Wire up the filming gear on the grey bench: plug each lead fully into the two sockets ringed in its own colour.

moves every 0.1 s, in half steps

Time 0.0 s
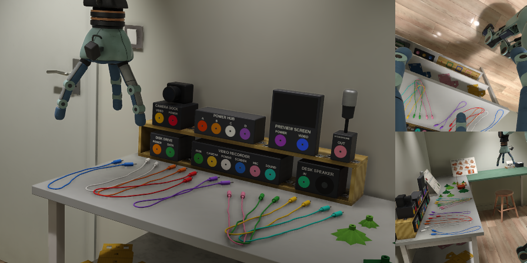C513 R463548488500600500419500559142t500418647i571541647m429541647e382470515

hold
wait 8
R500500500500502500500t500501500i499500500m501500500
R500500500500512500500t500512500i490494500m510494500
R500500500500522500500
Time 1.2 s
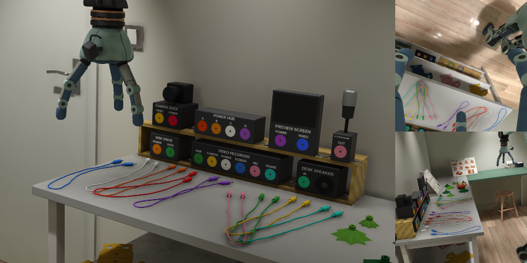C513 R463548488500600500423500564135t500425647i565538647m435538647e382470515

R500500500500526500500t500511500i491495500m509495500
R500500500500528500500t500507499i491495499m509495499
R500500500500532500500t500506500i491495500m509495500
R500500500500534500500t500505500i491495500m509495500
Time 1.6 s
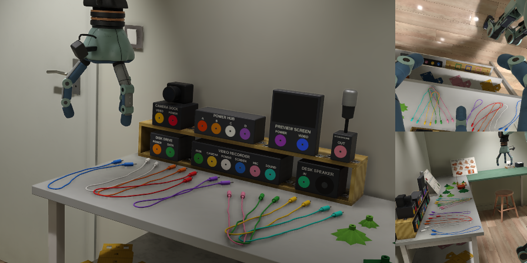C513 R463548488500600500439500580111t500435647i554531647m446531647e382470515

R500500500500536500500t500506500i490494500m510494500
R500500500500536500500t500507500i490494500m510494500
R500500500500532500500t500508500i490494500m510494500
R500500500500528500500t500508500i490494499m510494499
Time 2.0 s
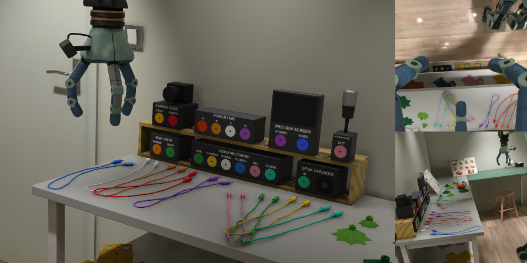C513 R463548488500600500461500592088t500443647i543525647m457525647e382470515

R500500500500528500500t500508500i490494495m510494495
R500500500500528500500t500508500i490494491m510494491
R500500500500526500500t500508500i489494487m511494487
R500500500500526500500t500511495i491495490m509495490
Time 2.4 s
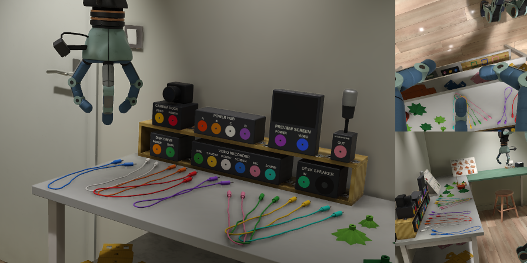C513 R463548488500600500481500598061t500453647i529517636m471517636e381470515

R500500500500528500500t500512491i497498494m503498494
R500500500500528500500t500512489i498499498m502499498
R500500500500526500500t500511491i498499499m502499499
R500500500500526500500t500510498i491495496m509495496
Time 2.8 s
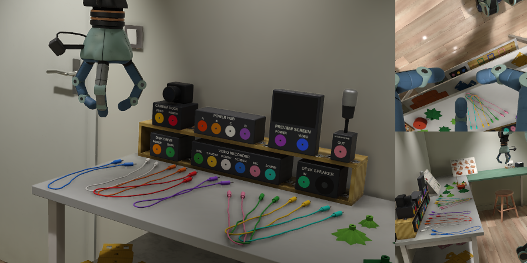C513 R463548488500600500502500600046t500468635i526515632m474515632e381470515

R500500500500528500500t500497504i499500500m501500500
R500500500500530500500t500498501
R500500500500532500500t500500496i504502502m496502502
R500500500500534500500t500505496i495497498m505497498
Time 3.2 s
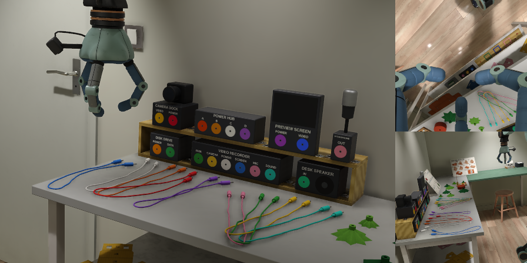C513 R463548488500600500525500597044t500469635i525515632m475515632e381470515

R500500500500536500500t500511494i486492492m514492492
R500500500500536500500t500499499i501500500m499500500
R500500500500532500500t500498499m494503502
R500500500500528500500
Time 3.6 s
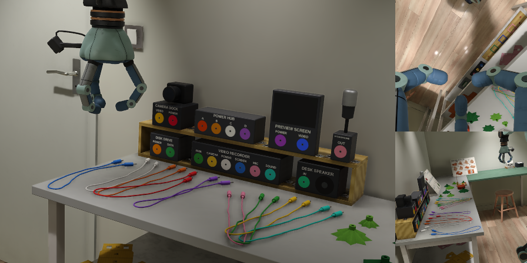C513 R463548488500600500549500587039t500471633i523513631m477513631e381470515

R500500500500528500500i505503502
R500500500500524500500
R500500500500514500500
hold
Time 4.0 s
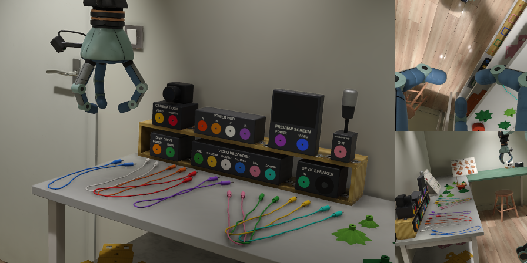C513 R463548488500600499561500579044t500470633i526515632m474515632e381470515

hold
hold
R500496500
R502484501e501484498
R502468501e501464498
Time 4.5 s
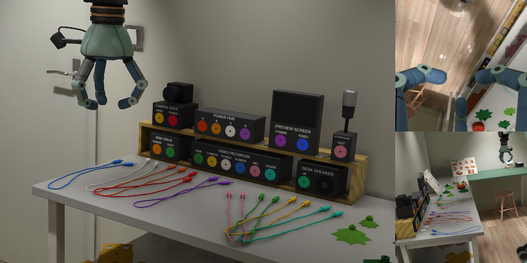C513 R463546488500600500561500579044t500470633i526515632m474515632e381469515

R500454503503500500500e500452497
R500444503e498450499
R502448501e500452497
R502458501e500452497
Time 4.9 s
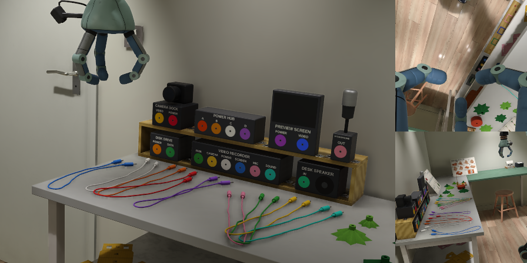C513 R463534488500600501561499579044t500470633i526515632m474515632e381458514

R500460500e500450497
R500462500e501450496
R500470500e502452494
R500484497497500500500e504464495
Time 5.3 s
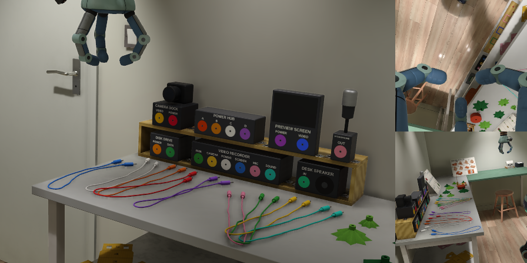C513 R463527488500600501561499579044t500470633i526515632m474515632e381448514

hold
R497502498
hold
hold
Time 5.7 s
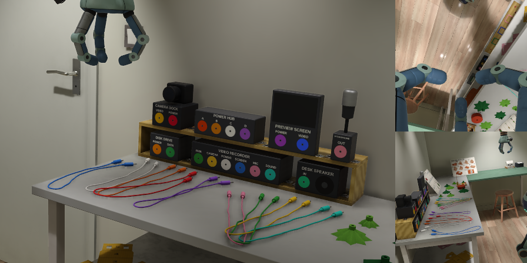C513 R462527487500600500561500579044t500470633i526515632m474515632e381446513

hold
B502499500
R502500501 B506495501
B512490502
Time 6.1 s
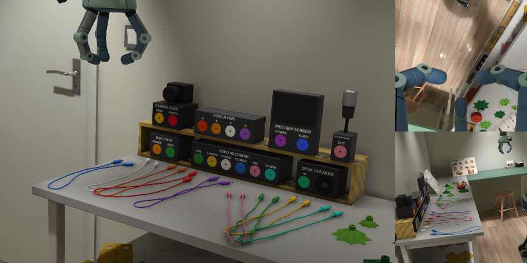C513 R464527488500600500561500579044t500470633i526515632m474515632e383446514

B519484503
B525480504
B531475504
B535471505
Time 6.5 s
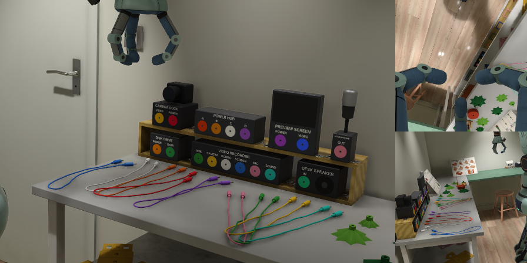C513 R479527493500600500560500580044t500470633i526515632m474515632e395446517

B538469506
B541466506
B544464506
B545464507
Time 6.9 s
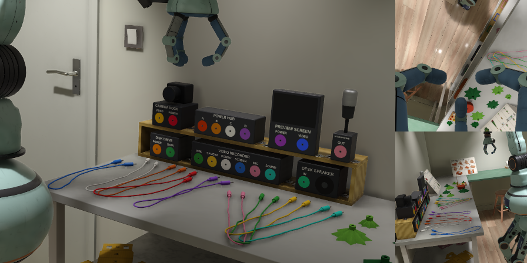C513 R502527502500600500558500581044t500470633i526515632m474515632e417446524

B545464507
B543465506
B541466506
B538468506
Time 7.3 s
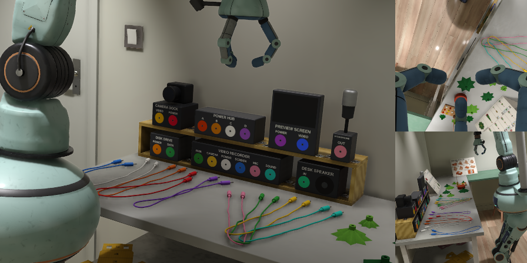C513 R526527511500600500557500582044t500470633i526515632m474515632e441446531

B535471505
B531475505
B526479504
B519484503
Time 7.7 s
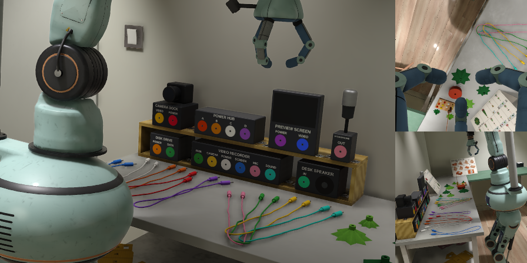C513 R542527517500600500556500583044t500470633i526515632m474515632e458446537

B512490502
B506495501
hold
hold
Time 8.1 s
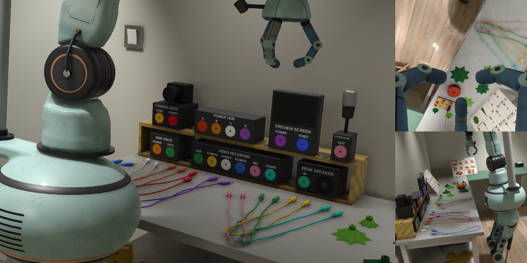C513 R545527518500600500555500583044t500470633i526515632m474515632e462446538

hold
hold
hold
hold
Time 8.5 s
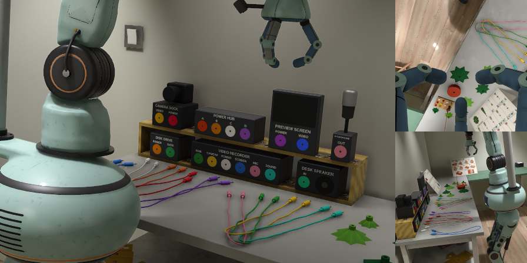C513 R545527518500600500555500583044t500470633i526515632m474515632e462446538

R500502500500502500500
R501508498497506500500
R504514495493510499500
R506522492490514499500
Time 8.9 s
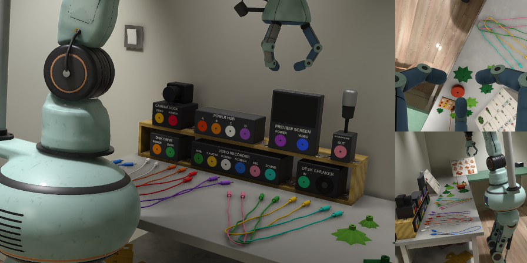C513 R545529518500600496560503580044t500470633i526515632m474515632e462446539

R506528490486518498500
R508532491483524499500
R511536491481528495500
R513542490479528490500
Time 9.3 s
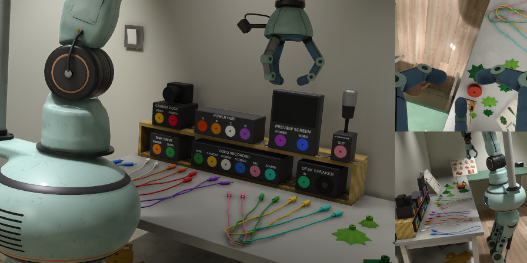C513 R547537515501599483574511567044t500470633i526515632m474515632e465447539

R516544493479528488500
R518546497479530485500
R522548502478530479500
R525548511482528475500
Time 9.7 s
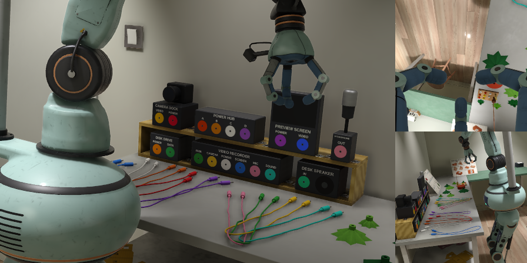C513 R552547514508594467588509547044t500470633i526515632m474515632e469448541

R527548517488524471500
R528552526490522468500
R528554539496520468500
R529558553503516466500
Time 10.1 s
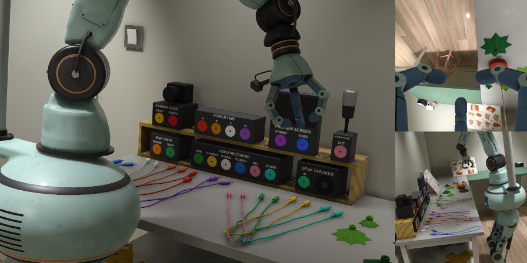C513 R559558521523588459594490532044t500470633i526515632m474515632e474450544

R529562568511510465500
R525570589521502468500
R518580612533496473500
R507592639544488482500
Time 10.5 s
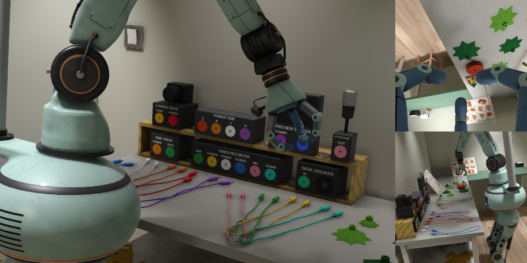C513 R564575543542587475590465527044t500470633i526515632m474515632e481453549

R487596656552480494500
R464592661554474504500
R445582652552472512500
R433568637549472520500
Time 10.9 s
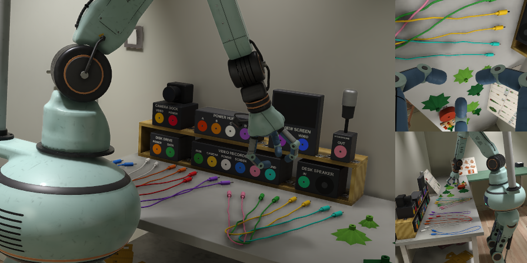C513 R556593577538591516586459529044t500470633i526515632m474515632e489459557

R424556616545474524500
R418546598539476528500
R424532578532480524500
R430522562525484523500
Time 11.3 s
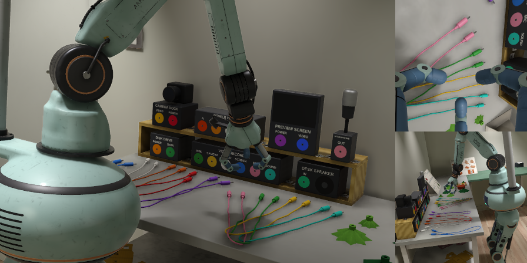C513 R538602599516589544588467533044t500470633i526515632m474515632e496465562

R440514546522486521500
R457508532516490516500
R475504518509494511500
R488502508
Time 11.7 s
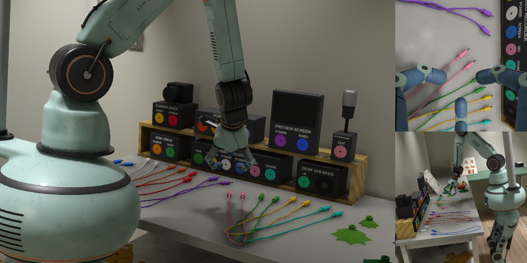C513 R529604605504585552590473536044t500470633i526515632m474515632e498468564

hold
R500500500502500501500
hold
hold
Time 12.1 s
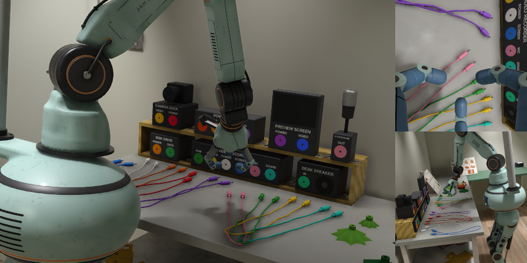C513 R529604605504585553590474536044t500470633i526515632m474515632e498469564

hold
R499498502
R502516510
R506550524
R510568532
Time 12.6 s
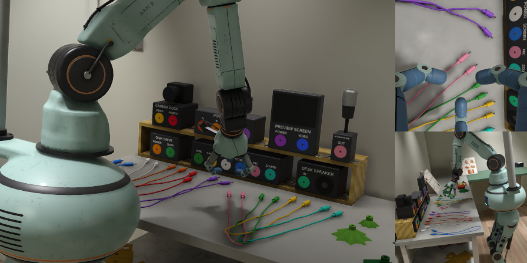C513 R529611609504585553590474536044t500470633i526515632m474515632e502473567

R510564532
R507552526
R505536519
R503520513
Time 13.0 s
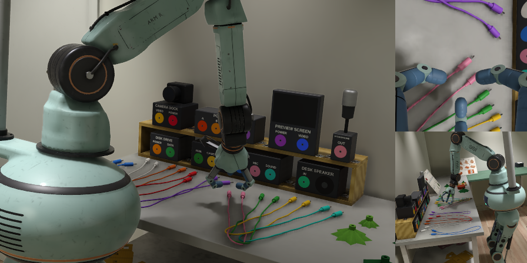C513 R531621614504585553590474536044t500470633i526515632m474515632e508483574

hold
hold
hold
hold
R501502511t500508500i494497500m506497500
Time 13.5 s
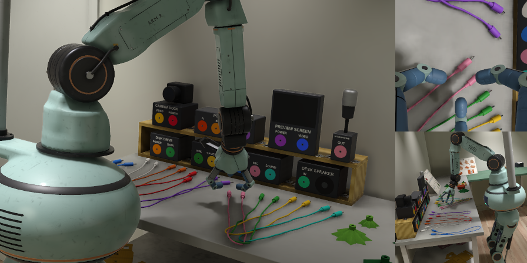C513 R531621614504585553590474536044t500470633i526515632m474515632e508484574

R502506520500498500500t500512500i490494500m510495500
R502514525t500511500i490494500m510494500
R502524525500498500500t500500499i498499499m501499499
R503530518t500501498i496498497m503498498
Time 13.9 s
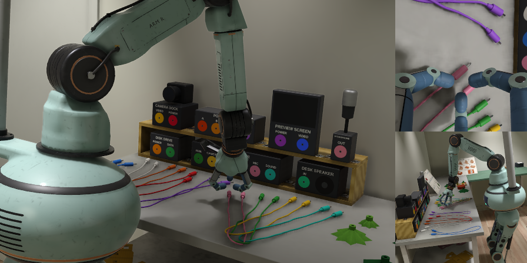C513 R531625620503585553589474537025t500480632i518510632m482510632e509487578

R504534511501498498500t500501500i498499500m502499500
R500530506
R499526502t500499501i501500501m499501501
R500518500t500502499i497498499m503498499
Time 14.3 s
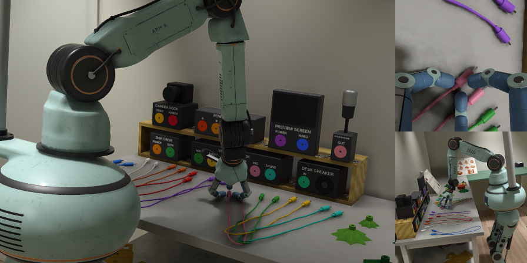C513 R532632621503585553589473538022t500481632i516509632m484510632e511493580

R500510500t500499500i500500501m500500501
Rt500502499i497499499m503498499
Rt500504499i495497498m504497498
Rt500506498i493496496m506496496
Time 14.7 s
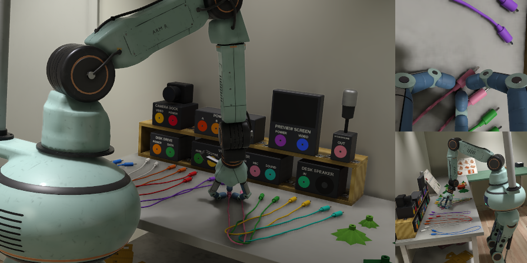C513 R532632621503585553589473538015t500484631i512507631m487508631e512494580

R500502500499500502500t500500501i502501501m499500501
Rm496502503
R500500500
Rm495502503
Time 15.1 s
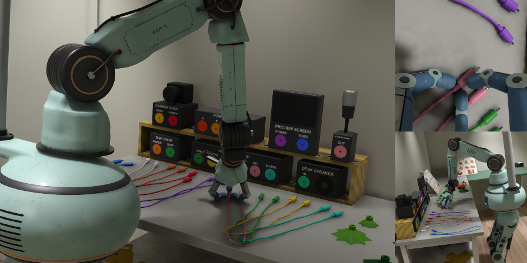C513 R532632621503585553589473538018t500483632i515509632m486509632e512494581

Rm495501503
hold
hold
hold
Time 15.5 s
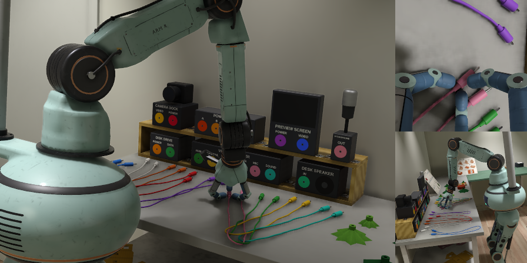C513 R532632621503585553589473538019t500483632i515509632m485509633e512494581

Rt500501500i499500500m499499501
R500504500t500505500i496498500m504497500
R502506501m505497499
R502508501t500505500i496497500m505496499
R499508502t500504500i501500500m505496499
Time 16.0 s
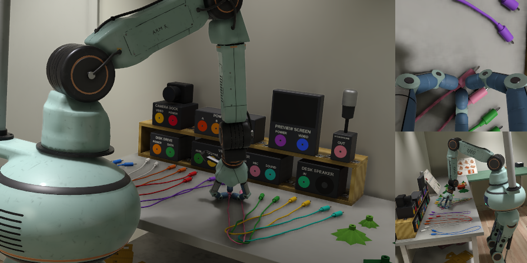C513 R532632620503585553589473538012t500487633i513508632m489508633e512494581

Rt500499500
Rt500499500m504497500
Rt500502499i497498499m502497498
R499502502t500504498i494497498m504496496
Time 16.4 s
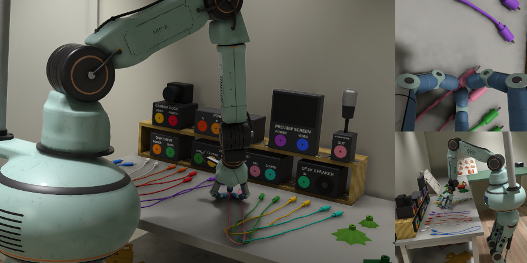C513 R532633620503585553589473537011t500487632i514508632m491506633e512494580

R499500502
R499498502
R499492502t500504498i497498499
R500486500i497498499m505496496
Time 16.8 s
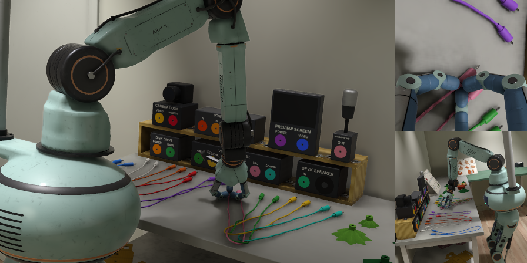C513 R532632620503585553589474538006t500489632i509505630m491506632e511494580

R500476497
R498470496
R500478497t500504498
hold
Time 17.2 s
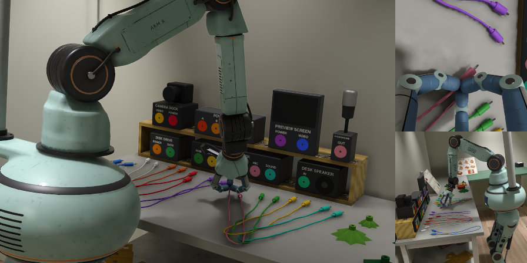C513 R532627620503585553589473538003t500490632i507504629m492506632e509489579

Rt500503498i501500501m504496497
hold
R501500498t500503498i500500501m505495497
R506496490t500504498i499500500m505495496
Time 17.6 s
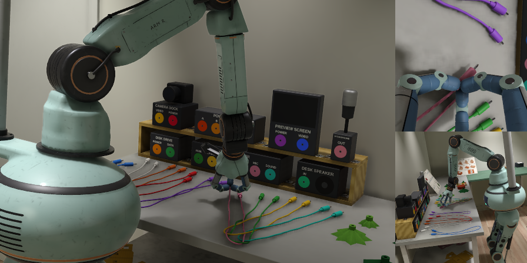C513 R532627620503585553589474538003t500490632i507504629m492506633e510489579

R514492478500502500500
R521488463500512500500m505495496
R527488452500524500500
R530490449500532500500
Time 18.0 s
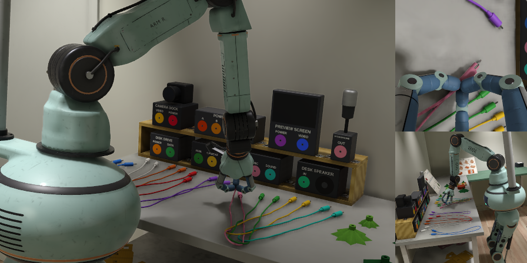C513 R536624612508585552592474529003t500490633i507504629m492506633e511487573

R530492452500534500500
R527494455500536500500t500503498i501500501m504496497
R526496457500536500500
R525496458498536499500i500500501
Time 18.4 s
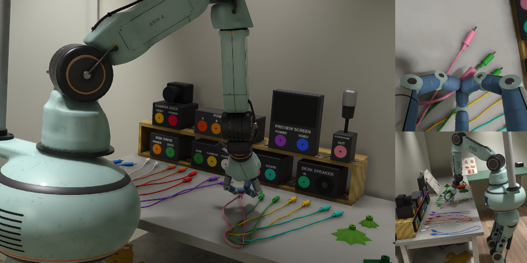C513 R543623602521585549596474504003t500490633i507504630m492506633e512485569

R525498458498538499500t500504498i499500500m505495496
R525498461500536500500t500504497m506495495
R524498462500536500500i499499499
R522500464500536500500
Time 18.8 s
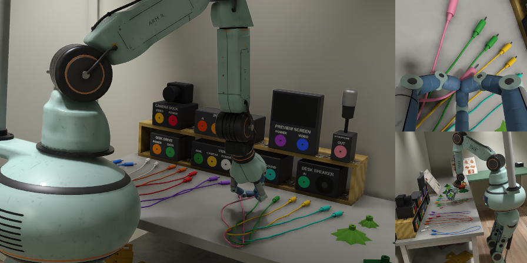C513 R548622593534585541594474478002t500490633i507504630m492506633e512483566

R521500463500536500500
R522500461500538500500
R522500464498538499500
R522502464498536499500
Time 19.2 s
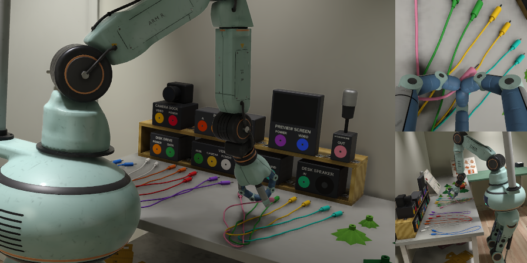C513 R554622585544585531584474452002t500490633i507504629m492506633e512483565

R522502464500536500500t500505497i498499499
R525502464500536500500i499499500
R525504464500536500500
R524504462500536500500
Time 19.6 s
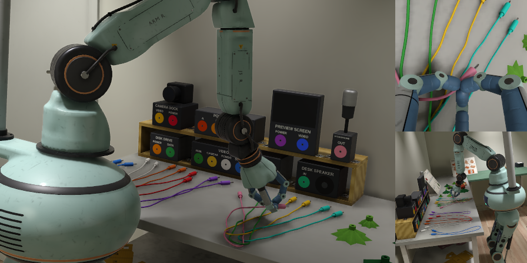C513 R559623576550585518568474432002t500491633i506504630m492506633e513484565

R525504461497538500500
R526506459497538500500
R526508462500536500500i498499499m507494495
R529508459500536500500m506494495
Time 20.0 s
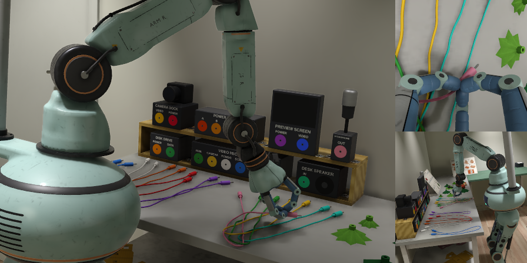C513 R565624567553585503547474416002t500491633i506504630m492506633e514486564

R530510455500536500500
R531514453498536499500m507494495
R533518452498532499500m506494495
R527522455500520500500
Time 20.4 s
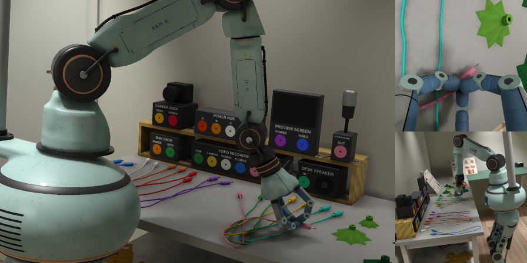C513 R571627557552585489523474406002t500490633i506503630m492506634e518490562

R523524460
R517522473
R511518483
R504510493
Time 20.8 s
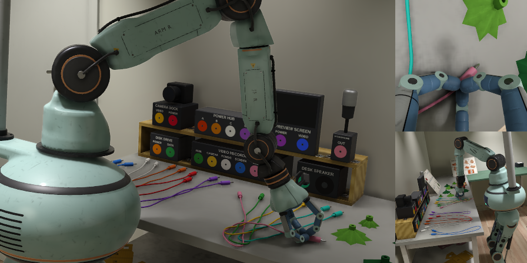C513 R575632550551585488520474406002t500490633i506503629m492506634e522494558

hold
hold
hold
Rt500503498i501501501m504496496
Rt500494499i508505502m495501498
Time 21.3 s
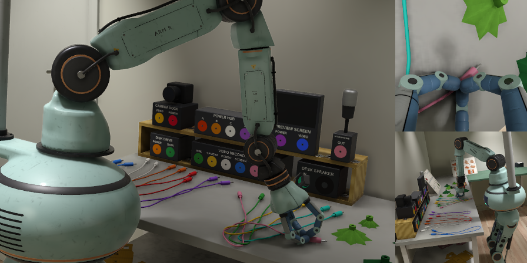C513 R575632550551585488520474406002t500490633i506503629m492506634e522495558

Rt500484501i517510503m485507499
Rt500480500i519511503m482509499
Ri515509502
Rt500488501i507504501m490506501
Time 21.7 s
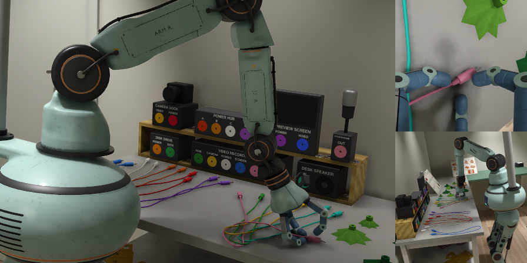C513 R575632550551585488520474406036t500475632i523513632m479513631e522494558

Rt500491501m492504501
Rt500492503m496501501
Rt500498502i496498498m502498499
Rt500503501i492495496m508495497
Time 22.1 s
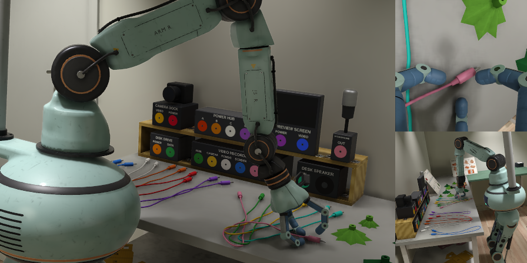C513 R575632550551585488520474406044t500470632i525514632m475515631e522494558

Rt500506500i489494495m510493496
Rt500505499i493496497m507495497
R501502498t500498501i507504503m494503503
R501494498
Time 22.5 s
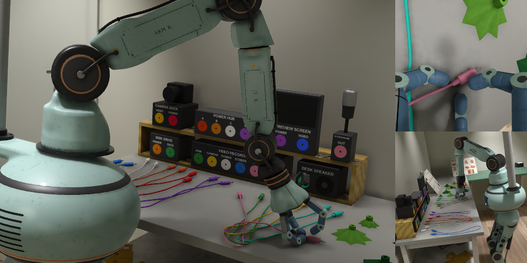C513 R575632550551585488520475405028t500474631i517510629m483510629e522494558

R498484499t500495502
R496476502t500498501
R492472504
R487470503t500501499
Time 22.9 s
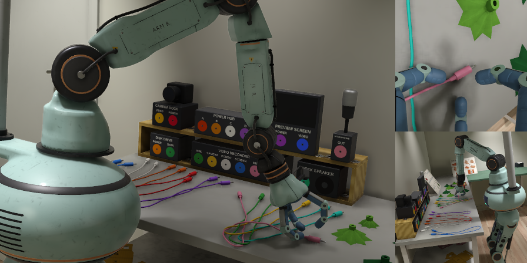C513 R574627550551585488520474406044t500469633i526515632m475514632e519490558

R485476503
R483480504
R483486504
R487490503
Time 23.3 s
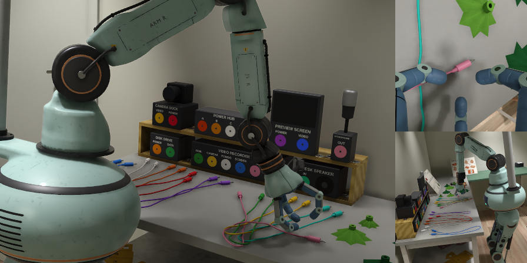C513 R571623551552585488520474406043t500470632i526515632m475514632e516485558

R492496501
hold
hold
R497486500500494500500
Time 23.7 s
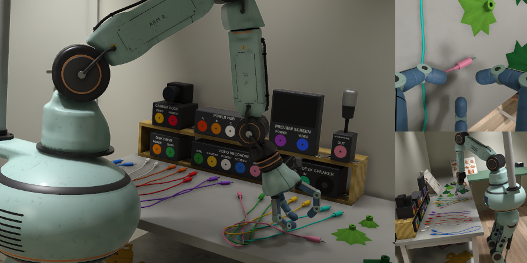C513 R570622551551585488520474406043t500470632i526515632m475514632e516485558

R493474502500486500500
R484470513500476500500
R477472525500470500500
R473478535500466500500
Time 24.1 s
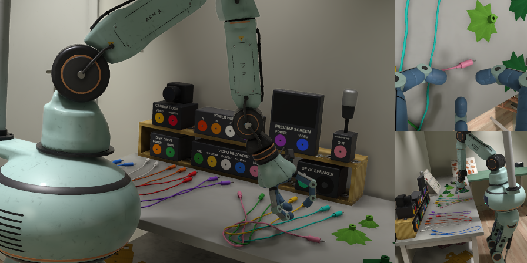C513 R567616554553585496536474410043t500470632i526515632m475514632e511479557

R472486539500464500500
R474492541500464500500
R477496540500464500500
R477498540500464500500
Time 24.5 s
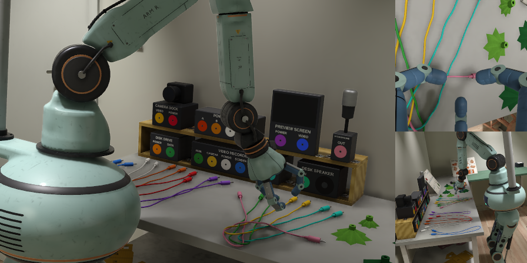C513 R561614563552585510558473423043t500470632i526515632m475514632e509476557

R478500542500464500500
R479500540502462501500
R479500537502462501500
R480500536500464500500
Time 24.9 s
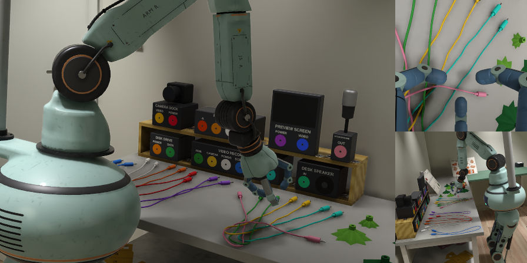C513 R556614573547585524577473442043t500470632i526515632m475514632e508475558

R482502537500464500500
R483504538500464500500
R483504538500464500500
R482504540502464501500
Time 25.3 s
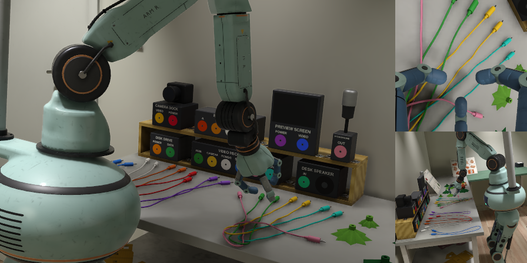C513 R552614581539585535590473465043t500470632i526515632m475514632e509476559

R482504540502462501500
R482504540500462500500
R482504540500464500500
R484506541500464500500
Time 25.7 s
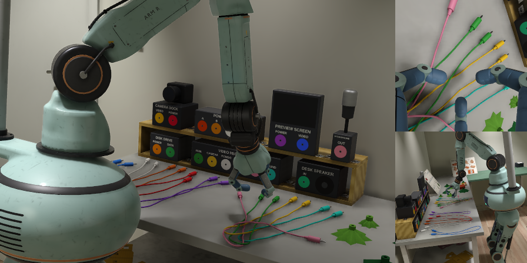C513 R548615590528585545596473491043t500470632i526515632m475514632e509477561

R484508541500464500500
R484508544502464501500
R481510547502464501500
R481512547500464500500
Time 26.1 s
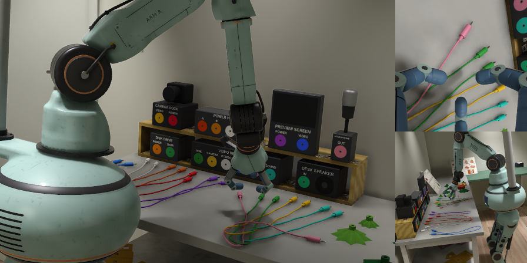C513 R544617600514585551595473517043t500470632i526515632m475514632e510480564

R483512548500464500500
R483514548500468500500
R486516545500474500500
R489518538500484500500
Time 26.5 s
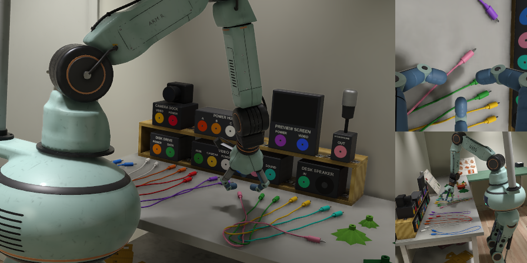C513 R540620611502585552588473539043t500470632i526515632m475514632e511484570

R492518528
R497510516
hold
hold
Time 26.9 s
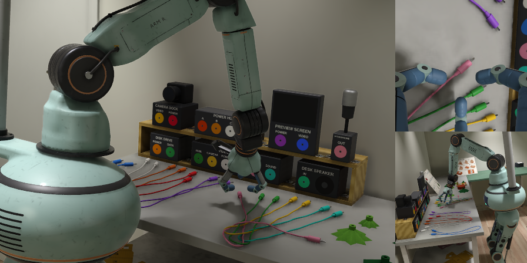C513 R539623615501585552587473542043t500470632i526515632m475514632e511487573

hold
hold
R501502508502498501500t500506500i496498500m504498500
R501506517
R502514523500498500500i496498500
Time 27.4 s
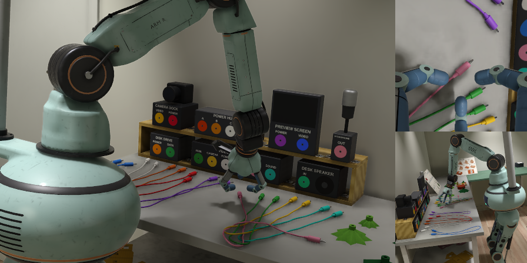C513 R539623616500585553587474542037t500474632i524514632m477513632e512488574

R503520521t500503500i496498500m504498500
R503528515500498500500t500502500i496498500m504498500
R502532510t500502500i496498500
R499532504t500503500i496497500m504498500
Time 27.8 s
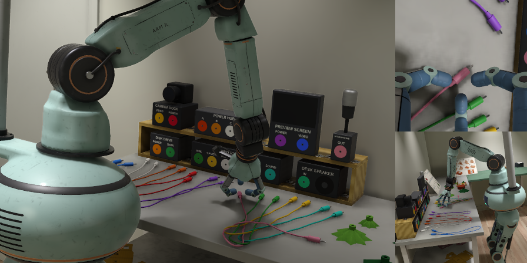C513 R540629620499585553586474543029t500477632i519512632m481511632e513493577

R499528502t500503500i496497500m504498500
R500520500t500503500i496497500m504498500
R500510500t500503500i496498500m504498500
Rt500503500i496498500m504498500
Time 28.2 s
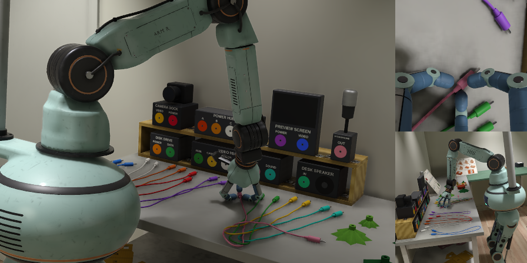C513 R539632620499585553586474543020t500481632i515508632m485509632e515496578

Rt500504501i496498500m504497500
R504508501t500504501i500500501m504497500
Rt500504500m499500500
Rt500504500i500501500
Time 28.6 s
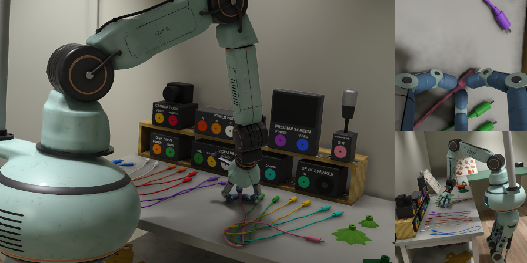C513 R539633620499585553586474543014t500485632i515507632m488507633e515497577

R500504500t500504500m499501500
R500500500t500504501
R502496501t500504501i500501501
R500492500t500504500
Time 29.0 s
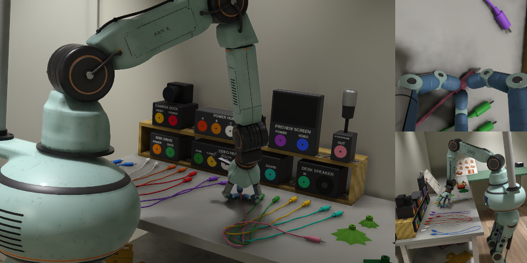C513 R539632620499585553586474543012t500490633i515508632m488508632e515496577

R500484497t500505499
R500474497t500501498i498499498m503498498
R500470497t500501498i496497497m505496496
R500480497i497498498m505496497
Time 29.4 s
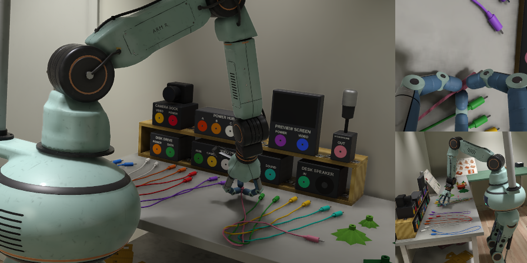C513 R539628619500585553586473543010t500492632i513508631m488508632e513492576

Rt500502499i497498499
hold
hold
R499494520502500501500m502498499
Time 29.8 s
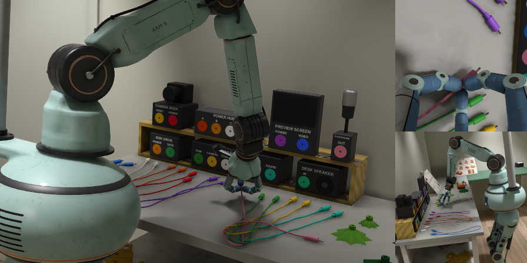C513 R539627619499585553586473543006t500492633i511506630m489507632e513491576

R499488541503500500500i501500501m501498499
R498482556508506499500
R498480561514514499500
R498482556517522499500
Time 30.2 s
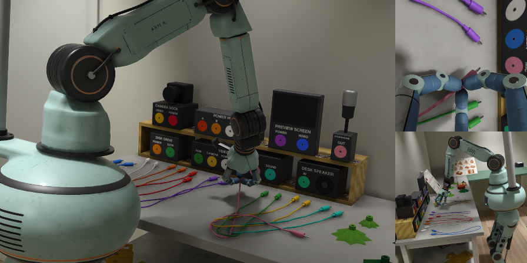C513 R539623630502582558588471537007t500492633i511506631m489507632e510491580

R497480547515528497500
R498476540511532496500
R498474530507534498500
R500490506502534501500
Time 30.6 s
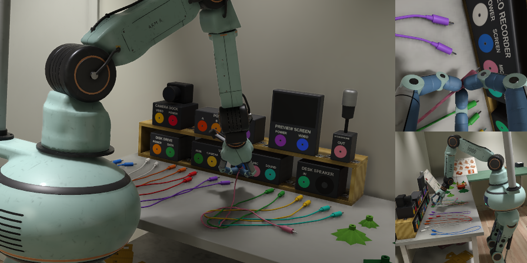C513 R539618639518576562593467514007t500492633i512506631m489507632e504488585

R507508485497532500500
R514522496496528502500
R519528518496522502500
R519524527496512502500
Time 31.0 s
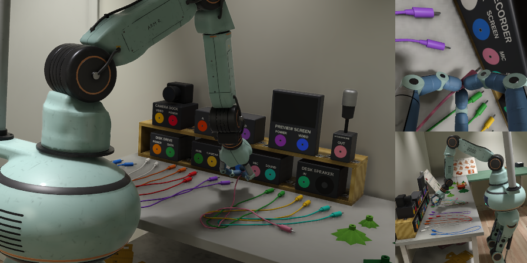C513 R542622639529578555595468495007t500492633i512506631m489507632e502490589

R514516524
R510506513
hold
hold
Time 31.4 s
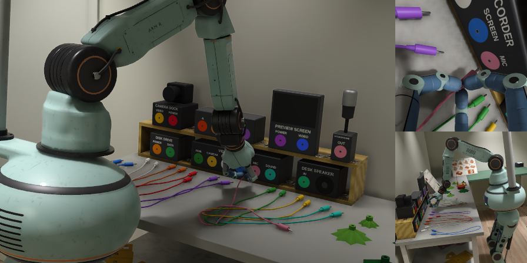C513 R544624642529579554595469494007t500492633i512506631m489507632e503492591

hold
R504498508501500498500
R507498514504500498500i499500500
R510498516505498497500
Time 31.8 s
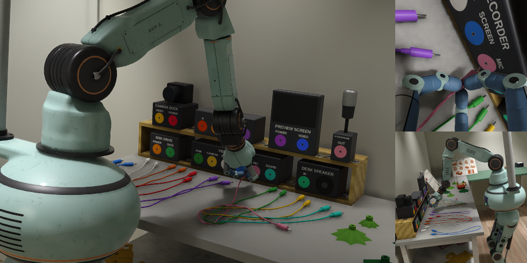C513 R545624644530577556595468494007t500492633i511506631m489507632e503493592

R511498515505498497500
R508498512i499500499m502497498
R507498511t500503498i498499499m503497498
R505500509i498499498m504496497
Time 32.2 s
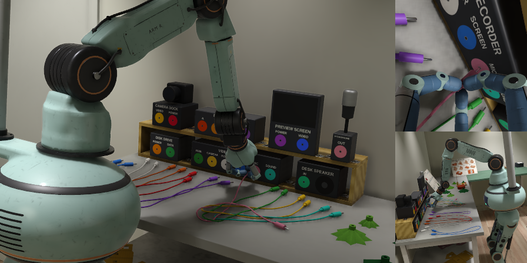C513 R547623647530576557594467494006t500492633i511506631m489507632e503494592

R505500507i499500499m502497498
R503500505m503497498
R503500505t500504497i499499499m504496497
Rt500505497i498499499m505496497
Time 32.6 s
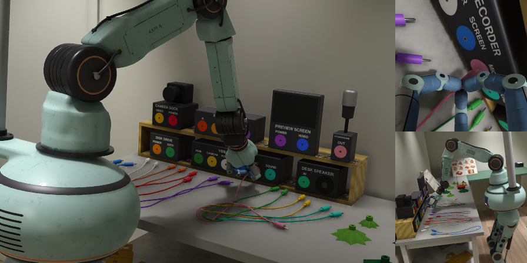C513 R547623647530576557594467494005t500491633i509505629m489507632e503495592

Rm506496496
Rt500506496i498499499
hold
R503500505i498499499m507495495
R507500511t500507495i498498498m508494494
R510500516t500504497i502501501m505496497
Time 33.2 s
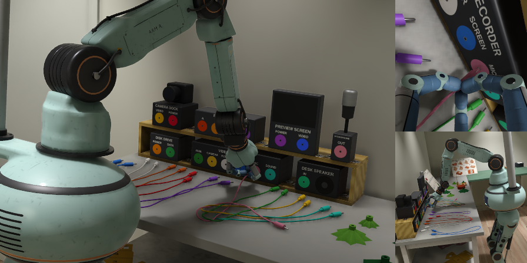C513 R547624647530577557594467494004t500491632i507504628m489506632e503495592

R513498522t500504498i503502502m503497498
R515498523i502502502m504498498
R512500520i501501501m508498496
Ri499500500m506498497
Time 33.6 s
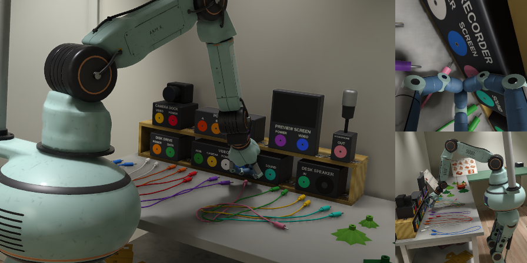C513 R550624651530576557594467494002t500494631i509506630m491505630e503496593

Rt500503499i498498499m504498498
Rt500502502i499499503m502499503
hold
Rt500501501i498499503m503498502
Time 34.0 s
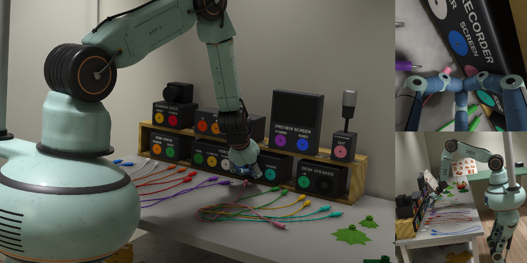C513 R549624651530576557594467494001t500495634i509506633m492505634e503496593

Rt500489499i506503500m494503499
Rt500481498i516509500m483509499
Rt500478500i517509500m482510499
Rt500484501i515508500
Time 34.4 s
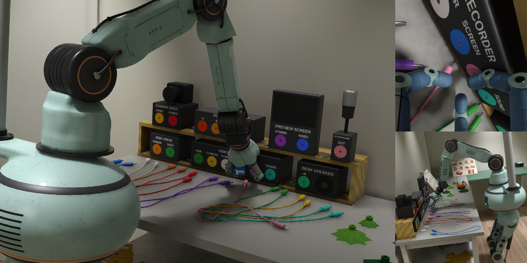C513 R549624650530576557594467494030t500475633i516509630m478512633e503496593

Ri515508502m494504500
Ri514508503
R502494504i515509504
R498484499497496500500t500500499i515510504
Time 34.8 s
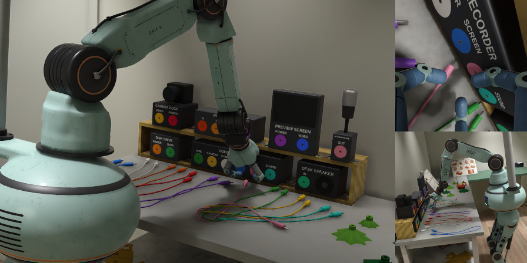C513 R549623649530576557594467494041t500470634i522512630m474515633e503496593

R493476489495492503500i515510504
R487478481489486507500i514509504
R484484476486480507500
R483498473486480507500i496498500
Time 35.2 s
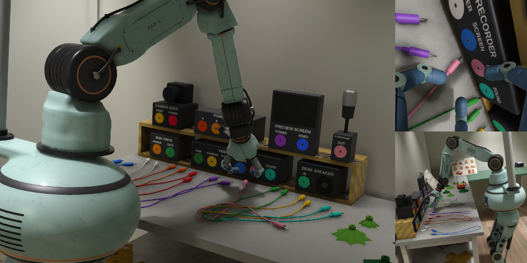C513 R546619645521581555595470507052t500470633i536521634m474515633e502490589

R485508477488482505500i491495499
R492516491489488504500i491494499
R497516503493494502500i494496499
R499510504
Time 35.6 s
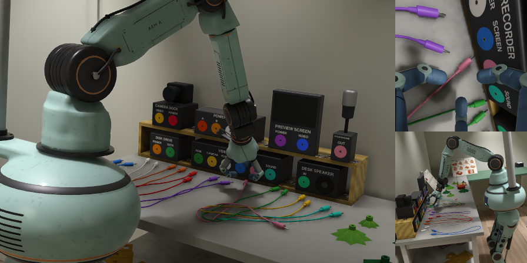C513 R544623643515585551595473516044t500470633i527515633m474515633e503491589

R502502501500498500500
hold
R500500500
hold
hold
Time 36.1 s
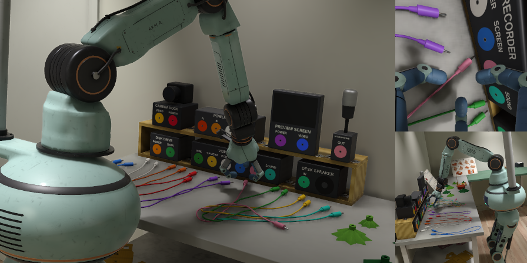C513 R544623643515585551595473517044t500470633i526515633m474515633e503491589

R502502510500498500500t500499500i498499500m502499500
R506504518500496500500t500509500i490494500m510494500
R506514524500494500500i490494500m510494500
R506522524500492500500t500512500i494496500m505497500
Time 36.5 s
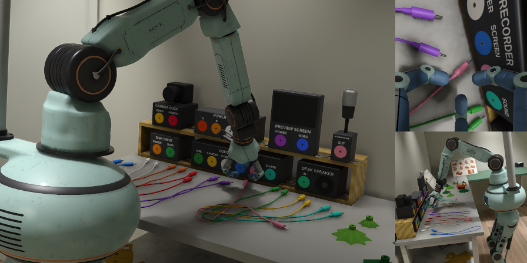C513 R545624646513585551594473520030t500476633i520511633m481511633e504493590

R506528518502492501500t500503500i496497500m504498500
R505530509502494501500t500501500i498499500m502499500
R503526503t500501500
R500520500t500500499i497499498m503498498
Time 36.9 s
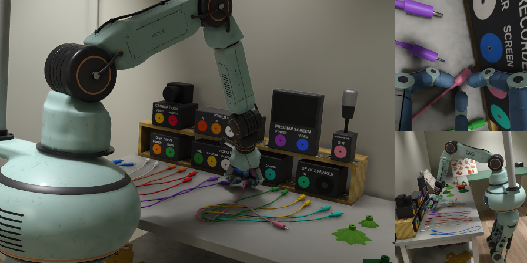C513 R546630649510585552594474524022t500480633i516509633m484509633e506500592

R499514502t500502500i499500500m501499500
R499510502t500501499i497498498m503498498
Rt500499500i501500500m499500500
Rt500501500
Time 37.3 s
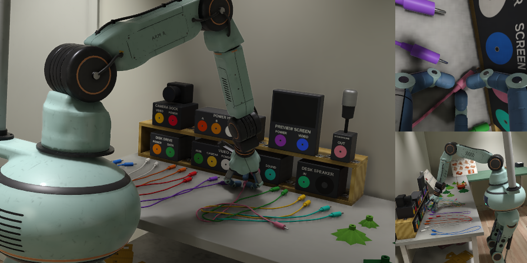C513 R546632649511585552594474524019t500481632i515508632m486508632e507502593

Ri501501501
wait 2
R500502500
R500504500
hold
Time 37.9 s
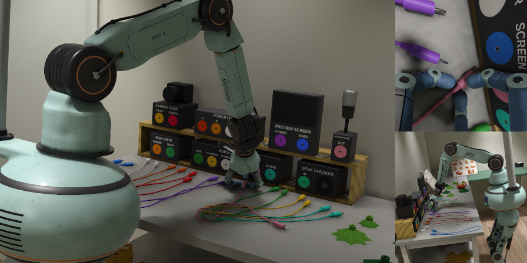C513 R546633649511585552594474524019t500483632i515509633m485509632e507502593

Rm500500501
hold
hold
hold
R503504500t500505500i496497500m504498500
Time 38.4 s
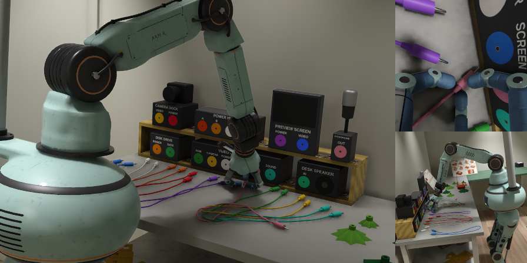C513 R546633649511585552594474524019t500483632i515509633m485509633e507502593

R504506501
R503508503i496497500m504498500
R502510501t500504500i500501500m504497500
Rt500499500i500501500m500499500
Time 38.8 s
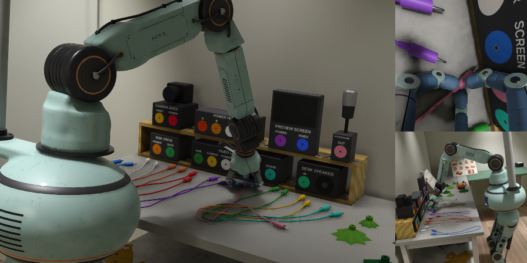C513 R546633649511584552593473524012t500487632i514507632m489507633e507502593

Rt500501499i497499499m503498498
R500506500t500502498i494497498m504497497
R498504499
R495502496m503497497
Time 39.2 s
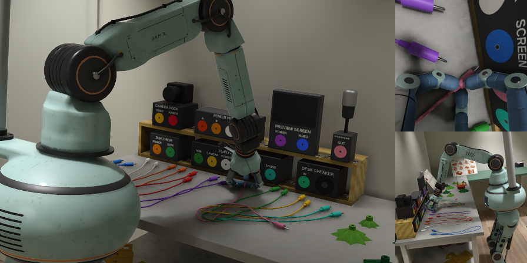C513 R546633649511585552594474524010t500487632i512507631m490507632e507502593

R494500492i497499500
R493496489i498499499
R495488491m503498498
R496472492t500503498i497499499m504498497
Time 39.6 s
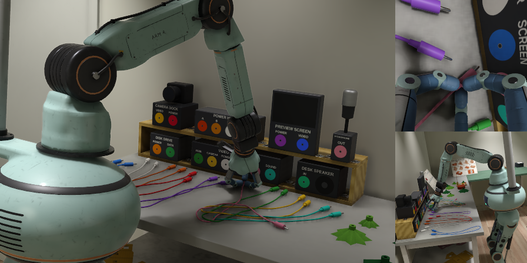C513 R545631647511585552594474524006t500489631i510505630m491506631e507500592

R498462493t500502499i499500500m502499499
R500472494t500501500i500500501
Ri500500501m502498499
R500500500t500502499i499499500m503497498
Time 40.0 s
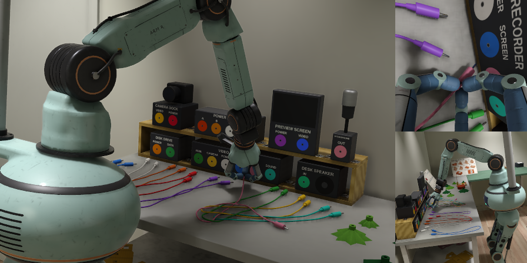C513 R545626646511585552594474524006t500489632i509505630m491506632e505495590

Rt500501499i500500501m501498499
Rt500502499i499499500m502498499
R498498499
R497490495501502498500t500503499i498499499m503498498
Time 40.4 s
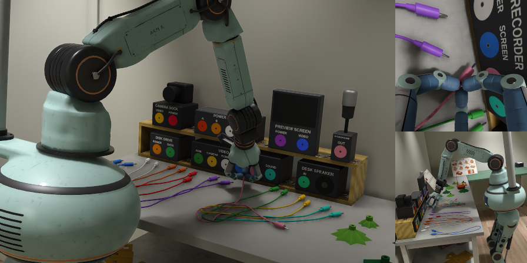C513 R544626646511585552594474524005t500489632i509505631m491506632e505495590

R496482489504506498500
R493478486510512498500
R492474485514516499500m503497498
R490472484515522497500m503496498
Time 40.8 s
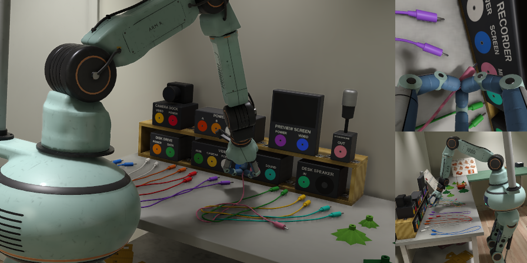C513 R543621643516581556595471514004t500490632i507504630m491506632e504491588

R491472482518526494500i500500501
R492490478516528493500
R499508476515530494500
R506524490511530496500
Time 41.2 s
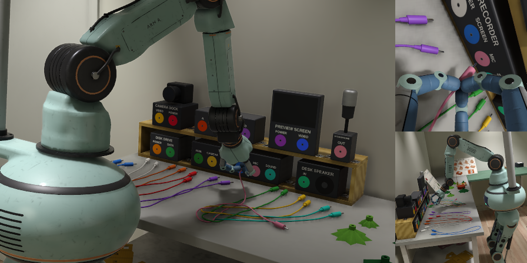C513 R542618639532573561594467491003t500490632i507504630m492506632e503489588

R514528509505524497500
R516524521501514498500t500503498i499500500m504497497
R515516523
R508506515
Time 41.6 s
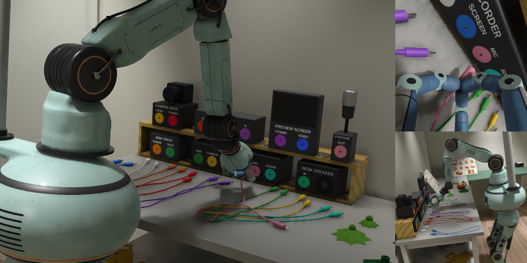C513 R546623642539571558592466479003t500490632i507504630m492506632e503494592

hold
hold
hold
R505504509500504500500
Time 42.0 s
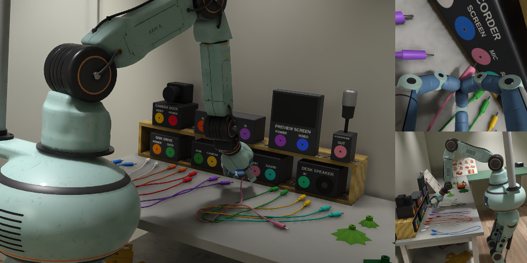C513 R546623643540571558592466479003t500490632i507504630m492506632e503495593

R510506519499506502500t500504498i499499499m505496496
R510504519
R508500512500502500500
R506498508
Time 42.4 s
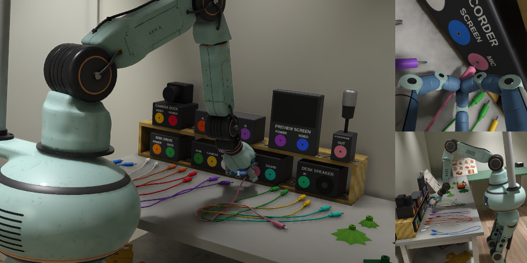C513 R548624646541572557591467477002t500490632i506504630m492506632e502496594

R505498509
hold
hold
R502500501i498499500m506495496
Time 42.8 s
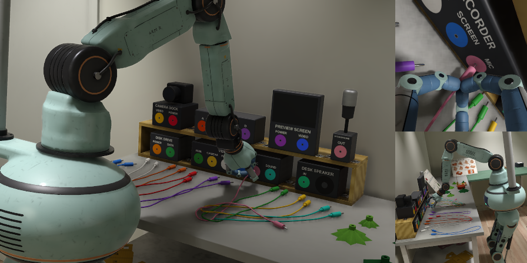C513 R549624647541572557591466477002t500490632i506504630m492506632e502496595

Rt500505497i497498499m506495495
Ri497498498m507494495
Rt500507496i495497497m509494493
R505500507t500508495i495497496m510493492
R508500512i494497496
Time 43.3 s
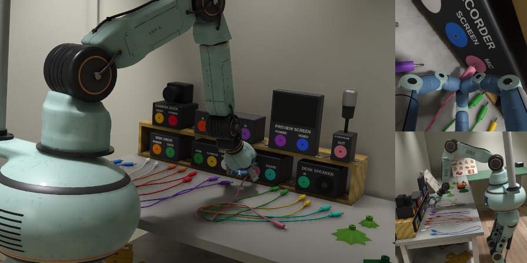C513 R549624648541572557591466477001t500491632i506503630m492506633e502496595

R508500515
R508500515
R510500513
hold
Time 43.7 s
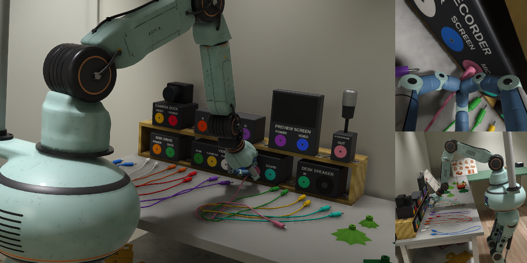C513 R550624649541572557591467477001t500491632i505503629m492506633e502497595

hold
R505502504
R502498501t500501497i501500499m504496495
R495484493t500489501i512507502m492503499
R484466484498502499500t500481502i520511503m483508500
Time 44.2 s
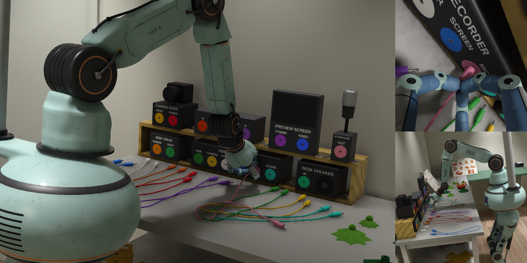C513 R550623649541572557591467477005t500489632i507504629m491506632e501495595

R461448478495510503500t500480502i519511503m482509500
R440442478491520508500t500487501i512507502m487507501
R431452486488526508500t500495500
R426466492487526510500
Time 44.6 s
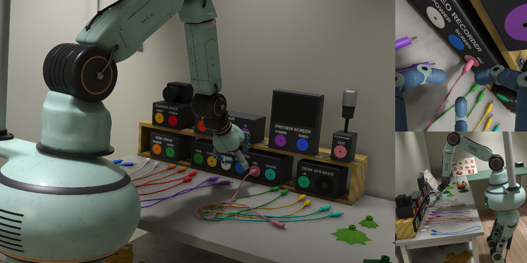C513 R539611645545576547589468467043t500469634i525514632m474515632e490482594

R426488498488524511500t500501499
R431510502491524511500
R448538506491524511500
R468558510492520509500
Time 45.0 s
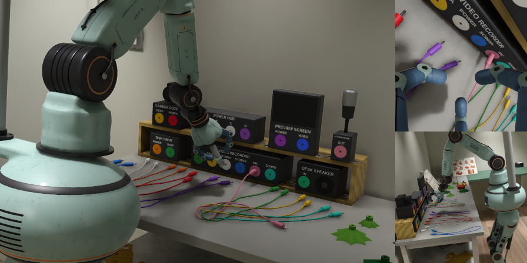C513 R524613644546582533584472454044t500470633i525515632m474515633e480480599

R487556510495514506500
R499542504497508503500
R502524501
hold
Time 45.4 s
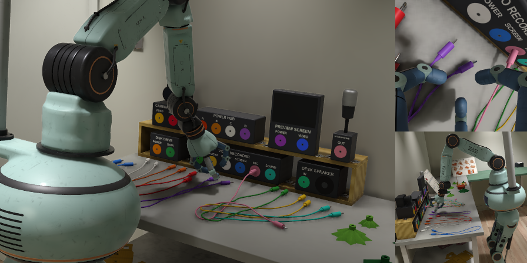C513 R523623646545585528581473448044t500470633i525515632m474515633e481487605

hold
R509500505t500506500i496498500m504498500
R518504510
R521514512499498502500i496498500m504498500
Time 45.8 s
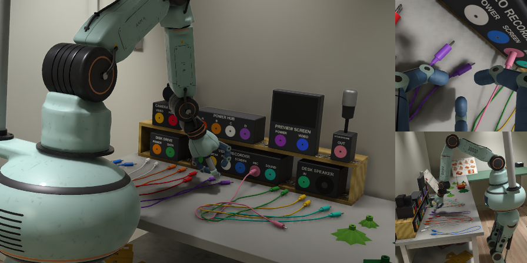C513 R525623647546585528581473448038t500474633i523513632m476514633e481488605

R519522511t500504500i496498500m504498500
R515528510i496498500m504498500
R510532506t500503500i496498500m504498500
R506530502t500503500i496497500m504497500
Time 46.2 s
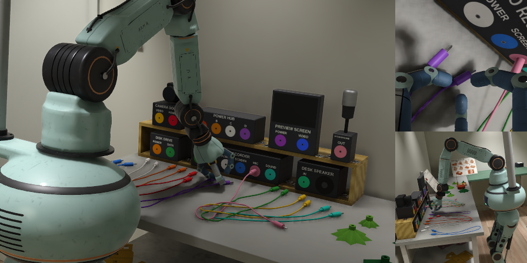C513 R528629649545585528582473449029t500478633i519511632m480512633e484494607

R502528501t500503500i496497500m504497500
R498522499t500503500i496497500m504497500
R500512500t500504500i496498500m504498500
Rt500503500i496498500m504498500
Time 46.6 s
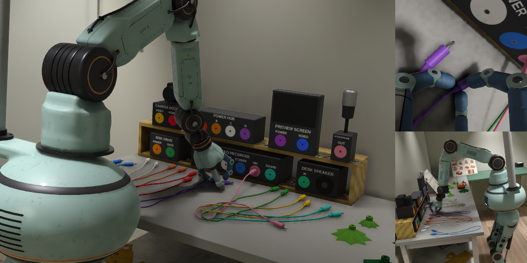C513 R528633649544585528582474449019t500482632i515508633m485509632e485496608

R501510498t500504500i496498500m504497500
R501510498t500504500i500501500m504497500
Rt500504500i499501500m499500500
R500508500t500504500i499501500
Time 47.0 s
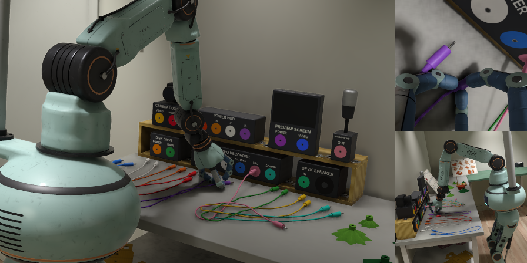C513 R528633649545585528582473449014t500487632i516507632m488508633e485497608

R502506501t500504500i499501500
R500502500t500504500
R501498498t500499500
R500492500t500500499i497499499m502498499
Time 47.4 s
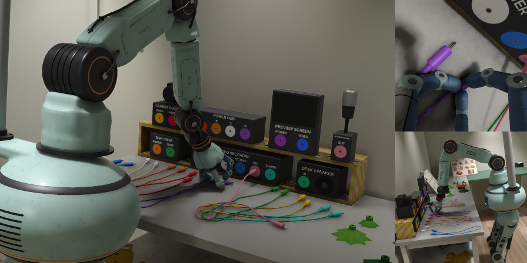C513 R528633649545585528582473449012t500491632i515508632m487508632e485497608

R500484500t500502498i495497497m505496497
R496476499i494497497
R496472499t500503498m505497497
R497480500t500503502i498499503m502499503
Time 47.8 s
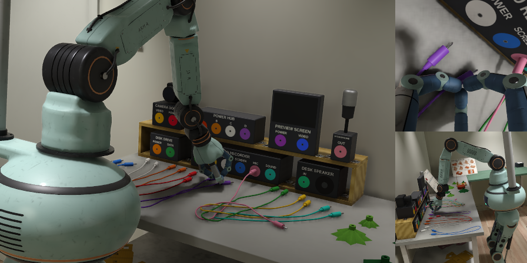C513 R527628648545585528582473449003t500492630i510506630m492505629e484492607

Ri499499503
Rt500502502i498499503m501499503
R500500500t500498500i500500501m499500500
R497490497t500483501i511506500m488507500
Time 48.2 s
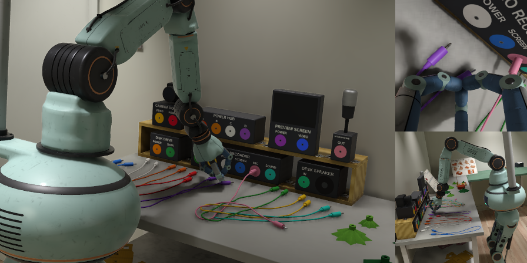C513 R527627648545585528582473449002t500493633i509505633m492505633e484492606

R495478493t500481499i517510500m482510500
R485472487t500480499m484509500
R476474482t500489499
R480486486
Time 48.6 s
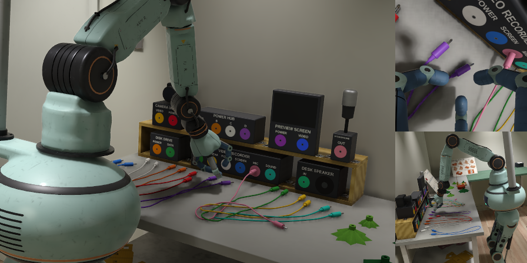C513 R524622646545585528582474449040t500472632i524514633m476514633e481486604

R493504496
R499512502500500500500
hold
hold
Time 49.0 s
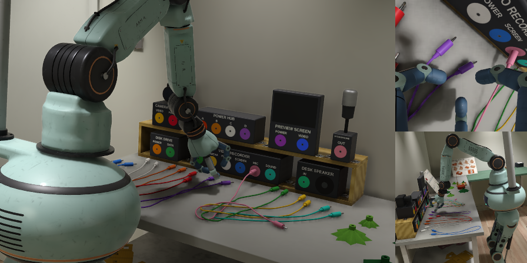C513 R523623646545585528582473449044t500470633i526515633m474515633e481487605

hold
hold
hold
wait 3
R509502505500498500500t500510500i492495499m507496500
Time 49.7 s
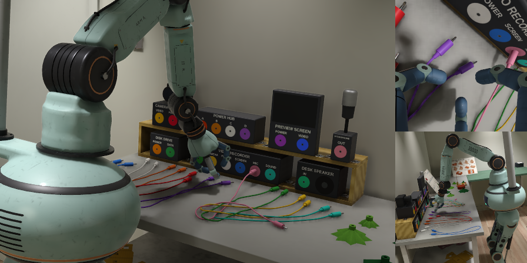C513 R523623645545585528582473449044t500470633i526515633m474515633e481487605

R518506510t500503500i498499499m501499500
R522514511500498500500t500504498i495497497m504497498
R521520510500496500500t500503500i495497500m504497500
R516526508t500503500i496498500m504498500
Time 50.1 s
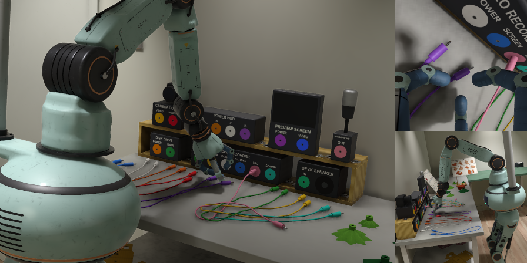C513 R527626648544585529583473451033t500476632i521512631m479512632e484490605

R509532505i497498501m503498501
R503528503t500503500i496498500m504498500
R502522501t500503500m504498500
R500514500t500504500
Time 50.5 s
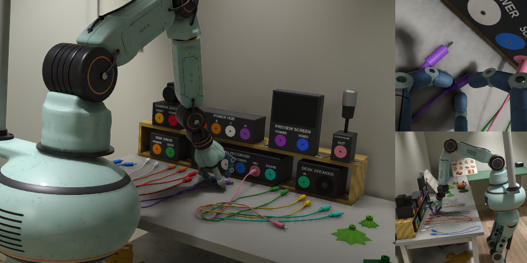C513 R529631648544585529583473452023t500479632i516509632m483510632e486495607

R498510499500498500500t500500499
Rt500502499i496498498m504498498
R500502500500500500500t500504498i493496496m507496496
Ri493496496m507496496
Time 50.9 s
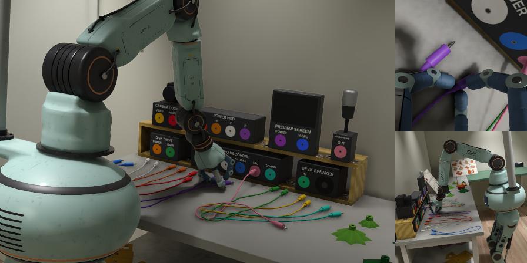C513 R528633648544585530584474452016t500482631i512507631m487507631e486496608

R500502500t500504498
Rt500498502i506503504m495503503
Ri508504505m493504504
Rt500497503i509505506m493504504
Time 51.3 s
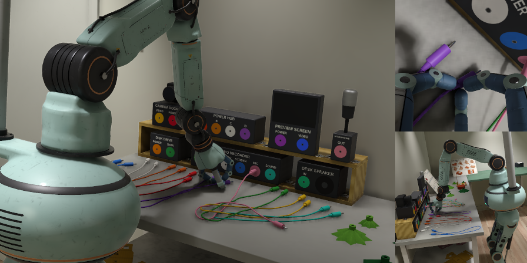C513 R528633648544585530584473452015t500484632i512507631m487507631e486496608

Ri507504504m497501502
R500500503500498500500i501501501
R499502507500496500500i498499499m499500501
hold
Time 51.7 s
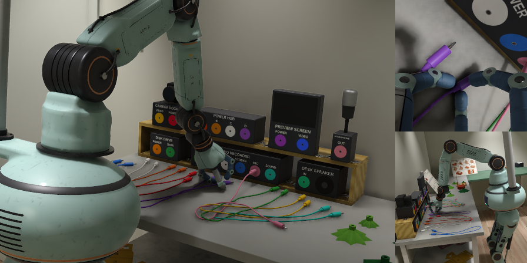C513 R528633649544585530584473453021t500483633i517510634m485509633e486496608

hold
hold
R500502500500498500500
R500502497
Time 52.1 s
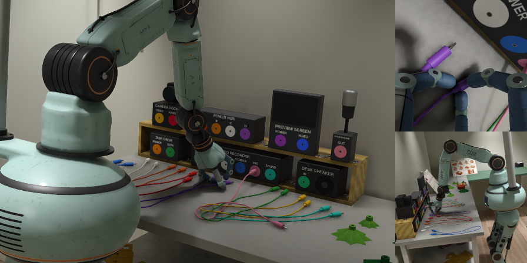C513 R528633649543585530585474454019t500483633i515509633m485509633e486496608

hold
hold
R501502498
hold
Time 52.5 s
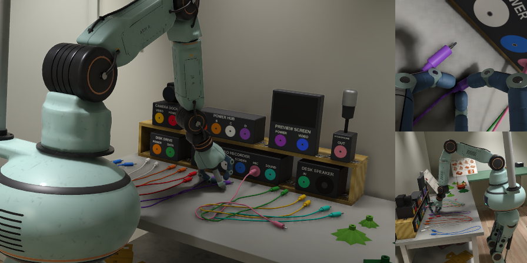C513 R528632649543585531585474454019t500483633i515509633m485509633e486496607

hold
R501504498t500505500i495497499m504497500
R501508498
Rt500505500m504497500
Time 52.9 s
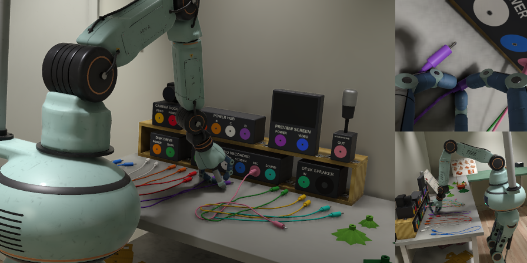C513 R528633649543585531585474454015t500486633i514508633m487508633e487496608

R500510500t500505500i499500500m499500500
Rt500505500
Rt500505500m499500500
R500508500t500500499i496499499m503498499
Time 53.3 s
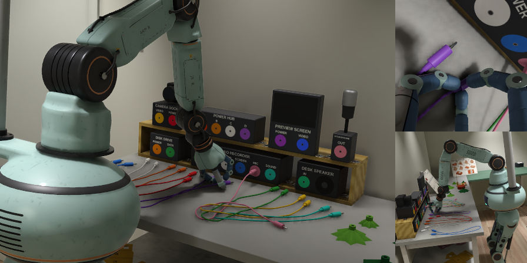C513 R528633649543585531585473454012t500490633i515508633m488508632e486497608

R501506498t500501497i493497497m505495497
R501502498
R500498500t500502498m505496497
R500494500i496499499
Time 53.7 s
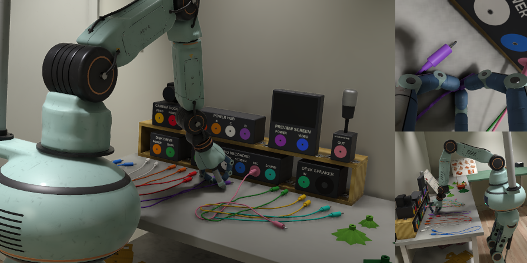C513 R528633649543585530585473454009t500489632i511506630m488507633e486496607

R500486500t500503498i500499501
R498476499t500504498i499499500
R496470499t500502499m502498499
R497480500
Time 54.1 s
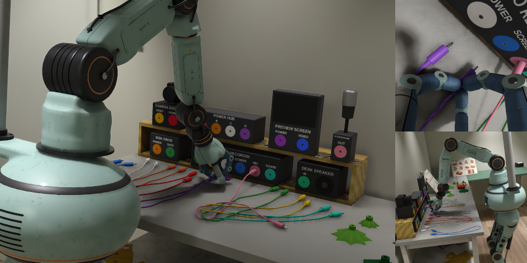C513 R528628648543585531585474454006t500490632i510506631m490506632e485492606

R498494499t500503499i498499499m503497498
Rt500503498
Rt500504498i498499499m504496497
R500498500
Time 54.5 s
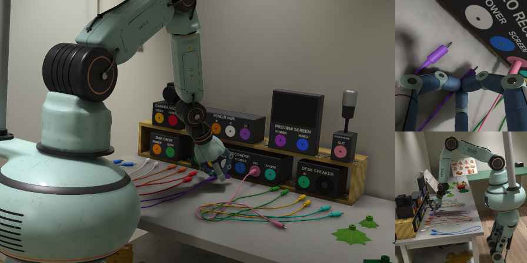C513 R528627648543585531585474454005t500490632i509505630m490506632e485491605

R495484496503498497500t500503498i499500500
R492470491505494494500i500501501m503497498
R495462488507490488500t500502498i501501501m502497498
R499460489513488482500
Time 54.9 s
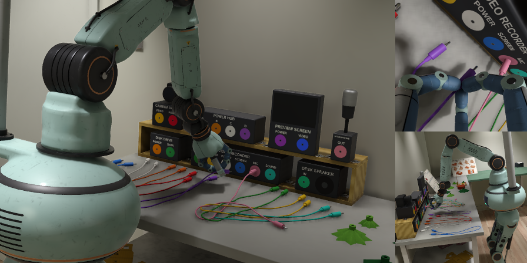C513 R527621647546582535585471457005t500490632i509506630m490506632e484487603

R502460491518484479500
R502462494521484478500t500502499
R504466493521484478500
R505464491520484480500
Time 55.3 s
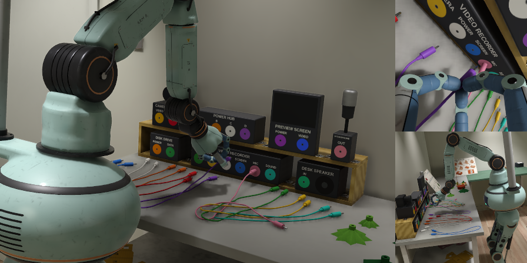C513 R527613646553567552585463462006t500490632i509506630m490506632e485485601

R511454491514480486500
R515442492508474494500
R519438493497474503500
R523444498487478510500
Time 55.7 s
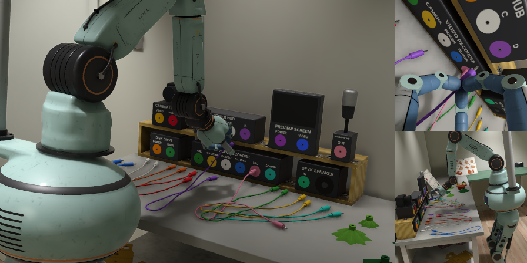C513 R530601644546562564588461475006t500490632i509506630m490506632e488477591

R526460509481486513500
R527476517481492510500
R523492522486496507500
R518500523493500505500
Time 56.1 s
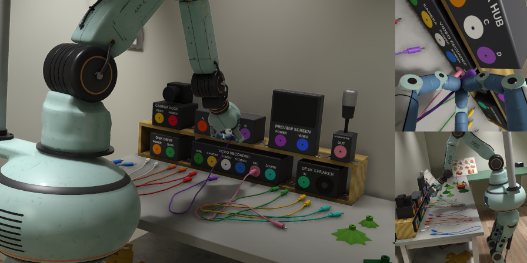C513 R535595647536572559593465486006t500490632i509506630m490506632e486471585

R510502513497500503500
R503502505
hold
hold
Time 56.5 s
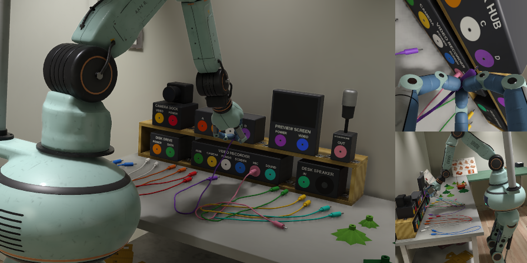C513 R536596649535574558593466487006t500490632i509506630m490506632e486472586

hold
R508500512496500502500t500503498i500499500
R515500523493502502500i499499499m503496497
R513500522495500503500t500504497i498499499
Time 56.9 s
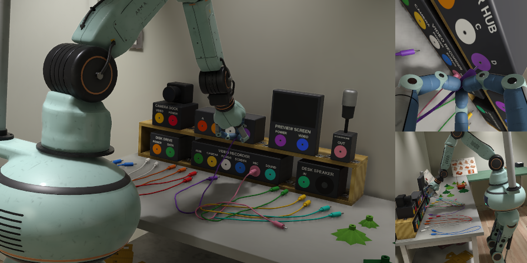C513 R538596652535576555593467487005t500490632i509505630m490506632e486472587

R507500514499500502500i497498498m505495496
R505500509t500505496i497498498m506494495
R505500509t500506496i496498498m507494495
R507500511t500508495i496498498m508494494
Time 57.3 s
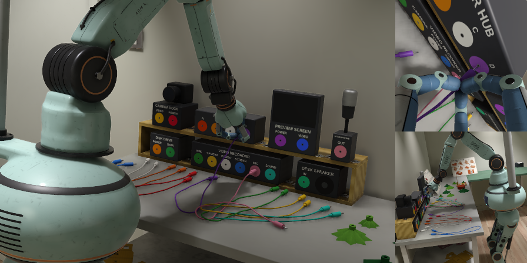C513 R539596653534576555594467487003t500490632i506504628m490506632e487473587

Rt500508494i496497497m509493493
Rt500509494
Rm510493493
R505500509i497498498
R502500504
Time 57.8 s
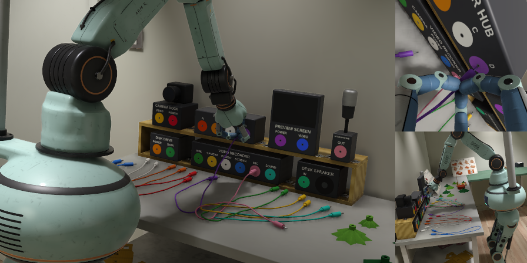C513 R539596653534576555594467487002t500490632i505503628m490506632e487473587

R498500499
R497502495t500509495m511494493
R495502491
Rt500506497i499499500m507495495
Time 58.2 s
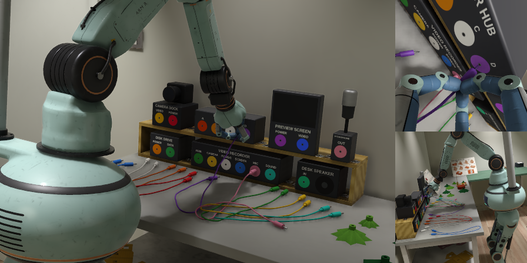C513 R538596652534576555594467487001t500492632i505504629m492507632e486472587

Ri498498499
Rt500506496m507494494
R500500500
hold
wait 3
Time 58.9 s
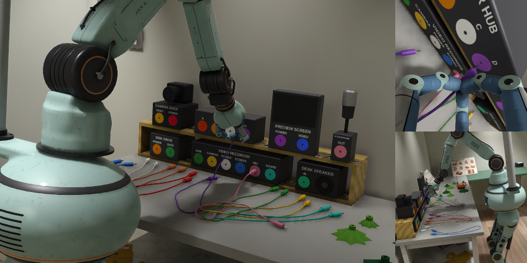C513 R538596651534576555594467487002t500492633i505504629m492507633e486472587

hold
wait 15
R499500502500502500500
R500500503500504500500t500505496i499498499m506494495
R500500506t500505497i499499500
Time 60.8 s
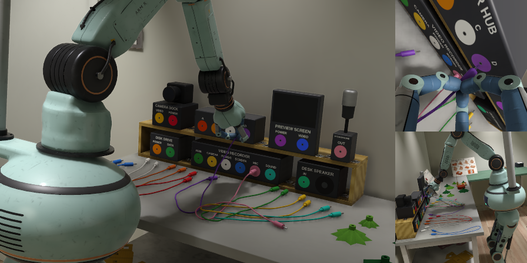C513 R538596652535576555593467485002t500492633i505504629m491507633e486472587

R504500508m506495496
R506500508i500499500
R506500508
hold
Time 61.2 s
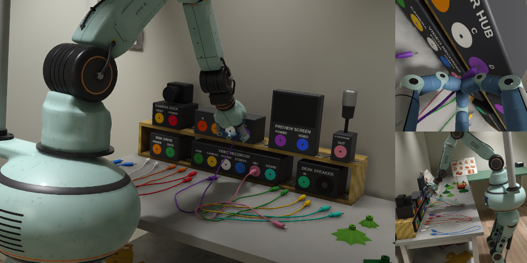C513 R539596653535576555593467486002t500492633i506504629m491507633e486473588

Ri499498500
Rt500506496i498498499m507494494
hold
R503502503t500508495i496497497m509493493
R505502507i495496497m510492492
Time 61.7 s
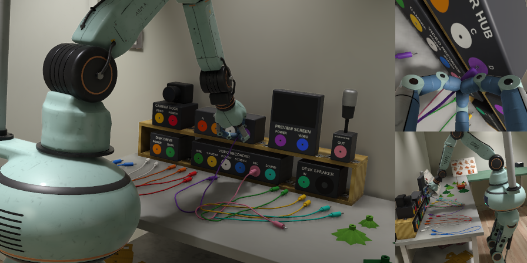C513 R539596654535576555593467486002t500492633i505504629m491507633e486473588

R508500512t500509494
R510500516
R511500517m511492491
hold
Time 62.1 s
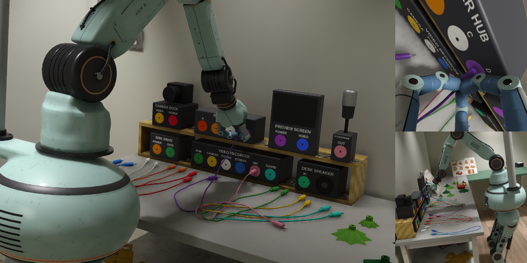C513 R540596655535576555593467486001t500491633i505504629m491506633e487474588

hold
R507504511
hold
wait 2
R505504507i496497497m511493492
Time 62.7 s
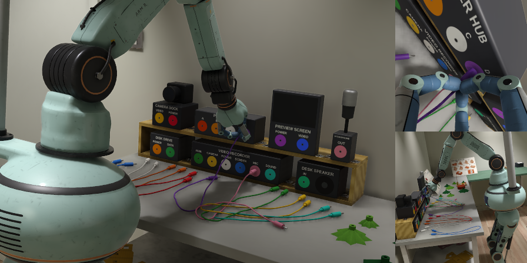C513 R540596655535576555593467486001t500491633i505504629m491506633e487474588

R503500503t500502497i502500500m504496495
R494490492t500489499i513506502m492503498
R480480480t500480500i520511503m484508499
R453484466499502502500t500479501i519511503m482509500
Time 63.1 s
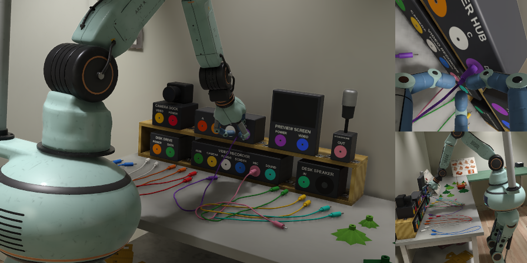C513 R537593653535576555593467485026t500478632i517510631m483510632e485471587

R428498461497502503500t500487501i512507502m487507501
R416522466495502503500m494503501
R412542474492502504500m499501500
R410554480491502505500
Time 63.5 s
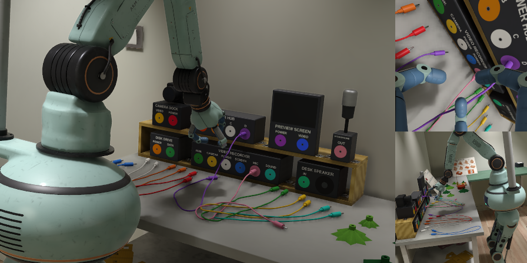C513 R519599645534579551594469485044t500469633i525515633m474515633e478468587

R413560485491502508500t500501500
R418566489491504508500
R424568494492504506500
R436564499493502505500
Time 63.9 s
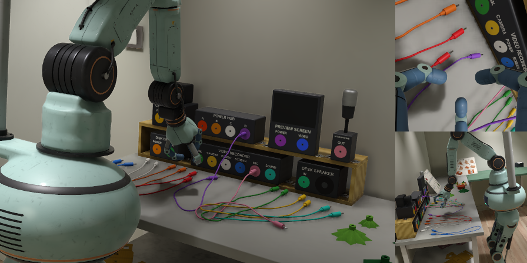C513 R501613643532584545595472484044t500470633i525515633m474515632e474474598

R449560502495500503500
R472548505497500503500
R489534509
R498518506
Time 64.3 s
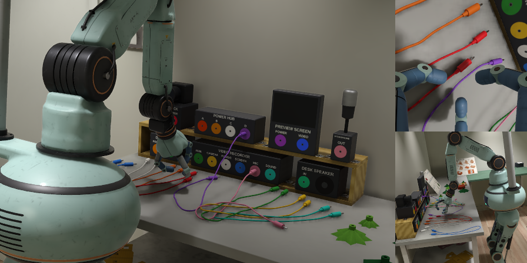C513 R496623645531585543595473485043t500470633i525515633m474515632e472483606

R499506502
hold
hold
R506502508t500506499i496497500m504498500
R514504514
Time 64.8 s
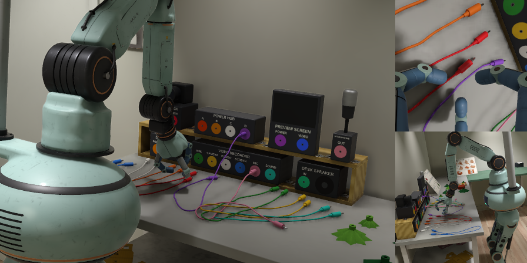C513 R496623645531585543595474485042t500471633i525514633m475515632e473484607

R516512518i496498500m504498500
R516522518t500503500i495498500m504497500
R511530515t500502500i495498500m504497500
R506532508t500502500m504497500
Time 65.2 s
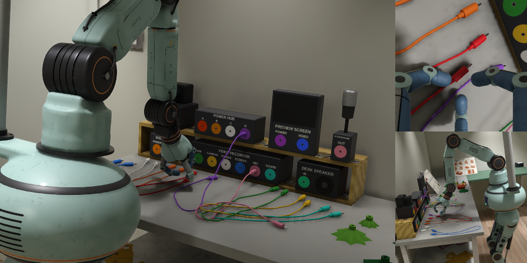C513 R499627649531585543595474485030t500477632i519511633m480512632e475488609

R503532503t500503500i496497500m504498500
R502528501t500503500i496497500m504498500
R500518500t500503500i496497500m504498500
R500512500t500504500i495497500m504498500
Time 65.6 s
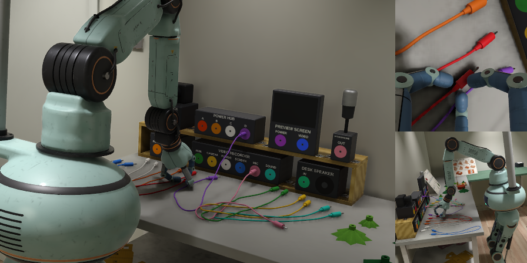C513 R500632649530585544595474485021t500480632i515508633m484510632e476493611

Rt500504501i495498500m504497501
R501512498t500504501i499500500
Rt500505500m503497500
Rt500505500m504497500
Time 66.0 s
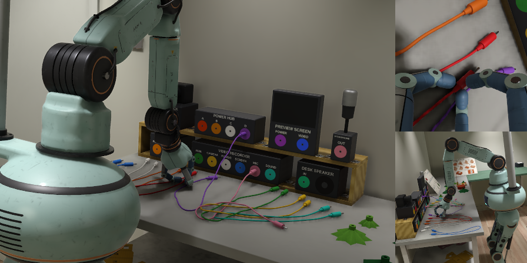C513 R499633649530585544595474485015t500483633i514508633m489508633e476493611

Rt500505500m502498500
R503510500t500505500i499500500m499499500
R503508500t500505500i499500500
R502506501t500505500
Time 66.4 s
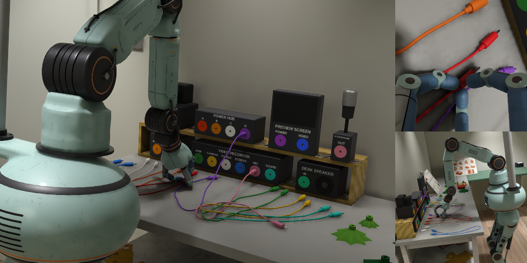C513 R500633649530585544595474485012t500488633i515508632m490507632e476493611

R500502497t500500499i498500499m501498499
R498500493t500502498i495498498m504496498
R490496484t500503497i494497497m506495497
R480490470
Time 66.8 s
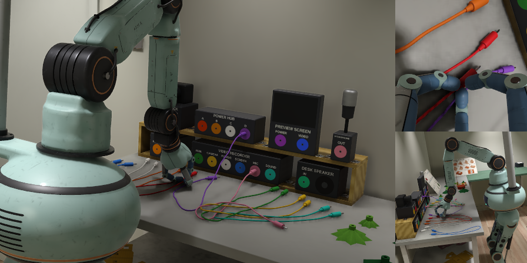C513 R499632648530585543595474485008t500490632i512507631m491506632e476492611

R472488461m505496497
R471488457
R474486460
R477484468
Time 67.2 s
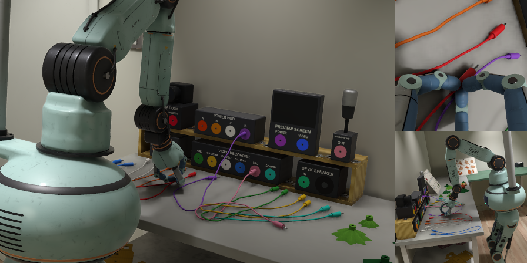C513 R493629639531585543595474485005t500490632i509506630m491506633e473489610

R487488481
R495496493
hold
hold
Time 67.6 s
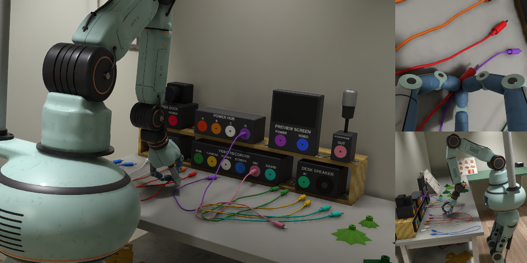C513 R491628637531585543595474485005t500490632i509506630m491506633e472487609

R501492490
R500484479500504500500
R499480470500516500500
R499482467500528500500
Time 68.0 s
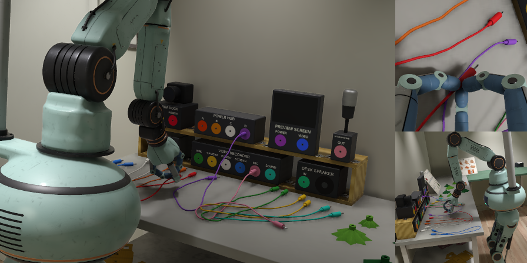C513 R491624632534585541594474477005t500490632i509506630m491506633e472485608

R498486465500534500500
R500488466500536500500
R500492466500536500500
R499494467498536499500
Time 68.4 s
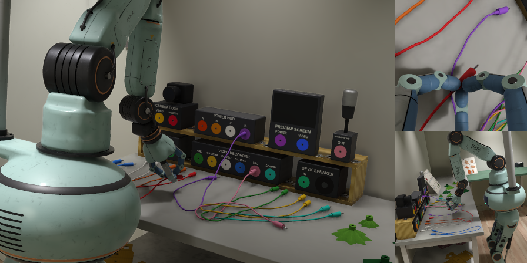C513 R491622624543585531584474453005t500490632i509506630m491506633e467482608

R497494469498536499500
R497494469500538500500
R499496470500538500500
R500498472500536500500
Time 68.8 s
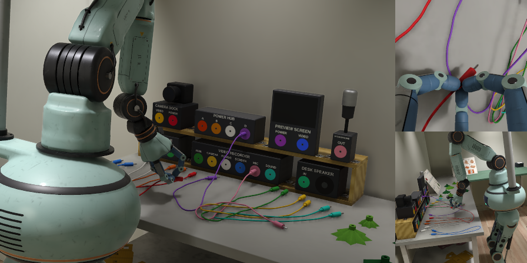C513 R491621617550585518568474432005t500490632i509506630m491506633e462481608

R500498472500536500500
R500498472499536502500
R499500473497536500500
R499500473498536499500
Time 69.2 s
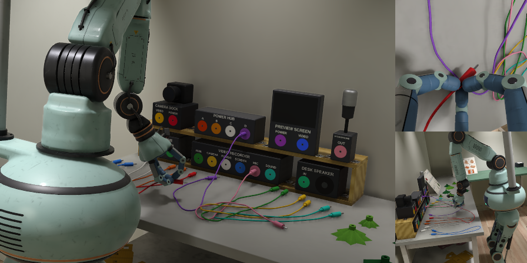C513 R491621610553585503547474416005t500490632i509506630m491506633e460480608

R500502472500538500500
R500502472500538500500
R500502472500536500500
R500502472500536500500
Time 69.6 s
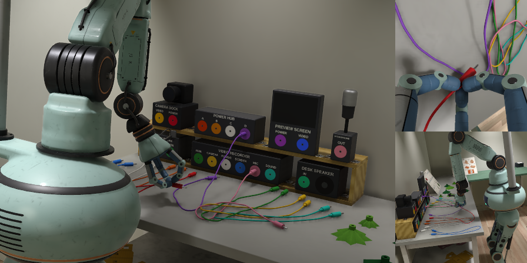C513 R491621604552585489522474406005t500490632i509506630m491506633e460481609

R500504472500536500500
R502504473497536500500
R502504473497536500500
R502506470500536500500
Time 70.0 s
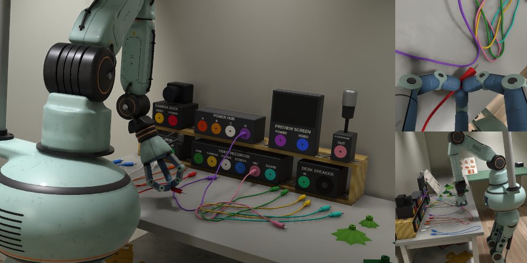C513 R491622597547585474496473404005t500490632i509506630m491506633e462481609

R502508470500536500500
R500510469500536500500
R501512467500536500500
R503512466500536500500
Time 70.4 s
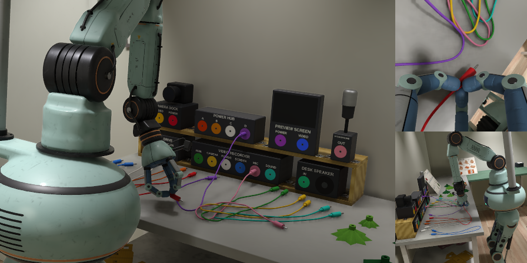C513 R491624590538585463470474408005t500490632i509506630m491506633e466484609

R501516467500536500500
R501520467500534500500
R501526467499524502500
R502530470500516500500
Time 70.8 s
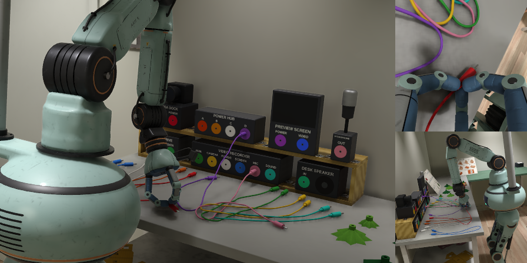C513 R491629582529585456451473417005t500490632i509506630m491506633e473488610

R501528477
R499522486
R498512493
R500504497
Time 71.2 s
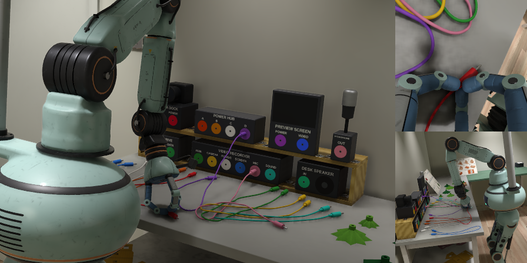C513 R491633580529585455449474418005t500490632i509506629m492506632e475492611

R501504498i501500502m503497497
hold
hold
R500500500
Rm503496497
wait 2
R500500500t500504497i500499502m504496496
Rt500505497m505495495
Rt500505496i499499501m506495494
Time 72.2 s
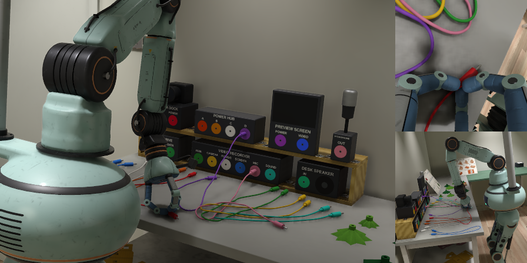C513 R491632580529585455449474418005t500490632i509505629m492506632e475492611

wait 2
Rt500503498m503498497
Rt500499500i500500501m499500500
Rt500497500i502501500m498501500
Rt500495500i504502500m496502500
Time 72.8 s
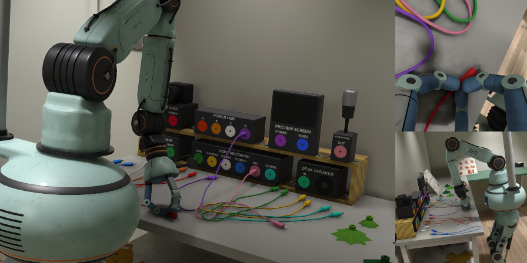C513 R491632580529585455449474418006t500489632i509505629m491506632e475492611

Rt500487501i513507502m489506500
Rt500483501i516509503m484509500
Rt500485501i513507503
Rt500487501m488506500
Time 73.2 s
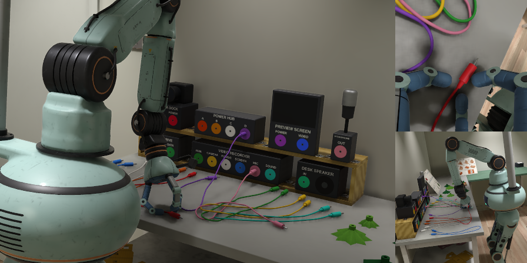C513 R491632580528585455449474418034t500476632i523513631m479513632e475492611

Rt500490502m491504501
Rt500491503i500500501m496501501
Rt500498503i496498499m502497500
Rt500502501i492496496m507494497
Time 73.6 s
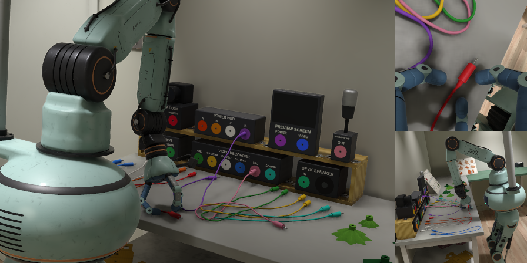C513 R491632579529585456449474418042t500470631i524514632m475515631e475492611

Rt500505499i490494494m511493495
Rt500499501i504502502m497502502
R501502498t500497501
R500496497t500496502i508505504
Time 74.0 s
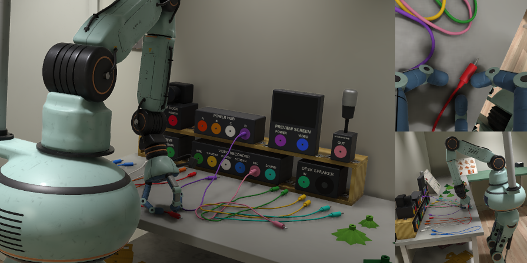C513 R491632580529585456449475418037t500472632i522513631m478513631e475491611

R500486500
R499478504
R496474507t500501500
R493472512
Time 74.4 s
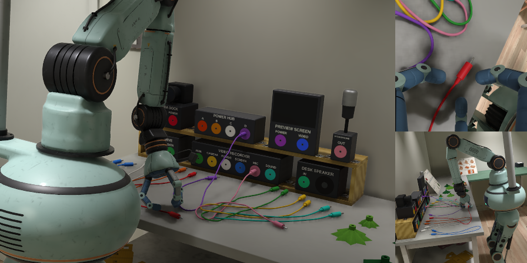C513 R491628581529585455449474418044t500469633i526515633m474515633e473487609

R491474514
R490480515
R490486512
R494492510
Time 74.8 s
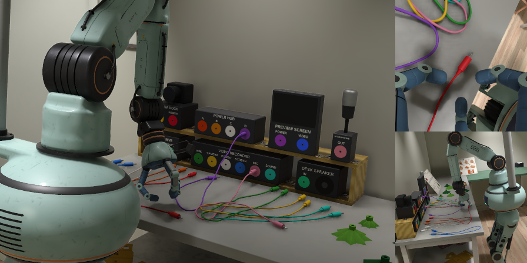C513 R488623584529585455449474418044t500470633i526515633m474515633e470483607

R496496507
hold
hold
R500498500
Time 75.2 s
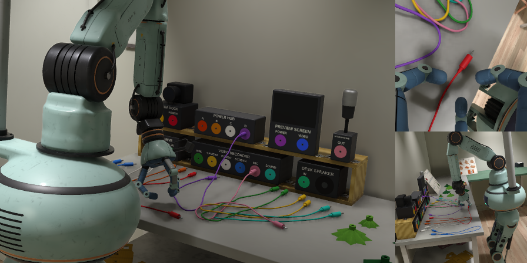C513 R488622585529585455449474418044t500470633i526515633m474515633e469482607

R500488500500494500500
R497476503500486500500
R497470519500476500500
R499470533500468500500
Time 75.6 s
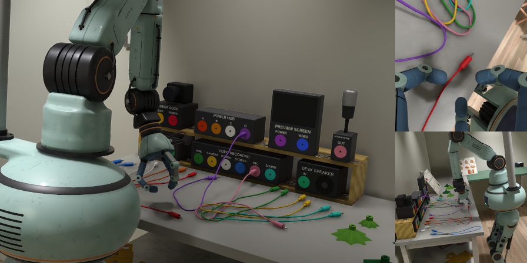C513 R488617587534585460461474412044t500470633i526515633m474515633e466478605

R500478544500466500500
R501488548500464500500
R504494551500464500500
R504496548500464500500
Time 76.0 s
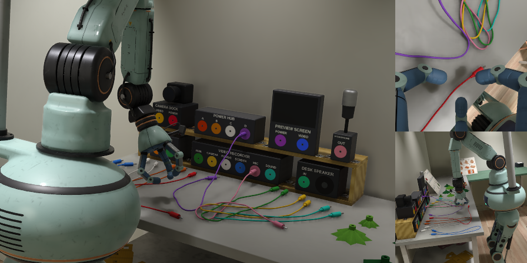C513 R489615598544585470486474405044t500470633i526515633m474515633e460475604

R504496545500462500500
R505498544500464500500
R505500544500464500500
R505500544500464500500
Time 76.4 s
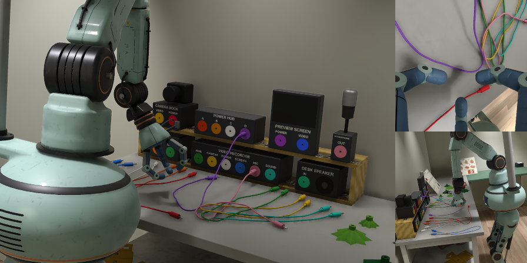C513 R490614608550585483513473404044t500470633i526515633m474515633e458475605

R505500541500464500500
R505500541500462500500
R505502541501462498500
R507502542503464500500
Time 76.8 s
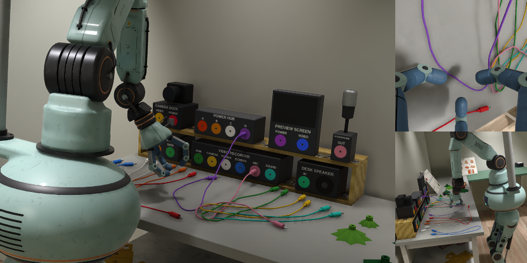C513 R491615618553585498539473412044t500470633i526515633m474515633e457475605

R506502539502464501500
R508502540500462500500
R507504542500462500500
R507504542500464500500
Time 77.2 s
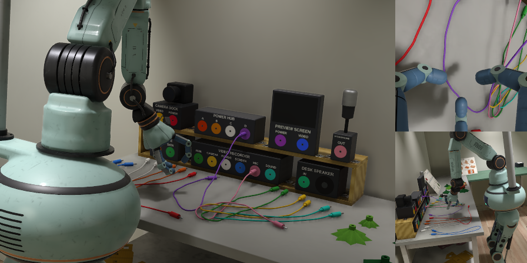C513 R493615627551585512562473426044t500470633i526515633m474515633e458476605

R508504543500464500500
R508504543502464501500
R508506543502462501500
R510506545500462500500
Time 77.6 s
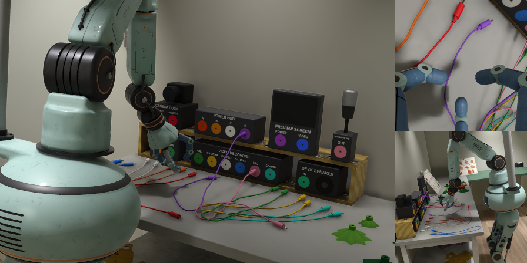C513 R494617637546585526580473446044t500470633i526515633m474515633e462477605

R511506546501464498500
R510508547503464500500
R510510550502464501500
R513512553500464500500
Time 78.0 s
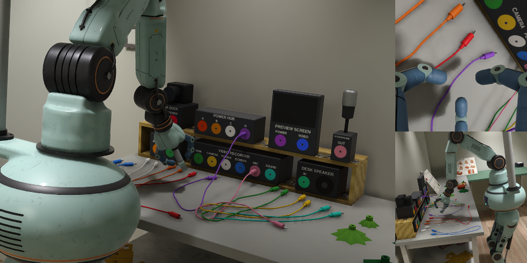C513 R496619648537585537591473469044t500470633i526515633m474515633e467480606

R513514550500466500500
R512514544502472501500
R510516537502484501500
R510518529
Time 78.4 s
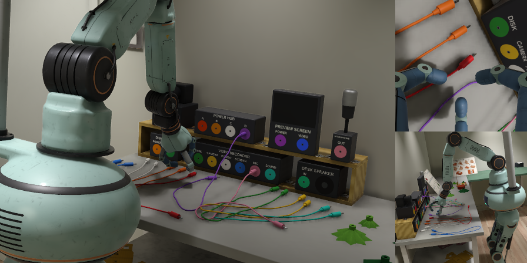C513 R499622658530585543595474485044t500470633i526515633m474515633e471484608

R506512515
R502504504
hold
hold
R506502508t500506500i496497500m504497500
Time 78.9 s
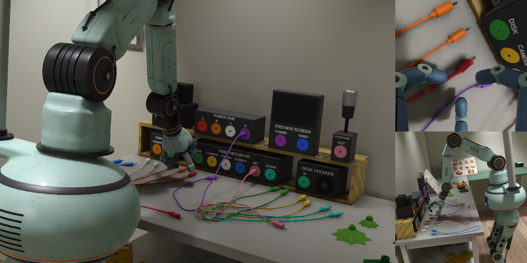C513 R499623659530585543595474485044t500470633i526515633m474515633e472486609

R513504516500498500500
R516512518i496497500m504497500
R514522517500498500500t500503500i496498500m505498500
R511528515t500503500i496498500m505498500
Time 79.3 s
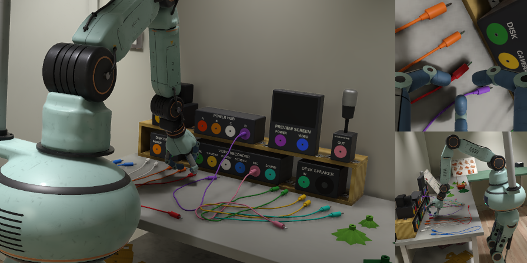C513 R502626662530585544595474486033t500476633i521512633m478512633e474490610

R505530509500498500500i496498500m505498500
R502530504t500503500i496498500m504497500
R502530501t500503500i496498500m504497500
R500520500t500504500i496498500m504497500
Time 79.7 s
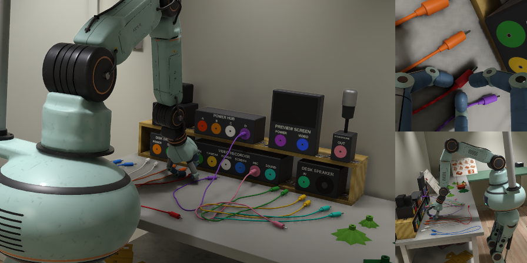C513 R503632664529585544596474487023t500480633i517510633m484509633e475495613

R498510499t500504500i496497500m505497500
R501510498t500504500i496497500m504497500
R501510498t500504500i496497500m504497500
R501510498t500504500i500501500m504497500
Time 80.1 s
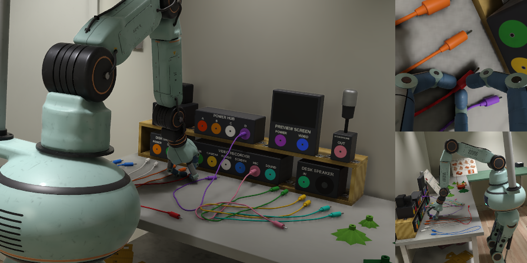C513 R503633664529585544596474487014t500485633i515508632m489507633e475496613

Rt500504500i500501500m501500500
Rt500504500m500500499
Rt500504500
Rt500501499i497499499m503497498
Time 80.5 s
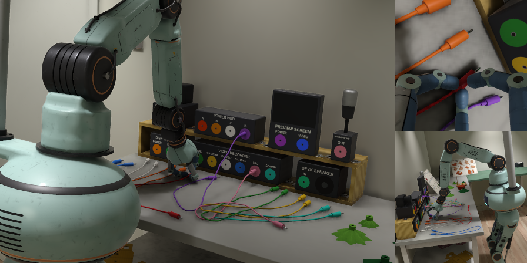C513 R503633664529585544596474487012t500489633i516509632m490507633e475496613

R502504501t500502498i495497498m505495497
R502502501
R500498500
R500492500
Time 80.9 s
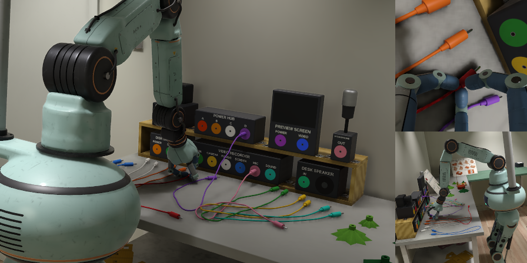C513 R503633663529585544596474487009t500488632i512507631m491506632e475496613

R498486499t500503498m505497497
R498476496m503498498
R498470496t500502499m502498499
R498478499
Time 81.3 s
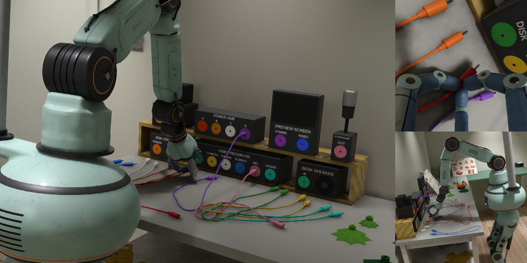C513 R503628663529585544596474487007t500489632i511506630m492506632e474492611

hold
Rt500502499m503497498
hold
R500496500501500498500i499500500
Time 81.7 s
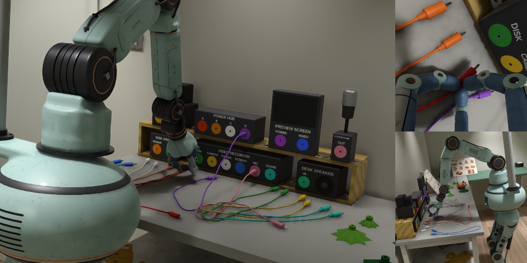C513 R503627663529585544596474487006t500489632i511506630m492505633e474491611

R500476497503500497500t500503498
R498456496507500495500
R495446493516500490500
R495444493526500485500i499499500m504497497
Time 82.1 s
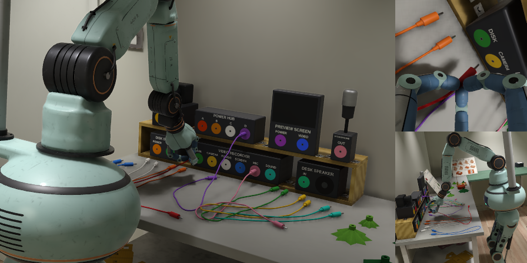C513 R502617662534579551594469484006t500489632i510506630m492505633e472485608

R497444495530500480500t500504498i498499499m505496496
R497442495530500480500t500504497i497498498
R495426496530500480500t500505497i497498498m507495495
R495410496527500483500t500506497i496498498m509494494
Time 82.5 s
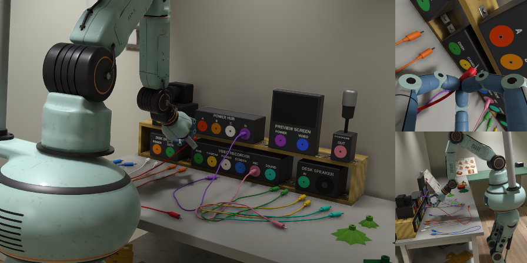C513 R502602662544560566589461477004t500490632i508505629m493506633e469480605

R497400495522500487500t500507496i496498498m509493493
R495396496517500489500
R496398499512500492500i497498498m509492492
R496410502507500495500t500506497i498499500m508493494
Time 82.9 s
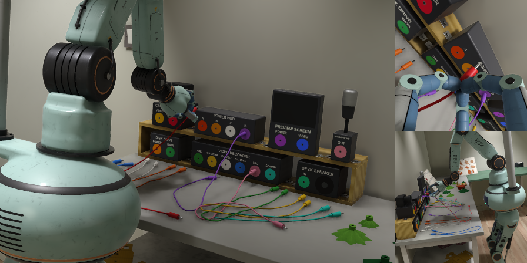C513 R501579661548549573586457472002t500490632i507504628m493506633e464466594

R495462509500500500500t500504498i501501501m506495496
R495514519495500503500i500500501m507494495
R499544520484500510500t500505497i499499500
R503548518474500515500m507493494
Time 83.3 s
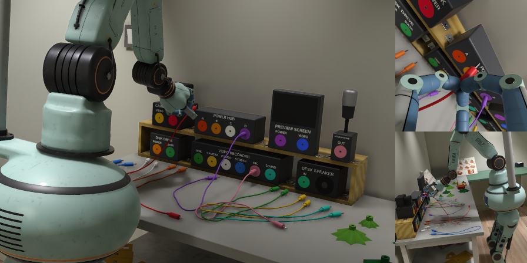C513 R500582665545557569588459475002t500491633i507504629m493506634e462465592

R505544512470500520500i498499499m508493494
R505540512470500520500t500507496i497499498m509492493
R508536515473500517500t500507495i496498497m510492491
R510534516477500515500t500508495i495498497
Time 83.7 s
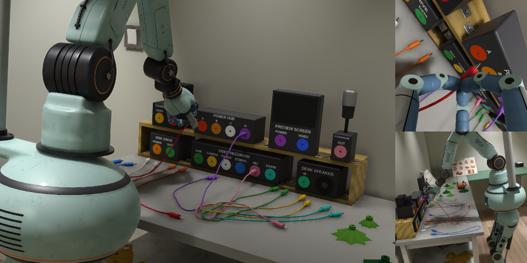C513 R502591667537575555593467483001t500491633i507503629m493506634e464467594

R510530516483498511500t500507495i497499498m509492492
R508524515489498507500t500506496i498499499m508493493
R504514508
hold
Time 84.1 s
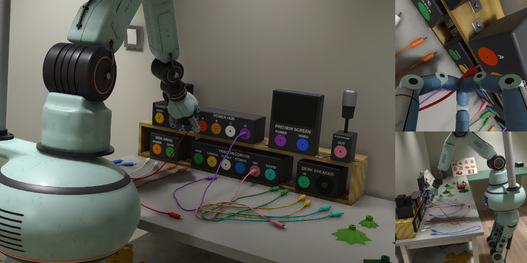C513 R503596670533580550594470486001t500491633i507503629m493507634e466470597

hold
hold
hold
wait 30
R505500507499504502500
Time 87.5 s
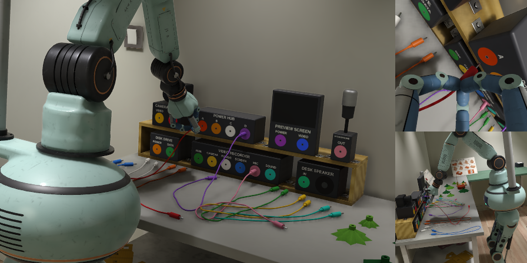C513 R503596670533580550594470486001t500491633i507503629m493507634e466470597

R508502512499508502500i498500500m507493494
R508502515499508502500t500505497
R507502514497508500500
R507500511
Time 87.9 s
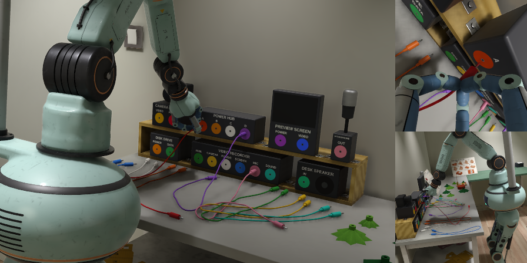C513 R505596672535581547594471481002t500491633i507504630m493507634e466472599

R505500509m507493494
R505498509
R505498509
R508500509t500506496i498499499m509493493
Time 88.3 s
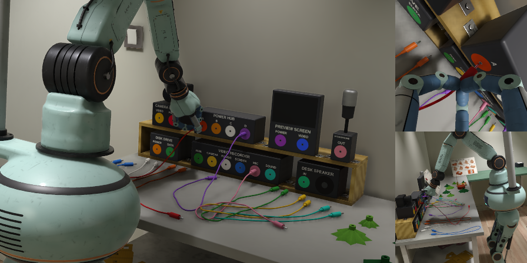C513 R505596673535581546594471480002t500491633i507503630m492506634e466473599

Rt500507495i497499498
Rm510493492
R506500508i497499498
hold
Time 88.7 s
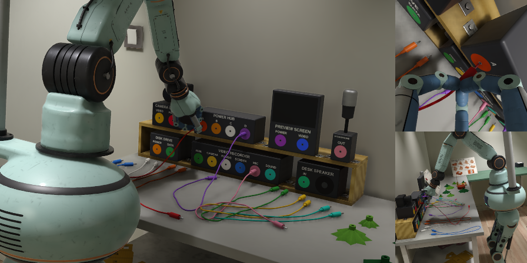C513 R505596673535581546594471480002t500490633i506503630m492506634e466473599

hold
R503502503
R498502496
R496502492
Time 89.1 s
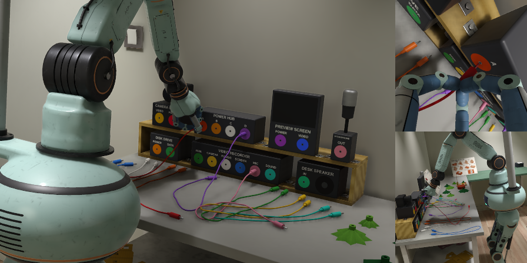C513 R505596673536581546593470480001t500491633i506503630m493506634e466472599

R493500489t500506496i498499499m508493494
Rt500505497i499500500m507493495
R498500496
hold
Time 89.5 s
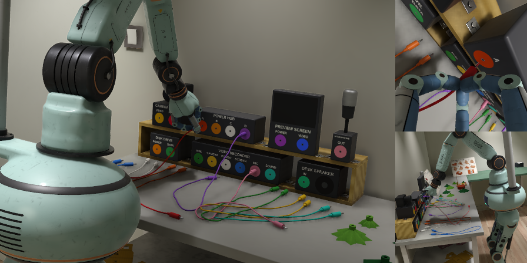C513 R504596672536581546593470480001t500491633i507503630m493506634e466472599

hold
hold
hold
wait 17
R503498503504498498500
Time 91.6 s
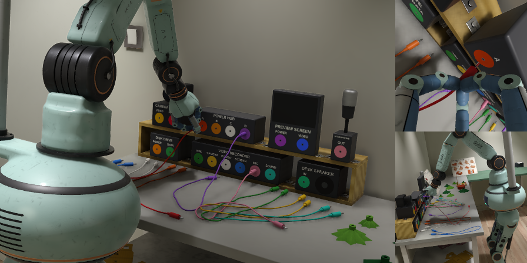C513 R504596672536581546593470480002t500491634i507503630m493506635e466472599

R505498504507496498500
R505500507
R505500509
R505498509501500498500
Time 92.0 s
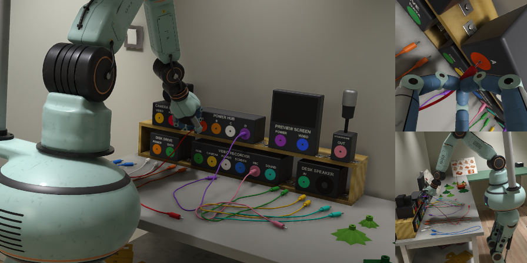C513 R505596673535580549594470481002t500491634i507503630m493506635e467472599

R505498509
hold
Rt500506496i498499499m508493493
Rt500507496i497499498
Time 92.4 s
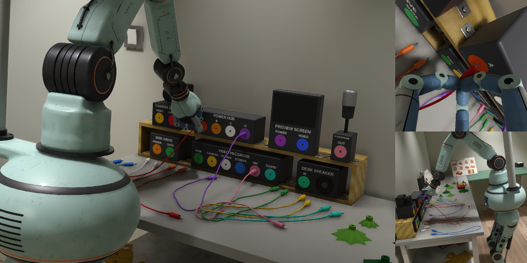C513 R506596674536579550593470481002t500491634i507503630m493506635e467473599

Rt500507495m509492492
R503500503t500508495i495498497m511491491
R505500507t500509494i494497496m512491490
R510500513m512491489
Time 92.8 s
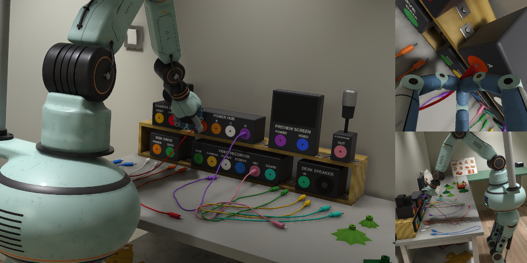C513 R506596675536579550593470481001t500491634i506503630m493506635e467473599

R511502517
R511500517
R510500516
hold
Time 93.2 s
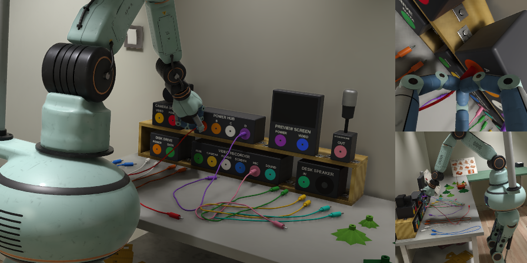C513 R507596676536579550593470481001t500491633i506503630m493506634e467474600

R508502509
hold
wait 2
R506502505m512491490
R504500501t500502496i500501498m505495493
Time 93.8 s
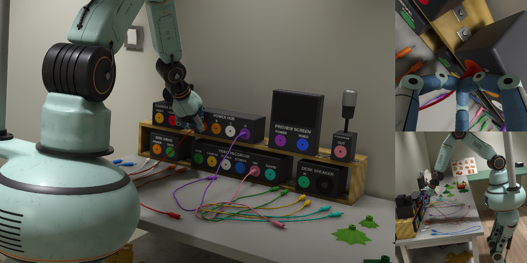C513 R507595676536579550593470481001t500491633i506503630m493506634e467474600

R496490489t500489499i511507502m491503497
R488476471t500481500i519512503m482508499
R484462445t500480501m480510500
R490456424500502500500t500488501i512507502m486508501
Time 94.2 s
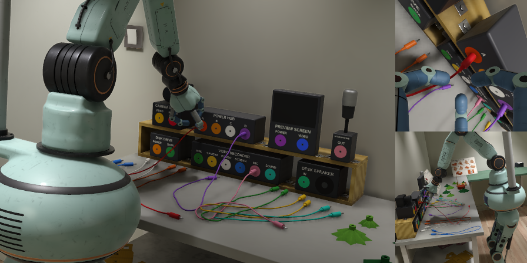C513 R505589668536579550593470481037t500472633i522513632m478513633e465468595

R518466416499504502500t500495500
R546480414497508500500t500499499m498501500
R568498422497508500500
R580510429499508502500
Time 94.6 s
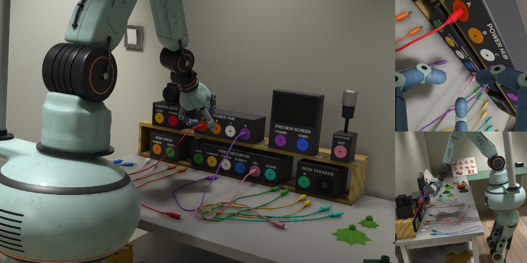C513 R515586650538579548592470476044t500470632i526515633m474515633e468461584

R588520438499510502500
R589528447497510500500
R591538454497510500500
R590542461497510500500
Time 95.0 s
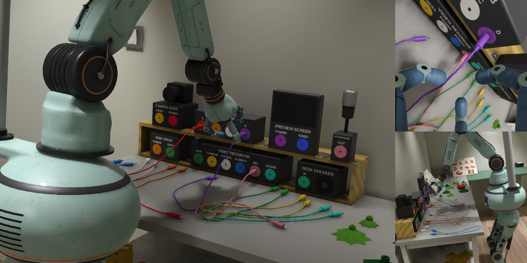C513 R535593639540580544591471470044t500470632i526515633m474515633e479465582

R588550467499510502500
R583558473499510502500
R579570480498508499500
R569576490498508499500
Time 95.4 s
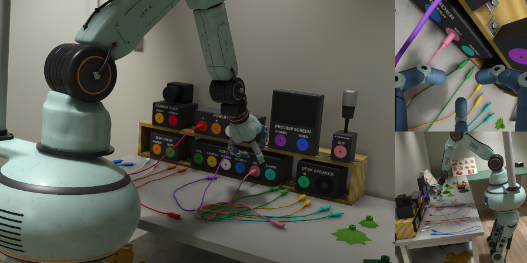C513 R553607633542581540589471464044t500470632i526515633m474515633e493476584

R557578498500506500500
R541570503500504500500
R525558508
R514542509
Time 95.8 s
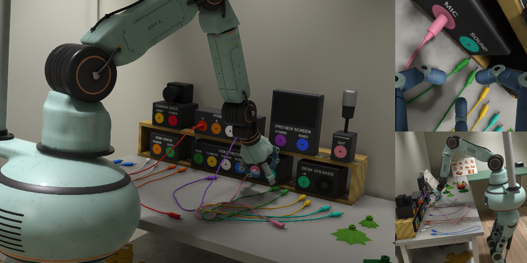C513 R561621634543582539588472462044t500470632i526515633m474515633e503490588

R506524505
R502508501500502500500
hold
hold
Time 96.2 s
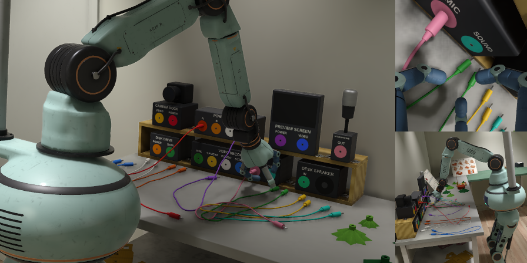C513 R561623634543582538588472461044t500470632i526515633m474515633e504493589

R508502506t500503500i495497500m504497500
R515504513
R518512515t500505500m504498500
R518520515t500505501i495497500m505498500
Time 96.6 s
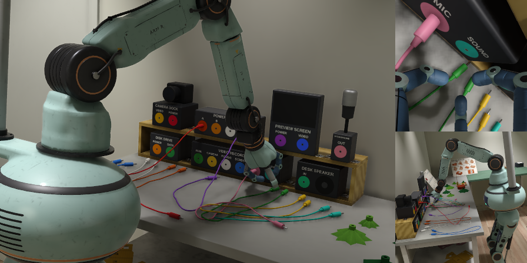C513 R564625637543582538588472461035t500474632i521512633m478513633e505495590

R514528512501500498500i495497500m505498500
R509532508t500503500i495497500m504497500
R503532503t500503500i495497500m504497500
R500528500t500504500i495497500m504497500
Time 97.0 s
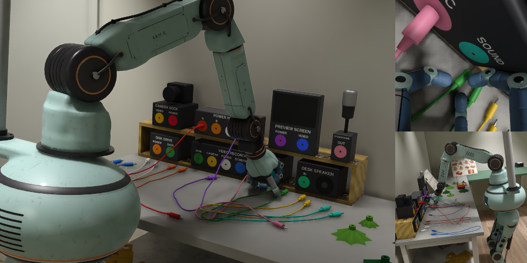C513 R566632638544581539588471461024t500478633i515509633m482510633e508501592

R500518500t500504500i495497500m505498500
R500512500t500504500i495497500m505498500
R501514498t500504500i495497500m504497500
Rt500505500i495497499m504497500
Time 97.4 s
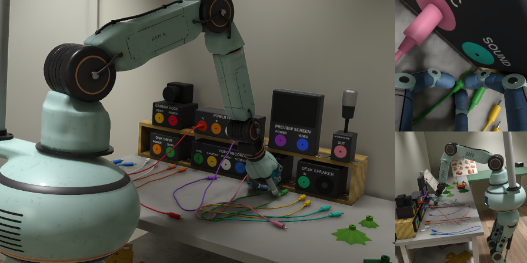C513 R566632639544581539588472461014t500483632i511507633m488507633e508503592

R501512498t500504500i499500500m504497500
Rt500504500m500500499
Rt500504500
Rt500504501i499500500m499500500
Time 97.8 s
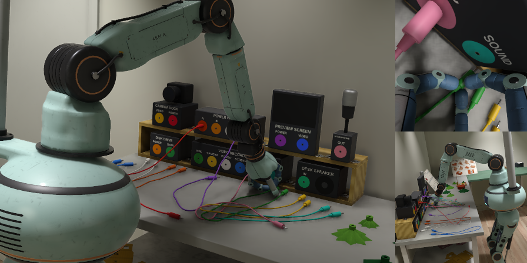C513 R566632638544581539587471461010t500488632i512507632m489507632e508503592

Rt500504500
R500506500t500500499i498499499m500499500
R498504496t500502497i495497497m503497497
R492500491m504496497
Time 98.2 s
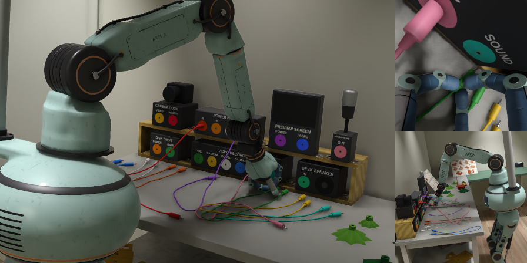C513 R566633638544581539588471461008t500489632i511507632m490507631e508503592

R476494472m503497498
R461490457i497498499
R456488456t500503498m503498498
R458490460i498499499
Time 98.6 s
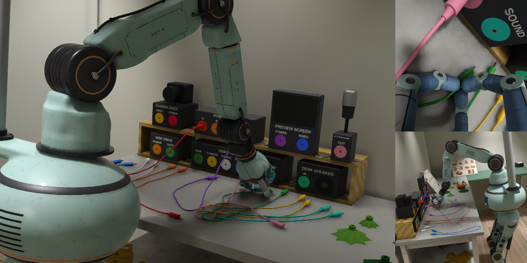C513 R557630630544581539588471461005t500489631i508505630m490506631e507498590

R465486468
R469484474t500503499m503497498
R482488485t500502500i500500501m502498499
R494496495i501500501
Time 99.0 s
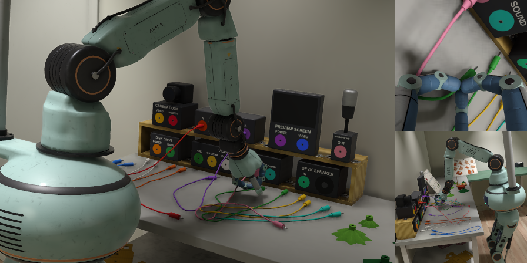C513 R552628625544581539587471461003t500490632i507504629m491506632e505493589

Rt500502499i500500501m503497498
Rt500503498i498499499m504497497
R498498499t500504498m505496497
R489486491498494499500i497498499
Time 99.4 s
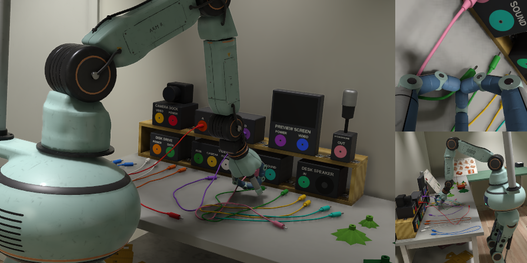C513 R552627625544581539588471462002t500491632i506504629m491506632e505493588

R480474480498486499500m506496496
R474466475500478500500t500504497
R472464477503472500500t500505497
R471466478503468500500i497498498m506495495
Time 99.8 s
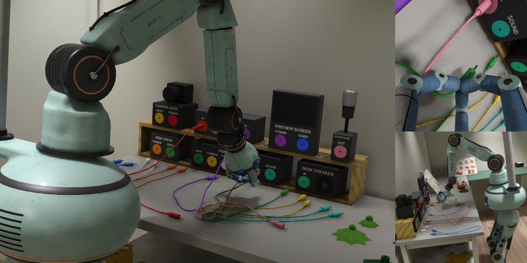C513 R546620620537581546593470477002t500491632i505504630m491506632e504486583

R471470478501464498500t500506497m507495495
R469472481501462498500t500506496i495497497m508494494
R467474483503464500500t500507496m509494494
R463476485503464500500t500506496i496497497m508494494
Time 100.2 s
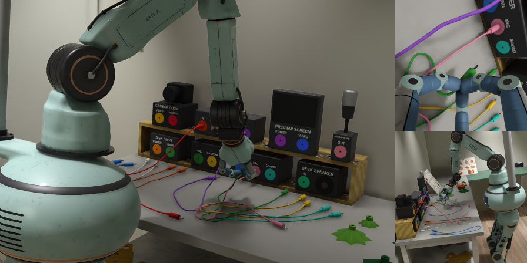C513 R539614616524579556595469503002t500491633i505504630m491507633e504480575

R456478487503464500500t500507495i495496496m509493493
R450478492504464498500
R442480498506464500500
R427486512507468501500
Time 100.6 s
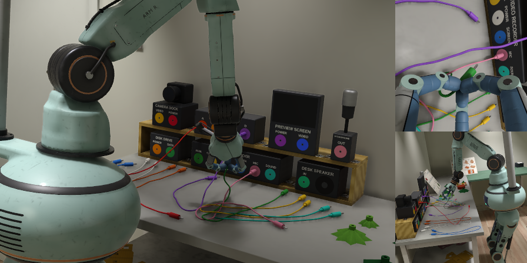C513 R526609616509577563591468526001t500491633i505504630m491507633e503476571

R416492529507476501500
R422502549508494499500t500506496i496497498m508494494
R436512567508512499500i497498498m506495495
R454518574508524499500
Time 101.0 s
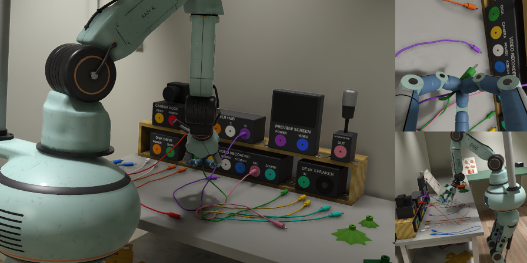C513 R511610628509573567591466525001t500491633i505504630m491507633e498477580

R471520569507530498500m507494494
R484522565506534500500
R492524566504536498500i496497497m508494494
R496528570505536497500t500507495i495496496m509493493
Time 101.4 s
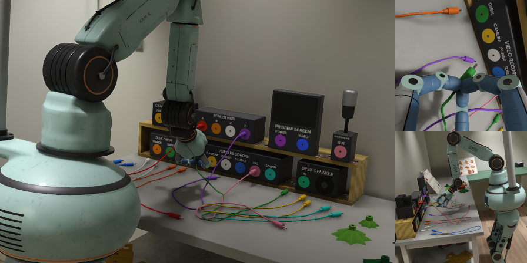C513 R508615642527571565593464500001t500491633i505504630m492507633e489483596

R500530575505532497500i494496496
R495532587505520497500
R487532591505508497500
R476526582t500508495
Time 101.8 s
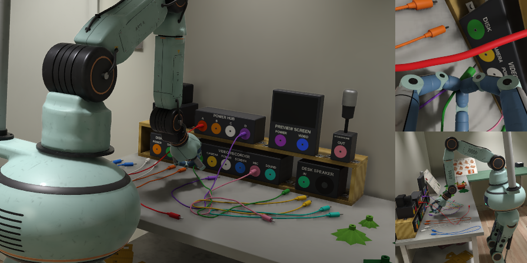C513 R507622660537568564592462487001t500491633i505503630m492506633e480492609

R468518570
R470508551
R478506536t500506496i497497498m507494494
R487502518
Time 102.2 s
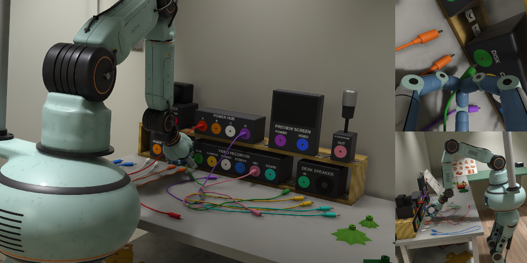C513 R501624671537568564592462487001t500491633i505504630m492507633e473496614

hold
hold
R500500500
R502500501
R505500507500504500500
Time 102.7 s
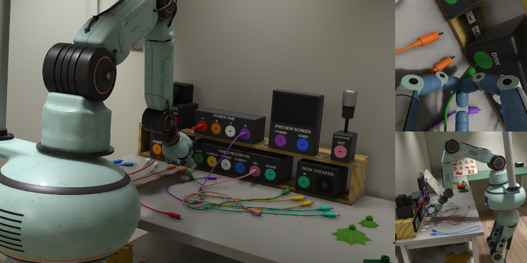C513 R501624671537568564592462487001t500491633i505504630m492507633e472496615

R507500511500510500500t500505496i497498498m506495495
R508500512500512500500
R508500512500512500500
R508502512
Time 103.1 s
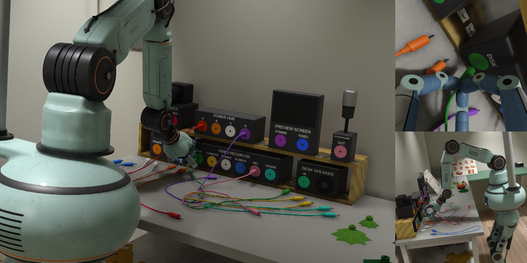C513 R503624674542567561590462480001t500491633i505504630m492507633e470497616

R507500511
R506500508
R505500507
R503500505
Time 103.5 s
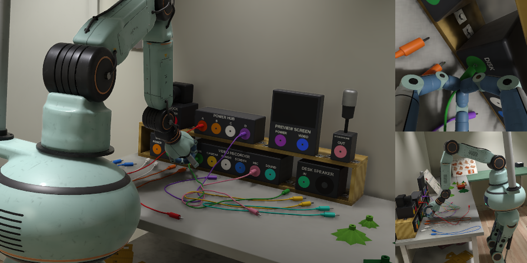C513 R504624675542567561590462480001t500491633i505504630m492507633e471497616

hold
hold
R497500497t500507496i496497497m508494494
R494500492
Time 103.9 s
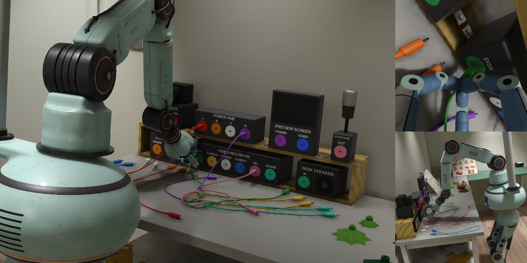C513 R504624675542567561590462479001t500491633i505504630m492507633e471497616

R492502488t500506496i497497498m507494495
R492500488i497498498m506495495
R496500492t500505496
R500500497
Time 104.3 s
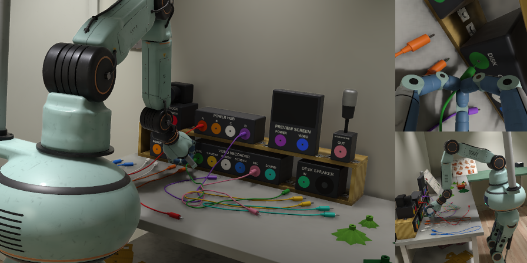C513 R502624673542567561590462479001t500491633i505504631m492507633e470497616

R500500500
hold
hold
R500498503499502502500
R503498505
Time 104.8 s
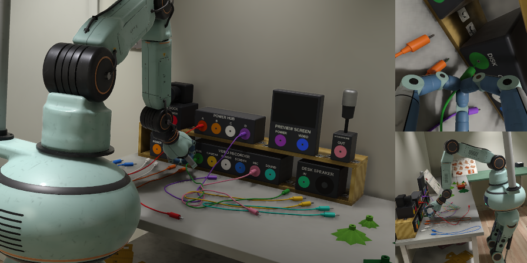C513 R503624673542568560590463479001t500491633i505504631m492507633e470497616

R505500507
R505500507
R505500509
R505500509
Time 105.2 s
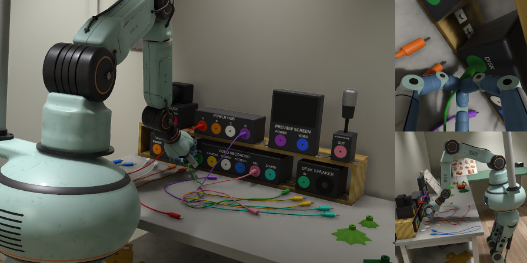C513 R504624675542568560590463479001t500491633i505504631m492507633e470497616

R503500505
hold
Rt500506496i496497498m507494494
Ri496497497m508494494
Rt500507496i495497497
R497500497
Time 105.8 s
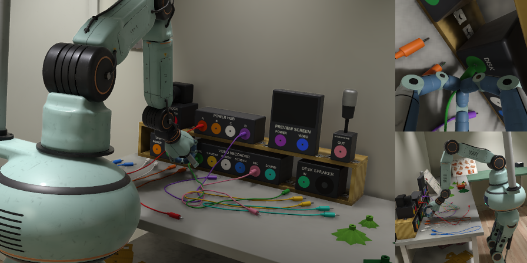C513 R504624675542568560590463479001t500491633i505504631m492507634e470497616

R494500492
R492500488t500506496i496497497m507494494
R492500488t500505496i497497498m506494495
R496500492
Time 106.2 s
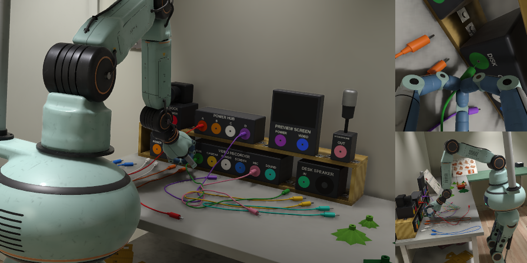C513 R502624673542568560590463479001t500492634i505504631m492507634e470496616

R500500497
hold
hold
R502500504
R505500507501498498500
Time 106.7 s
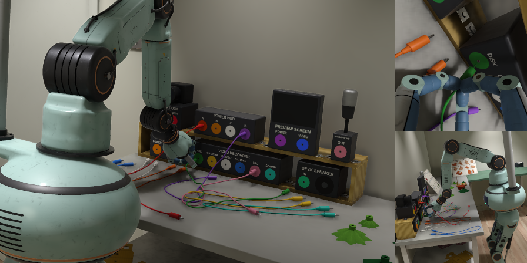C513 R503624673542568560590463479001t500491634i505504631m492507634e470496616

R506500508
R506500508
R506500508
R505500507
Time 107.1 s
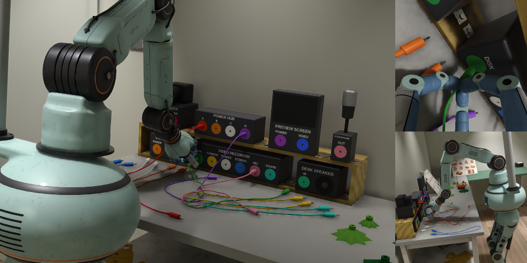C513 R504624675542568561590462480001t500491634i505504631m492507634e471497616

R503500505
R502500504
Rt500506496i496497497m507494494
Rt500507495m508494493
R502500504t500508494i494496495m510493492
R505500509t500509494i493495495m511492491
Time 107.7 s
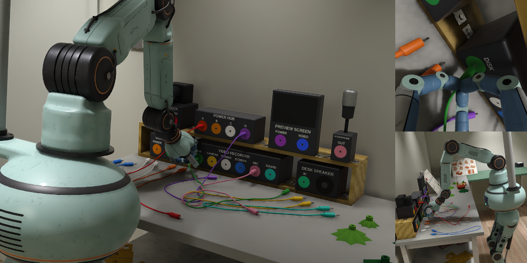C513 R504624675542568561590462480001t500491633i505504631m492506634e471497616

R508500515
R511500517
R511500517i493495495
R511498517
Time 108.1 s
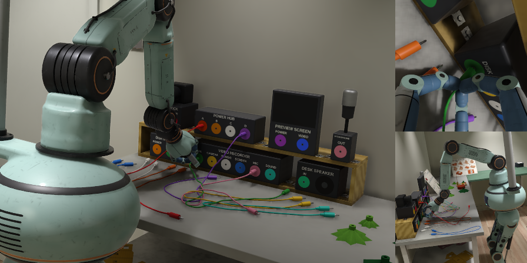C513 R505624677542568560590462480001t500491633i504503630m491506634e471498616

R511500515
hold
hold
R505502507
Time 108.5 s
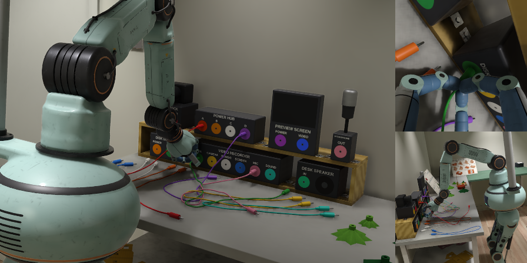C513 R505624677542568561590462480001t500491633i504503630m491506634e471498616

R502500501t500502496i500499498m505496494
R495494488499502502500t500489499i512506502m493503498
R485484472497504503500t500481500i520511502m484508499
R471476450492512506500t500480501i520511503m482510500
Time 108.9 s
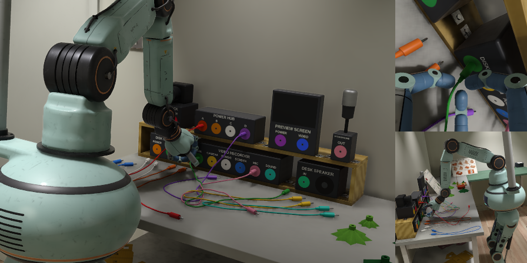C513 R503621673542569559590463478024t500478633i516509632m483510632e470495615

R465474436485520511500m487507501
R466482432482524516500t500495499
R471494432482524519500
R480510436484522516500t500498501i496498498m503498499
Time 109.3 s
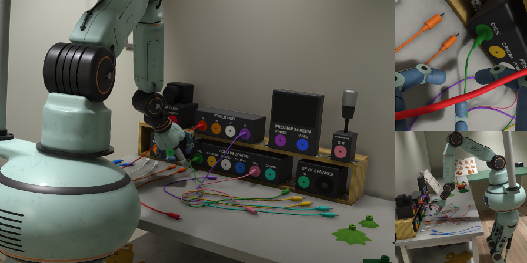C513 R496619658542580543590470467044t500470632i526514633m474515633e465485610

R488522446486520514500t500501501i492496497m507496497
R497528466489514509500t500500501i501501500m500501500
R507528485495508506500t500501499i503502501m498502501
R508518496
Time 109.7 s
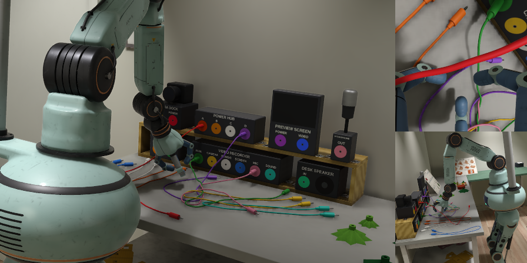C513 R496625651540585534588474460042t500470633i524514632m476514632e466486611

hold
hold
Rm499500500
Rt500504500i495497500m505497500
R505502507500502500500t500510500i490494500m510494500
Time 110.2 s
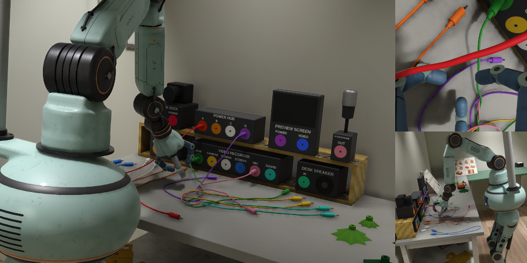C513 R496625652540585534588474460042t500470632i525514632m475515633e466487611

R511504512t500503500i497498499m503498499
R514512514500504500500t500509496i490494493m510494493
R513518513498506499500t500502500i497498500m503498500
R509524511
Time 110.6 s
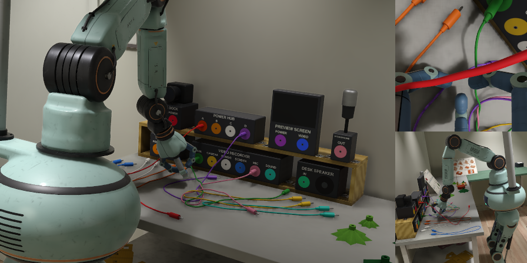C513 R499627654542585532587473458022t500480630i516509629m484509629e467489613

R505526507500504500500t500501502
R503524503t500499500i499500500m501500500
R502518501t500508496i489494493m511494493
R500512500t500502500i499500500m500499500
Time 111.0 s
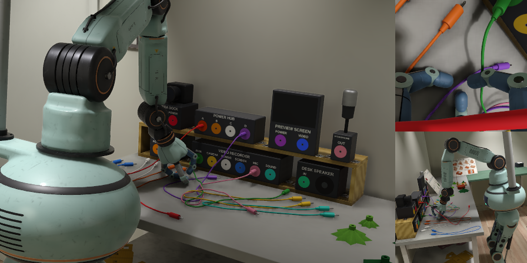C513 R500632655542585531586473456019t500480631i514508631m486509631e468494615

R500508500t500505498i495497497m505497497
Rt500498503i505503504m495503504
hold
Rt500497504
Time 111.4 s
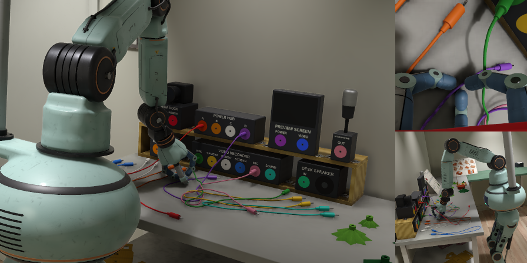C513 R500633655542585532586474456015t500484631i513508631m487508631e468495616

Rt500497503m497501502
Rt500504501i496498500m503498501
R500508500t500505501
R500510500t500505500m504497500
R501510498t500504500i496497500m504497500
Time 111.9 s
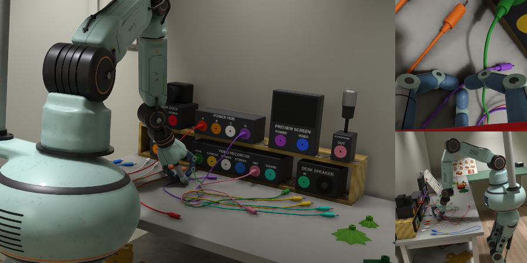C513 R499633655542585532586474456010t500488632i511507632m489508633e468495616

R501512498t500504500i496497500m504496500
Rt500504500i496498500
R501512498t500504500i496498500m503496500
Rt500504501i496498500m503496500
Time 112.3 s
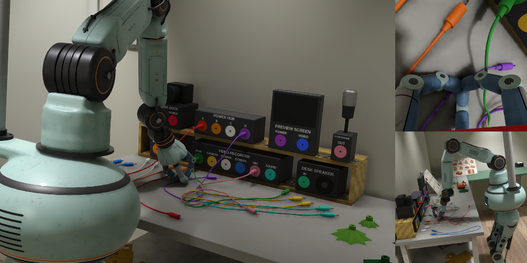C513 R499633655542585532586474456001t500492632i508504633m494506632e468495616

Rt500504501i495497500m503496500
Rt500505500i495497499m503496500
Rt500505500i494496498m504495499
R504508501t500506500i493496498m504495499
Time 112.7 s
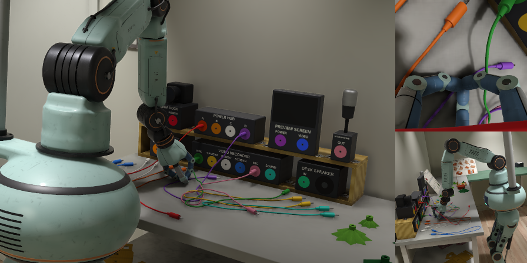C513 R499633655542585531586474456000t500495633i507504635m495506634e468495616

R504506501t500501499m502496499
R504500501t500504497i493496494m504495496
R504494501t500506495i490494491m507493493
R502494501t500509494i488493490m510492492
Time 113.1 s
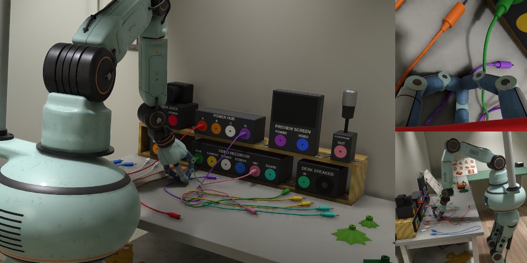C513 R500633655542585531586474456000t500494634i507504635m495505635e468494615

Rt500507496i490495493m507494494
Rt500506497i492496495m505495496
hold
R500498497m505495495
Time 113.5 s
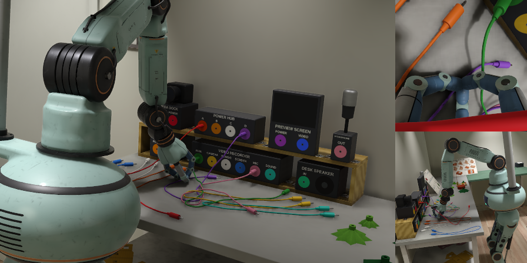C513 R500632655542585531586473456000t500495634i507504636m495505635e468494615

R495498488501498498500
R488500477501496498500
R482500469500494500500
R480500462500492500500
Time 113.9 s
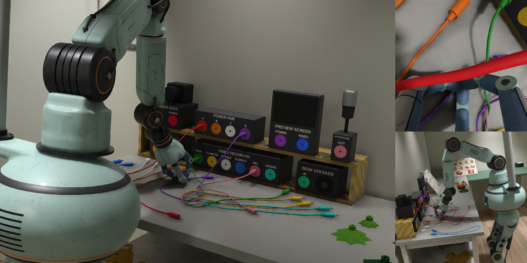C513 R497632651542585533587473459000t500495634i507504636m495505635e467493615

R479502459500490500500
R479502459500490500500
R479502459500490500500
R479502459500490500500
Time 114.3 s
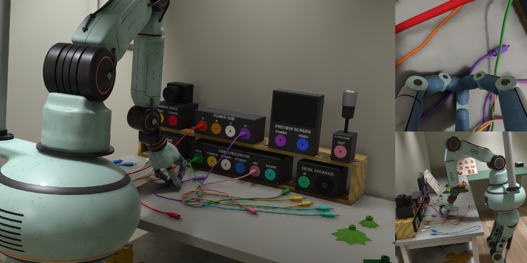C513 R492632642539584536590473465000t500495634i507504636m495505635e467492614

R478502461499490502500
R480502462499490502500
R483504465500492500500
R486504470500494500500
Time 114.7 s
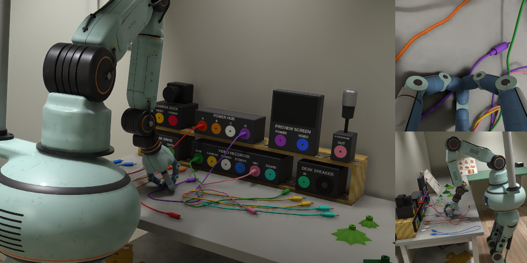C513 R488632634536585539592473472000t500495634i507504636m495505635e468492614

R490504478500496500500
R493504486500496500500
R495504493
Rt500505496i492495494m506494495
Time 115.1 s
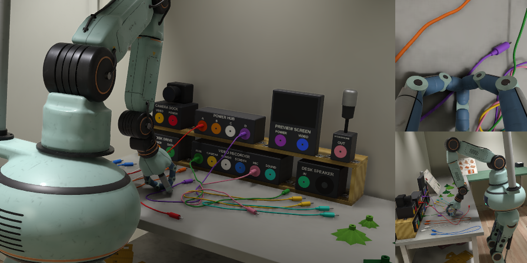C513 R486633631535585540593473474000t500495634i507504636m495506635e468493615

Rt500506496i491494493m506494494
Rt500506495i490494492m507493493
R500500500t500507495m508493493
hold
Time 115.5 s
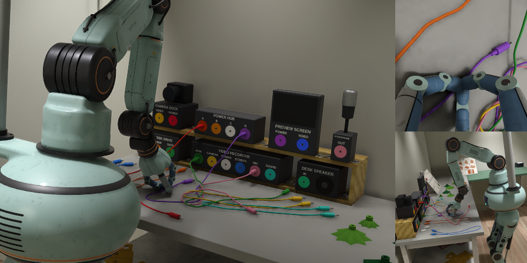C513 R486633631535585540593473475000t500495634i507504635m495505634e468493615

hold
hold
hold
Rt500501497i495497494m503496495
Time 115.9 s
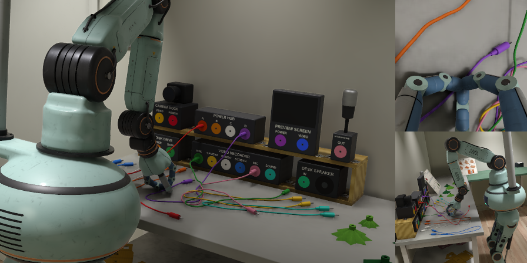C513 R486633631535585540593473474000t500495634i507504635m495505635e468493615

Rt500488499i507504497m491503498
Rt500479499i517510497m481508498
Rt500478501i518511499m480510500
Rt500480502m482509500
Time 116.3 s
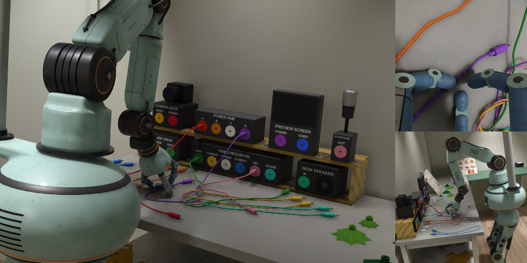C513 R486632631535585540593474474025t500480632i519511632m483511632e468493614

Rt500484502m486507500
Rt500486503m489505501
Rt500488503i499499500m493503502
Rt500497503i495497498m503497501
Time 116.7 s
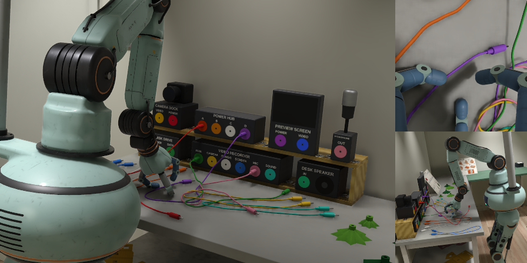C513 R486632631535585540593474474045t500469631i525515633m473516631e468492614

Rt500503501i490494495m509494498
R498504499t500507500i489493494m513492496
R500498497t500500501i505503501m498501501
R501488496m494503503
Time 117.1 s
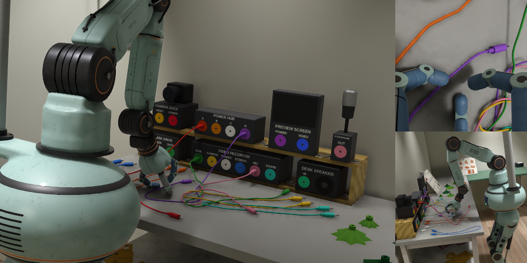C513 R486632630535585540593474474028t500473632i516509629m482511629e468492614

R497478495
R494474492
R491474489
R487478487
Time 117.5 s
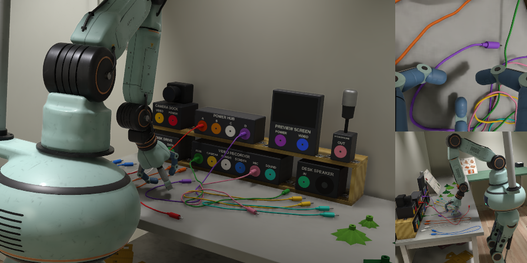C513 R485626629535585540593474474044t500470632i526515632m474515632e467487611

R487484487
R491488489
R494492492
R495496493
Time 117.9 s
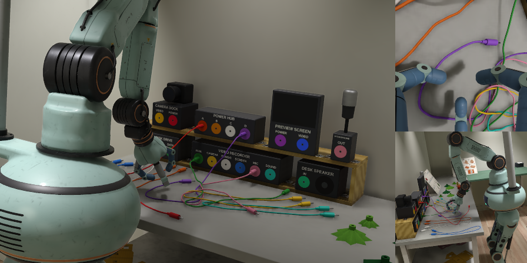C513 R483624626535585540593473474044t500470632i526515632m474515632e465484610

hold
hold
hold
R500488503500508500500
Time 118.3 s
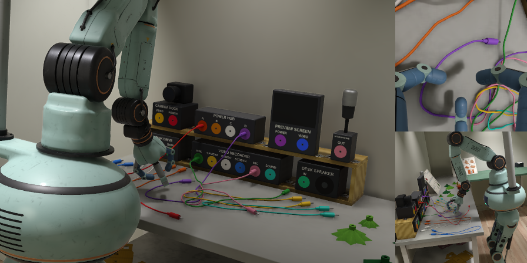C513 R482623626535585539593473474044t500470632i526515632m474515632e464484610

R500476506500516500500
R506478521500524500500
R513486537500530500500
R518496544500534500500
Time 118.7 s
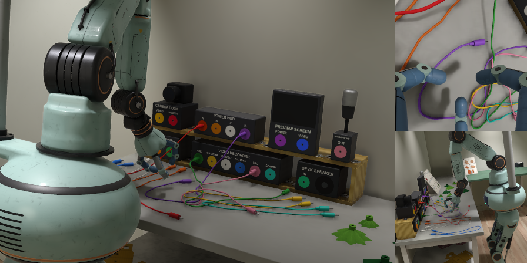C513 R485619631542585532586474456044t500470632i526515632m474515632e460479608

R521504546500534500500
R523510548500536500500
R521514546500536500500
R521516541500532500500
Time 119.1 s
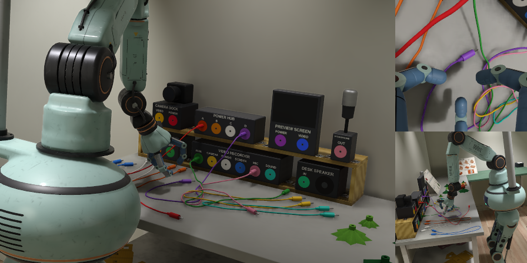C513 R490622641549585520571474435044t500470632i526515632m474515632e457482611

R520518532500526500500
R519518524500518500500
R516518516500510500500
R509510508500506500500
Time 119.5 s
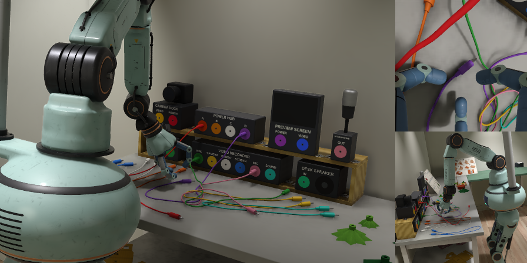C513 R493625646551585514563474427044t500470632i526515632m474515632e458488614

hold
hold
hold
R509502502t500506500i496498500m504498500
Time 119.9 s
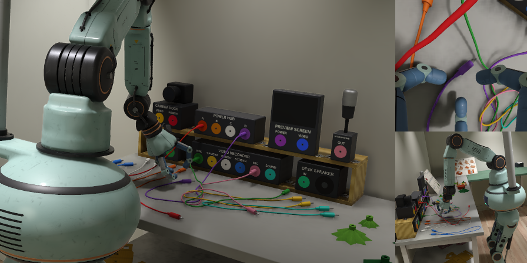C513 R494625646551585513563474427044t500470632i526515632m474515632e458488614

R517504504
R519510505i496498500m504498500
R517516504t500504500i496497500m504498500
R512522502i496497500m504498500
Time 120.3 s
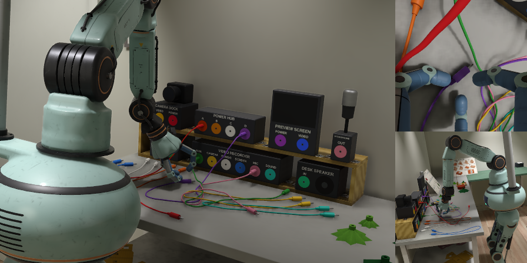C513 R498628647551585513563474427032t500477633i521512632m479512633e461490615

R506524502m504498500
R503522503t500503500i496498500m504497500
R503522500t500503500i496498500m504497500
R500514500t500504500i496498500m504497500
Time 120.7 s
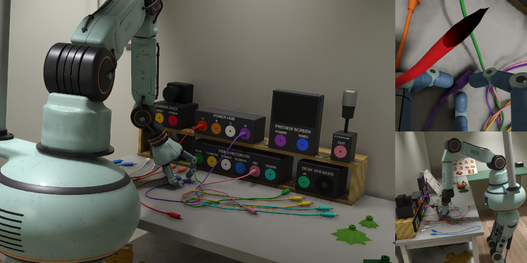C513 R498632647551585514563474427023t500480632i517510632m484509632e462495617

R498510499t500503500i496498500m504498500
R501510498t500504500i496498500m504498500
R501510498t500504500i496498500m504497500
Ri499499500m504497500
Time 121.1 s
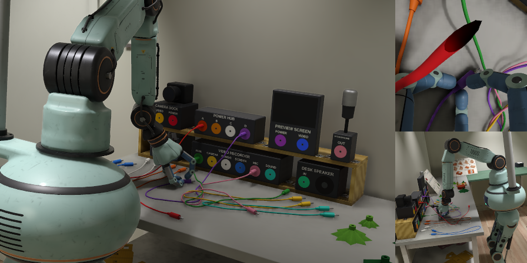C513 R498633647551585514563474427015t500484632i514508632m488508632e462495617

R501510498t500504500i500500501m504497500
Rt500504500m500499500
Rt500504501
R501506498t500504501i500501501
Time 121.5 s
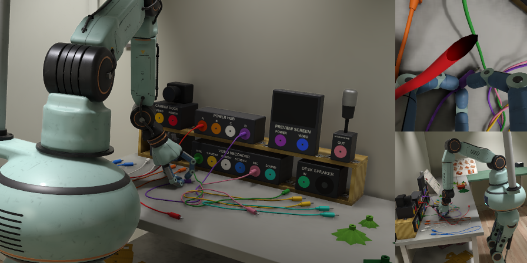C513 R498633647551585514563474427012t500488633i515508632m490507632e462495618

R501504498t500501499i497499499m502497498
R503502500t500502498i494497498m505496497
R503498500t500502497i494497497m506496497
R500492500
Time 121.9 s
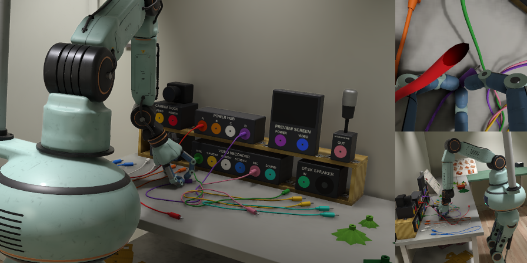C513 R498632647551585513563474427007t500488632i511507630m492506632e462495617

R497486500
R496476499t500503499m504497497
R496470499t500502499i500500501m502498498
R498480499
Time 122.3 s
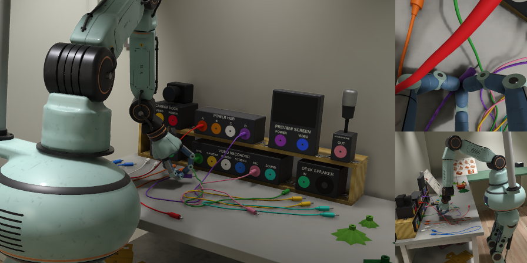C513 R497627647551585513563474427006t500489632i510506630m492506632e461491615

Rm503497498
R500500500
Rt500503499i499499500m504497498
R500498497t500504498i497498498m506496496
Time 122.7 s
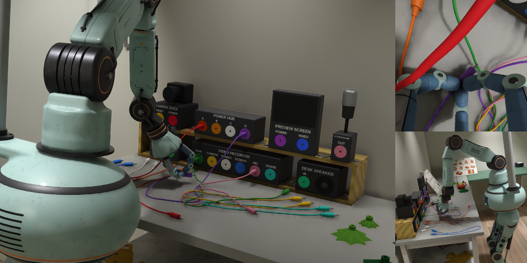C513 R497627647551585513563474427006t500489632i510506631m492506633e461490615

R503486487t500503499i499499500m504497497
R508468475t500504498i498499499m505496496
R518450460500492497500i498499499m506495495
R525440451501482496500t500505497i497498499m507495495
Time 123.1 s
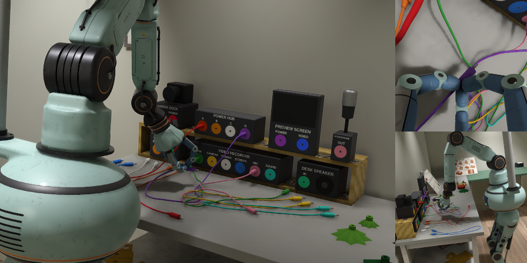C513 R500619640552584516566473430005t500489632i509505630m492506633e462483610

R536432444502476494500
R545432444502474494500
R555438447502472494500t500505497
R559448455502472494500
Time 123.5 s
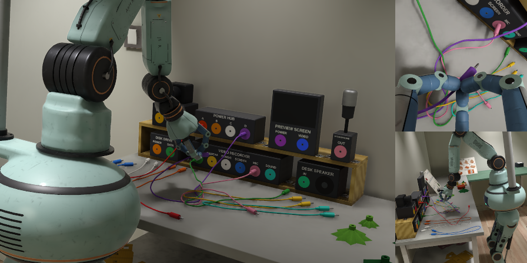C513 R510605629550582528577472444003t500490632i507504629m493506633e469470595

R561456462502472494500
R564462467502474494500
R566470472502474494500
R565478479504476495500
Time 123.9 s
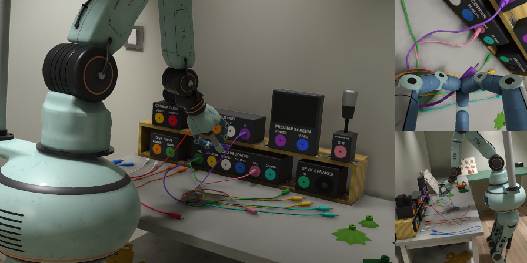C513 R524597622547579540586469459003t500490632i507504629m493507633e477464582

R567482483504478495500
R569484490504478495500
R569490498503478497500
R576494506503478497500
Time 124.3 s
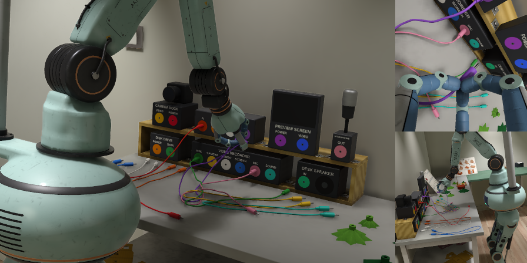C513 R539594621542577549591468473003t500490632i507504629m493507633e486464574

R583498520503478497500
R582502533503482497500
R573506540503490497500
R563508540501496498500
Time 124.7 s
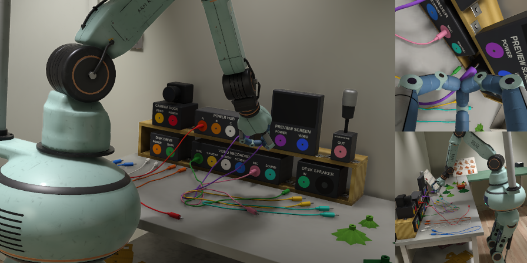C513 R556595628537575554593467482003t500490632i507504629m493507633e495470574

R545506533t500506497i497499499m508493494
R532504524t500505497i498499499m507494494
R515502513
Rt500505497m508493494
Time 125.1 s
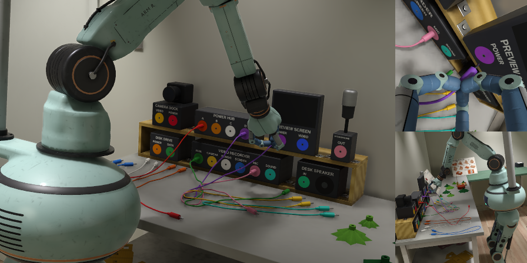C513 R562596632537575554593467482002t500491633i507504629m493507633e498474576

hold
R500500500
hold
hold
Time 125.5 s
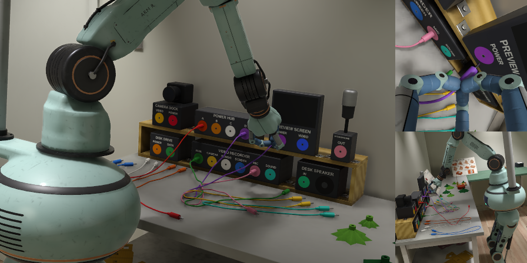C513 R562596632537575554593467482002t500491633i507504629m493506634e498474576

hold
hold
hold
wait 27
R502500507497498503500
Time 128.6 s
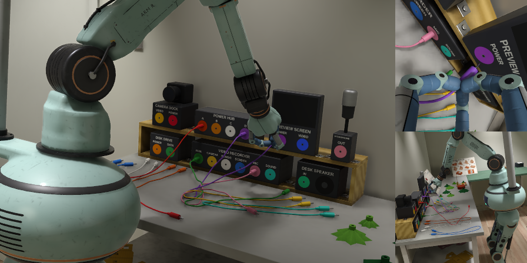C513 R562596632537575554593467482002t500491633i507503629m493506634e498474576

R505500512496498505500
R507502514495500503500i498500500
R507502514495502503500m507494495
R507502511496500502500i499500500
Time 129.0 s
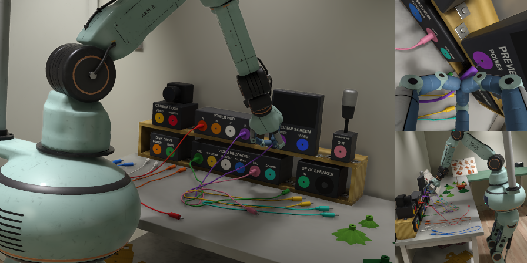C513 R563596635535578552594469483002t500491633i507504630m493506634e498475577

R507500511
R506500508
R506498508
hold
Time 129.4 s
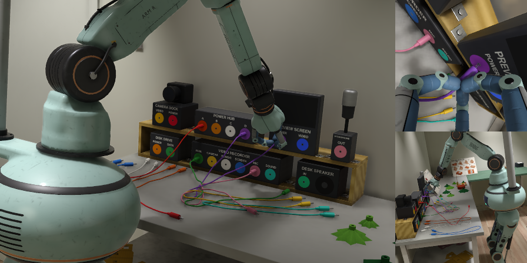C513 R565596637535579551594469484002t500491633i507504630m493506634e499476578

R502500504
hold
hold
Rt500506496i497499499m508493493
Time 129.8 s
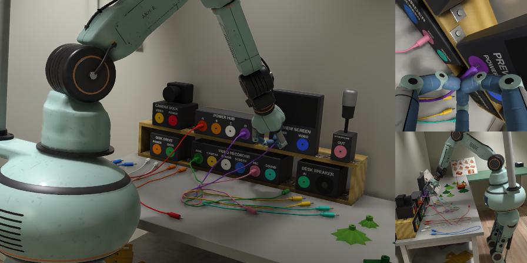C513 R565596637535579551594469484002t500491633i507504630m493506634e499476578

hold
R503500505i497499498
R507500514t500507496m509493493
R510500516t500507495i496498498m509492492
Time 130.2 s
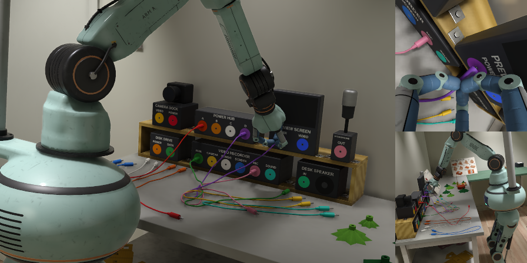C513 R565596638535579551594469484002t500491633i507503630m493506634e499477579

R510500516i496498497m510492491
R510502516i496498498m510492492
Rt500508495i495498497m511492491
Rt500509495i495498497m512492491
Rt500510494m512492490
Rt500509494
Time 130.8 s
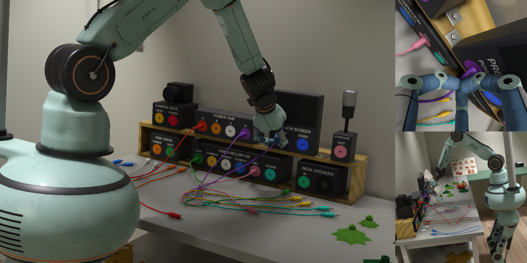C513 R566596639535579551594469484002t500490633i506503629m492506634e499477579

R503504505t500502497i501501499m505496494
R502502501t500490500i512507502m492503498
R492494488t500481501i519512503m483509499
R482484469500502500500t500479502i520512504m481510500
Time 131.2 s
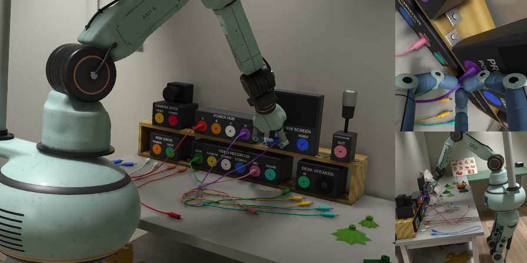C513 R566595639535579551594469484017t500482633i514508630m487508632e499476579

R470474446499506502500t500487501i513508502m486508501
R463474429499512502500i505503501m494503500
R469482416497520503500t500500499
R478498408495526503500
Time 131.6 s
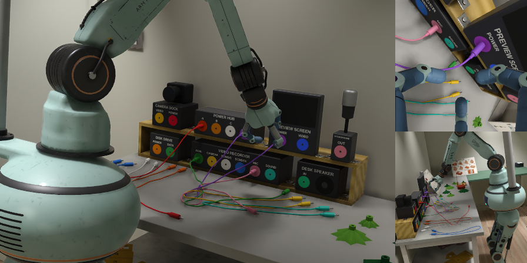C513 R559590624538579547592470476045t500469634i526515633m474515632e493467572

R498524412495530503500t500501499
R519548422495534506500
R536566441495534506500
R547576459496534505500
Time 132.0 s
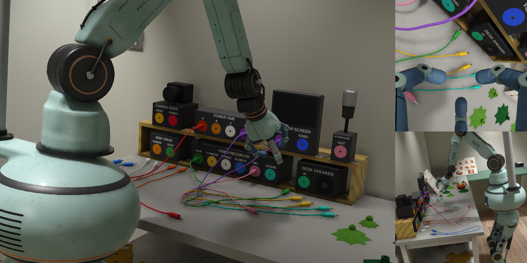C513 R562599607545582535585472455044t500470633i526515633m474515632e497470570

R554580480496532505500
R558580494496530505500
R549570507497524503500
R538556517499518502500
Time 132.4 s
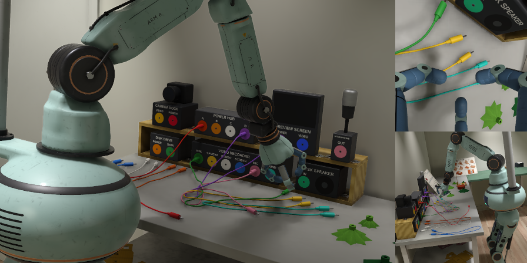C513 R573616604548585523575474439044t500470633i526515633m474515632e508484575

R529542519499510502500
R521530518500504500500
R511514509
R503504503
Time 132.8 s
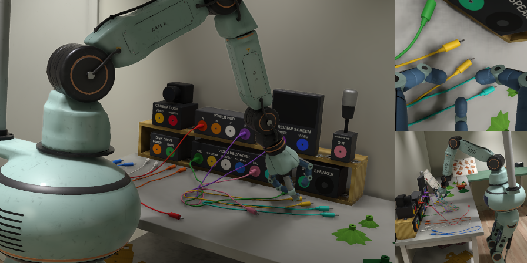C513 R578623607549585520572474435044t500470633i526515633m474515632e511492578

hold
hold
R507502504t500506500i495498500m504498500
R518506507
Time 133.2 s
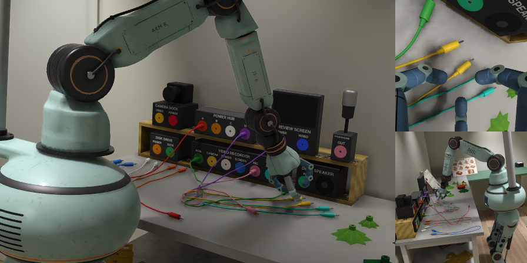C513 R579623608549585520572474436040t500473633i524514633m476514632e512492578

R522514508500502500500t500506500i495497500m504498500
R520520507t500504500i496497500m504498500
R513526506i496497500m504498500
R507532504t500503500i496497500m504498500
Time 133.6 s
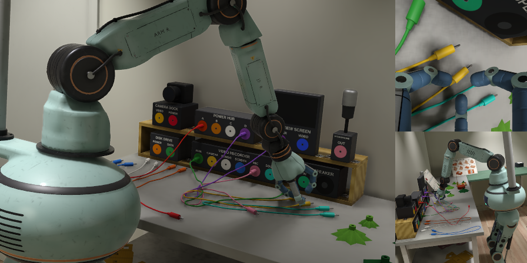C513 R583628609549585520571474435029t500478633i519511633m480512632e514497579

R504534501t500503500i495497500m504497500
R503528500t500503500i495497500m504497500
R500520500t500503500i495498500m504497500
R499510502t500504500i495498500m504498500
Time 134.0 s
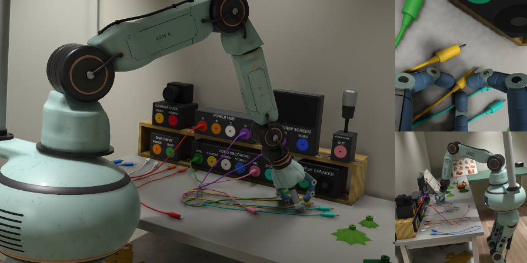C513 R583632609549585520571474435019t500481633i514508633m485509632e516502580

R500510500t500504500i495497500m504497501
Rt500504500i500499500
R498510499t500504500m504497500
Rt500504500m504497500
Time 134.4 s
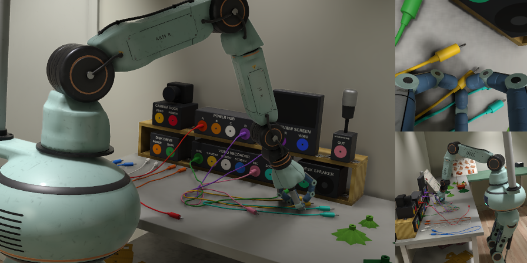C513 R583633609550585520571474435013t500486633i514508632m489507633e516502580

Rt500505500i500500501m504497500
Rt500505500m499499500
Rt500501499i497499499m502497498
R502506501t500503497i494496497m505495496
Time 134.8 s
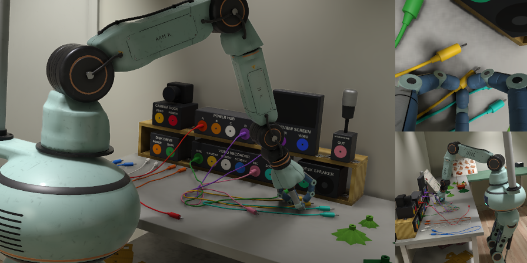C513 R583633609550585520571474435012t500488633i514509632m490508633e516502580

R505502504t500503497
R510500506
R522496511
R534492513
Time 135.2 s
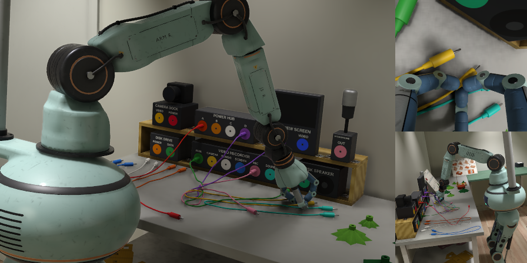C513 R586632611549585520571474435006t500489632i509505630m491506632e516503580

R544488516t500504498i498499500m505496497
R544486516
R527490512
R508496506
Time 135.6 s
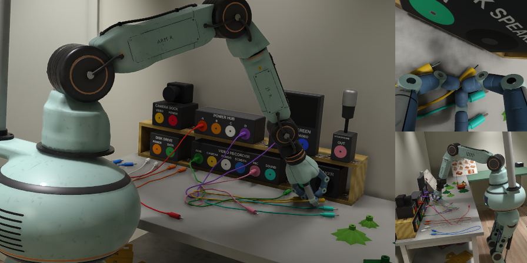C513 R593630613549585520571474435005t500489633i509505630m492506633e518505580

hold
hold
R495494496
R489486491498498499500
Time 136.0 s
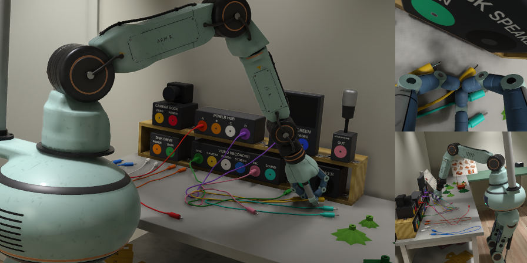C513 R593629613549585520571474435005t500489633i508505630m492506633e517504580

R486482488500494500500m504497496
R485480487500492500500t500503498i500500501
R483480483500492500500m504497497
R483476483500490500500
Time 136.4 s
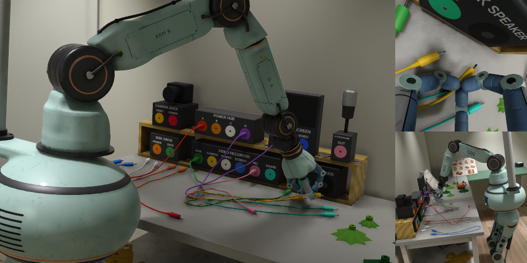C513 R589625610549585522575473439005t500489633i509505630m492506633e516499578

R480476483500486500500
R477474484500482500500
R471472481500476500500
R464470478500470500500
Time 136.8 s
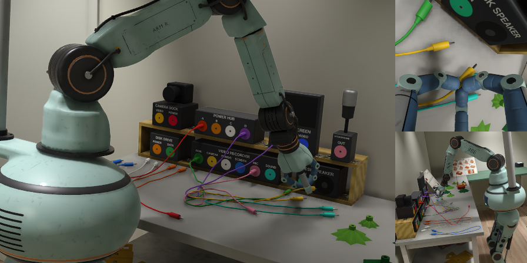C513 R584618606545584530583473451005t500489633i509505631m492506633e514491573

R458470478501466498500
R454470477501464498500
R450472479500462500500i499499499
R451474480500462500500m505496496
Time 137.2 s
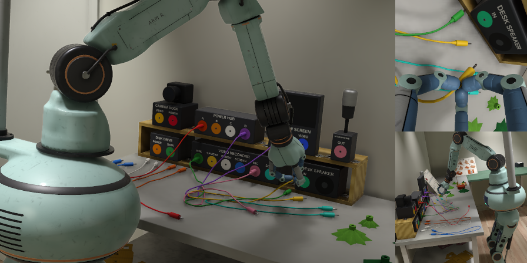C513 R573612602536584541593472475005t500489633i509505630m492506633e512483566

R449476483502462501500t500504497i498499498
R446478483503464500500
R439480485503464500500i499500499
R431480489503462500500
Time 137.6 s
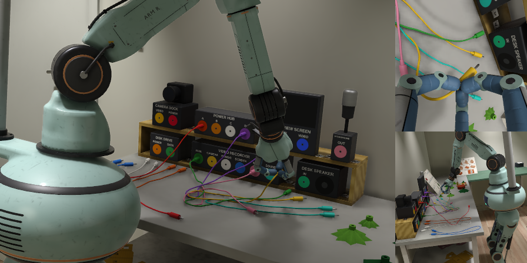C513 R560607599524583551596472501003t500490632i507504629m492506633e509477561

R419480497503462500500
R410484505503466500500
R403490516503474500500
R401496524503482500500
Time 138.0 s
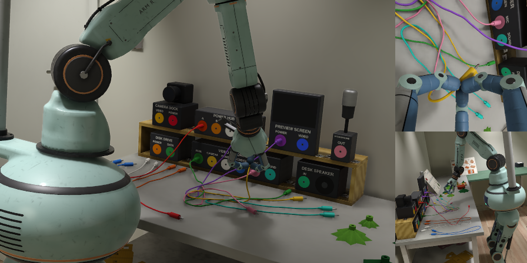C513 R540604601513581557593471521003t500490632i507504629m492506633e503471560

R401500531503492500500i500500501
R403504538504504501500t500502499i502501502m503497498
R410504542504512501500
R423506542503516500500
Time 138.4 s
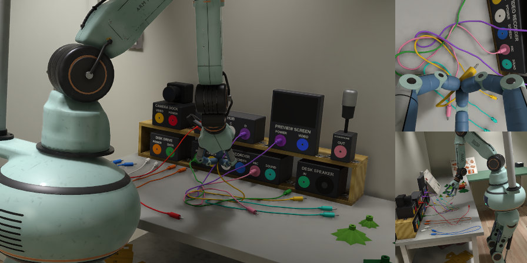C513 R520604610515580558594470517004t500490632i508505630m492506633e496468568

R429508545504520498500t500503498i501500501m504496497
R435508547506524500500i500500501
R439512551503526500500
R444516560503526500500
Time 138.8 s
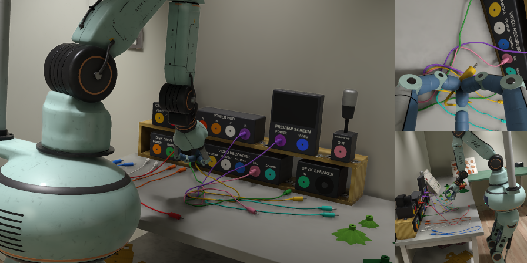C513 R506606620526578556595469499004t500490632i508504630m492506633e488470582

R454524574503526500500
R465530585504524498500
R484538594m504496496
R504542595t500504498i499499500m505496496
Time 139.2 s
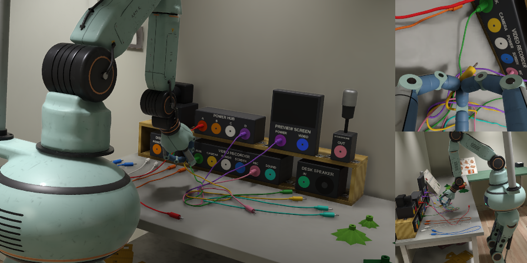C513 R501614640534577554594468486003t500490632i508504630m492506633e477477599

R524542593503500500500m506495495
R535538586t500505497i498499499
R541534579
R541526566500498500500
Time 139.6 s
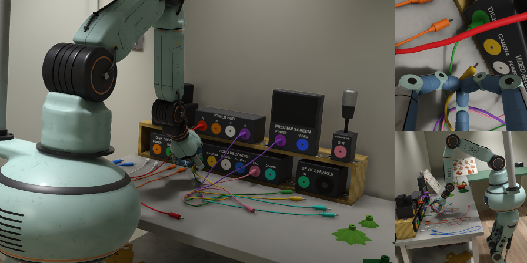C513 R508622658534577554594468486002t500490633i507504630m493506633e478488607

R535518548
R527512533
R516508518t500504498i499500500m505495496
Rt500503498i500500501
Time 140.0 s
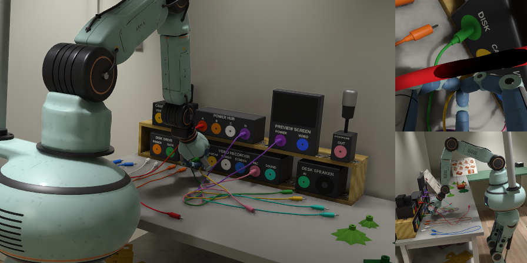C513 R513624664534577555594468487002t500491633i507504630m493507633e480492609

hold
hold
R511500496t500504498
R521500494
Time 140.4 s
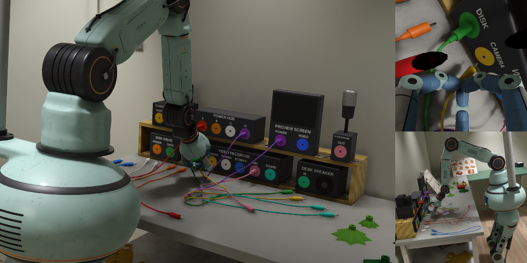C513 R514624663534577555594468487002t500490633i507504630m493507633e481492609

R517500496
hold
hold
hold
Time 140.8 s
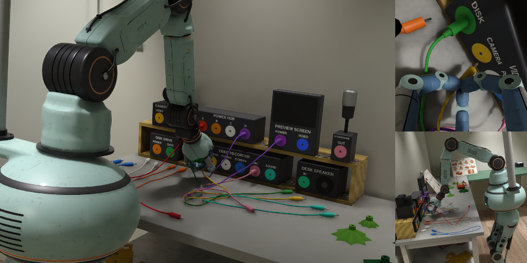C513 R516624663534577555594468487002t500491633i507504630m493507634e482493608

R497500503501502498500t500505497i499499499m506494495
R498498506503502497500
R495500506505502497500
R495500506505502497500i498499499
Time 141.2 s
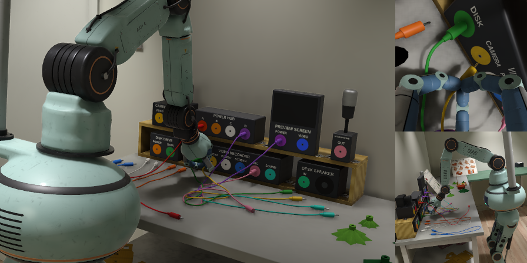C513 R515624664536574556593467484002t500491633i507504630m493507634e481493609

R496500507504502498500
R495498509504502498500
R494498508505502497500
R495500506505502497500
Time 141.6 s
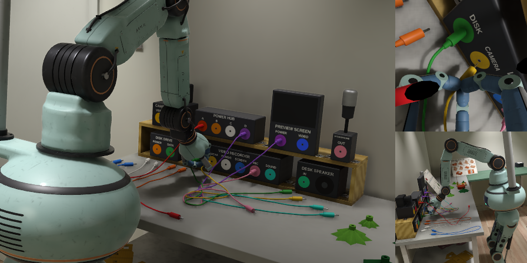C513 R514624666538572558592465482002t500491633i507504630m493507634e480494610

R501500508
R505500509
R506500508
R505500507
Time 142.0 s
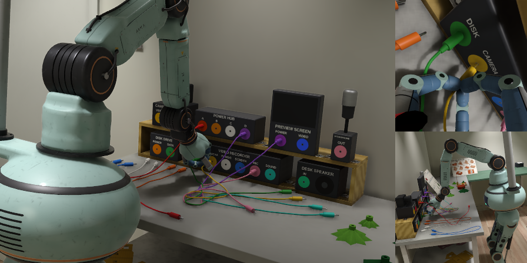C513 R515624668539571559592465481002t500491633i507504630m493507634e480495611

R505500507m507493495
Rt500504498i500501500m505495496
Ri499500500m506494496
Rt500505497i498499499m507494495
R500500503t500506496i497498498m508493493
R504500508t500508495i494497496m511492491
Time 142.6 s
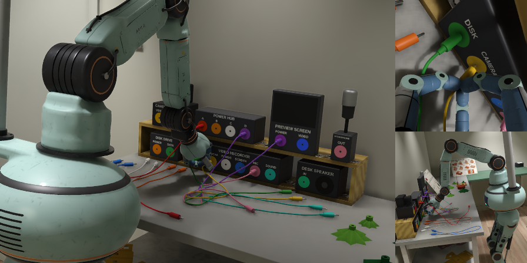C513 R515624668539571558592465481002t500491633i506504630m493506634e480495611

R508500515t500509494i494497495m512491490
R511500517
R511498517
R510498516
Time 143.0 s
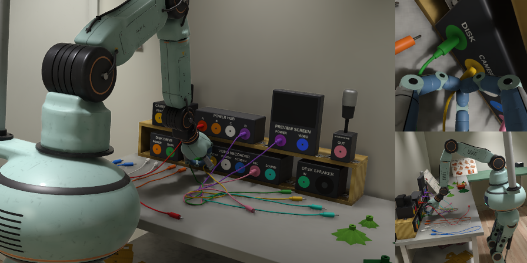C513 R516624670539572558592465481001t500491633i506503630m493506634e480496611

hold
hold
hold
R505500507t500506495i497498497m509493492
R502500501t500495499i506503500m498499496
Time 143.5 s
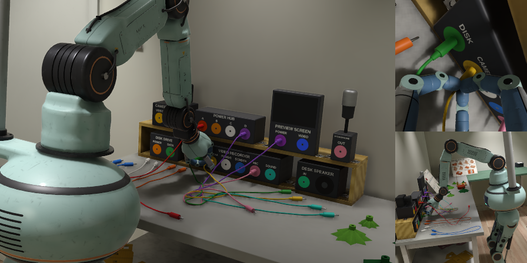C513 R516624670539571558592465481001t500491633i506503630m493506634e480496611

R493494489t500484500i516510503m486506499
R480486470t500480501i519512503m482509499
R467474449497498500500t500483502m483509501
R460466438497496500500
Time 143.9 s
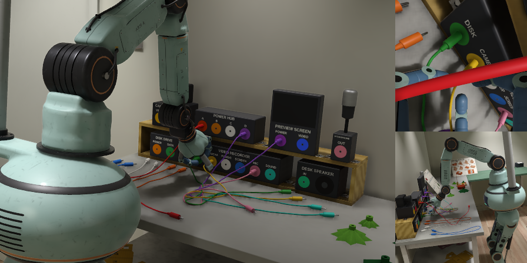C513 R513621664539571558592465482037t500473633i522513632m478513632e479491609

R452458433495490503500t500497500m496502500
R446454437493484505500
R436454446491482505500t500501499i501500500
R424458460491480505500
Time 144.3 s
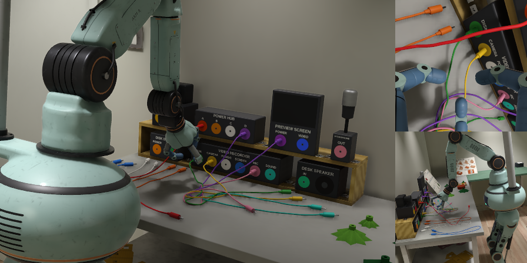C513 R501611651531575558594467493044t500470633i525515632m474515632e475478601

R412464481488476505500
R408476501488476505500
R410490526489478504500
R416504547489478504500
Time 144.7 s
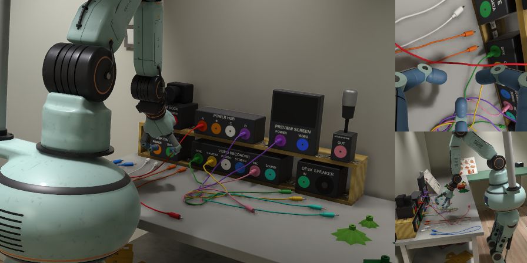C513 R481606650519580556595470511044t500470633i526515633m474515632e464470598

R430518564489478504500
R447530576492480504500
R469542581493486502500
R487548581496492502500
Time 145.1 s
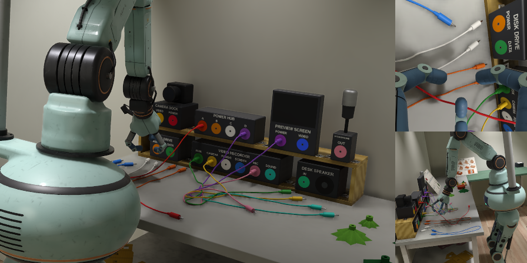C513 R469612666510585552593473526044t500471633i526515633m474515632e458477606

R502548569
R511542559
R514532543
R512522529
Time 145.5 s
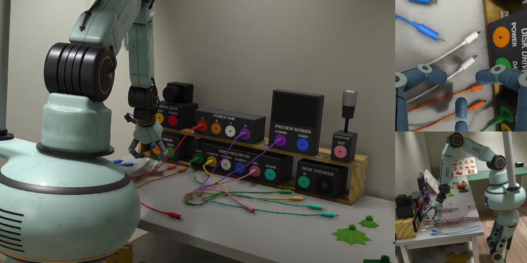C513 R471621679509585552592473528044t500471633i526515633m474515632e459487614

R507512514
hold
hold
hold
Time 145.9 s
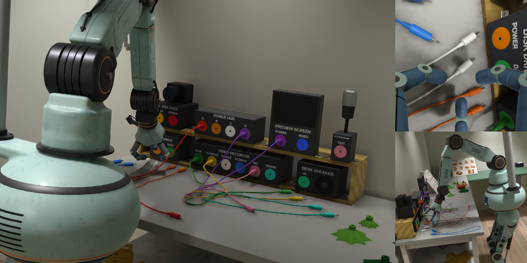C513 R471623681509585552592473528044t500471633i526515633m474515632e460489615

R502502510t500506500i496498500m504498500
R504504517
R505514522i496498500m504498500
R506522521t500503500i496498500m504497500
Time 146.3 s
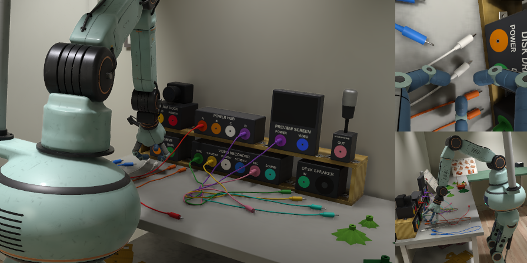C513 R472624684509585552592473528035t500476633i523513632m477513632e460492616

R504526517t500503500i496497500m504497500
R502530510i496497500
R502532504t500503500i496497500m504498500
R502528501t500503500i496498500m504498500
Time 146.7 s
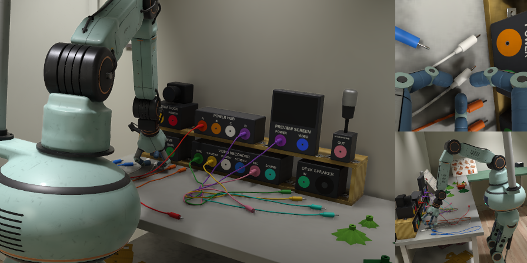C513 R473631686509585552592473528027t500479633i518510633m481511632e461498619

R500520500t500503499i496498500m504498500
R498510499t500504500i496498500m504498500
R500510500t500504500i496498500m504498500
R503510500i496498500m504498500
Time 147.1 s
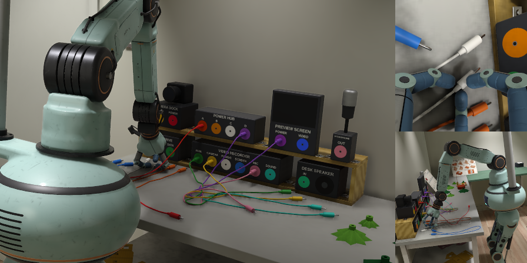C513 R472633686508585552592474528017t500483632i514508633m486509632e461499620

Rt500504500i499500500m504497500
Rt500504500m504497500
Rt500504500m504497500
Rt500504500i500500501m499500500
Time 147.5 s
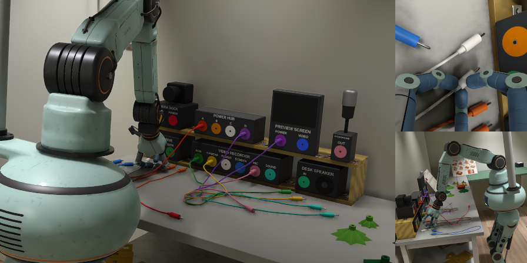C513 R473633686509585552592473528012t500488632i514508632m489507633e461500620

Rt500504501
R499504502t500500499i498500499m502498498
R500502500t500502498i496498498m505496497
R502498501i495497497
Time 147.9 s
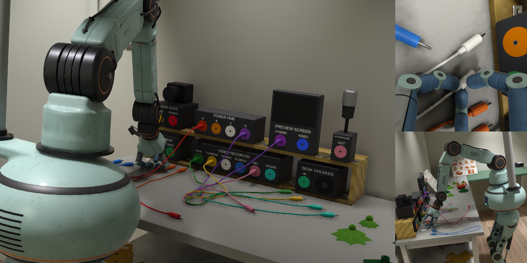C513 R473633686509585552592473528011t500489632i514508632m489507632e461499620

R500492500i496497498
R498484499t500503498i498498500m504497498
R498474496
R500470494m503498499
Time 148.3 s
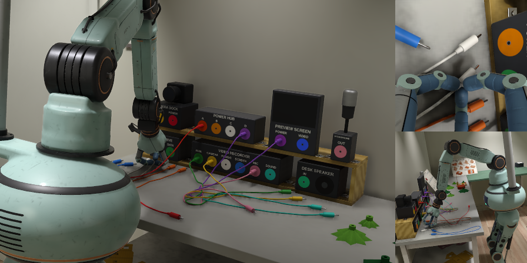C513 R473630686509585552592473528006t500489632i511506630m491506632e461497619

R500480497t500502499m502498499
Rm503498498
Rt500503498i498500499m503497497
Rt500502499i500501500m502498498
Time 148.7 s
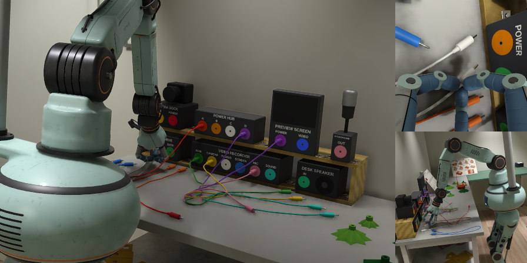C513 R473627686509585552592473528006t500489632i510506631m492506633e461494617

R500498497t500503498i498499499m503497497
R494486485500504500500i498498498m505496496
R490472471500510500500i499499499m504497497
R486460457500518500500i498499499m504496497
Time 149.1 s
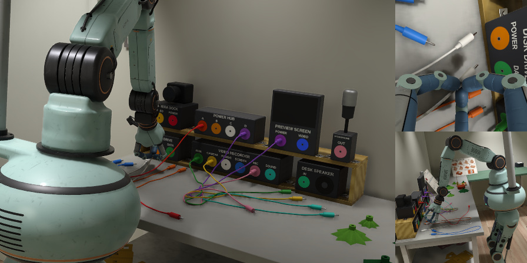C513 R471623681512585552594473523005t500489632i509505629m492506633e459491616

R486454449503526500500t500504497m505496496
R489454444503532500500
R495456441501534498500t500505497i498499499m506495495
R503458434501536498500t500505496i497498498m507494494
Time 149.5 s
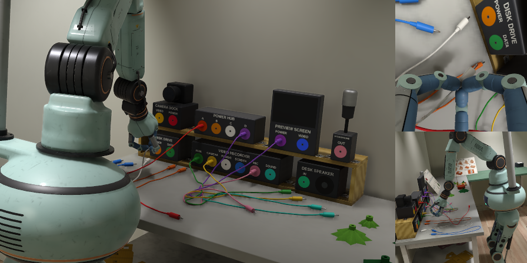C513 R470613669524584549596473499004t500490632i509505629m492506633e453480609

R508460428504536498500t500506496
R520464420504534498500t500506496i496498498m509493493
R535470415503530497500
R557486420504518495500
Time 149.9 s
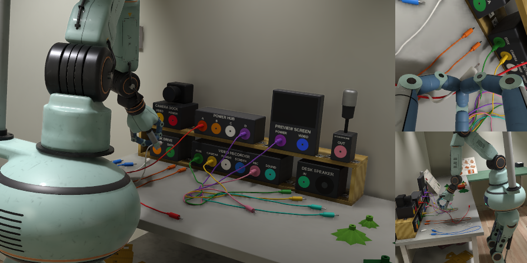C513 R476605651536582545593472477002t500490632i507503628m493506633e452470601

R575504432504508495500
R586524457504498495500t500506497i498499500m507494494
R593538479504490495500t500505498i500500501m506495495
R592546502503486497500
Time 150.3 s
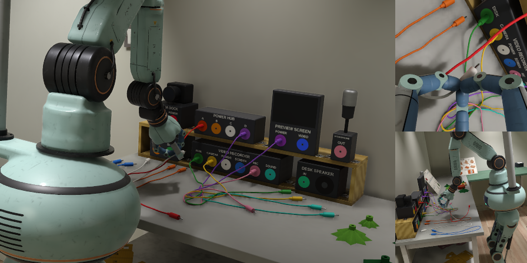C513 R495611643537579549593470479002t500491632i507504629m493506633e466474601

R591548519504486498500i499500500m507494495
R588544535504494498500i498499499
R586540544503502497500t500506496i497499498m508493493
R575534545t500507495i496498498m509492492
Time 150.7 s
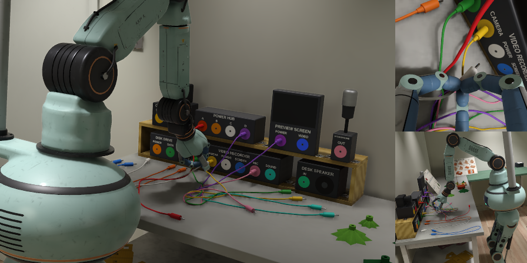C513 R514621651536578552593469481002t500491633i507504629m493506633e481485604

R563526540m510492492
R549516528
R535510521
R518506510t500507496m509493493
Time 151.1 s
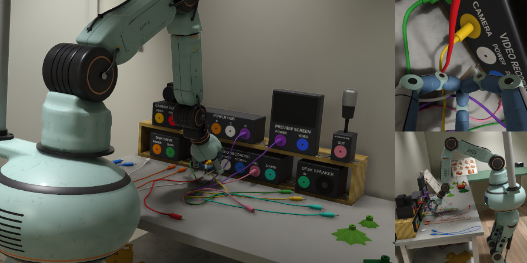C513 R523624657536577552593469481001t500491633i506503629m493506633e486491605

Rt500506497i498499499m507494494
hold
Rm508493494
R502500501
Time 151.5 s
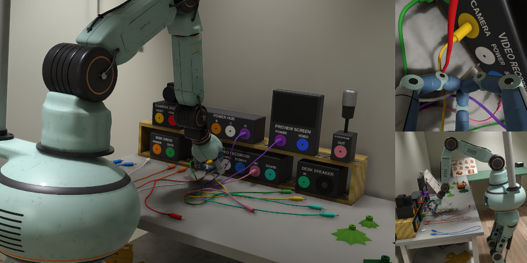C513 R524624657537577552593469481001t500491633i507503630m493506634e487492605

R511500499
R521500494
R517500496
hold
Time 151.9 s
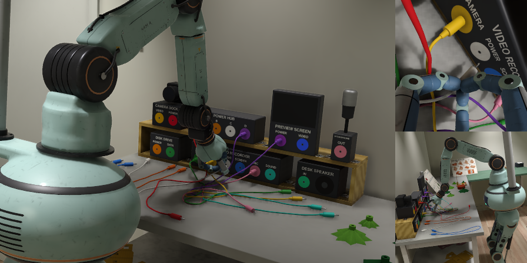C513 R527624656537577552593469481001t500491633i507503630m493506634e488492604

hold
hold
R497502503
R498502506499500502500
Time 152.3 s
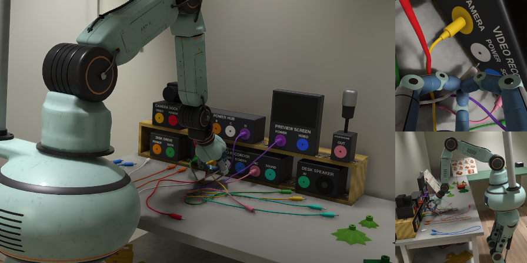C513 R526624657536577552593469481001t500491633i507503630m493506634e488492604

R496500507i498499499m507494494
R496500507499498502500
R496500507496498502500
R498500509
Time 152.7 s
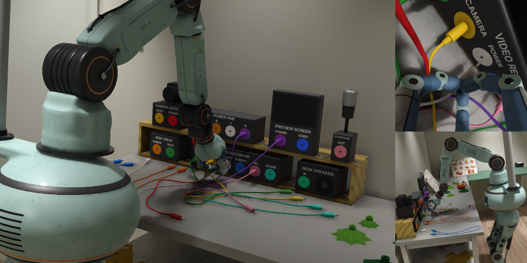C513 R526624658535579550594470483001t500491633i507504630m493506634e488492604

R498500509499500502500
R498500506499500502500
R501500508
R504500511
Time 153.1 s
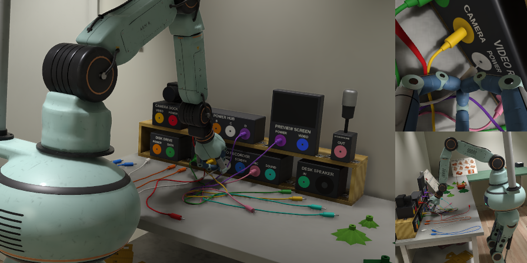C513 R526624660535580550594470483001t500491633i507504630m493506634e487492605

R505500509
R506500508
R508500509m508493494
Rt500507496i497498498m509493493
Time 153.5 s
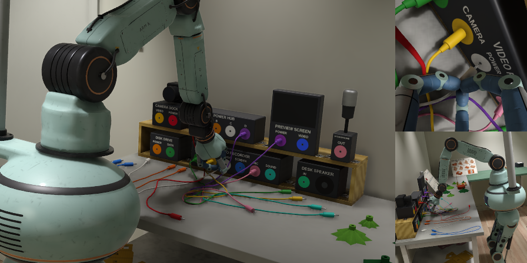C513 R526625660534580549594470483002t500491633i506503630m492506634e487493605

hold
Rt500507495
hold
hold
hold
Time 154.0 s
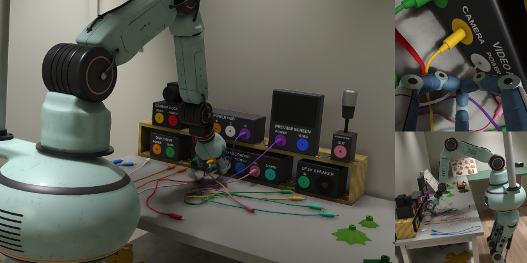C513 R526624660534580549594470483002t500490633i506503630m492506634e487493605

hold
hold
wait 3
R508500515
R512500520t500509495i495498497m512491491
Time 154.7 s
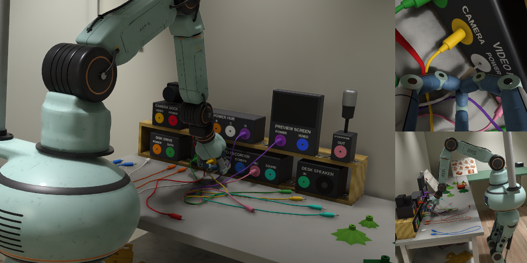C513 R526625660534580549594470483002t500490633i506503629m491506634e487493605

R515498526t500510494i495498496m513491490
R518498528
hold
Rt500509495i497498498m516492489
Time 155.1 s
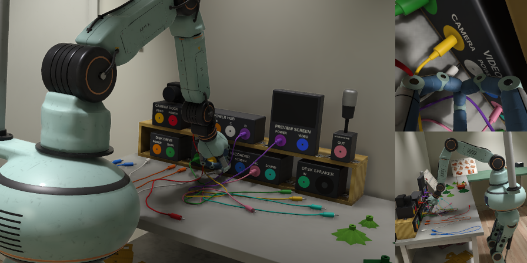C513 R528624664535580550594470483000t500493632i505505629m493502633e487493605

Rt500506497i498497498m510496493
R500500500t500506496i497496497m511496492
Rt500507496i496495497m511495492
Rt500507495i495495496m512495491
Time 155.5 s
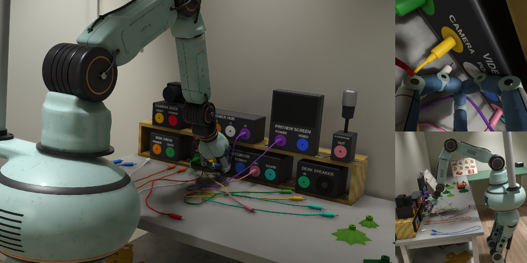C513 R528625664535579550594470483000t500493632i505505630m493502633e487494606

hold
R498500499i496495496m511495491
R497500495t500499498i502499499m504499495
R492498491t500488502i510504502m493506499
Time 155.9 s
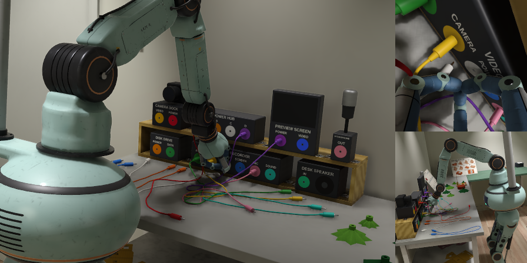C513 R528625663535580550594470483000t500492631i506505629m493503632e487494605

R486496486496498502500t500483502i515507503m487509500
R481496482495496503500t500485502m487509501
R479496482493494505500t500492500
R478496486493494505500t500497499
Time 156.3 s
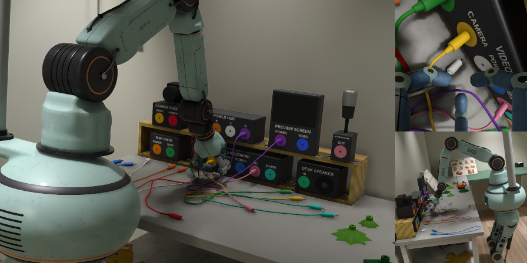C513 R524624660531582548595472487030t500477633i519512633m480512633e486491604

R478496489493496505500
R480496493495496503500i501500500
R485496496496498502500
R491498498
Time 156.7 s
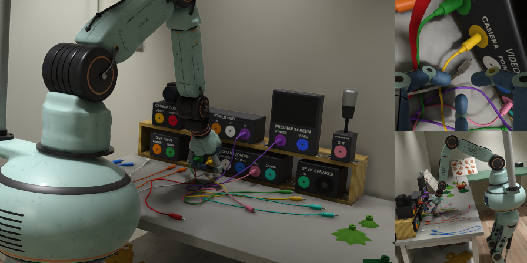C513 R520623658528584545596473490032t500476633i521512633m480512633e485489604

R496500499499500502500
hold
hold
R507502511500502500500t500505500i496497500m505497500
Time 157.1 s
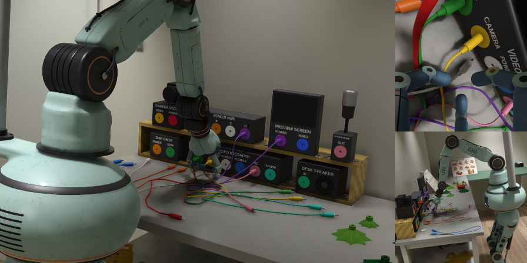C513 R520623658528585545596474490032t500476633i521512633m480512633e484488604

R512508520500506500500
R513516522500508500500t500505500i495497500
R511520517500508500500t500500499i499500499m501499499
R507520514t500502499i496498498m504498498
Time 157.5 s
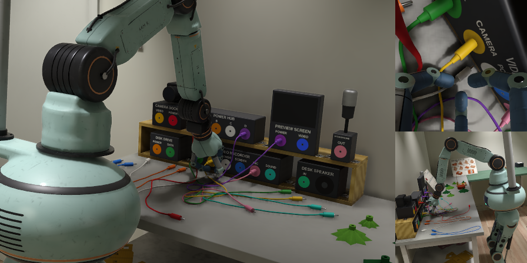C513 R522627662530585543595474485022t500480632i516509632m484509633e485492606

R504518508500504500500t500502500i499500500m501499500
R503518503t500501500i497498499m503498499
R502516501t500502499i495497498m505497498
R502512501t500500501i500500501m499500501
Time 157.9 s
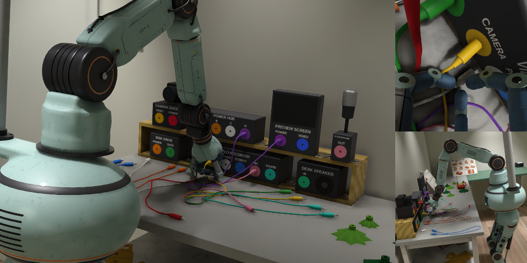C513 R522630663530585543595474484014t500483631i513507631m488507631e485496608

Rm498501501
hold
R503502500498500499500t500499502
hold
hold
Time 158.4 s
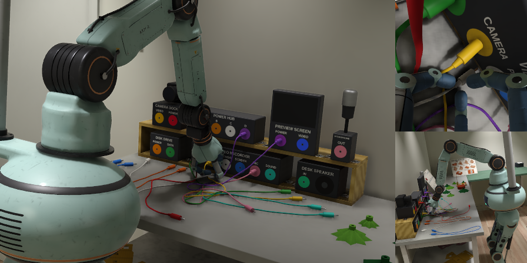C513 R523630663531585543595474484018t500483633i515508633m485508633e486496608

R502506504498508499500
R503510505498514499500
R505514507500516500500
R505514507500516500500
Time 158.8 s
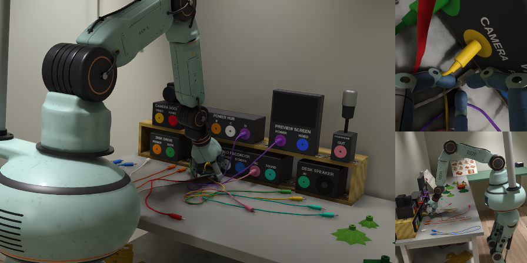C513 R523631664534584542594474477018t500483633i515508633m485509633e485498610

R503512505497512500500t500499500
hold
hold
hold
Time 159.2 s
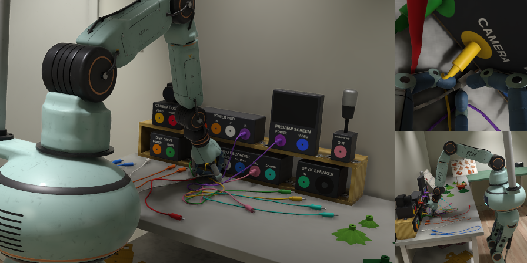C513 R523632664536584540592474473018t500483632i515508633m485509632e484499610

hold
Rm499499500
Rt500504501i496497500m504497500
R500508503
Rt500504501i499500500
R502508501t500504501m504497500
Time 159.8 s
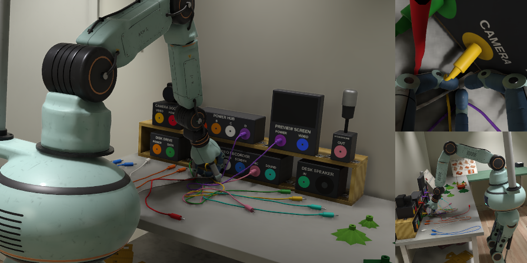C513 R523632665536584540592473473011t500487632i512507633m489508633e484499611

Rt500499500i499500499m500499499
R502508501t500501499i495497498m503497498
R502508501t500503497i492495495m506495495
Ri492495496
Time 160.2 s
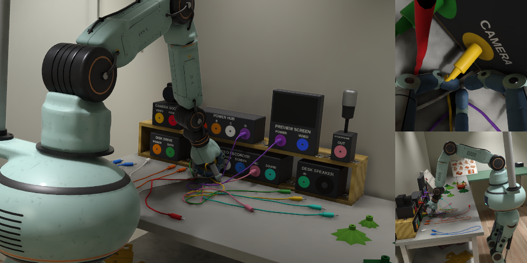C513 R523632665536584540592473472009t500488632i510506631m489508632e484499611

Rt500503499i495497498m505496497
R502506501
R500502497i499500501
R498500493
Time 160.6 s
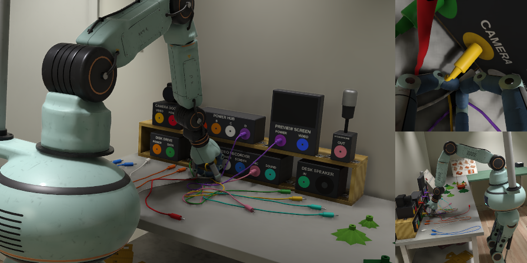C513 R523632664536585539592473472005t500489632i506504629m491507632e483499611

R496494489
R496486483t500504498i498499500m505495497
R497478479t500505497i497498499m505495496
R501472480
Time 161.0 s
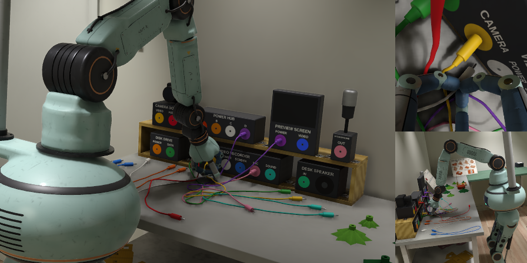C513 R522629661536585539592473472002t500490632i506503629m492506632e483495609

R502476486t500503498i498499500m504496497
R501488493
Rt500504498
hold
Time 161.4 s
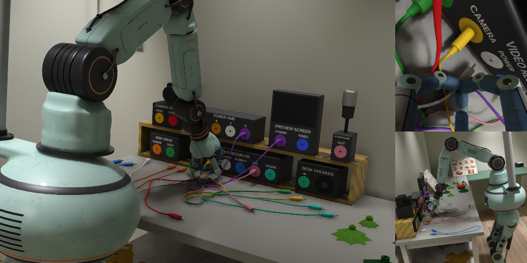C513 R522626659536585539592474472002t500489632i505503630m491506632e483492607

hold
R501498498504498495500
R502496494508494494500
R502494491513490490500
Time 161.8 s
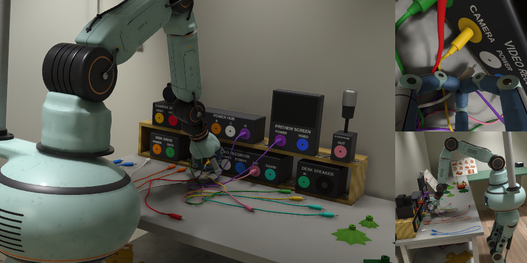C513 R523626659537583542592472473002t500490633i505503630m491506632e483492607

R502494491517486486500
R502496491519486487500t500503498
R502498491517488489500i499499500m504497497
R504496493513490490500
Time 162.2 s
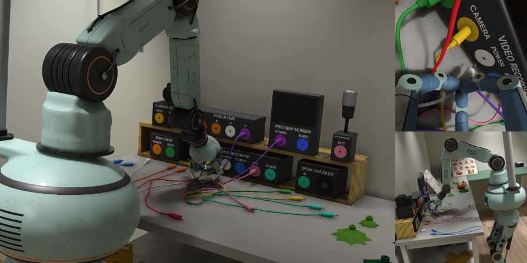C513 R523624657540573556592466478002t500490633i505503630m491506632e486494606

R504496493509494495500
hold
R501500498
hold
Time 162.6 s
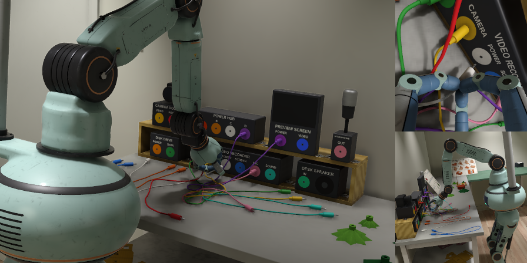C513 R524624657540569560591465479002t500490633i505503630m491506632e488495605

hold
R507500511505496497500t500504498m505496497
R512500520508492494500i498499499
R511502517505494497500m505496496
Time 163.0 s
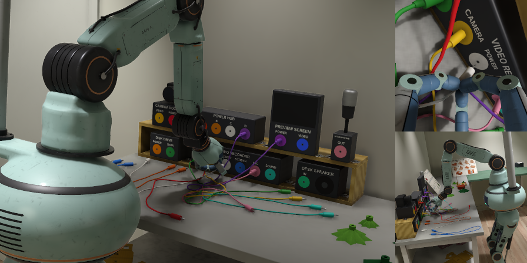C513 R525624659540566563591463481002t500490633i505503630m492506633e489496606

R508500512t500505497
R506500508m506496496
R505500507
R503500505
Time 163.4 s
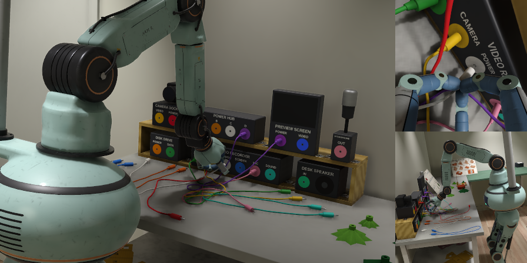C513 R526624661539566564591464481002t500490633i505503630m492506633e490497606

hold
Ri497498498m506495495
Ri497498499m506495496
hold
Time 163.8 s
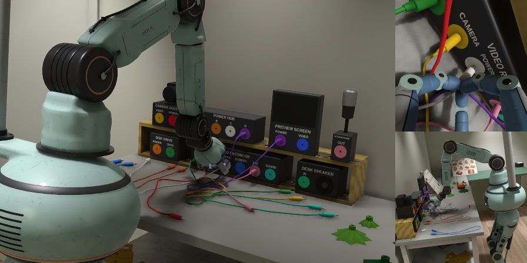C513 R526624661539566564591464481002t500490633i505503630m491506633e490497606

hold
R505500507t500506497i496498498m507495495
R508500512t500506496i496498497m508495494
R510500516t500507495i495497496m509494493
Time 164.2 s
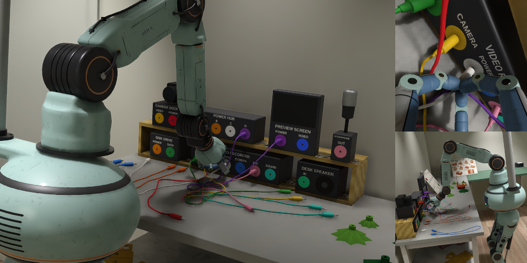C513 R527624662539566564591464481001t500490633i505503630m491506633e490498606

R510500516t500508494i494496495m510493492
Rt500509494i493496495m511493491
R507502511
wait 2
R503502505t500507495i496497496m509495492
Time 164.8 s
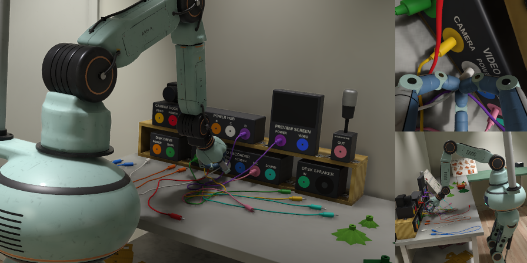C513 R528624663539566564591464481001t500490633i504502630m491505633e490498606

R500500500t500496499i506503500m499500496
R492494485t500485501i517510502m487507499
R478486464t500480501i521512503m483509500
R462470442t500483501m484509502
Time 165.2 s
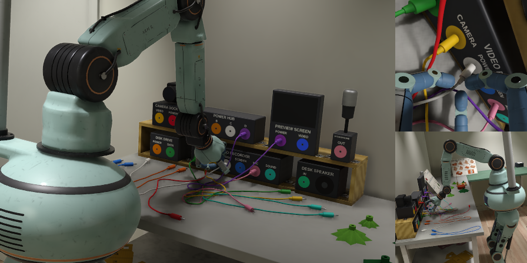C513 R526622660539566564591464481025t500478633i517509631m483510632e489495605

R450460435t500492500
R436452436496502502500t500498499
R426448445492504504500m499501500
R412450462491506505500
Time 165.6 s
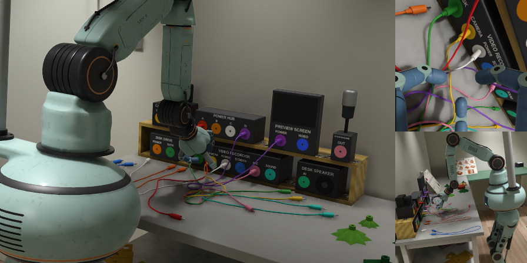C513 R512612647539568562591464481044t500470633i526515633m474515633e482483601

R400460482491506505500
R397472502489506507500
R395480519489506507500
R395488532489506507500
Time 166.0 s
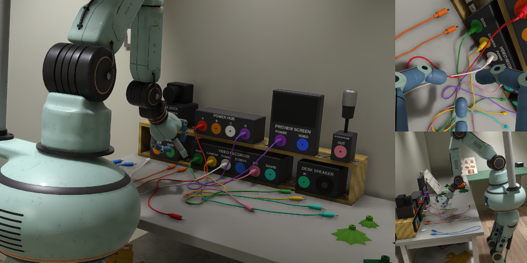C513 R490605646539574555592467479044t500470633i526515633m474515633e463472600

R397494539491508508500
R400498544491508508500
R401502547491506508500
R401508550491506508500
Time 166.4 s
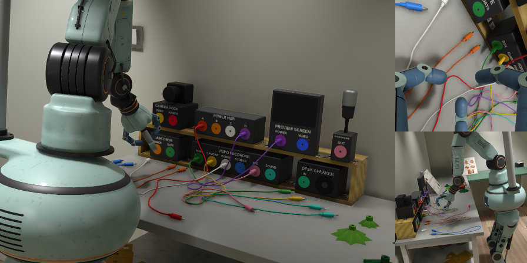C513 R468605655538580547592470476044t500470633i526515633m474515633e446471602

R404512552491506508500
R407516555491506508500
R413522557492504506500
R420532564496502505500
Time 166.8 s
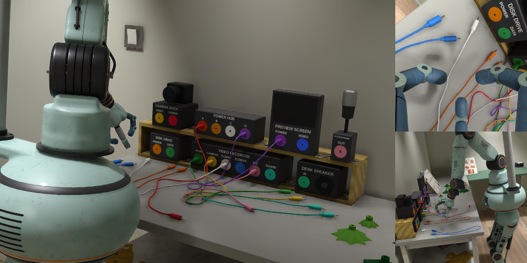C513 R448609667536584540593472475044t500470633i526515633m474515633e434476607

R432542566
R449548564
R465548557
R480542546
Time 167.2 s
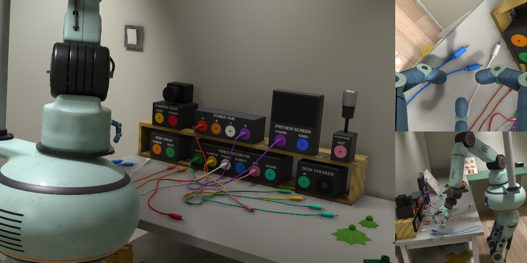C513 R436619681536585539593473474044t500470633i526515633m474515633e426489616

R490530531
R494516516
hold
R500500500
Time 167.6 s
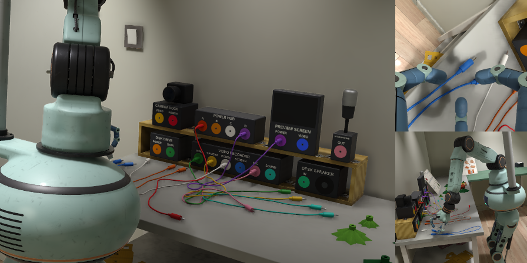C513 R434623685535585540593473474044t500470633i526515633m474515633e425494618

hold
R503500503t500506500i495498500m504497500
R509502508
R515506513i495498500m504497500
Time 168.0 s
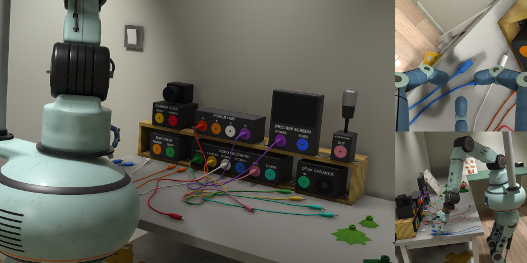C513 R435623686535585540593473474037t500474633i523514633m476514633e425495619

R519512518t500504500i496497500m505497500
R519520518i496497500m505498500
R514528512i496497500m505498500
R508532509t500503500i495497500m505497500
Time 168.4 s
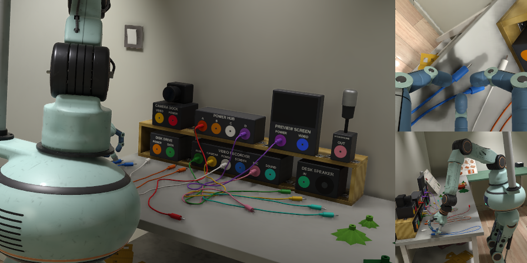C513 R438627689535585540593473474027t500478633i518511633m482511633e427499621

R503532503t500503500i495497500m504497500
R502530501t500504500i495497500m504497500
R500520500t500504500i495497500m505497500
R500510500t500504500i495497500m504497500
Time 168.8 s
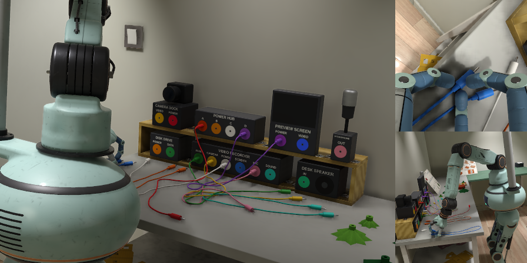C513 R439632689535585540593474474017t500482632i514508633m487508633e427503623

R500512500t500504500i500500499m504497500
Rt500504500m504497500
Rt500504500m504497500
Rt500504500i500500501m499499500
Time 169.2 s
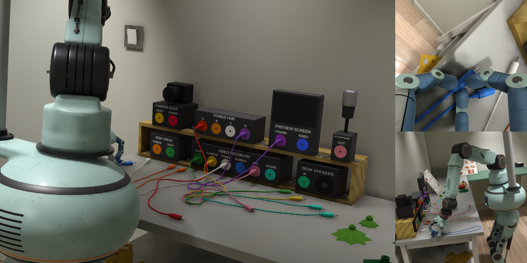C513 R439633689535585540593474474012t500487632i515508632m491507633e427504623

Rt500504500
Rt500501499i498499499m502497498
R502508501t500502498i495497498m505495497
R503504500t500502498
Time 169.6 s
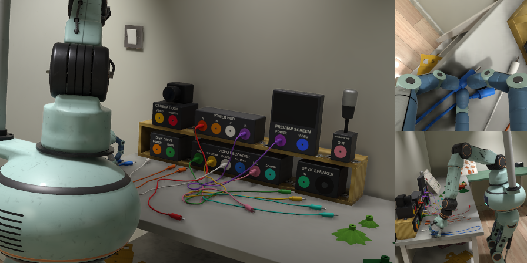C513 R439633689535585540593473474012t500488632i515509632m491507633e427504623

R502502501t500503498i495497498
R502498501
R500494500m504496497
R498486499t500503498i498499499
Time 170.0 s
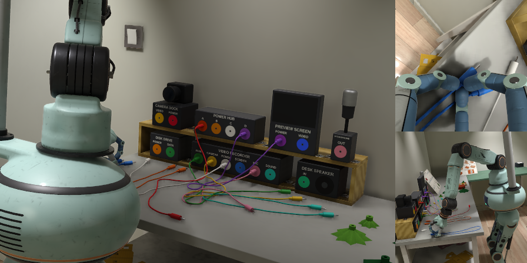C513 R439632689535585540593473474006t500489632i511506630m492506632e427503623

R497476497t500503498m505496496
R497470497t500502499i500500501m503497498
R498480499
R500492500i500500501m504497497
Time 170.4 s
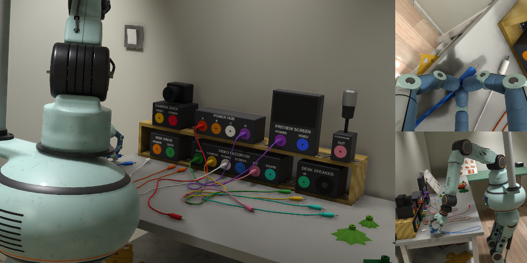C513 R438627689535585540593473474006t500489632i510506630m492506633e427499621

Rt500503498i499499499m505496496
hold
R500498497t500504498i498499499
R506484484500504500500m506495495
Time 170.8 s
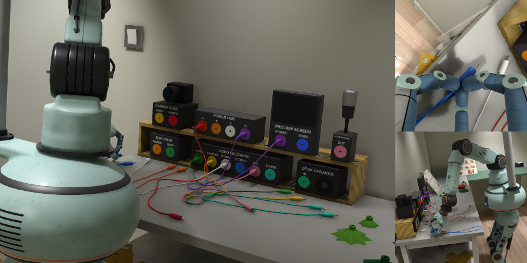C513 R438627689535585540593473474005t500489632i510505630m492506633e427499621

R512468471500508500500
R521450453500516500500
R531442438501526498500t500505497i498499499m507495495
R545446431503532497500i497499499
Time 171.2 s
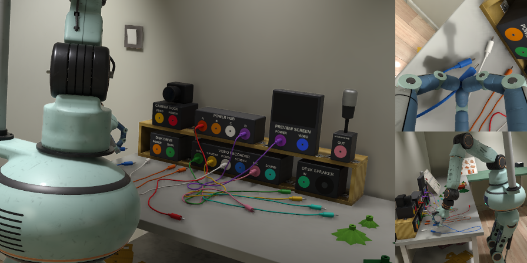C513 R443617679540584536589474463005t500489632i509505629m492506633e429488615

R559454427501532496500t500506496i497498498m508494493
R572466430501530496500t500506496i496498498m509493493
R579478433501524496500t500507496m509492492
R585488436502514494500
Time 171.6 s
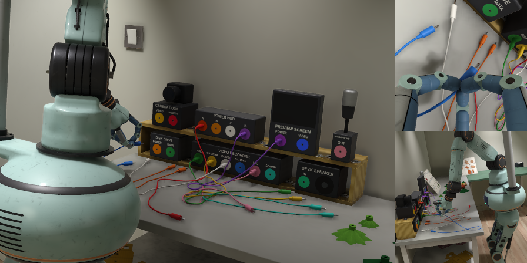C513 R458609664549583528579472445002t500490632i507504628m493506633e435479609

R590492440502506494500t500506497i498499500m508493494
R591496448502496494500t500504497i499500500m507493494
R588500454502486494500t500505497
R583504460501480496500
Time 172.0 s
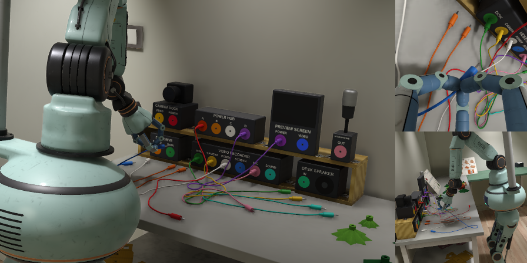C513 R477608652551580532579471447002t500491632i507504629m493506633e447475606

R575506469501478496500
R572506477503474497500
R571508481503472497500
R573512485503470497500
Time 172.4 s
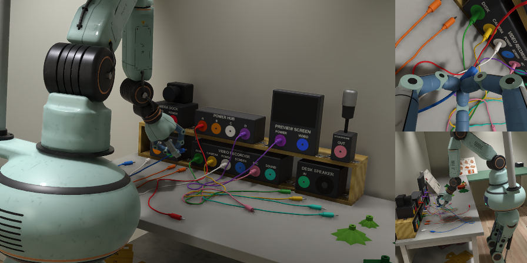C513 R493610646546579542587469462002t500491633i507504629m493506633e461475603

R576516490503470497500
R587522499503472497500
R595526512503474497500
R594532524503482497500
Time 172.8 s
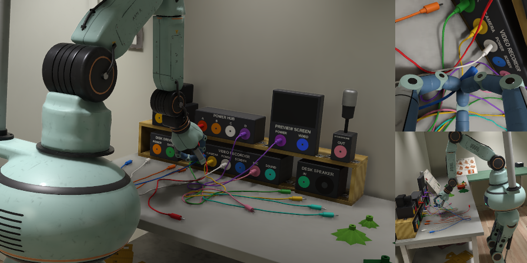C513 R512614646538577552593468480002t500491633i507504629m493506633e479480600

R592536533
R579536524t500506496i497499499m509492493
R570532509t500507496i496498498m510492492
R555524494
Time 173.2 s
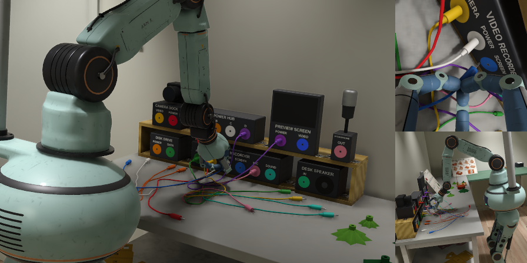C513 R530622651536576554593468483002t500491633i507504629m493506634e491490600

R537516487i497499499m509492493
R518508491t500505496i498499499m508493493
hold
Rt500506496
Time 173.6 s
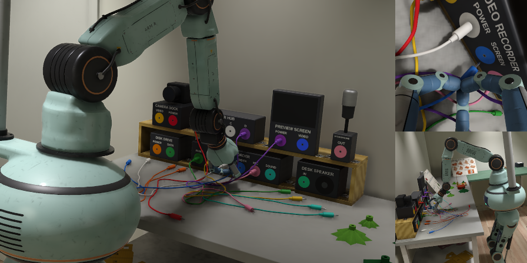C513 R535624649536576554593468483002t500491633i507503629m494507634e495492599

hold
hold
R500500500502498501500
hold
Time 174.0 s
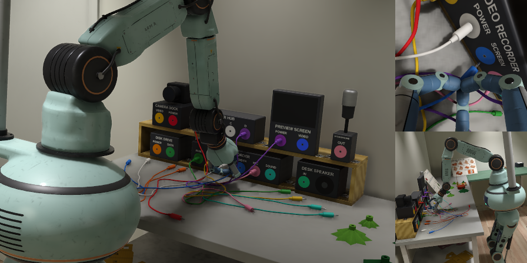C513 R535624649536576554593468483002t500491633i507503629m494507634e495492599

R500500500500500500500
R500500500
hold
hold
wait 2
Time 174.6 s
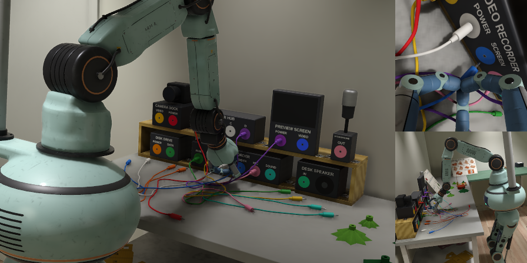C513 R535624649536576554593468483002t500491633i507503629m494507634e495493599

hold
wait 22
R507500511499502502500
R510502522496504502500
R509502521496504502500t500505497i498500500m507493494
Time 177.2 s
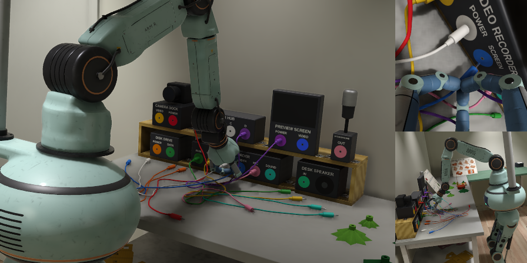C513 R536624651536577553593468482002t500491633i507503629m494507634e495493599

R507500514
R506498508i499500500
R506498508
hold
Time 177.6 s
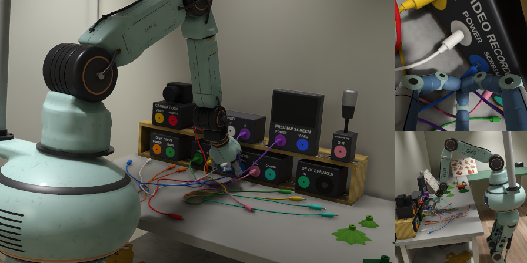C513 R537624654536578552593469482002t500491633i507503630m493507634e494493600

R503500503
hold
hold
Rt500506496i498499499m508492493
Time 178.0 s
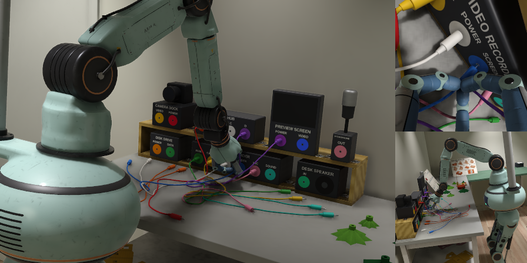C513 R537624654536578552593469482002t500491633i507503630m493507634e494494600

Ri497499498m509492492
Rt500507495
Rt500506496i498499499m508493493
Rt500505497i499500500m507493494
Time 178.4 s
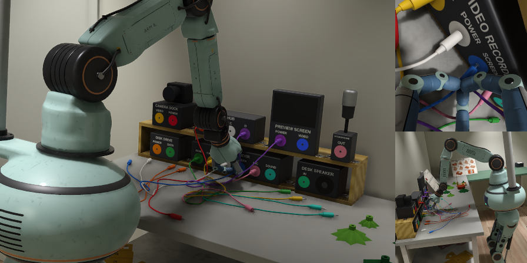C513 R538624654536578552593469482002t500491633i507503630m493507634e494494600

hold
Ri498500499
R503500505t500506496i497499499m509492493
R507500511i497499498
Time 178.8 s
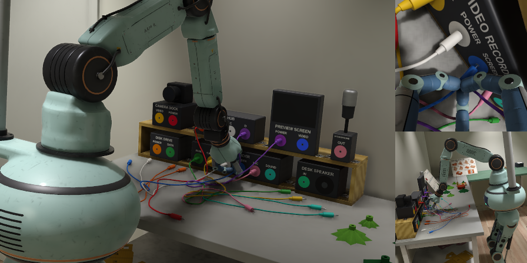C513 R538624654536578552593469482002t500491633i507503630m493506634e494494600

R510500516t500507495i496498497m510492491
R512500520t500508494i495498496m511491490
R511500517t500509494i494498496m512491490
R510500516
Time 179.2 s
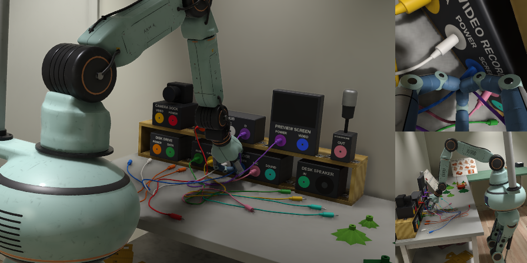C513 R538624656536578551593469482001t500490633i506503629m493506634e494494600

hold
hold
hold
R510502513
R510502516t500510494i494498496m513490489
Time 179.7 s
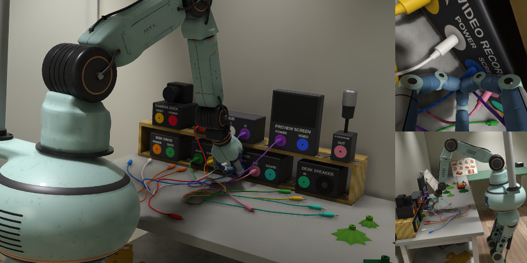C513 R539624656536578551593469482001t500490633i506503629m493506634e494494600

R511502517
hold
hold
hold
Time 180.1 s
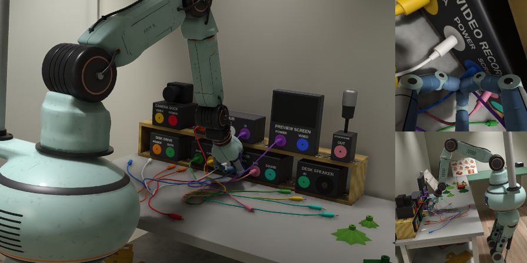C513 R539624656536578551593469482001t500490633i506503629m493506634e494494601

hold
hold
R506502508t500507495i496499497m510492491
R502502501t500496499i505504501m499499496
R495494488t500485501i516510503m486506498
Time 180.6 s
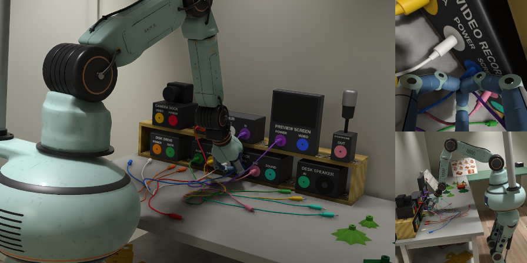C513 R539624656536577552593469482004t500489632i508504629m493506632e494494600

R483484470t500480501i519512504m481509499
R466470450t500482501m482509501
R452460442499498502500t500491500m490506501
R440452444499494502500t500498499
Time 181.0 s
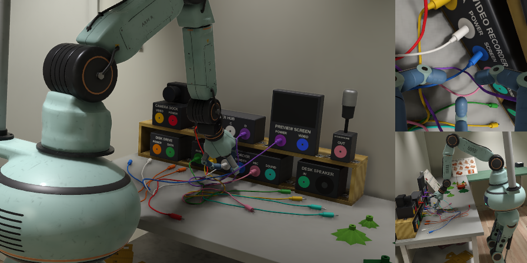C513 R531617646535578552593469483043t500470633i525514633m475515632e492486596

R428450452497488503500
R418454470496484502500
R411462491496484502500
R406472510495482503500
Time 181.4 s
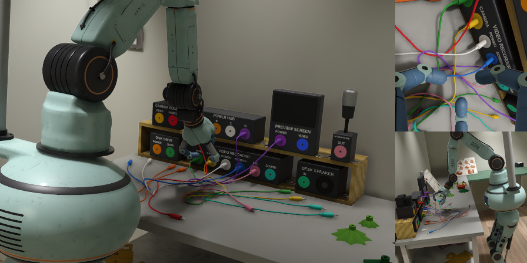C513 R512607641529579554595470494044t500470632i526515633m474515632e483474591

R406480525495480503500
R407488537495480503500
R410496542495480503500
R412500552496480502500
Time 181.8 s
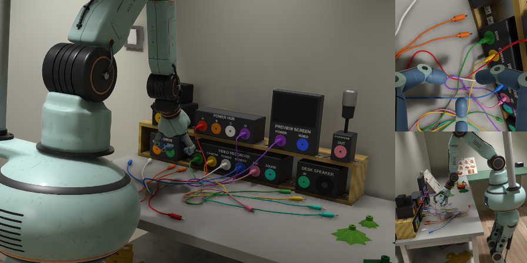C513 R492605649519582554595471510044t500470632i526515633m474515632e471470594

R414506559496480502500
R419512563496482502500
R425518565496482502500
R431524570497484503500
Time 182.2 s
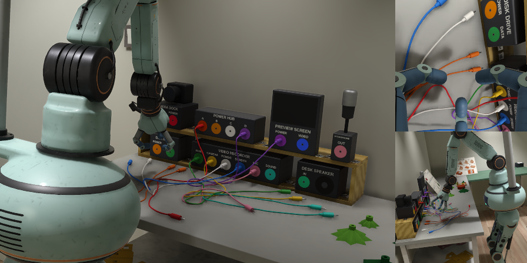C513 R474609663512584553593472523044t500470632i526515633m474515632e462472601

R440528575497486503500
R453536581
R465542583
R481542575
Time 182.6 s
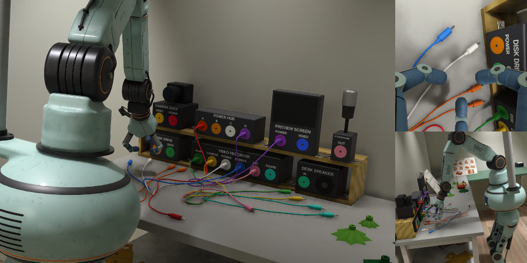C513 R465617680508585552592474528044t500470632i526515633m474515632e456482611

R494536566
R504528548
R504522532
R503512518
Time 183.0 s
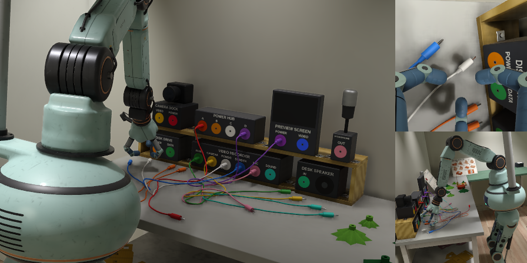C513 R465623689508585553592474528044t500470632i526515633m474515632e455491617

hold
hold
hold
R501502508t500502500i495497500m504497500
R503504518500498500500
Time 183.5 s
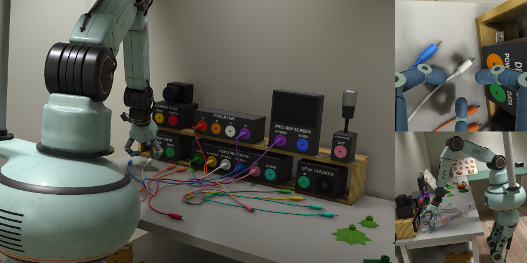C513 R465623691508584553592474528043t500471632i525515633m475515632e456492618

R506512521t500504500
R508520522t500505500i495497500m504498500
R504528517i495497500m504498500
R502532510t500504500m504498500
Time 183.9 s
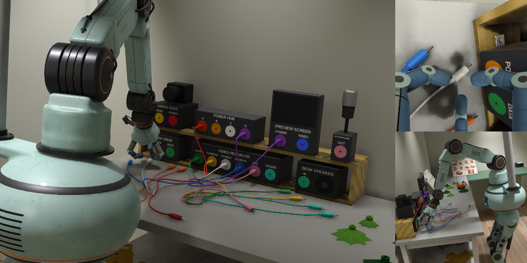C513 R467627695508585553592474529031t500476632i519511633m479512633e456498620

R502532504t500503500i495497500m504498500
R500530500t500503500i495497500m504497500
R500520500t500504500i495497500m504497500
R500510500t500504500i495497499m504497500
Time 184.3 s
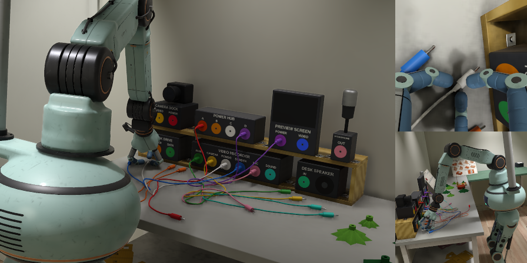C513 R467632695508585553592474529020t500480632i514508633m484509633e457502622

R500510500498500499500t500504500i495497499m504498500
R501510498t500504500i499500500m504498500
Rt500504500m504498500
Rt500504500m504498500
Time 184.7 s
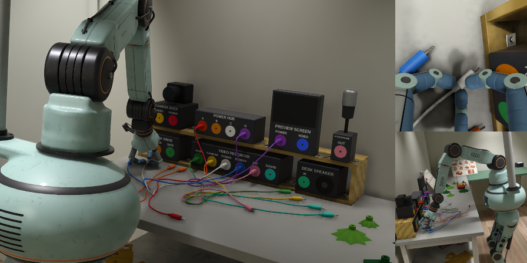C513 R467633696508585553592473529014t500484632i513508632m488507633e457503622

Rt500504500i500500501m504497500
Rt500504500m500500499
R500506500t500504500m499500499
R500504500t500500499i499500500m502499499
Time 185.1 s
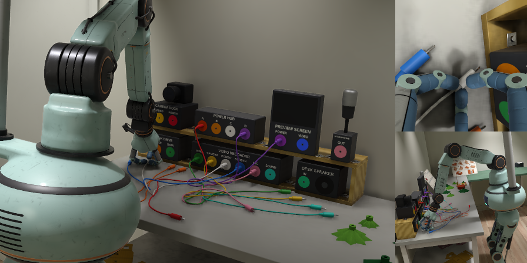C513 R467633695508585553592473529011t500489633i514508632m489507632e457503622

R500502500t500501498i496498498m505497497
R500498500t500502498i495497498m506496497
R498492499
R500484497i497499499
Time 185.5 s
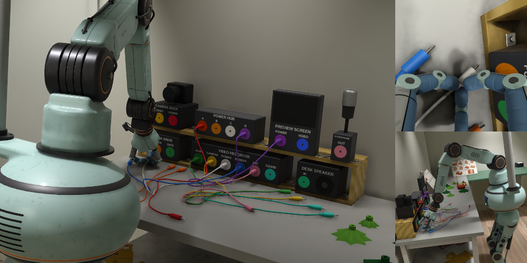C513 R467632695508585552592474529006t500488632i510506631m492505632e456502622

R500474497t500504498m505497497
R500470497m505496497
R500482497i500499500
Ri498499499m505496496
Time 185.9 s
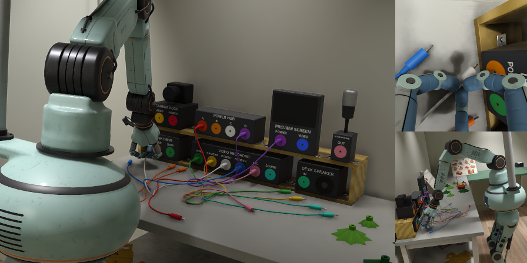C513 R467627695508585552592473529006t500489632i510506630m492506633e456498620

R500500500
Rm505496496
Ri498499499
hold
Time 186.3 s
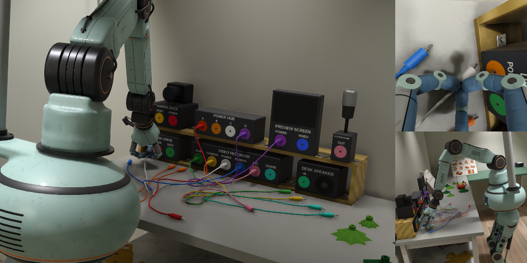C513 R467627695508585552592474529005t500489632i509505630m492506633e456497620

hold
R500498497
R499488483500504500500t500504497i498499499m506495495
R497476469500508500500t500505498m507495495
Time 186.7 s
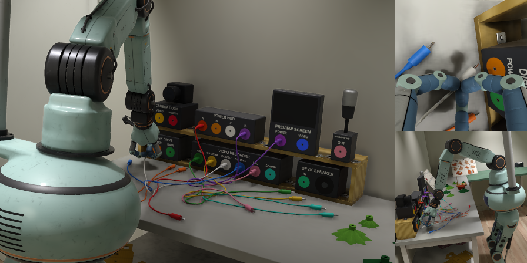C513 R466625692509585552593474527003t500489632i507504629m492506633e456496619

R497468461501516498500
R496466455503524500500
R499464452503530500500t500503498i501500501m505495496
R503464450503534500500i500500501
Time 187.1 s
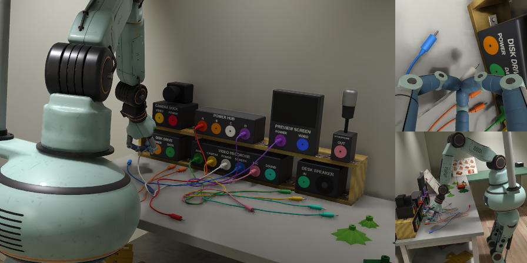C513 R466617682519584551596473508003t500490632i507504629m493507633e453487615

R508464450503536497500t500504497i499499500m506494495
R514466449503536497500t500505497i498499499m507494494
R521464444504534498500i497498499m508493494
R530460439505534497500t500506496i496498498m509492493
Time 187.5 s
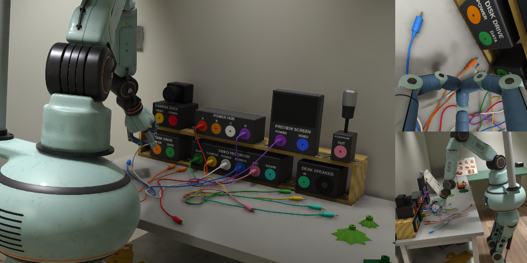C513 R470609670533582547594472482002t500490633i507503629m493506633e449478609

R542458434504528495500t500507495m510492492
R555458431504518495500i496498497
R568460434505506494500
R574466442505496494500
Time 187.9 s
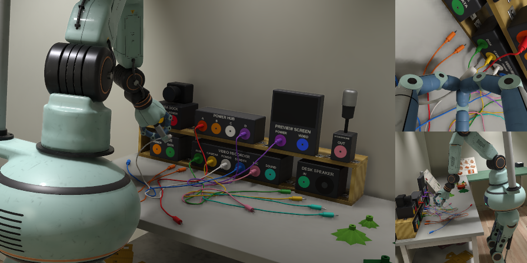C513 R483600656541578547591470472002t500490632i506503629m493506633e453469600

R575472454505488494500t500505497i498500499m508493494
R575478464505484497500
R580482473505482497500
R586484481504484495500
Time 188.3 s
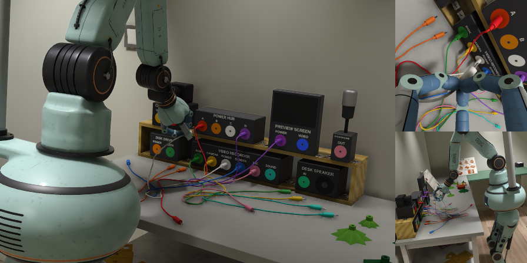C513 R500595649537575555593468481002t500490633i507503629m493506634e465465591

R592492496504492495500
R593498513503500497500
R583504525501502498500
R571504531
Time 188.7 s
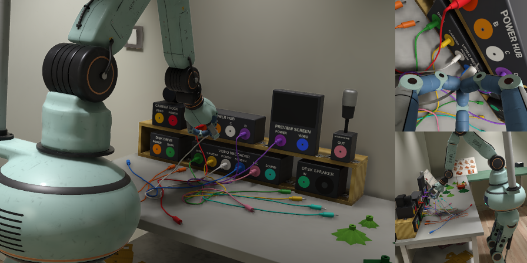C513 R519595652537574556593467482002t500490633i507503629m493506634e475468589

R551506527
R533504520
R518502510
hold
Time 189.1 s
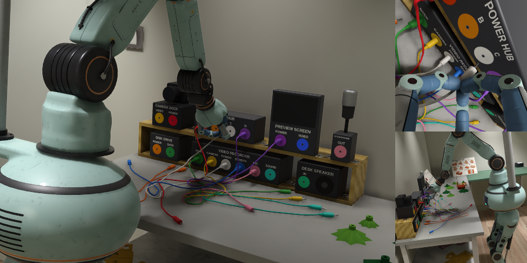C513 R526596655537574556593467482002t500490633i507503629m493506634e479471590

hold
hold
R504500514497502503500
R509500523495504503500
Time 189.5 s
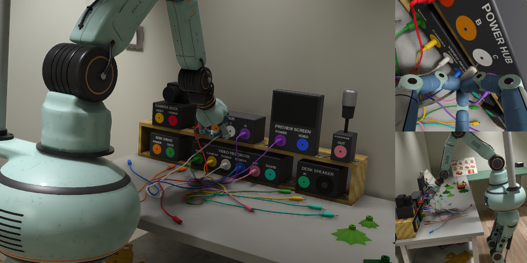C513 R526596657537575555593468481002t500490633i507503629m493506634e479471591

R509500521496504502500i499500499m507494494
R507500514i499500500
R505500509t500505497
R505500507
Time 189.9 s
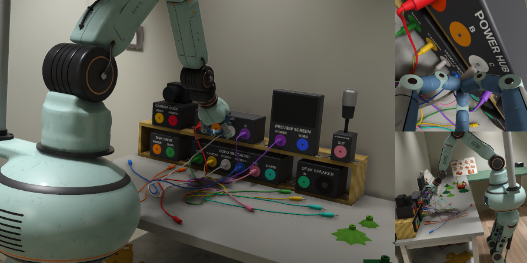C513 R528596660538576553593468481002t500491633i507503630m493506634e479472592

R503500505
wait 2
Rt500506496i497499498m508493493
Rm509493493
hold
Rt500507496i496498498
R505498507t500508495i495497497m511491491
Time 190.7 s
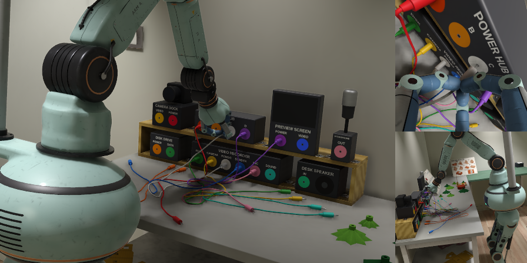C513 R528596660538576553593468481002t500491633i507503629m493506634e479472592

R510498513i494497496m511491490
R511500517m512491490
R513500519t500509494
R511498517
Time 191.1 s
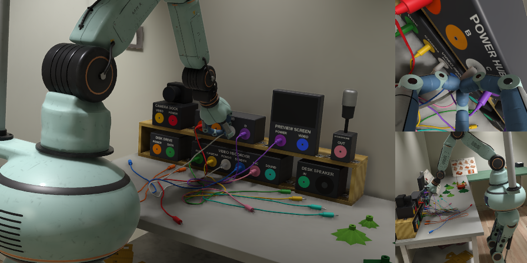C513 R529596662537576553593468481001t500490633i506503629m493506634e480473593

R510500516
hold
hold
R505502507t500507495i496498497m511492491
R502500501t500498498i504503500m501497495
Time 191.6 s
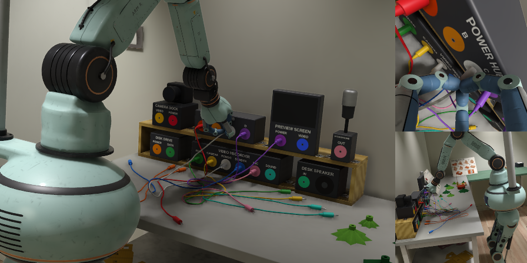C513 R529596662538576553593468481001t500490633i506503629m493506634e480473593

R495492488t500486501i515509503m488505499
R483484470t500480500i519512503m482509499
R462476452499500502500t500482501m481510500
R442476448m489506500
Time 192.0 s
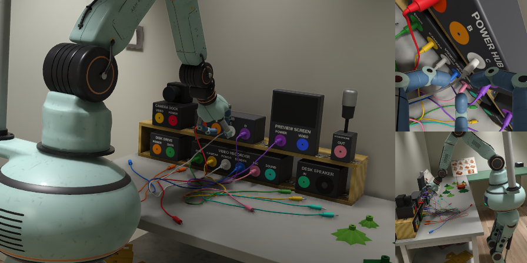C513 R525592657537576553593468481035t500473633i522512632m479512632e477468589

R423486459495498503500t500497500
R408500475493498505500
R403514492493498505500m500500501
R402526504491496505500
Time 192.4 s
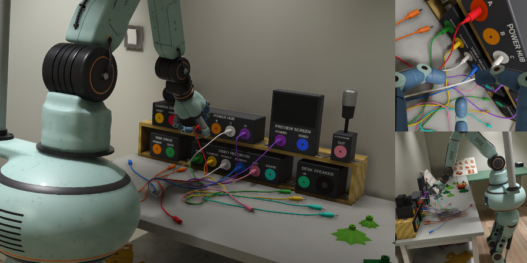C513 R506592650535579551594470483044t500470633i525515632m474515632e468463587

R409538518491496505500
R416546532493498505500
R426554545493498505500
R439560554493496505500
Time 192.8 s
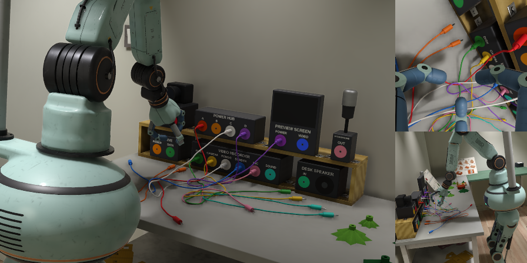C513 R488602657531583547595472486043t500470633i525515632m474515633e460468597

R459566562496498505500
R479568566497498503500
R493564562
R500554552
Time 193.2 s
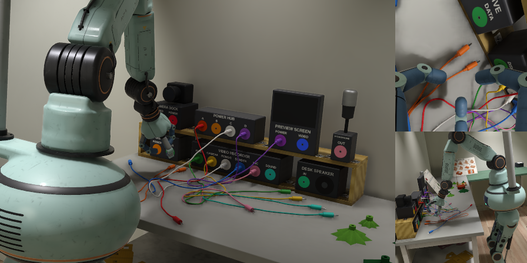C513 R482616670529585544596473488043t500470633i525515632m474515633e458482610

R504540542
R504526529
R503514515
hold
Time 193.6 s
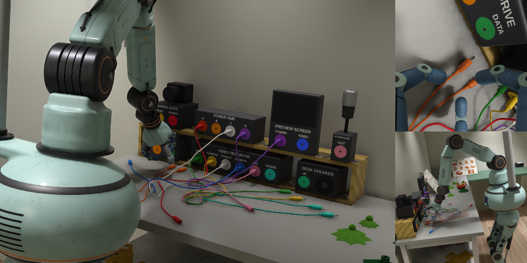C513 R482623677529585545596473489043t500470633i525515632m474515633e459489615

hold
R505500507t500506500i496498501m505497500
R511504515
R513514519499498502500i496498500
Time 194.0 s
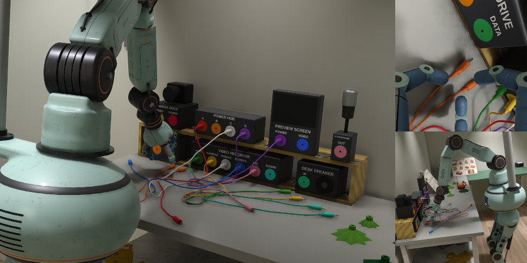C513 R484623678529585545596473488037t500474633i523514633m477513633e459490615

R513522519t500504500i495497500m505497500
R510526516500498500500i495497500m505497500
R505532509t500503500m505497500
R502532504t500503500i495497500m505497500
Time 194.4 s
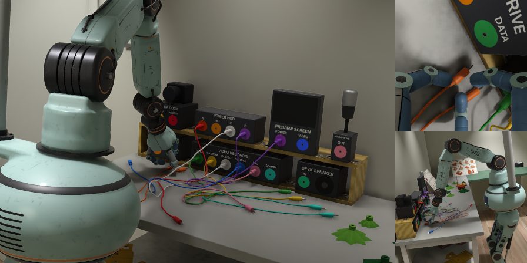C513 R486629681528585545596474490026t500478633i518511633m483510633e461496618

R502530501t500504500i495497500m505497500
R500520500t500504500i495497500m505497500
R500510500t500504500i495497500m504497500
R500510500t500504500i499499500m504496500
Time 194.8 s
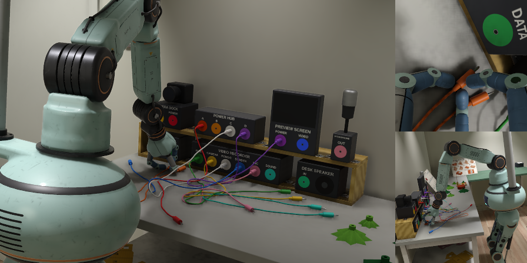C513 R486632681528585545596474490016t500482633i514508633m488508633e462499620

Rt500504500m504496500
Rt500505500m504496500
Rt500505500i499500500m500498500
Rt500505500i499500500
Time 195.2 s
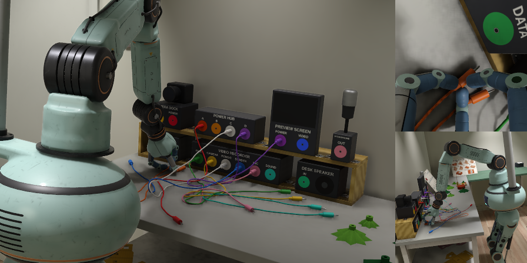C513 R486633681528585545596473490011t500487633i515508633m491507634e462499620

Rt500501499i498499499m502497498
Rt500503497i495497497m505495496
R500504503t500503497i494496497m506494496
R500502503
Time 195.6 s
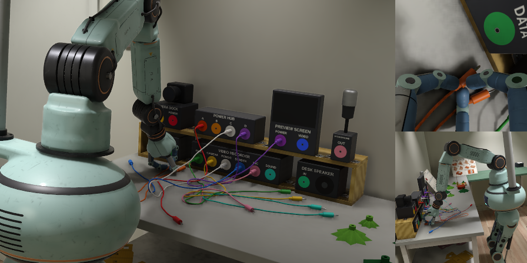C513 R486633681528585545596473490009t500488632i513507631m492507633e462499620

R500498503
R499492502
R500486500t500504498i497499500m505495496
R498476499
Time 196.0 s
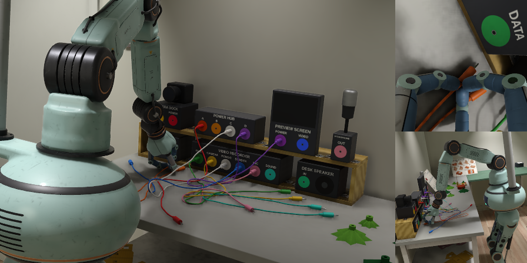C513 R486631681528585545596474490005t500489632i510505630m493506633e462498619

R498470496
R497480497
R498492499t500503498
R500500500
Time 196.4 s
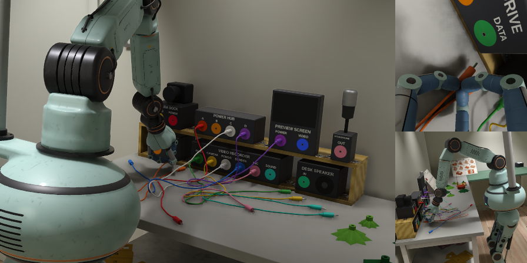C513 R485627681528585545596474490004t500489632i508505630m493506633e461494617

hold
R497500500
R483492501503500500500
R462484505505502497500i501500500
R439480514512504492500m504495496
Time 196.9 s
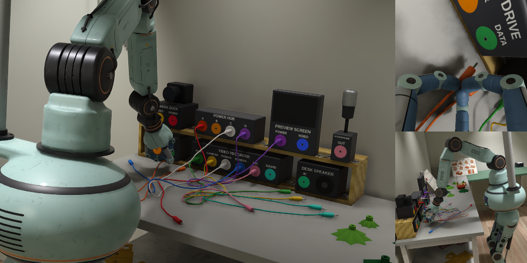C513 R481625681529584546596473489004t500489632i508505630m493506633e458493617

R424484522517506489500
R428494533519508490500t500502498
R441502542515506492500i501501501
R464506543509504495500
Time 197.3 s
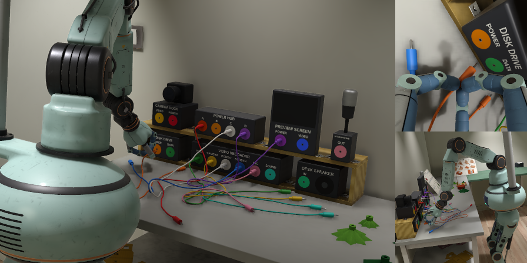C513 R467623688537575555593468481004t500489632i508505629m493506633e445496620

R483504533
R496502517
R498500506500498500500
hold
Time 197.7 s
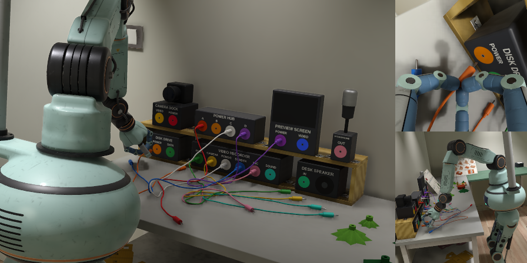C513 R465624693538574556592467480004t500489632i508505630m493506633e443498622

R500500500
R503500503
R510502513503502500500t500503498i499500500m505496496
R516502521504502498500
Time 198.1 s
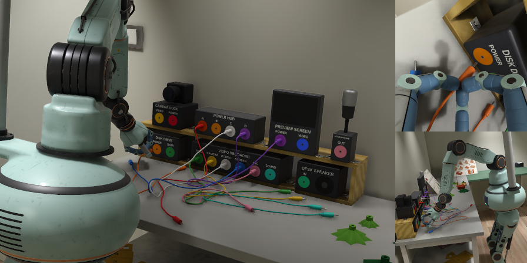C513 R465624694538573556592467479004t500489632i508505630m493506633e443499622

R514502517503502497500
R508500512t500504498m505495495
R505500509
R505500509
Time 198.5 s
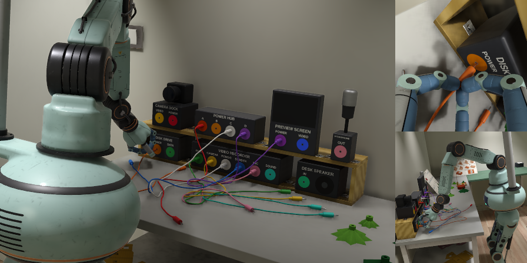C513 R468624697540572557592466478004t500489632i508505630m493506633e444501623

hold
Rm505495496
Ri499499500
Rt500504498m506494495
Rt500506496i497498498m508493493
R505500507t500508496i495497497m510492492
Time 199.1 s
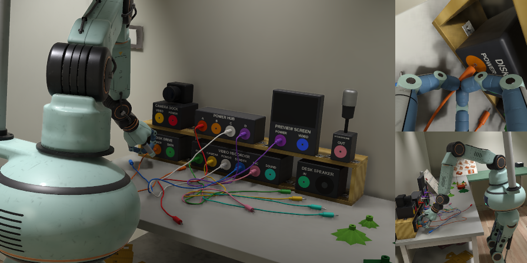C513 R468624698540572557592466478003t500489632i507504629m493506633e444501623

R508498515t500508495m511492491
R511498517
R511498517i496498497
R510500516
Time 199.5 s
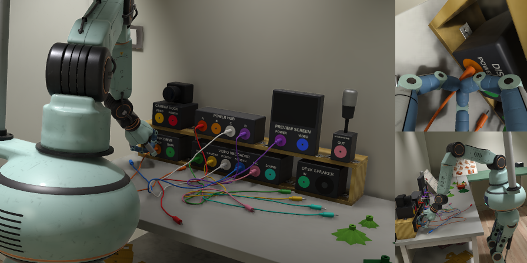C513 R469624700540572556592466478002t500490632i506503629m493506633e445502623

hold
hold
R503502505
R500500500t500501498i502502500m504496495
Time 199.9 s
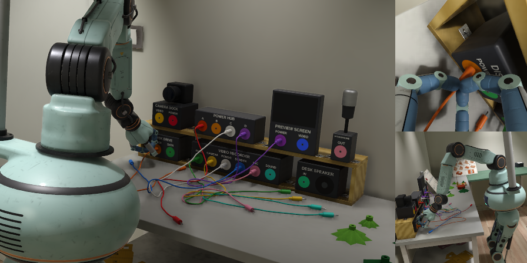C513 R469624700540572557592466478002t500490632i506503629m493506633e445502623

R492490491t500490502i512508503m491503499
R485480477499500502500t500481502i518512504m482508500
R484468453495502503500t500480502i517511503m480510500
R496464434491504505500t500488501m486507501
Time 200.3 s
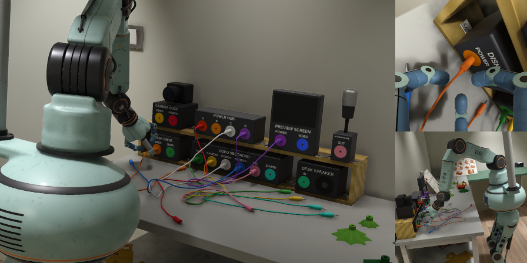C513 R467619693539574554592467478038t500472634i522513632m477513633e444496621

R522470424487506510500t500496500m494503500
R546484424483506511500
R567502436483508511500t500500499
R578516453484508510500
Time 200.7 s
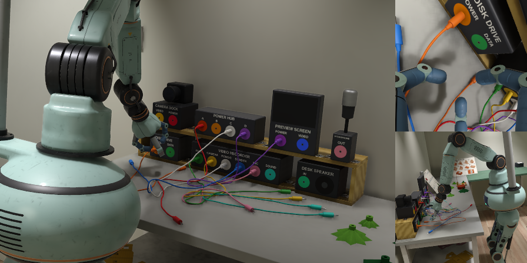C513 R478617678535583544593472477044t500470633i525515632m474515633e451486614

R573526472489504507500
R561528486
R546524492
R532516496
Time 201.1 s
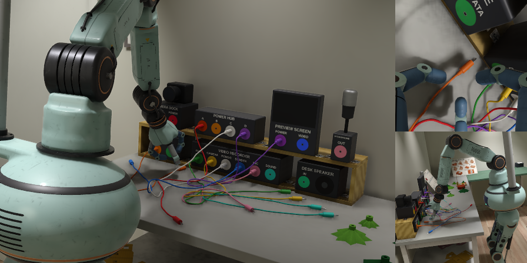C513 R490622675534585541594473477044t500470633i526515632m474515633e461489614

R517508499
hold
hold
hold
R505502507t500507500i496497501m505498500
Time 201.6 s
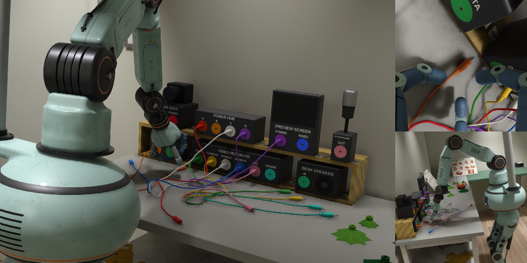C513 R491623675534585541594473477044t500470633i525515632m474515633e462490615

R511506515
R514514517499498502500i496497500m505498500
R513520519t500504500i495497500m504497500
R510526513500498500500i495497500m504497500
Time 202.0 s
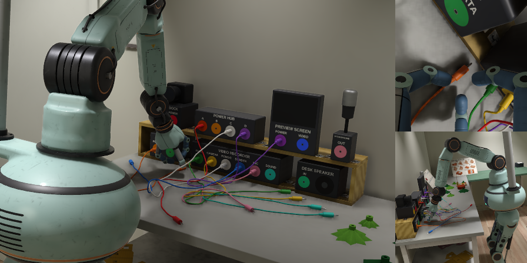C513 R494627678533585541594474478031t500477633i520512633m480512633e464494616

R506530508t500503500i495497500m504497500
R503532503t500503500i495497500m505497500
R502530501t500504500i495497500m505498500
R500520500t500504500i495497500m505498500
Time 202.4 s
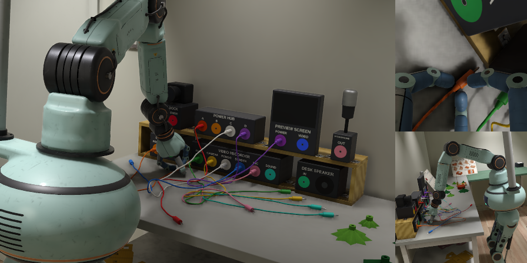C513 R494632679533585541594474478019t500482633i515508633m485509633e465500619

R500510500t500504500i495497500m505497500
Rt500504500i499500500m504497500
R501512498t500504500i499500500m504497500
Rt500504500m500500499
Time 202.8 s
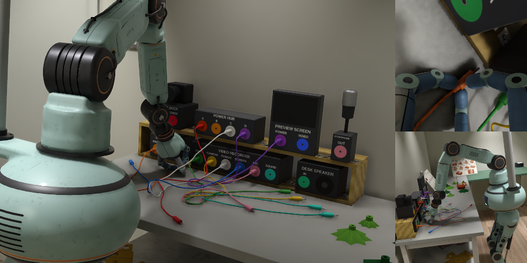C513 R495633679533585541594474478013t500486633i515508632m489507633e465500619

Rt500505500
Rt500505500i499500500
Rt500500499m500499500
R500508500t500501498i497497498m503497498
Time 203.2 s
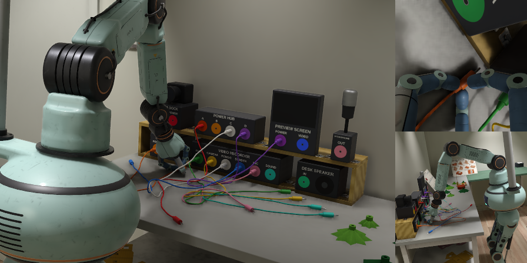C513 R494633679533585541594473478012t500489633i515509632m489508632e465500619

R500504500t500502497i495496497m505496497
R500502500
R500498500i496498499
R500492500t500502499i499500501m503497498
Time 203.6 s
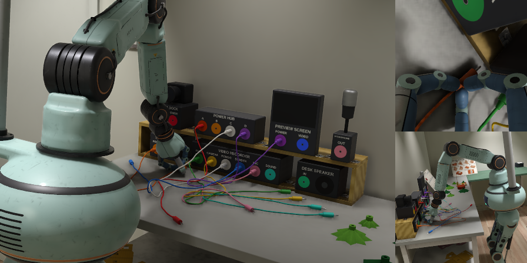C513 R494633679533585541594474478007t500489631i511506630m491506631e465500619

R498484499t500502499
R497476497t500503499i500500501m503497498
R497470497t500501500m501498499
R498480499i499499499
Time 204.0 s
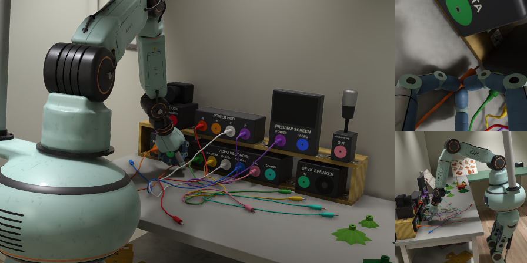C513 R494627679533585541594474478007t500490632i511506631m491506632e464496617

hold
R500500500i499500500
Rt500502499m502498499
R498498496
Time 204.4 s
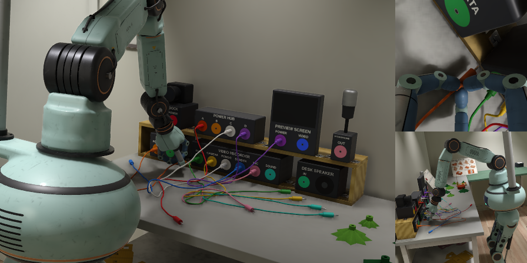C513 R494627679533585541594474479007t500490632i510506630m491506632e464495617

R494486485i499499500m503498498
R489470473501498498500
R483452455503496497500t500503499m503497498
R481440442503494497500t500503498i498499498m504497497
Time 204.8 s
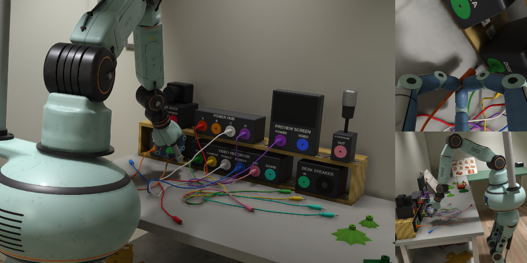C513 R491619671534584543594473480006t500490632i510506630m491506632e463488613

R488430433505492497500t500504498i497498498m505496497
R502426429505490497500t500504497i497498498m506495496
R524426434504490495500t500505497i497498499m507495495
R545430446504492495500t500506496i496498498m508494494
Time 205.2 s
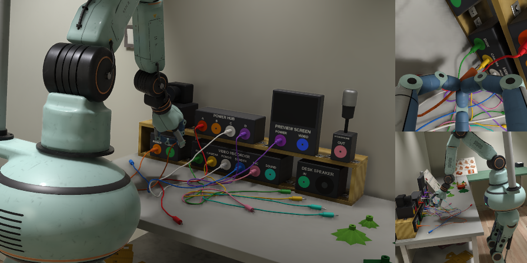C513 R493603657533581549594470486003t500491632i507504628m492506632e463472600

R568442466505492497500t500507496m508494493
R581456490505492497500t500506497i498499500m507494495
R578476519503494497500t500505497i500500501m506495495
R563494540i499499500m506494495
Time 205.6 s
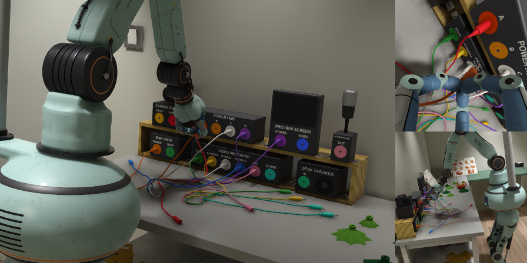C513 R509595657532579553595469490002t500491632i506504629m492507633e470466591

R543506542t500505497
R524508531
R513504516
hold
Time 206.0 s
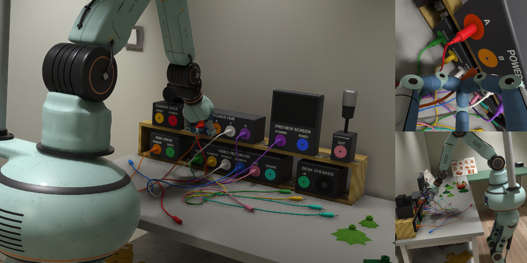C513 R514596663532579553594469490002t500491633i506504629m492507633e473470593

hold
hold
R504500511503504500500
R510500522504506498500
R509500521501504498500i499499500m506494495
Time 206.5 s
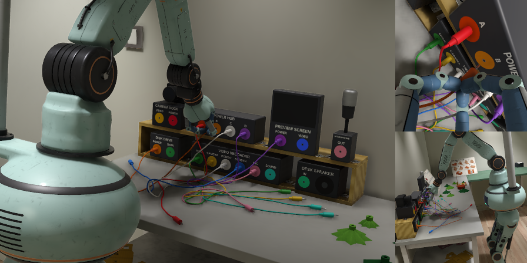C513 R515596665533578553594469487002t500491633i506504629m492507633e474471594

R507500514
R505500509m506494496
R506500508
R503500505
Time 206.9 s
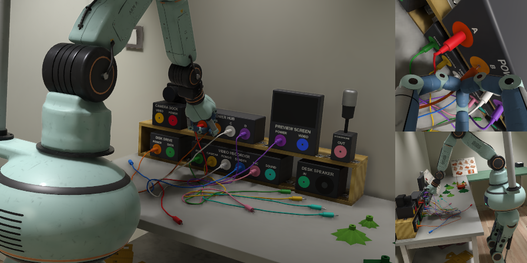C513 R517596667534578553594468486002t500491633i506504629m492507633e474472595

hold
Rm507494494
Rt500506496i498499499
Rt500508495i496498498m509493492
R504500508i495497497m510492492
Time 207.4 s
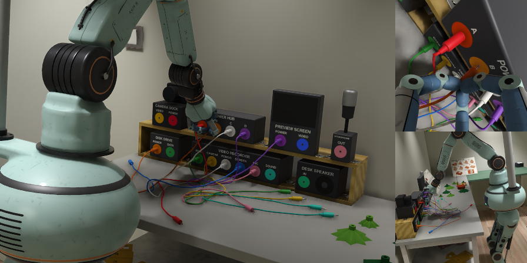C513 R517596667534578553594468486002t500491633i506504629m492507633e474472595

R508500515m510492491
R511500517t500509494m511492491
R511498517
R510500516
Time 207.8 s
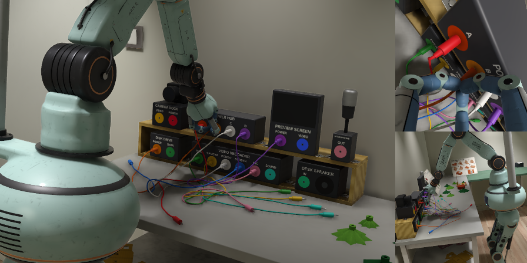C513 R518596669534578553594468486001t500491633i505503629m492506633e474473596

hold
hold
hold
R508502512i495497497
R510502513m512491491
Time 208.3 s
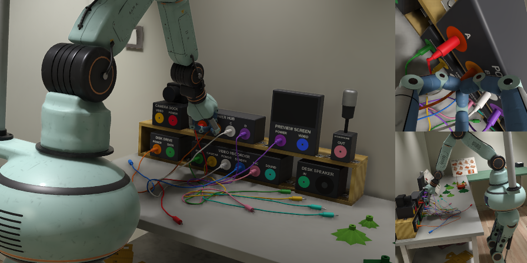C513 R518596670534578553594468487001t500491633i505503629m492506633e474473596

Ri495497496
R510502513
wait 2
R505504507t500508495i497498497m510493492
R500502500t500500498i503502501m502497496
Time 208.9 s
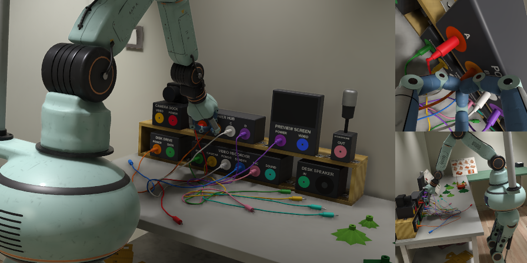C513 R518596669534578553594468486002t500491633i506503629m492506633e474473596

R492494485t500491500i511506503m493503499
R482486469502502501500t500487501i513508504m489505500
R476478454503512505500t500487501m488506501
R478478448505524509500t500494500m493503501
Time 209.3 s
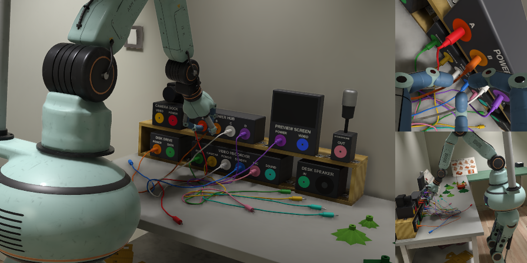C513 R514592662535578552594471480026t500478633i517510633m482511633e472469592

R488484446507530514500
R495490444508532515500i501500500
R505494444508532515500
R509498445510534516500
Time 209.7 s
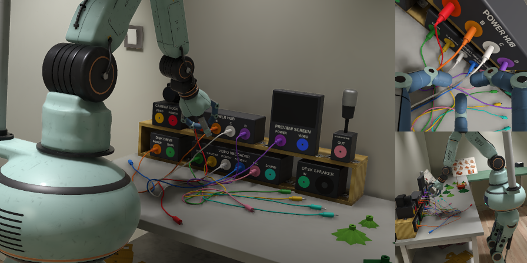C513 R514590650539578549588483456028t500478633i519511633m481511633e470463586

R512500448510534516500
R516502450510534513500
R517504454510534513500
R519506456510534513500
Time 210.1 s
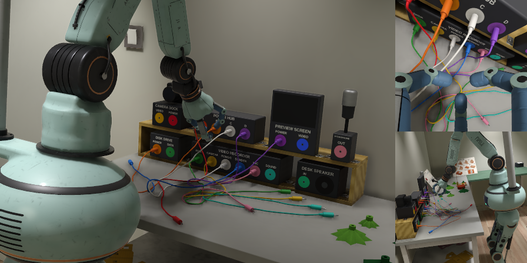C513 R517591639542579545575497434028t500478633i519511633m481511633e471461583

R520506457510534513500
R523506460510532513500
R525508461511532515500
R524508462511534512500
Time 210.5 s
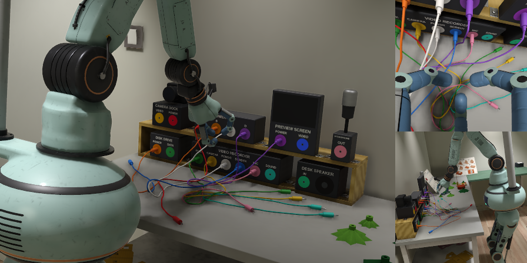C513 R522592630544580540556510418028t500478633i519511633m481511633e474461580

R525510464511534512500
R525510467511532512500
R528512466513534513500
R527512468513534513500
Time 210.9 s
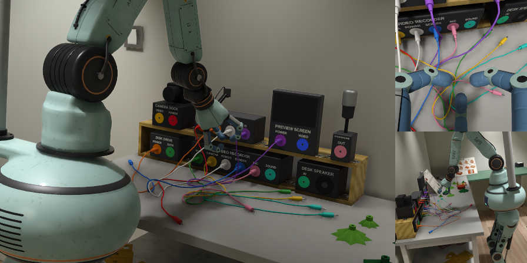C513 R528594623546581536532523408028t500478633i519511633m481511633e477462579

R529512469511532512500
R530514470511532512500
R532516474514534512500
R533518476514534512500
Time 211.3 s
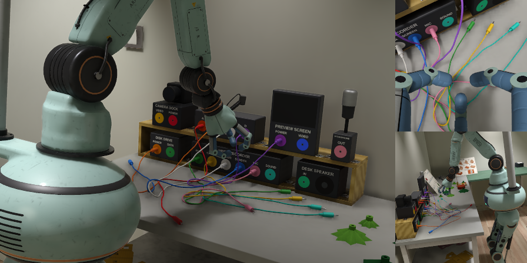C513 R535598617548582532506534406028t500478633i519511633m481511633e482464578

R535518477512534510500
R534520479512532510500
R534522481514534512500
R534524487514534512500
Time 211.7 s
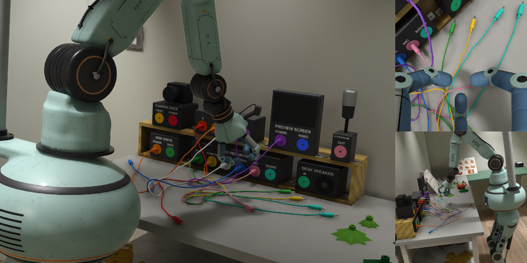C513 R542602612548583529480542412028t500478633i519511633m481511633e488467578

R535528493514532509500
R537530497514532509500
R537532500515534510500
R535532505515534510500
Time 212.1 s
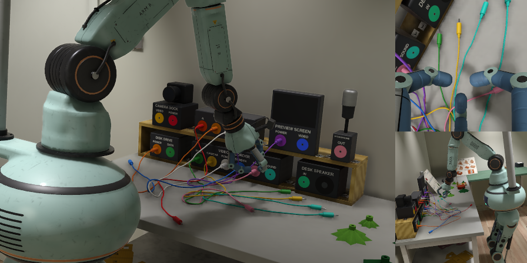C513 R550609611549584525455549425028t500478633i519511633m481511633e494474580

R532534511514532509500
R531536516514532509500
R532538521516534508500
R529538527515534507500
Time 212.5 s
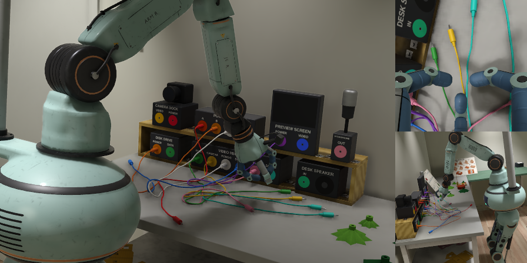C513 R557617615549584523435552445028t500478633i519511633m481511633e500482584

R526536535515532507500
R523536541515530507500
R518532544513526506500
R511526546509520505500
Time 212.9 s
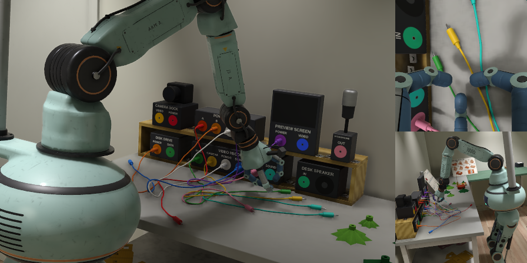C513 R562625624549585520423553465028t500478633i519511633m481511633e503491590

R505520544506510502500
R503514534
R502506520500500500500
R500502506
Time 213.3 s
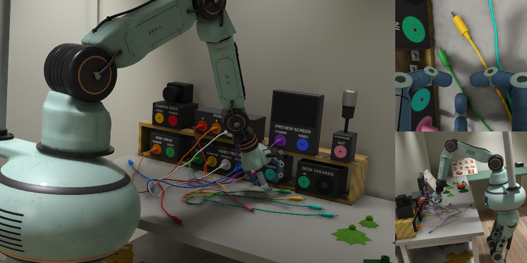C513 R563627630549585520421553468028t500478633i519511633m481511633e502495594

hold
hold
R507504514500512500500t500505500i496497500m505498500
R512510526500526500500
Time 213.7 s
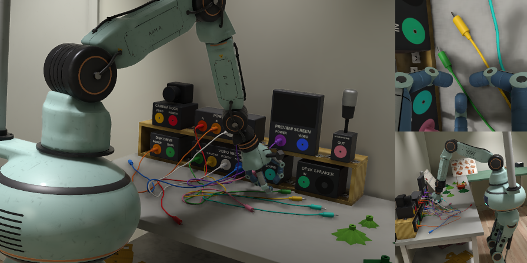C513 R564628632550585517420553473024t500480633i517510633m482510633e502496595

R518516528500530500500t500502500i498499500m502499500
R526518522500530500500t500502499i497498498m503498498
R529516512500524500500t500501500i499500500m501499500
R526512506500518500500t500501499i497499498m503498498
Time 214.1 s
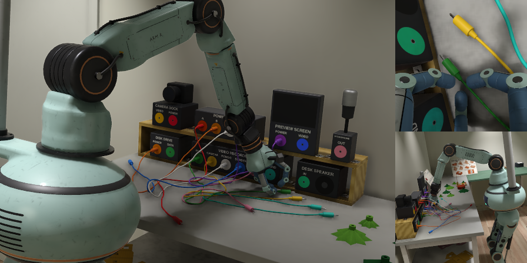C513 R569632635552585507416553489018t500483632i515508632m485508632e502504599

R522510502t500503498i495497497m505497497
R517506501t500499500i500500501m500500501
R513504500t500500501
R508502499
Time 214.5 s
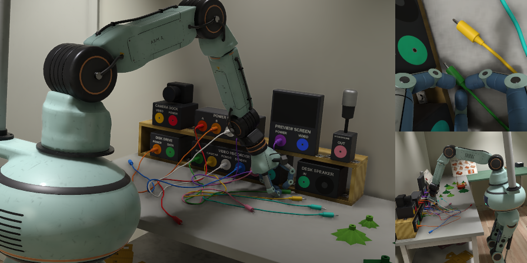C513 R572633636553585506416553492016t500483632i513508632m487508632e504507599

hold
Ri501501500
hold
Rm499500500
Rt500505500i496498501m505498500
R503504500
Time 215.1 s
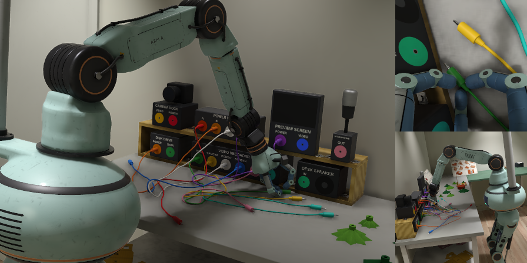C513 R573632635553585506416553492014t500485632i513507633m487507633e504507599

R501506498t500499500i496498500m505498500
R500510497t500498500i499500499m505497499
Rt500499500i499499499m501499499
Rt500502500i496498498m503499498
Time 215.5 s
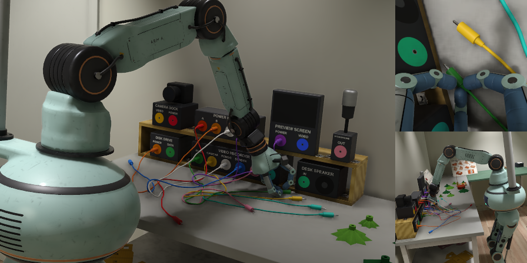C513 R573633635553585506416553492010t500485631i511506633m490505633e504507599

R503508500t500504499i494497497m505498496
hold
hold
hold
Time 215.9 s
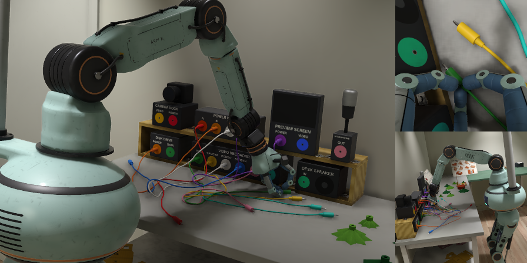C513 R573633635553585505416553492007t500487630i510505633m490504632e504507599

R501504498
R500500497
R498496496
R493490489
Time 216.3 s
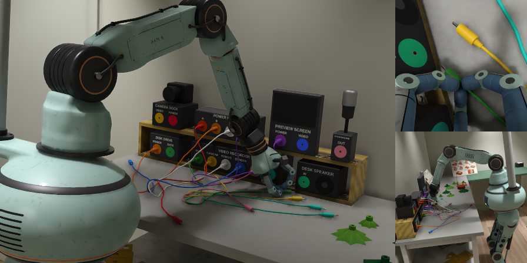C513 R572632634553585506416553492006t500488630i509504632m491504632e504507599

R488484480t500502500i495498496m506498496
R480478465i494498496m507497496
R477476459t500503499i493497495m507497495
R482484472m508497495
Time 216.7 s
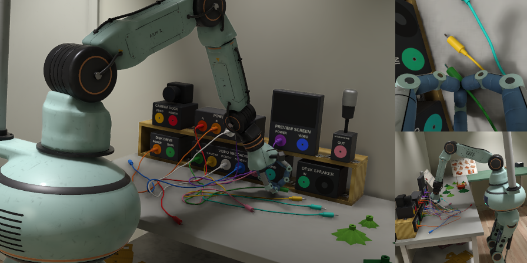C513 R568628628553585506416553492004t500490629i509504632m491504632e503499596

Ri492497495
Rm508497495
Rt500501501
R497500497t500502500i491497494m509497494
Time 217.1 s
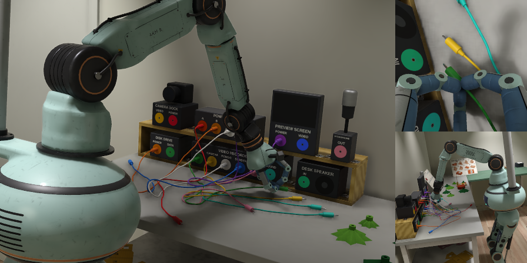C513 R568627627553585506416553492003t500491629i509503632m491503632e502498596

R483492489493498499500i490497494m510497494
R470482480486494498500t500503499i490496493m510496493
R455474470481486497500
R444470464480478496500i489496493
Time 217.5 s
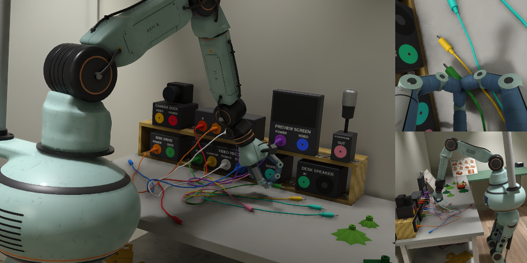C513 R560623622554584501418553480002t500492629i509503633m491503633e499493596

R439468467481472495500m511496493
R435470474485470493500
R433472480490468494500
R431474486492464494500
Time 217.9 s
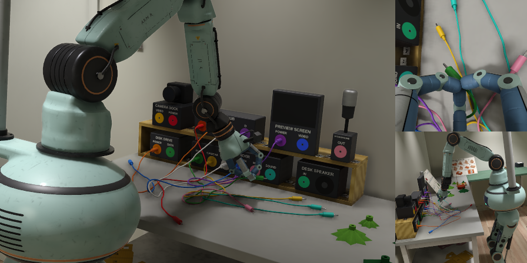C513 R546616617558582506428554456002t500492630i509502633m491502633e492483594

R428474492495464493500
R426476498497466495500
R422478505498464496500
R419480513503464497500
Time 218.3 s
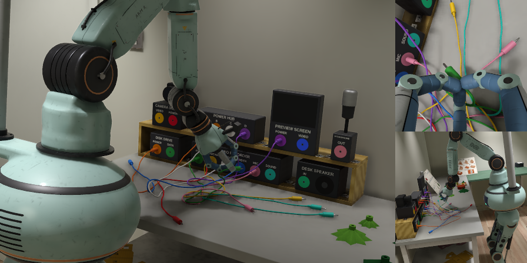C513 R529611618558579520445556437002t500492630i509502633m491502633e484476593

R415484520503464497500
R413486526503464497500
R414488535505468497500
R414492540505472497500
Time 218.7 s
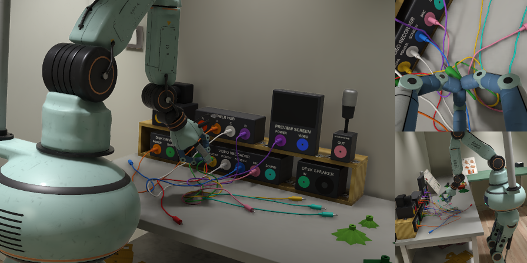C513 R510608625553577537464559428002t500492630i509502633m491502633e475473595

R415496546505476497500
R418498551504480498500
R421502557504484498500
R423506561504488498500
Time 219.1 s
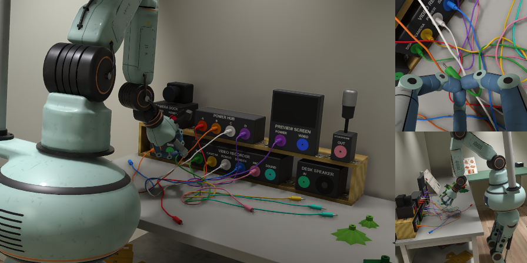C513 R492608637549574546476562425002t500492630i509502633m491502633e463474602

R429510563504492498500
R431514570504494498500
R438522574503502500500
R446526577502508501500
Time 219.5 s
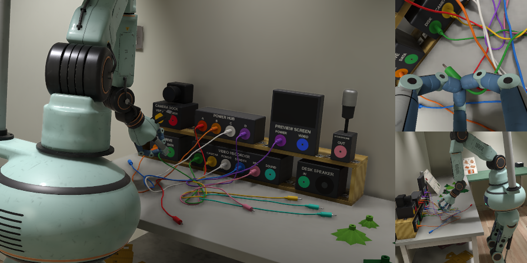C513 R478612652549573548477564427002t500492630i509502633m492502633e451479609

R453530584502508501500
R463532584
R479534587
R495532587
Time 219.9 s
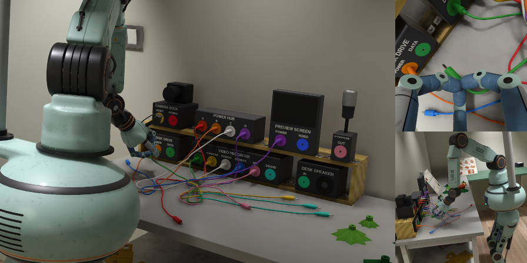C513 R472619671550573547475564427002t500492630i509502633m492502633e443488616

R510530581
R520524566
R520518551
R517512535
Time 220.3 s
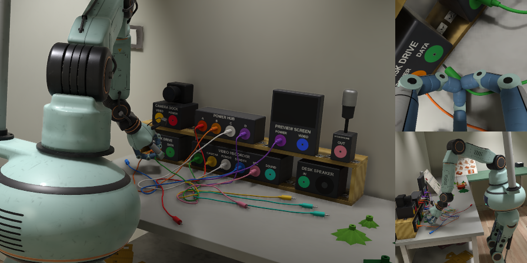C513 R476624684550573547475564427002t500492630i509502633m492502633e445497621

R510506519500500500500
hold
R500498500
hold
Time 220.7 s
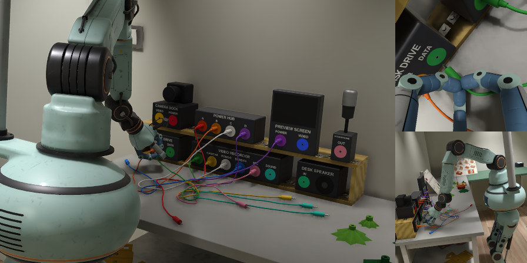C513 R477624686550573547475564427002t500492630i509502633m492502633e446499622

R500500503
R505500509504504498500
R510498519505508497500t500503499i490497493m510497493
R510498519
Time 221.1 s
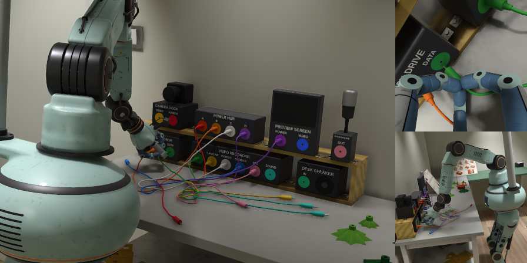C513 R478624688553571546473566430002t500492630i509502633m492503633e446500622

R508500512501502498500
R507500511
R505500509
hold
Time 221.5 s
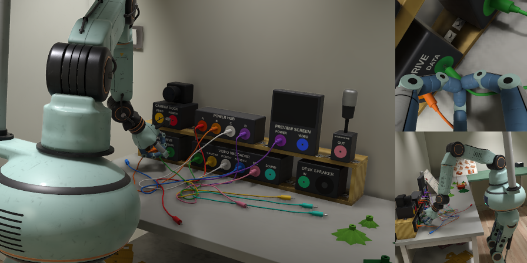C513 R479624690553571546473566430002t500492630i509503633m492503633e446501623

hold
hold
R505500507t500503498i488496492m511495492
R507500511t500504498i488495491m512495491
R508500515
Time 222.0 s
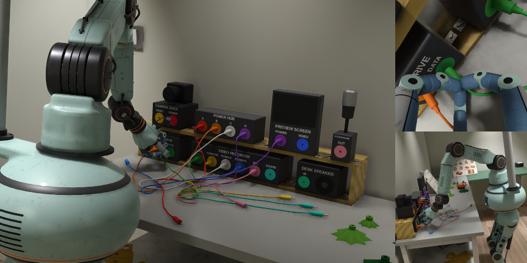C513 R480624691553571547473566430001t500493630i509503633m492503633e447502623

R508500515
R510500516
R510500516i487494491
R510502513
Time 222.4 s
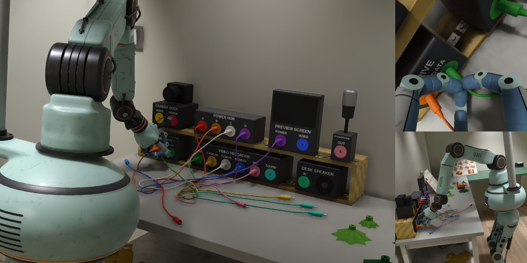C513 R481624693553571546473566430001t500494629i509504633m492504633e447502623

hold
hold
R502502507t500500499i490495492m510495493
R500500500t500491502i500501497m499501497
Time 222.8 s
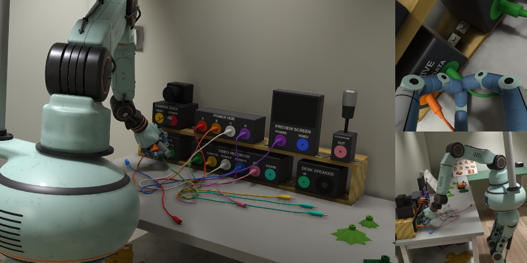C513 R481624693553571546473566430001t500494629i509504633m492505633e447502623

R491492489t500481504i512508499m487508500
R479480472t500479503i517511500m483510500
R473466448499502502500t500484502i517510501m483510501
R475456430500508503500t500492500i509506501m491505501
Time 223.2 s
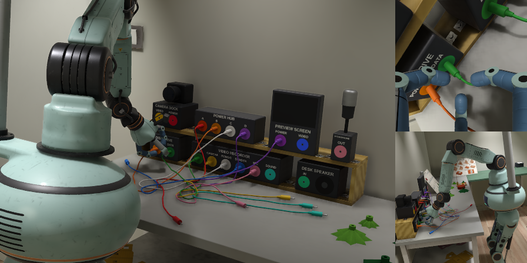C513 R477619687553571546473566430036t500473633i523513633m478513633e445496621

R487454419500516506500m496502500
R499456411500522506500
R512458408499528507500
R520462407501530508500
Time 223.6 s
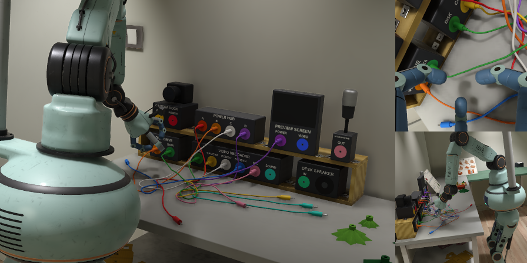C513 R477610668556573539460565436044t500470633i526515633m474515633e444483613

R533468408501532508500
R545474412501534508500
R554480417501536508500
R561486421502536510500
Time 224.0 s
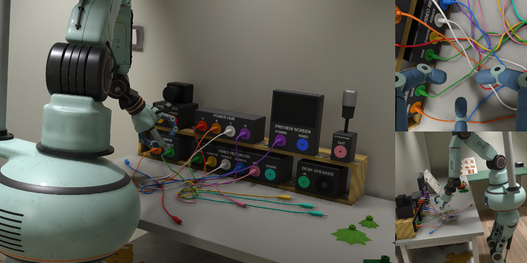C513 R485604649559576526442563449044t500470633i526515633m474515633e448473605

R569492427502534510500
R575496432504534508500
R578502438504536508500
R580506442504536508500
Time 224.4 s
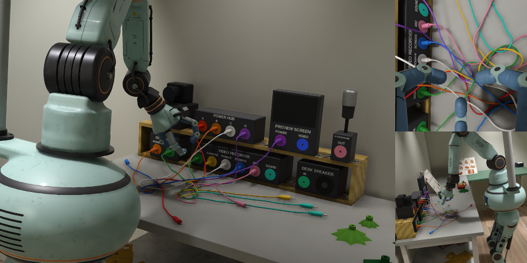C513 R501603633559580513426560468044t500470633i526515633m474515633e459470599

R585512446505534507500
R588516448505532507500
R587520455505532507500
R592524459505532504500
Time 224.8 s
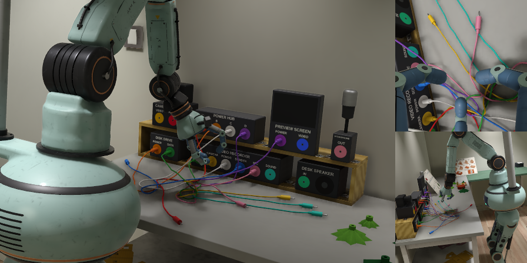C513 R520606622556583502418556490044t500470633i526515633m474515633e472472596

R594530466505530504500
R593534473505526504500
R594538482505518504500
R591542491503510503500
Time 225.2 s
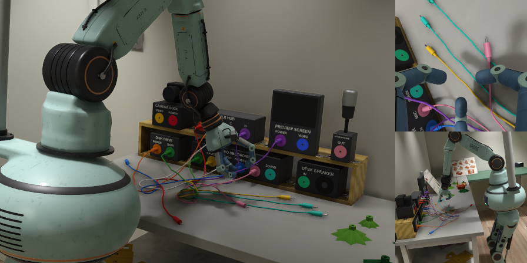C513 R540614616553585494416553508044t500470633i526515633m474515633e486480595

R588542504
R587540515501502498500
R578532526
R565522534
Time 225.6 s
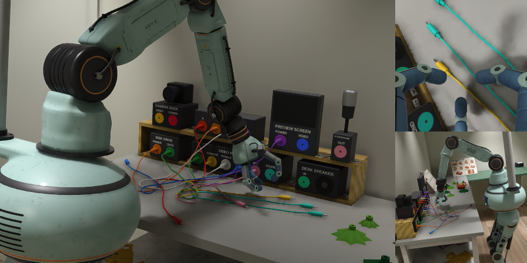C513 R559623618552585493416552511044t500470633i526515633m474515633e498491595

R548512533
R533508525
R517504514
hold
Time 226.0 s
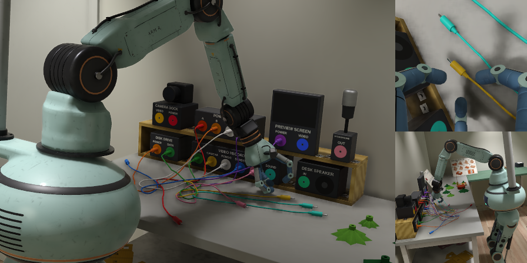C513 R567625623552585494416553511044t500470633i526515633m474515633e501497597

hold
hold
R506502500t500502500i495497500m504498500
R513504497500502500500
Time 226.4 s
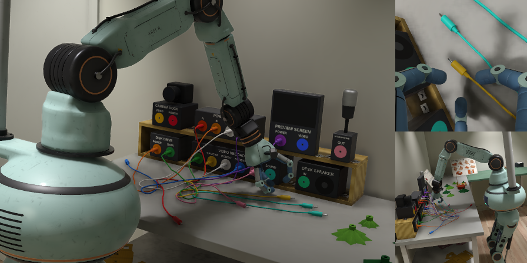C513 R567625623553585494416553511043t500470633i525515633m474515633e501497596

R517510496500504500500m504498500
R515518497500504500500t500506500i495497500m504498500
R511524499500504500500t500505500i495497500m504498500
R507526498m504498500
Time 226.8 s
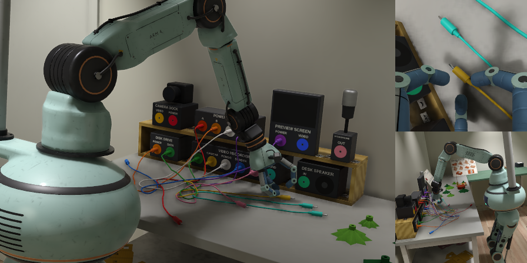C513 R570628622552585492416553513031t500476633i519511633m479512633e503501597

R503526500t500503500i495497500m504497500
R502522501t500503500i495497500m504497500
R500516500t500504500i495497500m504497500
R500510500t500504500i495498500m505498500
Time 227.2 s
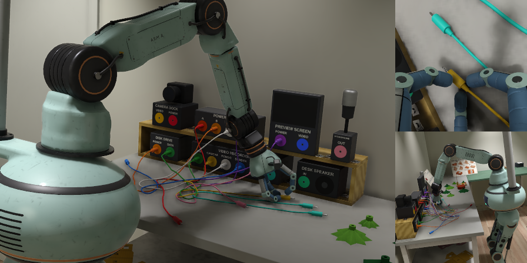C513 R570633622552585492416553513021t500479633i515507633m484508632e504505598

Rt500504500i495498500m505498500
R503508503t500504500i494499500
Rt500500499i494499499m505499500
Rt500499500i494499499m505498500
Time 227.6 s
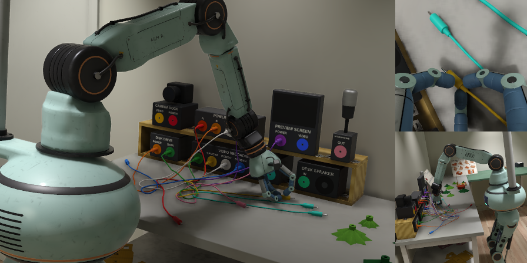C513 R570633622552585492416553513013t500482633i511504633m488506633e504505598

Ri494499499m500501500
Ri497501500m499501500
Rt500503499i496500498m503499498
R504504501t500505498i494499496m505498497
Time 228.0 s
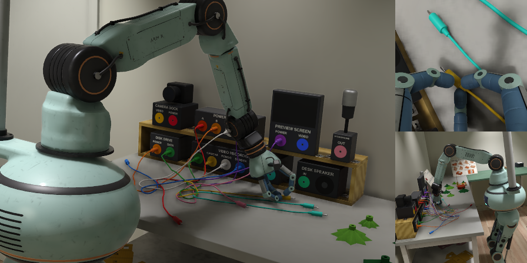C513 R570633622552585492416553513012t500481632i510503633m489505632e504505598

R504500501
R503498503m505498497
R502492501i494499497m505498498
R499484502t500502500i493498496m506498497
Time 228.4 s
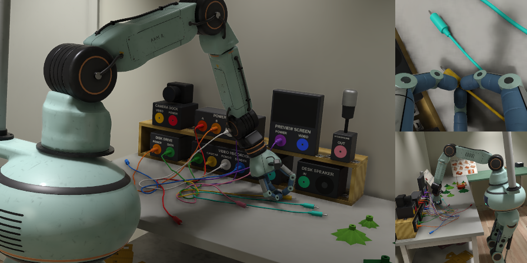C513 R570632622552585492416553513007t500486630i509503632m490504632e504504598

R497474500m507497497
R496472499t500503499i492498495m508497495
R497480500t500503499i491497494
Rm508497495
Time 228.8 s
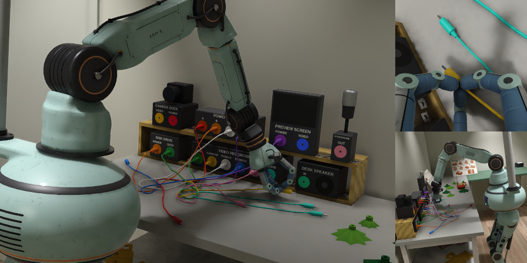C513 R570627622552585492416553513005t500488630i509502633m491504632e503500597

hold
Rt500502500m509497495
Ri490497494m509497495
R498498499498500499500t500502500i489497493m510497494
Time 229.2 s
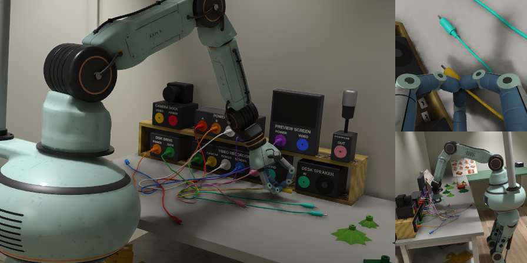C513 R570627622552585492416553513003t500490629i509502633m491503632e502500597

R484488494494498500500m511496493
R465478489492496501500t500502499i488497492
R446466486487488500500t500502499i488496492
R432460485486478498500
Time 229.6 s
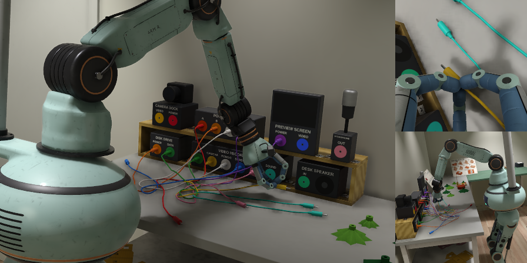C513 R563623620553584490416554506002t500490629i508501633m491502633e498494597

R429460488486470498500
R431464492488466498500t500503499m512497492
R434468497490466497500
R435472503490464497500
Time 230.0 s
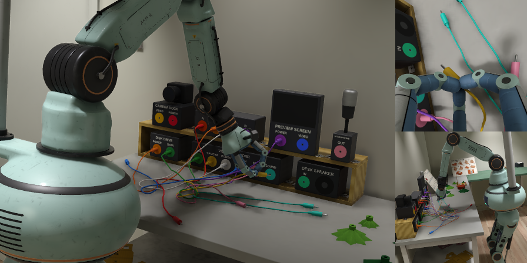C513 R548614619557582496419555481002t500491630i508501633m491502633e489483596

R434476507493464496500i487496491m512496492
R434476507495464496500
R434478510498464496500
R434482513500464497500
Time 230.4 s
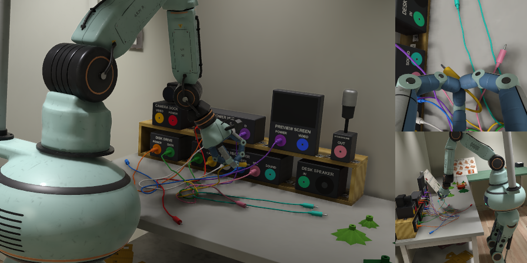C513 R533609621559580509429557457002t500491630i508501634m491502633e481475594

R432484516500462497500
R429484519503462497500
R430488522503464497500
R428490526503464497500
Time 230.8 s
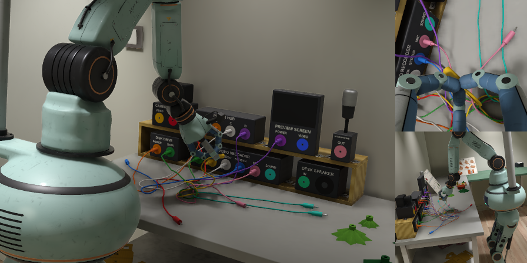C513 R518605626556578526446559440002t500491630i508501634m491502633e474471594

R425490531504462498500
R419490537504462498500
R417490543506466500500
R415492549506468500500
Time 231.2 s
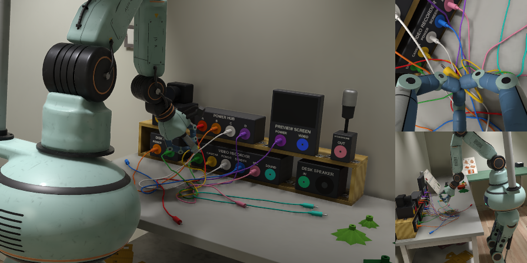C513 R500603634548576543465562430002t500491630i508501634m491502633e466469595

R418492551504472501500
R421490554504478501500
R422488562506482502500
R426488566506490505500
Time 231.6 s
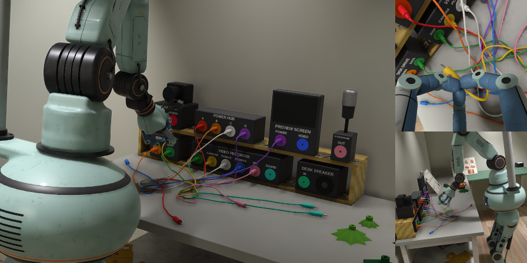C513 R482601647540575553477564427002t500491630i508501634m491502633e456468598

R432486571505500507500
R436486577505510507500
R442486582504516508500
R451486584504516508500
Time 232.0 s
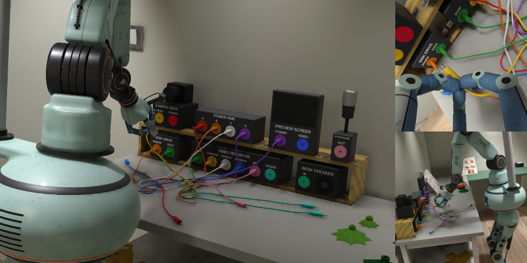C513 R469598663539575553470565430002t500491630i508501634m491502633e446469600

R464488590505514509500
R477490593507512511500
R495496587505508509500
R508498577506504508500
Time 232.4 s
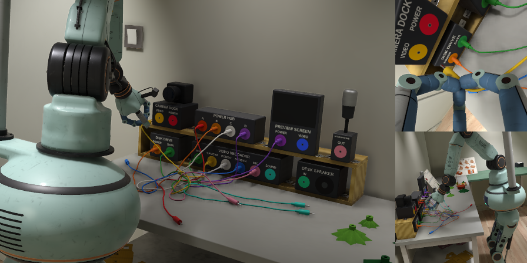C513 R463596683539576552459565436002t500491630i508501634m491502633e442474605

R514500561505502507500
R512500542503500505500
R506500524
hold
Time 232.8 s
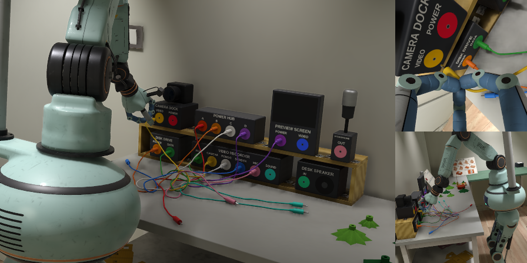C513 R466596693537576553456565438002t500491630i508501634m491502633e444477609

hold
hold
hold
R508498509495496503500
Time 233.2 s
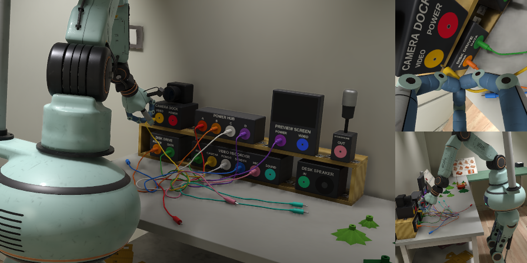C513 R466596693536576554456565438002t500491630i508501634m491502633e444477609

R513496519489494507500i487497492m511497493
R512496520t500502499i488497492
R507498514
R505500509
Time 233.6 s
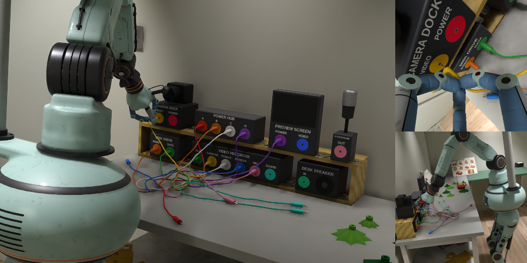C513 R468596696533580551456560433002t500491630i508501634m491502633e447478609

R505500509500500500500
R505500507i488497492
hold
Rm510497493
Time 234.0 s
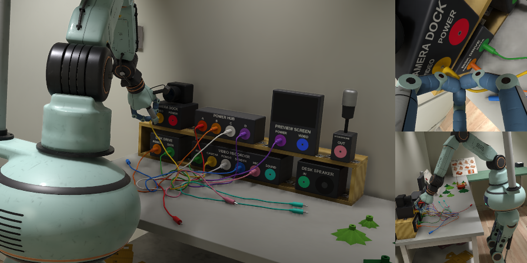C513 R469596697533580551456560433002t500491630i508501634m492502634e447479610

hold
hold
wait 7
R502500504
R505500509t500503498i486496490m512496491
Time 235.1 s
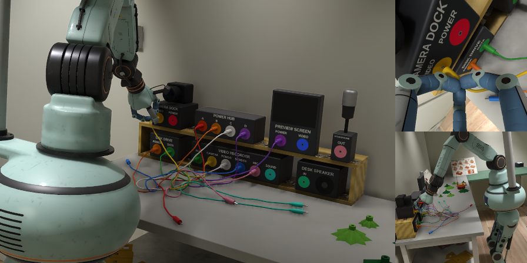C513 R469596698533580551456560433002t500491630i508501634m492502634e447479610

R507500514t500503499i487496491m511496492
R508500515i486496490m512496491
R508500515t500504499i486495490m513495491
R508502515
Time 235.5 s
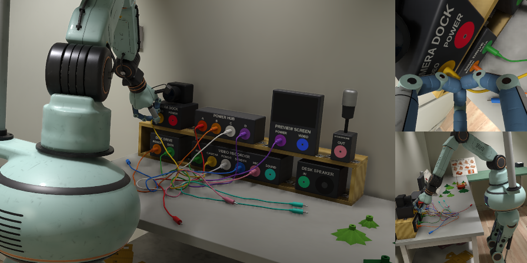C513 R470596699533580551456560433001t500492630i509503634m492503634e448480610

Ri485494490
hold
hold
R504504508t500500499i488495491m511495492
R500502503t500491501i499501496m500501496
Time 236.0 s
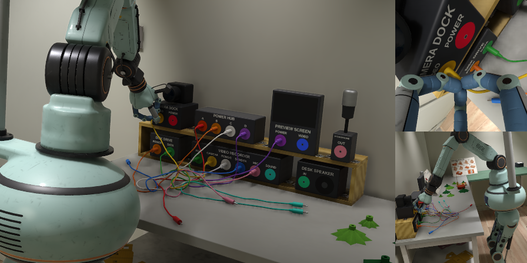C513 R470596699533580551456560433001t500493630i509503634m492504634e448480610

R491492489t500482503i513509498m487509498
R480480470t500479504i517512499m483511499
R471468442498498499500t500484504i518513500m483511501
R473466420495498496500t500492501i510507500m490506501
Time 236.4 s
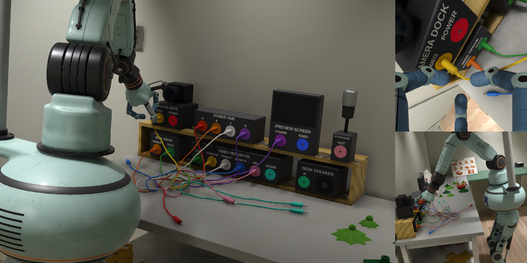C513 R466592693533580551457561433037t500472634i522513632m478513632e446474606

R487476406491494489500i504502500
R503488400486490483500t500500499
R519496396483490480500
R532502399478488479500
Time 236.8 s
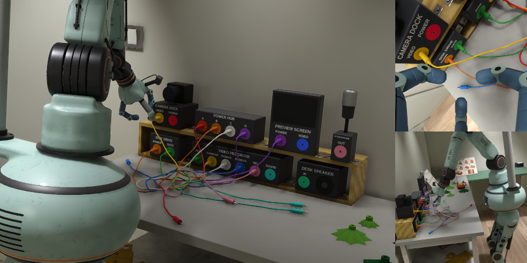C513 R466588672538580546468559426045t500470633i526515632m474515633e444464595

R546508405475488479500
R557512410473488480500
R568514419471486481500
R574516427471486481500
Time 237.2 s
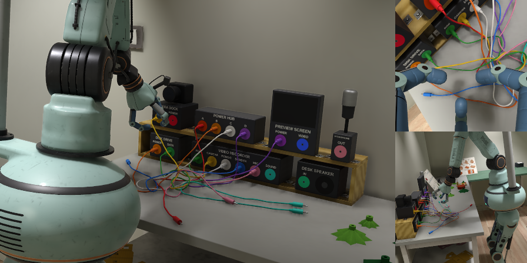C513 R478590652546581535484547413044t500470633i526515632m474515633e448461590

R579518433470486483500
R581518440470486486500
R584518443468486489500
R587518443466486490500
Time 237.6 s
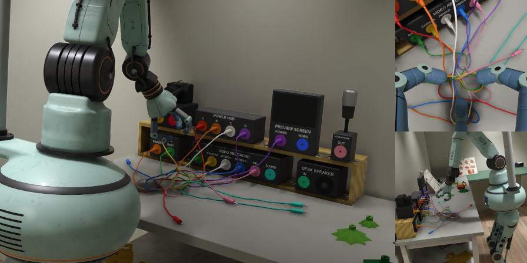C513 R496594638551583522499527404044t500470633i526515632m474515633e456462590

R589518447466486490500
R589520450468486491500
R591522451467486496500
R590520452469486497500
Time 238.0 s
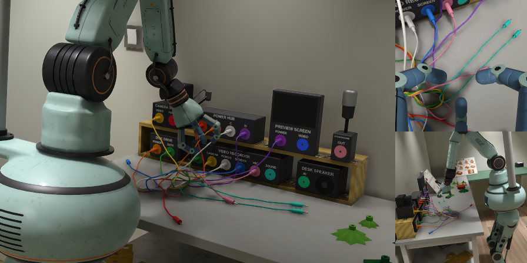C513 R516598626554584507510502401044t500470633i526515632m474515633e468465590

R590522455470488498500
R591524456470488501500
R593528458472488502500
R592530459477488502500
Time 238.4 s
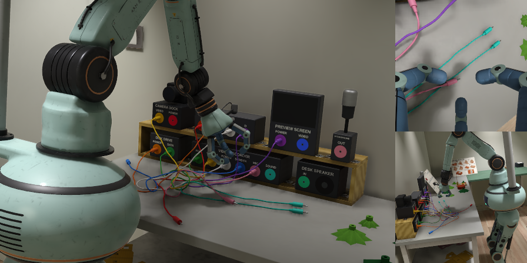C513 R536604615552585494519481404044t500470633i526515632m474515633e480471590

R591534464486492501500
R594540466492496501500
R593544473
R588548482
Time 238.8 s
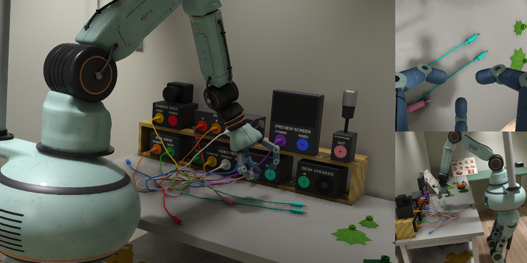C513 R556612608551585489523474406044t500470633i526515632m474515633e494481589

R581548497
R568544510
R548536517
R531526516
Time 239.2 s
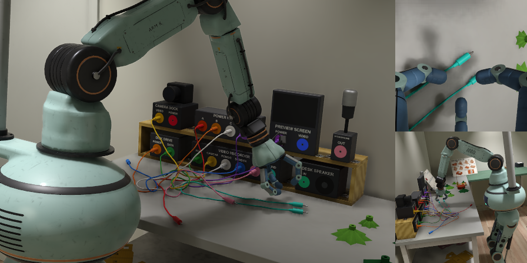C513 R570622608551585489523474406044t500470633i526515632m474515633e504493590

R516514508
hold
hold
hold
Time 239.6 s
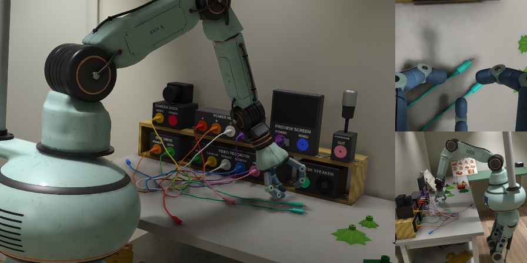C513 R573624609552585489523474406044t500470633i526515632m474515633e505495590

R507502501500502500500t500506499i496498500m504498500
R516504500
R520512498498504499500i496498500m504497500
R518518497500506500500t500503500i496498500m504497500
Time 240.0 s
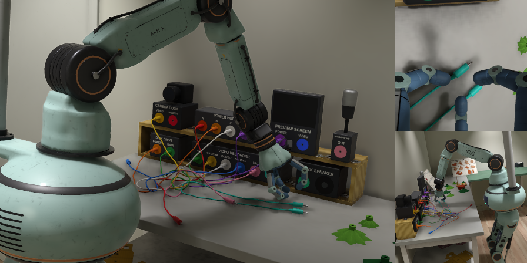C513 R575625609552585488521473406036t500476632i523513632m477513633e506497591

R514524499500504500500t500503500i496498500m504497500
R508528499500502500500i496498500m504498500
R503530500500502500500t500503500i496498500m504498500
R500526500t500503500i496498500m504498500
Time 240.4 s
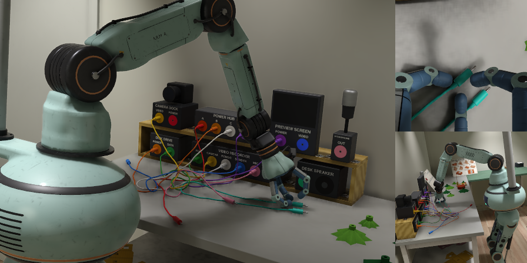C513 R577631609551585486519473405027t500478632i519511632m481511633e509503592

R500516500t500503500i496498500m504498500
R500508500t500503500i496498500m504498500
R501510498t500503500i496498500m504497500
R500510497t500504500i496498500m504497500
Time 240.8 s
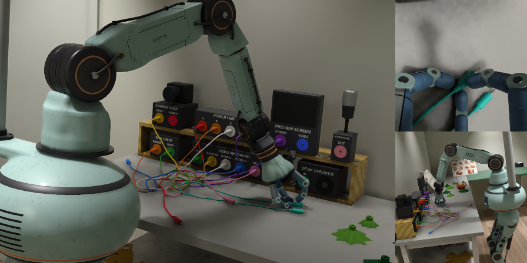C513 R577633609551585487519474405018t500482632i514508632m486509632e509504592

Ri496497500m504497500
Rt500504500i500500501m504497500
Rt500504500i500501500m499500500
Rt500504501m499500500
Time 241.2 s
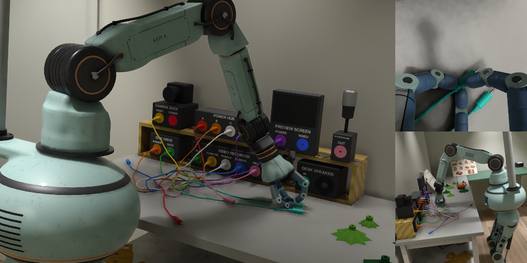C513 R577633609551585487519474405013t500487632i515507632m489507633e509504592

R503506500t500504501
R501504498t500504501i500501501
R501500498t500505500
R501496498t500501499i498499500m501498499
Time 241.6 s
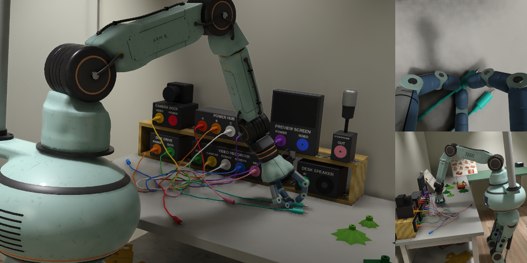C513 R577633609551585486519473405011t500490634i515509632m489508632e509504592

R500492500t500502497i495497497m504496497
R499484502m506496496
R496474502i497498499m505497498
R494470500m503498499
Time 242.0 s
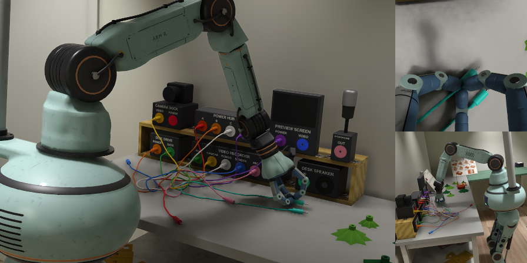C513 R577629609551585487519474405007t500491632i511506630m491507632e508501591

R497480500i500500501
hold
hold
R491498498498494499500t500503499i500500499
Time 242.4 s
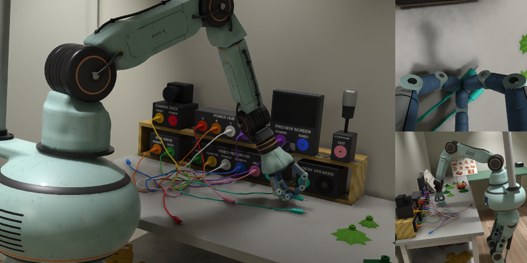C513 R576627609551585487519474405006t500491632i511506631m491507632e507499591

R481494495498486499500i499500499m503497498
R478492492500480500500
R480494493501474498500t500503498
R483496496500472497500i499499500
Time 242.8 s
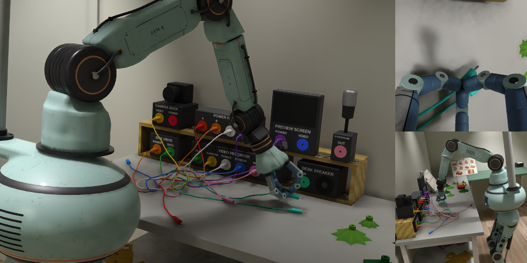C513 R572625608554584494532473409006t500491632i510506630m491507632e506495589

R484496497500470497500
R484498497500470497500
R484498500500468497500t500504498m504496497
R485496503500466497500i498499499m505495496
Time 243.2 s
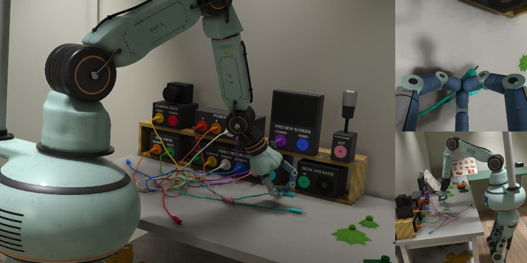C513 R569625608556583506551472419005t500491632i510506630m491507632e506492587

R483496504500466497500t500505497i497498499m506495496
R484498507500464497500
R484498510503464497500t500505497
R484498513503464497500t500505497m506494495
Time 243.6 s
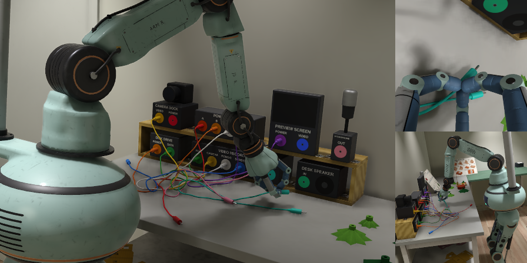C513 R565624610554582521570471434003t500492632i507504629m492507633e507490584

R486498517503462497500
R486500520504462495500
R486500522504462495500
R486500530505464494500
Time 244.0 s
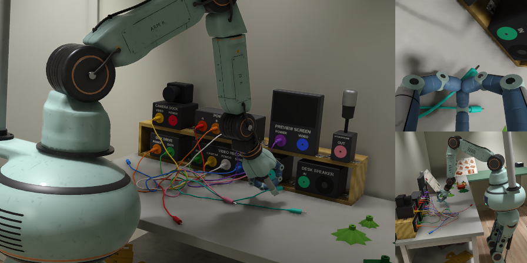C513 R562624615548579537584469456003t500492633i507504629m492507633e509490581

R483500538506464492500
R483502551508464491500
R483504561509466492500
R487502557508472496500t500506497i498499499m507494495
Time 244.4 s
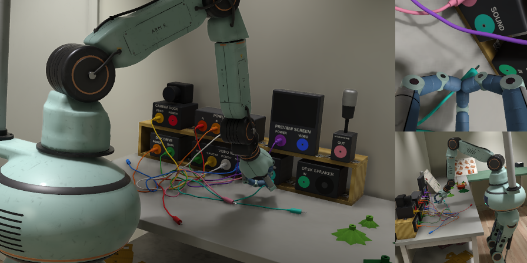C513 R558624626541574553591466477003t500492633i507504629m492507633e510494582

R491500548504478498500t500507496i497498498m508493494
R496502539501486498500t500506496i498499499m507493495
R496502533
R498500522
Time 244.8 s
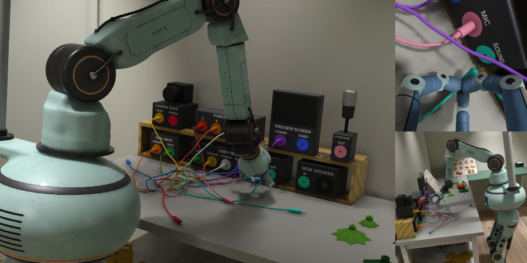C513 R557624635536573558593465487002t500493633i507505629m492508633e510496585

hold
hold
hold
hold
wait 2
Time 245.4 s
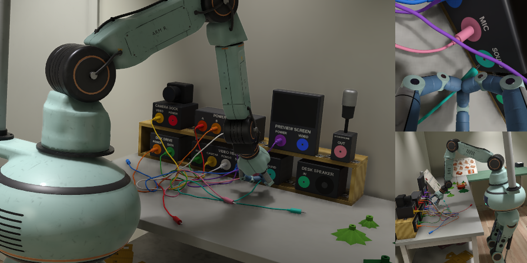C513 R557624636536573559593465486002t500493633i507505629m492508633e509496586

hold
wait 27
R505500509499504502500
R510500519t500506497m506493495
R509500518499504502500t500505497i499499500
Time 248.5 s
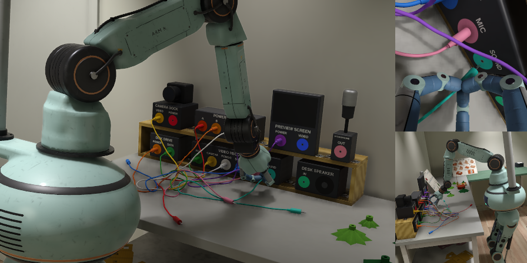C513 R558624638536573558593466485002t500493633i507505629m492508633e509496587

R507500514
R505500509t500504498i501500501m504495497
R504500508t500505497i500499500m505494496
R503500505i499499499m506494495
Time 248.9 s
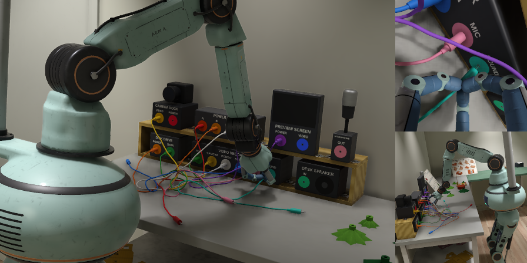C513 R559624640537574557593466484002t500493634i507505630m492508634e509497588

Ri500499500m505494496
Ri499499499m506494495
Rt500506496i498498499m506493494
Rm507493494
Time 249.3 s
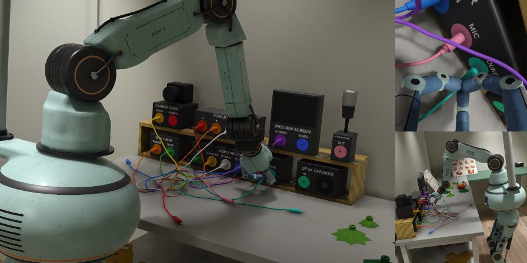C513 R559624640537574557593466484002t500493634i507505630m492508634e509497588

R503500505t500505497i499499500m505494496
R507500511i499499499m506494495
R510500513t500506496i498498499m507493494
R510502513t500507495i497498498m508492493
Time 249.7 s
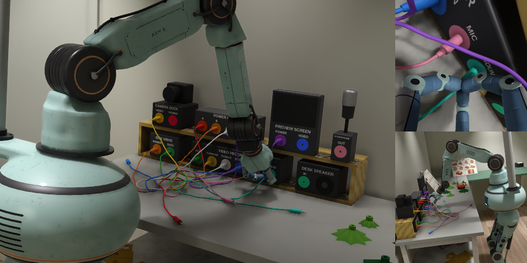C513 R560624642537574557593466484002t500492634i507504630m492508634e508498588

R510500516t500508494i496497497m509492492
R513500519t500509494m510492491
Rt500510494i495497496m511491491
R508504512
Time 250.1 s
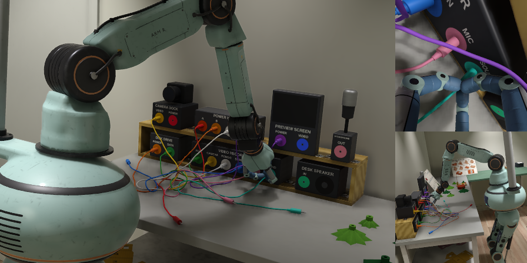C513 R561624643537574557593466484002t500492633i506504629m491507633e508498588

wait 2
R506502508t500507496i497498498m509493493
R502502501t500495500i506503501m499498497
R493496486t500483500i516509503m487505499
R483488470t500480501i519511503m483508500
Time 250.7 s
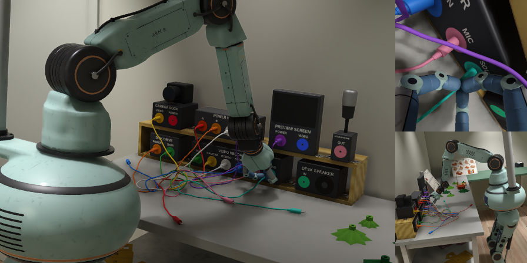C513 R560624642537573557593466484009t500487633i510506630m490507631e508497588

R477482459499512502500t500481501i517510503m483509501
R479482459496526502500t500491501i512507501m491505501
R484486463495534503500i508505500
R491488467496536505500t500500499i506503500
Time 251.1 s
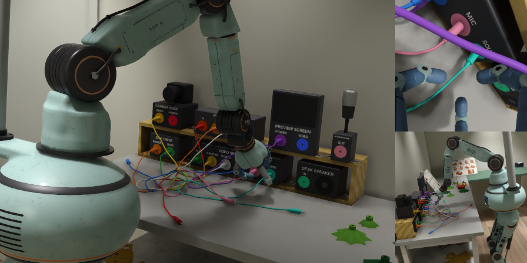C513 R556620633544575549589467470046t500470634i528516633m474515633e505491587

R494490469496538505500
R494494469496538505500i501500500
R497492469496538505500i499499500
R499492470496538505500i498499500
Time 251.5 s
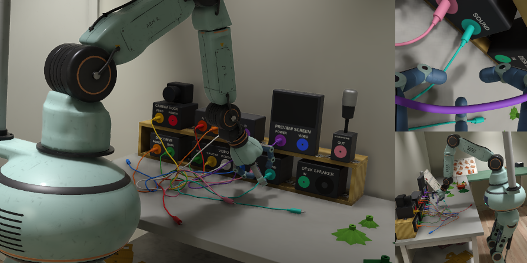C513 R555618626553578533579469447047t500470633i531517633m474515633e500487589

R502494470498538506500i496498500
R503496471499538504500i496498500
R505498473499536504500
R506498471498538506500
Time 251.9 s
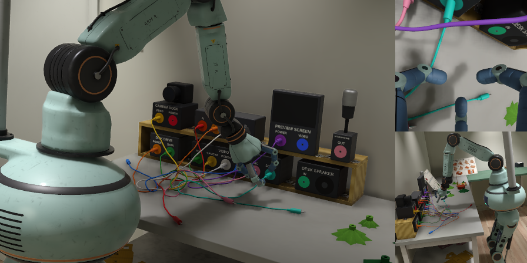C513 R556617619557580517563471428044t500470633i527515632m474515633e497485590

R508498472498538506500
R509500471498538506500
R512502471499536504500
R514504470499536504500
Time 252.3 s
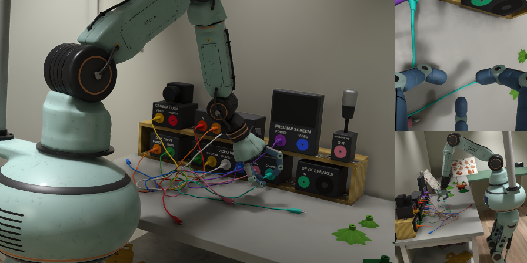C513 R558617612556583500541472413044t500470633i526515632m474515633e497485591

R517508467500538506500
R523510467500536506500
R532514459500526503500
R537520456502514501500
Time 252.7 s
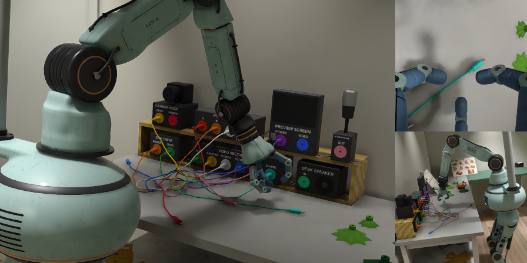C513 R563620604552585487520473406044t500470633i526515632m474515633e501488589

R533518460
R526514472
R513508485
R504502495
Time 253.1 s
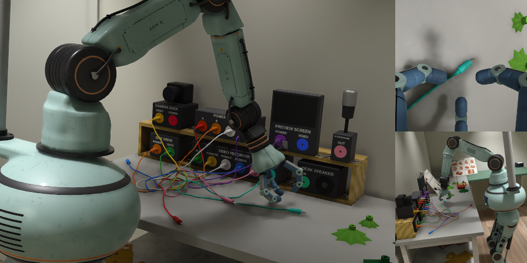C513 R568623598551585487518474405044t500470633i526515632m474515633e505491586

hold
hold
R510502498t500507500i496498500m504497500
R517506496497502500500
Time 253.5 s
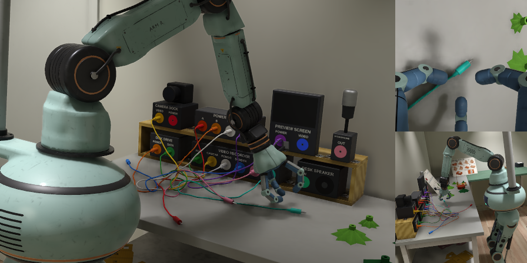C513 R570623597551585486518474405040t500473633i525514632m476514633e506491586

R521514494i496498500m505497500
R519520495t500503500i496498500m505498500
R514528496t500502500i496498500m505498500
R510530498500502500500t500502500i496498500m505497500
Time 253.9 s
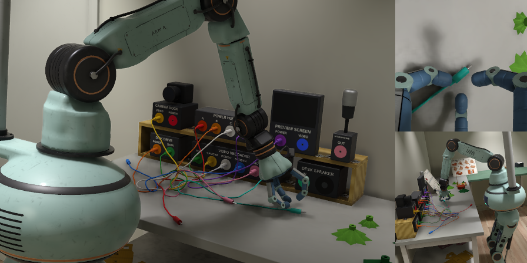C513 R573628596551585485517473405029t500478633i520512632m481511633e509496586

R504532498t500503500i496497500m504497500
R500528500t500503500i496497500m504497500
R500520500t500504500i496497500m505497500
R500510500t500504500i496498500m505497500
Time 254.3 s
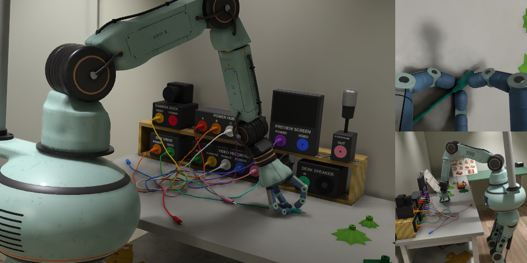C513 R574632597551585485516474405019t500482632i516509633m486508633e511500587

R500510497t500504501i496498500m505497500
R500510497t500504500i496498500m505497500
Rt500504500i500501500m501500500
Rt500504500i499501500
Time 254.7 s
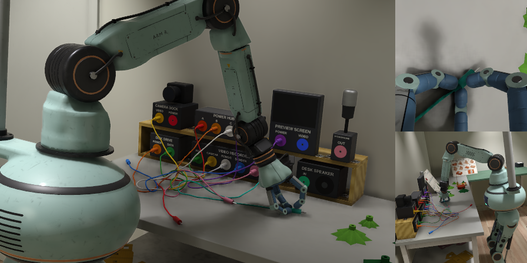C513 R574633596551585485516473405012t500487632i515508632m490506633e511500587

R501510498t500504500i499501500
Rt500504500i500501500
R503506497t500500499i498500500m501498499
R503504497t500502498i495498498m504496497
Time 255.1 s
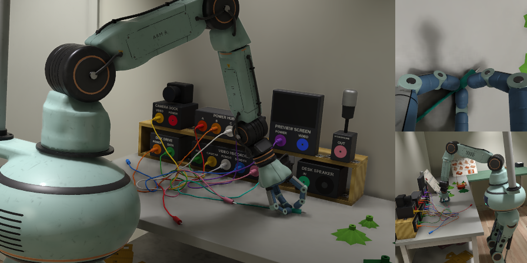C513 R574633596551585485516473405012t500489633i515509632m490507633e511500587

R503502497i495497497m505496496
R501498498i496497498m505497497
R500492500t500503498i498498499
R499484502t500504498i500500501
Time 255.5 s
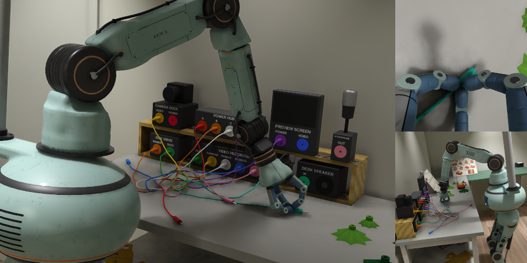C513 R574632596551585485516473405007t500489632i512506630m492506632e510500587

R497476500t500503498i499500500m502497498
R496470499t500502499i500500501m501498499
R497480500t500503499i499499500m503497498
R499494502t500502499
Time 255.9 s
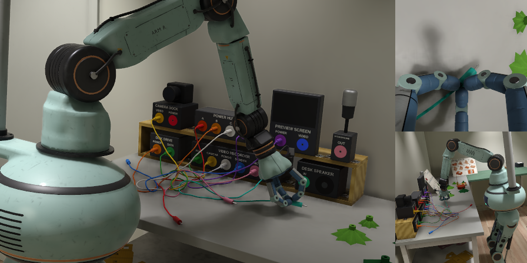C513 R573627596551585485516473405007t500490632i511506631m491506632e509495586

hold
Rt500502499i499500500
hold
R501496508500494500500t500503498i498499499m505496497
R504494517501488498500t500504497i497499498m506496496
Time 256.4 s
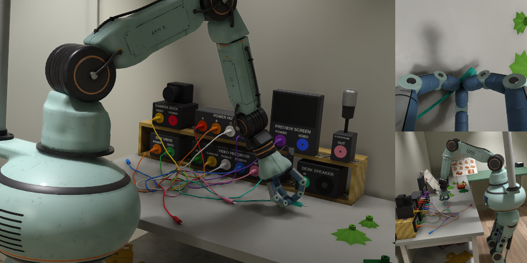C513 R573627597551585486518473405006t500489632i511506630m492506633e508495586

R505494519500480497500t500505497i496498498m507495495
R503496518500474497500t500503498i499500500m504497497
R503496518500468497500t500504498i499499500m505496496
R504496517501466496500t500505497i499499500m506495495
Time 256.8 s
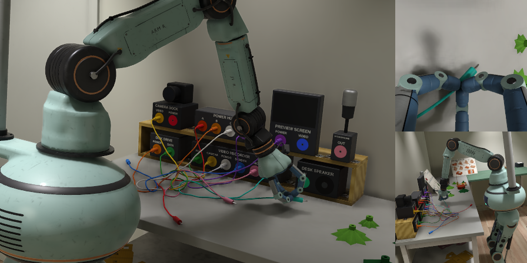C513 R574626602555584495535472410004t500490632i508505629m492506633e508494586

R504496514501464496500
R504496514501466496500
R503496515501466496500m507494495
R503496515500466497500t500504498m506494496
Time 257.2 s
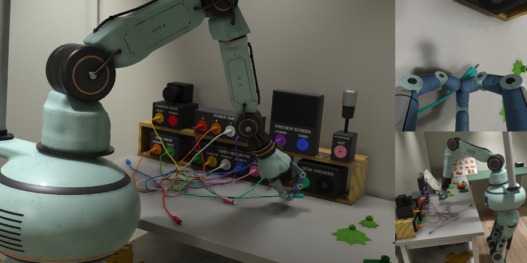C513 R575625605557582510556471422003t500491632i507504629m493507633e509493583

R506496515500466497500t500505497i499500500m507494495
R507498514501464496500
R505498512501464496500t500504498i501501501m505495496
R504498514503464497500
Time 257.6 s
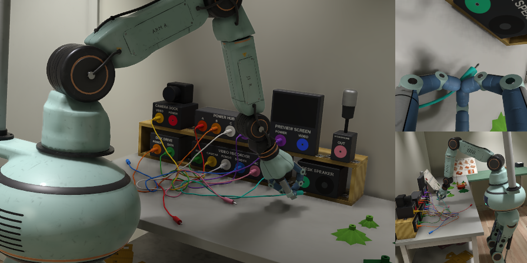C513 R576624609554580525573469439003t500491632i507504629m493507633e512493579

R506498515503464497500i500500501
R507500516503464497500
R507500516503464497500
R506500515503464497500t500505497i499499499m506494495
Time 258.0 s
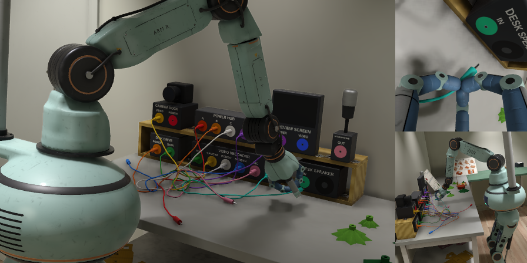C513 R577624612547579540586469460003t500491633i507504630m493507633e515495575

R506500518503464497500t500506496i498499499m507493494
R506500518504464498500
R507500516504468498500
R507502516501476498500i498499499m508493494
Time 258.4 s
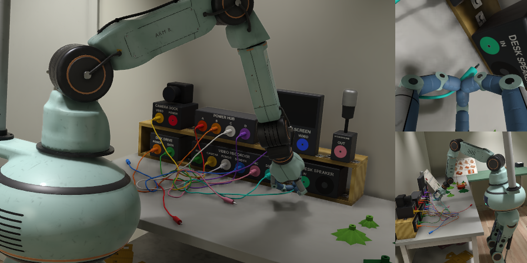C513 R578624616537577552593468482002t500491633i507504629m493507633e518497572

R508502525501486498500
R510500529
R506500518
hold
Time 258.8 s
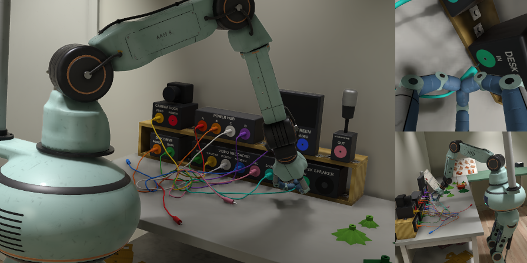C513 R580624621534576555594467487002t500491633i507504629m493507634e519500573

hold
R506502508503506500500
R511502517504510498500
R511502517t500505497i499500500m507494495
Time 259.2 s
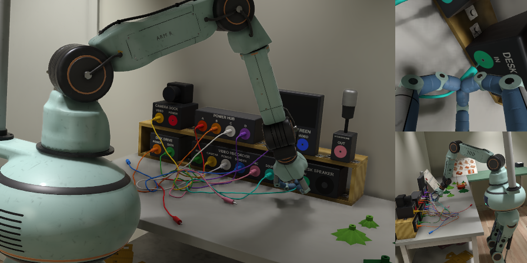C513 R581624623537575555593467483002t500491633i507504629m493507634e519501574

R508500512
R505500509
R506500508
R503500505
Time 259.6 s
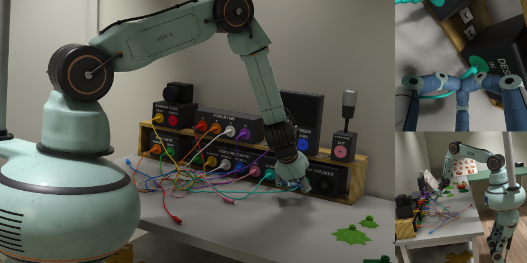C513 R583624625537575555593467483002t500491633i507504630m493507634e519502575

hold
hold
hold
R503500505t500506496i497499498m508493493
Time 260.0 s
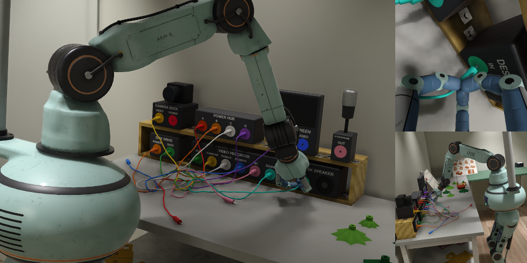C513 R583624626537575555593467483002t500491633i507504630m493507634e519502576

R507500511t500507496
R508500512t500508495i496498497m509492492
R508500512i495497497m510491491
R510500516t500509494i495497496m511491490
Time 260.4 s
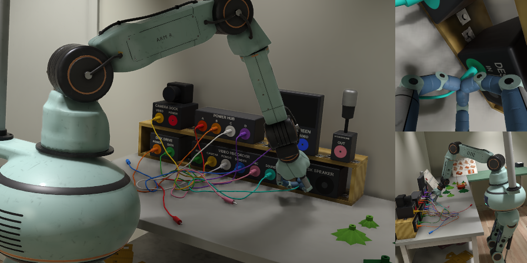C513 R584624627537575554593467483001t500491633i506503629m493506634e519503576

R511500517
R510502513
R508502512
hold
hold
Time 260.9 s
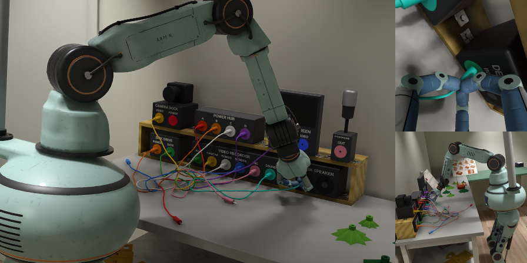C513 R584624628537575554593467483001t500491633i506503629m493506633e518503577

R505502507t500507495i497499498m509493492
R502500501t500496499i506504501m498499496
R493492486t500484500i516510503m486506499
R483484470500502500500t500479502i519511504m482509500
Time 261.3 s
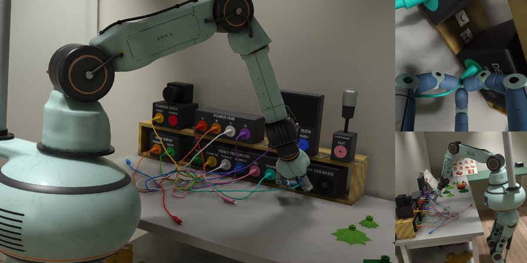C513 R583623626537575554593467482017t500482632i514508631m487508631e518502576

R472476458499510502500t500482502i515509503m483509501
R468476460499520502500t500491501m490505501
R468478470499528502500m496502500
R470484477497534503500t500500499
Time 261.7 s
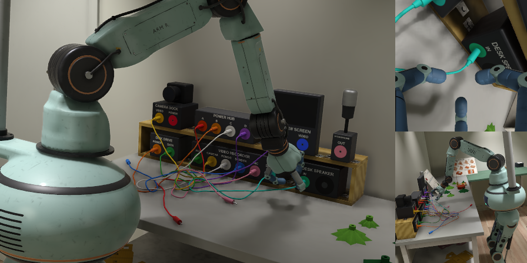C513 R577618618545576547589467468044t500469634i525515633m474515633e514493575

R471488481497534503500
R470490486497534503500t500501499
R472490487497534503500
R471492488497536503500
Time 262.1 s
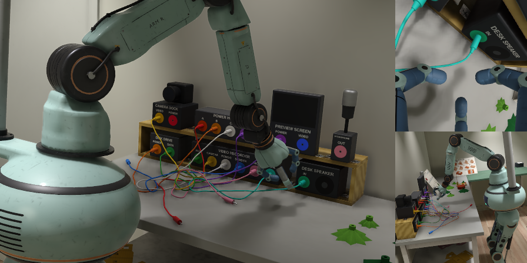C513 R571616614554577533578469447044t500470633i526515633m474515633e508487578

R472492490497536503500
R474494491497536503500
R472494492497536503500
R472494492499536504500
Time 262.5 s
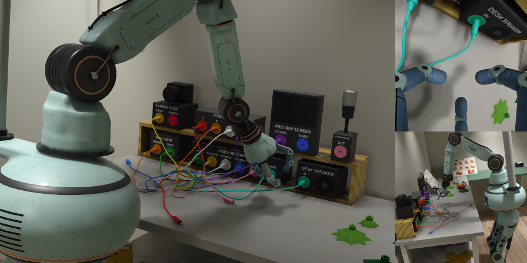C513 R565614612559579517563469428044t500470633i526515633m474515633e502484584

R471496494499536504500
R470496493500536503500
R471498494500538503500
R471498494499538504500
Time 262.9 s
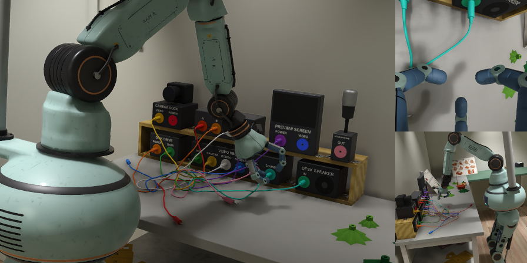C513 R558614610559581501541471414044t500470633i526515633m474515633e497482588

R469498497499538504500
R469500497499538504500
R469502497500538503500
R467502499502538504500
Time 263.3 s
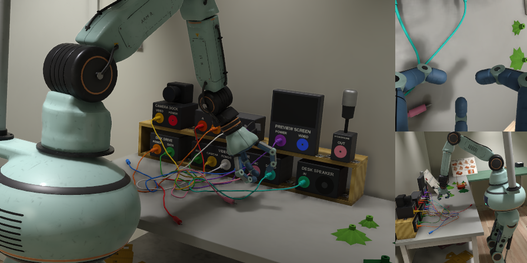C513 R551613609555582485517472406044t500470633i526515633m474515633e492482593

R466504500502536504500
R466506500500538503500
R466508503500538503500
R465508505502536504500
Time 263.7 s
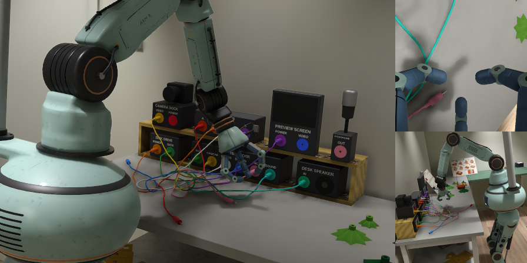C513 R544615610547584472491473404044t500470633i526515633m474515633e489484597

R458512507502536504500
R450518510502532504500
R442526514500520503500
R439530517
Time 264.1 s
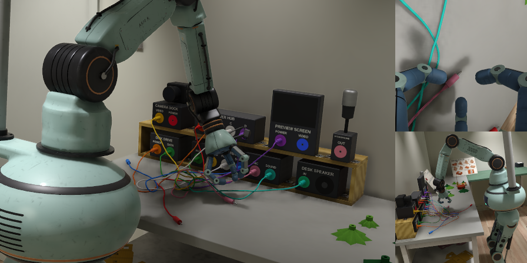C513 R532619612539585464473473407044t500470633i526515633m474515633e486487602

R446526515
R463520510
R482510506
hold
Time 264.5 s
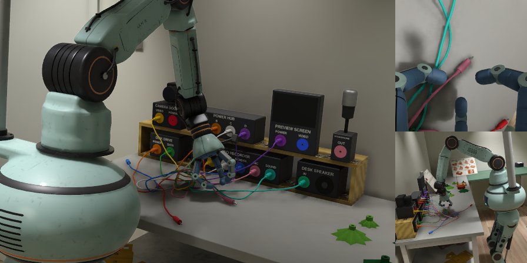C513 R525623614539585464473473407044t500470633i526515633m474515633e482490606

R500500500
hold
R501500498t500506500i495497500m504497500
R508502494502500501500
R513504487503498503500m504497500
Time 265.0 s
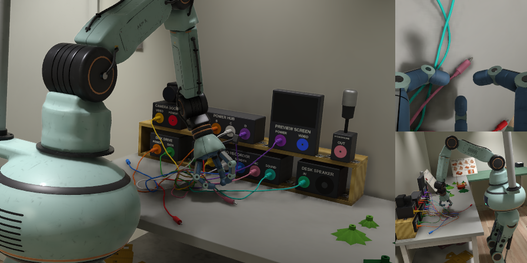C513 R526623613539585465474474407035t500475633i522513633m477513633e483490606

R517512486505498504500t500504500i495497500m505498500
R516520487505498504500i495497500m505498500
R513526490505498504500t500503500m505498500
R508528494t500503500i495497500m504497500
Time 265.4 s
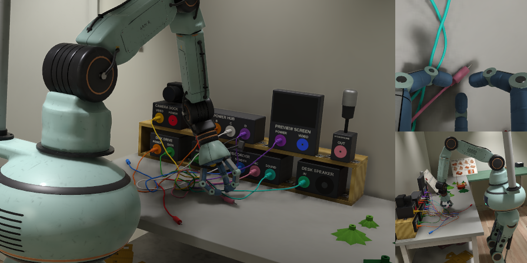C513 R529628610537587468476476406026t500478633i517510633m482511633e487491604

R504528498502500501500t500504500i495497500m504497500
R500526500t500504500i495497500m504497500
R500518500t500504500i495497500m505498500
R500510500t500504500i495497500m505498500
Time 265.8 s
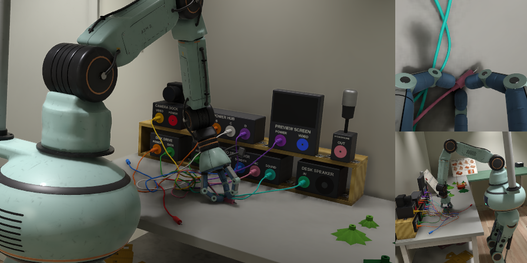C513 R529632610536588468476476406015t500483633i513507633m487508633e489495606

Rt500504500i495497500m505498500
R498506499t500505500m504497500
R498508499t500505500i495497500m504497500
Rt500500499i494498499m500500499
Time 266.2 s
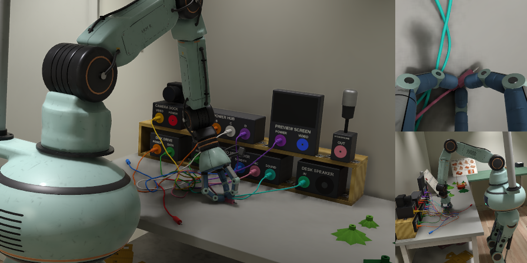C513 R529632610537588468475476406011t500486634i513506634m490506634e489495606

Rt500500499i494497499
hold
R500506500t500503499i496499498m504498498
R500504500t500505497i493497496m507496496
R500502500t500507496i491496494m509494495
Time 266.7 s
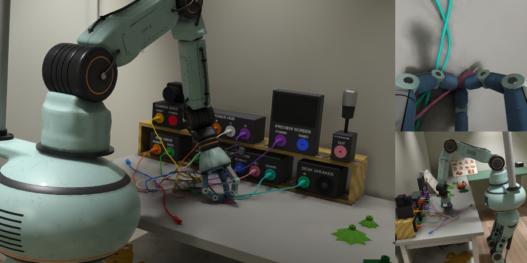C513 R529632610536588468476476406009t500487633i510506632m490507633e489495606

R500498500
R498490499
R497484500t500505497i499500500m504496497
R496474502t500503498i501501501m502497498
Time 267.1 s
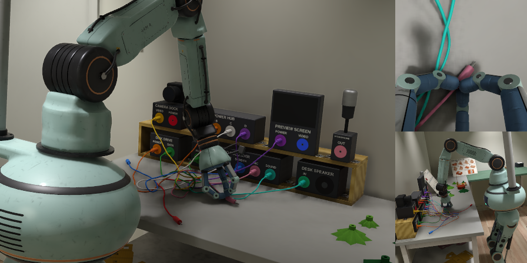C513 R529630610536588468476476406003t500488632i506503629m493506632e488494605

R497468503
R499478502i500501501
hold
hold
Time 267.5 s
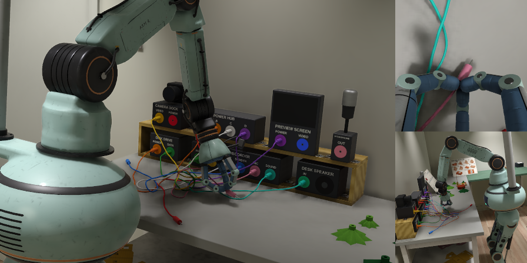C513 R529626611536588468476476406004t500488632i507504631m493507632e487490603

R500500500
R501498498m502496498
R512494495t500503499
R527488489500498500500i498500499
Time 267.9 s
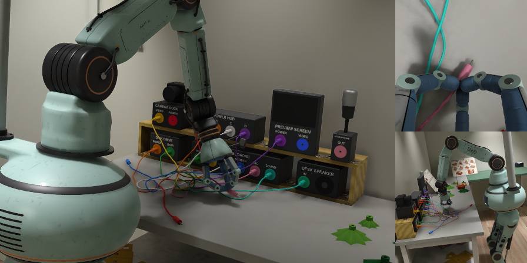C513 R531625610536588468476476406003t500489632i507504631m493506632e487490603

R543480483498492496500m503496497
R555472478496484492500t500503498
R563468475493478489500
R567468473495474488500
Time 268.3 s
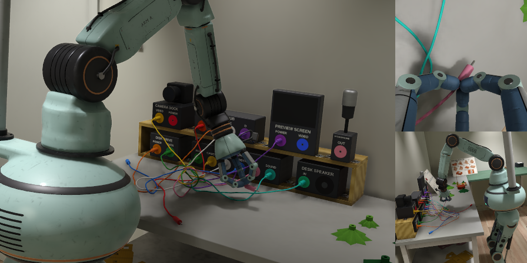C513 R543619605545584471487474404003t500489633i506503630m493506632e491487598

R569468477494472485500
R570468478496470483500
R569472480496470483500
R569472483496470483500
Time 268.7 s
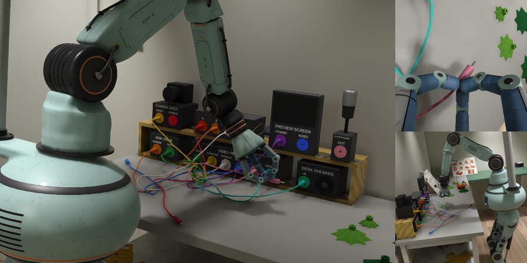C513 R559612601560578480505472404003t500489632i506503630m493506632e495483591

R571470487499470483500
R573470488499470483500
R571472489500472484500
R571474489500472484500
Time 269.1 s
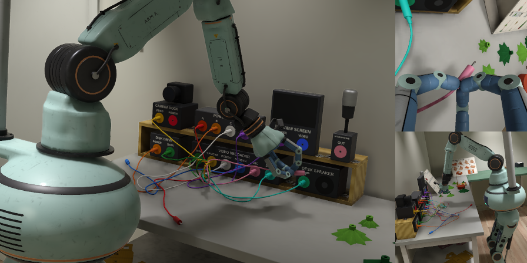C513 R575605599571570494522469407003t500489632i506503630m493506632e500482584

R565476491500476487500t500504498i498499499m504495497
R555480494501482490500t500505497i497498498m505495496
R542484496501488493500t500503498i499500499m504496497
R528490498502492494500i499500500
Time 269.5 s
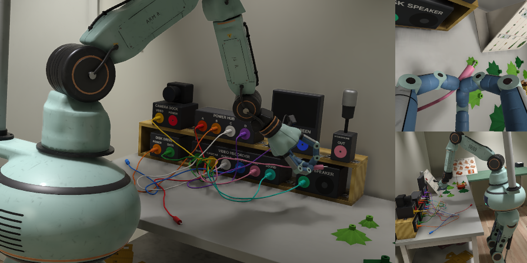C513 R586601598576565503531468410002t500489633i506503630m493506632e504482579

R515494497
hold
hold
hold
R507498504500494500500m503496497
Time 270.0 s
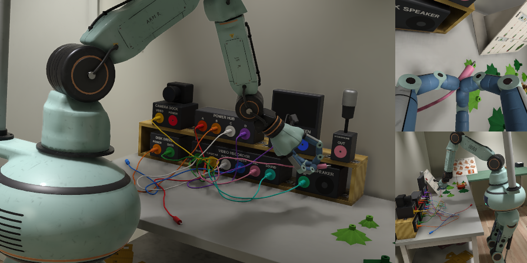C513 R587601597576564504531468410003t500489633i506503630m493506633e505482578

R515494507500488500500m503496498
R515492507499480502500t500503499i500501500
R515492507500472503500
R516492506500470503500
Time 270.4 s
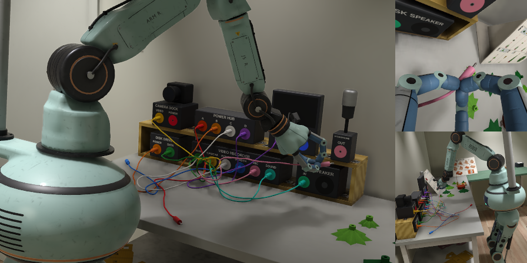C513 R590599599574565515544468416002t500489633i506503631m492506633e506481574

R515494504500468503500t500503498i499500500m504496497
R513494506499468502500i498499499m505496496
R513494506499470502500t500504498
R512494505499470502500t500503498
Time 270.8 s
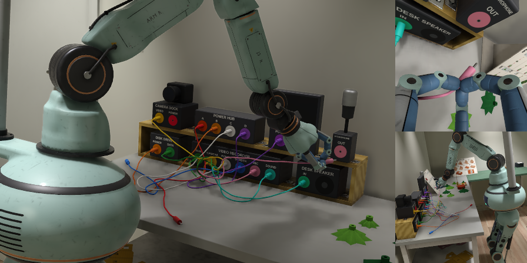C513 R593598601568566530562469428002t500490633i506503630m492506633e509481568

R512496505500470503500
R512496505500472503500t500504498i498499499m506495496
R512496505499472502500m505496496
R512496507499472502500t500503498
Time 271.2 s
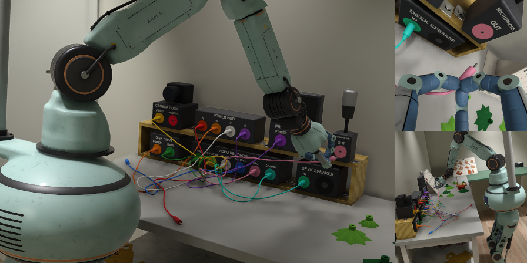C513 R595597602559568544577469443002t500490633i506503631m492506633e512482563

R512496507499470502500
R514498509499470502500
R514498509499470502500t500504497
R512498510499472502500
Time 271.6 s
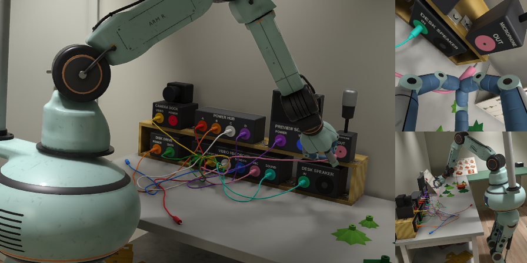C513 R598597605548569555587470462002t500490633i506503631m492506633e515485560

R514496509497476500500
R514496512497486500500t500504498
R516496516500494500500
R511498512
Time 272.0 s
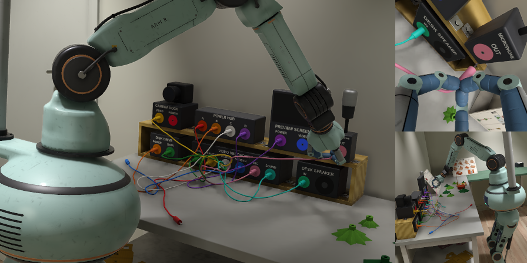C513 R600596607541570559591470472002t500490633i506503631m492506633e517488559

hold
hold
hold
R503498505499494502500t500504497i497499499m506495496
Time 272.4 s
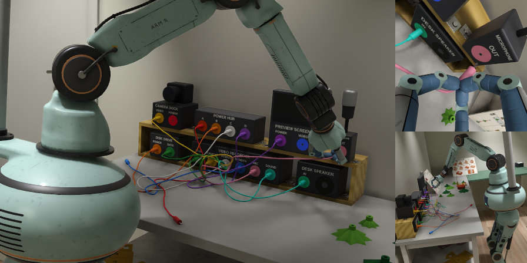C513 R601596608541570559591470473002t500490633i506503631m492506633e517488559

R508498512495490503500m506495495
R511500512495490503500
R511500512495490503500t500505497i497499498
R509500511
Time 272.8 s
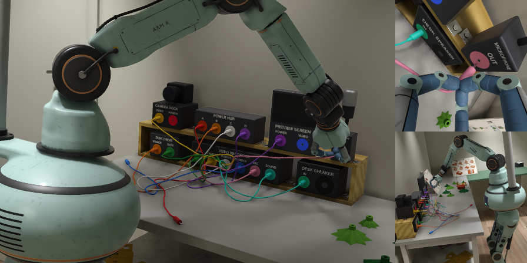C513 R603596611534573559594471481002t500490633i506503631m492506634e519490560

R507500511
R505500509
R505498509
R503500505
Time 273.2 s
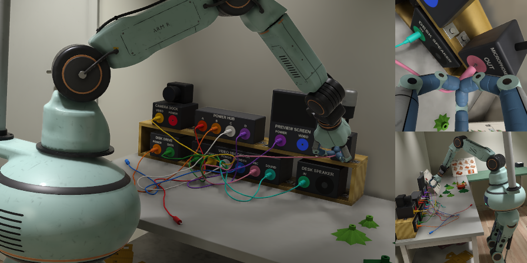C513 R604596612534573559594471481001t500490633i506503630m492506634e519492561

Rm507495495
Ri496498498m508494494
Rt500506496i495498497
Rt500507495i494497496m510493492
R503500505t500508494i493496495m511493491
R507500511
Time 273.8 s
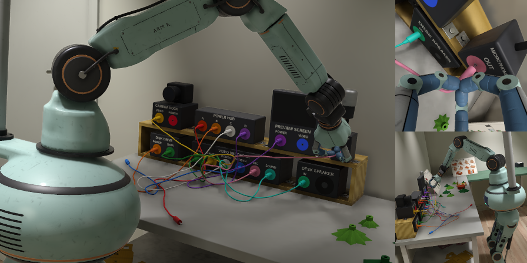C513 R604596613534573559594471481001t500490633i505502630m492505634e519492561

R507500514
R508500515m512492491
R510500516
R510500516
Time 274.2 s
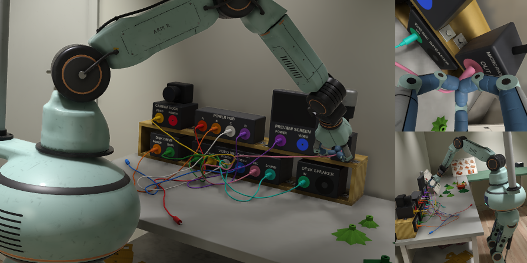C513 R605595614534573559594471481001t500489633i505502630m492505634e520493562

R508502515
R507502511
hold
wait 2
R503502505t500507495i496499497m509495492
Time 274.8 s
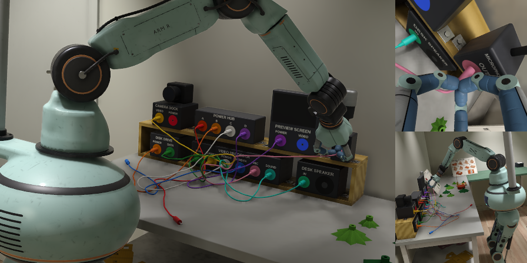C513 R605595615534573559594471481001t500489633i505502630m492504634e520493562

R498502499t500497499i506505500m499501496
R490498484t500486501i517511503m487508499
R476492464t500481501i520513503m482510500
R457486443t500481501m483510502
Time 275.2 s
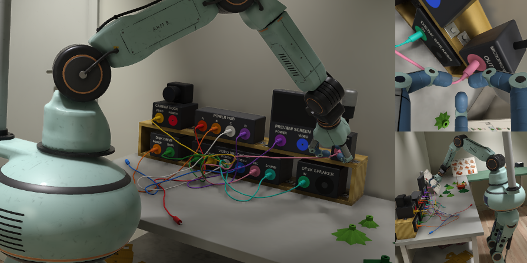C513 R602594610534573559594471481031t500475633i520512632m480512632e519490560

R444486432500504500500t500486500m490505501
R441490443499516502500t500496499m496502500
R441494456496530502500t500501500
R443498465496534502500t500504500i501500500
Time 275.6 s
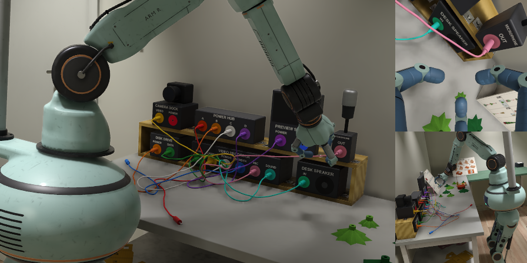C513 R590592598543573553590471467045t500468633i525515633m474515633e511478556

R448500472496534502500t500503500
R452502476497534503500
R457502480497530503500
R460504482497528503500
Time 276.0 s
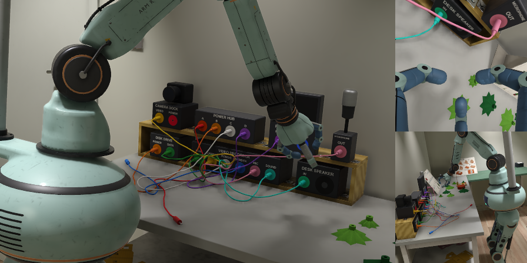C513 R580593592553575540580472447044t500470633i526515633m474515633e504471558

R462504486497528503500
R465504486497528503500
R465502486497530503500
R466502487499530502500
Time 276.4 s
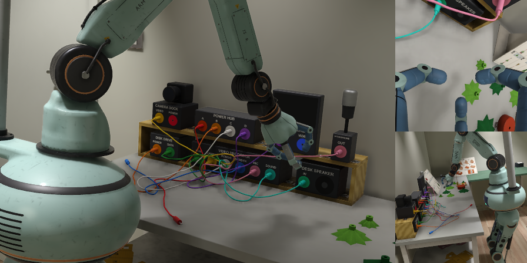C513 R572593589558577527568472432044t500470633i526515633m474515633e498467561

R465504489499530502500
R463504488497530503500
R461504488497532503500
R459506487497534503500
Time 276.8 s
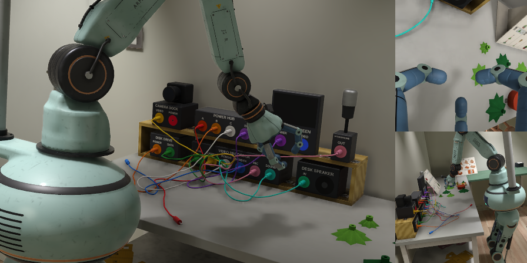C513 R563594586562578512551472419044t500470633i526515633m474515633e494465566

R459506487497536503500
R456508487499538504500
R455508488499538504500
R455508488499538504500
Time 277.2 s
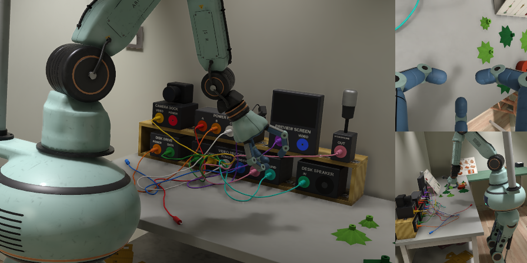C513 R554596583560580494528472408044t500470633i526515633m474515633e489464571

R455510488499538504500
R455510488499538504500
R454512490499538504500
R454512490500538503500
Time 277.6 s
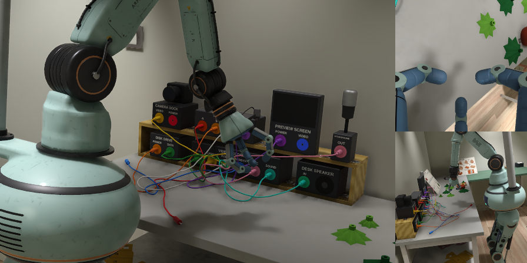C513 R544598580554581478502472404044t500470633i526515633m474515633e486465576

R454514490500538503500
R455514491502538504500
R452514491500538506500
R452516491500538506500
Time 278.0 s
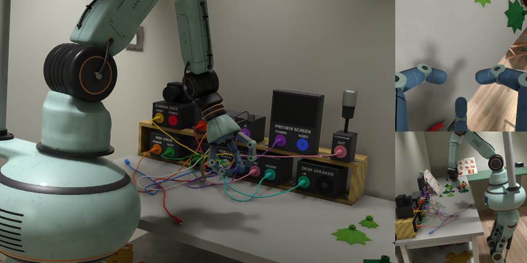C513 R533601578544583465476473407044t500470633i526515633m474515633e484466580

R450518492502538504500
R447522492502538504500
R447524492502538504500
R440528494502536504500
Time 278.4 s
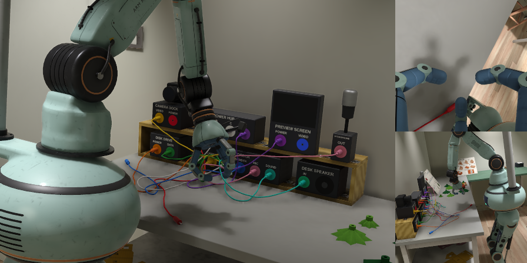C513 R521606576530584455451473417044t500470633i526515633m474515633e484469585

R434534494503534503500
R423544495502522501500
R413550495
R416550497
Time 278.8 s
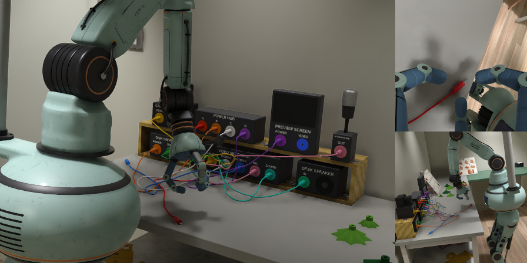C513 R503615575524584452441474424044t500470633i526515633m474515633e482475594

R428546499
R446536499
R463526500
R479514500
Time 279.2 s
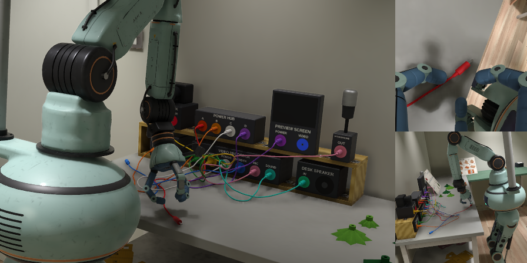C513 R493623575524585452441474424044t500470633i526515633m474515633e477482603

hold
hold
hold
R505502494t500506500i496498500m504497500
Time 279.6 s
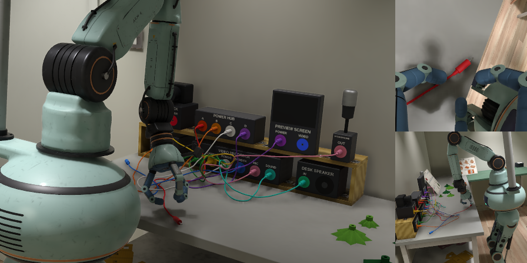C513 R493623575524585452441474424044t500470633i526515633m474515633e477482603

R509506486
R511514481t500506500i496498500m504498500
R510520482t500504500i496498500m505498500
R506528487i496497500m505498500
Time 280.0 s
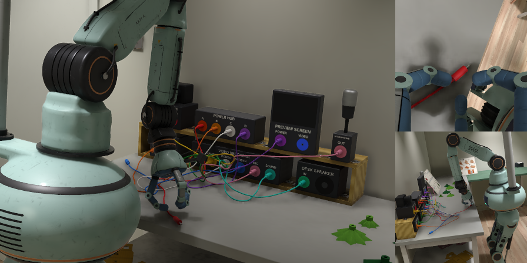C513 R495626571523585452441473424032t500477633i521512633m479512633e481485603

R504532493t500503500i496497500m504497500
R503532497t500503500i496497500m504497500
R501528498t500503500i495498500m504497500
R500520500t500503500i495498500m505498500
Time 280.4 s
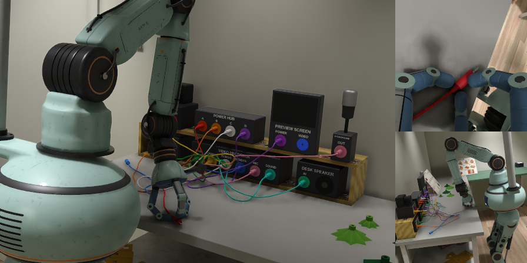C513 R495632570524585452441474424021t500481632i516509633m484509633e484492607

R500510500t500504500i495498500m505498500
R498510499t500504500i496497500m504497500
R498510499t500504500i500499500m504497500
Rt500504500m504497500
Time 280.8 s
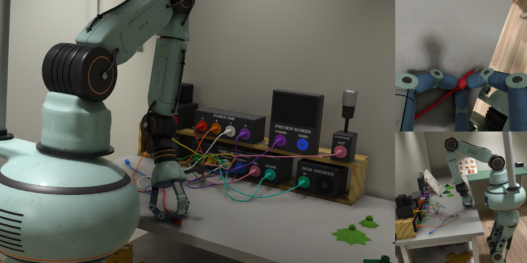C513 R495633570524585453441474424014t500485632i515508632m489507633e484493607

Rt500504500i499500500m504497500
Rt500504500i499500500m499499500
Rt500502500i499501500
R501506498t500501499i496499498m502497497
R500504497t500502498i494497497m505495496
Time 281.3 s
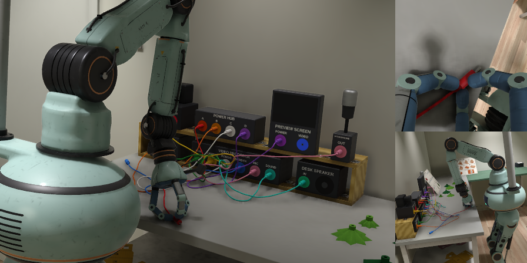C513 R495633570524585453441474424013t500488632i516509632m490508633e484493607

R500502497499500502500m505495497
R501498498i497498499
R500492500i499499501m503497498
R499484502i501500501
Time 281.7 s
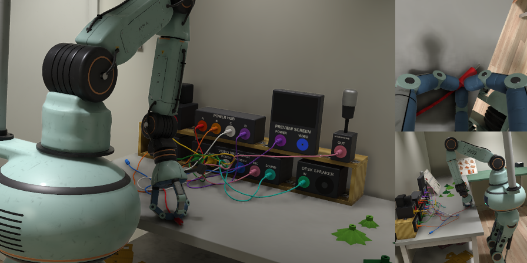C513 R495632570523585452441473424007t500488632i512507630m492506632e484492606

R499476502i499500500
R499470504i499500500m502498499
R499480502
hold
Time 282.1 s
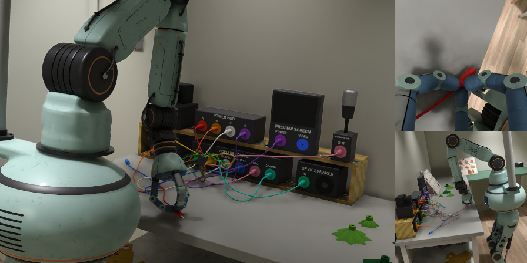C513 R495627571523585453441473424007t500489631i511507631m492506632e482487604

hold
hold
R503482513
R505462525500498500500t500503499i499499500m503497498
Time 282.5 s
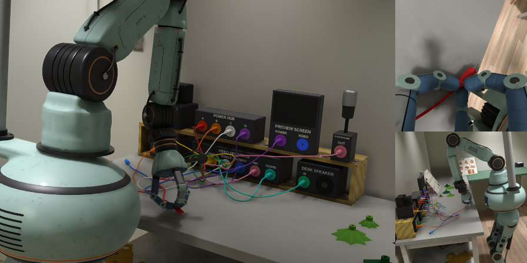C513 R495624573523585452441473424007t500489631i511507631m492506632e481485603

R506446536500488500500
R507440545500478500500i499499499m504497497
R504440548498470499500t500503498i498499498m505496496
R500446547498466499500t500504497i497498498m506496495
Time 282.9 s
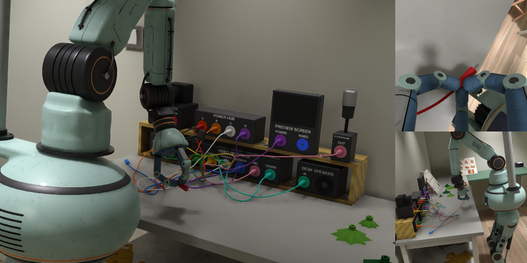C513 R496612582532585457456473414006t500489632i510506630m492506633e472474598

R497454547498464499500i498499499
R496458549498464499500
R493462549497464497500
R489466548498464499500
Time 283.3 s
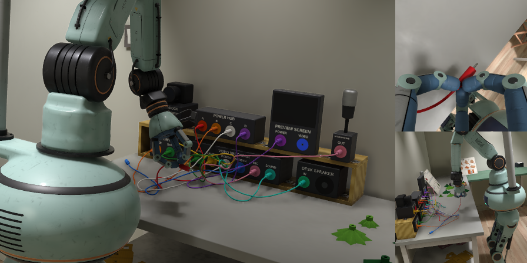C513 R495603593543584466480472406005t500489632i509505629m493506633e463466594

R486472548500464497500
R486476548500464497500
R484478547498464499500
R483480548498464499500i500500501m505494496
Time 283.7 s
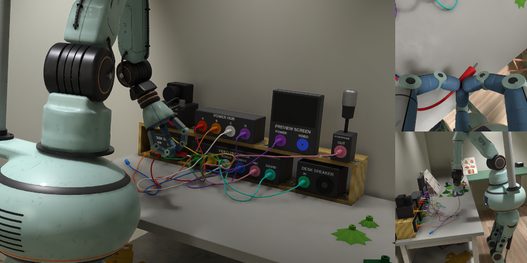C513 R492597604552583479506471404005t500489632i509505629m493506633e456463591

R484484547500464497500
R484484547501464498500
R483486546501464498500t500504498i498499499m506495495
R481488547501464498500
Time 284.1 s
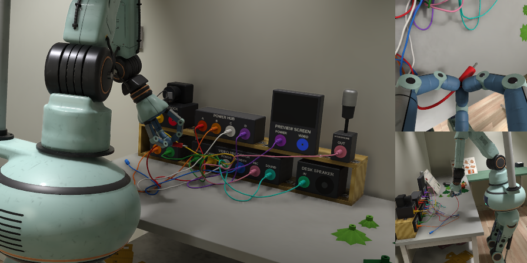C513 R489594615557582494532471410005t500489632i509505629m493506633e451461590

R481488547501464498500
R483490548500464497500
R483492548500464497500t500503499i501501502m504496497
R483492548501464498500i500500501m505495496
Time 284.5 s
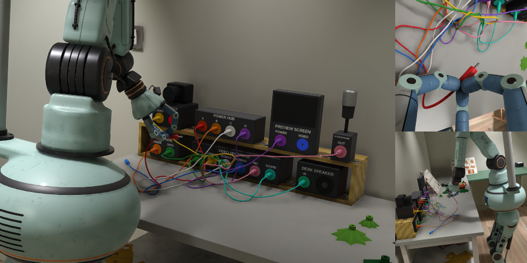C513 R485592626558581509554470421003t500490632i508505629m493506633e448460589

R484492550501464498500t500504498i499500500m506495495
R483494551501464498500t500505497i498499499m507494494
R485496552501464498500
R486496554501464498500
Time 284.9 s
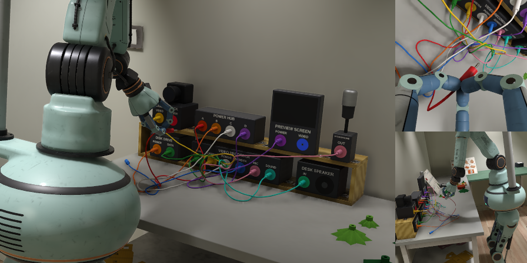C513 R481591638554580525573470439003t500490632i508504629m493506633e447460589

R487498557501464498500
R487498557503464500500
R488500561503462500500
R490502565501464498500t500505497i498499499m508493494
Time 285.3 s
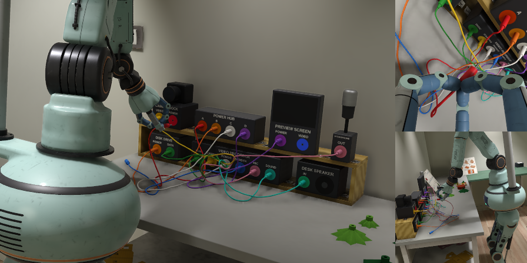C513 R479591651546579540587469461003t500490632i508504629m493506633e448461590

R493504567501464498500t500506496i497498499m509492493
R495506571503464500500t500507496i496498498m509492492
R497510581503472500500m510492492
R499514588503482500500
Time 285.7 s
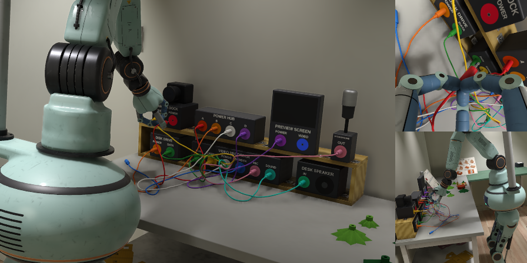C513 R477593668537579550593469481002t500491632i507503629m494507634e451465595

R502514588i496498498
R504514579
R502512559
R501508543
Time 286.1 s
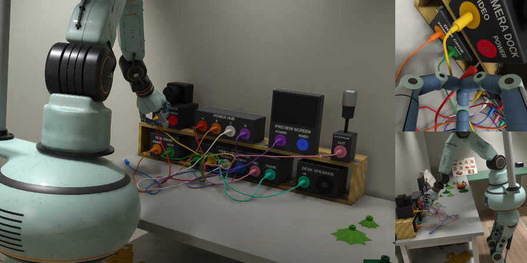C513 R478596683536578551593469482001t500491633i507503629m494507634e452473604

R501502524500498500500i497499498m509492492
Rt500506496i498500499m508493493
hold
hold
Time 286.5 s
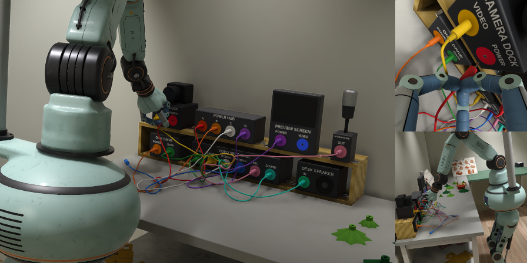C513 R478596685535578551594469483002t500491633i507503629m494507634e452474605

R507500511500508500500t500505497m507493494
R512502520499514502500
R509504518i499500500
R505502512
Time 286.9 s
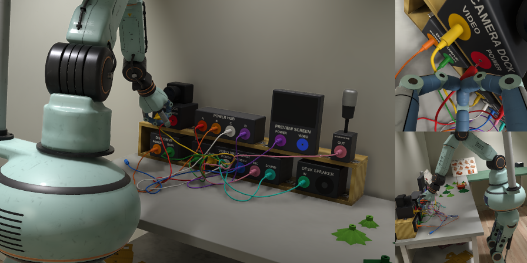C513 R480596688538579548593470478002t500491633i507503630m494507634e452476607

R506498508
R506498508
hold
Rt500506496i497499499m508493493
Rt500507496i497499498m509492492
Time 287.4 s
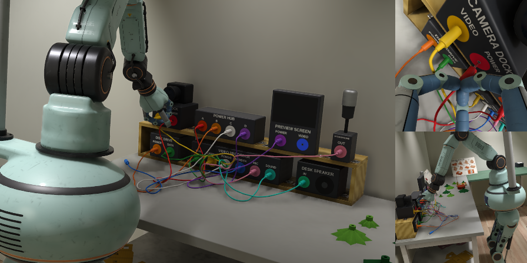C513 R480596689537579548593470478002t500491633i507503630m493506634e452476607

hold
hold
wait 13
R502500501
R498500496
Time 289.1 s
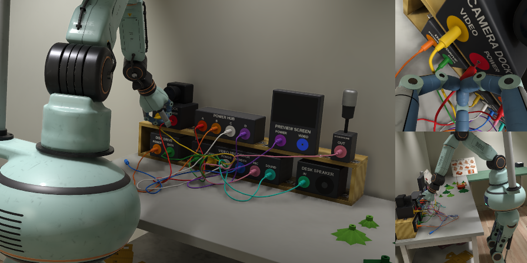C513 R480596689538579549593470478001t500491633i507503630m493507634e452476607

R496502492
R493502489t500506496i498500499m508493493
R494500492t500505497i499500500m507493495
hold
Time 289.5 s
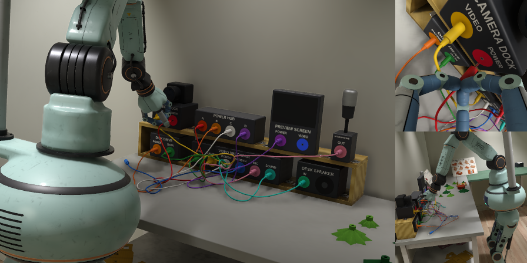C513 R479596687538579549593470478002t500491633i507504630m494507634e451476606

hold
Rm507493494
hold
R502500501
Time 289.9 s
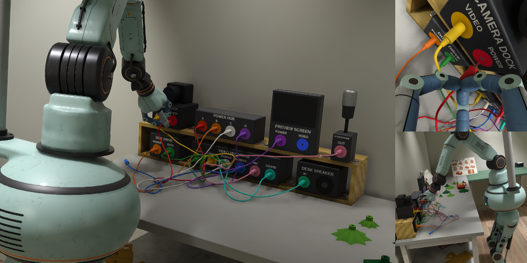C513 R479596687538579549593470478002t500491633i507503630m494507635e451476606

R505500504500498500500
R506500508
R505498509
R505498509
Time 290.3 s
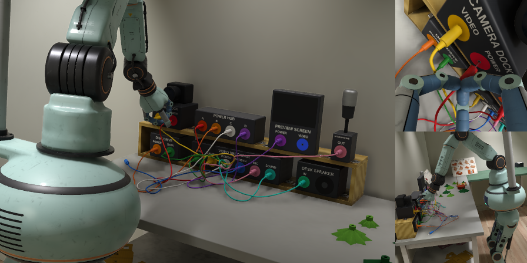C513 R480596689537579549593470479002t500491633i507503630m494507635e452476607

R506500508
hold
hold
hold
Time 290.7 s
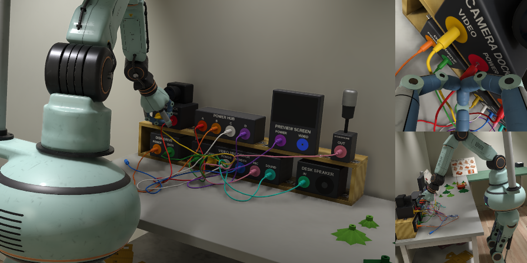C513 R481596689537579549593470479002t500491633i507503630m494507635e452477607

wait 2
R502500501
R502500504t500507495i497499498m508492492
R505500509i496498497m509492491
R508500512t500508495i495498497m510491491
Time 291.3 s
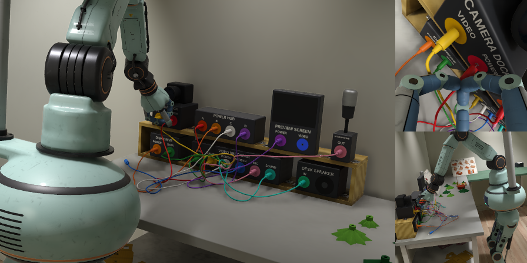C513 R481596690537579549593469479001t500491633i507503630m494507634e453477607

R510502513t500509494i494497496m511490490
R511502515m512490489
R513502516
R513502516
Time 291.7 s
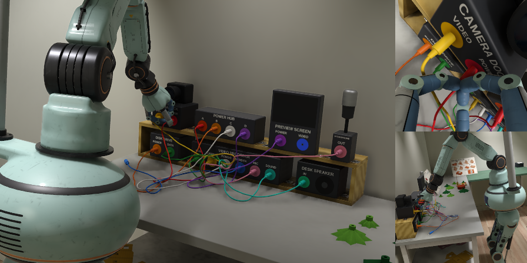C513 R482596692537579549593470479001t500491633i507503629m494507634e453478608

hold
hold
hold
R508504506t500507495i497499497m509492491
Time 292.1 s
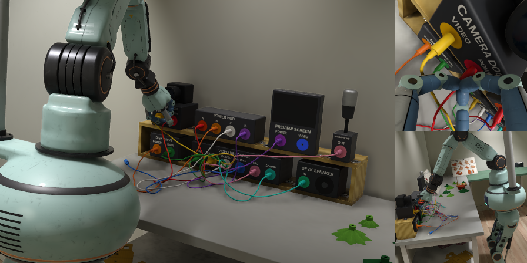C513 R482596692537579549593470479001t500491633i507502629m494506634e453478608

R503502500t500496498i506504501m498499496
R494496485t500484501i516510503m485506498
R483490467500498500500t500480501i519512504m481509499
R472484453500488500500t500483501m482509501
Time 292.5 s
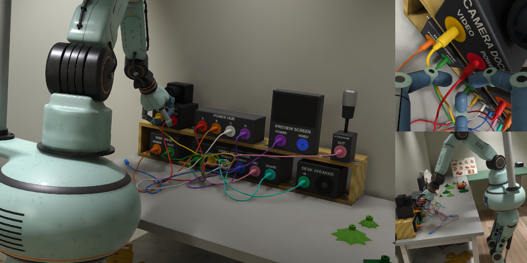C513 R480594687536579550593469480032t500475633i521511632m481511632e452475606

R467486449499478502500t500492500m490506501
R466492456497472503500t500498499m496502500
R469502466496470502500
R469510474496470502500
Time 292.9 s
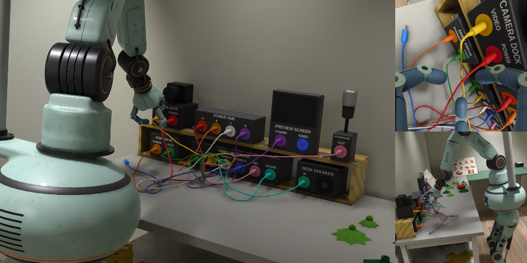C513 R472593679524580555596470501044t500470632i526515633m474515632e452469600

R470514480496470502500
R472516487497472500500
R474518491497472500500
R474520494497472500500
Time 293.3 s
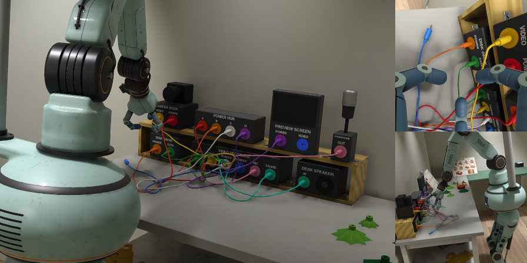C513 R466597676512581557593471521044t500470632i526515633m474515632e453469599

R471522494496470502500
R471524497496470502500
R472528500497468500500
R472532502497466500500
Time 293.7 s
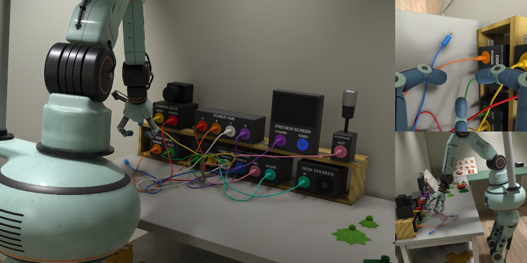C513 R459603675499583556586472543044t500470632i526515633m474515632e455472602

R469538506496464499500
R468546510496462499500
R470552517496464499500
R477556525497476500500
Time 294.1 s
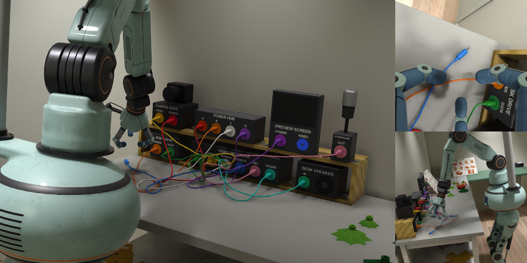C513 R453613678486585551572473564044t500470632i526515633m474515632e456479609

R481560531
R487550531
R494534523
R498516512
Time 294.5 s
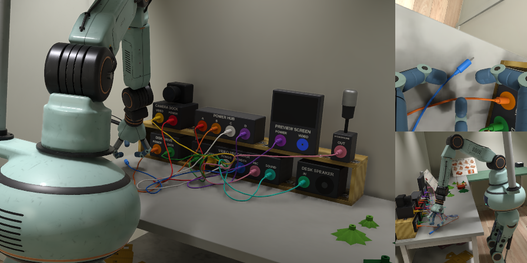C513 R450623684484585550571474566044t500470632i526515633m474515632e456489616

R500506503
R500500500
hold
R499500502t500502500i495498499m504498500
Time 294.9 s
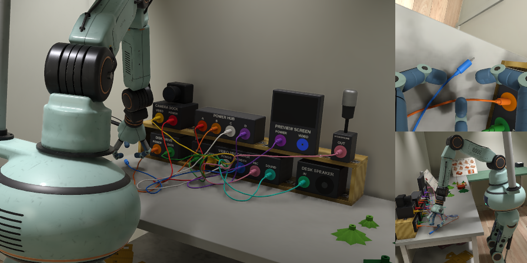C513 R450623684484585551571474566044t500470632i526515633m474515632e456490616

R498502509500498500500
R496504517t500503500m504498500
R495512522t500505500i496498500m504498500
R496522520500498500500i496498500m504498500
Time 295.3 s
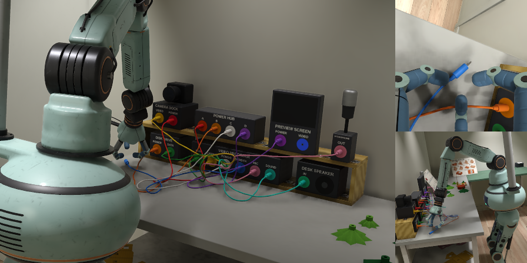C513 R449625688484585550570474566033t500475632i521512632m479512632e455492618

R496528515t500504500i496498500m504498500
R497530510t500503500i496497500m504497500
R499532504t500503500i496497500m504497500
R500530503t500503500i496497500m504497500
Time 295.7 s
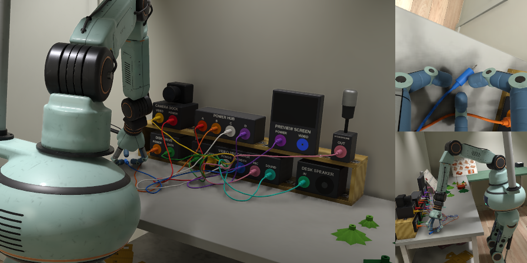C513 R449632689484585550570474567024t500479632i516509632m484509632e455499621

R500520500t500504500i496498500m504498500
R500510500t500504500i496498500m504498500
R500510500t500504500i496498500m504498500
R502510501t500504500i500500501m504497500
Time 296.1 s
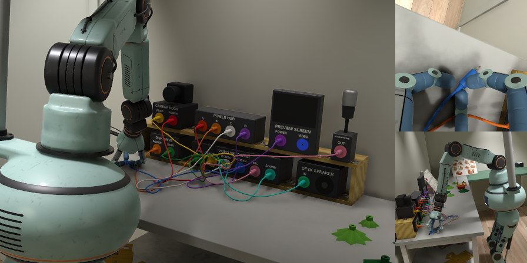C513 R449633689483585550570474567016t500483632i513508632m488508633e455500622

Rt500504500m499500500
Rt500504501m499500500
Rt500504501
Rt500504500
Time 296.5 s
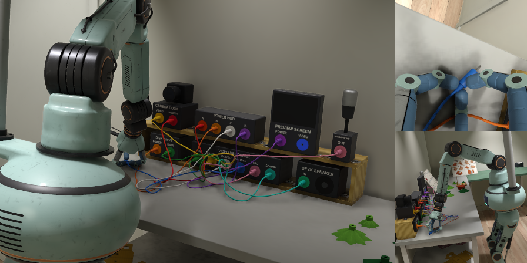C513 R449633689484585551570474567012t500488633i514508632m488507632e455501622

R502506501t500505500i500500501
Rt500505500
R500502500t500505500
R500498500t500501499i499500500m501499500
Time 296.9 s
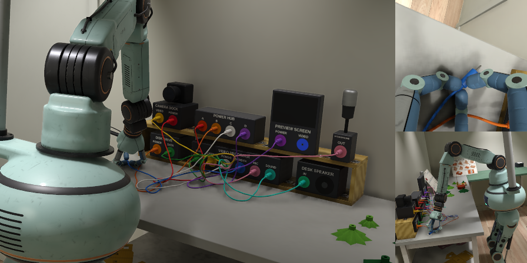C513 R449633689484585551570474567010t500492633i514508633m487508633e455500621

R500492500t500503497i495497497m505497497
R501486498t500503497i494496497m506496497
R501476496i496497498
R501470496t500502499i499499500m503498499
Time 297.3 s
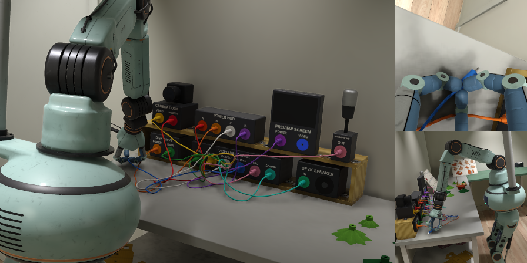C513 R449629689484585550570474567005t500492633i510505630m489507632e455498620

R501478498t500503498i499499500m504497498
Rt500504497i498499499m504497497
R500500500m505496497
hold
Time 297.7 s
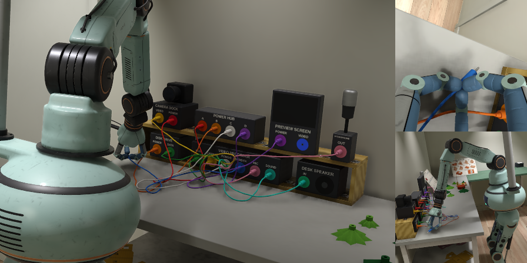C513 R449627689484585550570474567004t500492633i509505630m490507632e455495619

R500496497
R501482490
R500464482
R503444471501502498500
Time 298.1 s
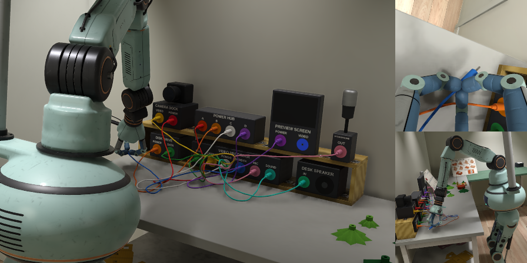C513 R449622686484585551570474567004t500492633i508505629m490507632e455491617

R507428461501508498500
R511422452502518501500
R518426447503526503500t500505497i499499500m505496496
R528436445504530501500i498499500m506496496
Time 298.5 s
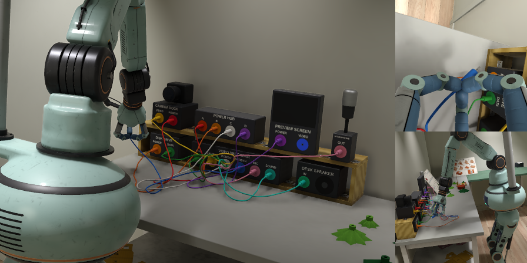C513 R453605676491583555579472555003t500493633i508504629m490507632e454476606

R538444443503534500500i498499499
R546456442503536500500t500506496i498499499m506495495
R550464443503536500500
R553472446504536498500
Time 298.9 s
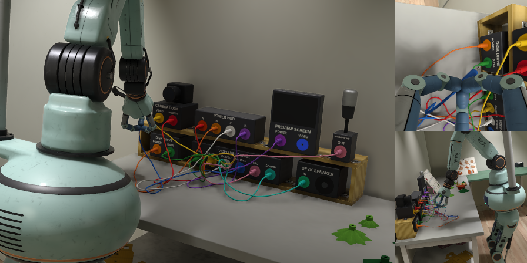C513 R463595663506582558590471531003t500493633i507505629m490507632e454465595

R556476448504536498500
R558482452504536498500
R560484451504538498500
R560488454504538498500
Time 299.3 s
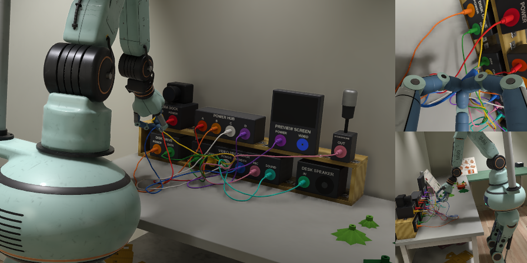C513 R476591652523579556595470505003t500493633i507505629m491508632e456460588

R560490456504536498500
R563494456503536497500
R564494457503536497500
R567494460504538495500
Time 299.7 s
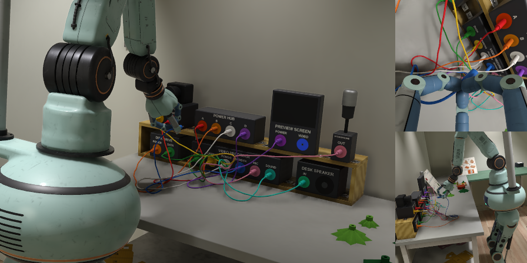C513 R491590642538578550592469478003t500493633i507505629m491508632e458459584

R569498461504538495500
R572500461503536497500
R576500462501536496500
R579500465502536494500
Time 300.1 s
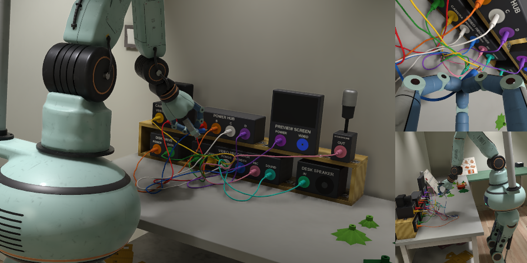C513 R507589634553575539582467453003t500493633i507505629m491507632e463459584

R582502464502536494500
R588504464501534496500
R589506465501528496500
R591506466501518498500
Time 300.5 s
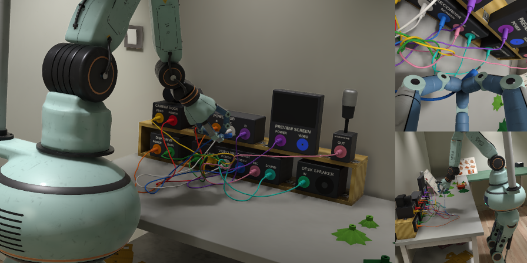C513 R526590625562573527568466436003t500493633i507505629m491507632e470462584

R592506468501508498500
R592506468t500505497i499499500m505495496
R589508468t500504498i500499501m504496497
R583506473
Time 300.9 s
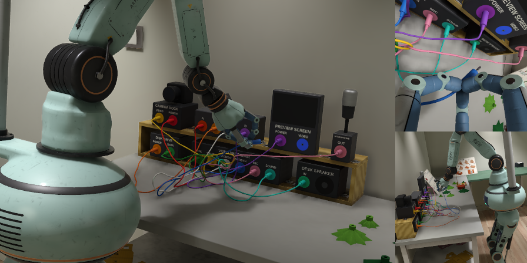C513 R546592618563573526567466434003t500493633i507505630m490508633e481465580

R572506477t500504497
R554506482i499499500m505495497
R540504487
R522502492
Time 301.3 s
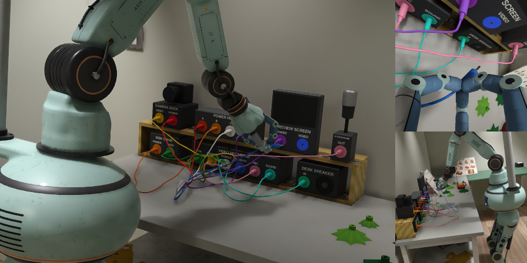C513 R557593615563573526567466434003t500493633i507505630m490507633e488467578

R507500498
hold
hold
R509500502500496500500
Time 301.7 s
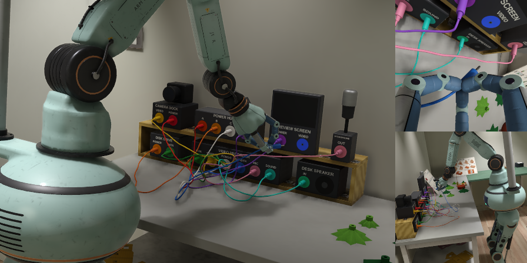C513 R558593615563573527567466435003t500493633i507505630m491507633e489468577

R520502504500490500500
R525502505500482500500
R525502505500476500500
R523502504500474500500
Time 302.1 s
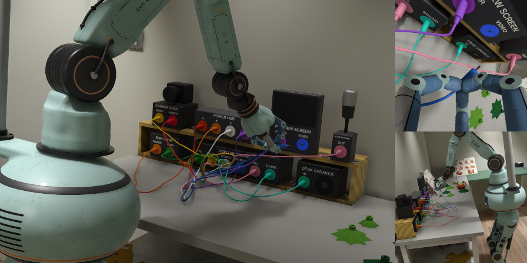C513 R563593616559573535576466445003t500493633i507504630m491507633e492469575

R522502505500474500500
R522502505500472500500
R520502507500472500500
R520504507500472500500
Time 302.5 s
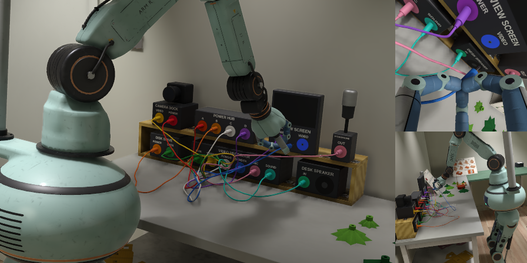C513 R567594618550573546586466461003t500493633i507504630m491507633e497471572

R519504508500470500500
R521504510500470500500
R522504511500470500500
R522504511500472500500
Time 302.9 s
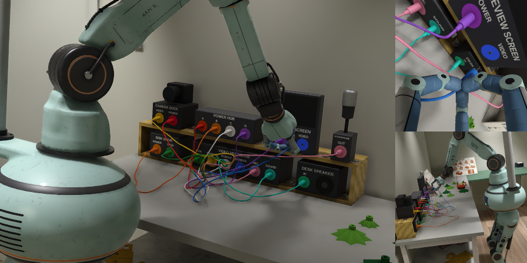C513 R572595620539573556592466481003t500493633i507504630m491507633e503475569

R521506512499476502500
R521506515498486499500
R521506515500494500500
R512504510500498500500
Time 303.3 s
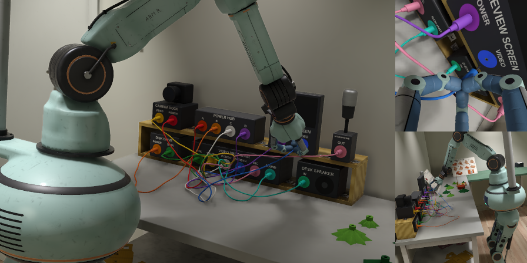C513 R576596623533574559593466490003t500493633i507505630m491507633e507479569

hold
hold
hold
R508498512496502502500t500505497m505495496
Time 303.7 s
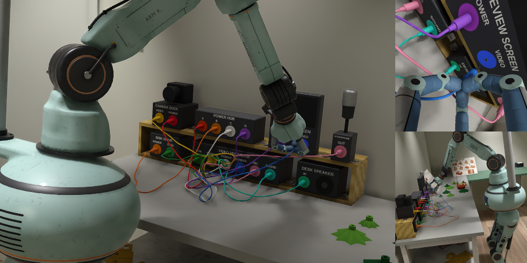C513 R576596623534574558593466489003t500493633i507504630m490507633e507479569

R515498523493504505500i499499499
R513500522
R507500514t500506496i498499499m506495496
R505498509
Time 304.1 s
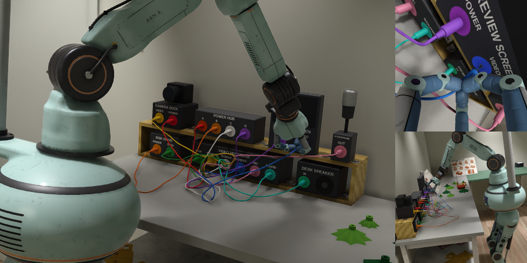C513 R579596627533576556594467489002t500493634i507505630m490507633e507481571

R506498508m506495495
R506500508i498498499m507495495
R505500509t500507495i497498498m508494494
Rm509494494
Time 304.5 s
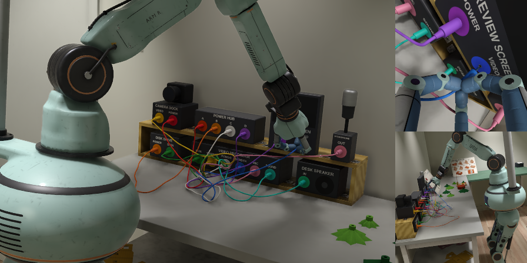C513 R579596627533576556594467489003t500492634i507504630m490506633e507481571

Rt500508495i497498498
hold
hold
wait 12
R505500507
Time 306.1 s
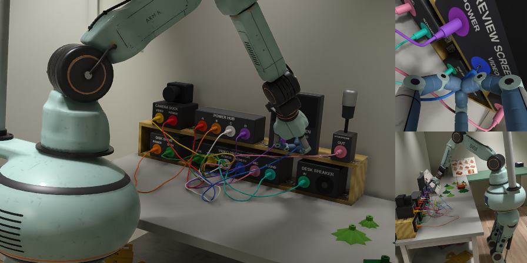C513 R579596627533576556594467489002t500493634i506504630m490506633e507481571

R503500503
R500502497
R495502493
R493500489
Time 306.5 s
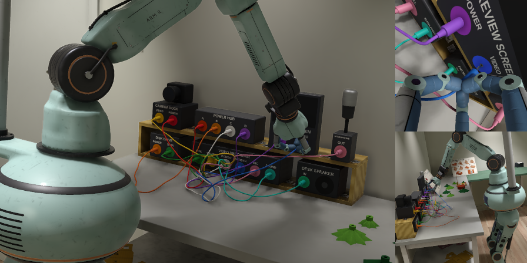C513 R578596626533576556594467489002t500493634i506505630m491507633e507480571

Rt500506496i499498499m506495495
hold
hold
hold
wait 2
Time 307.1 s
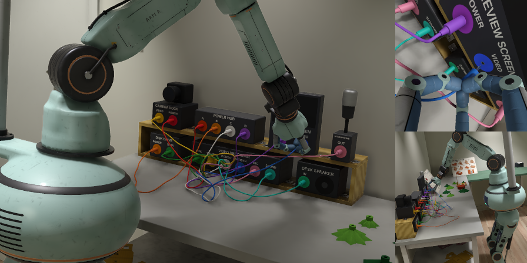C513 R578596626533576556594467489002t500493634i507505630m491507633e507480570

R500500500501496498500
R500500503505492497500
R503500505
R506500508
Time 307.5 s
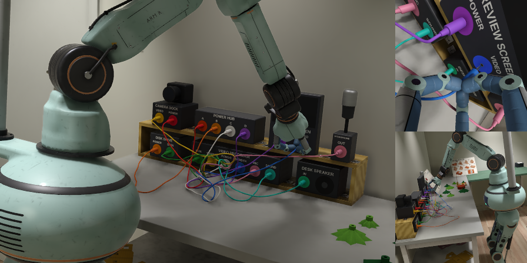C513 R578596627532574559594466491002t500493634i507505630m491507633e508481570

R507498511
R505500509
R503500505
hold
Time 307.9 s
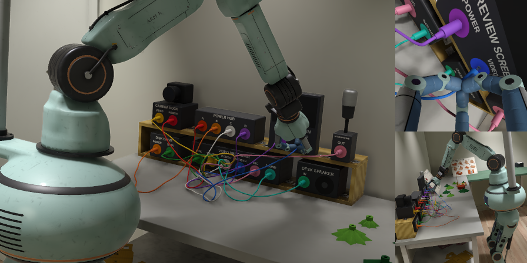C513 R579596628532574559594466491002t500493634i507505630m491507633e508481571

Ri498498499m507494495
Rt500507495i497497498m507494494
Rt500508494i495496497m509493493
R505500507t500509493i494496495m510492491
R507500511m511492491
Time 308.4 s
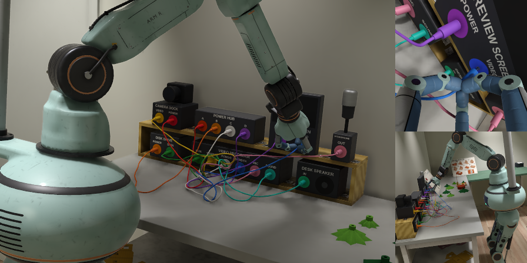C513 R579596628532574559594466491002t500493634i506505630m491507633e508482571

R507500514
R508500515
R510500516
R511500517
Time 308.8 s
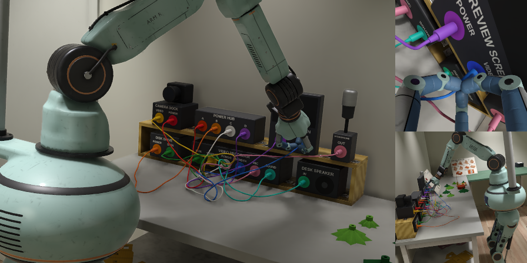C513 R580596630532574559594466491002t500493633i506504630m491507633e508482572

R511502517
hold
hold
R505502507i495496497m511493492
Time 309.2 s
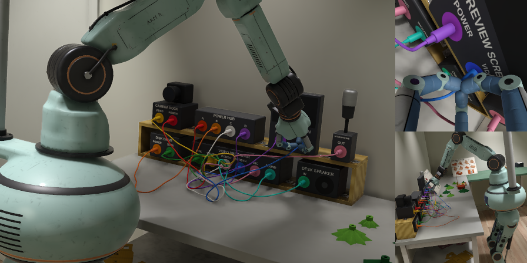C513 R580596630532574559594466491002t500492633i506504629m491506633e509483572

R500502500t500505496i499499499m506495495
R493494486t500494499i507503502m498500498
R482484472t500487500i512506503m492504500
R457472461501502498500t500486500m490504500
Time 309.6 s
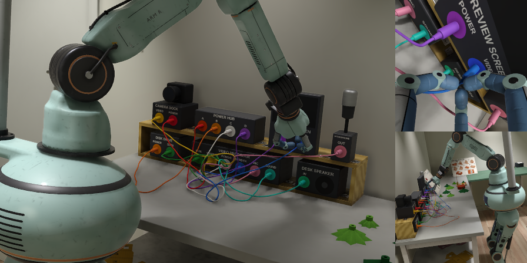C513 R578593627532574559594466491014t500485633i513508632m487508632e507480570

R432466466
R413470492503504500500t500497500m496502501
R407478521504504498500
R406488541504504498500
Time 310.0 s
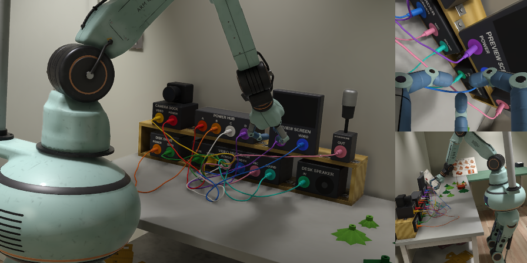C513 R559587627536572560593464487026t500479633i518510633m482511633e497469569

R412494552504504498500
R423500566504504498500
R436506577
R450512575503502500500
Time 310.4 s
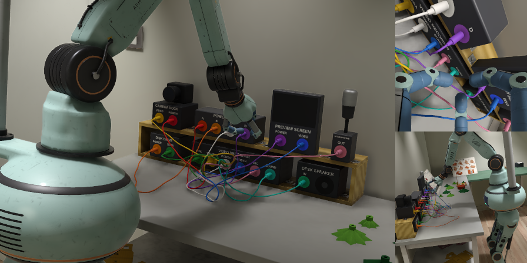C513 R543588642538570560592464484026t500479633i518510633m481511633e488467577

R463512569
R476510553
R485506537
R490504518
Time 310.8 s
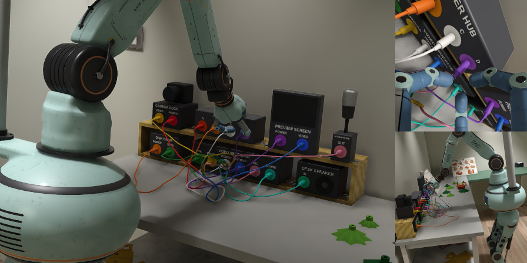C513 R538590652538570561592464483026t500479633i518510633m481511633e485469584

hold
hold
hold
R505508504t500503499i498499499m503499499
R508518509t500505498i495497497m506497497
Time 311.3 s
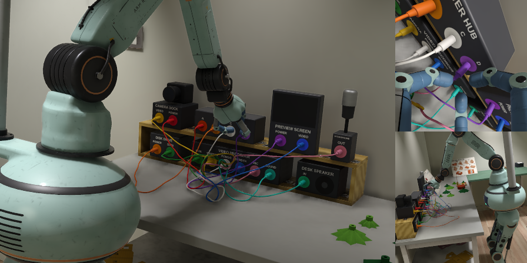C513 R539590652538569561592464483026t500479633i518510633m482511633e485470585

R508522512t500503499i498499499m502499499
R507522511t500504498i495497497m504497497
R505516509t500499501i501501502m499500501
R503512505
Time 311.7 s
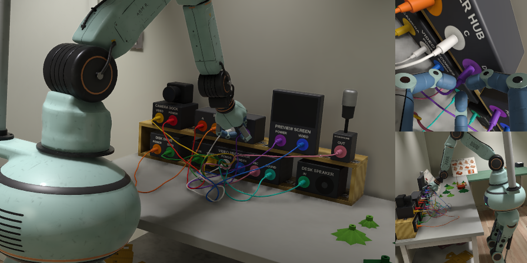C513 R540595655538570561592464484016t500484631i513508630m486508631e487474588

Rm498501502
R502502501
Ri501500500
hold
Rt500505500i496497500m504498500
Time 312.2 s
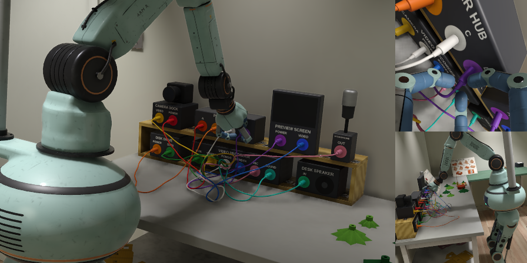C513 R540596655538569561592464483021t500482633i516509633m484509633e488475588

hold
Rt500505500m504498500
Rt500504500i495497500m504497500
Rt500504500i500500499m504498500
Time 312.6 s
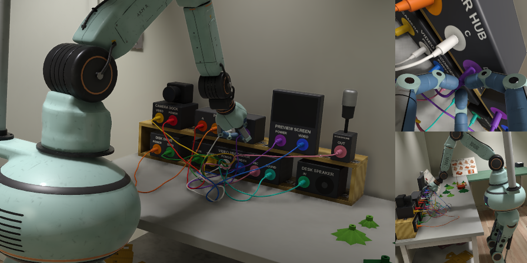C513 R540596655538569561592464483010t500488633i512507634m489506633e488475588

Rt500499500m504497500
Rm505498500
R500500500t500501499i499500499m501500499
Rt500505498i495497498m503498497
Rt500507496i492496495m506497494
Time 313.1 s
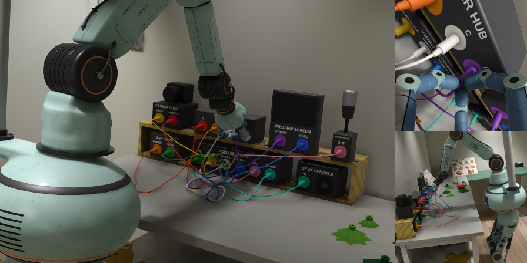C513 R540596655538569561592464483007t500489632i511507632m492505632e488475588

Rt500506497i494496497m505497496
Rt500503498i496498498m504498497
Rt500504498m504497497
Rt500504498i497498499m505496496
Ri497498499m506495496
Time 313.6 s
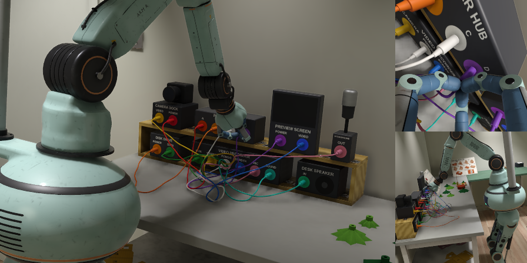C513 R540596655538569561592464483002t500490632i507504630m492506632e488475588

R503500505t500505497i497498498m506495495
R505500509
R508500512t500506496i496498498m508495494
R508500515t500507496i496498498m509494494
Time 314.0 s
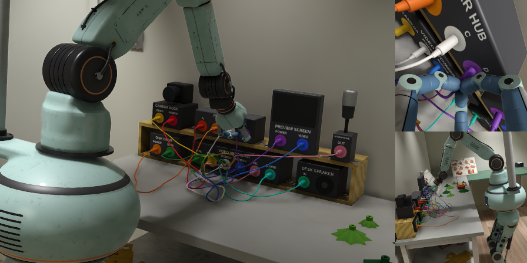C513 R541596655538570561592464484002t500490632i506503629m492505632e488475589

R508500515502500501500i495497497m510494493
Rt500508496
hold
hold
R503500505t500506496i497498498m509495494
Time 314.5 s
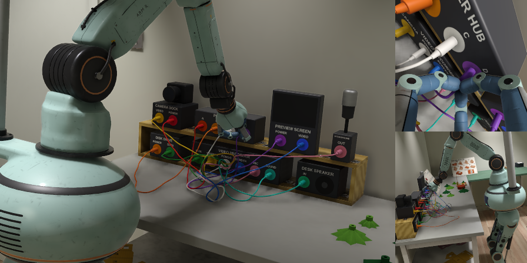C513 R540595656538570561592465484002t500490632i506503629m492505632e488475589

R500500497t500500498i503502501m502499497
R494492485t500493500i509505503m494504500
R485482472t500490501i511507504m491505501
R465472458t500490501m490505501
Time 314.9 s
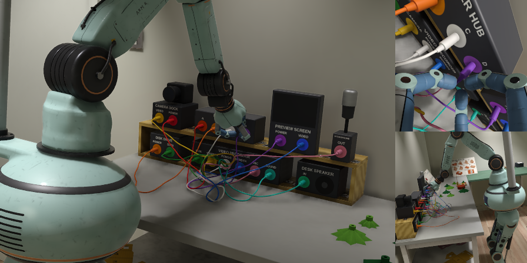C513 R538593652538569561592464483017t500483632i514508632m486508632e487472586

R445470454t500495501m494503501
R425476465t500499500
R410488482
R403498494
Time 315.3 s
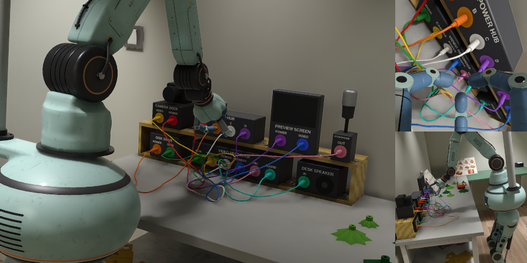C513 R521589645538569561592464483024t500480633i517510633m482510632e478464582

R402506502
R404516508
R408528514501500498500
R412542518507498495500
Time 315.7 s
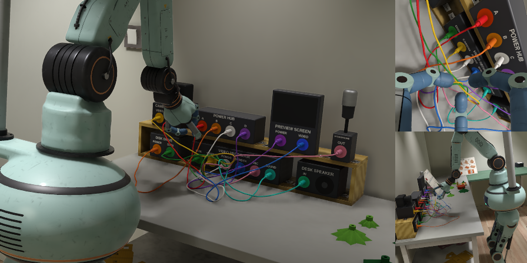C513 R500593647539568562591463483024t500480633i517510633m482510632e468464589

R424554519509498495500
R435568521512500495500
R447574523512500495500
R459572521511500493500
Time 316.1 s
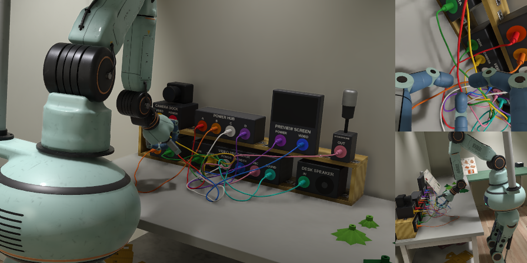C513 R487607652542561567590461480024t500480633i517510633m482510632e463479607

R470564517508500494500
R478550513505500497500
R487534510504500498500
R493518505
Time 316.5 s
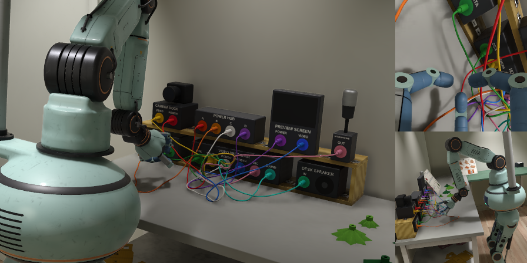C513 R483617655544558569589459478024t500480633i517510633m482510632e459493617

hold
hold
R506498508t500499500i501501500
R513498516
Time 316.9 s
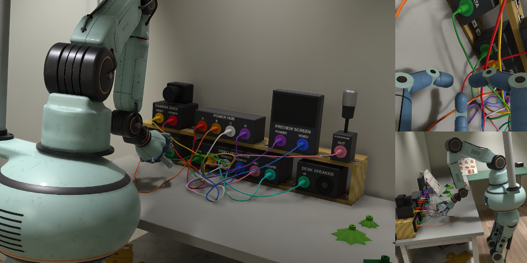C513 R484617656544557569589459478025t500480632i517510633m482510632e459494618

R521498525
R524498533i501500500
R526498537
R529498540
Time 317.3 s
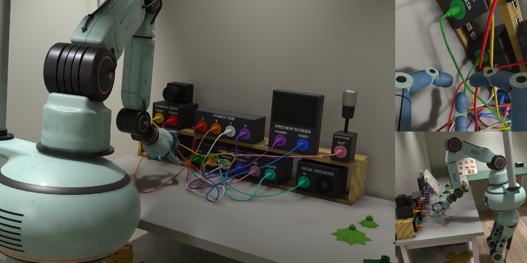C513 R489617663544557569589459478026t500479632i518511633m482510632e462494617

R532500540
R533502538
R534502534
R537504531
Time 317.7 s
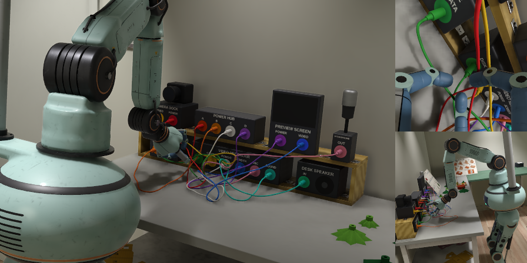C513 R497617671544557569589459478025t500479632i518510633m482510632e466495616

R536506522
R532506514
R525504508
R517502504
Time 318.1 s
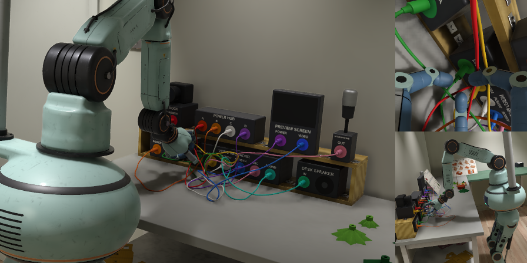C513 R503618674543557569589459478026t500479632i519509633m482510632e470496616

R510502503i499502500m499501500
Ri499503500
hold
Ri499504500
R501502498i499502500
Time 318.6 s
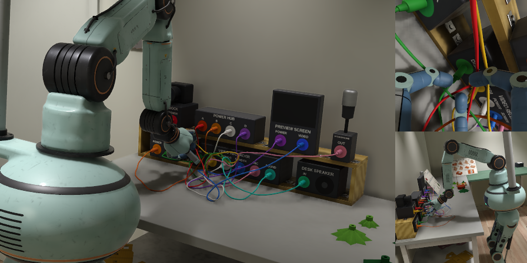C513 R503618675544557570589459478026t500479633i519510632m482510632e471497615

R504508501t500503498i495499498m504498498
R508516506t500502500i497499500m502499500
R508520509t500504498i494498497m505497497
R508520509t500499501i500502501m499500501
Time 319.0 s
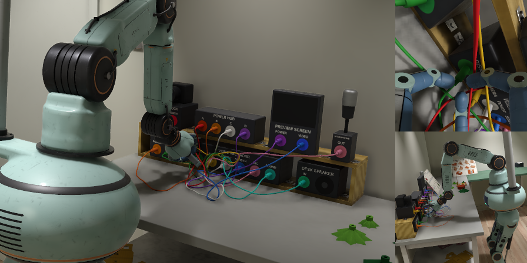C513 R505621676544557569589459478019t500482631i515507631m485509631e472499616

R506516508t500502499i496499499m503498499
R503514505t500505498i493498497m506496497
R503508503t500506497i492497496m508496496
Rt500504498i494498497m505497497
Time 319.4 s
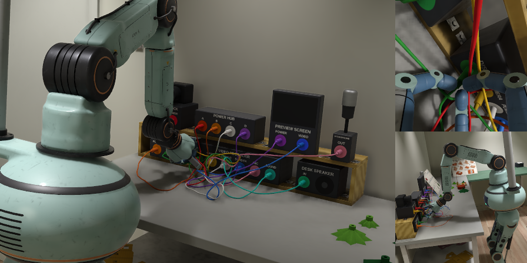C513 R505623677544557569589459478008t500486630i510504628m491506628e473502617

Rt500502500i498501501m501499500
Rt500500501i500502502m499500502
hold
Rt500503500i496500500m503498500
Rt500505498i494498497m506496497
Rt500505498i493498497
Rt500506497i494498497m506495496
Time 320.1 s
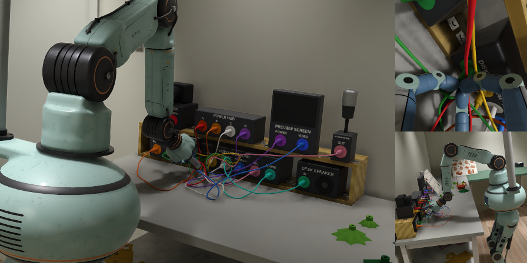C513 R505623677543557569589459478003t500488630i506502627m492506629e473502617

Ri496499499
hold
R503500505t500506497m506495496
R506500508i496499499
R507500511
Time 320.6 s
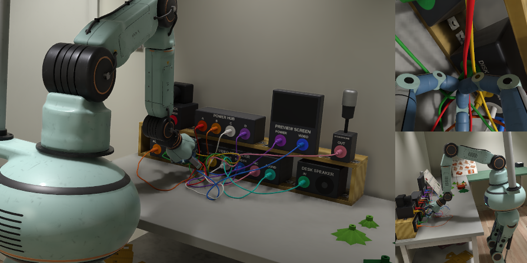C513 R505624677543558569589459478002t500488631i505502628m493506630e473502617

R508500512
R508500515
R510500516
hold
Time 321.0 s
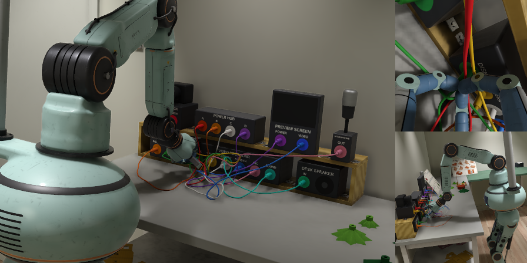C513 R506623678543558569589459479002t500488631i505501628m492506631e473502617

hold
hold
R508500512
R511500515
hold
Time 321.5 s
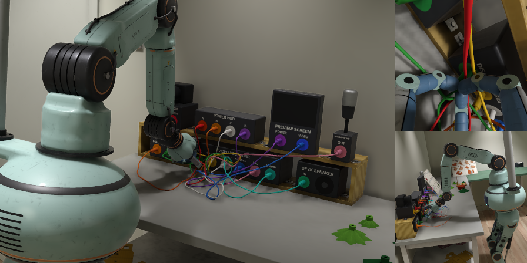C513 R506623678543558569589459479002t500488631i505501628m491505631e473502617

hold
hold
R503502505t500505498i498500500m507496496
R500502497t500499500i505504502m500500499
R500502497t500491502i512508504m492504501
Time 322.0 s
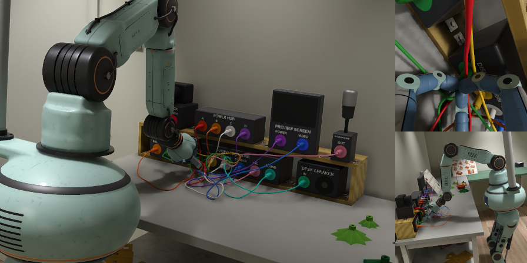C513 R506623678543557569589459478004t500488631i507502629m492506631e473502617

R500500497t500488502i514510504m489506501
R497492495t500488502i514509504m487507503
R492482491t500492500i511507502m489506502
R481474482t500495500i508505502m492505502
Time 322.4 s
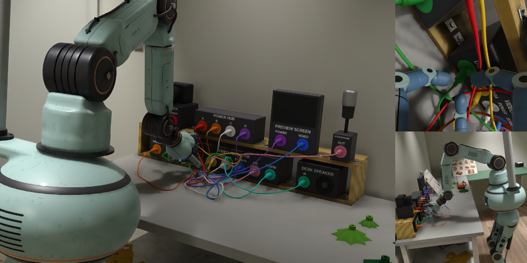C513 R504621676543557569589459478033t500475633i521512633m479512633e472500617

R469472474t500499500
R459478471t500502500m501500500
R453488469t500503500i499499500m503498500
R451494465i496498499m504498499
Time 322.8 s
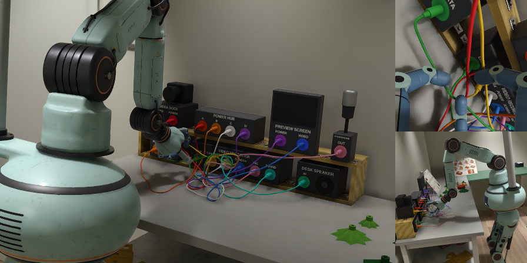C513 R495617669543557569589459478035t500476633i524514633m478512633e467494616

R454494459499500502500i496497499
R459490455497500503500
R462484455495500503500
R465480455493500502500
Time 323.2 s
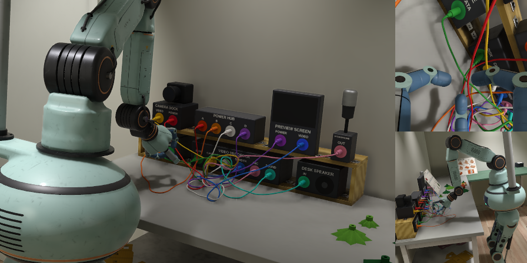C513 R486614659542560568589460480031t500477633i521512633m480512632e462490615

R468476457495500503500i499500500
R474476463493500505500
R479478469
R484482476496500502500
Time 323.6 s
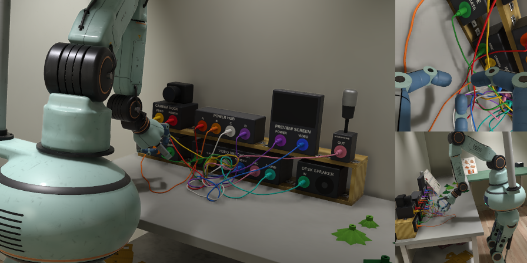C513 R481609651541564566590462481031t500477633i520512633m480512632e458483611

R490488484
R494494492
R498498499
hold
hold
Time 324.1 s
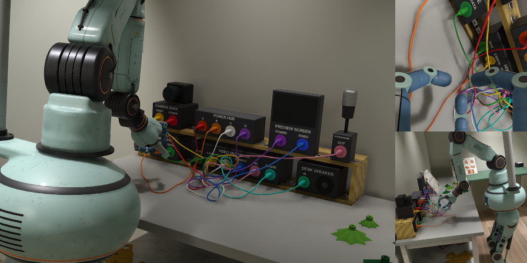C513 R480608650541564565591462481031t500477633i520512633m480512632e456481609

R508480496499502502500t500494500i506503500m495503500
R519458490497506503500t500489504i516509511m484509511
R532438480493516505500t500479512i521512512m479512513
R543426473491526505500t500476514i518510511
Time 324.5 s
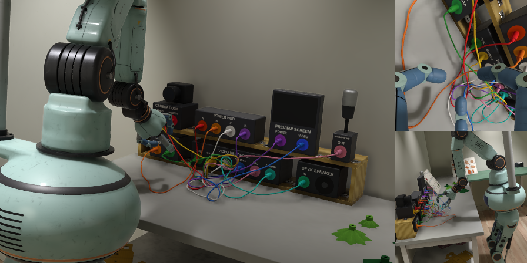C513 R484600648543567561590463477057t500466637i532519641m468519641e457471601

R551424470488532508500t500481509i513507505m487507505
R558432465488534511500m493504502
R564444457490534512500t500497500
R571456453491534511500
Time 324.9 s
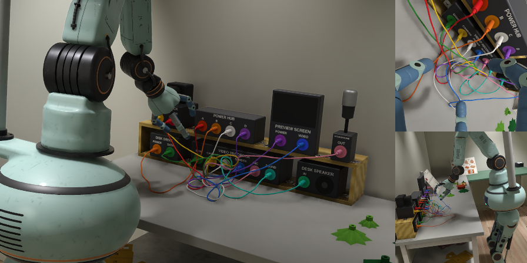C513 R496585639550574544585467458088t500448647i545526646m455526646e457457582

R578466448491532511500
R583474442492528509500
R585482439495518506500
R588488435
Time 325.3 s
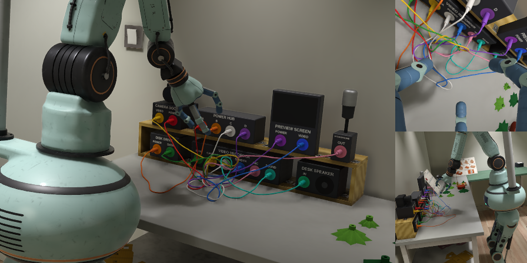C513 R514579626552580530578471444088t500448647i545526646m455526646e461453571

R589492434
R586496434
R584500434
R579502441
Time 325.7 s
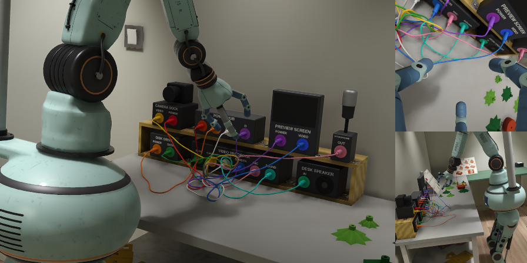C513 R532578612552580530578471444088t500448647i545526646m455526646e468452565

R577504442
R573506444
R570506444
R570506444
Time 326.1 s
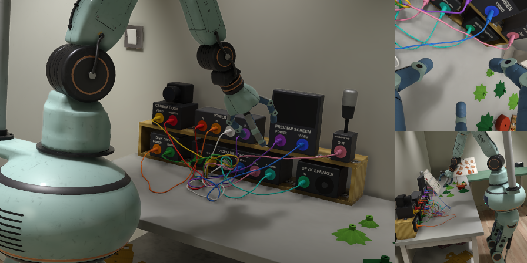C513 R549579600552580530577471444089t500448647i545526646m455526646e477454561

R572506445
R574508442498500499500
R577508439
R580508439
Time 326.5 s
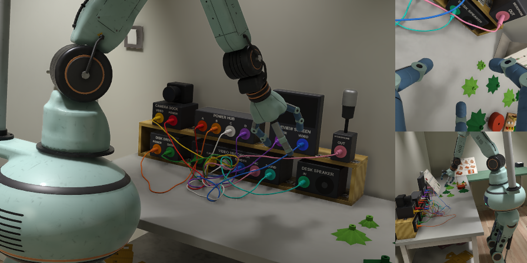C513 R565581587552580530577471444089t500448647i545526646m455526646e487458556

R574508442
R566508449
R555504460
R540502471
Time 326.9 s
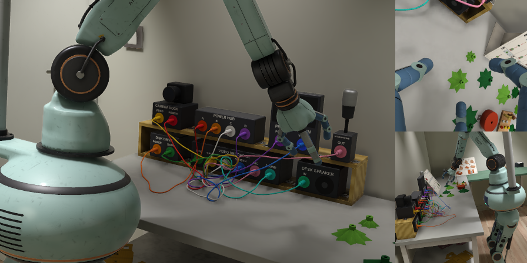C513 R579583576552580530578471444089t500448647i545526646m455526646e496462551

R521502484
R507500495
hold
hold
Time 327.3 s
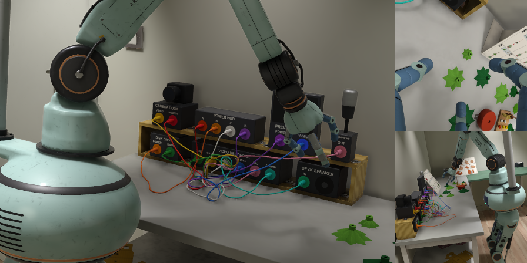C513 R582583574552580530577470444089t500448647i545526646m455526646e497463550

hold
hold
hold
hold
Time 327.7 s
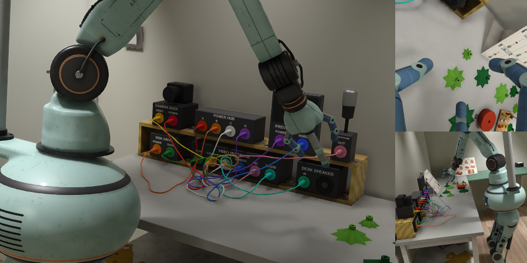C513 R582583574552580530577470444089t500448647i545526646m455526646e497463550

hold
hold
hold
hold
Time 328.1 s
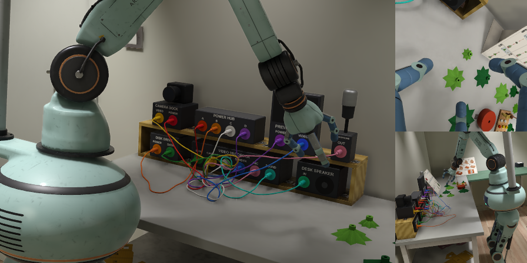C513 R582583574552580530577470444089t500448647i545526646m455526646e497463550

done
